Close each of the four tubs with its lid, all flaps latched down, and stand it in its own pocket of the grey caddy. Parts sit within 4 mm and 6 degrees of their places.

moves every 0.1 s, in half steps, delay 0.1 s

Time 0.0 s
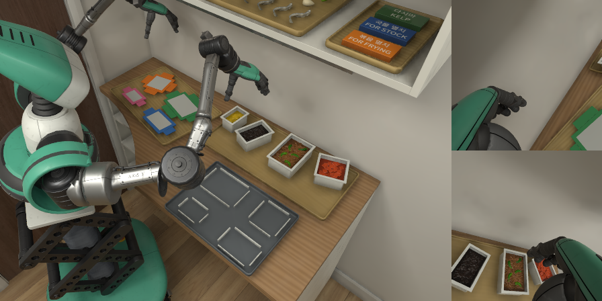C548 R515674465500600500591500541096t515488623i521606624m504606625r487607622l472604602e475665381 L438674558500600500409500458096t515512623i521394624m504394625r487393622l472396602e352680551

hold
R499514482 L514508486500504500500
R497538454500498500500 L534524462500510500500
R497558428500496500500 L555538441500518500500
R496570413500494500500 L566544429500520500500
R494572410500494502500 L569548426500522500500
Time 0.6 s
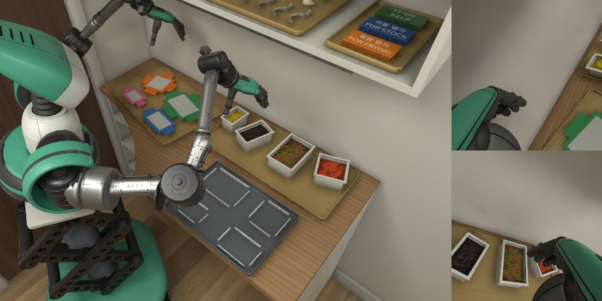C548 R515685452501600500590499543096t515488623i521606624m504606625r487607622l472604602e475673366 L448681548500600500405500468096t515512623i521394624m504394625r487393622l472396602e359684551

R492574410500494502500 L569548426500522500500
R494572412500494500500 L570548428500522500500
R494574412500494500500 L570548428500522500500
R495570416500494502500 L566544431500520498500
R494562424 L557540438500518498500
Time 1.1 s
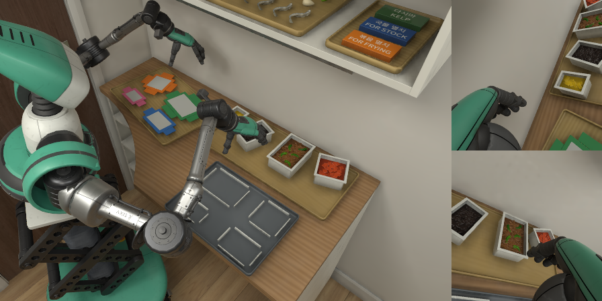C548 R513702432501600500588499548096t515488623i521606624m504606625r487607622l472604602e468680345 L465692532499600500401499485096t515512623i521394624m504394625r487393622l472396602e372689549

R496542448500498500500 L538528460500512498500
R496518476500498500500 L518514483
L504502497
R500498502
hold
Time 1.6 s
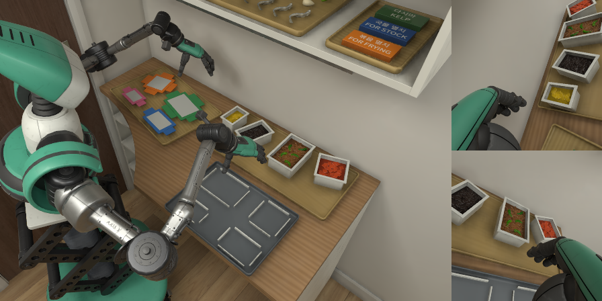C548 R513709423500600500587500549096t515488623i521606624m504606625r487607622l472604602e461682333 L472697525500600500400500492096t515512623i521394624m504394625r487393622l472396602e379693546

R500500500
R496500503503500504500
R489502510507500507500
R484504517512502512500
R479506522517504518500
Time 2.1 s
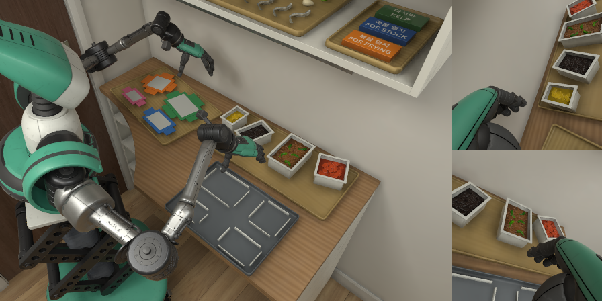C548 R511710425495600505587502549096t515488623i521606624m504606625r487607622l472604602e461683333 L472697525500600500400500492096t515512623i521394624m504394625r487393622l472396602e379693546

R474506528522504525500
R467504534527504530500e497500496
R462500539532508535500e497498496
R458494541535510543500e497502496
R456486543540512548500e495506495
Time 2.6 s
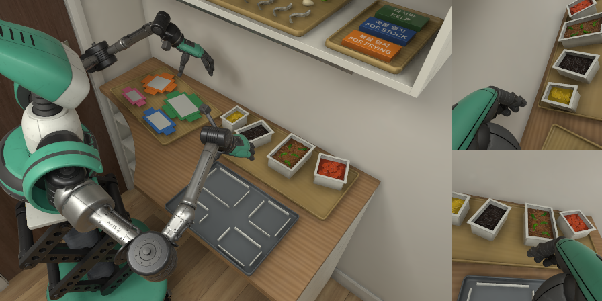C548 R501710435469590529588515546096t515488623i521606624m504606625r487607622l472604602e460683333 L472697525500600500400500492096t515512623i521394624m504394625r487393622l472396602e379693546

R459474547543516554500e495506495
R461464547544520560500e495508495
R465456546547522567500e495508495
R474444541548526573500e495506495
R488432536549530579500e493506493
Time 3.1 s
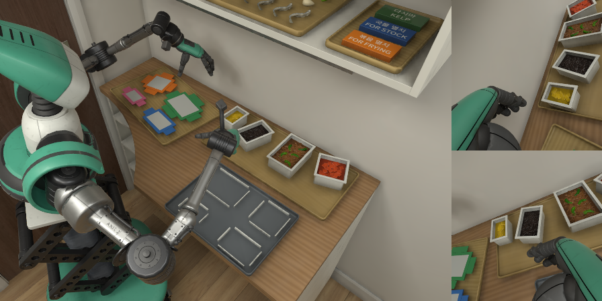C548 R491699448439544566579545542096t515488623i521606624m504606625r487607622l472604602e459685332 L472697525500600500400500492096t515512623i521394624m504394625r487393622l472396602e379693546

R502424528548532586500e493508493
R521418519549532591500e493510493
R540420510550534597500e495508495
R561426498549536602500e493506493
R581436485547536606500e493508493
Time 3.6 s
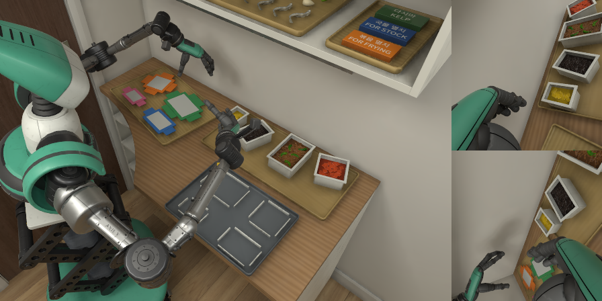C548 R498676453461465585540577550096t515488623i521606624m504606625r487607622l472604602e458687331 L472697525500600500400500492096t515512623i521394624m504394625r487393622l472396602e379693546

R595450473546536608500e493508493
R605470461546536610500e493508493 Le498494502
R612490452544536612500e491508493
R613510444545536614500e493506495
R604526443545536616500e493500493
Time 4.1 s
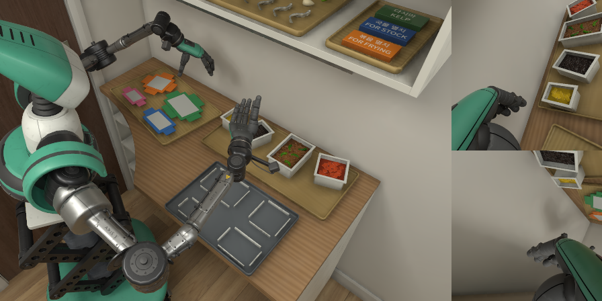C548 R529668442543435563486563576096t515488623i521606624m504606625r487607622l472604602e456688329 L472697525500600500400500492096t515512623i521394624m504394625r487393622l472396602e379692547

R587538446545536620500e494492491
R562540454541538619500
R538546458536540612500
R527548455535542604500
R528560447534546600500e500486498
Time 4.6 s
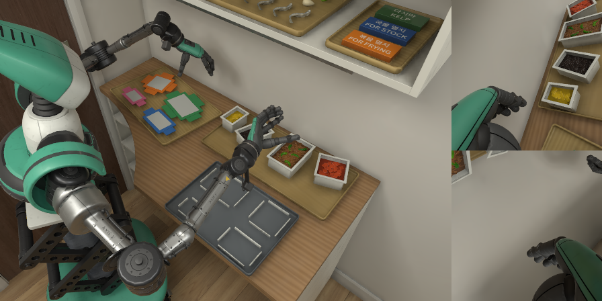C548 R546680430596489525476514596096t515488623i521606624m504606625r487607622l472604602e455685327 L472697525500600500400500492096t515512623i521394624m504394625r487393622l472396602e379692547

R531566440534550600500e509486509
R531570438534552598500e512490512
R519574444535550594500
R507566452534550586500
R492558461529546580500
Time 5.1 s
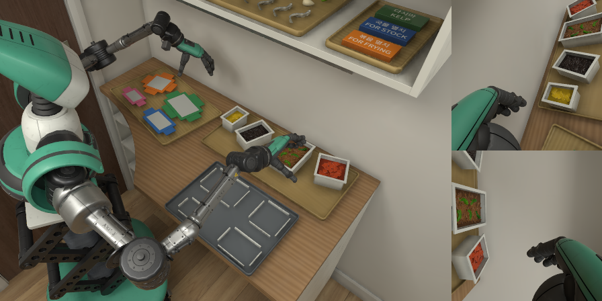C548 R551703412569572493530481593096t515488623i521606624m504606625r487607622l472604602e458683330 L472697525500600500400500492096t515512623i521394624m504394625r487393622l472396602e379692546

R481546473526540573500
R475536480523534565500
R472526488519530558500
R472518492516524548500
R475512496512520539500
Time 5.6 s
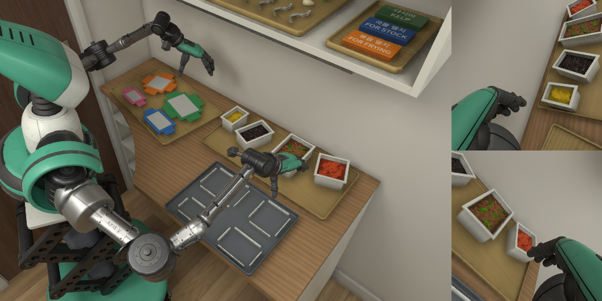C548 R544713408521598495563490577096t515488623i521606624m504606625r487607622l472604602e460684333 L472697525500600500400500492096t515512623i521394624m504394625r487393622l472396602e379692546

R479508497509514531500
R483504497505510521500
R489502498502506514500
hold
hold
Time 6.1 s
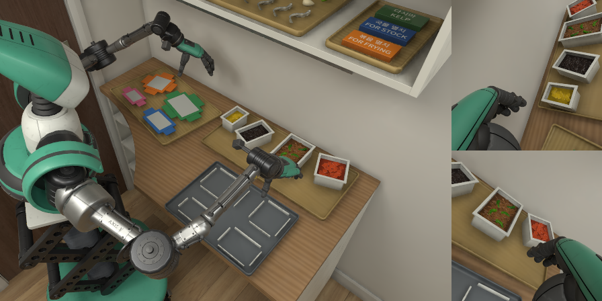C548 R539715407500600500571500570096t515488623i521606624m504606625r487607622l472604602e461684335 L472697525500600500400500492096t515512623i521394624m504394625r487393622l472396602e379692546

hold
Lt500501500i500499500
Lt500506498i500493497m500496498r500499499
Lt500514493i500484491m500489494r500492496l500496497
Lt502520487i500479485m500481487r500484490l499489492
Lt502518486i500483487m500481486r500482488l498485488
Lt498510491i500489490r500488491l498485486
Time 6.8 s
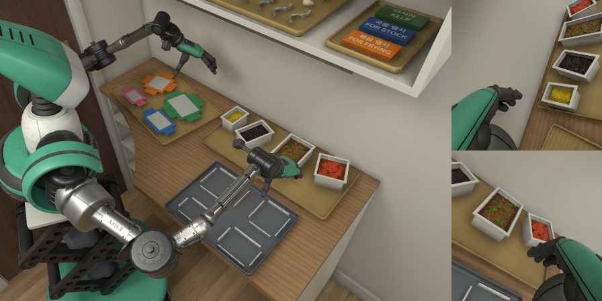C548 R539715407500600500571500570096t515488623i521606624m504606625r487607622l472604602e462684335 L472697525500600500400500492096t516529614i521378615m504379616r487382615l472390598e379692546

Lt499504495i500495494m500493494r500493494
Lt499501498r500494495
Lm500499499r500496496l499497496
L513508490500508500500t500495505i500506506m500506505r500506504l501505505
L539528465500526500500t500489509i500511510m500512510r500512510
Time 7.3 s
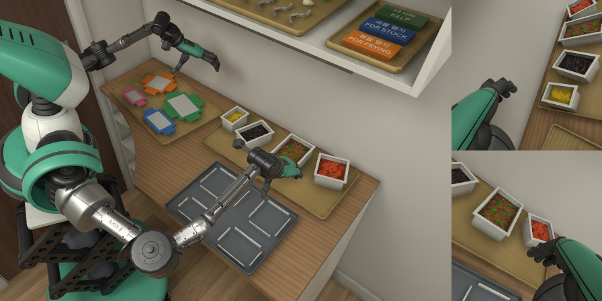C548 R539714407500600500571500570096t515488623i521606624m504606625r487607622l472604602e462684335 L473697524500600500400500493096t515535607i521372608m504371609r487371606l471381590e379692546

L566548443500540500500t500489509i500511509m500512509r500511509
L580560431500550500500i500503501m500502500r500504503l500500499
L585562426500552500500t500505497i500503502m500501501r500502501l500501500
L587562425500552500500t500502498m500502502
L587560425500552498500t500501499
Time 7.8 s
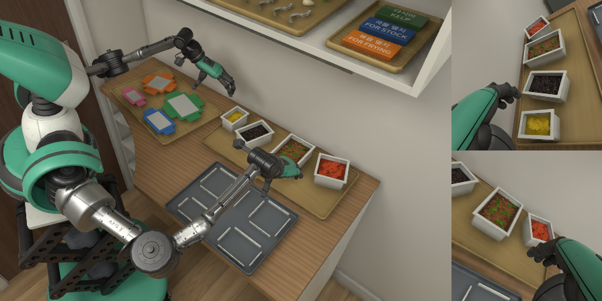C548 R539715407500600500571500570096t515488623i521606624m504606625r487607622l472604602e462684335 L490710510499600500405499530096t515528614i521381616m504379616r487381614l472387596e392697539

L587562425500554498500t500497502
L583560426500552498500t500495503i500501500
L576556433500548498500t500486505i500508503m500505501
L559540450500536498500t499500500i501500500m500500501
L530520473502518498500t500502500i500498500m500499500
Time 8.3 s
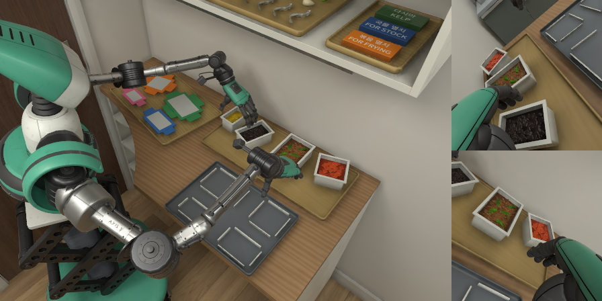C548 R539715407500600500571500570096t515488623i521606624m504606625r487607622l472604602e462684335 L512726491499600500429499570096t515518618i521387619m504385619r487382615l473388597e417695516

L509504493i500496498
hold
L498498502500500498500
Lt500500499 B501498500
L500500500 B505490502
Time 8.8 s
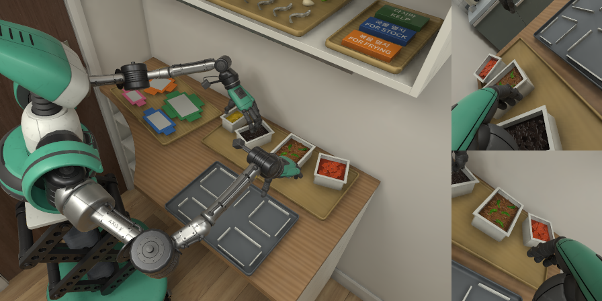C548 R539714407500600500571500570096t515488623i521606624m504606625r487607622l472604602e462684335 L513727490500600500430500572096t515523617i521383617m504383619r487382615l473388597e418695514

B511479504
B517467506
B522456508
B526448510
B529443511
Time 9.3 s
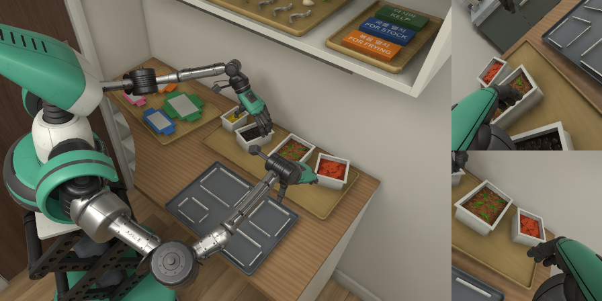C548 R555714399500600500570500572096t515488623i521606624m504606625r487607622l472604602e479684325 L527727481500600500429500570096t515523617i521383617m504383619r487382615l473388597e431695503

B530441511
B530441511
B529444510
B527449509
B522456508
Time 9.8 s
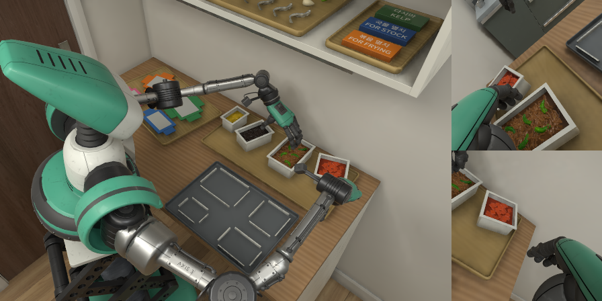C548 R582715385500600500567500574096t515488623i521606624m504606625r487607622l472604602e509684309 L552727467500600500426500567096t515523617i521383617m504383619r487382615l473388597e454695485

B517466506
B511478504
B505490502
hold
hold
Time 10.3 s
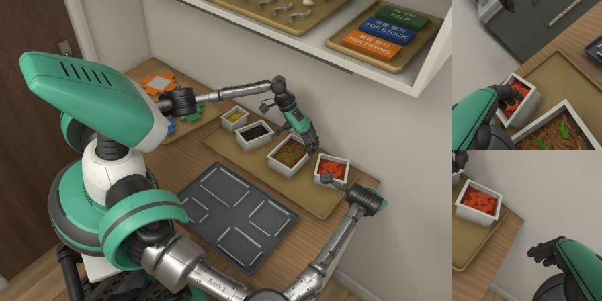C548 R592715381499600500566500575096t515488623i521606624m504606625r487607622l472604602e519684304 L560727462500600501425499566096t515523617i521383617m504383619r487382615l473388597e462695479

hold
hold
hold
L503530506
L500556512500498500500
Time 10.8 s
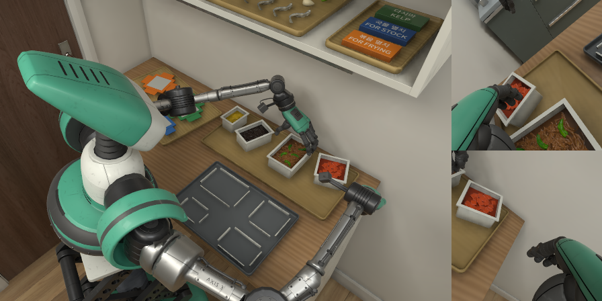C548 R591715381500600500566500575096t515488623i521606624m504606625r487607622l472604602e519684304 L560727462500600500425500566096t515523617i521383617m504383619r487382615l473388596e462695479

L500566512
L501556508
L500550502
L500542500
L500526500
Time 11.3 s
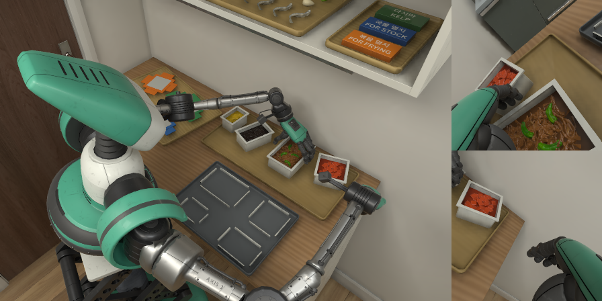C548 R591715381500600500566500575096t515488623i521606624m504606625r487607622l472604602e519684304 L560743464500600500425500566096t515523617i521383617m504383619r487382615l473388596e461701477

hold
hold
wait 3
L498498500
hold
L498498500
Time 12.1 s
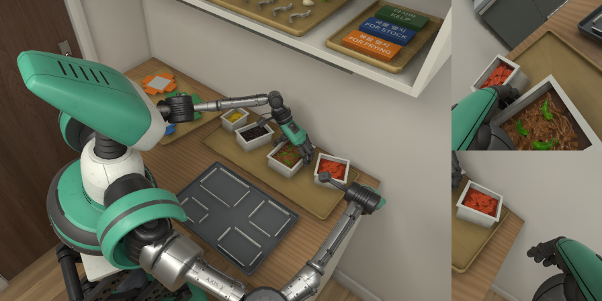C548 R591715381500600500566500575096t515488623i521606624m504606625r487607622l472604602e519684304 L560744464500600500425500566096t515523617i521383617m504383619r487382615l472387596e461702477

hold
hold
Lt500499501i500501501m500503502r500502502l500509506
Lt500492505i500507505m500509505r500508505l500511507
Lt500489507i500511507m500512506r500512506
Lt500490505i500512506m500511504r500512505l499501501
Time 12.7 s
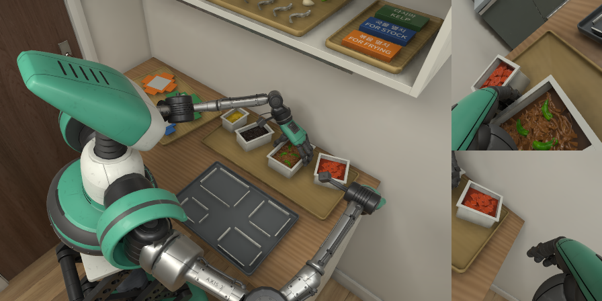C548 R591715381500600500566500575096t515488623i521606624m504606625r487607622l472604602e519684304 L560744464500600500425500566096t515519620i521388621m504390623r487389619l473397603e461701477

Lt500500499i500502501m500504502r500504502
Lt500497501i500506503m500498500r500503501l499501500
Lt500487505i500508504m500498500l500501501
Lt500487505i500510504l500499500
Lm500501500l500497498
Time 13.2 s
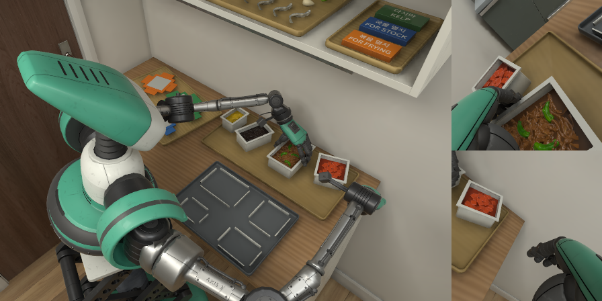C548 R591715381500600500566500575096t515488623i521606624m504606625r487607622l472604602e519684304 L560744464500600500425500566096t514520620i521387621m504393625r488395621l472397603e461701477

Lt501485505l500498499
Ll500501501
Lt501485505
Lt501484505i499512504m500501500l499500500
hold
L489502496t501483505l499498499
L480500489t501482506i500513505m500501500
L468502477
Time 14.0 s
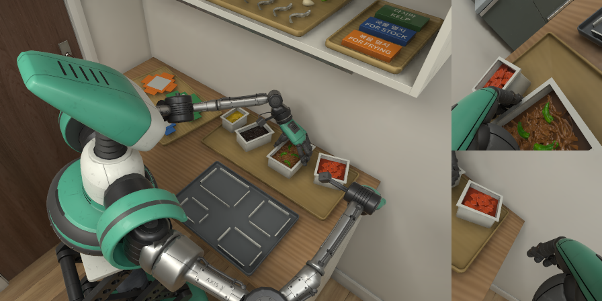C548 R591715381500600500566500575096t515488623i521606624m504606625r487607622l472604602e519684304 L559742463501600500424500565096t513517621i519388622m504395625r487394621l472395602e459702479

L460506466t503487504i502510504r500503501
L459506458
L461508458t505486505l500501500
L466510463498502502500
L471512470t504484505l500499500e482512511
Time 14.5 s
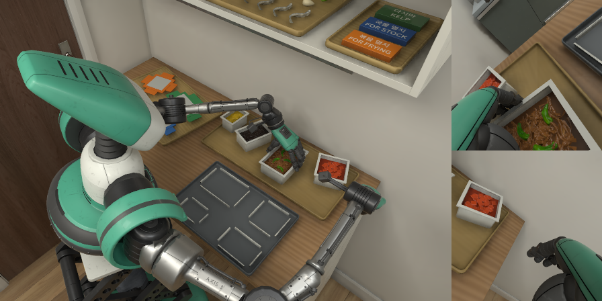C548 R591715382500600500566500575096t515488623i521606624m504606625r487607622l472604602e519684304 L551743455501600500424501565096t513519620i520390622m504395625r487394622l472396602e453709483

L481512481l500497498
hold
Lt505488504i502508503m500499500r500503501
Lt506487504
Lt504491503i502506502r500502501
L495514493t501497501i501502501m500501500r500501500
Lt499501500i500499500m500501500r500499500
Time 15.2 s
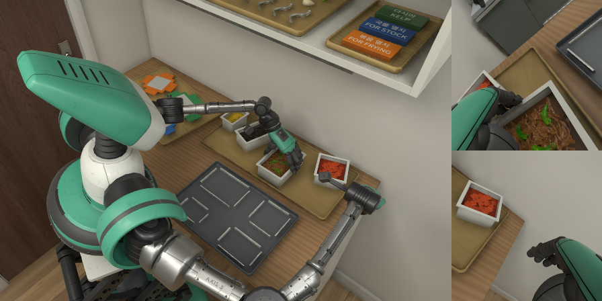C548 R591715382500600500566500575096t515488623i521606624m504606625r487607622l472604602e519684304 L549743453501600499424501566096t513518621i519389622m504395625r486394622l472393600e451709484

Lt500501499m500499500r500498499l500499499
L495502497t501502499i501499499m500497500r500497499l500498498
L497484496t501502499i501498499m500496500r500497499l500497498
L498460498t501504497i501496497m500493497r500493496l500494496
L500436500t502506496i502492494m500490494r501491494l500493495
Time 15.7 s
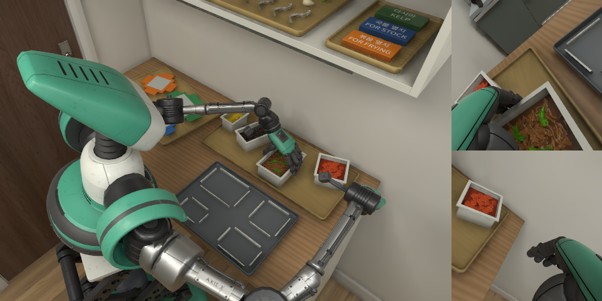C548 R591715381500600500566500575096t515488623i521606624m504606625r487607622l472604602e519684304 L549743452500600500425500566096t512521619i519387621m504393625r486391621l472392599e451709484

L500428500t499502497i502494495
L500450498t502500499i501498497l500498499
R500500500 Lt501499501i501501500
Lt502499501
hold
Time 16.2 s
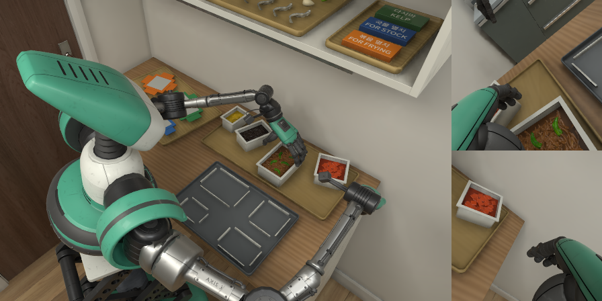C548 R591714381500600500566500575096t515488623i521606624m504606625r487607622l472604602e519684304 L548730452500600500425500566096t514524617i521382617m504383619r487382615l472386595e453704485

Lt500499500
Lt501500500
Li500501501m500501500
Lt501498502i498504503m500516502r500509503l499500500
Lt500494504i496507505m500552491r500543502l501521510
Lt501490505i495510505m502567468r502571477l504555506
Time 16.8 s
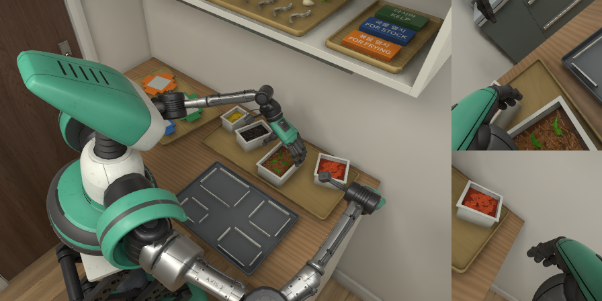C548 R591714381500600500566500575096t515488623i521606624m504606625r487607622l472604602e519684304 L549730452500600500425500566096t515523618i520385619m504393620r487388617l472387596e453704485

Lt500491504i496509504m502552456r502562456l507571478
Lm502523470r503533456l505550457
Lm501505488l504520460
Lm500501494l501502483
Lr501500498
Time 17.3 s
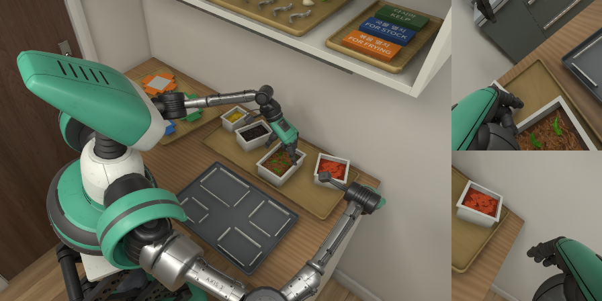C548 R591714382500600500566500575096t515488623i521606624m504606625r487607622l472604602e519684304 L548730452500600500425500566072t515513623i515395624m506456579r489460572l478461564e453704485

L481498519500492500500t500489502i500505502r501500495l500499497
L445498549500476500500i500510502
L415498576500462500500i500511501
L401496589500454500500t500495500i500505500
L399496591500452502500t500496500i500503500e381502566
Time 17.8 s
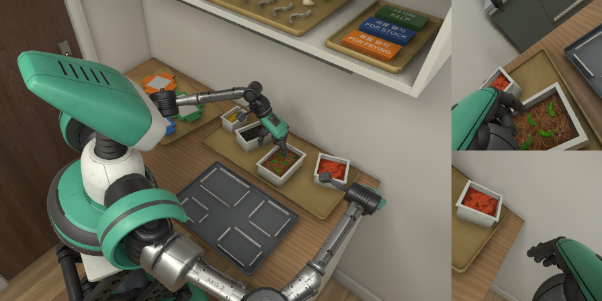C548 R591715382500600500566500575096t515488623i521606624m504606625r487607622l472604602e519684304 L537730463500600500414500551056t515502625i515406626m506456575r490460567l478461560e436708496

L399498589500452502500t500499500
L399498589500452502500t500495501i500508501m500500498r500499498l501500499
L399496591500452502500t500499500i499500500m500500499r499500500l501500500
L397496591500452502500t500494500i500504500m500500499r500500499l500500499
L397498591500452500500t500490500i500508500m501500497r500500497l500500497
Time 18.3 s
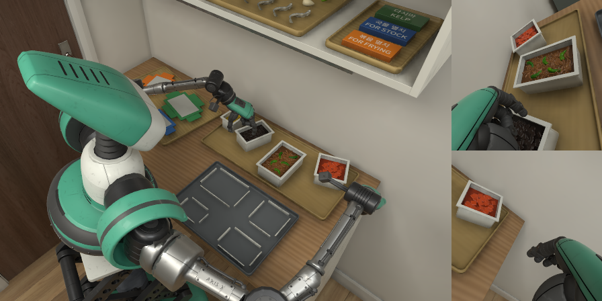C548 R591714381500600500566500575096t515488623i521606624m504606625r487607622l472604602e519684304 L511729486500600500401500511049t516497625i515410626m506456574r490460566l479461559e404703507

L399498591500454500500t500486500i501513500
L399498591498454502500t500505499i500495499m500500502r500500501l500500501
L399496591498452502500r500500502l500500502
L399496591500452502500
L403496588502454502500r500500501l500500501e425354461
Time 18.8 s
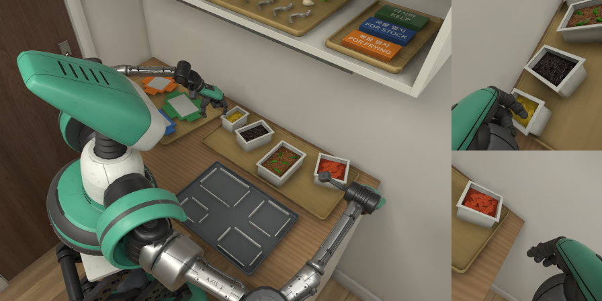C548 R591714382500600500566500575096t515488623i521606624m504606625r487607622l472604602e519684304 L484729509500600500405500469048t515496624i515410625m506456574r490460565l479460559e374674506

L406496584500456502500e444384454
L427496564500466500500
L463500534
L491500509500496502500
hold
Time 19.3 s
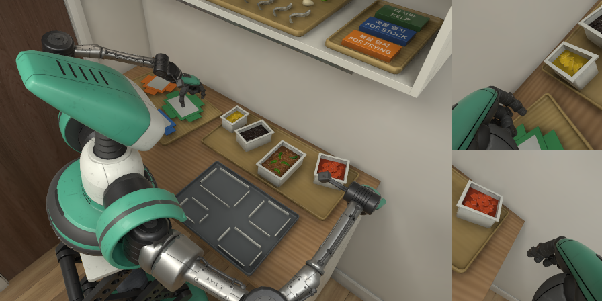C548 R591714381500600500566500575096t515488623i521606624m504606625r487607622l472604602e519684304 L467728524501600500417501444052t516498624i515408625m506456575r490460566l478461559e366657498

hold
hold
L500536498
L500572498
L500590498
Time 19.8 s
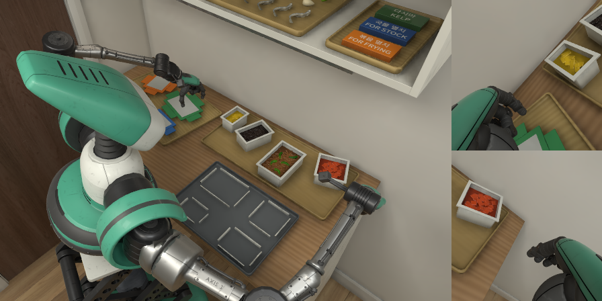C548 R591714381500600500566500575096t515488623i521606624m504606625r487607622l472604602e519684304 L467732523500600500417500444052t516498624i515408625m506456575r490460566l478461559e367660500

L500580500500500498500
L500562500
L500542500
L500530500
L500524500
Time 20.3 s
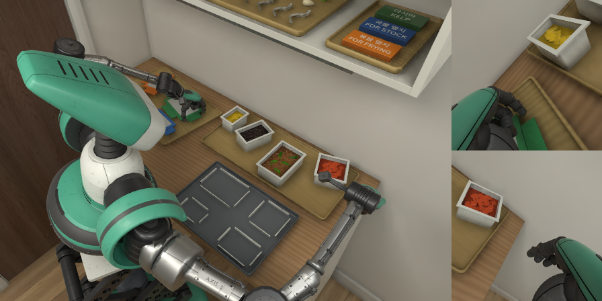C548 R591714382500600500566500575096t515488623i521606624m504606625r487607622l472604602e519684304 L467749523500600500417500444052t516498624i515408625m506456575r490460566l478461559e370667503

L500514498
L498508498
hold
hold
L498502500500500500500t500495501i501504501m500500499
L498498500502500498500t500490501i501509501m500500498r500500499l501500499
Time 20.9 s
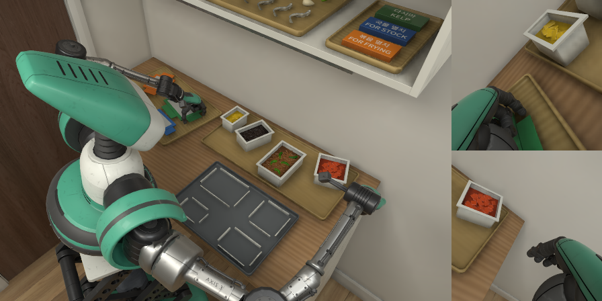C548 R591714381500600500566500575096t515488623i521606624m504606625r487607622l472604602e519684304 L468751523501600501417501444051t515498624i515408625m506456575r490460566l478461559e370667503

L498496500t500485500i501515500m500500497r500500497l501500497
Lt500481499i500516499m500500497
Lt499503500i499494500m500500502r500500502l500500501
Lt500506500i500492500r500500502l500500502
Lt500507500i500492500
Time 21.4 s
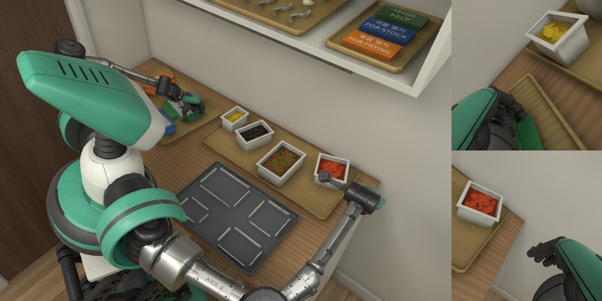C548 R591714381500600500566500575096t515488623i521606624m504606625r487607622l472604602e519684304 L467750523501600501417502444039t515490624i515417626m506456572r490460564l479461557e369666503

Li500497499r500500501l500500501
Lt500501500i500501500
Lt500499500i500502500
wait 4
L500500498
L502500498
hold
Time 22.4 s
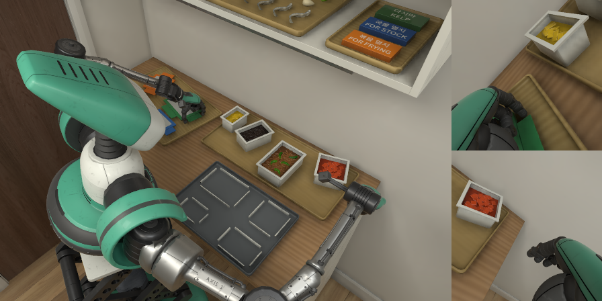C548 R591714382500600500566500575096t515488623i521606624m504606625r487607622l472604602e519684304 L467750523502600501417502444047t515496624i515411626m506456575r490460566l479461559e369666503

hold
hold
Lt500494500i500504500
Lt500490500
L498498500t500496500i500504500
Lt500497500i500504500
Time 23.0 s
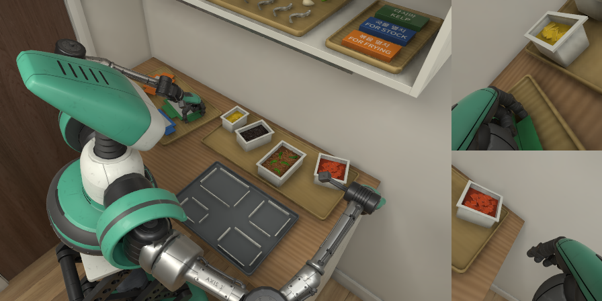C548 R591714381500600500566500575096t515488623i521606624m504606625r487607622l472604602e519684304 L467750523502600501417502444040t515490625i515414626m506456575r490460566l479461559e369666503

Lt500499500i500502500m500500499
L500500500t500492500i500508500m500500498r500499498l500500499
Lt501485499i501514499m500500497r500500497l500500497
Lt501483498i501517498m500500497l501500497
Lt501482498i502518498m500500497r500500497
Lt501482498m500500497r500500497l501499498
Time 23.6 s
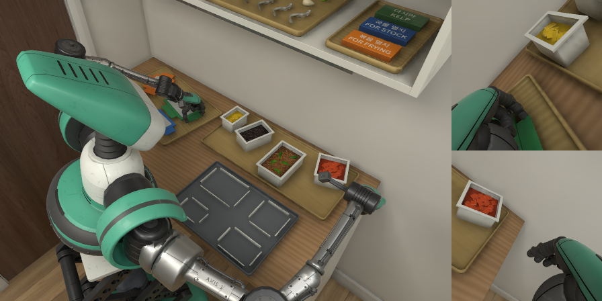C548 R591714382500600500566500575096t515488623i521606624m504606625r487607622l472604602e519684304 L467750523502600501417502444037t515489625i515417625m506456571r491460563l479461557e369666503

Lm500500497l500500498
Lm500500497r500500497l500500498
Lm500500497l500500498
Lm500500497r500500497l500499498
Le494508499
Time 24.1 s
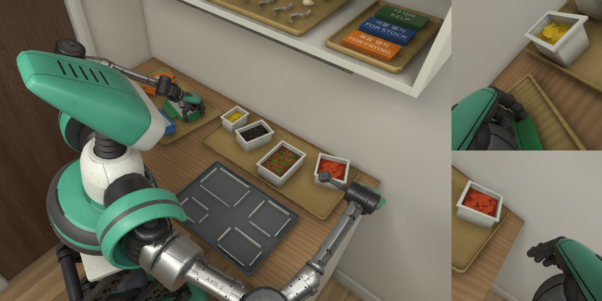C548 R591714382500600500566500575096t515488623i521606624m504606625r487607622l472604602e519684304 L467750523502600501417502444037t515489625i516417625m506456567r491460559l479460554e369666503

Lm500500497r499499498l500499498
Le496520499
hold
L500484500m500499499r500499499l500499499
L500462500e487492492
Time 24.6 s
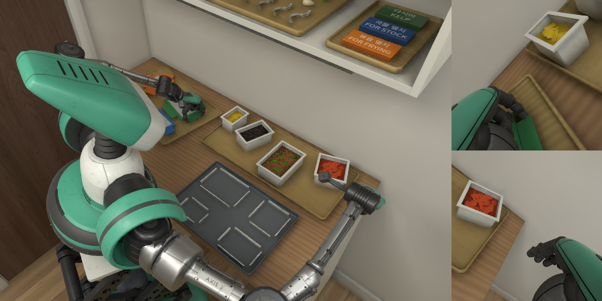C548 R591715382500600500566500575096t515488623i521606624m504606625r487607622l472604602e519684304 L467750523501600501417502444037t515488625i516417625m506456563r490459557l478459552e368669502

L499430504
L495404507r500498499
L494384511498500502500
L493376509
L494374511
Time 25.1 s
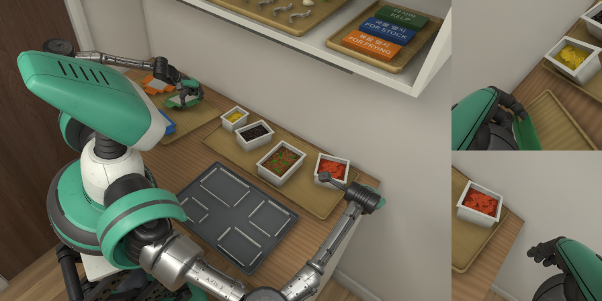C548 R591714381500600500566500575096t515488623i521606624m504606625r487607622l472604602e519684304 L466725525501600501417501444038t515488625i516417625m506455563r490457556l478458551e363663498

L494374511
L495374507
L500374498498500502500
L513382480498506502500
L534394460500512502500
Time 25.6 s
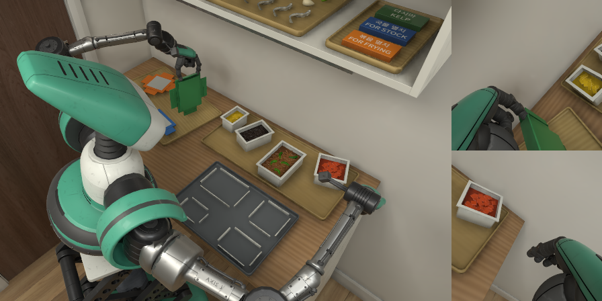C548 R591714381500600500566500575096t515488623i521606624m504606625r487607622l472604602e519684304 L466693525500600500416500445038t515488625i516417625m506455563r490457556l478458551e364663499

L565424447500526500500e608594568
L594460444500542500500e650606565
L615488445500554500500e665588545
L624496442502560502500t502482498i500517498e664558523
L626498439500560500500
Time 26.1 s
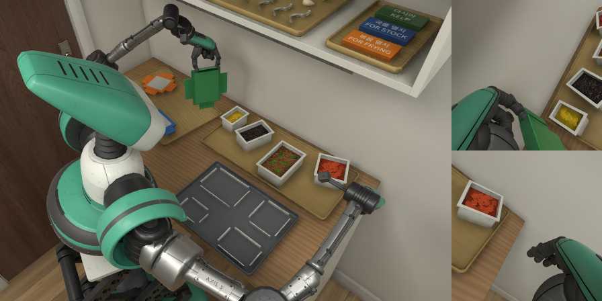C548 R591714382500600500566500575096t515488623i521606624m504606625r487607622l472604602e519684304 L489683512500600500402500480038t515488625i515417625m506455563r490457556l478458551e398684512

L624498438500560498500
L624498438500560498500
L624498440502560498500
L624498442502560498500
L624500442500560498500
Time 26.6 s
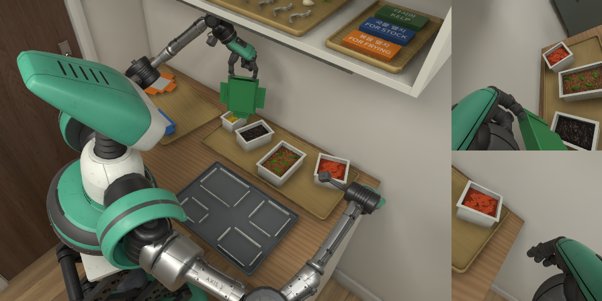C548 R591714382500600500566500575096t515488623i521606624m504606625r487607622l472604602e519684304 L521682497499600500406499533038t516489625i514417625m506455563r490457556l478458551e434685505

L619498445500556498500
L608498450500550498500
L583498462500538498500
L545500479502520498500
L514502496502506498500
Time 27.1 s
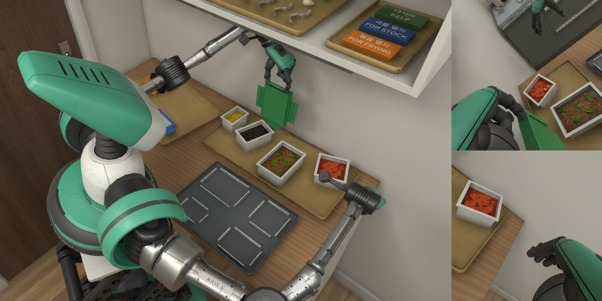C548 R591715381500600500566500575096t515488623i521606624m504606625r487607622l472604602e519684304 L545682485499600500425499566038t516489625i514417625m506455563r490457556l478458551e458672488

Lt499482497i502517498
hold
B501497500
B504487500
B509472501
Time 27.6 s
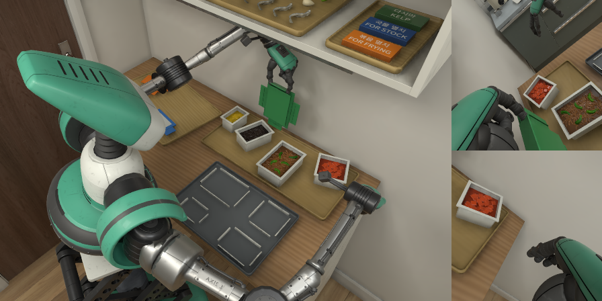C548 R591714381500600500566500575096t515488623i521606624m504606625r487607622l472604602e519684303 L545682486500600500425500566037t514488624i515417625m506455563r490457556l478458551e458673488

B514459501
B516452501
B515454500
L500498500 B512465501
B507482501
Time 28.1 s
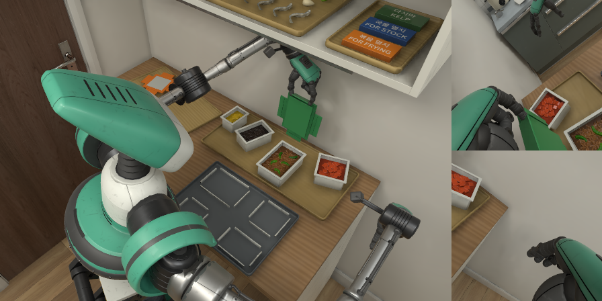C548 R610716364499600500566500575096t515488623i521606624m504606625r487607622l472604602e537684287 L564682468499600501425499566037t514488624i515417625m506455563r490457556l478458551e476673471

hold
hold
hold
hold
L507500491500500500500
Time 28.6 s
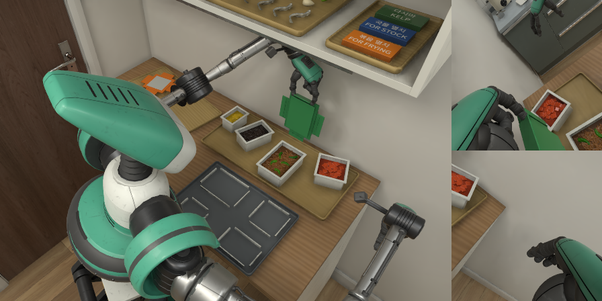C548 R609714366500600500565500576096t515488623i521606624m504606625r487607622l472604602e538684287 L563682470500600500425500566037t514488624i515417625m506455563r490457556l478458551e476672471

hold
hold
Lt502482498
hold
L500498500
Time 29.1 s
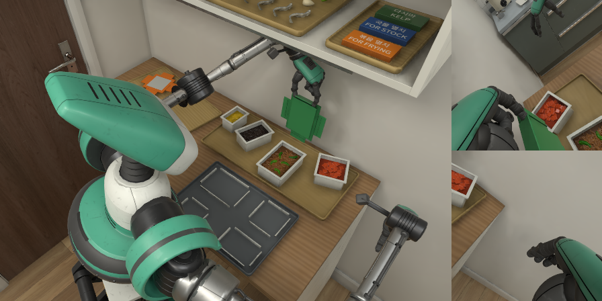C548 R610714365500600500566500575096t515488623i521606624m504606625r487607622l472604602e538684287 L563682469500600500425500566037t515488624i515417625m506455563r490457556l478458551e477673471

L502506502
L508530515
L507554521500502500500
L495558505
L474548478
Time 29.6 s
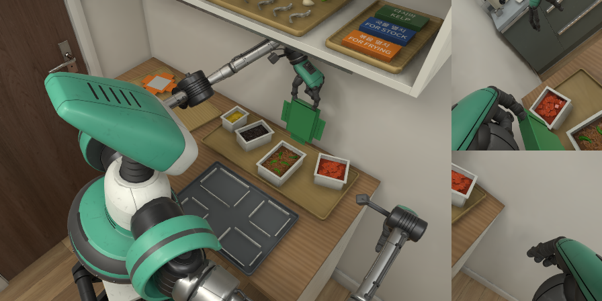C548 R610715365500600500566500575096t515488623i521606624m504606625r487607622l472604602e538684287 L564691472500600500425500566038t515488624i515417625m506455563r490457556l478458551e476677472

L454528451
L441516436
L439514433
L439524435
L442538438e453544522
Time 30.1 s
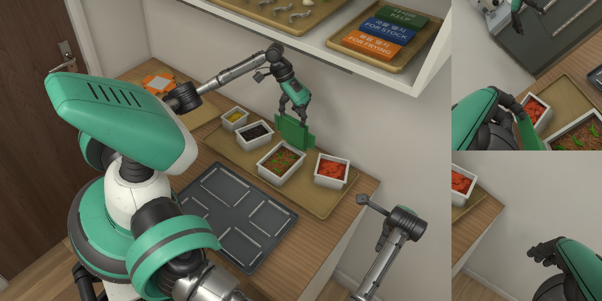C548 R610714365500600500566500575096t515488623i521606624m504606625r487607622l472604602e538684287 L551697457501600501425500566038t515488624i515417625m506455563r490457556l478458551e464693479

L446546442
L451556447
L456562452
L461566458
L468556467
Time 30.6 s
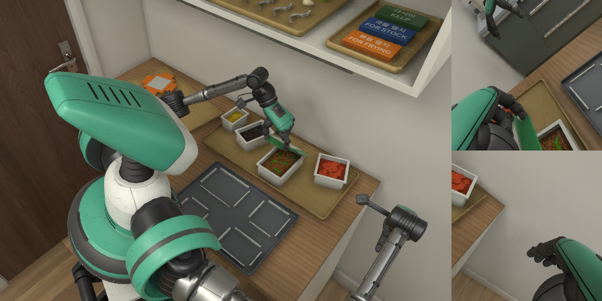C548 R610714365500600500566500575096t515488623i521606624m504606625r487607622l472604602e538684287 L539712444500600501425500566038t515488624i515417625m506455563r490457556l478458551e453704482

L483532482
L495510495
hold
hold
L495522495
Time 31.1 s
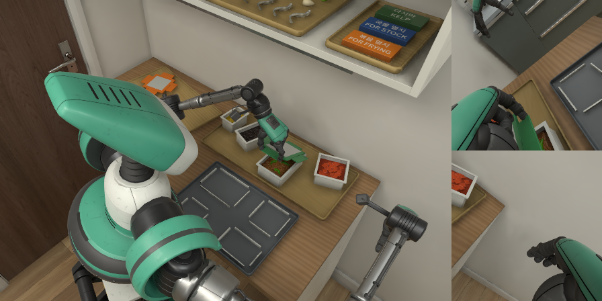C548 R610714365500600500566500575096t515488623i521606624m504606625r487607622l472604602e538684287 L537717441500600500425500567038t515488624i515417625m506455563r490457556l478458551e451706482

L490544489
L488556488498502500500
L490552489
L493550491
L495546495
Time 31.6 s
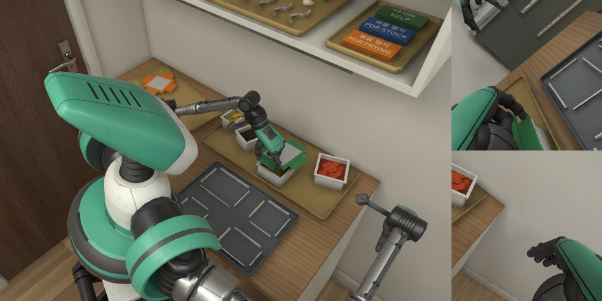C548 R610714365500600500566500575096t515488623i521606624m504606625r487607622l472604602e538684287 L535729439500600499426500567038t515488624i515417625m506455563r490457556l478458551e446712482

L498538498
L498530500t499482498i502517498
L500526500
L500522502
L500512502
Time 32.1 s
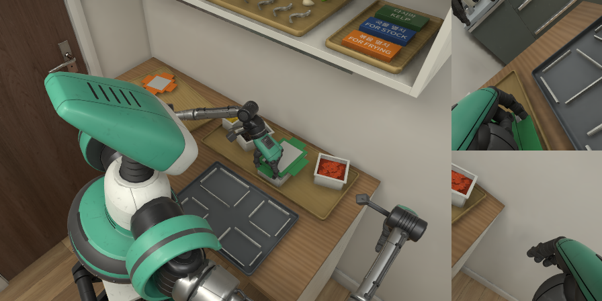C548 R610714365500600500566500575096t515488623i521606624m504606625r487607622l472604602e538684287 L535737438500600500426500567038t514489624i516417625m506455563r490457556l478458551e443714481

L500504500
hold
hold
R477502536500502500500t500502501i500498501m500497500r500497500l500498501 L500500500t502486499i501513499
R455506572500506500500t500508501i500492501m500492500r500492500l500494503 L500502500t500495500i500504500
R436510597500508500500t500511501i500489501m500488500r500488500l500492504 L500500500t500501500i500499500
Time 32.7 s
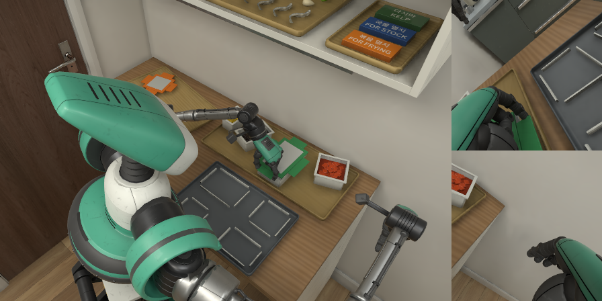C548 R607715369500600500566500575096t515489623i521604625m504605625r488605622l472603603e539684289 L535738438500600500426500567038t514489624i516417625m506455563r490457556l478458551e443715481

R435512601500508500500t500507500m500489500r500489500 L498492502i500499500
R433512604500506500500t500505500i500496500m500495500r500495500l501495502 L499460504502498500500t500502500i500498500
R433510604500508500500t500505501i500498500r500497500e526504559 L496432513502494500500t500502500i500498500
R433510604500508500500t500515501i500493501m500497500r500499500l500498501 L485424545500482500500t500506500i500495500m500501502r500501501l500501501
R433510604500508500500t500503500i500499500m500499500 L472434581500470500500t500507500i500494500m500501506r500501502
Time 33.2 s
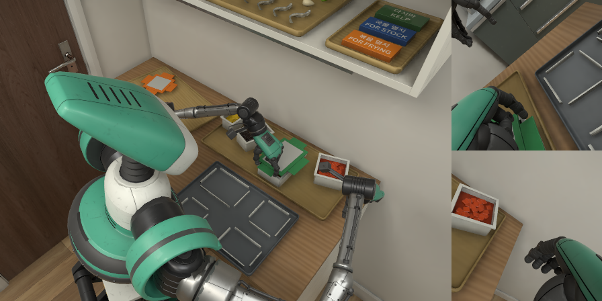C548 R591718395500600500572500570077t515501625i521593626m504593625r488593622l473594607e545687302 L534729440500600500424500565042t514492624i515414625m506455563r490457556l478458551e443711483

R432510606500508500500t500508500i500496500m500497500 L464442607500462500500t501506500m500502507r500502506l501502505
R432508606500508500500t500494499i500502499m500501500 L464446617500460500500t501503500m500501507r500501504l500501503
R433510604500506500500m500501500 L462448617500458502500m500500506l501501506e436458528
R435510601502506500500m500501500 L464448617500458502500r500502503e439456524
R440510595502508500500t500497500 L464448617500458500500r500502504l501501504
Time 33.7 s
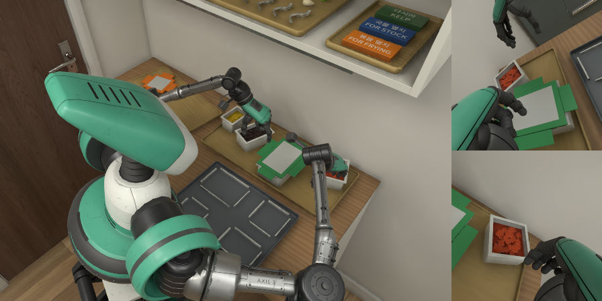C548 R573721422500600499576501565073t515504624i521591625m504592625r488592622l472594608e548689325 L525715468500600500406500535051t515498624i515409625m506457573r490459561l478460557e427701490

R446508583 L464450615500460500500
R466506552500504500500e496496551 L464452607500462500500r500500502
L470458592502466502500
L481474556502478502500r500499501
hold
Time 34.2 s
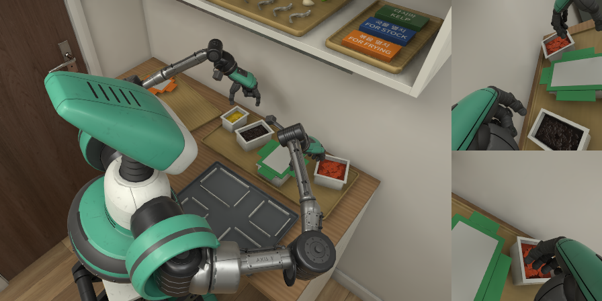C548 R564722436500600500579500562075t515502624i521592625m504592625r488592622l472594608e547689336 L516703495500600500400500503051t515498624i515409625m506457574r490461565l479461559e418694493

L500498502
hold
Lr500500501 B500500501
B500500511
B500500528
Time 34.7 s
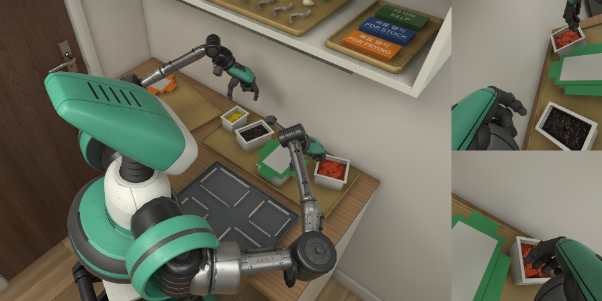C548 R564722436500600500578500562075t515502624i521592625m504592625r488592622l472594608e547689336 L516702496500600500400500501051t515498624i515409625m506457574r490460566l479461559e418694493

B499500546
B499501553
B499501548
B500501533
hold
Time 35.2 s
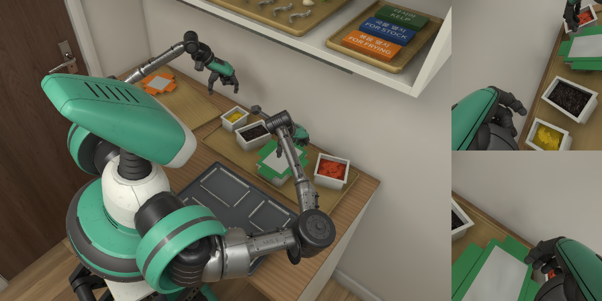C548 R552722454500600500569500573075t515502624i521592625m504592625r488592622l472594608e550689352 L496702506500600500401500487051t515498624i515409625m506457574r491460566l479461559e400693489

hold
hold
hold
hold
hold
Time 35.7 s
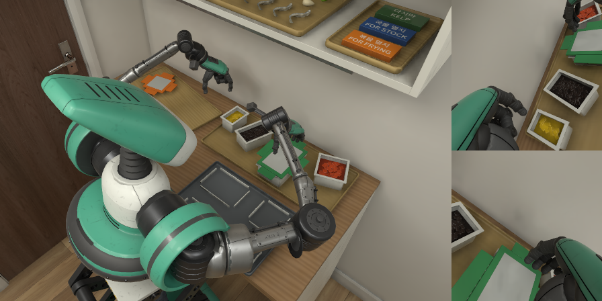C548 R551722456500600500567500574075t515502624i521592625m504592625r488592622l472594608e551689355 L493702507500600500401500485051t515498624i515409625m506457574r491460566l479461559e397694488

hold
hold
R505524495t500504500i500495500m500496500r500496500l500492502
R509546493t500509500i500494500m500490500r500491500l500491502
R509552493t500505500i500494500m500495500r500495500
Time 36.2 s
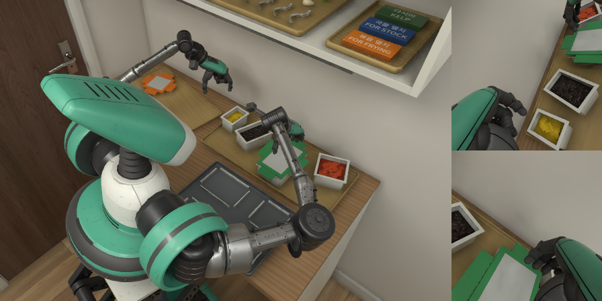C548 R551724456500600500567500574074t515502624i521591625m504591625r488592622l472592608e551690355 L493702507500600500401500485051t515498624i515409625m506457574r491460566l479461559e397694488

R507540495t500504500i500494500m500495500r500495500
R504532497t500499500i500499500m500499500r500497500
R500528498t500510500i500495501m500497500
R500516500t500501500i500498500
R500506498t500505500i500496500m500498500
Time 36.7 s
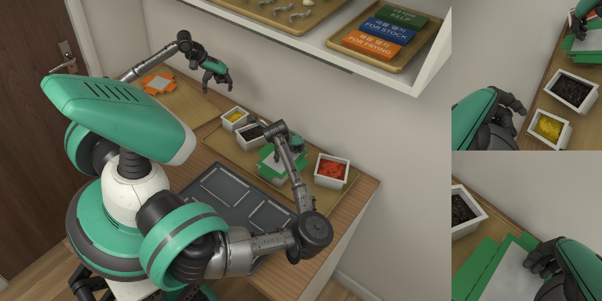C548 R552735455500600500567500574055t515512625i521582626m504583625r488583622l472585610e550695352 L493702507500600500401500485051t515498624i515409625m506457574r491460566l479461559e397694488

Rt500499500i500500499
Ri500501500
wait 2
R500504500
hold
Rm500499500
R495502497
R493504495
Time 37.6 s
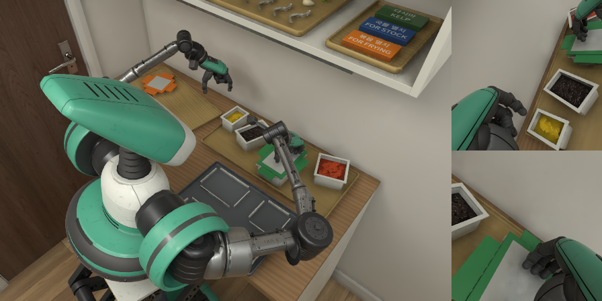C548 R552735455500600501567499574054t515512625i521582625m504582625r488583622l472585610e550695352 L493702507500600500401500485051t515498624i515409625m506457574r491460566l479461559e397694488

R495504495
Ri500499500
hold
Rm499499501
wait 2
R500476498
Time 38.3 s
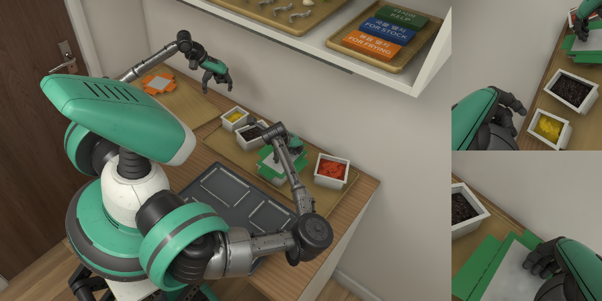C548 R551735454500600501567499574054t515512625i521582625m504582625r488583622l472585610e550695352 L493702507500600500401500485051t515498624i515409625m506457574r491460566l479461559e397694488

R500448500
R503430504498502500500m501500500
R503436506
R501460504
Rm500501499
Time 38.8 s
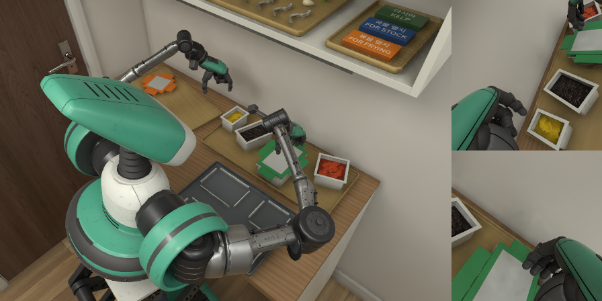C548 R552722455500600500568500574054t515512625i521582625m504581626r488583622l472585610e551691354 L493702507500600500401500485051t515498624i515409625m506457574r491460566l479461559e397694488

R500498498
hold
R500498500
hold
R500514500
R502538500
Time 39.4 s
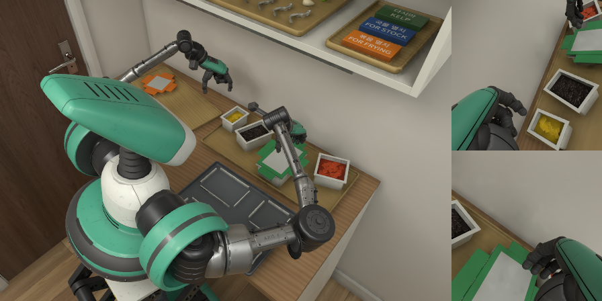C548 R552722455500600499568500574054t515512625i521582625m504582625r488583622l472585610e551690354 L493702507500600500401500485051t515498624i515409625m506457574r491460566l479461559e397694488

R502552498502500500500e498518490
R502548500
R500538500
R498534500
R498524500
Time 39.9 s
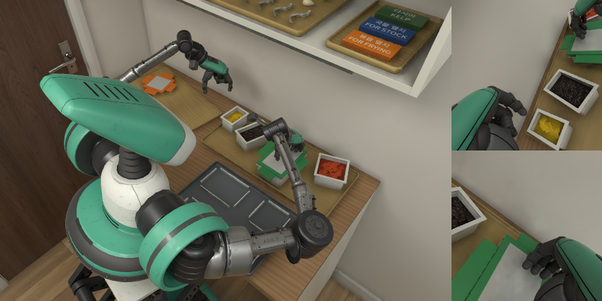C548 R552734455500600500568500574054t515512625i521582625m504582625r488583622l472585610e550695353 L493702507500600500401500485051t515498624i515409625m506457574r491460566l479461559e397693488

hold
hold
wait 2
R502502498
hold
R500504500
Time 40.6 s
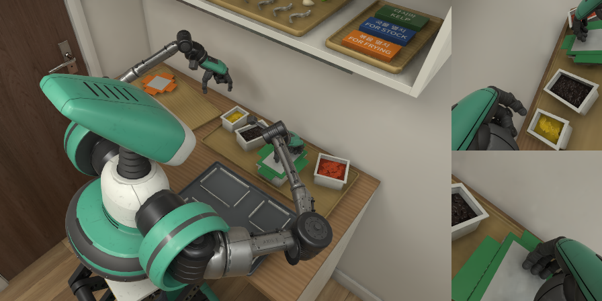C548 R552735455500600501568499574054t515512625i521582625m504582625r488583622l472585610e550695352 L493702507500600500401500485051t515498624i515409625m506457574r491460566l479461559e397693488

R498504498
R495504497m500500501
R495502495
hold
R498504498
Rm500498500
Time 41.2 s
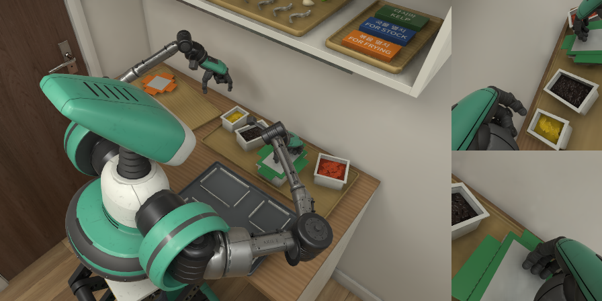C548 R552735455501600501568499574055t515512625i521582625m504583625r488583622l472585610e550695352 L493702507500600500401500485051t515498624i515409625m506457574r491460566l479461559e397693488

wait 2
R498476498498500502500
R498450498m500498500
R502430502498502502500
R503438504m500501500
R503458504m500501500
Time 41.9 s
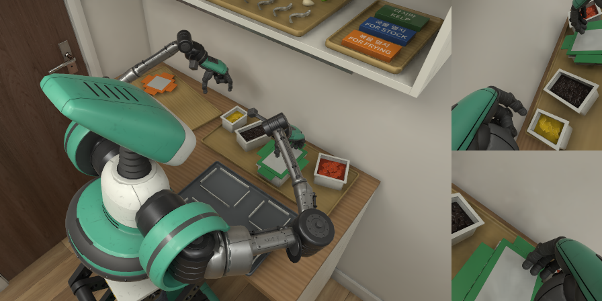C548 R552724455499600499568501573054t515512625i521582625m504581625r488583622l472585610e550691354 L493702507500600500401500485051t515498624i515409625m506457574r491460566l479461559e397693488

hold
hold
hold
R500524500502500500500
R500548500
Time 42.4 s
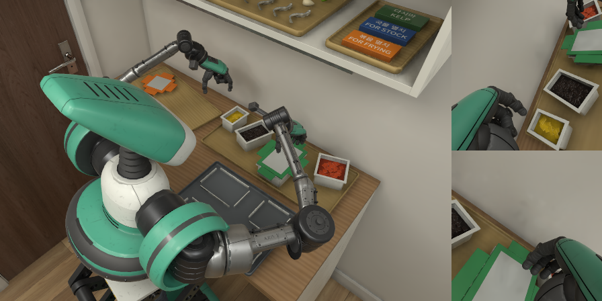C548 R552723455499600500568501573054t515512625i521582625m504582625r488583622l472585610e550691354 L493702507500600500401500485051t515498624i515409625m506457574r491460566l479461559e397693488

R500556498
R500542500
R500534500e501508494
R500528500
R502518498
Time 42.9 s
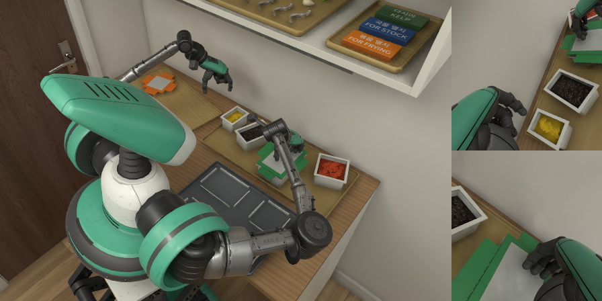C548 R552734455499600500568501573054t515512625i521582625m504582625r488583622l472585610e550695353 L493702507500600500401500485051t515498624i515409625m506457574r491460566l479461559e397694488

R500506500
hold
R500502500500500500500
hold
R500504500
hold
Ri500501501
Rm500501501
R495504497i500501500
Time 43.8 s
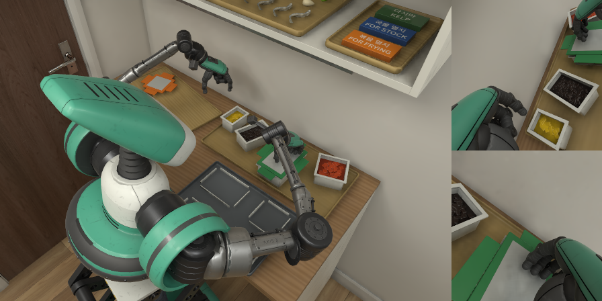C548 R552735455500600501568499573054t515512625i521581626m504582625r488583622l472585610e550696352 L493702507500600500401500485051t515498624i515409625m506457574r491460566l479461559e397694488

R493504495i500502500
R491504493
R491504493i500500499m500499500
Ri500499500
Rm500498500
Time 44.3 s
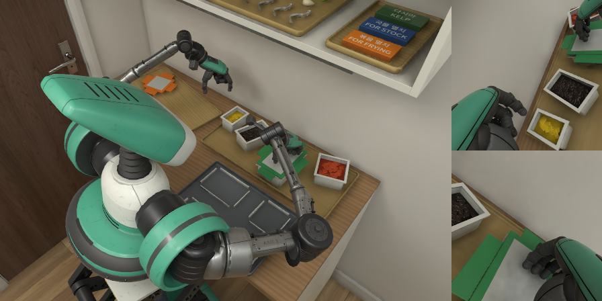C548 R551735454500600501568499573055t515512625i521582625m504583625r488583622l472585610e550696352 L493702507500600500401500485051t515498624i515409625m506457574r491460566l479461559e397694488

R498504498
hold
Rm500498500
hold
R498502502
R499490516495500505500i500499499
R498478539489498510500
R497478569482498515500m500501500
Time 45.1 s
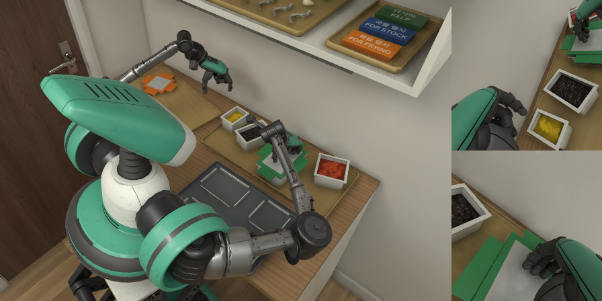C548 R550733457497600498568504573053t515512625i521581625m504581625r488583622l472585610e549694356 L493702507500600500401500485051t515498624i515409625m506457574r491460566l479461559e397694488

R494488590477498520500i500501500
R492498590477498520500
R493500582480498517500e425456613
R495510556488500512500e440462578
R498522527495500505500e466478540
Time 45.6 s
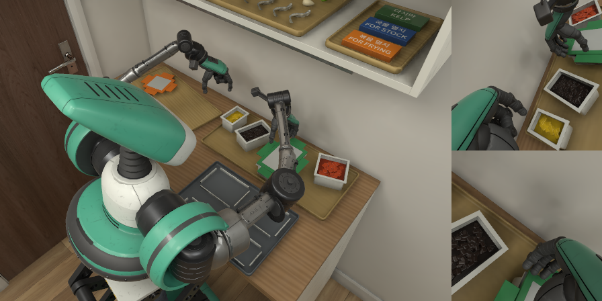C548 R548732477481596479564528571054t515512625i521582625m504582625r488583622l472585610e533685384 L493702507500600500401500485051t515498624i515409625m506457574r491460566l479461559e397694488

R501524504e493494507
R497514494e509496493
R494504491
R493500491
R493500493
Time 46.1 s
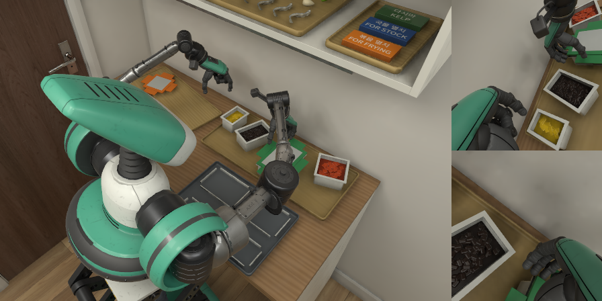C548 R547736476481596479564528571054t515512625i521582625m504582625r488583622l472585610e533684384 L493702507500600500401500485051t515498624i515409625m506457574r491460566l479461559e397694488

hold
Rr500498500
hold
Rt500498500i500501500m500501500r500499500l500501500
R501482496t500493500i500507501m500507500r500505500l501503500
R503460491502500500500t500490500i500510501m500512500r500509500l501506499
R507450470509500493500i500508500m500511500r500509500
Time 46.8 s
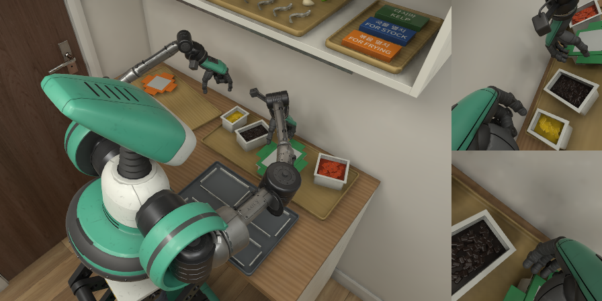C548 R547732475482596480564528571067t515507625i521588626m504589625r487589622l473588609e535683382 L493702507500600500401500485051t515498624i515409625m506457574r491460566l479461559e397694488

R511458442516500485500m500504500r500504500l500505498
R513466419521500480500m500499500
R512470411521500480500e562498383
R510474411521500480500l500500501e549496387
R507484440514500488500
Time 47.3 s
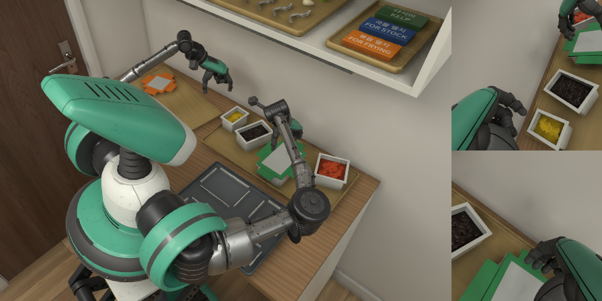C548 R551723457497600497567504574075t515502625i521592625m504592625r487593622l472594607e551683356 L493702507500600500401500485051t515498624i515409625m506457574r491460566l479461559e397694488

R502494475l500500501
R500500498l500501500
hold
R503502504
R520514521491500507500
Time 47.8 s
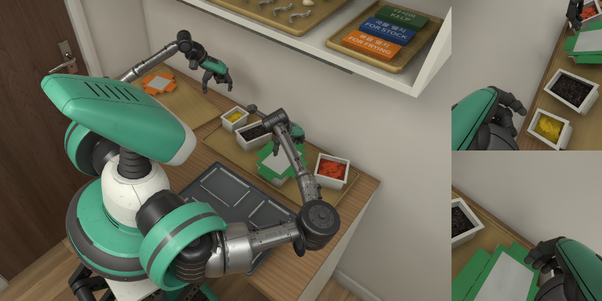C548 R551723455499600499567501574075t515502625i521592625m504592625r487593622l472594608e552683353 L493702507500600500401500485051t515498624i515409625m506457574r491460566l479461559e397694488

R539530544482500515500
R548542557479500520500
R545548554481500519500
R527550532488502512500
R509548509
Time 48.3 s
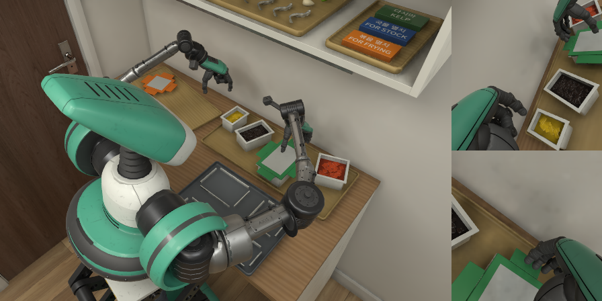C548 R560733465485597484565522572075t515502625i521592625m504592625r487593622l472594608e544685370 L493703507500600500401500485051t515498624i515409625m506457574r491460566l479461559e397694488

R499542496500500498500
R497538494
R498534498500500500500
R498534498e500508498
R497534496
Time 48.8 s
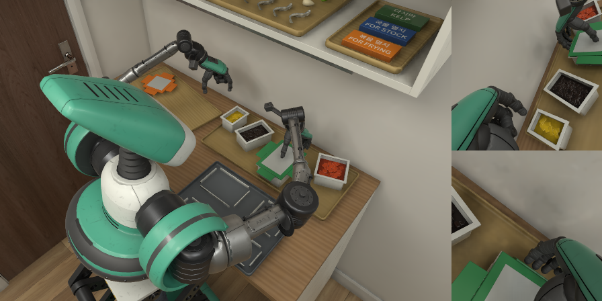C548 R560740465484597483565523572079t514498624i521592625m504592625r487593622l472594608e543688370 L492702507500600500401500485051t515498624i515409625m506457574r491460566l479461559e397693488

Rt501505501
Rt502505501i500499500
Rt502509501i500497500m500499500
Rt502515502i500494501m500497500
Rt502518502i500493501m500496500
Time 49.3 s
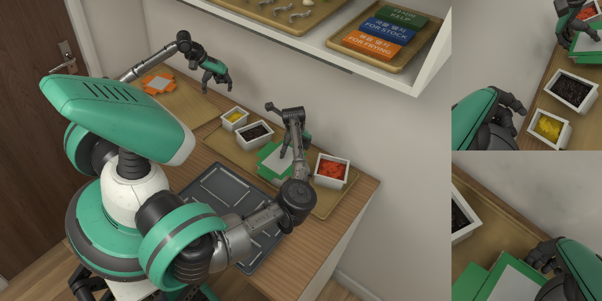C548 R560740465483597482565525572079t513496624i521590625m504591625r487593622l472594608e543687371 L492702507500600500401500485051t515498624i515409625m506457574r491460566l479461559e397694488

Rt502514502i500497501m500498500r500494500l500495502
R501532496t502512501i500499500r500493500l500494502
R501538496
R501542496r500504500l500504499
Ri500501500m500501500
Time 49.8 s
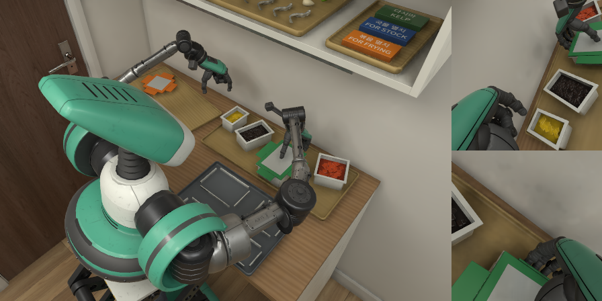C548 R559740465482597482565525572077t513496624i521587626m504589625r488586622l473588609e543687371 L492702507500600500401500485051t515498624i515409625m506457574r491460566l479461559e397694488

R501534496t502510501i500502500
R501518496t502509501m500502500
R501512496t502508501
R501512496t502505501i500503499m500502500
Rt502506501
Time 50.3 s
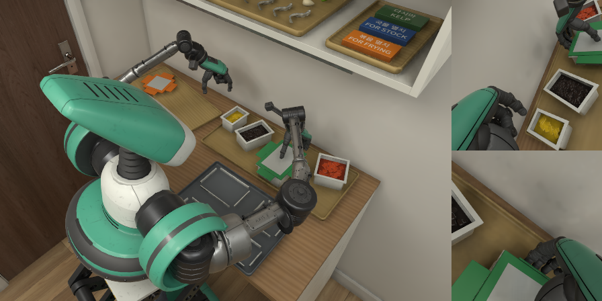C548 R559740465483597482565525572078t514497624i521589626m504591625r487592622l472593608e543687371 L493702507500600500401500485051t515498624i515409625m506457574r491460566l479461559e397694488

Rt502507501
R502514498t502508501i500501500
R502500500500500500500t503509501
hold
R500502502t502508501
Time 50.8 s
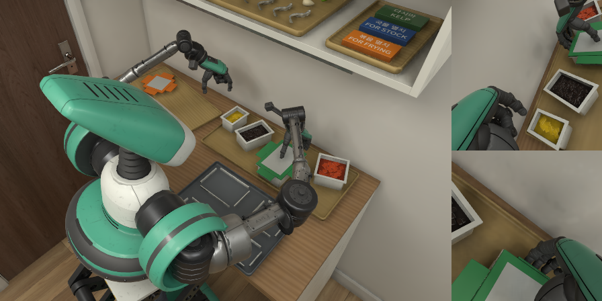C548 R560740464483597481565526572075t515501624i521592625m504592625r487592622l472593608e543687371 L493702507500600500401500485051t515498624i515409625m506457574r491460566l479461559e397694488

hold
hold
R502510500503500495500t502506501
R502516500505500495500
R502518498505500495500
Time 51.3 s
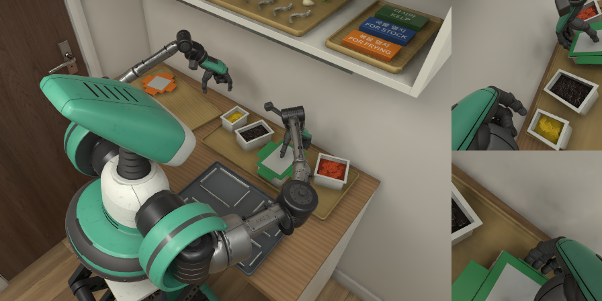C548 R560739465484597483565523572076t515500624i521592625m504592625r487592622l472593608e544687370 L492702507500600500401500485051t515498624i515409625m506457574r491460566l479461559e397694488

Rt501508501
Rt501509501
R500520498
R500514498
R502490502t501510501
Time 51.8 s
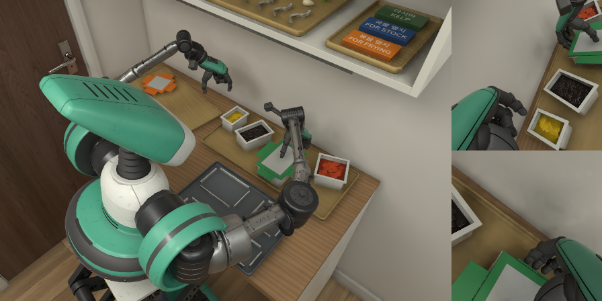C548 R560739465484597483565523572076t515501624i521592625m504592625r487592622l472593608e544687370 L492702507500600500401500485051t515498624i515409625m506457574r491460566l479461559e397694488

R502464502505500495500
R487454482514500486500t501507500
R463464455523500478500t499497499
R443482432528500473500t499493499e542506394
R433494420534500470500e533510389
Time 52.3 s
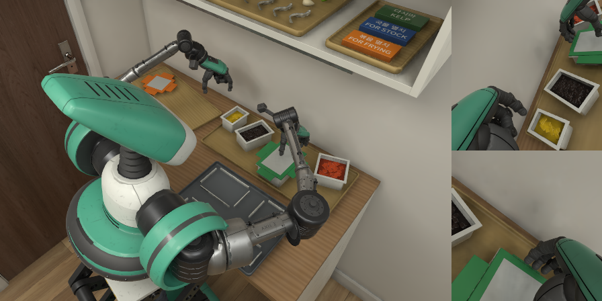C548 R556732460495600494567508574069t516508625i521592625m504592625r487592622l472593608e548686362 L493702507500600500401500485051t515498624i515409625m506457574r491460566l479461559e397694488

R430504418534500470500e522516399
R438514429528500473500t500498500
R456524450521500480500
R478536479
R497546496
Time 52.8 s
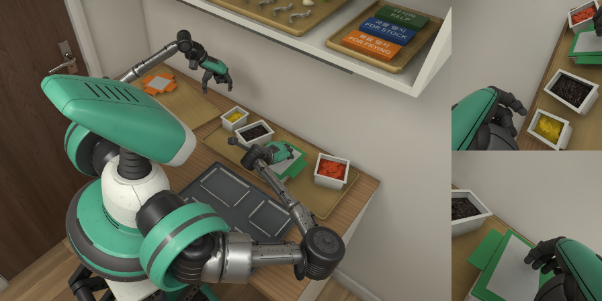C548 R542736444517597520565474572075t515502624i521592625m504592625r487592622l472593608e553692338 L493702507500600500401500485051t515498624i515409625m506457574r491460566l479461559e397694488

R505542505
R505530505
R502524502
hold
Rm500500502
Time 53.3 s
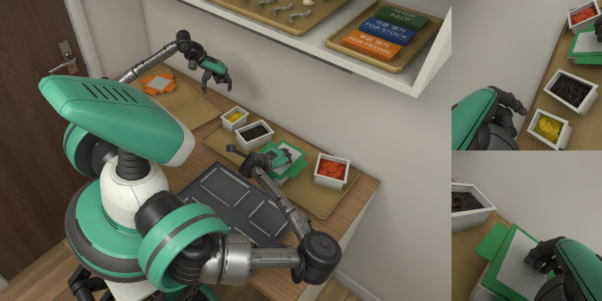C548 R542740444519596521564472571075t515502624i521592625m504592624r487592622l472593608e553695339 L492702507500600501401500485051t515498624i515409625m506457574r491460566l479461559e397694488

hold
Rt501508500m501500503
hold
Rt501508500
Rt501510500
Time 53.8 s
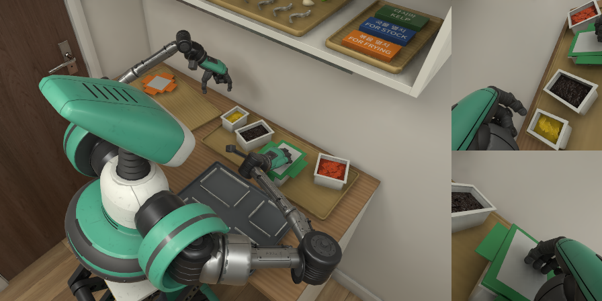C548 R542740444520596521564471571072t516505624i521592625m504593624r487592622l472593608e553695339 L492702507500600501401500485051t515498624i515409625m506457574r491460566l479461559e397694488

Rt502513500
Rt502515499
Rt502516499
hold
hold
hold
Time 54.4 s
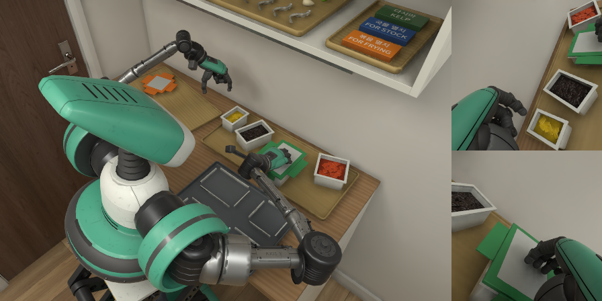C548 R542740444520596521564471571068t516511624i521592625m504595624r487592622l472593608e553695338 L492702506500600501401500485051t515498624i515409625m506457574r491460566l479461559e397694488

R500488500t500499500m501498501e504484501
R497460496493496507500m500499500e508470497
R501450506489476508500i500501500m500501499r500501500l500501500e508460487
R502464514485454510500t500498500i500502500m499503499r500502500l500502499e507462481
R505480519482440511500t499492500i500503500m500503500r500503500l500502499
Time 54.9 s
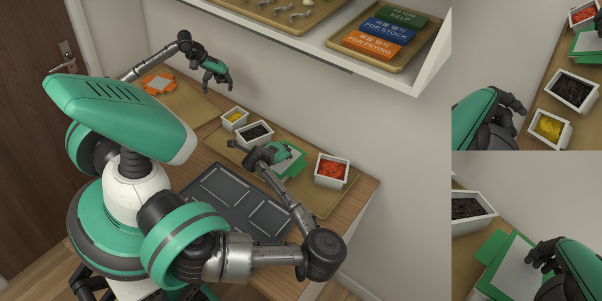C548 R542733445512598517553479582069t516510624i521593625m504595624r487593622l472594607e554688337 L493702507500600500401500485051t515498624i515409625m506457574r491460566l479461559e397693488

R508492523482434511500i500501500m500500501r500501500l500501500
R510496527481432507500i500498500m500498501r500499500
R509498529481432505500m500496500l500501500
R507498529478434501500
R504496528480434499500m500498500
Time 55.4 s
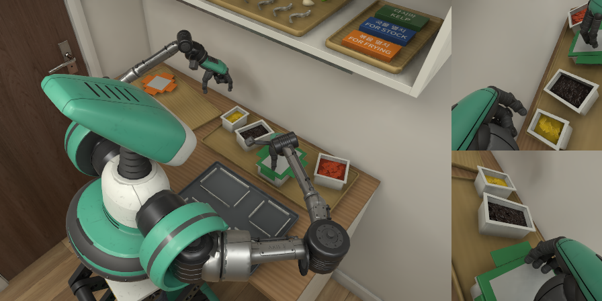C548 R543732451501600501499499600075t515502624i521592625m504593625r487593622l473594607e554683342 L493702507500600500401500485051t515498624i515409625m506457574r491460566l479461559e397694488

R502498526479432497500
R502500526481432495500
R502500526481432493500
R502502526482434489500
R501506522486440488500
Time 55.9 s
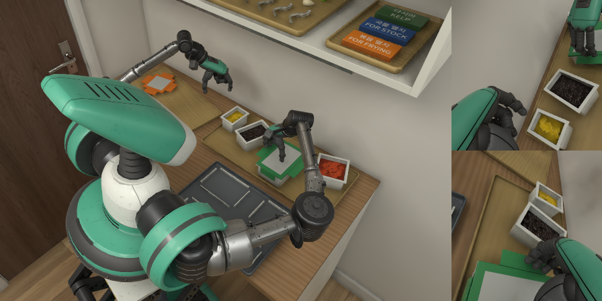C548 R544732457510598486444517581075t515502624i521592625m504592625r487593622l473593608e548683363 L493702507500600500401500485051t515498624i515409625m506457574r491460566l479461559e397694488

R503516516488452490500e467492562
R505532505493472493500e479500534
R506544499
R505546495500498498500
R505536495
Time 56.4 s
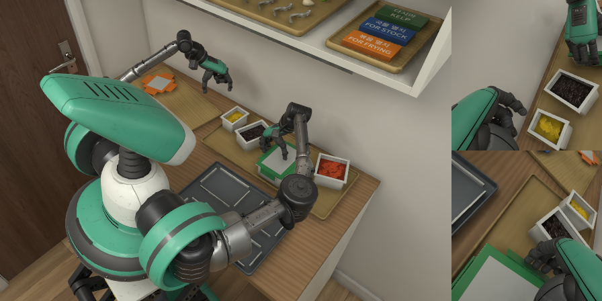C548 R545739459519597484428525565076t515501624i521592625m504592625r487593622l473593608e543684372 L493702507500600500401500485051t515498624i515409625m506457574r491460566l479461559e397693488

R504524497
hold
hold
R509518494t500505501
Ri500493500m500493500r500493500
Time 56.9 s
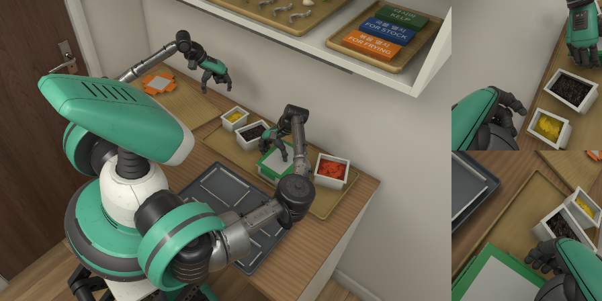C548 R545740459521596483429527565079t515498624i521592625m504592625r487593622l473593608e543684372 L492702507500600500401500485051t515498624i515409625m506457574r491460566l479461559e397693488

Ri500488500m500488500r500488500
hold
Ri500490500m500491500
Ri500489499m500491499
Ri500489499m500490499
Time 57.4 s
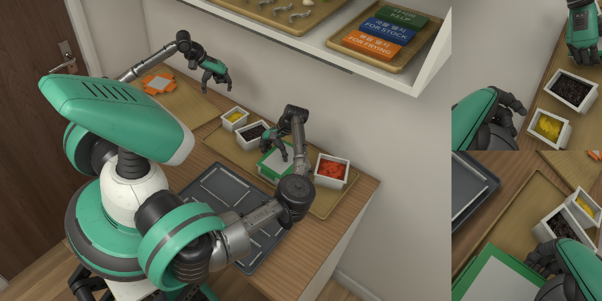C548 R545740459521596483429527565068t515497624i521581625m504581626r488581622l473593608e543684372 L492702507500600500401500485051t515498624i515409625m506457574r491460566l479461559e397693488

Ri500489499m500490498
hold
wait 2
R504490499t500504501i500501500m500501500l500501500
R500466502505502507500t500501500i500501500m500500501l500501500
R513450492515500516500t500498500m500501500r500501500
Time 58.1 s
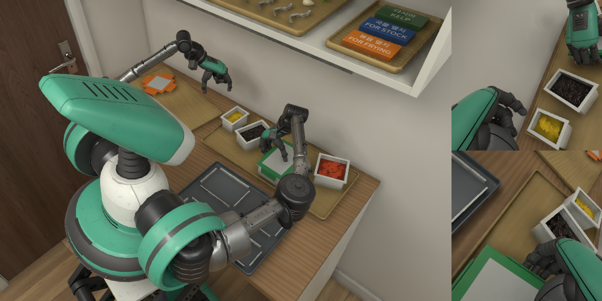C548 R545739459520596483429527565066t515498624i521579625m504579625r488581622l473593608e543684373 L492702507500600500401500485051t515498624i515409625m506457574r491460566l479461559e397693488

R532454475524500526500t500495499i500502500m500502500r500502500l500501499
R554474457534500537500t500495500i500503500m500503500r500504500l500502499
R563494450539500542500t500498500i500510500m500510500r500511500l500504499e528548421
R560510454537500539500t500502501i500511500m500511500l499503499e518546436
R545520466527500530500t500504500l499501500
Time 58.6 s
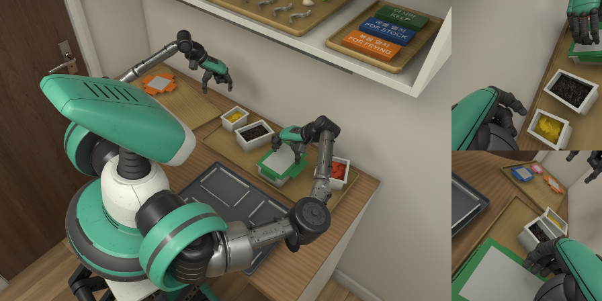C548 R554732452493599508426489567078t515493624i521586625m504586626r488589622l473594607e549689359 L493702507500600500401500485051t515498624i515409625m506457574r491460566l479461559e397693488

R522532484515500518500t500505501
R502540498t500505500
R493540505t500504500
R495534505t501504500
R498524502i500499500r500498500l500499500
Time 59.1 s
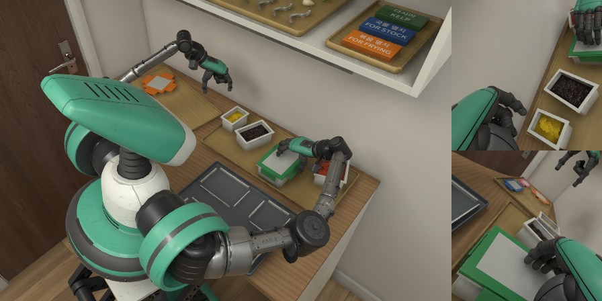C548 R557739450482597519428474565076t515500624i521592625m504592624r488593622l472594607e549697355 L492702507500600500401500485051t515498624i515409625m506457574r491460566l479461559e397694488

Rt500507501i500496501m500498501r500494500l500494502
Ri500495500
Rt500506500i500494500m500496501r500495500l500495501
R498520500
Rr500498500l500498500
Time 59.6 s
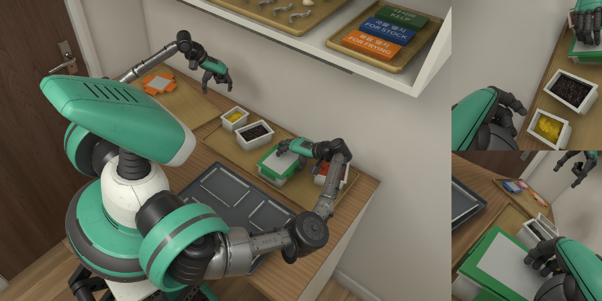C548 R557740450481596520429472564072t515504625i521591625m504591624r488586622l472587609e549698355 L492702507500600500401500485051t515498624i515409625m506457574r491460566l479461559e397694488

Rt500503500r500498500l500498500
Rt500501500m500496502r500497500
Rt500504499m500496501
Rt501506499
Rt501508499
Rt501510500
Rt501511501
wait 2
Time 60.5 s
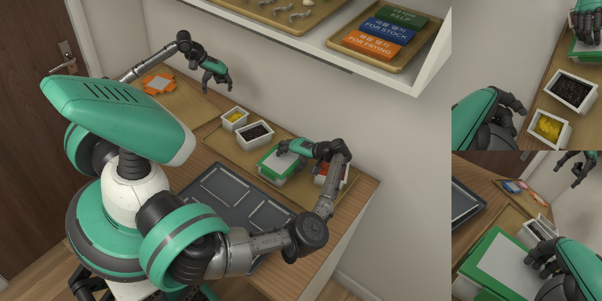C548 R557740450481596520429472564069t516507624i521591625m504592624r488583622l472585609e549698355 L492702507500600500401500485051t515498624i515409625m506457574r491460566l479461559e397694488

hold
hold
R502494498t499500500i500496500m500497501
R504468497493500495500t499500500i500499500m500499500
R491444506488500488500t500499500i500502500m500501500r500501500l500501500
R474436514480500479500t501498500i500505500m500504499r500502500l500502500e508444513
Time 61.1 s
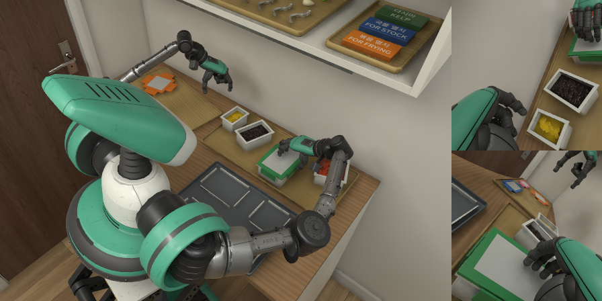C548 R558736450482597517428475565067t515507625i521589625m504590624r488583622l472585609e549696355 L493702507500600500401500485051t515498624i515409625m506457574r491460566l479461559e397694488

R461446520476500474500t500495500m500503500r500509500l500506499
R461462520476500474500t500495500i500501500m500500501r500509500
R474482514483500484500
hold
hold
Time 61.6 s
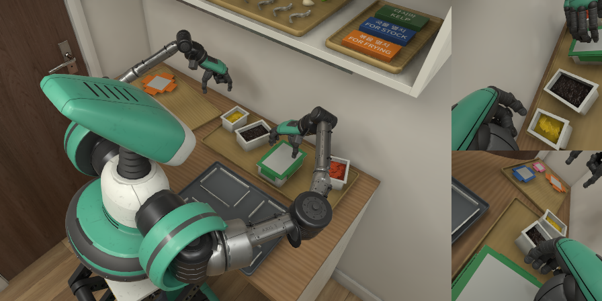C548 R551726454500600500426500567075t515502625i521592625m504592625r488592622l472591608e549685360 L492702507500600500401500485051t515498624i515409625m506457574r491460566l479461559e397694488

hold
hold
hold
Rt500499500i500502500
Rt500490499i500512497m500507499r500503499l500501500
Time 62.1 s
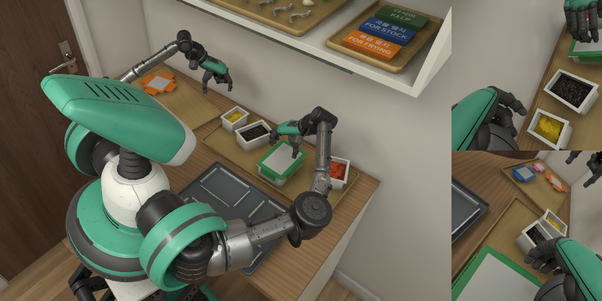C548 R551726454500600500426500567075t515502625i521593625m504592625r488592622l472591608e549685360 L493702507500600500401500485051t515498624i515409625m506457574r491460566l479461559e397694488

Rt499477494i500525490m500518495r500514496l500508497
Rt499468486i500530485m500528489r500524492l499519489
Rt501472483i499522487m500528487r500527489l498526482
Rt500484487i500514490r500524487l498523481
Rt500494493m500511493
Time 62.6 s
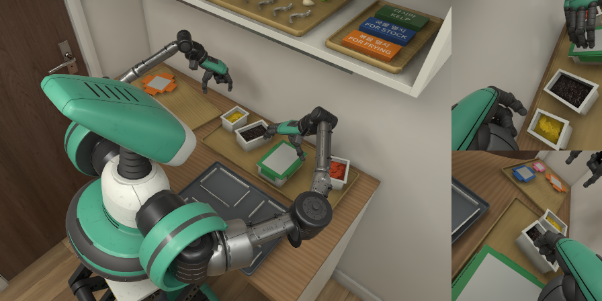C548 R551726453500600500426500567096t515467610i521625610m504623614r487619612l471612597e549685360 L493702507500600500401500485051t515498624i515409625m506457574r491460566l479461559e397694488

Rr500508494
hold
R500514500t500504505i500496505m500495505r500496504l501498502
R500542500m500495505r500496504
R500560500t500504504i500496504m500494504r500495504
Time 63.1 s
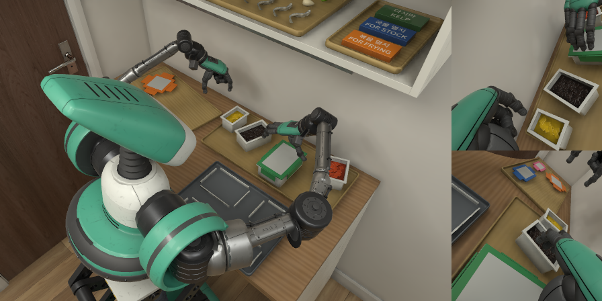C548 R551728454500600500426500567096t515466609i521628609m504627611r487628607l471619591e549685360 L493702507500600500401500485051t515498624i515409625m506457574r491460566l479461559e397694488

R500558500t500504503i500494504m500495503r500495504
R500550500t500504502
R500546500t500503502
R500534500t500501500
R500516500t500507504i500495502m500498501
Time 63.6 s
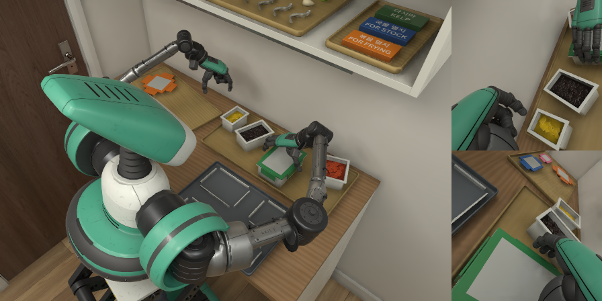C548 R551743454500600500426500567096t515472614i521621614m504621616r488622612l472617593e548692360 L493702507500600500401500485051t515498624i515409625m506457574r491460566l479461559e397694488

Rt500501500i500501500m500501500e502494498
Rt500504502i500498501m500499500r500498502l500499501
Rt500501500i499500500r500495504l500497503
Rt500498499i500501500m500501500r500500499l500501499
Rt500502502i500497503m500496504r500496503l500495504
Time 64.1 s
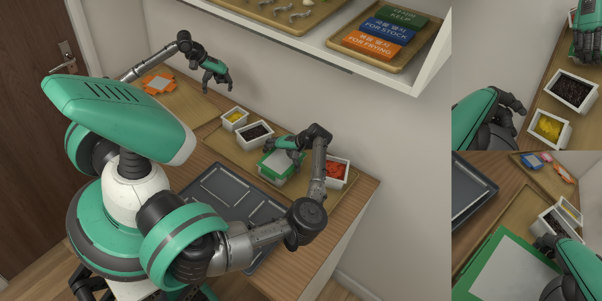C548 R551743454500600500426500567096t515476615i521619615m504620616r488619615l472615594e548692360 L493702507500600500401500485051t515498624i515409625m506457574r491460566l479461559e397694488

Rt500509506i500491506m500490507r500491506l500490507
Rt500511507i500487508m500488508r500489507l500489508
Rt500506504i500488507m500488506r500493504
Rt501504500i500498500m500502498r500498501l499504497
R500504498i500497500
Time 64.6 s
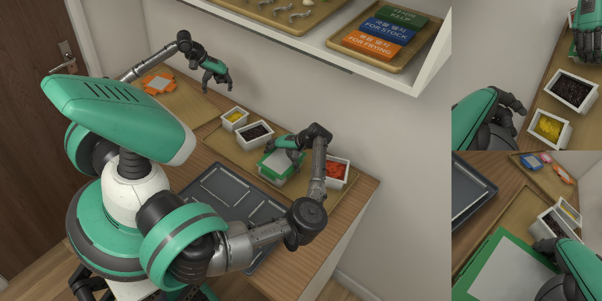C548 R551743454500600501426499567096t514477618i521614620m504610624r488611620l473603603e548692360 L492702507500600500401500485051t515498624i515409625m506457574r491460566l479461559e397694488

Rm500505496r500501499l499504497
Rt501508503i500492504m500494503r500498501l500498501
Rt500510504i500491505r500497501
Ri500490504
Rt500511504i500489504r500497501l499500500
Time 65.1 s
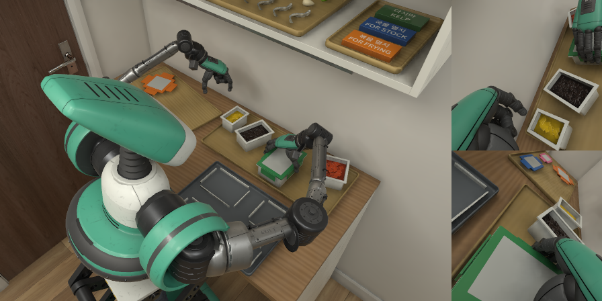C548 R551743454500600501426499567096t515481619i521613620m504611623r487611620l473602603e548692360 L493702507500600500401500485051t515498624i515409625m506457574r491460566l479461559e397694488

Rt500512504i500488504
Rt500513504m500495501
Rt500515504r500496501
hold
Rt500516504i500487505m500494501
Rt500517504i500486505m500493501
Rt500518504i500485505
Rt500519504i500484505m500492501
R500496500t500520505i500483506r501495502
R500482498t500521505m500491502r501494502
R498456500t500522505i500483506
R498424500500500500500t498524505i500482506r500494502
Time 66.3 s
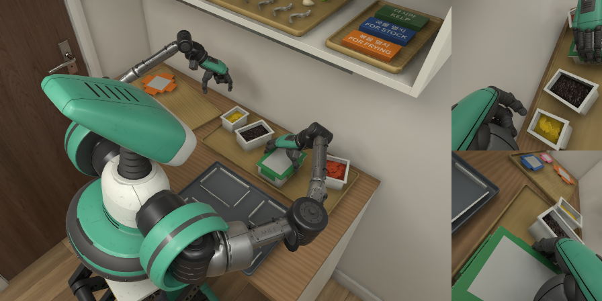C548 R551741453500600500426500567096t516482620i521613621m504611624r488611620l473602603e548690360 L493703507500600500401500485051t515498624i515409625m506457574r491460566l479461559e397694488

R491406497500506500500t498526505
R480408491500516500500
R463432484500534500500t497527505i499480506m501490501r501493502e522468446
R443466475498554498500t497528504i499479506
R428492467498566500500
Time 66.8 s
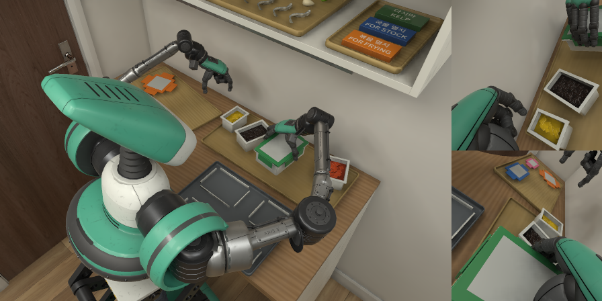C548 R546722451501600500438501579096t516483621i521614620m504611624r488611620l473602603e553682350 L493702507500600500401500485051t515498624i515409625m506457574r491460566l479461559e397694488

R420500466500570502500
R420498466502570502500t495527504i500478507m500488502r501491502
R418498467500570502500
R418498468500568502500
R420500468498570502500
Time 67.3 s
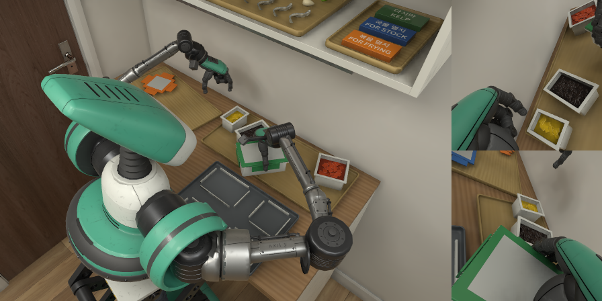C548 R527723443500600500495500600096t516484621i521615620m504612623r488612619l472602603e555678338 L493702507500600500401500485051t515498624i515409625m506457574r491460566l479461559e397694488

R422500468498570500500t495526504i500477507m501488502r501492502l499500500e496482537
R424498470500572500500e491482558
R427498471500568500500e486486575
R431500473500564500500e481494584
R448498478498548500500e481496570
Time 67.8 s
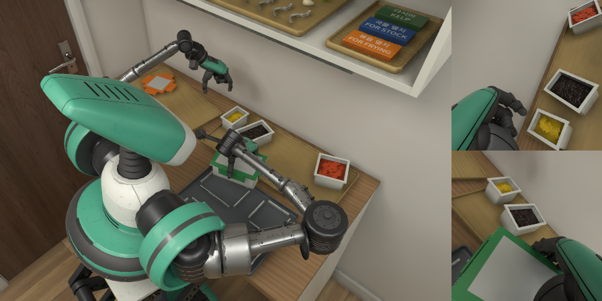C548 R507723435500600500553500585096t515483621i521614620m504612623r488612619l472602604e552675353 L493702507500600500401500485051t515498624i515409625m506457574r491460566l479461559e397694488

R474496490498524500500e488496538
R493496497t495526504l500501499
hold
hold
hold
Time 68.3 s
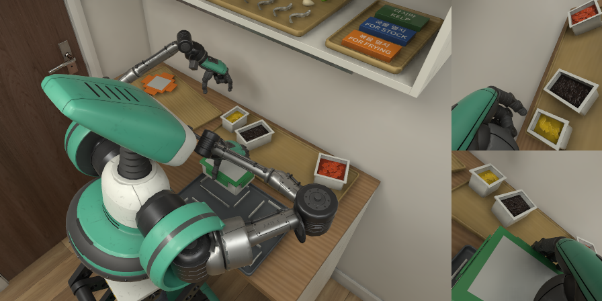C548 R503724433500600500566500575096t515483621i521614620m504612623r488612619l473602604e551674357 L493702507500600500401500485051t515498624i515409625m506457574r491460566l479461559e397694488

R488526504502500500500
R479554505
R481572505502500502500
R490564504
R496540501t497525504r500491503l498502499e496516503
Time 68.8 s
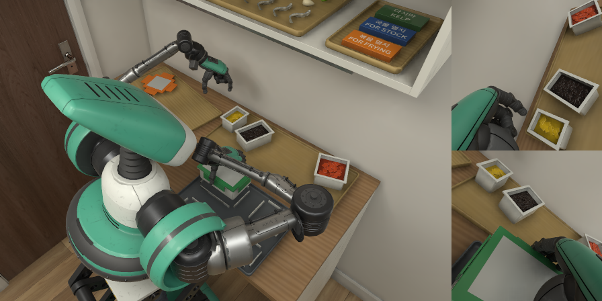C548 R500735434499600501566500575096t514483621i521614620m504612623r488612619l473602604e550681360 L493702507500600500401500485051t515498624i515409625m506457574r491460566l479461559e397694488

R498512498e498500502
hold
hold
Rt497524504r501490503
hold
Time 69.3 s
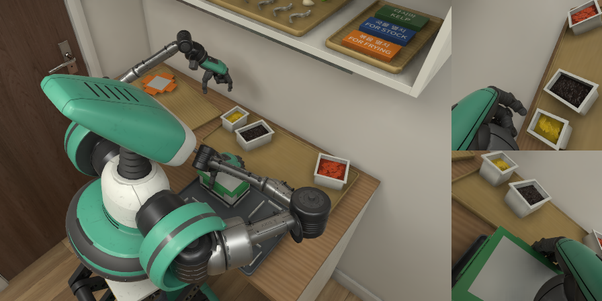C548 R499738434499600501566499575096t515483621i521614620m504612623r488612619l472602603e549682360 L493702507500600500401500485051t515498624i515409625m506457574r491460566l479461559e397694488

hold
R500504498
R500512498
R500518498r500489503l500501500
R500518498
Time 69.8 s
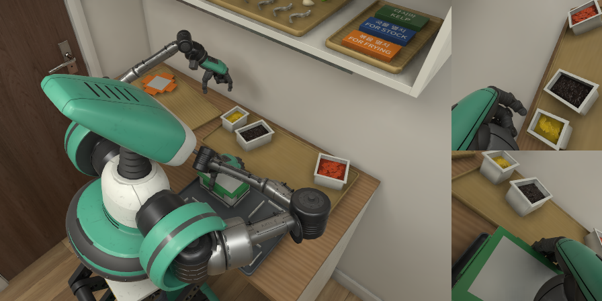C548 R499741434499600501566500575096t515483621i521614620m504612623r488612619l472603603e549683360 L493702507500600500401500485051t515498624i515409625m506457574r491460566l479461559e397694488

R500512498l500499501
Rt497523504i499477507l500501499
hold
Rl499500500
hold
R500504500t498518503i499484505m500492501r501492502l499501500
R500506500t499506501i500495502m500497500r500498501l500501500
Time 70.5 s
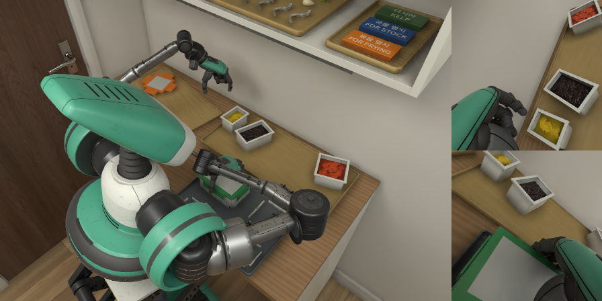C548 R499742434500600502566499575096t515483620i521614620m504611624r488611620l472602604e549684360 L493702507500600500401500485051t515498624i515409625m506457574r491460566l479461559e397694488

Rt500499500i500501500m500501500r500501500
Rt500498499i500501500m500501500r500501499l501500500
R500498500t500497499i500500499m500501499r500501499l500501499
R500482498t500498498i500501499m500502498r500502498l500502499
R502460498t499496497i500503496m500505495r500505496l500506496
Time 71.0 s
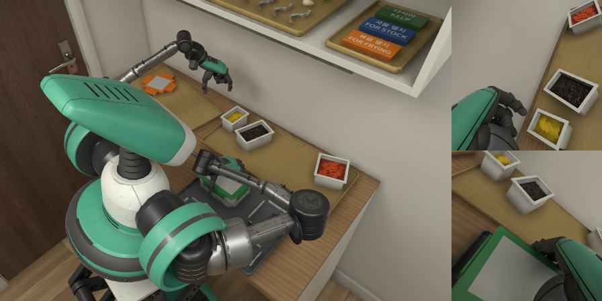C548 R499742434500600502566499575096t515480619i521617619m504614622r488614618l473602603e549683360 L493702507500600500401500485051t515498624i515409625m506457574r491460566l479461559e397694488

R512436500t503492495i500504495m500507495r500507495l499512491e506464489
R529424504500498500500t499495497i500504495m500505496l500510493
R568446509498492500500t499498498i500501498
R605476514498486500500t499501499l499504496
R630494514500486500500i500499501l499504496e520494412
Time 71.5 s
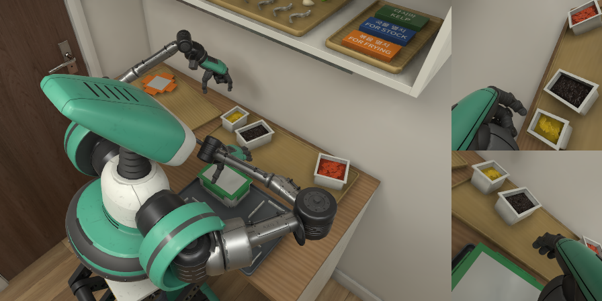C548 R509729435499600500563500578096t515474615i521620615m504620617r488621613l473613596e553677350 L492702507500600500401500485051t515498624i515409625m506457574r491460566l479461559e397694488

R632496513500486500500e514494423
R630496516500486500500t501500500e508496436
R630496516500486498500e504502451
R630496516502486498500t501499500e502502463
R630498514502484500500e501504480
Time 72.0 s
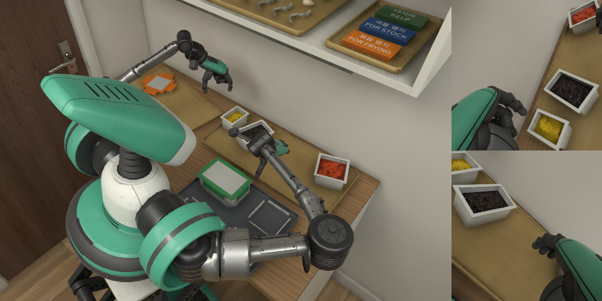C548 R542728439499600500553501585096t515475615i521620615m504620617r488621613l473614595e555676335 L493702507500600500401500485051t515498624i515409625m506457574r491460566l479461559e397694488

R630496516502484500500e501502492
R630496516500486498500
R630498516500486498500
R628496516502486498500
R620496515502486498500
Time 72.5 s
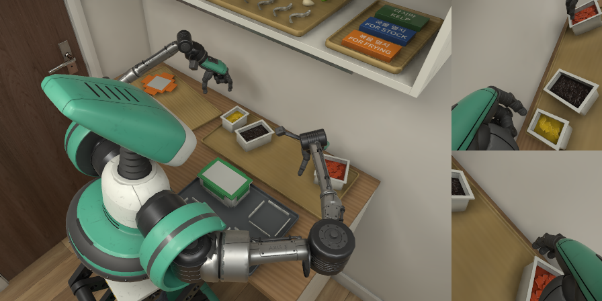C548 R576727443499600499541501591096t515474615i521620615m504620617r488621613l473614595e555678338 L493702507500600500401500485051t515498624i515409625m506457574r491460566l479461559e397694488

R605498514500488498500
R564500508500492498500
R523500504
hold
hold
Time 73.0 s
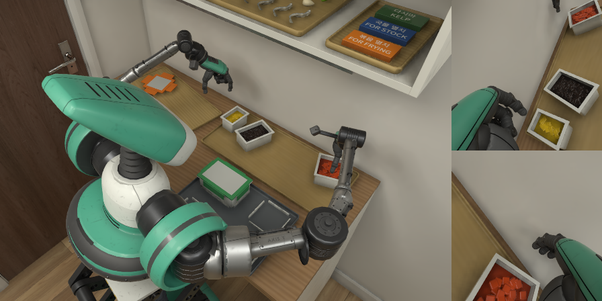C548 R594727446500600500534500594096t515474615i521620615m504620617r488621613l473614595e554680345 L493702507500600500401500485051t515498624i515409625m506457574r491460566l479461559e397694488

hold
hold
R500530498t500502501m500499500r500497502l499501500e499506496
R497558496t500507504i500497502m500497501e499518496
R497566494500500502500t500502501i500498501e499524496
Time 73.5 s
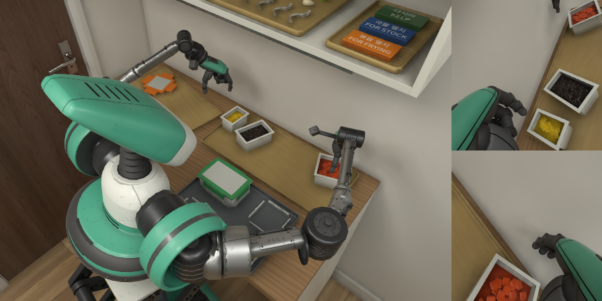C548 R594728446501600500534500594096t515474615i521620615m504620617r488621613l473614595e554680345 L493702507500600500401500485051t515498624i515409625m506457574r491460566l479461559e397694488

R498554498t501505502i500497501
R500548500t501512504i500494502m500497501
R498542500t500499500i500501500m500501500
R500528498t500504502i500498502m500499501
Rt500510503i500495502m500497501r500496503l500496503
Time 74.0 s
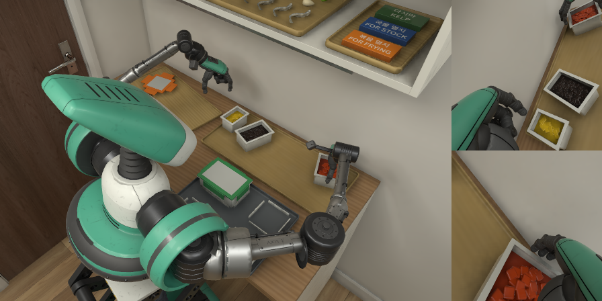C548 R594743445499600500534500594096t515484619i521614618m504616618r488618615l472615595e554686345 L493702507500600500401500485051t515498624i515409625m506457574r491460566l479461559e397694488

Rt500495498i500501500m500500501r500499500l501500500
Rr500501499l500501499
Rt499488495
Rt500496498
Rt500505503i500494504m500494504r500494504l500495504
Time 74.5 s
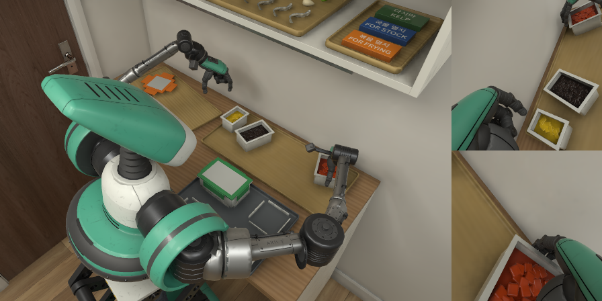C548 R594744445500600500534500594096t515477617i521617618m504617619r488618615l472614595e554686345 L493702507500600500401500485051t515498624i515409625m506457574r491460566l479461559e397694488

Rt500512507i500488507m500488506r500488507l500489508
Rt500511506i500487507m500487505r500488506l500490508
Ri500498500m500495503r500495503l500495504
Rt501502500m500497501r500496501l500498502
Rt501512504i500491504m500502500r500498501l500497502
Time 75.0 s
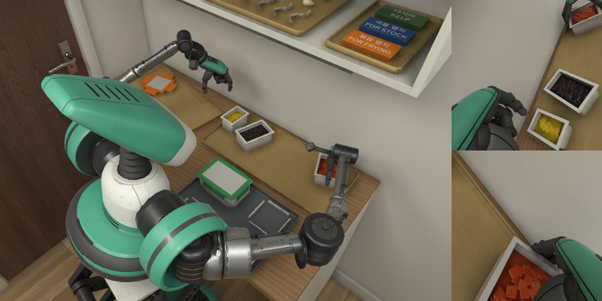C548 R594744445500600500534500594096t514481620i521613621m504605625r488607621l472605602e554686345 L493702507500600500401500485051t515498624i515409625m506457574r491460566l479461559e397694488

Rt501516505i500489505m500499500r500499500
R500502500500502500500t500518505i500486506m500499500r500496501l500497502
Rm500498500r500497501
Rt501516505i499487505
hold
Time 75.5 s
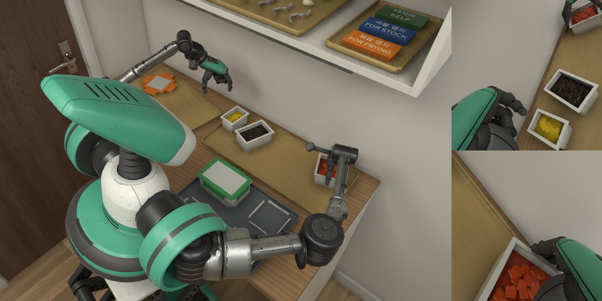C548 R594743445500600501535499594096t514483621i521612621m504605625r488607621l472602604e554686345 L492702507500600500401500485051t515498624i515409625m506457574r491460566l479461559e397694488

Rm500501500
Rt501513505i500490504m500502500r500499500
R492506499498502500500
R480502503498506500500
R465502508500512500500
R449502510500514500500t504513504i500491503r501500500
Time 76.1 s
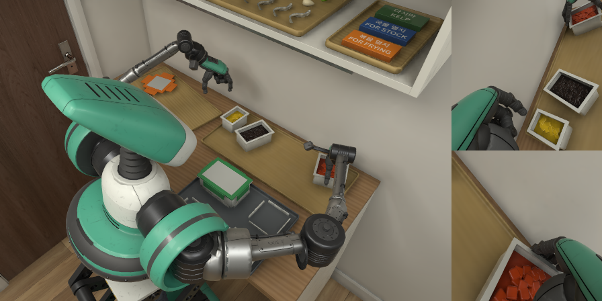C548 R591743446500600501539499592096t513482621i520613621m504606625r487608621l472601604e554685344 L493702507500600500401500485051t515498624i515409625m506457574r491460566l479461559e397694488

R441502513500516500500
R441502513498516500500
R441504513498516500500e499488506
R441504511498516502500t499511504i502491504r499500500
R439504512498514502500
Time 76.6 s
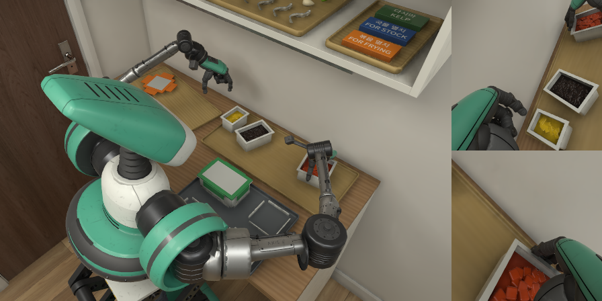C548 R578743448501600502552498585096t515483621i519611622m504606625r488607621l472601604e554683343 L493702507500600500401500485051t515498624i515409625m506457574r491460566l479461559e397693488

R439504512496514503500
R439504514498516500500
R439504514498516500500t504511504
R443506513498514500500
R451508512498512502500
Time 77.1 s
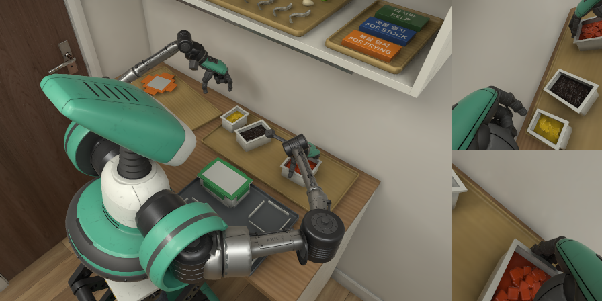C548 R564743451501600501563499578096t512483621i520612622m504606625r487608621l472601604e553683347 L493702507500600500401500485051t515498624i515409625m506457574r491460566l479461559e397693488

R463510508498510502500t505511504i502492503
hold
hold
hold
R492510501t503507503i501493503m500499500 L471512535500486500500
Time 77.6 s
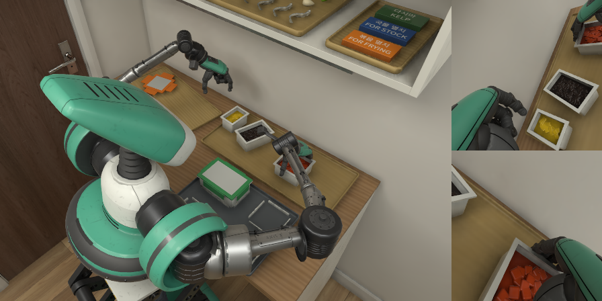C548 R560743452500600500567500574096t513484621i520613621m504607625r487610620l472601604e553684349 L493702507500600500401500485051t515498624i515409625m506457574r491460566l479461559e397693488

Rt501502501i500498501r500499500 L445528572500472500500
Rt499500500i500501500m500501500r500501500 L426538595500464500500
R492502503t500499499i500500499m500502499r500501499l500501499 L423538599500462500500
R494482501498498500500i501500500m500503499r500502499l500502499e502484502 L423538599500460500500
R495458497498496500500t501497498i501503498m500503498r500502498l500503498 L423538599500460500500
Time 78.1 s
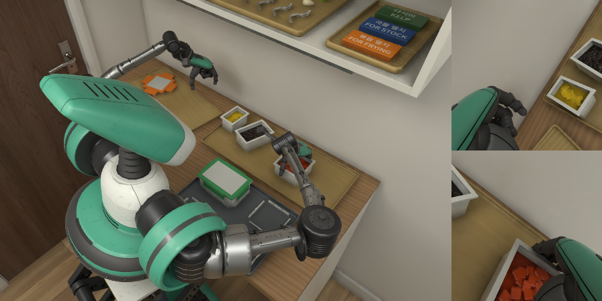C548 R559742452500600500566500575096t513483621i519614620m504609624r487611619l472601604e553683349 L475711529500600500410500456051t515498624i515409625m506457574r491460566l479461559e381686484

R505430483498494500500t501494497i501506496m500506497r500506496l500505497 L422538597500460500500
R514412463500494500500t501495497i501507496m500506496l500509494 L420536598500462500500
R531422428500490500500t502498498i501504497m500505497r500503498 L422538597500462500500
R543438398500484500500i501503498e507474390 L422538597502460500500
R550448383500480500500t501501500i501502498l500504497e498478375 L424540597502460502500
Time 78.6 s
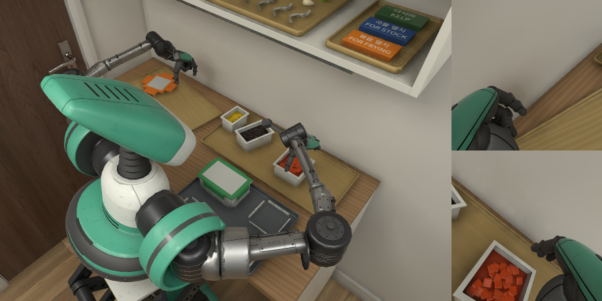C548 R565725439500600500560500580096t515478617i520616620m504616620r487616616l472609599e555676334 L455721554501600499430500428051t515498624i515409625m506457574r491460566l479461559e375680481

R550448381500480502500t501500500m500499500l499504497 L424538597502460502500
R550452381498480502500 L428538593500464502500
R550450381498482500500 L436532583500468502500
R550450381498482500500 L463522550500480500500
R550448381500480500500t499500500 L489508518
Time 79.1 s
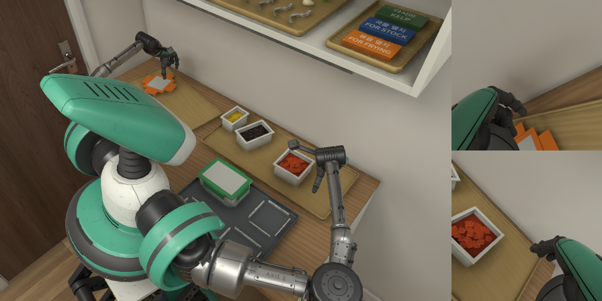C548 R577712409500600500546500589096t516478617i521615620m504615620r487616616l471613596e550674305 L438729575501600499454499411051t515498624i515409625m506457574r491460566l479461559e381688483

R547452387500482500500 L500500500502498502500
R541458402500484500500 L502498498
R525474441
R511490478498496502500
hold
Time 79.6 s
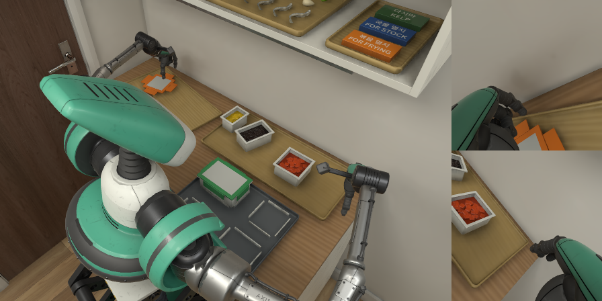C548 R586703390500600500536500593096t515478617i521615620m504615620r487616616l471613596e544674293 L438729575500600500455500411051t515498624i515409625m506457574r491460566l479461559e381688483

hold
L502532498
L504564497
L504582497
L502576500e502514498
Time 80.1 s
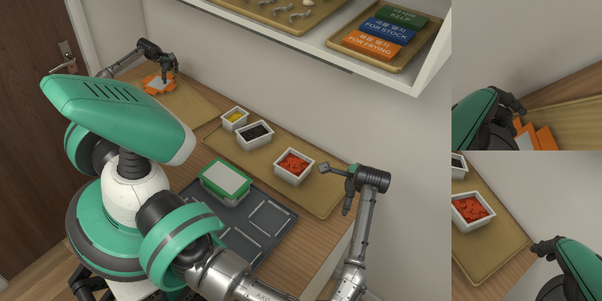C548 R586703390500600500536500593096t515478617i521615620m504615620r487616616l471613596e544673293 L439739575500600500455500411051t515498624i515409625m506457574r491460566l479461559e381691483

L500558500
L500540498
L500528498
L500524500
L500514500500502500500
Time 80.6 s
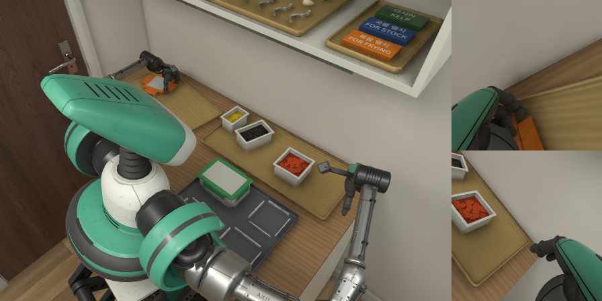C548 R586703390500600500536500593096t515478617i521615620m504615620r487616616l471613596e544674293 L439750575500600500455500411051t515498624i515409625m506457574r491460566l479461559e382693483

hold
Li500499500
Li500499500
L500502500500500500500t500497500i500503500
L500500500502500498500i500504500r500500499
L500498498506500497500t500490501i500510501m500500498r500499498l500500498
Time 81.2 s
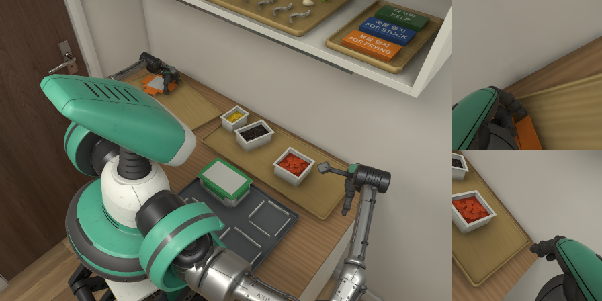C548 R586703390500600500536500593096t515478617i521615620m504615620r487616616l471613596e544674293 L439750575501600501454501411050t515498624i515410625m506457574r491460566l479461559e382694482

Lt501482500i501516500m500500497r500500497
Lt501481500i501515500m500500497r500500497l501500497
Lt501501499i500493499m500500502r500500502l500500502
Lt500503499i499490499r500500502l500500502
Lt500504499i499490499
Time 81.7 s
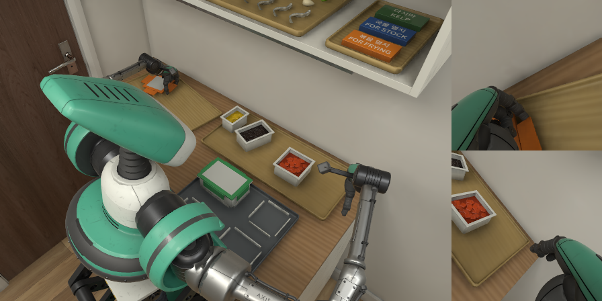C548 R586703390500600500536500593096t515478617i521615620m504615620r487616616l471613596e544674293 L439750574501600503454503411043t515493624i515414625m506457573r491460565l479461559e380692482

Lt501498500i500503500r499500501
L498500500t500494500i500506500
hold
Lt500494500i500505500
Lt500499500i500501500
Lt501493500i501507500m500500499r500500499
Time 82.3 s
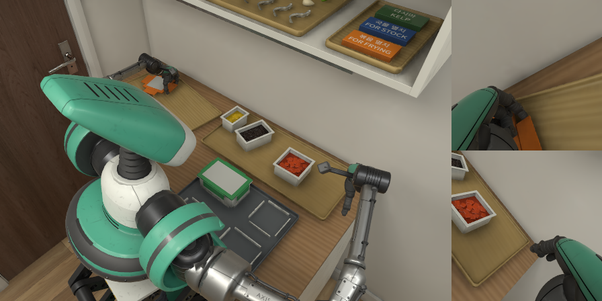C548 R586703390500600500536500593096t515478617i521615620m504615620r487616616l471613596e544674293 L439750575501600503454503411040t515492624i515417625m506456574r490460566l479461559e380692482

Lt501485499i501513499m500500497r500500497l500500498
Lt501480498i501517498l501500497
Lm500500497r500500497
Lt501480498i502518498m500500497r500500497l501499497
Lm500500497
Lm500500497r500500497l500500498
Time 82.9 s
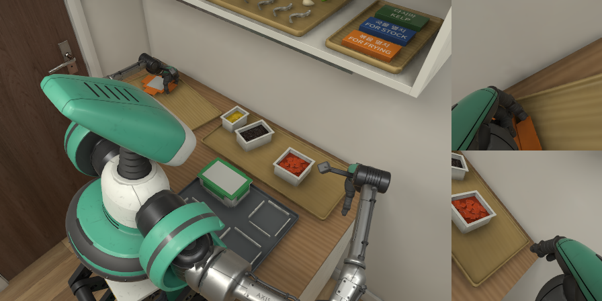C548 R586703390500600500536500593096t515478617i521615620m504615620r487616616l471613596e544674293 L439750575501600503454503411038t515490624i515418625m506456569r490460562l479460555e380692482

Lm500500497r500499497l500500498
R501500494 L500496500
R509498466 L498476500m500500497r500499497l500499498
R516496435 L496450503
R519494416500502498500 L492416503500500500500
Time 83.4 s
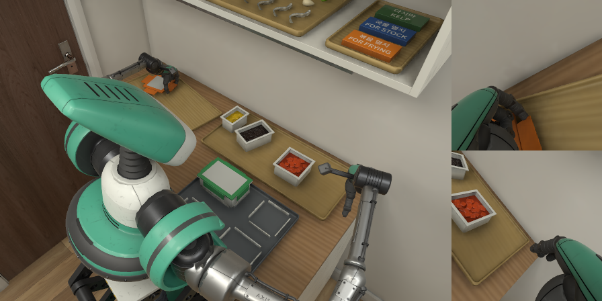C548 R587703386500600500536501593096t515478617i521615620m504615620r487616616l471613596e541674289 L438747575501600503454503411037t515490624i516418625m506456565r490459558l478460553e379690482

R518494420 L491394506498500500500i501518498m500499498r500499499l500499499
R511496452 L487380508496500503500
R505500483 L487378508
R502500500500500500500 L490376504r500498499
L497376492498500500500
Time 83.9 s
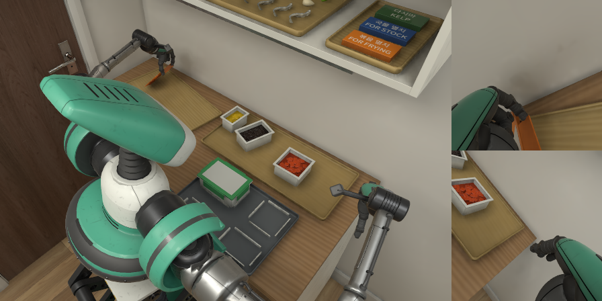C548 R590702373500600500536500593096t515478617i521615620m504615620r487616616l471613596e537674283 L436719576501600501454501411038t515489624i515418625m506455563r490458556l478459551e381685484

L515384469
L536400446498502502500
L563436423498504502500
L583470410500506500500
L594494402500506500500
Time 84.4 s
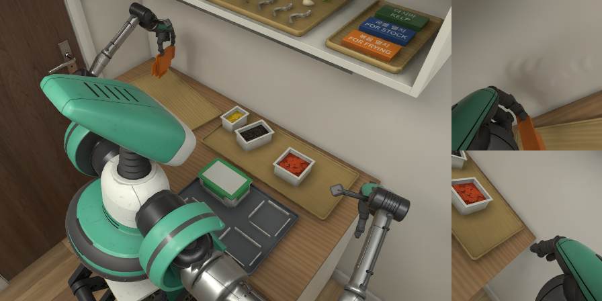C548 R590702373501600500536500593096t515478617i521615620m504615620r487616616l471613596e537674283 L444696564500600500453500412038t515489624i515418625m506455563r490457556l478459551e382683485

R498500500 L596498402498506500500
L598500401498506498500e528516510
L598500401498506498500e538520512
L598500401498508500500e551524514
L598498401500508500500
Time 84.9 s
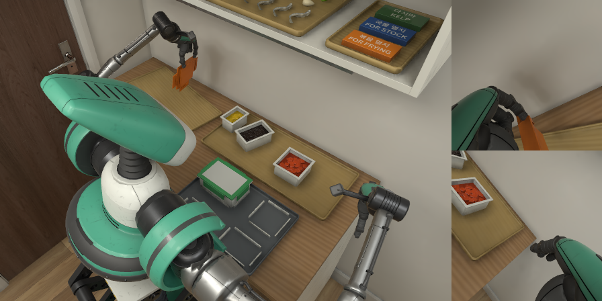C548 R590702373501600500536500593096t515478617i521615620m504615620r487616616l471613596e537674283 L469695539500600500448500414038t515489624i515418625m506455563r490457556l478459551e390687487

L598498401500506500500
L596498402500506500500
L596498402498506500500
L596498404498506500500
L596498402500508500500
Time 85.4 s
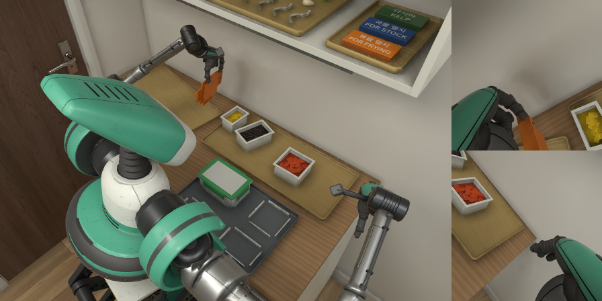C548 R590703373501600500536500593096t515478617i521615620m504615620r487616616l471613596e537674283 L495695514500600500444500417038t515489624i515418625m506455563r490457556l478459551e412693490

L596498402500508500500
L596498402500506498500
L596498404500506498500e598494478
L594498402500506500500e597488472
L594498402500506500500e598486464
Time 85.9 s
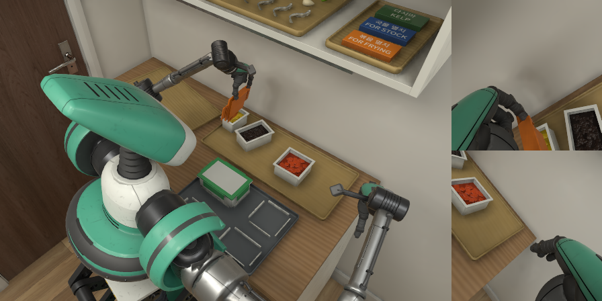C548 R590703373501600500536500593096t515478617i521616620m504615620r487616616l471613596e537674283 L520695490500600500439500421038t515489624i515418625m506455563r490457556l478459551e438693485

L596498402500506500500e596486456
L596498404500506498500
L592498406500506498500
L582498414500506498500e571472448
L550498445e542474469
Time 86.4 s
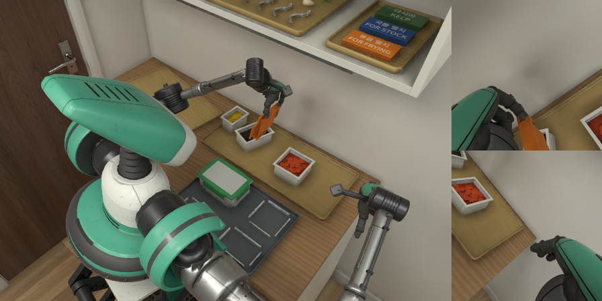C548 R590703373501600500536500593096t515478617i521616620m504615620r487616616l471613596e537674283 L545695466500600500435500424038t515489624i515418625m506455563r490457556l478459551e461688473

L517498481
hold
hold
Lt502481498
hold
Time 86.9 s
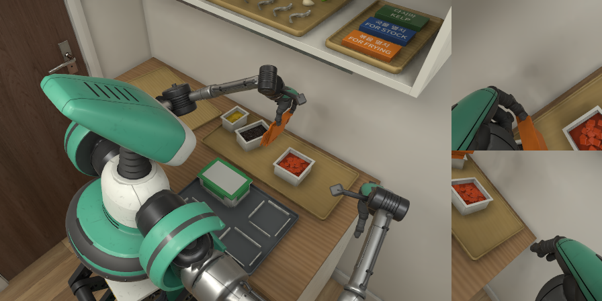C548 R590702373501600500536500593096t515478617i521616620m504615620r487616616l471613596e537674283 L549695461500600500434500425038t515489624i515418625m506455563r490457556l478459551e463687471

L500498498
R500498498
hold
hold
Ri500502498
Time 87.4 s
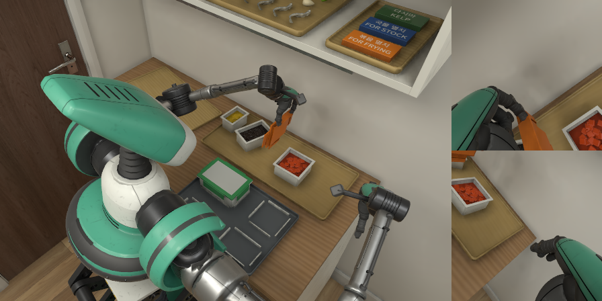C548 R590702373501600500536500593096t515478617i521616620m504615620r487616616l471613596e537674283 L549694461501600500434500425038t515489624i515418625m506455563r490457556l478459551e463687471

hold
R500500500 L506516497500500502500
L515544492500496502500e504504497
L525562482e506496497
L532558475e511488492
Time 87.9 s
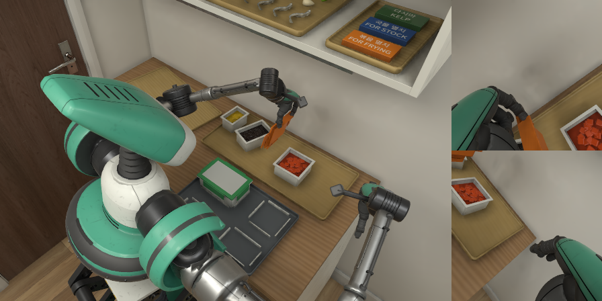C548 R590703373501600500536500593096t515478617i521614620m504615620r487616616l471613596e537675283 L551700460499600500435500424038t515489624i515418625m506455563r490457556l478459551e463687471

L545542463e526490474
L557532450e543494453
L564534443e549498442
L562544444
L553556451e536504446
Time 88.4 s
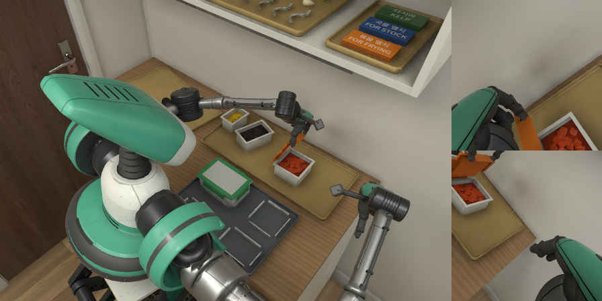C548 R590703373501600500536500593096t515478617i521614620m504615620r487616616l471613596e537675283 L564712449499600500435499424038t516489624i515418625m506455563r490457556l478459551e473686460

L544564461e528498457
L528552473e518492473
L512528488
L504504497
hold
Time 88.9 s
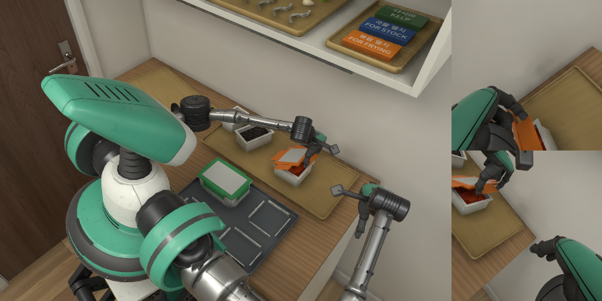C548 R590702373501600500536500593096t515478617i521614620m504615620r487616616l471613596e537674283 L573723442499600500435500424038t516489624i515418625m506455563r490457556l478459551e477685453

hold
L505520495e503500495
L513540492e506496489
L513546492e508496487
L509540494e505498491
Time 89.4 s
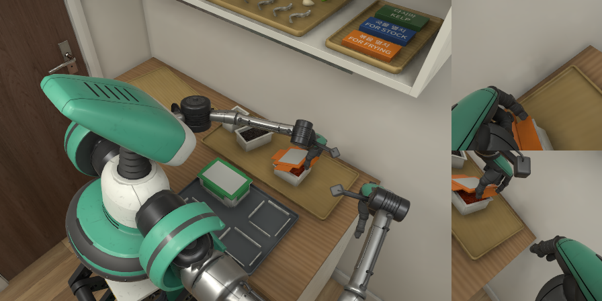C548 R590703373500600500536500593096t515478617i521614620m504615620r487616616l471613596e537674283 L574728441500600500435500424038t516489624i515418625m506455563r490457556l478459551e478684451

L503534495500500498500e503504495
L502530498
L500526500
L500522500
hold
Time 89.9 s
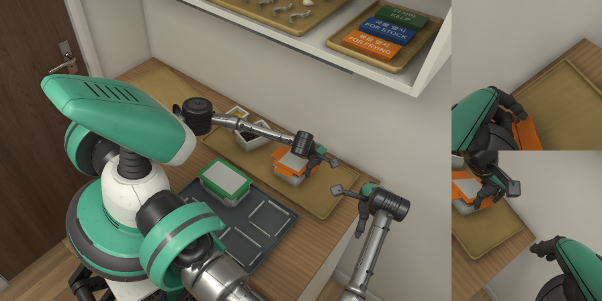C548 R590702373501600500536500593096t515478617i521614620m504615620r487616616l471613596e537674283 L575736440500600500436500424038t516489624i515418625m506455563r490457556l478459551e478686451

hold
hold
L498502500t500486499i501514499
Lt500495500i500505500
Lt500501500i500499500
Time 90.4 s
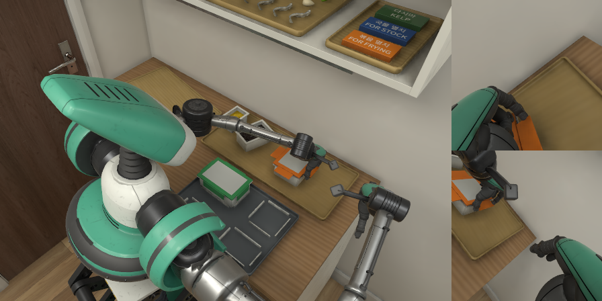C548 R590702373501600500536500593096t515478617i521614620m504615620r487616616l471613596e537674283 L575738440500600500436500424038t516490624i515418625m506455563r490457556l478459551e478687451

L500492500t500501500i500499500
L496466503t500502500i500498500
L491438506t500502500i500498500
L468432525t500505500i500495500m500500502r500501501l500501501
L446444543t499506500i500493500m500501506r500501502l500501504e462476569
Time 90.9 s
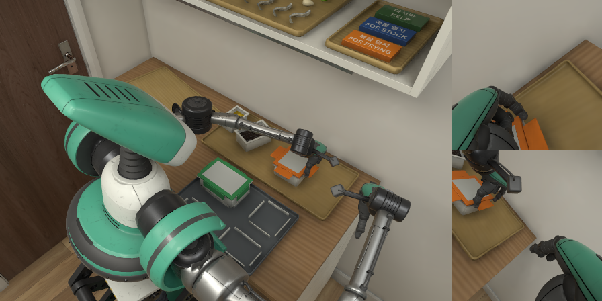C548 R590703373500600500536500593096t515478617i521614620m504615620r487616616l471613596e537674283 L574730441501600500436500424043t516492624i515415625m506455563r490457556l478459551e476683455

L434460555r500502506l500501503
L439470550500500502500m500500506r500501504l501501505
L462484530t500501500m500500506r500503504l501501504
L485494510r500502504l501501504
Lm500500503
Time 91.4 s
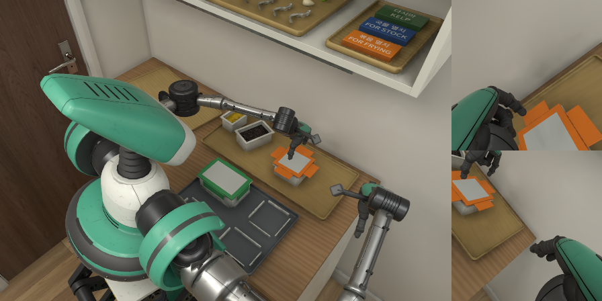C548 R590702373501600500536500593096t515478617i521614620m504615620r487616616l471613596e537674283 L561722451500600500436501424051t515498624i515409625m506456572r490460562l478461557e467681468

hold
Lm500500501l500500501
Lt500502500i501498500m500500505r500500502
Lt500506500i503493500m499499520r500502512l501502505
Lt500511500i505490500m498472544r498488541l501499526
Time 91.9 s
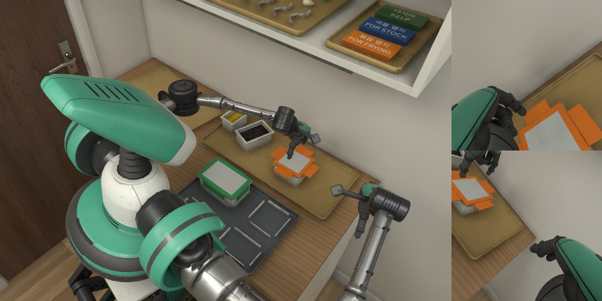C548 R590702373501600500536500593096t515478617i521615620m504615620r487616616l471613596e537674283 L561722451500600500436500424052t515499624i515407625m506457577r490461566l479461560e467681468

Lt500512499i505491500m498446545r497459554l497476546
Li504493499m499447528r496433541l492441539
Lm500463507r499450517l492438516
Lm500483500r501475501l497464498
Lr501489498l500487495
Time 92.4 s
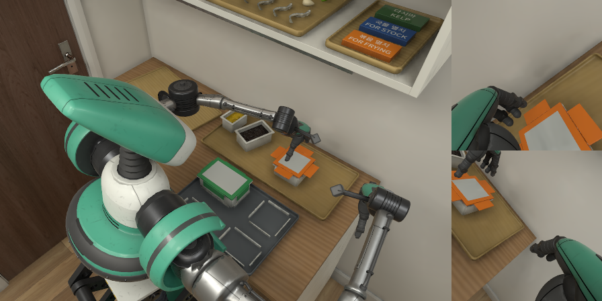C548 R590702373501600500536500593096t515478617i521615620m504615620r487616616l471613596e537674283 L561722451500600500436500424096t515512623i521395624m504399626r487402623l472405607e467681468

Ll500493497
hold
hold
hold
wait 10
L517522516487500510500t500491501i500507501m500504499r500504500l500504502
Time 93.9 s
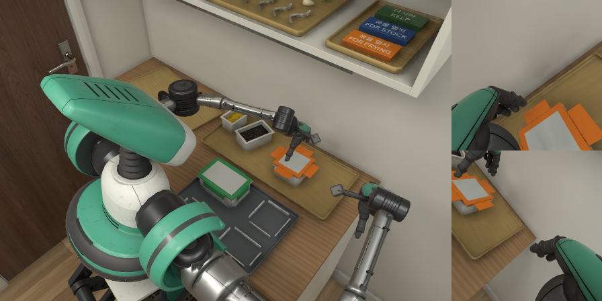C548 R590702373500600500536500593096t515478617i521615620m504615620r487616616l471613596e537674283 L561722451500600500436500424096t515512623i521394624m504394626r488394622l472397603e467681468

L531544531477500520500t500490501i500513501m500509499r500510500l500508504
L534554535475498522500i500507501m500511500r500512500l500505502
L526552526480500515500t500494500i500505500m500506500r500505500l500504502
L512550510489500508500t500496500i500503500m500506500r500505500
L500546500t500494501i500503500m500501500
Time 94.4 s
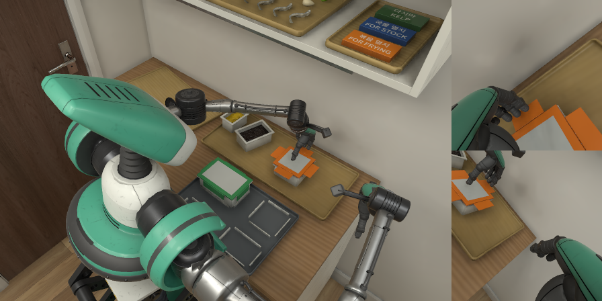C548 R590703373500600500536500593096t515478617i521615620m504615620r487616616l471613596e537674283 L567734457486597483437478425079t515500624i521407626m504405625r488405622l473407608e473685459

L495538497t500486500i499507500m500504500
L496532499t500499500i500501500m500502500
L498528498t500503500
L498534498i500498500
L497534496
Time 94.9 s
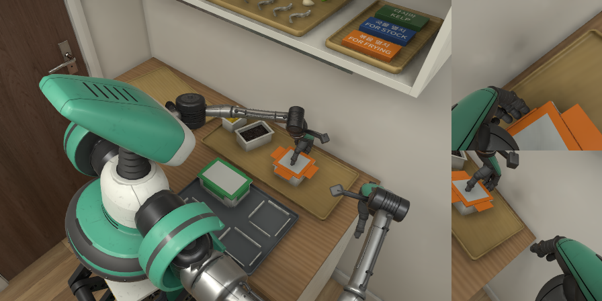C548 R590702373501600500536500593096t515478617i521615620m504615620r487616616l471613596e537674283 L567739457486597482437477425079t514502624i521409626m504408625r488408622l472407608e473688459

hold
Lt501494501
Lt501491501i500502500m500501500
L497526496506500497500t501485501i500505500m500503500
Lt502479501i500508500m500505500
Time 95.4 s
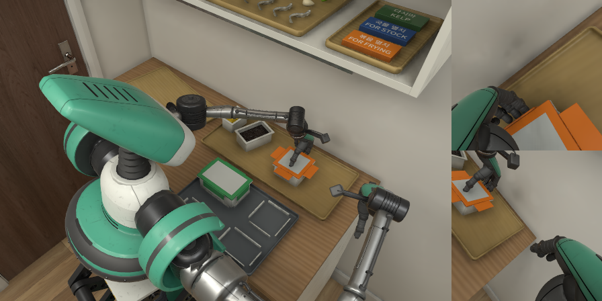C548 R590702373501600500536500593096t515478617i521615620m504615620r487616616l471613596e537674283 L566740456484597480438475426080t514504624i521409625m504409625r488408622l472407608e474688458

L498526498t502484501i500505500m500503500r500506500l500505501
Ri501503498 L498528500t502488501i500503500r500507500l500506501
L498536500e493510509
L498540500t502489501r500501500
L498540498t502490501i500501500m500501500
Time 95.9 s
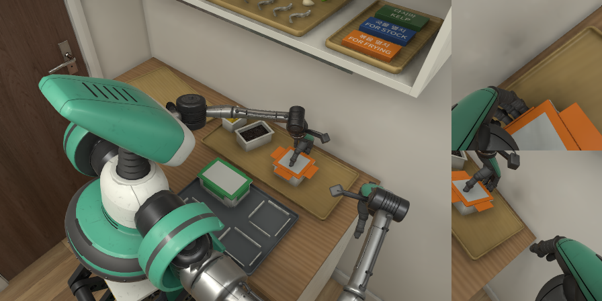C548 R590702372501600500536500593096t515478617i521614620m504615620r487616616l471613596e537674283 L566740456484597480438474426079t514504624i521411625m504410625r488412622l472413609e474687458

L498534498t501491501
L498520498t501492501
L498510498t501493501i500500501
Ri500504497
Ri500504497 L498510498
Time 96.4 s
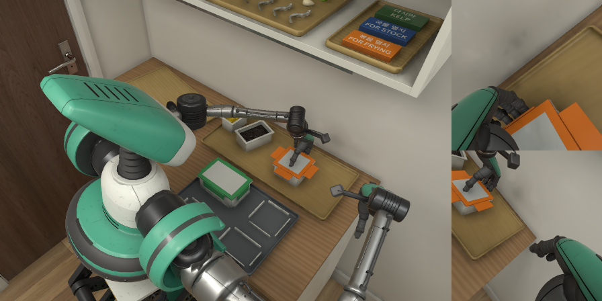C548 R590703373500600500536500593096t515478617i521614620m504615620r487616616l471613596e537675283 L566740456484597480438475426079t514504624i521410626m504410625r488412622l472413609e473687458

Ri500504497 Lt501491501i500502500
Ri500504497 Lt501488501i500504500m500502500
Ri500504497 Li500507499m500510500r500509500
Ri500504497 Li500509499m500512500r500511500
Ri500504497 Li500510499m500510500r500509500
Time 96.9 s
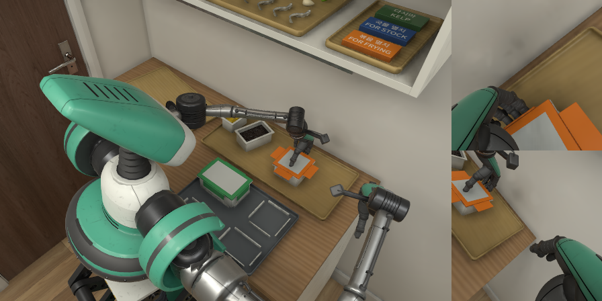C548 R590702373501600500536500593096t515478617i521615620m504615620r487616616l471613596e537674283 L566740457485597481438476426075t514503624i521413625m504413626r488415622l472413609e473687459

Ri500504497 Li500513499m500507500
Ri500504497 Li500513499m500504499r500504500
Ri500504497
Ri500503497
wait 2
Ri501504497
Ri501504497
hold
Ri500504497
Ri500504497 L500500498t500492501i500500501m500502500r500502500
Ri500504497 L502468502t500499500i500500501m500501500r500501500
Ri500504497 L497444496511500492500t500501500i500499500m500499500r500499500l500499500
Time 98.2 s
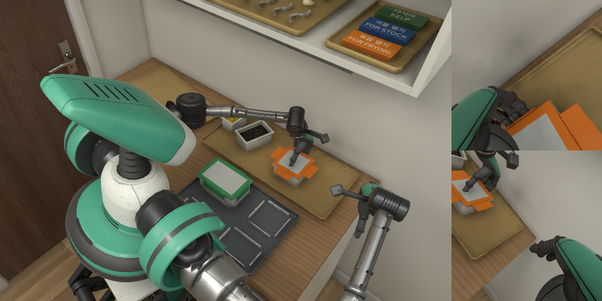C548 R590703373500600500536500593096t515478617i521614620m504615620r487616616l471613596e537674283 L566739457485597482438476426072t514502624i521416625m504415625r488417622l472413609e473687459

Ri500504497 L480448477523500480500t500505499i500499499m500498500r500498500l500498500
Ri500504497 L461476458534500470500t500502500i500493499m500492500r500492500l501497500
Ri500504497 L449494449539498465500t501498500i500492500r500491500l501497499e463502544
Ri500504497 L447504446543498465500t501496501l500497499e476500528
Ri501504497 L459520456534500472500t500495501r500497499l500497499
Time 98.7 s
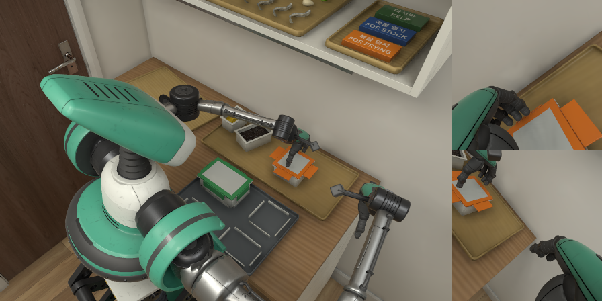C548 R590702373501600500536500593096t515478617i521615620m504615620r487616616l471613596e537674283 L560731450506600507437509423079t515503624i521409625m504409625r487409622l473410609e465685469

Ri501504497 L480540475518500485500
Ri501504497 L497548496505500495500t500497500i500501500
Ri500503497 L503546504
L503532504
hold
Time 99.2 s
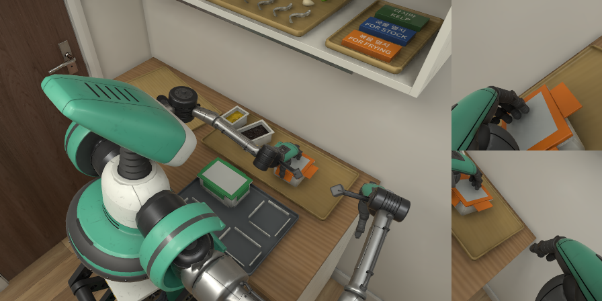C548 R590702373501600500536500593096t515478617i521615620m504615620r487616616l471613596e537675283 L557739446517597520439526425076t515499624i521408625m504408624r487407621l473406607e465690469

Ri500504497
Ri500504497 L503518504
Lt500499500
Lt502487500
Lt503479499
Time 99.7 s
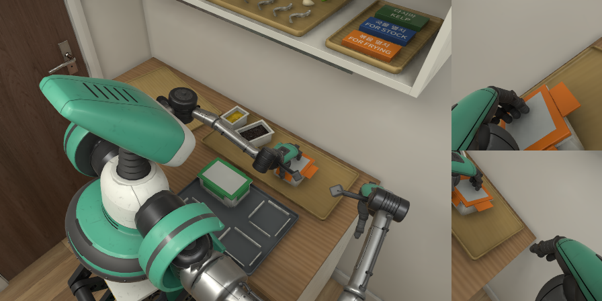C548 R590702372501600500536500593096t515478617i521614620m504615620r487616616l471613596e537675283 L557739446518596521439528426075t515498624i521408625m504407624r487407621l473406607e465690468

Lt504475497
Lt504475496m501502502
Lt504476496m501504502
Lt503480497m501507502
hold
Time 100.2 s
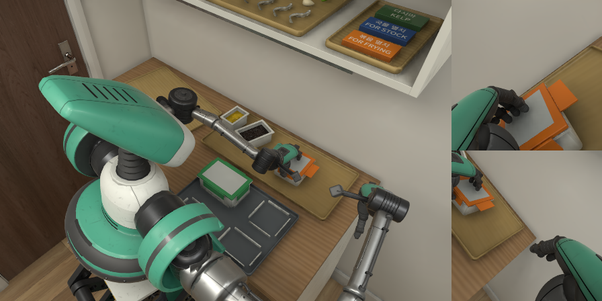C548 R589702372501600500536500593096t515478617i521614620m504615620r487616616l471613596e537675283 L556739445518596521439528426066t518485623i521406625m504402624r487407621l473406607e465690468

hold
hold
L500484502t499504500i500502500m501506501
L497458496495502505500t500501500i500501500m500502500e499474506
L506448497491522507500i500498500m499497499r500499500e485466521
L510460500488544512500t500502500i500497500m499494499r500498500l500499499e471472533
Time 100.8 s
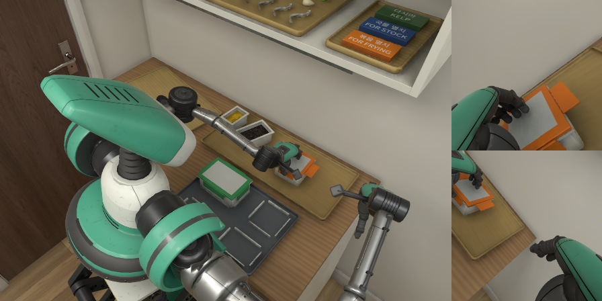C548 R590703373500600500536500593096t515478617i521614620m504615620r487616616l471613596e537674283 L556734445516597519437525426064t518486624i521407625m504405625r487407621l473406607e464686470

L513480506486558516500t499511500i500495500m500493500r500495500l500496498e463484536
L518494509487564518500t498513501i500498501m500497501r500497500l500497499
L522498509489566520500t498510501i500501501m501500501r500500501l499497499
L523500506491568520500t498504500i500504500m500504500r500503500l499500500
L523498506495568521500i500505500m500504500r500504500l500502501
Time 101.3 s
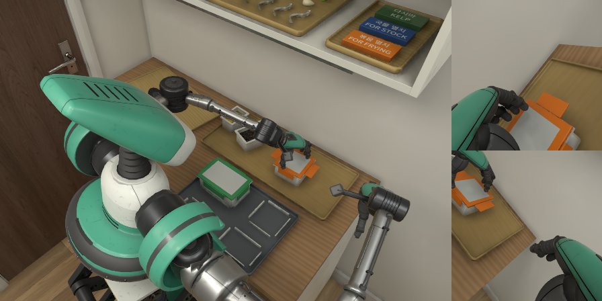C548 R590702373501600500536500593096t515478617i521615620m504615620r487616616l471613596e537674283 L560731445508600504408509462082t517498624i521403626m504399625r487404622l473404607e458684476

L523498506497568521500m500505500l500502501
L523498504499566520500m500504500
L523500502501566520500m500505500
L523500502505566521500
L521502503507566519500
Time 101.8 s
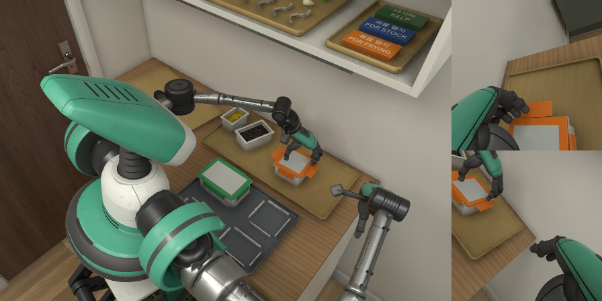C548 R590702373501600500536500593096t515478617i521615620m504615620r487616616l471613596e537674283 L565731447488599503404488525076t515498624i521408626m504407625r487408622l472406608e468683467

L516508501508560515500
L511516502508548513500e550480421
L505530505507528507500e529490451
L499540508e508508485
L495546509
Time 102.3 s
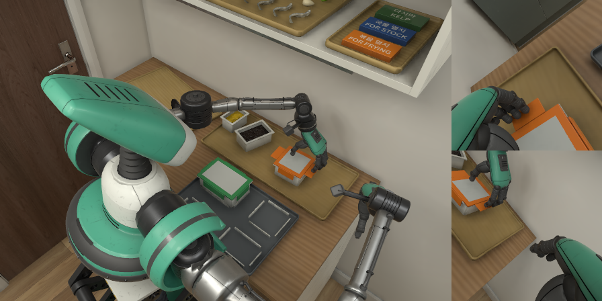C548 R590703373501600500536500593096t515478617i521615620m504615620r487616616l471613596e537675283 L568735448480597515423475559075t515498624i521408626m504408625r487408622l472406608e478682452

L495536507
L496522503500500500500
hold
Lt501498501
Lt502498501
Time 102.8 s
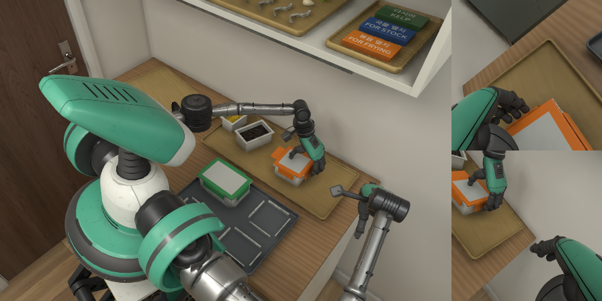C548 R590702372501600500537500593096t515478617i521615620m504615620r487616616l471613596e537674283 L568740448480597516424474559077t513500624i521408626m504408625r487408622l472406608e478683451

Lt503497501i500507500m500507500r500508500
Li500510500m500510500r500510500
Lt502496501i500511500m500509500
Li499513499m500512500r500504500
Li499515499m501514499r500505500
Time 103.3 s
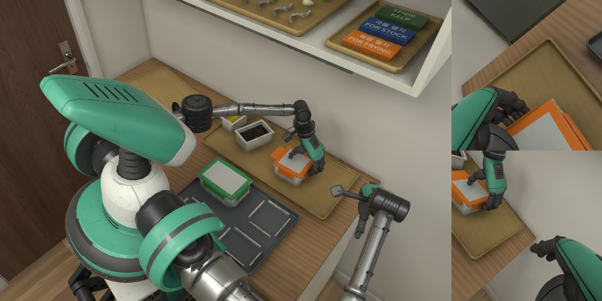C548 R590702372501600500536500593096t515478617i521615620m504615620r487616616l471613596e537674283 L568740448479596516424474559074t513503624i521414626m504414625r487415622l472406608e478683451

Li499516498m501515498r500506500
Li500514498m501514497r500502500
Li500512498m500511497r500499500
Li500508499m500507497r500497500
hold
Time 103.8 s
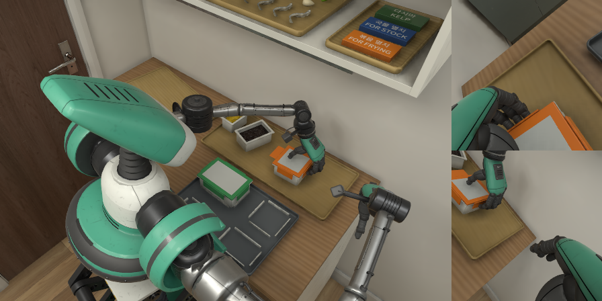C548 R590702372500600500536500593096t515478617i521615620m504615620r487616616l471613596e537674283 L568740447480597516424474560070t514506623i521422625m504422625r487419622l472406608e478683451

hold
L500484502t501496501i500498501m500498501
L504460499497498496500t500501500i500501500m500500501r500501500
L495452507490498485500i500499500m500499501r500499500l500499500
L475460520480500477500t500506500i500493500m500493500r500493500l500497498
L451476538473500468500t501501500i500486500m500487500r500489500l500498499
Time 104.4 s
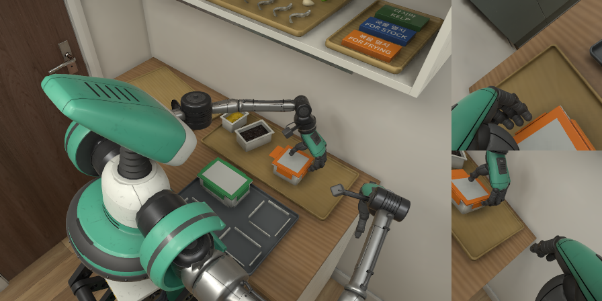C548 R590703373500600500536500593096t515478617i521615620m504615620r487616616l471613596e537674283 L568733448485598512422481560070t514507624i521422625m504421625r487418622l472406608e472683461

L437488549465500459500t501497500l500499500e375552621
L437504550465498459500t501494500r500496500l499500500e373560595
L450514540470498464500t500495500
L469528523480500477500t500495500
L489540508490500489500t500496500
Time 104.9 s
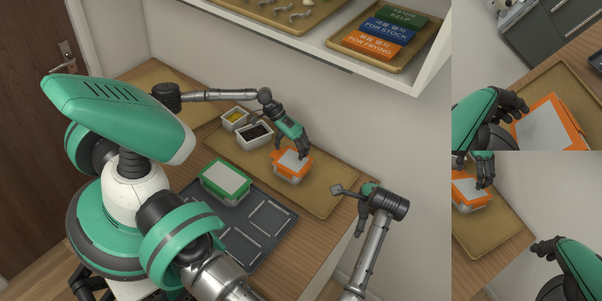C548 R590702373501600500536500593096t515478617i521615620m504615620r487616616l471613596e537674283 L556732457515598489422519560080t515503624i521409625m504409625r487408622l472407608e449693480

L502544498t500496500
L505538495
L504526497
Lt500498501
hold
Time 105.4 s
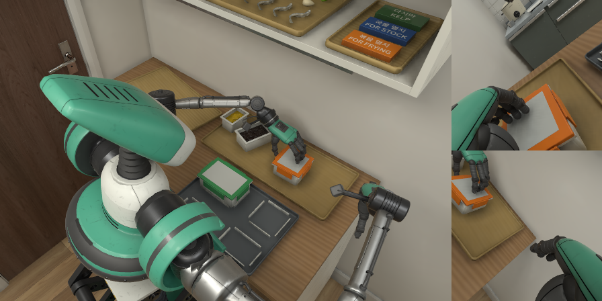C548 R590702373501600500536500593096t515478617i521615620m504615620r487616616l471613596e537674283 L555739457522596484423527559075t515498624i521408625m504408624r487408622l472407608e445700480

Lt500500501m500500502
Lt500500499
Lt500501500
Lt501490499
Lt501492500m499499502
Lt501492499
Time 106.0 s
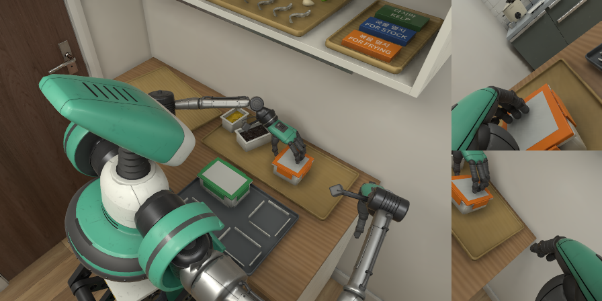C548 R590702373501600500536500593096t515478617i521615620m504615620r487616616l471613596e537674283 L555739457523596484424528558073t515496624i521408625m505408624r487408622l472407608e445700480

Lt501491499
Lt502489500
Lt502487500
Lt502486501
hold
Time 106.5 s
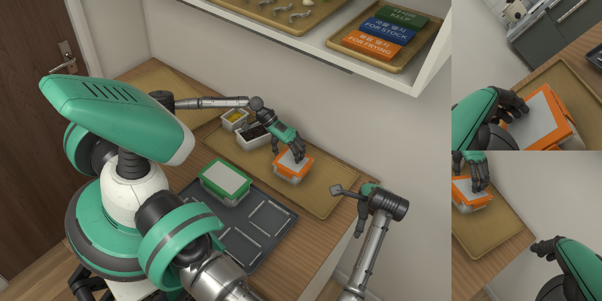C548 R590702373501600500536500593096t515478617i521615620m504615620r487616616l471613596e537674283 L555739458523596484424528559069t516491624i521408625m504407624r487408622l472407608e445700480

Lt501489501
hold
hold
hold
L500492500t500502499
L498466502503500508500t500501500m500501500
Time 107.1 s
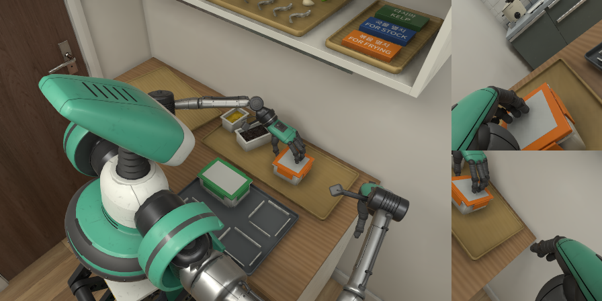C548 R590702373501600500536500593096t515478617i521616620m504615620r487616616l471613596e537674283 L555739458522596484424527559068t516490625i521408625m504405625r487408622l472407608e445700480

L509442493510500515500i500499500m501500499r500499500l500499500e525448502
L519434477518500522500
L529446465521500527500t500503500m500501500r500501500l500498499
L531464465521500527500t499505499i500501500r500501500
L521480478515500518500t499506499i500501500l501500500
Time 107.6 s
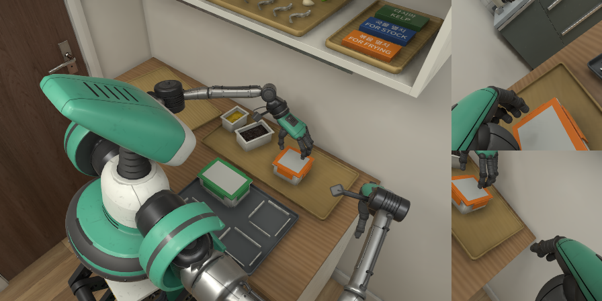C548 R590702373501600500537500593096t515478617i521616620m504615620r487616616l471613596e537674283 L559727453506600495421508561071t516492625i521407625m505407625r487408622l472405607e454689478

hold
hold
L498500500500500500500t500502500l500501501
hold
hold
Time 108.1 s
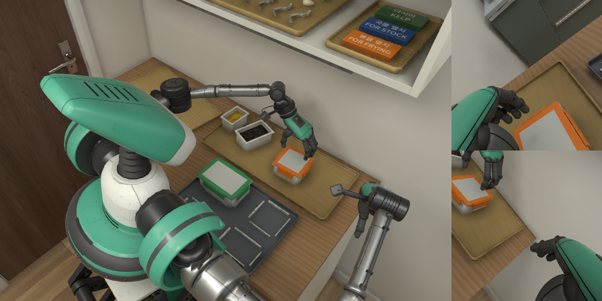C548 R590702373501600500536500593096t515478617i521616620m504615620r487616616l471613596e537674283 L560725452500600500421500561076t515498624i521408625m504408625r487408622l472406607e460684474

L500500500
hold
Lt500501500i500498500
Lt500510499i500488497m500494499r500497499
Lt499523494i500475490m500482495r500486496l499493497
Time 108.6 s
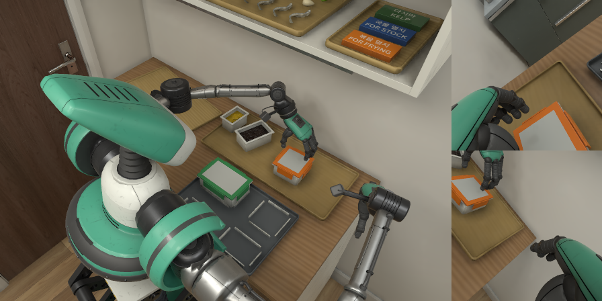C548 R590702373501600500536500593096t515478617i521616620m504615620r487616616l471613596e537674283 L560725452500600500421500561081t515501624i521404625m504406625r487408622l472406607e460684474

Lt499531487i500470485m500471489r500476492l498482490
Lt500527484i500477487m500472487r500472489l498475482
Lt499516488i500485491r500475487l499479482
Lt500507493m500489493
Lt500502497i500497498m500495496r500492494
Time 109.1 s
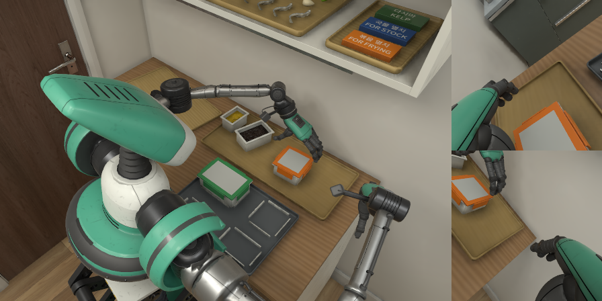C548 R590702373501600500536500593096t515478617i521616620m504615620r487616616l471613596e537674283 L560725452500600500421500561096t514536608i521371608m504372610r487372607l471381590e460684474

Lt501501498l499496496
L500516500t501495504i500507505m500505504r500505504l501502502
L498544500m500505504
L496562501m500505504
L498560500t500497503i500504503m500505504r500505504
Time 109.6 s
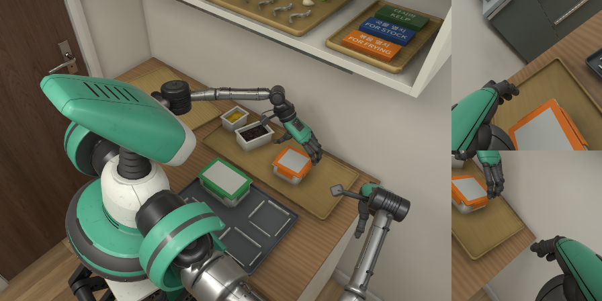C548 R590702373501600500536500593096t515478617i521616620m504615620r487616616l471613596e537674283 L560733452500600500421500561096t515532611i521377612m504375612r487375609l472383592e460688474

L498550500
L500546498t500497502e500516498
L500536498t500499501m499500500e500510498
L500518500t500493504i500504502m500502501
Lt500499500i500500501m500500501
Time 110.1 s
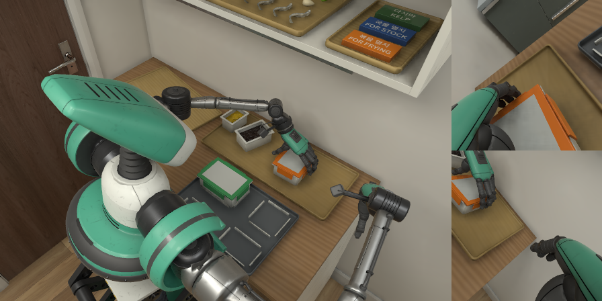C548 R590702373501600500536500593096t515478617i521616620m504615620r487616616l471613596e537674283 L560743452500600500421500561096t516527614i521380615m504378615r487378612l472383593e459692473

Lt500496502i500503501m500503501
Lt500502499i500498499m500499500
Lt499497502i500504503m500505503r500505504l500506505
Lt500491506i500509507m500510507r500511507l500511509
Lt500489507i500511508m500512508r500512508l500511508
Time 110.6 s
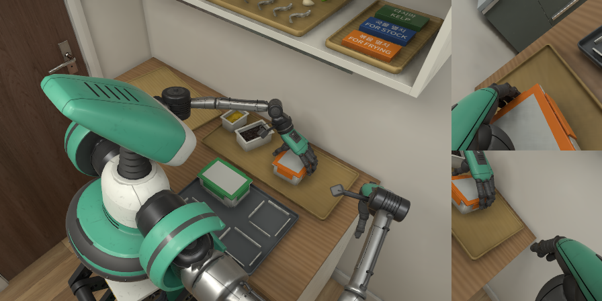C548 R590702373500600500536500593096t515478617i521616620m504615620r487616616l471613596e537674283 L560743452500600500421500561096t515523617i521383618m504384619r487383616l472390598e459692473

Li500505503m500511506r500512506l500507504
Lt501496501i500507502m500498498r500501500l500500499
Lt501496500i500507502r500501500l500497498
hold
Li500504501m500500499r501500500l500499500
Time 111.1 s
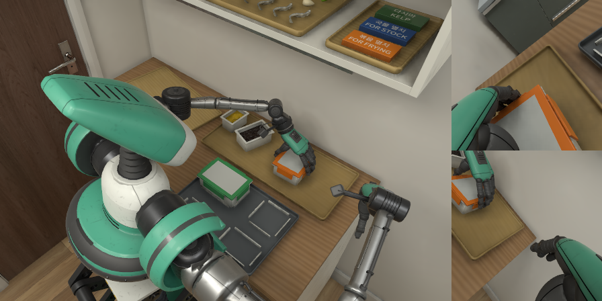C548 R590703373500600500536500593096t515478617i521616620m504615620r487616616l471613596e537674283 L560743452500600500421501561096t515519619i521386619m504386620r487388619l472392600e459692473

Lr500501500
Li500504502
Lt500496501i500506503m500503501l500503502
Lt500495502i500507504m500503502
Lt500495502i500509504
Lt500494502
Lt500493502i500510504m500503501
Li500511504r501502501
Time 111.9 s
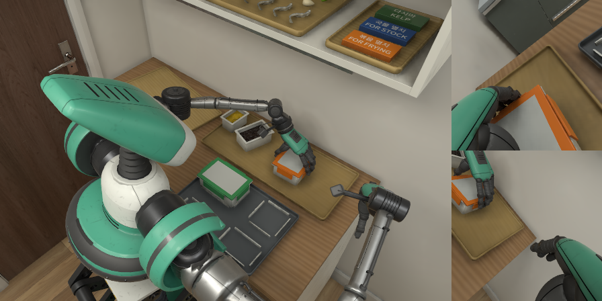C548 R590702373501600500536500593096t515478617i521616620m504615620r487616616l471613596e537674283 L560742452500600500421501561096t515517620i521386620m504388622r488388619l472394601e459692473

Lt499492502
hold
Lt499491503i499512505m500504501r500504501
Lt499490503i499513505m500505501
Lt499488503
hold
Lt499485504i500514505m500505501
hold
Lt499484504i500516505m500506501l500502501
L498496500t499482504
L498480500
L500454500t499480504i500516505m500507501r500504501l500500499
L502422500
L494408489502502498500
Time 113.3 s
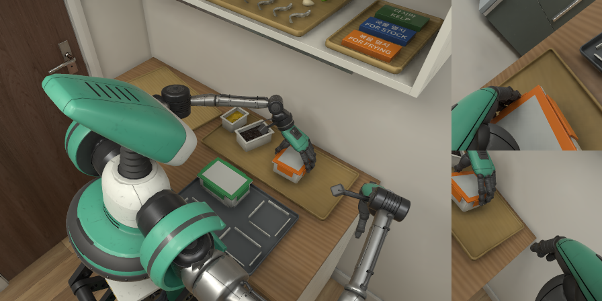C548 R590703373500600500536500593096t515478617i521616620m504615620r487616616l471613596e537674283 L560735452500600500421500561096t515516620i521387620m504388622r487388618l472395601e459688474

L485410470e494458513
L474436441500502500500e488468514
L461470409500504502500e486486512
L450496387e485498510
L446504377500504500500e491498506
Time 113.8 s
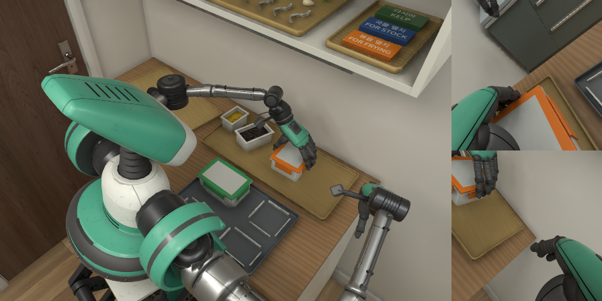C548 R590703373500600500536500593096t515478617i521616620m504615620r487616616l471613596e537675283 L553722435500600501422500563096t516516620i521386620m504388622r487388618l472395601e456683477

L446504377498506500500e500496500
L446504377498506500500e509496494
L449504385t497481504i500517506r501505502l500499500e515496490
L453502394500504500500e520494485
L465500420e518494485
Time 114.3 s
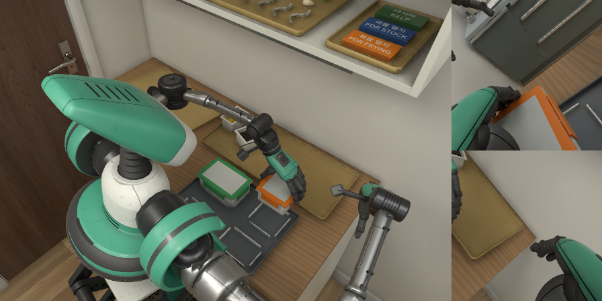C548 R590702373500600500536500593096t515478617i521616620m504615620r487616616l471613596e537674283 L540724405500600501425500566096t515516620i521386620m504388622r488388619l472394601e459681475

L482500460
hold
hold
Lt498481504i499517505m501508501r500506502
hold
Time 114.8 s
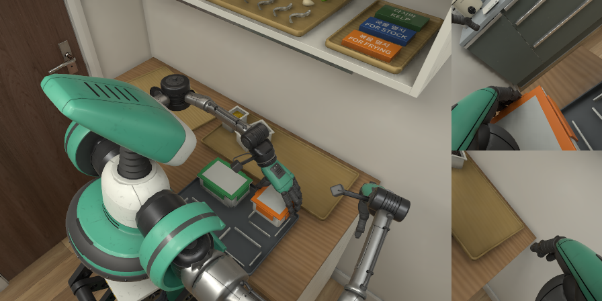C548 R590703373500600500536500593096t515478617i521616620m504615620r487616616l471613596e537674283 L538724400500600500425500566096t514517620i521386620m504388622r488388619l472394601e460681474

hold
hold
L489524508
L482550513498498500500
L483566511
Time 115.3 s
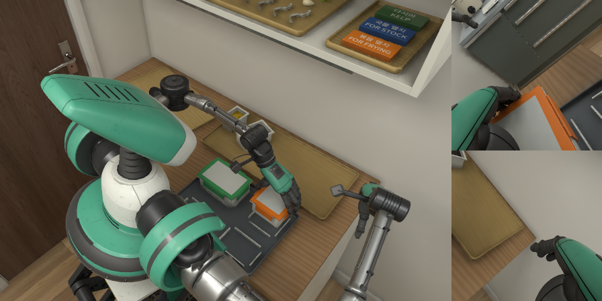C548 R590703373500600500536500593096t515478617i521616620m504615620r487616616l471613596e537674283 L536729401500600500425500566096t514517620i521387620m504388622r488388619l472394601e458684476

L492558503
L496536501
hold
L500498500t499481504r500506502
hold
L500498500
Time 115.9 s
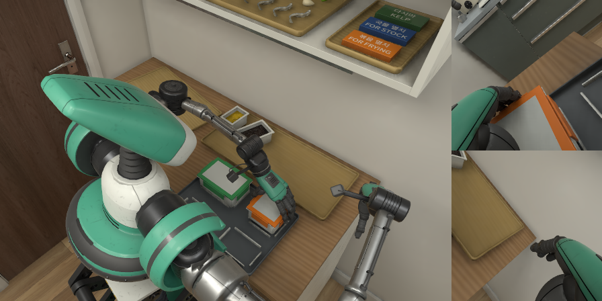C548 R590702373501600500536500593096t515478617i521616620m504615620r487616616l471613596e537674283 L535738401500600499424500566096t515517620i521387620m504388622r488388619l472394601e457688476

L500504500502498502500
L500512500505498503500
L498518500
L498520498e502500498
L498512500
L498508500
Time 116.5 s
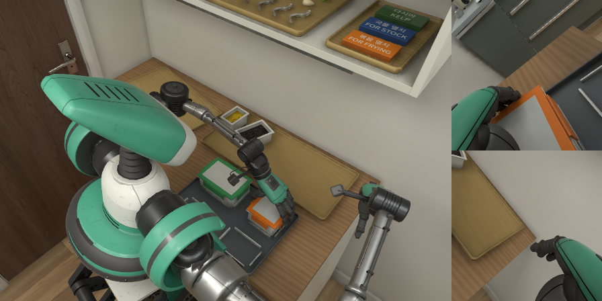C548 R590702373500600500536500593096t515478617i521616620m504615620r487616616l471613596e537674283 L535741401498600501424498565096t515517620i521387620m504389622r487388619l472394601e458689475

hold
Lt499482504m500508502r500507502
L498506500
L498496502499500494500
L498486502499500492500
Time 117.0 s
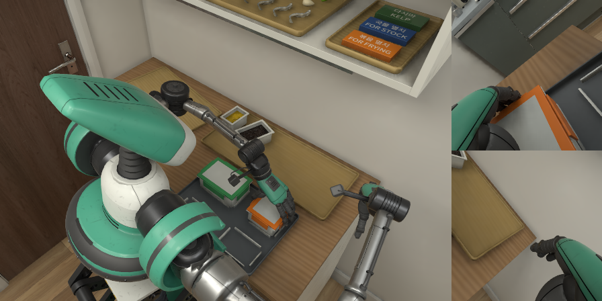C548 R590703373500600500536500593096t515478617i521616620m504615620r487616616l471613596e537674283 L535741401498600502424497565096t515517620i521387620m504389622r487389619l472394601e458688475

L500486502
hold
hold
L500496500500500498500
hold
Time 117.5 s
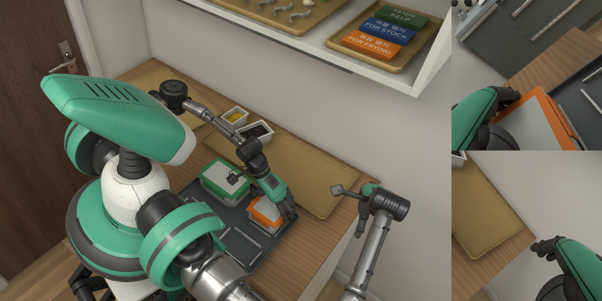C548 R590702373500600500536500593096t515478617i521616620m504615620r487616616l471613596e537674283 L536739402501600502424500565096t516517620i521387620m504389622r487389619l472394601e457688476

Lt497483504
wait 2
L500502498498502502500
L502506498498504502500
L502512498498502502500
L500514498
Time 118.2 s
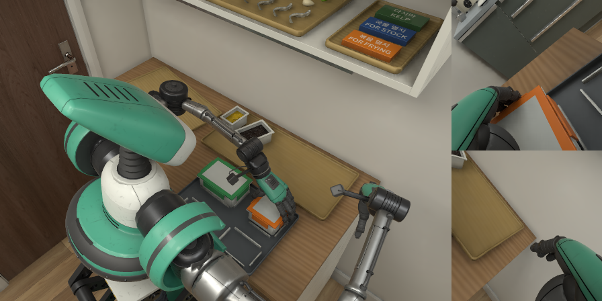C548 R590702373500600500536500593096t515478617i521616620m504615620r487616616l471613596e537674283 L536740402501600501425500566096t515517620i521387620m504389622r487389619l472394601e457688476

L498510500
hold
hold
L500502500t497491502i500507503m500504501r500503501
L500504500t500501500i500500501m500501500r500500501
L500502500t500501499i500499499m500499499r500499499l500499499
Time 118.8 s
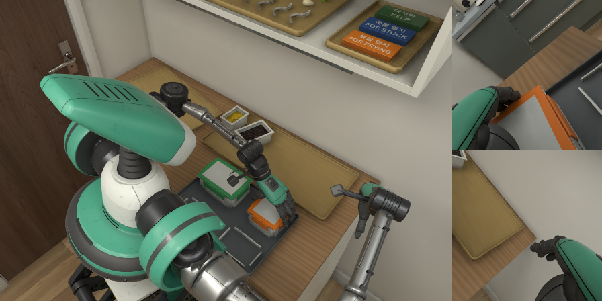C548 R590702373501600500536500593096t515478617i521616620m504615620r487616616l471613596e537674283 L536742401500600500425500566096t515518620i521386620m504388622r487389619l472394601e457690475

L500496500t500502499i500500499m500499499r500499499l500498499
L500478500t500502499i500500499m500498499r500498498l500497498
L500454498t499502498i500498498m500497498r500497498l500497498
L498434498t500507496i500494496m500493495r500493495l500491493
L498430498t499506496i500496497r500493496
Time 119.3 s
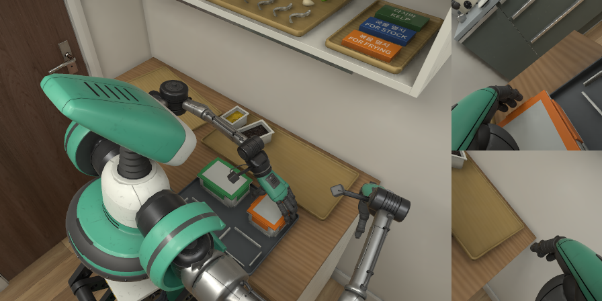C548 R590703373500600500536500593096t515478617i521616620m504615620r487616616l471613596e537674283 L536736401500600500425500566096t515521618i521384618m504385620r487385617l472390598e457688476

L500452500t497504497
Lt500501499
L500498500
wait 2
Lt500498501i500502502m500500501
Lt501495504i500506505m500504503r500502501
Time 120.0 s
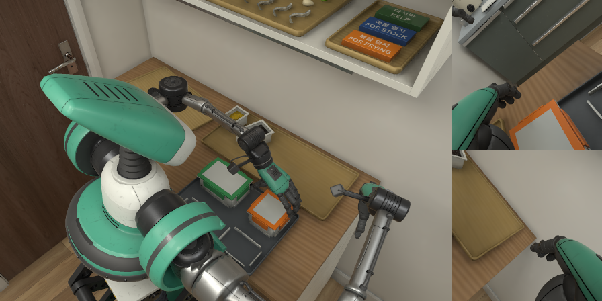C548 R590702373500600500536500593096t515478617i521616620m504615620r487616616l471613596e537674283 L536728401500600500425500566096t515527615i521380615m504380616r487379613l472383593e458684476

Lt502490506i500513508m500509506r500507504l500504503
Lt500488507i500513508m500512508r501511507l500507506
Lt501490505i500508504m500510506r500511507l499508507
Lt500494502r500508504
Lt499498501r500504502l500506504
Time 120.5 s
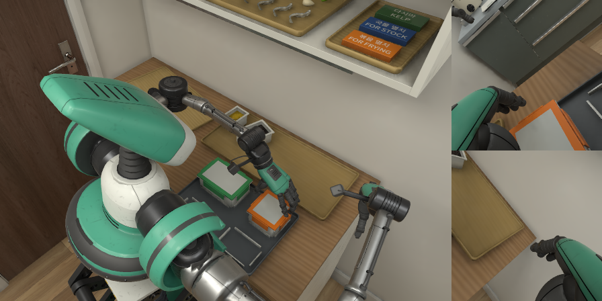C548 R590702373501600500536500593096t515478617i521616620m504615620r487616616l471613596e537674283 L536728401500600500425500566096t516513623i521396625m504393625r487392621l471391599e458684476

hold
hold
hold
hold
L466500540500490500500t500491502i500504501m500505500r500505500l500503502e459490533
L430500582500480500500t500490502m500510500r500510500l500508504e410490561
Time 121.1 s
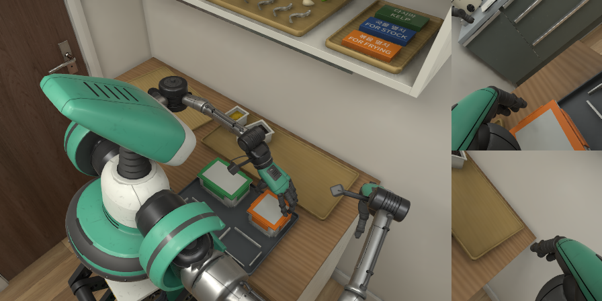C548 R590703373500600500536500593096t515478617i521616620m504615620r487616616l471613596e537674283 L534728403500600501423500564096t515511623i521398625m504395625r487394622l472396602e455683478

L409500604500476500500i500503500m500511500r500511500l500508504e379494568
L409496604500476500500t500495500m500505500r500505500e371494555
L411498601500474502500m500503500r500502500e365492544
L413500601500474502500i501496498m500501500r500501500e361492530
L413500601500474502500t500497500i501494498m500502500
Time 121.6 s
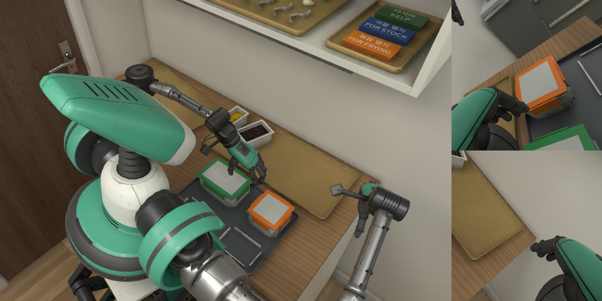C548 R590703373500600500536500593096t515478617i521616620m504615620r487616616l471613596e537674283 L511728429501600500411500546081t515501625i521405627m504405625r488404622l472403606e422682491

L411500603500474502500t500488501i500499500m500504500
L409500604500474502500t500501500i500496498m501500500
L409500602500476502500i500496498m500499500
L411498601500476502500i500496498
L411498601500474502500i500496498
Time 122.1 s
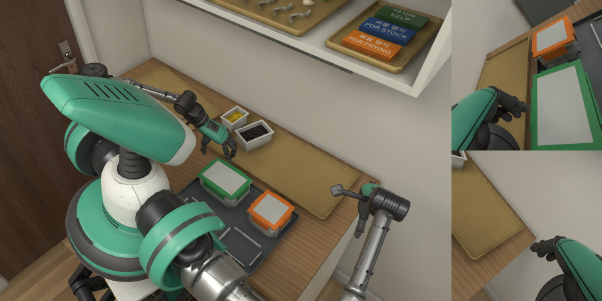C548 R590702373500600500536500593096t515478617i521616620m504615620r487616616l471613596e537674283 L490729452500600500404500527080t515500625i521405627m504406625r488405622l472403606e391680488

L413498603500474500500i500496498
L413500601500474500500
L413500603500474502500t500492501m500502500e414486431
L413500603500474502500t501481501i500501500m500505500e428494432
L413500603500476502500t501473499i500506501m500507500
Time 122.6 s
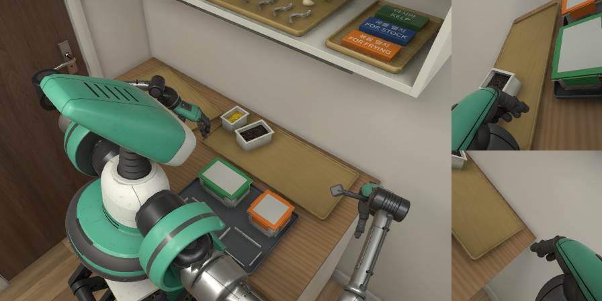C548 R590703373500600500536500593096t515478617i521616620m504615620r487616616l471613596e537675283 L465728481500600500400500502072t515493625i520406627m504407625r488405622l472403606e359675468

L413500601500476502500t500508499i500492498m500498500
L413500601500474502500i501491497m500495500
L413500601500474500500e474500462
L413500601500474500500e481504471
L413500603500474500500e489504482
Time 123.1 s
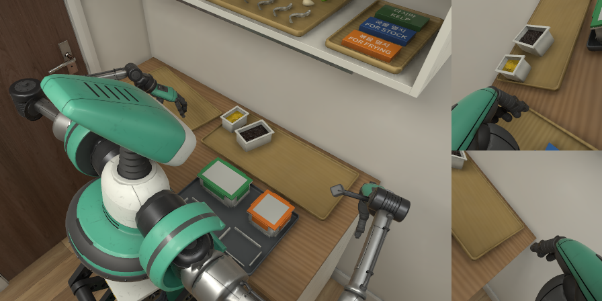C548 R590702373501600500536500593096t515478617i521616620m504615620r487616616l471613596e537674283 L442728507501600500402501479081t515501625i521405627m504405625r488405622l472403606e350674456

L413502601500474502500i500496498e492504487
L413500601502476502500t500497500i500493498m500501500
L415498601502476502500t500486501i500498500m500504500
L413498603500474502500t501476500i500505501m500507500
L415500603500474500500t501477500i500509502
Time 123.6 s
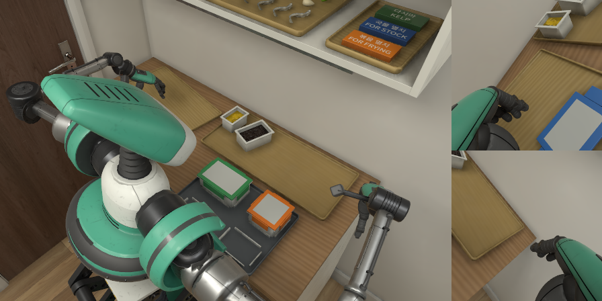C548 R590702373501600500536500593096t515478617i521616620m504615620r487616616l471613596e537675283 L419728532500600500409500458068t515489625i521404627m504409625r488405622l472403606e350674456

L413500603502474500500t500512499i500499498m500496500l501503501
L415500601502476502500
L421500591500476502500t499520499
L451500558i500499499
L481498523502494502500
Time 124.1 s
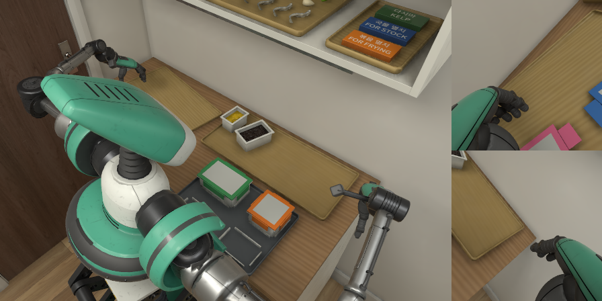C548 R590702373501600500536500593096t515478617i521616620m504615620r487616616l471613596e537675283 L399729555500600499419500441081t515500624i521404625m504405625r488405622l473406607e355675463

hold
L502498498
hold
hold
hold
L500500500
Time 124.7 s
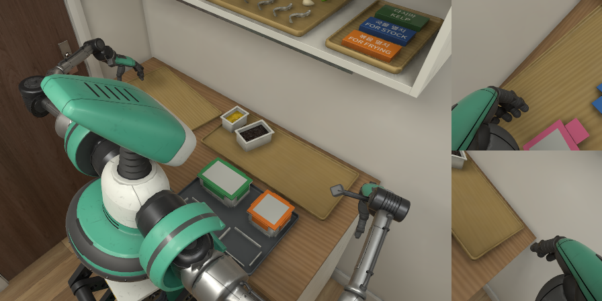C548 R590702373501600500536500593096t515478617i521616620m504615620r487616616l471613596e537675283 L399728555499600500420500441081t515501624i521405625m504405625r488405622l473406607e355675463

L502500500
hold
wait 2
L495536507500496498500
L490572514500492498500
L488588516500492500500e513514516
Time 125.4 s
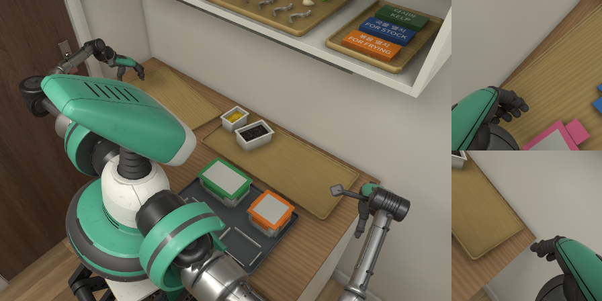C548 R590702373501600500536500593096t515478617i521616620m504615620r487616616l471613596e537675283 L399733556500600500421500439081t515501624i521405625m504405625r488405622l473406607e356676465

L492576511500494500500e510516513
L497554505
L500534502
L505520505
L511510508
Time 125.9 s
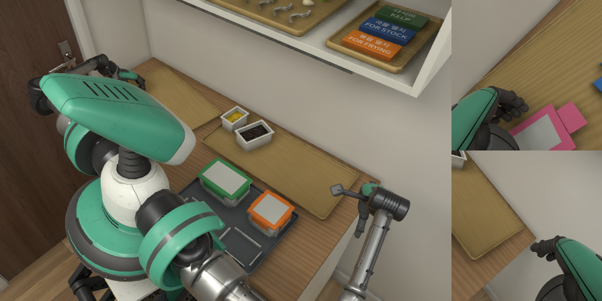C548 R590702373501600500536500593096t515478617i521616620m504615620r487616616l471613596e537674283 L397748558500600500423500436081t515501624i521405625m504405625r488405622l473406607e359678468

L509512507
L500516500
hold
L497506496
hold
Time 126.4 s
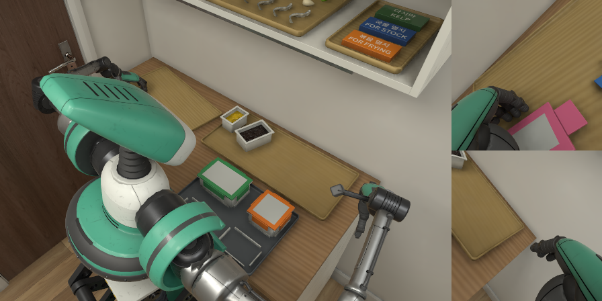C548 R590702373501600500536500593096t515478617i521616620m504615620r487616616l471613596e537674283 L399751559501600500423501436082t515501624i521405625m504404625r488405622l473406607e360678469

hold
L498502498t500497500i500503500m500504500r500503500l500508502
L498500498t500491500i500509500m500509500r500508500l500509502
L498498498t500488500i500512500m500513500r500512500
L500496500t500499500i500501500m500501500r500505500l500499501
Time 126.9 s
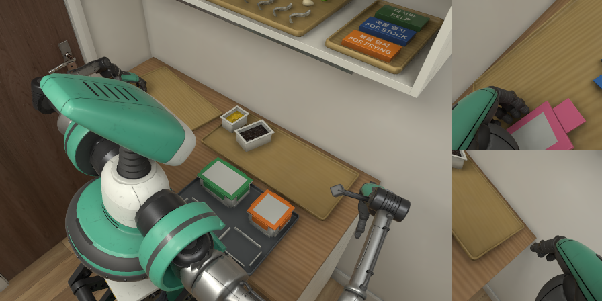C548 R590703373500600500536500593096t515478617i521616620m504615620r487616616l471613596e537674283 L399751559501600500423501436072t515496624i521411625m504408625r488410622l473414609e359678468

L500496500t500493500i500502500m500499500r500503500l500498500
Lt501485500i500505500m500499500r500501500
Lt501481499i500509500m500504500r500502500
Lt500484499r500503500
Lt500483499i500512500m500506500l500503500
hold
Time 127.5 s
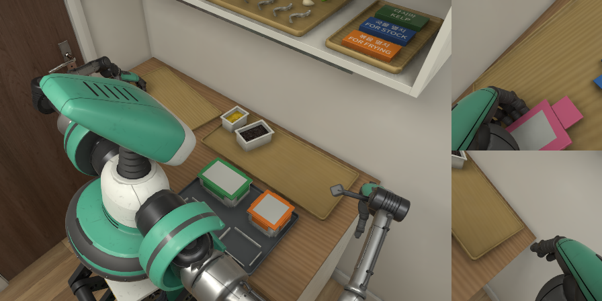C548 R590702373501600500536500593096t515478617i521616620m504615620r487616616l471613596e537674283 L399750559500600500423500436065t516492625i521412625m504412625r487413622l473415609e359678468

L500498500
L500496500m500504500
hold
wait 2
L500472500
L500438500
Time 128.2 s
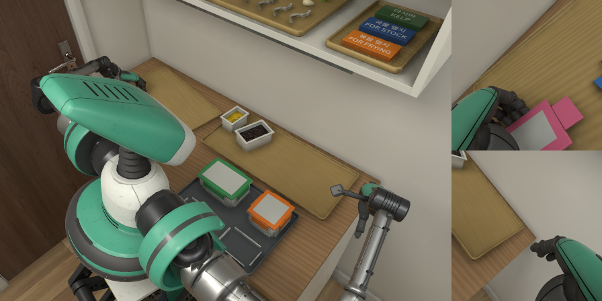C548 R590702373501600500536500593096t515478617i521616620m504615620r487616616l471613596e537674283 L399750559500600500423500436065t516492625i521412625m504412625r487413622l473416609e359678468

L500404500
L506388497500502500500
L536400484500514500500
L574426468500528500500
L606458455500540500500t499482499
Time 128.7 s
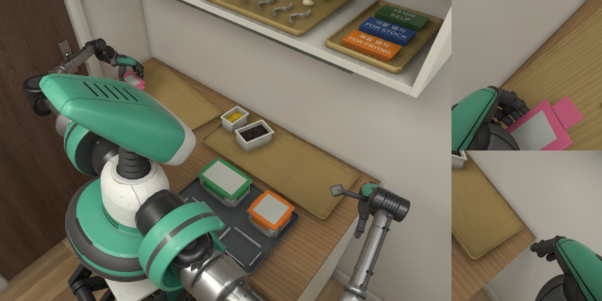C548 R590702373501600500536500593096t515478617i521616620m504615620r487616616l471613596e537674283 L403726557500600500419501441065t516492625i521412625m504412625r487413622l473416609e357675466

L623480448498546500500
L629494443498548500500
L629496443500548498500
L627496443500548498500
L627494445500548498500
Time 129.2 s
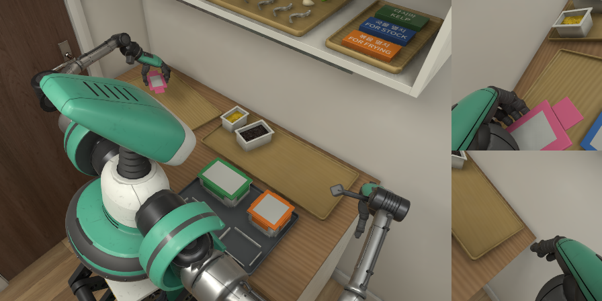C548 R590702373501600500536500593096t515478617i521616620m504615620r487616616l471613596e537674283 L435722544500600500402500478065t515493625i521413625m504412625r487413622l473416609e365675474

L627494445500548500500
L627494445500548500500
L627494443500548500500
L627494445500546498500
L627494445500546498500e602500541
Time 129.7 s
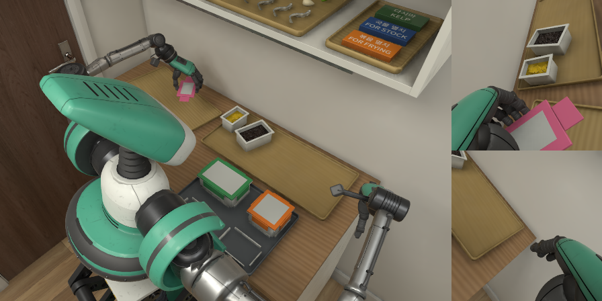C548 R590702373501600500536500593096t515478617i521616620m504615620r487616616l471613596e537674283 L464721532500600500401500517065t515493625i521413625m504412625r487413622l473416609e379676484

L627494445500548500500e611496533
L627492443500548500500e619496526
L625494444500546500500e628498516
L621494446500544498500e632498505
L610492452502540498500
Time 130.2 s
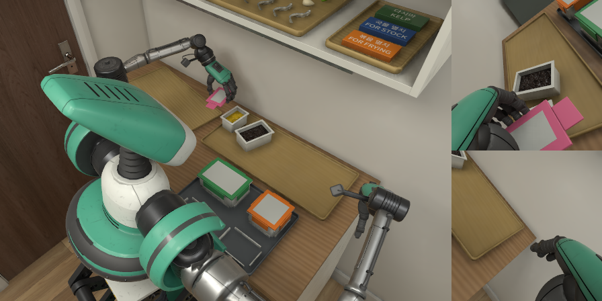C548 R590702373501600500536500593096t515478617i521616620m504615620r487616616l471613596e537674283 L500719517500600500419500559065t515493625i521413625m504412625r487413622l473416609e416676492

L568496469502526498500
hold
L498500500500500500500
L496498501
hold
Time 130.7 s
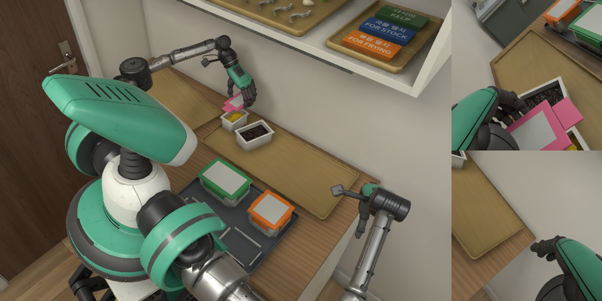C548 R590702373501600500536500593096t515478617i521616620m504615620r487616616l471613596e537675283 L512719512501600500429500571065t515493625i521413625m504412625r487413622l473416609e426676491

L500504502
L489532510500502500500
L477562518498504502500
L476572516498504502500
L487564510
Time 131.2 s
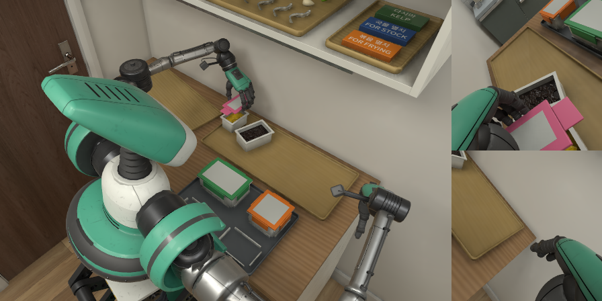C548 R590703373500600500536500593096t515478617i521616620m504615620r487616616l471613596e537675283 L509727514499600499431500572065t515493625i521413625m504412625r487413622l473416609e425680491

L496546503
L500530500
L500518498
L498514500e502498500
L498508500
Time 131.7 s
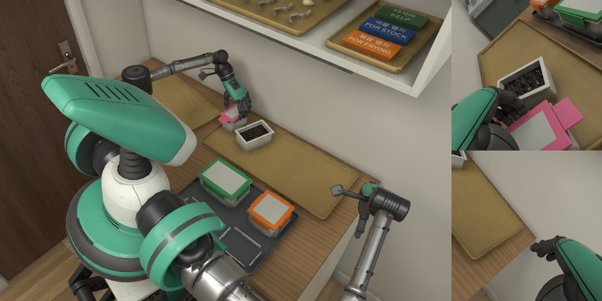C548 R590702373500600500536500593096t515478617i521616620m504615620r487616616l471613596e537674283 L508737514499600499431500572065t515493625i521413625m504412625r487413622l473416609e426683490

L500502500
hold
Lt501482499i499511500r501504500
Lt501487499i499508500m500503499r501503500
L500500500t500495500i500503500m500501500r500501500
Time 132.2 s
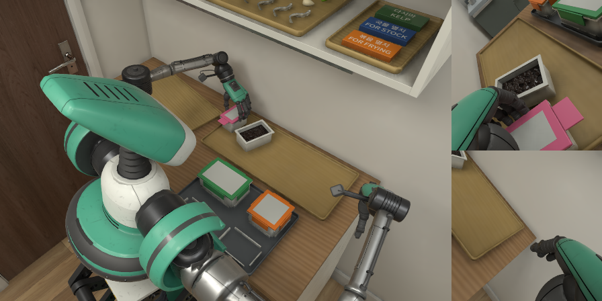C548 R590703373500600500536500593096t515478617i521616620m504615620r487616616l471613596e537674283 L508738515499600499431500572065t515493625i521413625m504412625r488413622l473416609e426683490

L500502500t500501500i501500500m500499500r500499500
L500500500i501499500m500498500r500498500l500498500
L498490500t500501500i500498500m500498500r500497500l500497500
L498460500500494500500t500502500i500497500m500497500r500497500
L500434500500484500500t500506500i500494500m500494500r500494500l500496500
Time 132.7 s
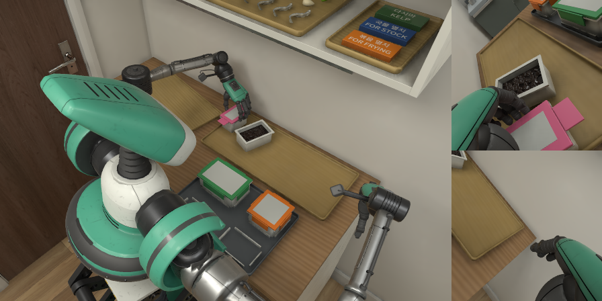C548 R590703373500600500536500593096t515478617i521616620m504615620r487616616l471613596e537674283 L508735515499600499430500571070t515495625i521410625m503410625r488410622l473413609e425682490

L500440500500462500500t500506500i500495500m500495500l500493498
L500464500500442500500
L498484502500430500500l500495498e430482505
L500488502500426500500l499495498
L500490500500426500500
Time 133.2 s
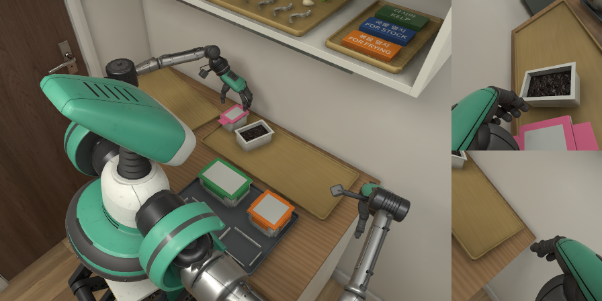C548 R590703373500600500536500593096t515478617i521616620m504615620r487616616l471613596e537675283 L508726515499600499404499530081t515501625i521405625m503405625r488405622l473405607e411677492

L502490500500426500500
L500490500502426500500
L500490500502426500500
L500490500500426500500
L502490502500426500500e504482499
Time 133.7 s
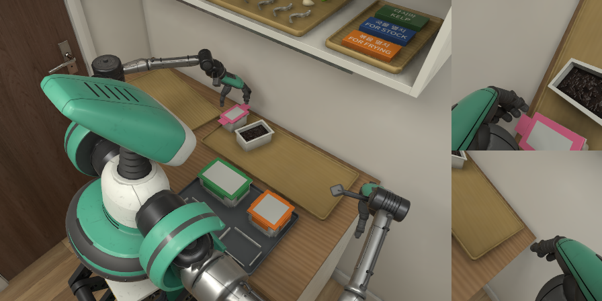C548 R590702373501600500536500593096t515478617i521616620m504615620r487616616l471613596e537674283 L508723515499600500406499466081t515501625i521405625m503405625r488405622l473404606e403674491

L502490502500428500500e512480500
L502490502502438500500
L500496502502462500500
L500496502500484500500
hold
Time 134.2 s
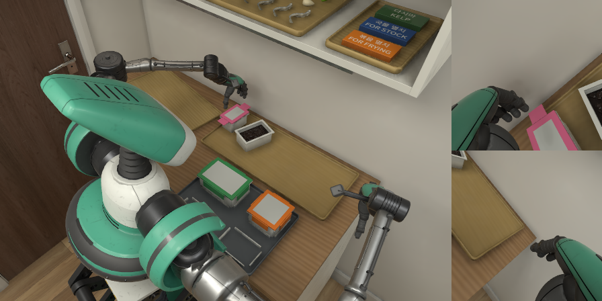C548 R590703373500600500536500593096t515478617i521616620m504615620r487616616l471613596e537674283 L509722516500600500429500430081t515501625i521405625m503405625r488405622l473404606e406671491

hold
L520526511486500514500t500498500i500503500m501503500r500502500l500499500
L536550523474500526500t500496500i500502500m501501500r500503500l500503501
L535564519476502526500t501485501i500508501m500504500
L520560509486502514500t500499500i500501500m500501500r500501500l500502501
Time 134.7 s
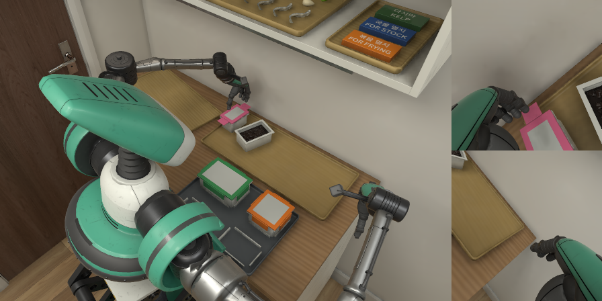C548 R590703373501600500536500593096t515478617i521616620m504615620r487616616l471613596e537674283 L513730518487598487430481431073t515496625i521408626m504407625r488408622l473408608e419672491

L504552501495500505500t500490500i500506500m500504500
L495544497t499506499i500497499m500500501
L493540495m500499500
L495536497m500499500
L496532499t500504500
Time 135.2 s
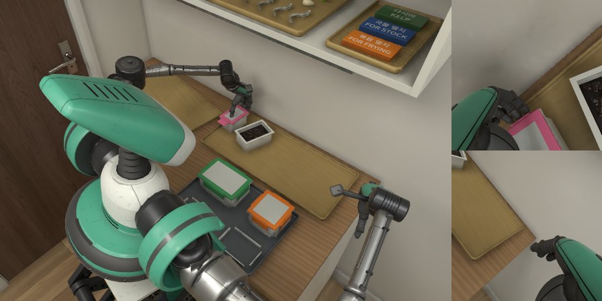C548 R590702373501600500536500593096t515478617i521616620m504615620r487616616l471613596e537674283 L514739518485598484431478431074t514497624i521408625m504408626r488408622l473406608e422675491

hold
Lt502497501
L494522499504500499500t503495501
Lt503494501
Lt503493501
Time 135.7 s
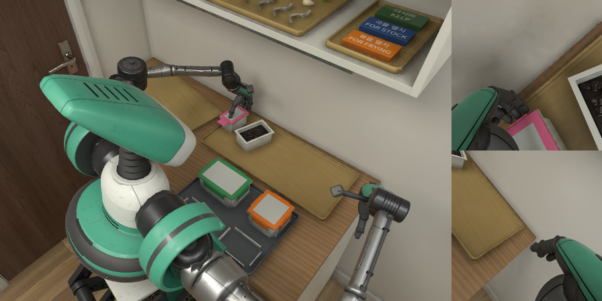C548 R590703373500600500536500593096t515478617i521616620m504615620r487616616l471613596e537674283 L514740518483597483431476432080t513503624i521408625m504408625r488408622l473406608e423676491

L492522499t504492501
L492532499t504491501e490502502
L494540501t504491501
L494542501t504490502
L494540499t505489502
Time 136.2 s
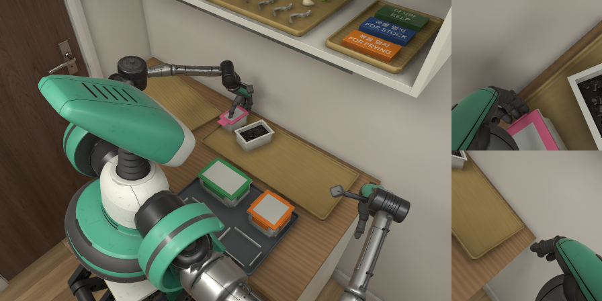C548 R590702372501600500536499593096t515478617i521616620m504615620r487616616l471613596e537674283 L514740518483597482431475432081t513503624i521408625m504408625r488408622l473406608e424675491

L492526499t505487502
L492514499t506485502
L492510501t506485501
Lt502492501i500502501m500501500
Lt501491501i500505501m500502500
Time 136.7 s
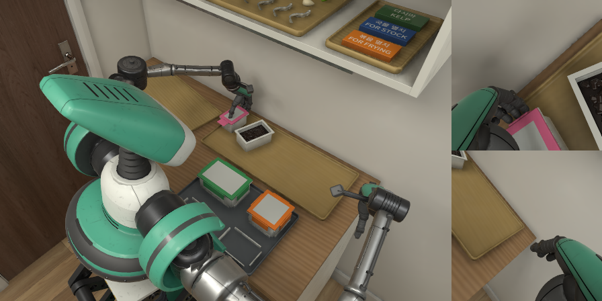C548 R590702373501600500536500593096t515478617i521616620m504615620r487616616l471613596e537674283 L513739518483597483431475432078t515501624i521408625m504408625r488408622l473406608e423675491

Lt500489501i500506501m500503500
Lt500491501i500505500r500507500l500507502
hold
hold
Li500505499m500504500r500501500
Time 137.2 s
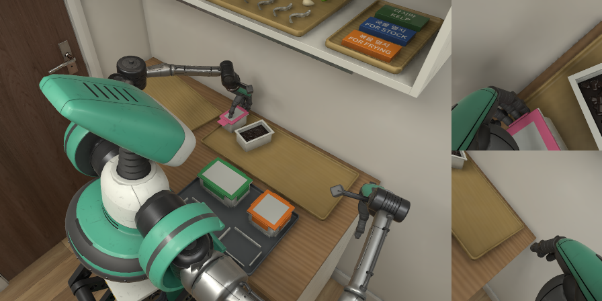C548 R590702372501600500536500593096t515478617i521616620m504615620r487616616l471613596e537674283 L514739518483597483431476432076t514502624i521412626m504411625r488414622l473413609e423675491

Li500507499
Li500508499
Li499509499m500505499
Li499509500m500506499
Li499509501m500507499
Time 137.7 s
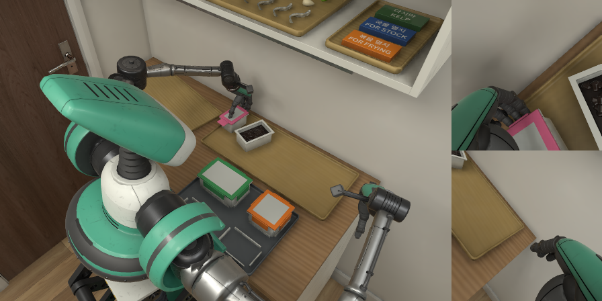C548 R590702373501600500536500593096t515478617i521616620m504615620r487616616l471613596e537674283 L514739518483597483431476432074t514503624i521415625m504414625r488414622l473413610e423675491

hold
hold
hold
hold
hold
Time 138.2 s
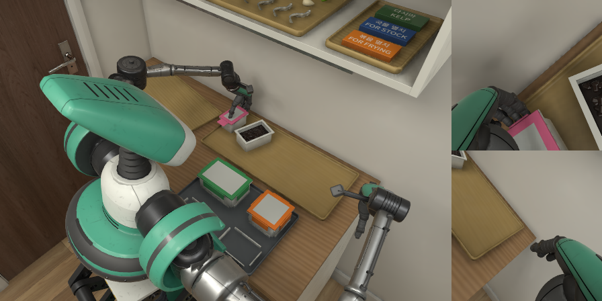C548 R590702373501600500536500593096t515478617i521616620m504615620r487616616l471613596e537674283 L514739518483597483431477432072t514503624i520417626m504417625r488414622l473413610e423675491

Li501509499m500509500r500507500
hold
Lr500505500
Lm500507500
Lr500502499
Lr500503499
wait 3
L500480500t500494501i500504500m500503500r500500501
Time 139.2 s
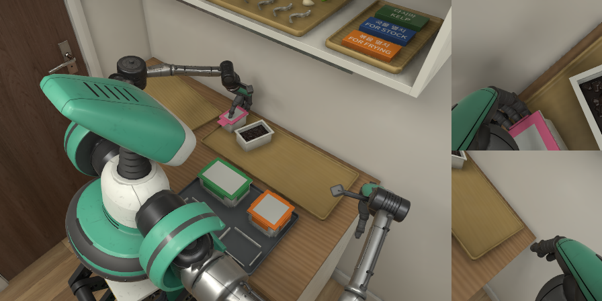C548 R590702373501600500536500593096t515478617i521616620m504615620r487616616l471613596e537674283 L514739518484597484431477432071t515504624i521419625m504419626r487421621l473413610e423675491

L500450500505500495500t499500500i500500501m500501500r500499500
L484444486519500481500t500504499i500497500m500498500l500499500
L458464468533498466500t500507499i500495500m500495500r500497500l500497500
L442488453540500457500t501503500i500489499m500489499r500490500l500494498
L442500451541500455500t501499501m500489500r500488500
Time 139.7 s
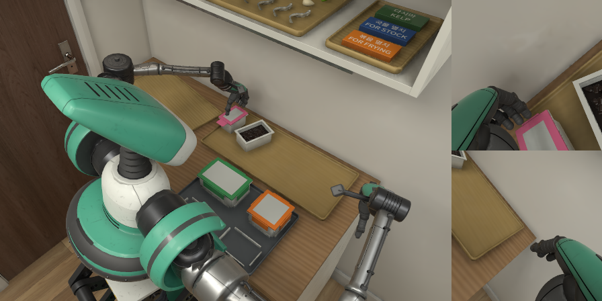C548 R590702373500600500536500593096t515478617i521616620m504615620r487616616l471613596e537674283 L510731515498600500430499429074t514505624i521417626m504417626r487418621l473411609e412673492

L460522464529500467500t500496501m500492500r500491500
L485544482514500484500t500495500m500497499l499496499
L502552498t500495500m500500499e504508501
L505546503t500495500
L503526504
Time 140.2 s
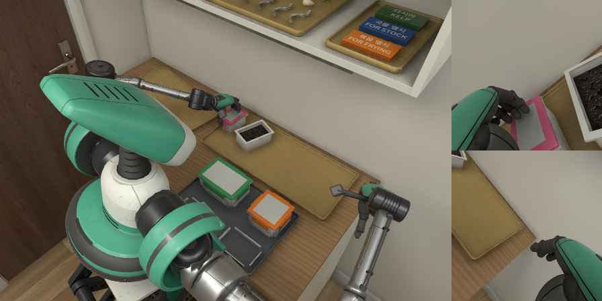C548 R590703373500600500536500593096t515478617i521616620m504615620r487616616l471613596e537674283 L505739510518597518432525431077t515500624i521408625m504409624r487408622l472407608e396678490

Lt500497500m500499501
L498518502
Lt501500500m500500502
Lt501495500
Lt502487500
Lt503481499
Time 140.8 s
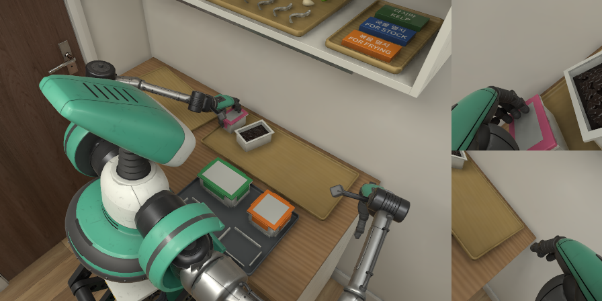C548 R590702372501600500536500593096t515478617i521616620m504615620r487616616l471613596e537674283 L505739510519596520432527432074t515497624i521408625m504408624r487408622l472406608e396678490

Lt503477498
Lt503477498
Lt503479498m500505502
Lt502485499m500508501
Lt500490500
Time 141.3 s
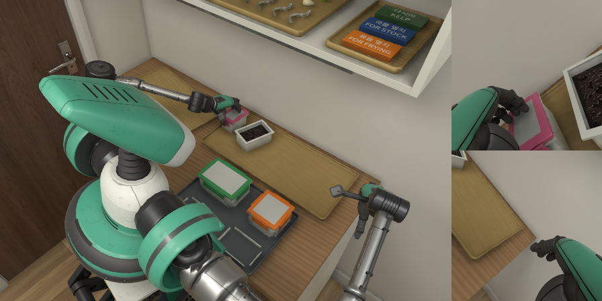C548 R590702372501600500536500593096t515478617i521616620m504615620r487616616l471613596e537674283 L504739510519596519432527432067t519485624i521406625m504401625r487408622l472406608e396678490

hold
hold
hold
L498484500t498503500i500501500m500505501
L493456497495504505500t500501500i500500501m500501500
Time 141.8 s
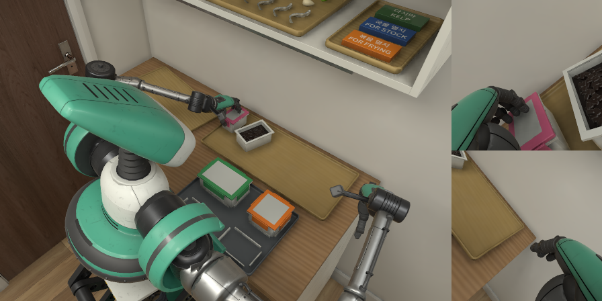C548 R590702372501600500536500593096t515478617i521616620m504615620r487616616l471613596e537674283 L505739510519596519432527432067t519487625i521407625m503402625r487408622l472406608e396678490

L493444507495524507500i500499500m500496500r500499500l500499500
L491454518493544509500t500505500i500497500m500493500r500497500l500497499
L492468528493556509500t498515500i500493500m500490500r500492500l500493497
L493478532493560509500i500495500m500494500r500494500l500494497
L495484535496562511500t498510499i499500500m500498500r500498500l500497499
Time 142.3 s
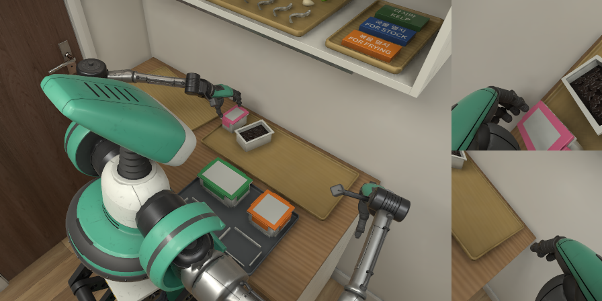C548 R590702373501600500536500593096t515478617i521616620m504615620r487616616l471613596e537674283 L502729513516598509413518455083t517496625i522402625m503396626r487402622l472402606e390675488

L497486535496562511500m500503500r500502500l500501500
L497486533498564511500i500502500m500504500l500501501
L495486531498566511500m500505500
L495484529500570512500t499500500m500504500l500501501e565494512
L496484529502570512500m500504500l499500500e577492510
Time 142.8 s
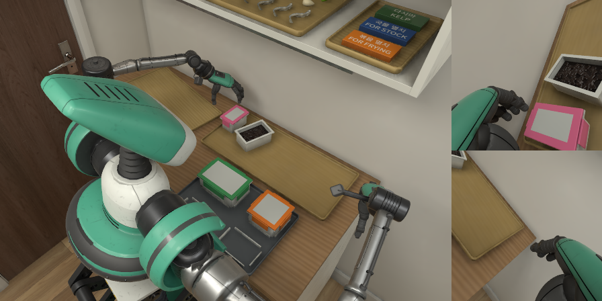C548 R590702373501600500536500593096t515478617i521616620m504615620r487616616l471613596e537674283 L501725521508600499401508508086t516503624i521404625m504400625r487403622l473402606e400674490

L497482531504566510500e584494507
L496486529504560510500e585498501
L497490521503544508500
L497496509l500498499
L498498502502504502500
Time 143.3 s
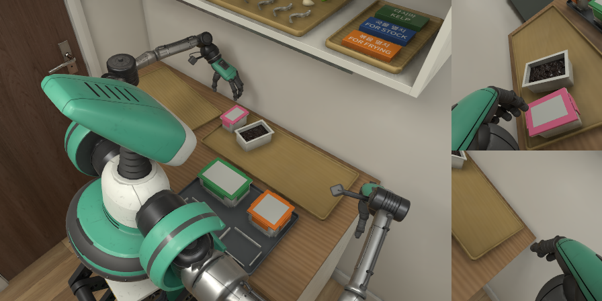C548 R590703373501600500536500593096t515478617i521616620m504615620r487616616l471613596e537675283 L500722527500600499416500555084t515503624i521404625m504403625r487403622l473405607e418674491

L496500501
hold
L500500500500500500500
hold
L500500500 B499501498
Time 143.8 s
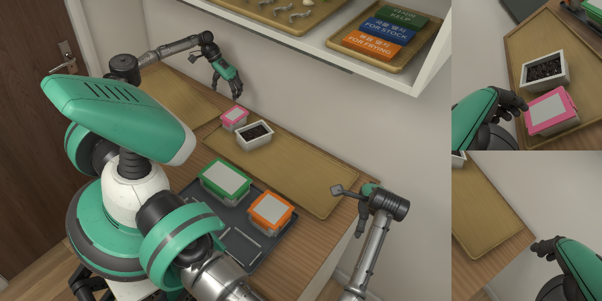C548 R590702373501600500536500593096t515478617i521616620m504615620r487616616l471613596e537675283 L500722527500600500417500555084t515503624i521404625m504403625r487403622l473405607e418673491

B492505487
B482512469
B472519453
B468522447
B471520452
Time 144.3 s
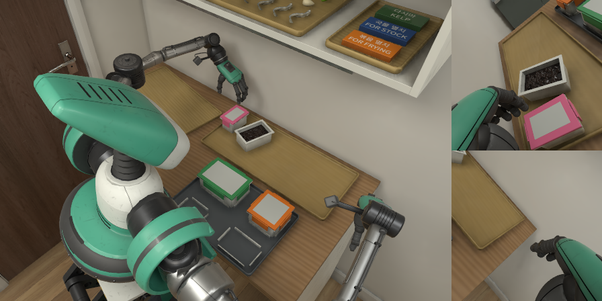C548 R584703361500600500543500590096t515478617i521616620m504615620r487616616l471613596e523675275 L505722522499600500421500561084t515503624i521404625m504403625r487403622l473405607e420674492

B480513466
hold
hold
hold
hold
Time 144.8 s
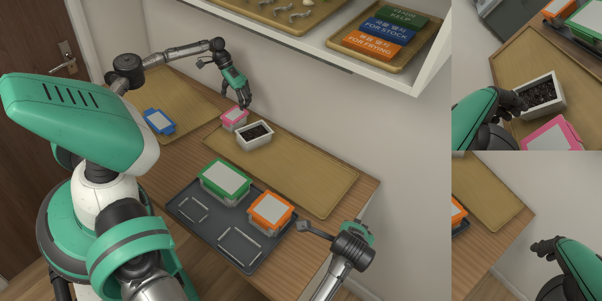C548 R571703346500600500552500585096t515478617i521616620m504615620r487616616l471613596e503675266 L509722514500600500427500569084t515503624i521404625m504403625r487403622l473405607e422674492

hold
hold
hold
hold
hold
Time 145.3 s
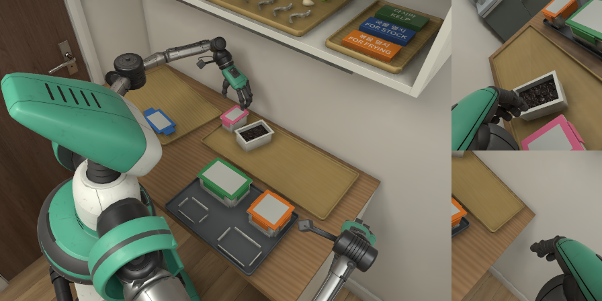C548 R571702346501600500552500585096t515478617i521616620m504615620r487616616l471613596e503675266 L508722514500600500427500569084t515503624i521404625m504403625r487403622l473405607e422674492

hold
L496528501
L494558503
L494568503500498500500
L498556502
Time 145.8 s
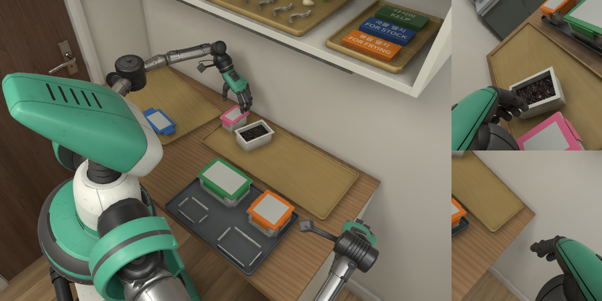C548 R571702345501600500552500585096t515478617i521616620m504615620r487616616l471613596e503675266 L508729514500600500427500569084t515503624i521404625m504403625r487403622l473405607e421677493

L500548500
L500542498
L500526498
hold
hold
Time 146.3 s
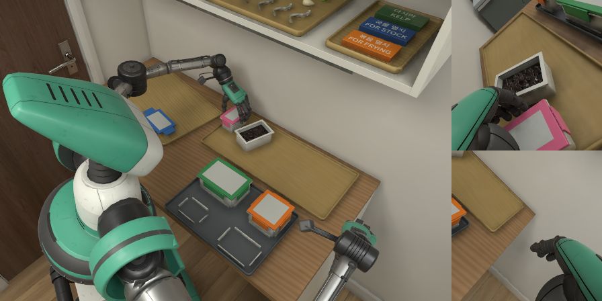C548 R571702346500600500552500585096t515478617i521616620m504615620r487616616l471613596e503675266 L508740514500600500427500568084t515503624i521404625m504403625r487403622l473405607e422681492

hold
Lt500494500i500506500m500505500r500505500l499506502
Lt500488500i500512500m500511500r500511500l499512502
Lt500488500i500512500m500512500r500512500l500506501
Lt500494500i500501500m500507500r500506500
Li500501500m500498499r500501500l500497500
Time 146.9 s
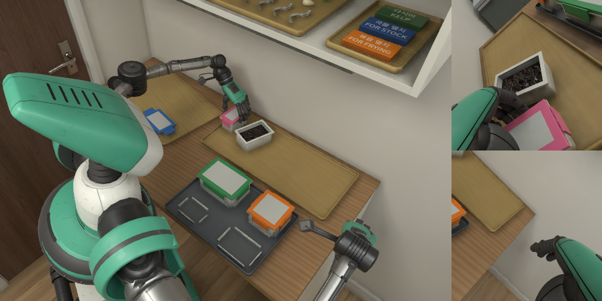C548 R571703346500600500552500585096t515478617i521616620m504615620r487616616l471613596e503675266 L508739514500600500427500568067t515495624i521413625m504413626r487413622l473415609e422681492

Lt500487500i500505500m501498499r500501500
Lt500480499i499510500m501501499
Lm500503500
Lt501479498i500514500m500507500r500503500l500503500
Lm500507500l500504500
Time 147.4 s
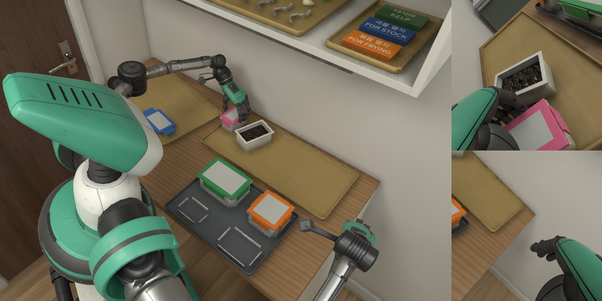C548 R571702346501600500552500585096t515478617i521616620m504615620r487616616l471613596e503675266 L508740514500600500427500568065t515491624i521412625m504411625r487412622l473413610e422681492

hold
Lt500480498
hold
L500490500
L500474500
L500450500e498476502
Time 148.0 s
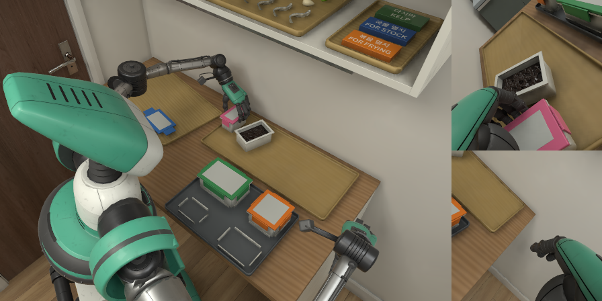C548 R571703346500600500552500585096t515478617i521616620m504615620r487616616l471613596e503675266 L508739514500600500427500568064t515492625i521413626m504412625r487412622l473417610e422681492

L500426500e494468501
L496412488500504498500e490466504
L489414471500512500500
L476436441500526500500
L465470408500540500500
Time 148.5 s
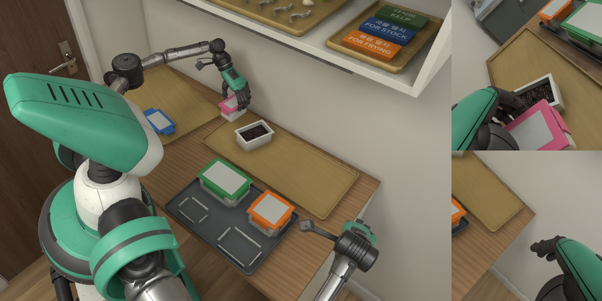C548 R571702346500600500552500585096t515478617i521616620m504615620r487616616l471613596e503675266 L507720510500600500431500572064t515492625i521413626m504412625r487412622l473417610e419674493

L457494383498548500500
L454502376498552500500e470498505
L454502374498552500500
L454500374498552500500
L454502374498552502500
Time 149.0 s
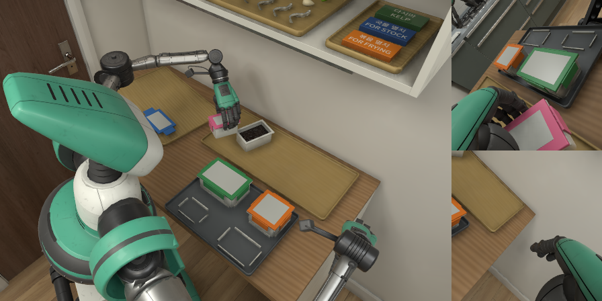C548 R571702346500600500552500585096t515478617i521616620m504615620r487616616l471613596e503675266 L495719478501600500471500596064t515492625i521413626m504412625r487412622l473417610e410673494

L454502376498554502500
L454502376498554500500e514494498
L454500374498554500500
L454500374498552500500
L454504374498552500500
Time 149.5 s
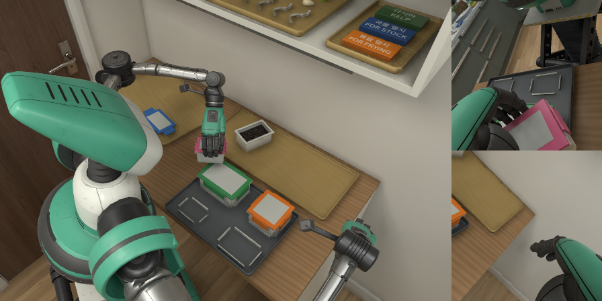C548 R571702346500600500552500585096t515478617i521616620m504615620r487616616l471613596e503674266 L485719449500600501513499599064t515492625i521413626m504412625r487412622l473417610e412672494

L456502375498552500500e559494489
L456502373498552500500
L456500377498552500500
L457498383498548500500
L468500412498536500500e570496471
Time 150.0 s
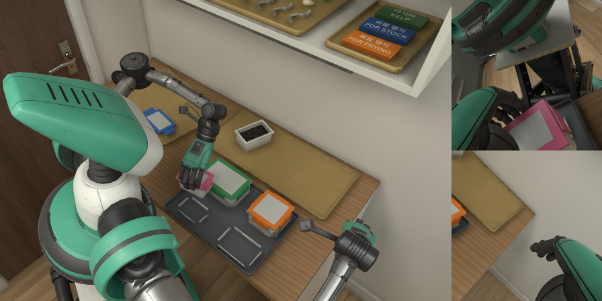C548 R571702346501600500552500585096t515478617i521616620m504615620r487616616l471613596e503674266 L473720414500600500559500581064t515492625i521413626m504412625r487412622l473417610e432672489

L483500456500518500500e536494484
Le508496497
L500498502498500500500
hold
hold
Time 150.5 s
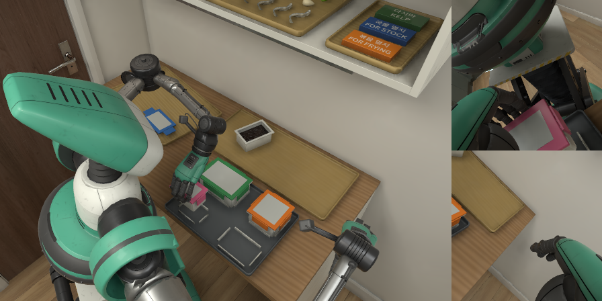C548 R571702346501600500552500585096t515478617i521616620m504615620r487616616l471613596e503674266 L471720409500600500566500575064t515492625i521413626m504412625r487412622l473417610e436671487

L505530505498500498500t499480498i499513499r501503500
L510560511495500497500
L508574511e495532505
L503566506498500498500e500524500
L500540502
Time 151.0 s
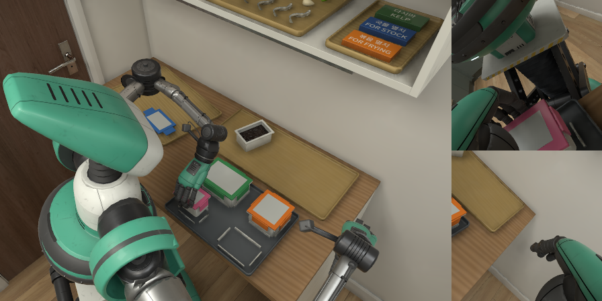C548 R571703346500600500552500585096t515478617i521616620m504615620r487616616l471613596e503675266 L473734411501600498566501575064t514492624i521413625m504413625r488412622l473417610e436677488

L500514500
hold
hold
L498504500500498498500
L498512500
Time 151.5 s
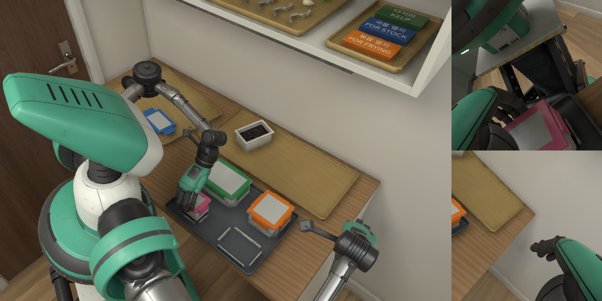C548 R571702346500600500552500585096t515478617i521616620m504615620r487616616l471613596e503675266 L473736411502600498565500576064t514492624i521414625m504413625r488412622l473417610e435678488

L498518500500498498500t501479498
L498520500
L498514500
hold
hold
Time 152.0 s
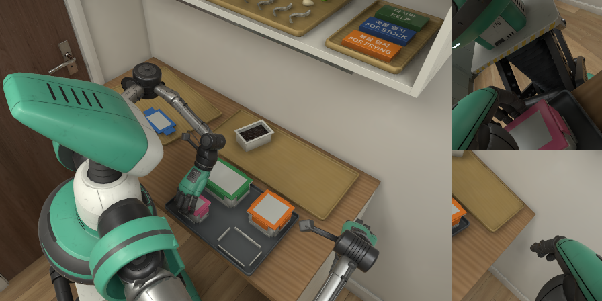C548 R571702346500600500552500585096t515478617i521616620m504615620r487616616l471613596e503675266 L473740411503600497565500576064t514492624i521413625m504413625r488412622l473417610e435680488

L500502500t501484499i500509500m500504500
Lt500495500i500503500m500501500r500501500
L500500500t500501500i500499500m500499500r500499500
L500494500t500501500i500499500m500499500r500498500l500498500
L500476500t500501500i500498500m500498500r500498500
L498456502t500502500i500498500m500498500r500497500l500497500
L496436511500492500500t500506500i500495500m500494500r500494500l500496500e479470509
L490432524500480500500t500511500i500490500m500489500r500490500l500490497e453466520
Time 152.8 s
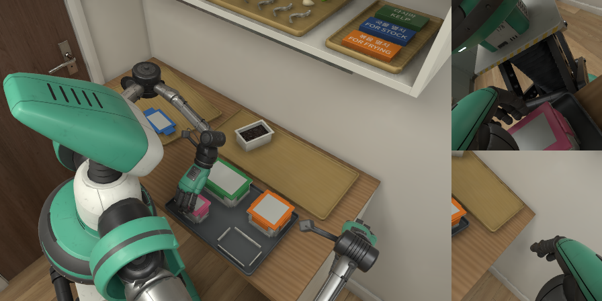C548 R571703346500600500552500585096t515478617i521616620m504615620r487616616l471613596e503675266 L473734411503600497564500576070t514495624i521410625m504410625r488409622l473413610e433677489

L482452550500458500500t501513500i500489500m500489500r500490500l500487495e408478531
L471482571500440502500l499489495e370496533
L467498582500432502500i500497500e350506524
L467502582500430502500e345508508
L468502582500430502500
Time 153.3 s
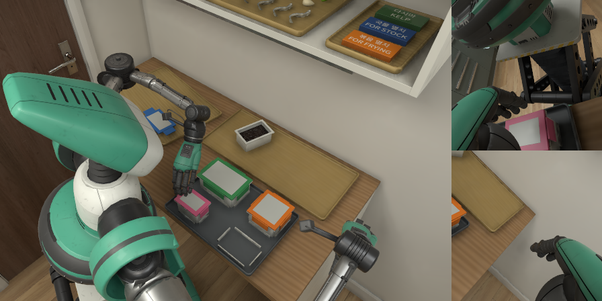C548 R571702346500600500552500585096t515478617i521616620m504615620r487616616l471613596e503675266 L466726426504600499525500597096t515509624i521398625m504398625r488398622l472401605e401675494

L468502582500430502500
L468502582500430502500
L469502584500430502500
L469502584500432502500
L469502584500432500500e399512437
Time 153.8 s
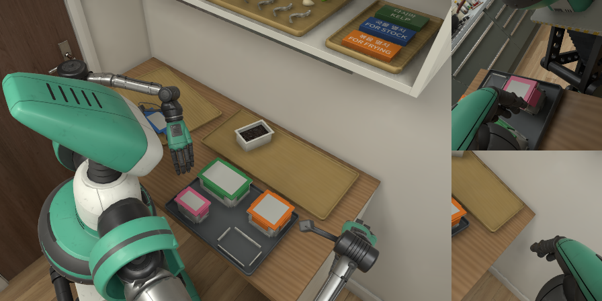C548 R571702346500600500552500585096t515478617i521616620m504615620r487616616l471613596e503674266 L459727445503600500469501595096t515509624i521398625m504398625r488398622l472401605e372677487

L468500582502432500500e406512432
L470500582502430502500e425510435
L468502582500430502500
L469502584500430502500
L469500584500430500500
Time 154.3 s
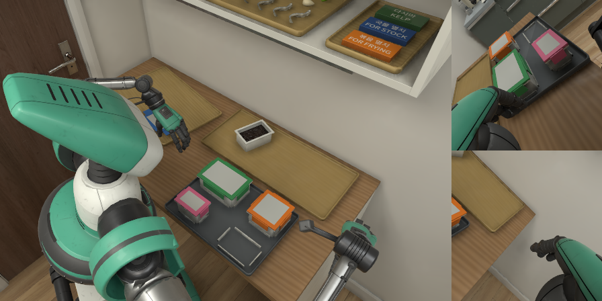C548 R571703346500600500552500585096t515478617i521616620m504615620r487616616l471613596e503675266 L450727467501600501419500559096t515509624i521398625m504398625r488398622l472401605e350679470

L469500584500432500500e462496449
L469502584500432500500e471496456
L471502584500430500500e478492465
L468504582500430502500e483490472
L469500584500430500500
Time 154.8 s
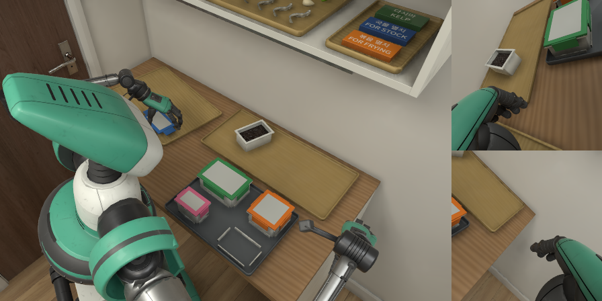C548 R571702346500600500552500585096t515478617i521616620m504615620r487616616l471613596e503674266 L441728490501600500400501495096t515509624i521398625m504398625r488398622l472401605e340677456

L468502582500432500500
L468502582500432500500
L470502580500432500500e505490505
L475500573500438500500e506496511
L485500547502462500500e506500509
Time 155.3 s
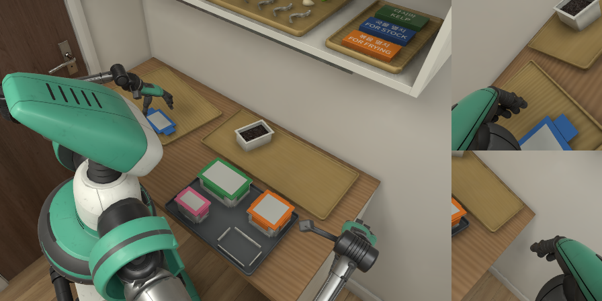C548 R571702346501600500552500585096t515478617i521616620m504615620r487616616l471613596e503674266 L433728509501600500418500443096t515509624i521398625m504398625r488398622l472401605e340674455

L495500519502486502500
hold
hold
hold
L500500498
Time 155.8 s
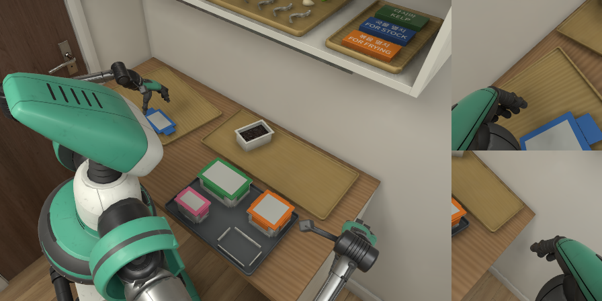C548 R571702346501600500552500585096t515478617i521616620m504615620r487616616l471613596e503675266 L431728515500600501429501430096t515509624i521398625m504398625r488398622l472401605e340674456

hold
L500502498
hold
L500500498
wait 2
L499534506498506500500
L498568512498512500500
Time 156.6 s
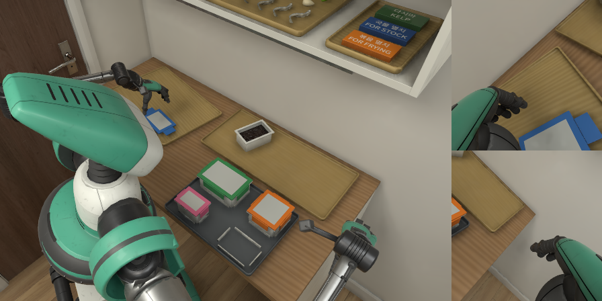C548 R571702346501600500552500585096t515478617i521616620m504615620r487616616l471613596e503675266 L431729515500600501428501430096t515509624i521398625m504398625r488398622l472401605e341674457

L498584514498512500500
L500576510500510500500e509508517
L499556504
L500536502
L505518503
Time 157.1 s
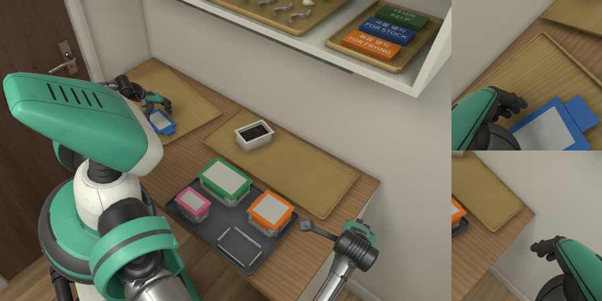C548 R571702346500600500552500585096t515478617i521616620m504615620r487616616l471613596e503675266 L431747518500600499423499436096t515509624i521398625m504398625r488398622l472401605e343675461

L511510508
L514506512
L514504510
L507508505
L498514500
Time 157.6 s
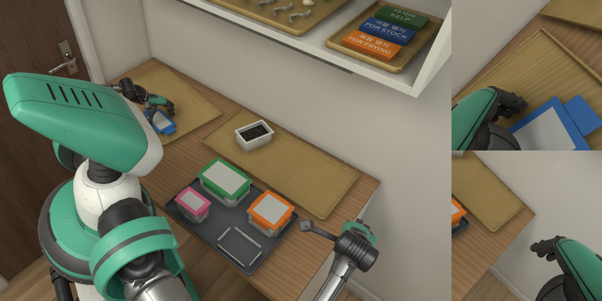C548 R571702346501600500552500585096t515478617i521616620m504615620r487616616l471613596e503675266 L434749520500600499423499436096t515510624i521398625m504398625r488398622l472401605e345675464

L496514499t500498501
L498506498
Lt500499500
hold
hold
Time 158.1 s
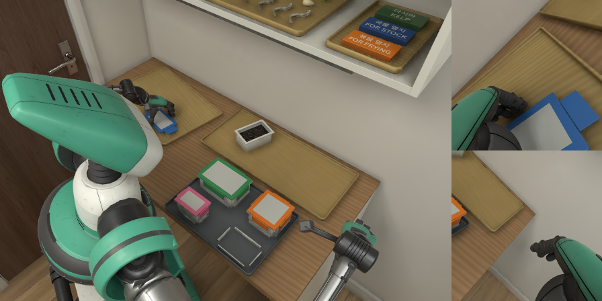C548 R571702345501600500552500585096t515478617i521616620m504615620r487616616l471613596e503675266 L433751519500600500423500436096t515509624i521398625m504397625r488398622l472401605e345675464

L498502498498500500500t500497500i500503500m500504500r500502500l500504502
L498500498t500492500i500509500m500509500r500508500l500505502
L500498500t500489500i500512500m500513500r500511500l500505502
L500496500i500504500m500506501r500504500l500503501
Lt500505499i500498500r500504500
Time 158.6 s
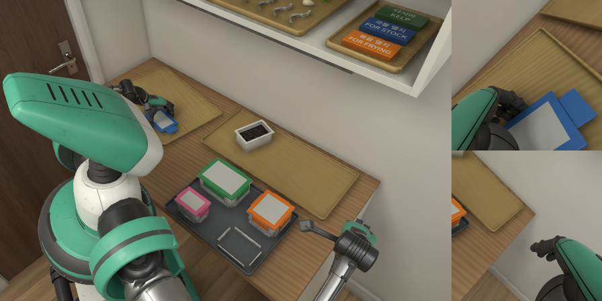C548 R571702346500600500552500585096t515478617i521616620m504615620r487616616l471613596e503675266 L433751519500600500423500436082t515503624i521406625m504406625r488406622l473407608e345675464

Lt500493501i500503500m500501500r500499500l500502501
Lt500487502i500508501m500504500r500501500
Lt500480502i500511501m500506500r500502500
Lr500502500
Li499512501m500507500l500501500
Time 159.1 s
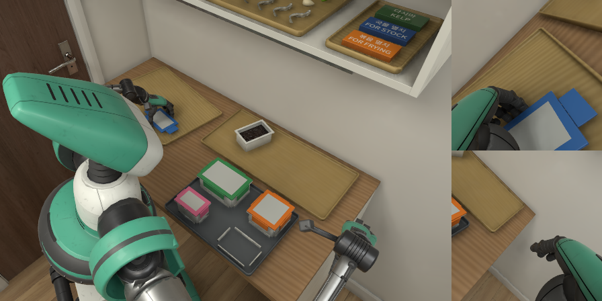C548 R571702346501600500552500585096t515478617i521616620m504615620r487616616l471613596e503675266 L433750519500600499423500436080t515501625i521406625m504406625r487406622l473409609e345675464

Lr500502500
L500498502
hold
hold
hold
L500474500
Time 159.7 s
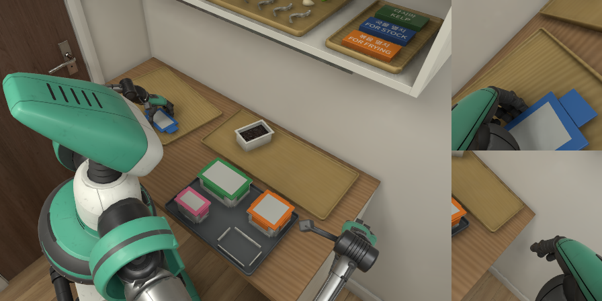C548 R571702346501600500552500585096t515478617i521616620m504615620r487616616l471613596e503675266 L433750520500600499423500436080t515502625i521406626m504407625r487407622l473410609e345675464

L500444500e490502485
L498410500e487502480
L504394499500504500500e490500485
L529398491500516500500e505500507
L562416480500532500500e524504535
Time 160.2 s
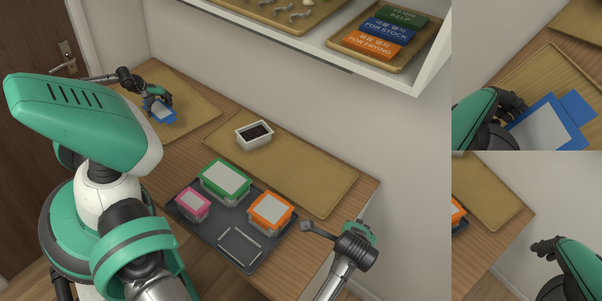C548 R571703346500600500552500585096t515478617i521616620m504615620r487616616l471613596e503675266 L433734520500600500423500437080t515502625i521406626m504407625r487407622l473410609e343675461

L592450469500548500500e544508558
L614476464500560500500
L623494458500564500500
L625494460500566500500
L625494458500566500500
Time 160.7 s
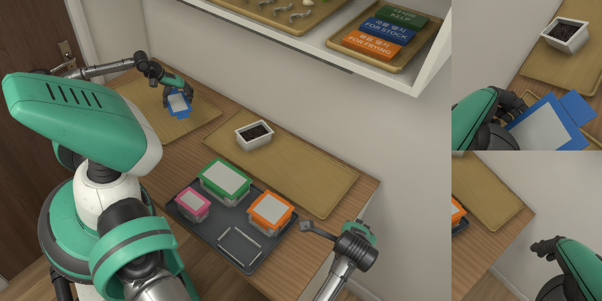C548 R571703346501600500552500585096t515478617i521616620m504615620r487616616l471613596e503674266 L460722511500600500402500480080t515502625i521406626m504407625r487407622l473410609e361676480

L625494458500564498500
L623494458500564498500
L623494458500564498500
L625494458500566498500
L625494458502566498500e659498517
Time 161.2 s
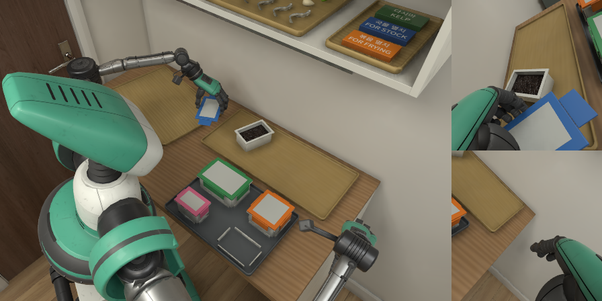C548 R571702346501600500552500585096t515478617i521616620m504615620r487616616l471613596e503674266 L489721502500600499405500532080t515502625i521406626m504407625r487407622l473410609e387676492

L625494458502566498500
L623492458502564500500
L615494461502560500500
L604494465502552498500
L565496477500534498500
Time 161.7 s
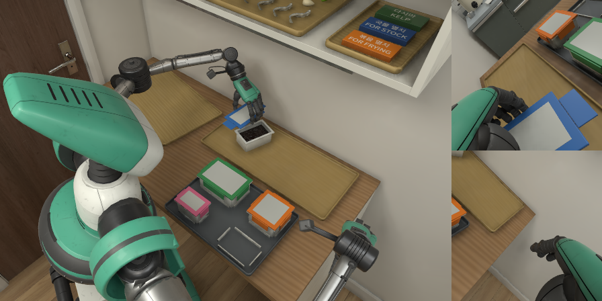C548 R571702346501600500552500585096t515478617i521616620m504615620r487616616l471613596e503675266 L523719491500600499442500581080t515502625i521406626m504407625r487407622l473410609e437677487

L525498490
L500498502t499482501i501511501r500502500
hold
hold
hold
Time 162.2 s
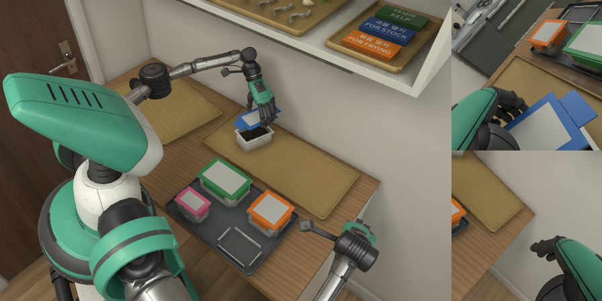C548 R571702346501600500552500585096t515478617i521616620m504615620r487616616l471613596e503675266 L529719489500600499450501587080t515502625i522407626m504407625r487407622l473410609e443677484

L497532505500502502500
L491564509501506504500
L491576509501506504500e509526493
L495562505e506518497
L498542502
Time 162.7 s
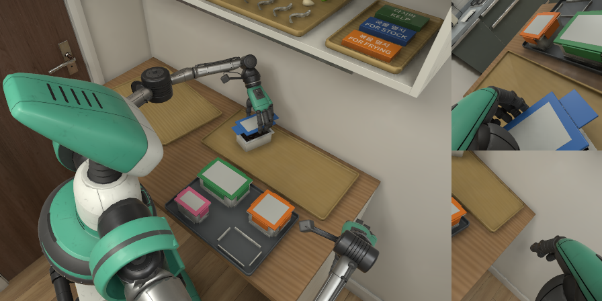C548 R571702346501600500552500585096t515478617i521616620m504615620r487616616l471613596e503675266 L527731491498600500453499588080t515502625i522407626m504407625r487407622l473410609e444681483

L500528498
L500516498
L500514500t501483501r500503500
hold
hold
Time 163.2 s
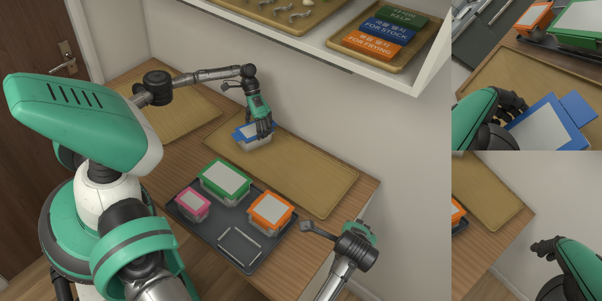C548 R571702346500600500552500585096t515478617i521616620m504615620r487616616l471613596e503675266 L527737491498600500453499588080t515502625i522407626m504407625r487407622l473410609e444683483

hold
L498502500t500487501i499508501m500504500r500502500
Lt500496500i500503500m500501500r500501500
Lt500501500i500499500m500499500r500499500
L500492500t500501500i500499500m500499500r500498500l500498500
L498462500500494500500t500501500i500498500m500498500r500498500l500497499
L498434500500484500500t500502500i500498500m500497500r500497500l500497499
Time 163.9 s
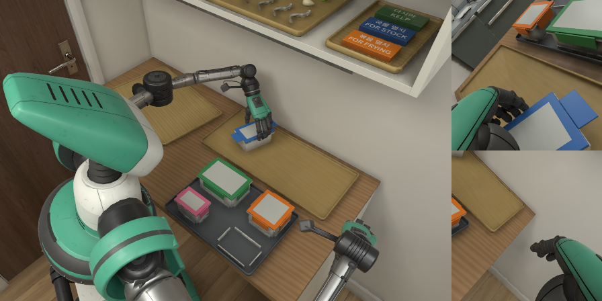C548 R571703346500600500552500585096t515478617i521616620m504615620r487616616l471613596e503675266 L527735491498600500452499588084t515504624i521405626m504405625r487405621l473408608e443683483

L498438500500462500500t500504500i500494500m500493500r500493500l500495498
L498464500500442500500i500495500r500493500l500492497e433480535
L498482502500428498500i500496500r500495500l499492496e425482536
L501488504500426498500t500501500e429482527
L500490502500426498500m500499500
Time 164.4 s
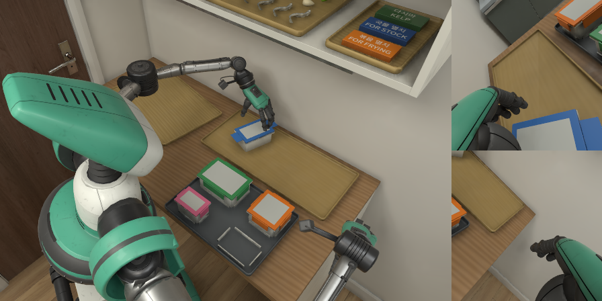C548 R571702346500600500552500585096t515478617i521616620m504615620r487616616l471613596e503674266 L527726491499600499416499554095t515508624i521398625m504398626r487398622l473401605e428677491

L500490500500426500500
L500490500502424500500
L502490502502424498500
L502490502500424498500
L500490502500426500500e500472498
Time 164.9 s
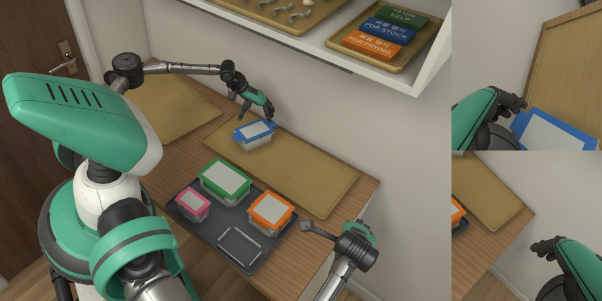C548 R571703346500600500552500585096t515478617i521616620m504615620r487616616l471613596e503674266 L527724492500600500400500498096t515509624i521398625m504398626r487397622l472401605e420673493

L500490502500430500500
L502490502502438500500
L500494502502460500500
hold
hold
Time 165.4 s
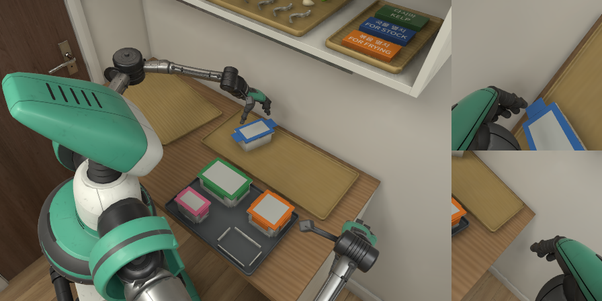C548 R571703346500600500552500585096t515478617i521616620m504615620r487616616l471613596e503674266 L528722492500600501413501450096t515509624i521398625m504398626r487397622l472401605e421668492

L500500500
L504504501498500502500t500497500i500501500m500502500r500503500l500504502
L526520508492500513500t500491500i500506500m500508500r500508500l500505503
L547538517486500527500t500495500i500510500m500510500r500505500
L553548518484500529500t500496500i500504500m500504500r500505500
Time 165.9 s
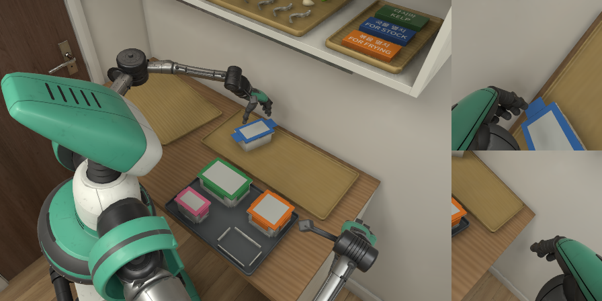C548 R571702346501600500552500585096t515478617i521616620m504615620r487616616l471613596e503674266 L530724493494600497413493451085t515503624i521402626m504403626r487403622l473405607e425669491

L543550513485500523500t500497500i500503500m500504500r500504500
L519548507492500511500t500495501m500501500
L502544502t501485501i499506501m500504500
L494538499t501500500i500499500m501500500e502510502
L493534497t500494500i500502500m500502500r500504500l500504502e500502502
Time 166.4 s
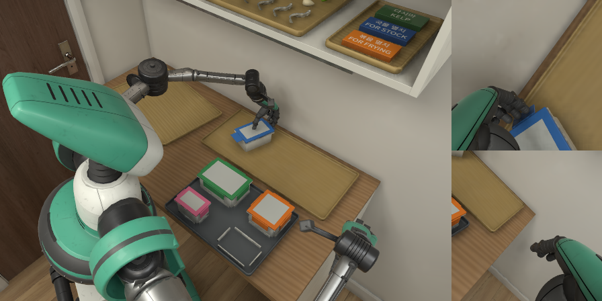C548 R571702346501600500552500585096t515478617i521616620m504615620r487616616l471613596e503674266 L537736495481597488415477452069t515493625i521409626m504408625r487407622l473406607e441674485

L496530499t499507499i500500499m500499500r500501500l500500501e502506502
L496532499r500499500
L494532499t501505500r500498500
Lt502501500
L494526501502498500500
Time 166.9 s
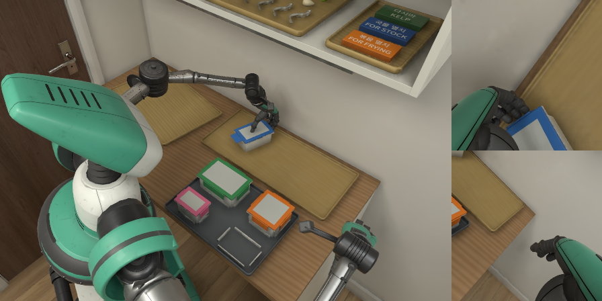C548 R571703345501600500552500585096t515478617i521616620m504615620r487616616l471613596e503675266 L537739495480597487415476452081t513504624i521408625m504408625r487408622l473408608e442675484

hold
L494522501504500497500t502491502i500503501m500502500
Lt502486502i500506501m500503500
Lt502484502i500507501r500506500l500503501
Lt502489501i500503500m500501500l500504501
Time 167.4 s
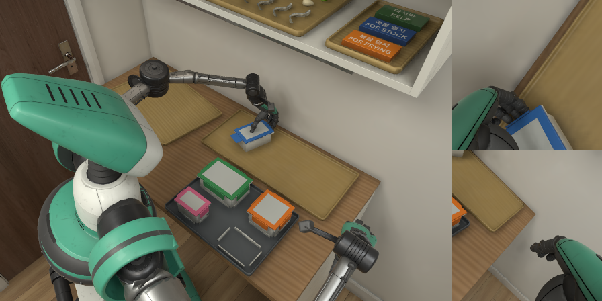C548 R571702345501600500552500585096t515478617i521616620m504615620r487616616l471613596e503675266 L537739495479597487416475452078t513503624i521410626m504410625r487408622l473408608e442675484

L496528503
L496538503r500501500
L494542501i500503500r500501500l499498499
Lr500501500
L492534503
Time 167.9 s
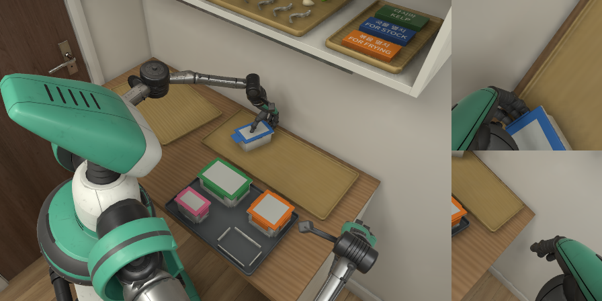C548 R571702345501600500552500585096t515478617i521616620m504615620r487616616l471613596e503674266 L537740495478597487416475452078t513504624i521411626m504410625r487413622l474416610e443675484

L492520503
L492512503
L494512503l499497499
Lt502491501i500502500r500501500
Lt501492501
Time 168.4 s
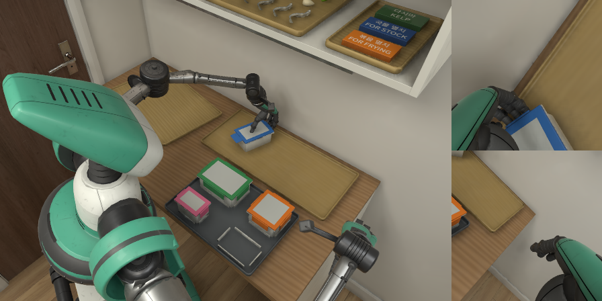C548 R571702345501600500552500585096t515478617i521616620m504615620r487616616l471613596e503675266 L536739495479597487416475452078t514503624i521411626m504410625r487412622l474416611e442675484

Lt501493501i500501500
Li500510499m500510499r500511500
Li500511499m500515498
Li500509500m500517498
Lt501491501i500504500m500516498r500505500
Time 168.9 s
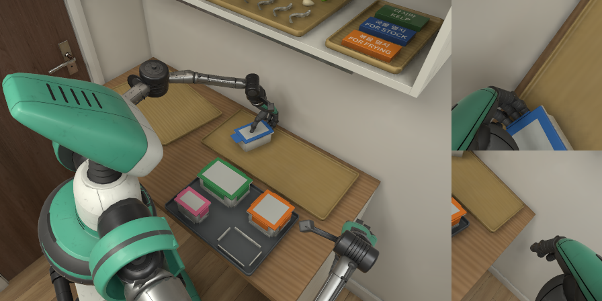C548 R571702345500600500552500585096t515478617i521616620m504615620r487616616l471613596e503675266 L537740495479597488416476452073t514505624i521416625m504417625r487418622l474416611e442675484

Li500502500m500514498
Lm500511498
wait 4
L500478500t500495501i500501500m500499500r500502500l500499500
L500448500503498493500t500501500i500501500m500501500r500501500l500499500
L480444491511498480500i500498500m500498500r500498500
L450468478519500469500i500493500m500492500r500492500l499495499e404476544
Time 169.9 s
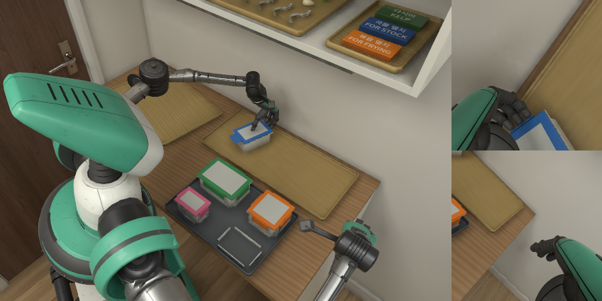C548 R571703346500600500552500585096t515478617i521616620m504615620r487616616l471613596e503675266 L537733495482598489415479451070t514503624i521417625m504418625r487419622l474416611e438672486

L430486469522500462500t501500500i500491500m500490500r500489500l499493498
L419496462524500458500t501497500i500494500l499493498
L416508455523500456500t501495501l499495498
L439526463517500467500t500494500l500497499
L475544482507500483500
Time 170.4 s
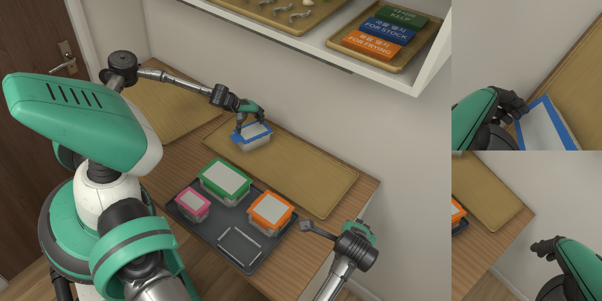C548 R571702346500600500552500585096t515478617i521616620m504615620r487616616l471613596e503675266 L520732487517598510415520450078t515502624i521409625m503408625r487408622l473409609e409674494

L499550496t500498500
L504546501
L504528501
Lt501499500m501499501
L500518502
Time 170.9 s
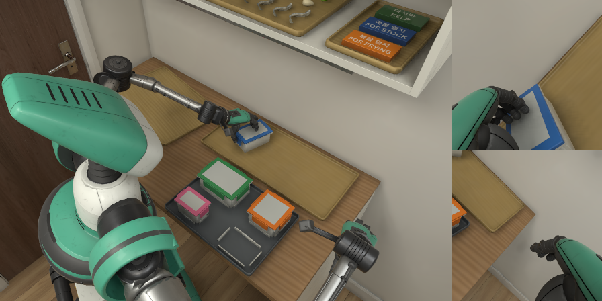C548 R571702345501600500552500585096t515478617i521616620m504615620r487616616l471613596e503674266 L519739486522597513417526451076t515499624i521408625m503408624r487408622l473407608e409677494

Lt500499500m501500502
Lt501493500
Lt502485500
Lt503479499
Lt503475498
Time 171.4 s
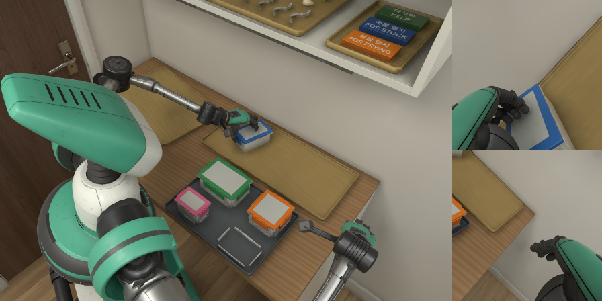C548 R571702345501600500552500585096t515478617i521616620m504615620r487616616l471613596e503675266 L519739486523596514417527451072t516494624i521408625m504407624r487408622l473407608e409677494

Lt503475498
Lt502476498
Lt501480498m501506501
hold
hold
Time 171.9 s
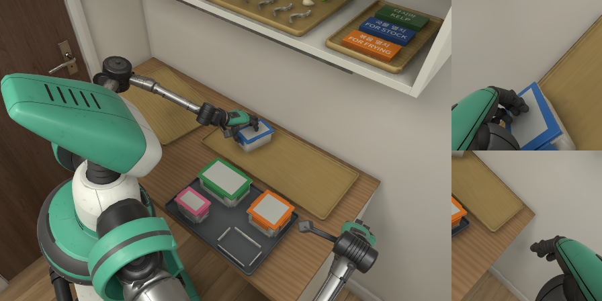C548 R571702345501600500552500585096t515478617i521616620m504615620r487616616l471613596e503675266 L519739486523596513417527451067t519486625i521406625m504402624r487408622l473407608e409678494

hold
L498480500497502505500t498503500i500501500m501504501e494480501
L495450497497508507500t500501500i500501500m500501500
L502442500495530509500i500498500m499497500r500499500l500499500
L507456505496552513500t500507500i500496500m499493500r500496500l500497499
L510470511496562511500t498516500i500491500m500490500r500490500l500493497
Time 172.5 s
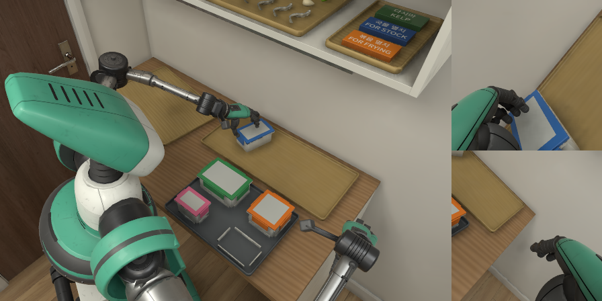C548 R571702346500600500552500585096t515478617i521616620m504615620r487616616l471613596e503675266 L519730485519598507408520468070t518488625i521405625m504401625r487407622l473406608e405673494

L512480510495564509500t498521499i500492500r501490500l500492496e502474498
L514486512498562511500t498517499r501491499l499492496e518480497
L516484512500562510500i500496499m500499500r500494499
L515490508502562510500t499503499i500499500r500497500l499497499
L517488507502568510500r500501500
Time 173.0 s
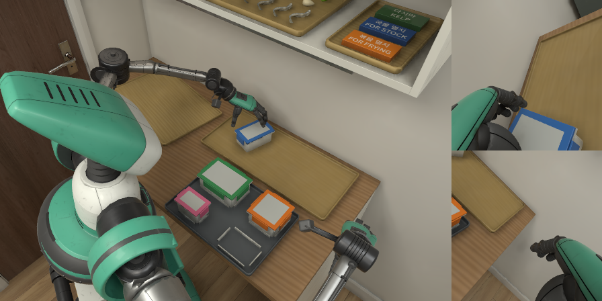C548 R571703346500600500552500585096t515478617i521616620m504615620r487616616l471613596e503674266 L522726488511599497403511521096t516509624i521395624m504393625r487394622l472397603e411670494

L517486507504572510500
L517484505504576510500m500501500
L517484505505574507500m500502500
L515486506507568507500m500503500e592496467
L511488506507556505500
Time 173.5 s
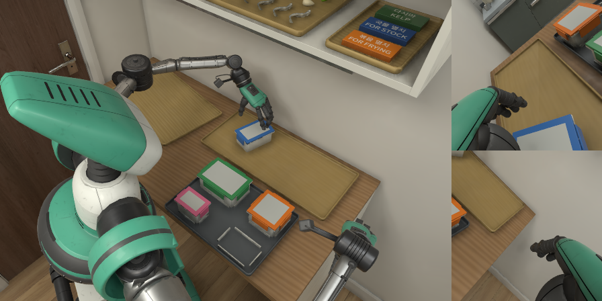C548 R571702346501600500552500585096t515478617i521616620m504615620r487616616l471613596e503674266 L526723489501600497434503575096t515510623i521396625m504395625r488396622l472397603e432673489

L507492505505532503500
L502496502502512502500
hold
hold
hold
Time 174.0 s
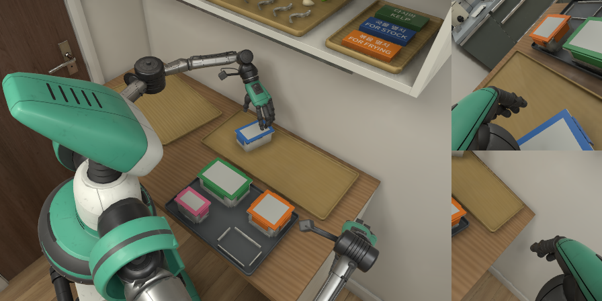C548 R571702346501600500552500585096t515478617i521616620m504615620r487616616l471613596e503674266 L527722490500600499446500584096t515510623i521396625m504396625r488396622l472397603e439673486

hold
L500500502
hold
hold
L499530504
L499560506
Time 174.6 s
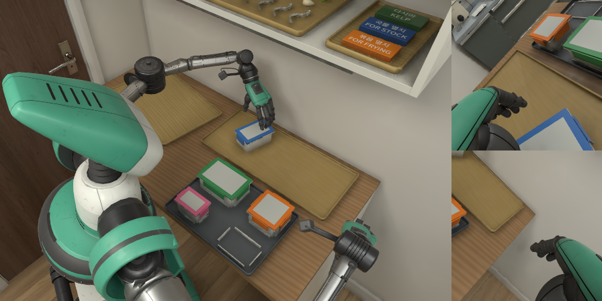C548 R571702346501600500552500585096t515478617i521616620m504615620r487616616l471613596e503674266 L527722490500600499445500584096t515510623i521396625m504396625r488396622l472397603e439673486

L499570506502500500500
L501556504502502498500
L500548500
L500542500
L500526500
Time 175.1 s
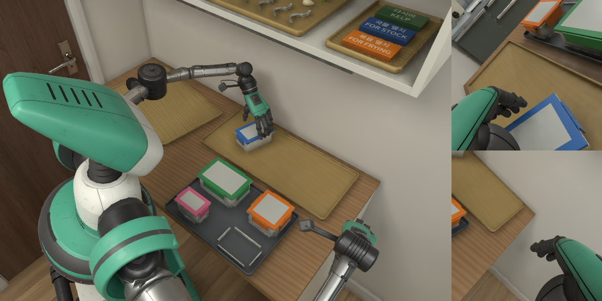C548 R571702346501600500552500585096t515478617i521616620m504615620r487616616l471613596e503674266 L527738491500600500446500584096t515510623i521396625m504396625r488396622l472397603e440680485

hold
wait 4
L500498498
hold
hold
hold
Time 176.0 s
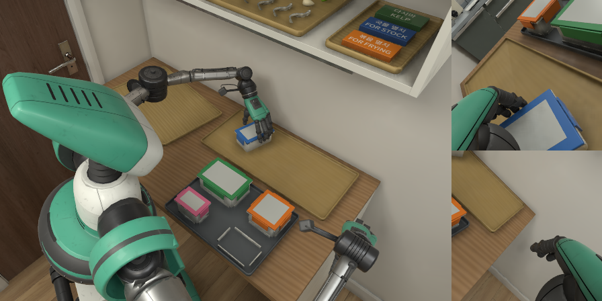C548 R571702346500600500552500585096t515478617i521616620m504615620r487616616l471613596e503674266 L527739491500600500446500584096t515510623i521396625m504396625r488396622l472397603e440681485

Lt500491501i500506500m500506500r500505500l500502501
Lt500485501i500511500m500512500r500511500l500506503
Li500512500m500513500r500512500l500507503
Lt500495500i500499500m500500501r500510500
L498498500t500492501i500503501m500500501r500501500l500505502
Lt500484501i499507501m500503500r500501500
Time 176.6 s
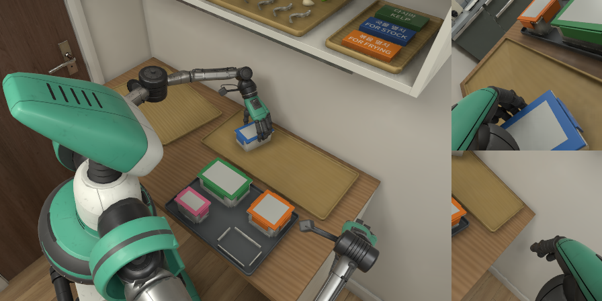C548 R571703346500600500552500585096t515478617i521616620m504615620r487616616l471613596e503674266 L527740491500600500446500584083t516501624i521403625m504403626r487405621l472404606e440681485

Lt500477500i499512501m500506499r500503500
hold
Lt500478500i500512501m500507500r500505501l500501501
hold
hold
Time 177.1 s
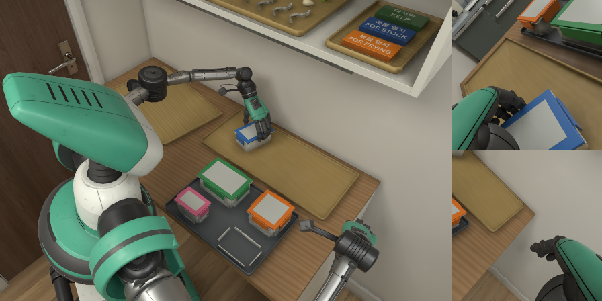C548 R571703346500600500552500585096t515478617i521616620m504615620r487616616l471613596e503674266 L527740491500600500446500584080t516499624i521404625m504404625r487405622l472407608e440681485

L500482500r501504500
L500462502500498500500e496478503
L500432502e499464504
L497412496500500500500
L494410475500508500500
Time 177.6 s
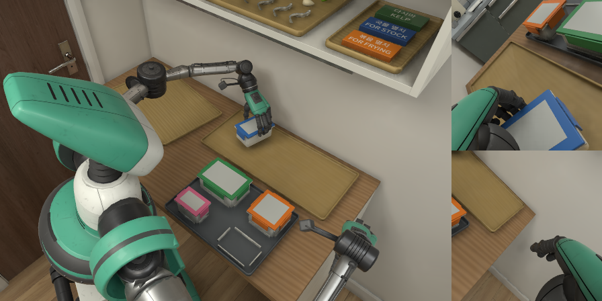C548 R571703346500600500552500585096t515478617i521616620m504615620r487616616l471613596e503675266 L527728491500600500445500584080t516499624i521405625m504404625r487405621l472408608e439675486

L492424447500518500500
L488456409500530500500
L481482381500538500500e494488503
L477498366498542500500e502494500
L478500364498542500500e513496494
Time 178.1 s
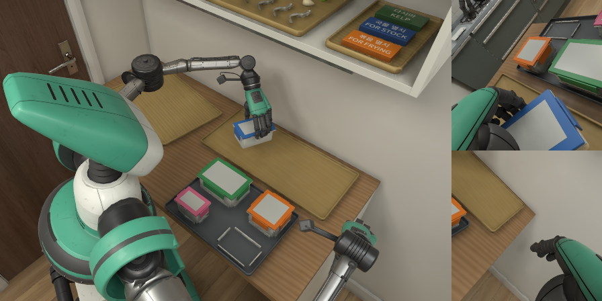C548 R571703346500600500552500585096t515478617i521616620m504615620r487616616l471613596e503675266 L523718468500600501469500595080t516499624i521405625m504404625r487405621l472408608e437671487

L478500364498544500500e526494486
L479500366500544500500
L479498366498544500500
L478502364498542500500
L478500364498542500500e553498463
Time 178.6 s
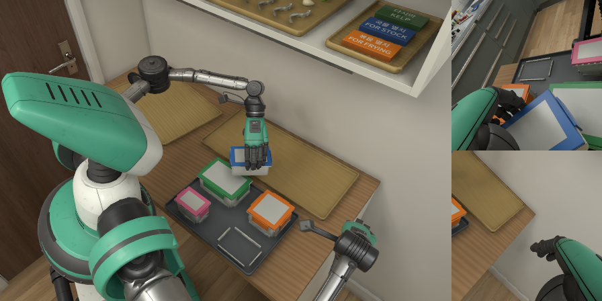C548 R571703346500600500552500585096t515478617i521616620m504615620r487616616l471613596e503674266 L519719433500600500507500600080t516499624i521405625m504404625r487405621l472408608e446671482

L479500366500544500500e558492454
L479500366500544500500e562496446
L479498366498542500500e563498437
L479500366498542500500e563500427
L479500368500542500500t498478500e562500417
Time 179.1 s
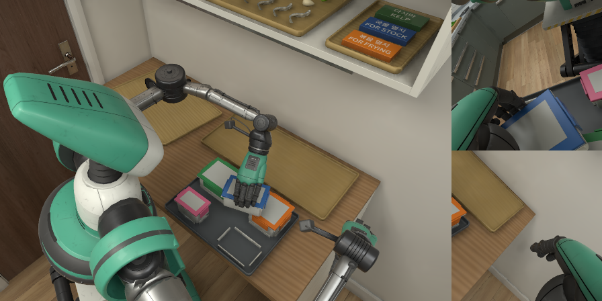C548 R571702346501600500552500585096t515478617i521616620m504615620r487616616l471613596e503675266 L514719399500600500544500590080t516499624i521405625m504404625r487405621l472408608e462669467

L480500372500542500500e559504410
L482498385498536500500e549504413
L487498429498522500500
L494498475
hold
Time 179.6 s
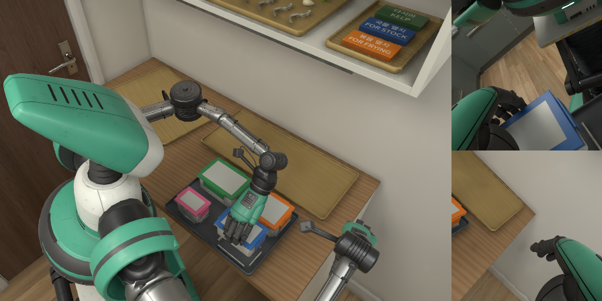C548 R571703345500600500552500585096t515478617i521616620m504615620r487616616l471613596e503675266 L511720375499600500565500576080t515499624i521405625m504404625r487405621l472408608e472670450

Lt501478500
hold
hold
L499528506497502496500
L498558512495502495500
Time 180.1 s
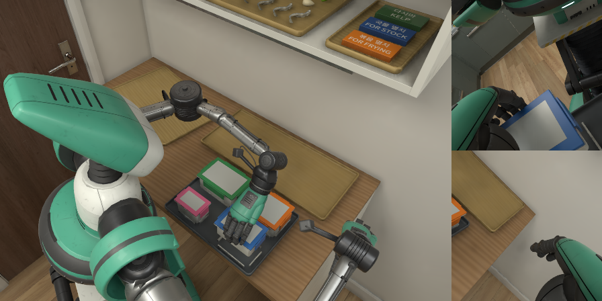C548 R571702345500600500552500585096t515478617i521616620m504615620r487616616l471613596e503675266 L511722376500600499566500576080t515499624i521405625m504404625r487405621l472408608e472671451

L498576512497502494500e496534513
L499566506e500528502
L498540500e502516498
Le500508500
L500498500
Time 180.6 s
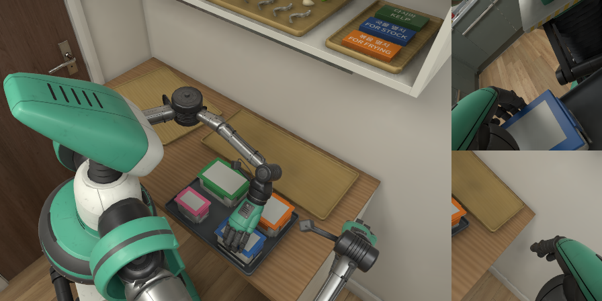C548 R571703345500600500552500585096t515478617i521616620m504615620r487616616l471613596e503675266 L511736378503600498566499575080t515499624i521405625m504404625r487405621l472408608e471678453

hold
hold
hold
L503500495500500502500
L505502493500502502500
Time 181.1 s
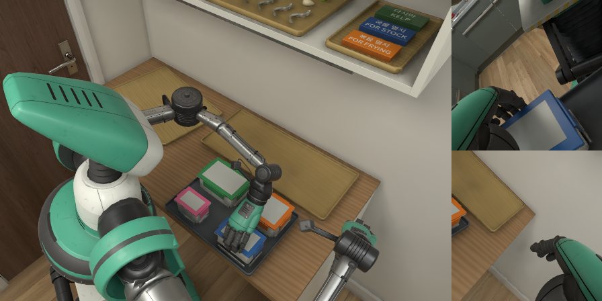C548 R571703346500600500552500585096t515478617i521616620m504615620r487616616l471613596e503675266 L511736378502600498566500575080t516499624i521405625m504404625r487405621l472408608e471678452

L505508493498502502500
L505510495
L504516497
L500516498
L498512498
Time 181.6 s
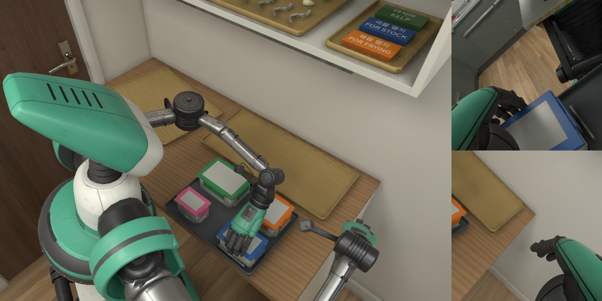C548 R571702346500600500552500585096t515478617i521616620m504615620r487616616l471613596e503675266 L512739376501600497567501574080t516499624i521405625m504404625r488405621l472408608e472680450

hold
L500506500
Lt501478500r499504501
L500504500
L498494500502500502500
L498486502503500504500
L493484507506500509500e505486491
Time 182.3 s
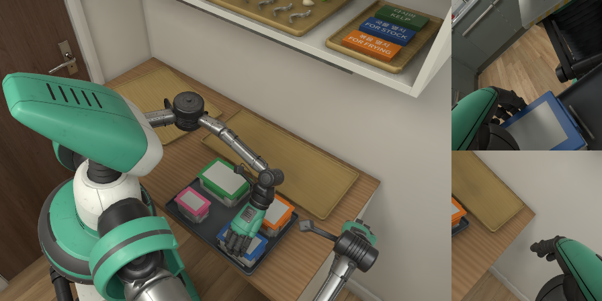C548 R571703346500600500552500585096t515478617i521616620m504615620r487616616l471613596e503675266 L512738377501600499567501574080t516499624i521405625m504405625r487405622l472408608e472680450

L489486510510502513500
L489492508508502511500
hold
Lr500503500
hold
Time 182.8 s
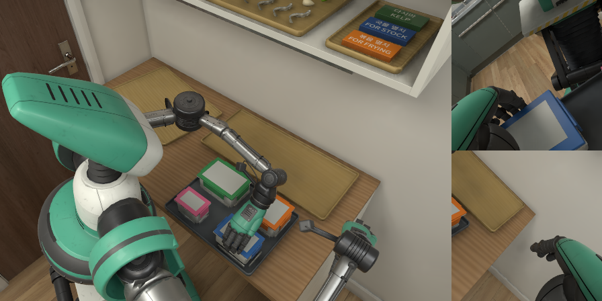C548 R571703346500600500552500585096t515478617i521616620m504615620r487616616l471613596e503674266 L510737378494600503568502574080t516499624i521405625m504405625r487405622l472408608e473679448

L500498500
L500502500499500494500
L498506498496502490500
L498512500
L498516500497500496500t499478500r501503500
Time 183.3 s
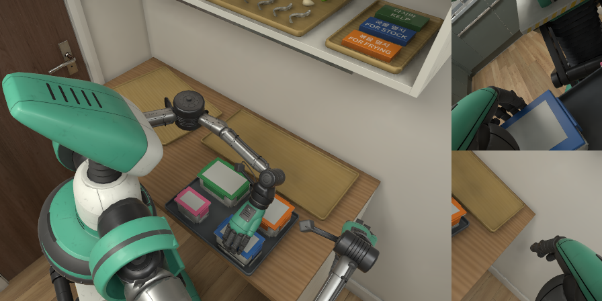C548 R571702346500600500552500585096t515478617i521616620m504615620r487616616l471613596e503674266 L510738378498600502568500573080t516499624i521405625m504405625r487405622l472408608e472679450

L500512500
L500508500
hold
hold
L500496500
L500488500
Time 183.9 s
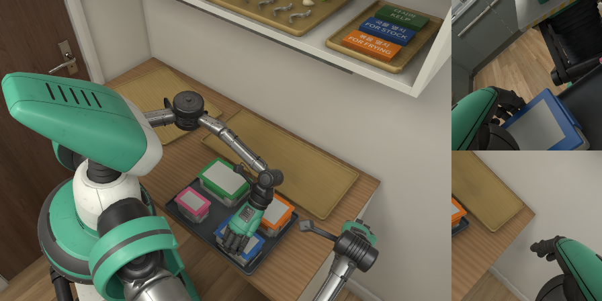C548 R571702346501600500552500585096t515478617i521616620m504615620r487616616l471613596e503674266 L510739378499600501568500573080t516499624i521405625m504405625r487405622l472408608e472680450

L500486500493500495500
L500488498488500490500
L500494500491500491500e491496520
hold
hold
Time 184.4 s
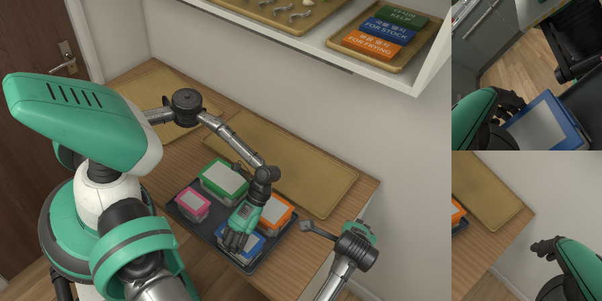C548 R571702346500600500552500585096t515478617i521616620m504615620r487616616l471613596e503675266 L510737378504600496568501573080t516499624i521405625m504405625r487405622l472408608e471679453

hold
L498500498498498500500
L498506498
L498512500
L500514500
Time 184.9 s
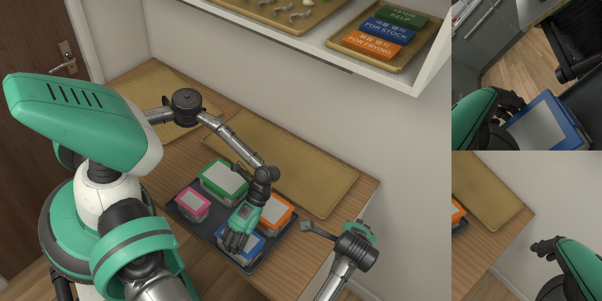C548 R571702346501600500552500585096t515478617i521616620m504615620r487616616l471613596e503674266 L510738378504600495567501574080t516500624i521405625m504405625r487405622l472408608e470680454

hold
hold
L498500500500498498500
hold
L500500500500500500500
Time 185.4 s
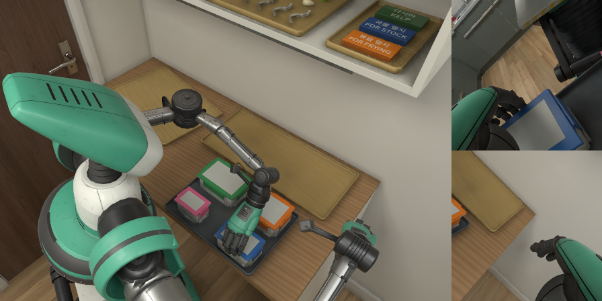C548 R571702346500600500552500585096t515478617i521616620m504615620r487616616l471613596e503674266 L510740378505600495567501574080t515499624i521405625m504405625r487405622l472408608e470681454

L500498500
hold
L500502500t500484500i500508501m500505500r500503500
Lt500495500i500503500m500502500r500501500
L498504500t500501500i500499500m500499500r500499500
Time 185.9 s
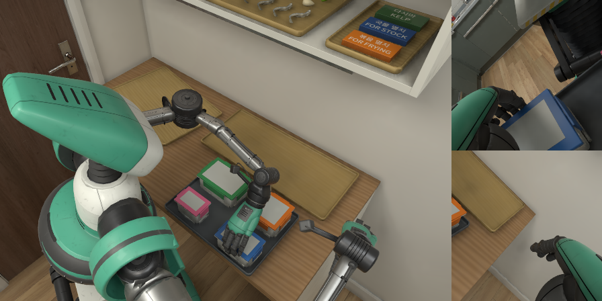C548 R571702346500600500552500585096t515478617i521616620m504615620r487616616l471613596e503674266 L510740377504600495567501574080t515500624i521405625m504405625r487405621l472408608e470681454

L498502500t500501500i500499500l500499499
L500496502t500501500i500498500m500498500r500498500l500498499
L500480500t500501500i500498500m500497500r500497500l500496499
L500462500t500506500i500495500m500494500r500494500l500493497
L500440498t500509499m500492500r500493500l499489495e500468502
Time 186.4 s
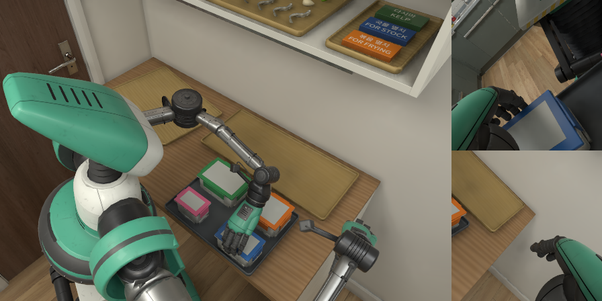C548 R571703346500600500552500585096t515478617i521616620m504615620r487616616l471613596e503675266 L510737378504600495567501574089t515504624i521400625m504400625r487401622l472405607e470680454

L502424500i500496500m500495500r500494500l499491496e498458502
L500410500i500497500e498454500
L500402500t500501500l500498499e498456498
L500408500e499462496
L500422500e499464494
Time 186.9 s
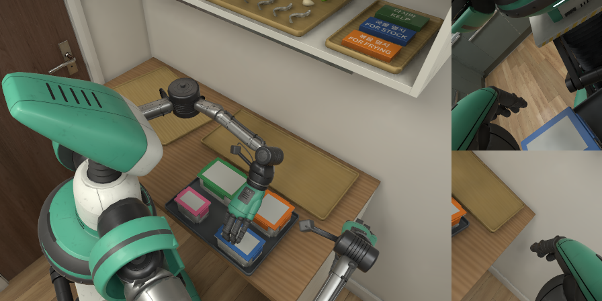C548 R571703346500600500552500585096t515478617i521616620m504615620r487616616l471613596e503674266 L510715377504600495567501574096t515511623i521397625m504395625r487395622l472397603e470669454

L500454500
L500480500
hold
hold
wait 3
L498502500
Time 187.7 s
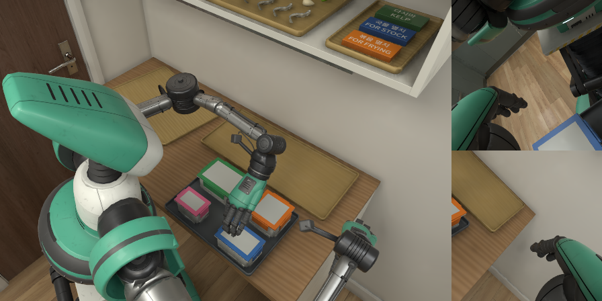C548 R571702346500600500552500585096t515478617i521616620m504615620r487616616l471613596e503674266 L510709377504600495567501574096t515511623i521397625m504395625r487395622l472396603e470666453

hold
hold
hold
hold
hold
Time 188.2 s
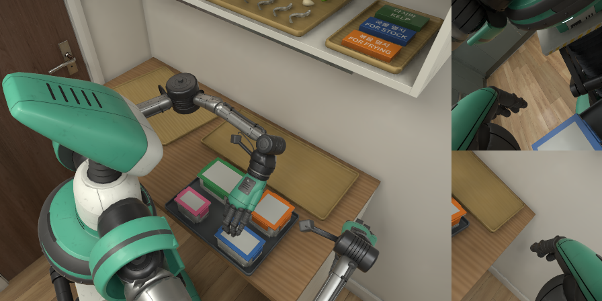C548 R571702346500600500552500585096t515478617i521616620m504615620r487616616l471613596e503674266 L510709378504600495567501574096t515511623i521397625m504395625r487395622l472396603e470666454

hold
hold
hold
hold
hold
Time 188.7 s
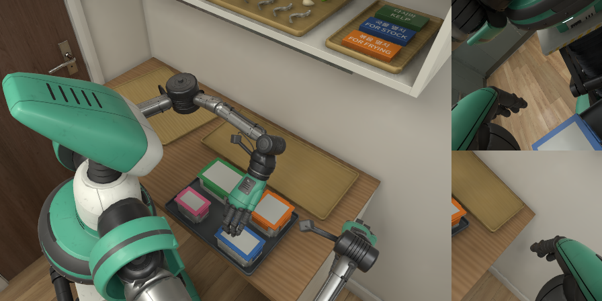C548 R571702346500600500552500585096t515478617i521616620m504615620r487616616l471613596e503674266 L510709378504600495567501574096t515511623i521397625m504395625r487395622l472396603e470666454

done
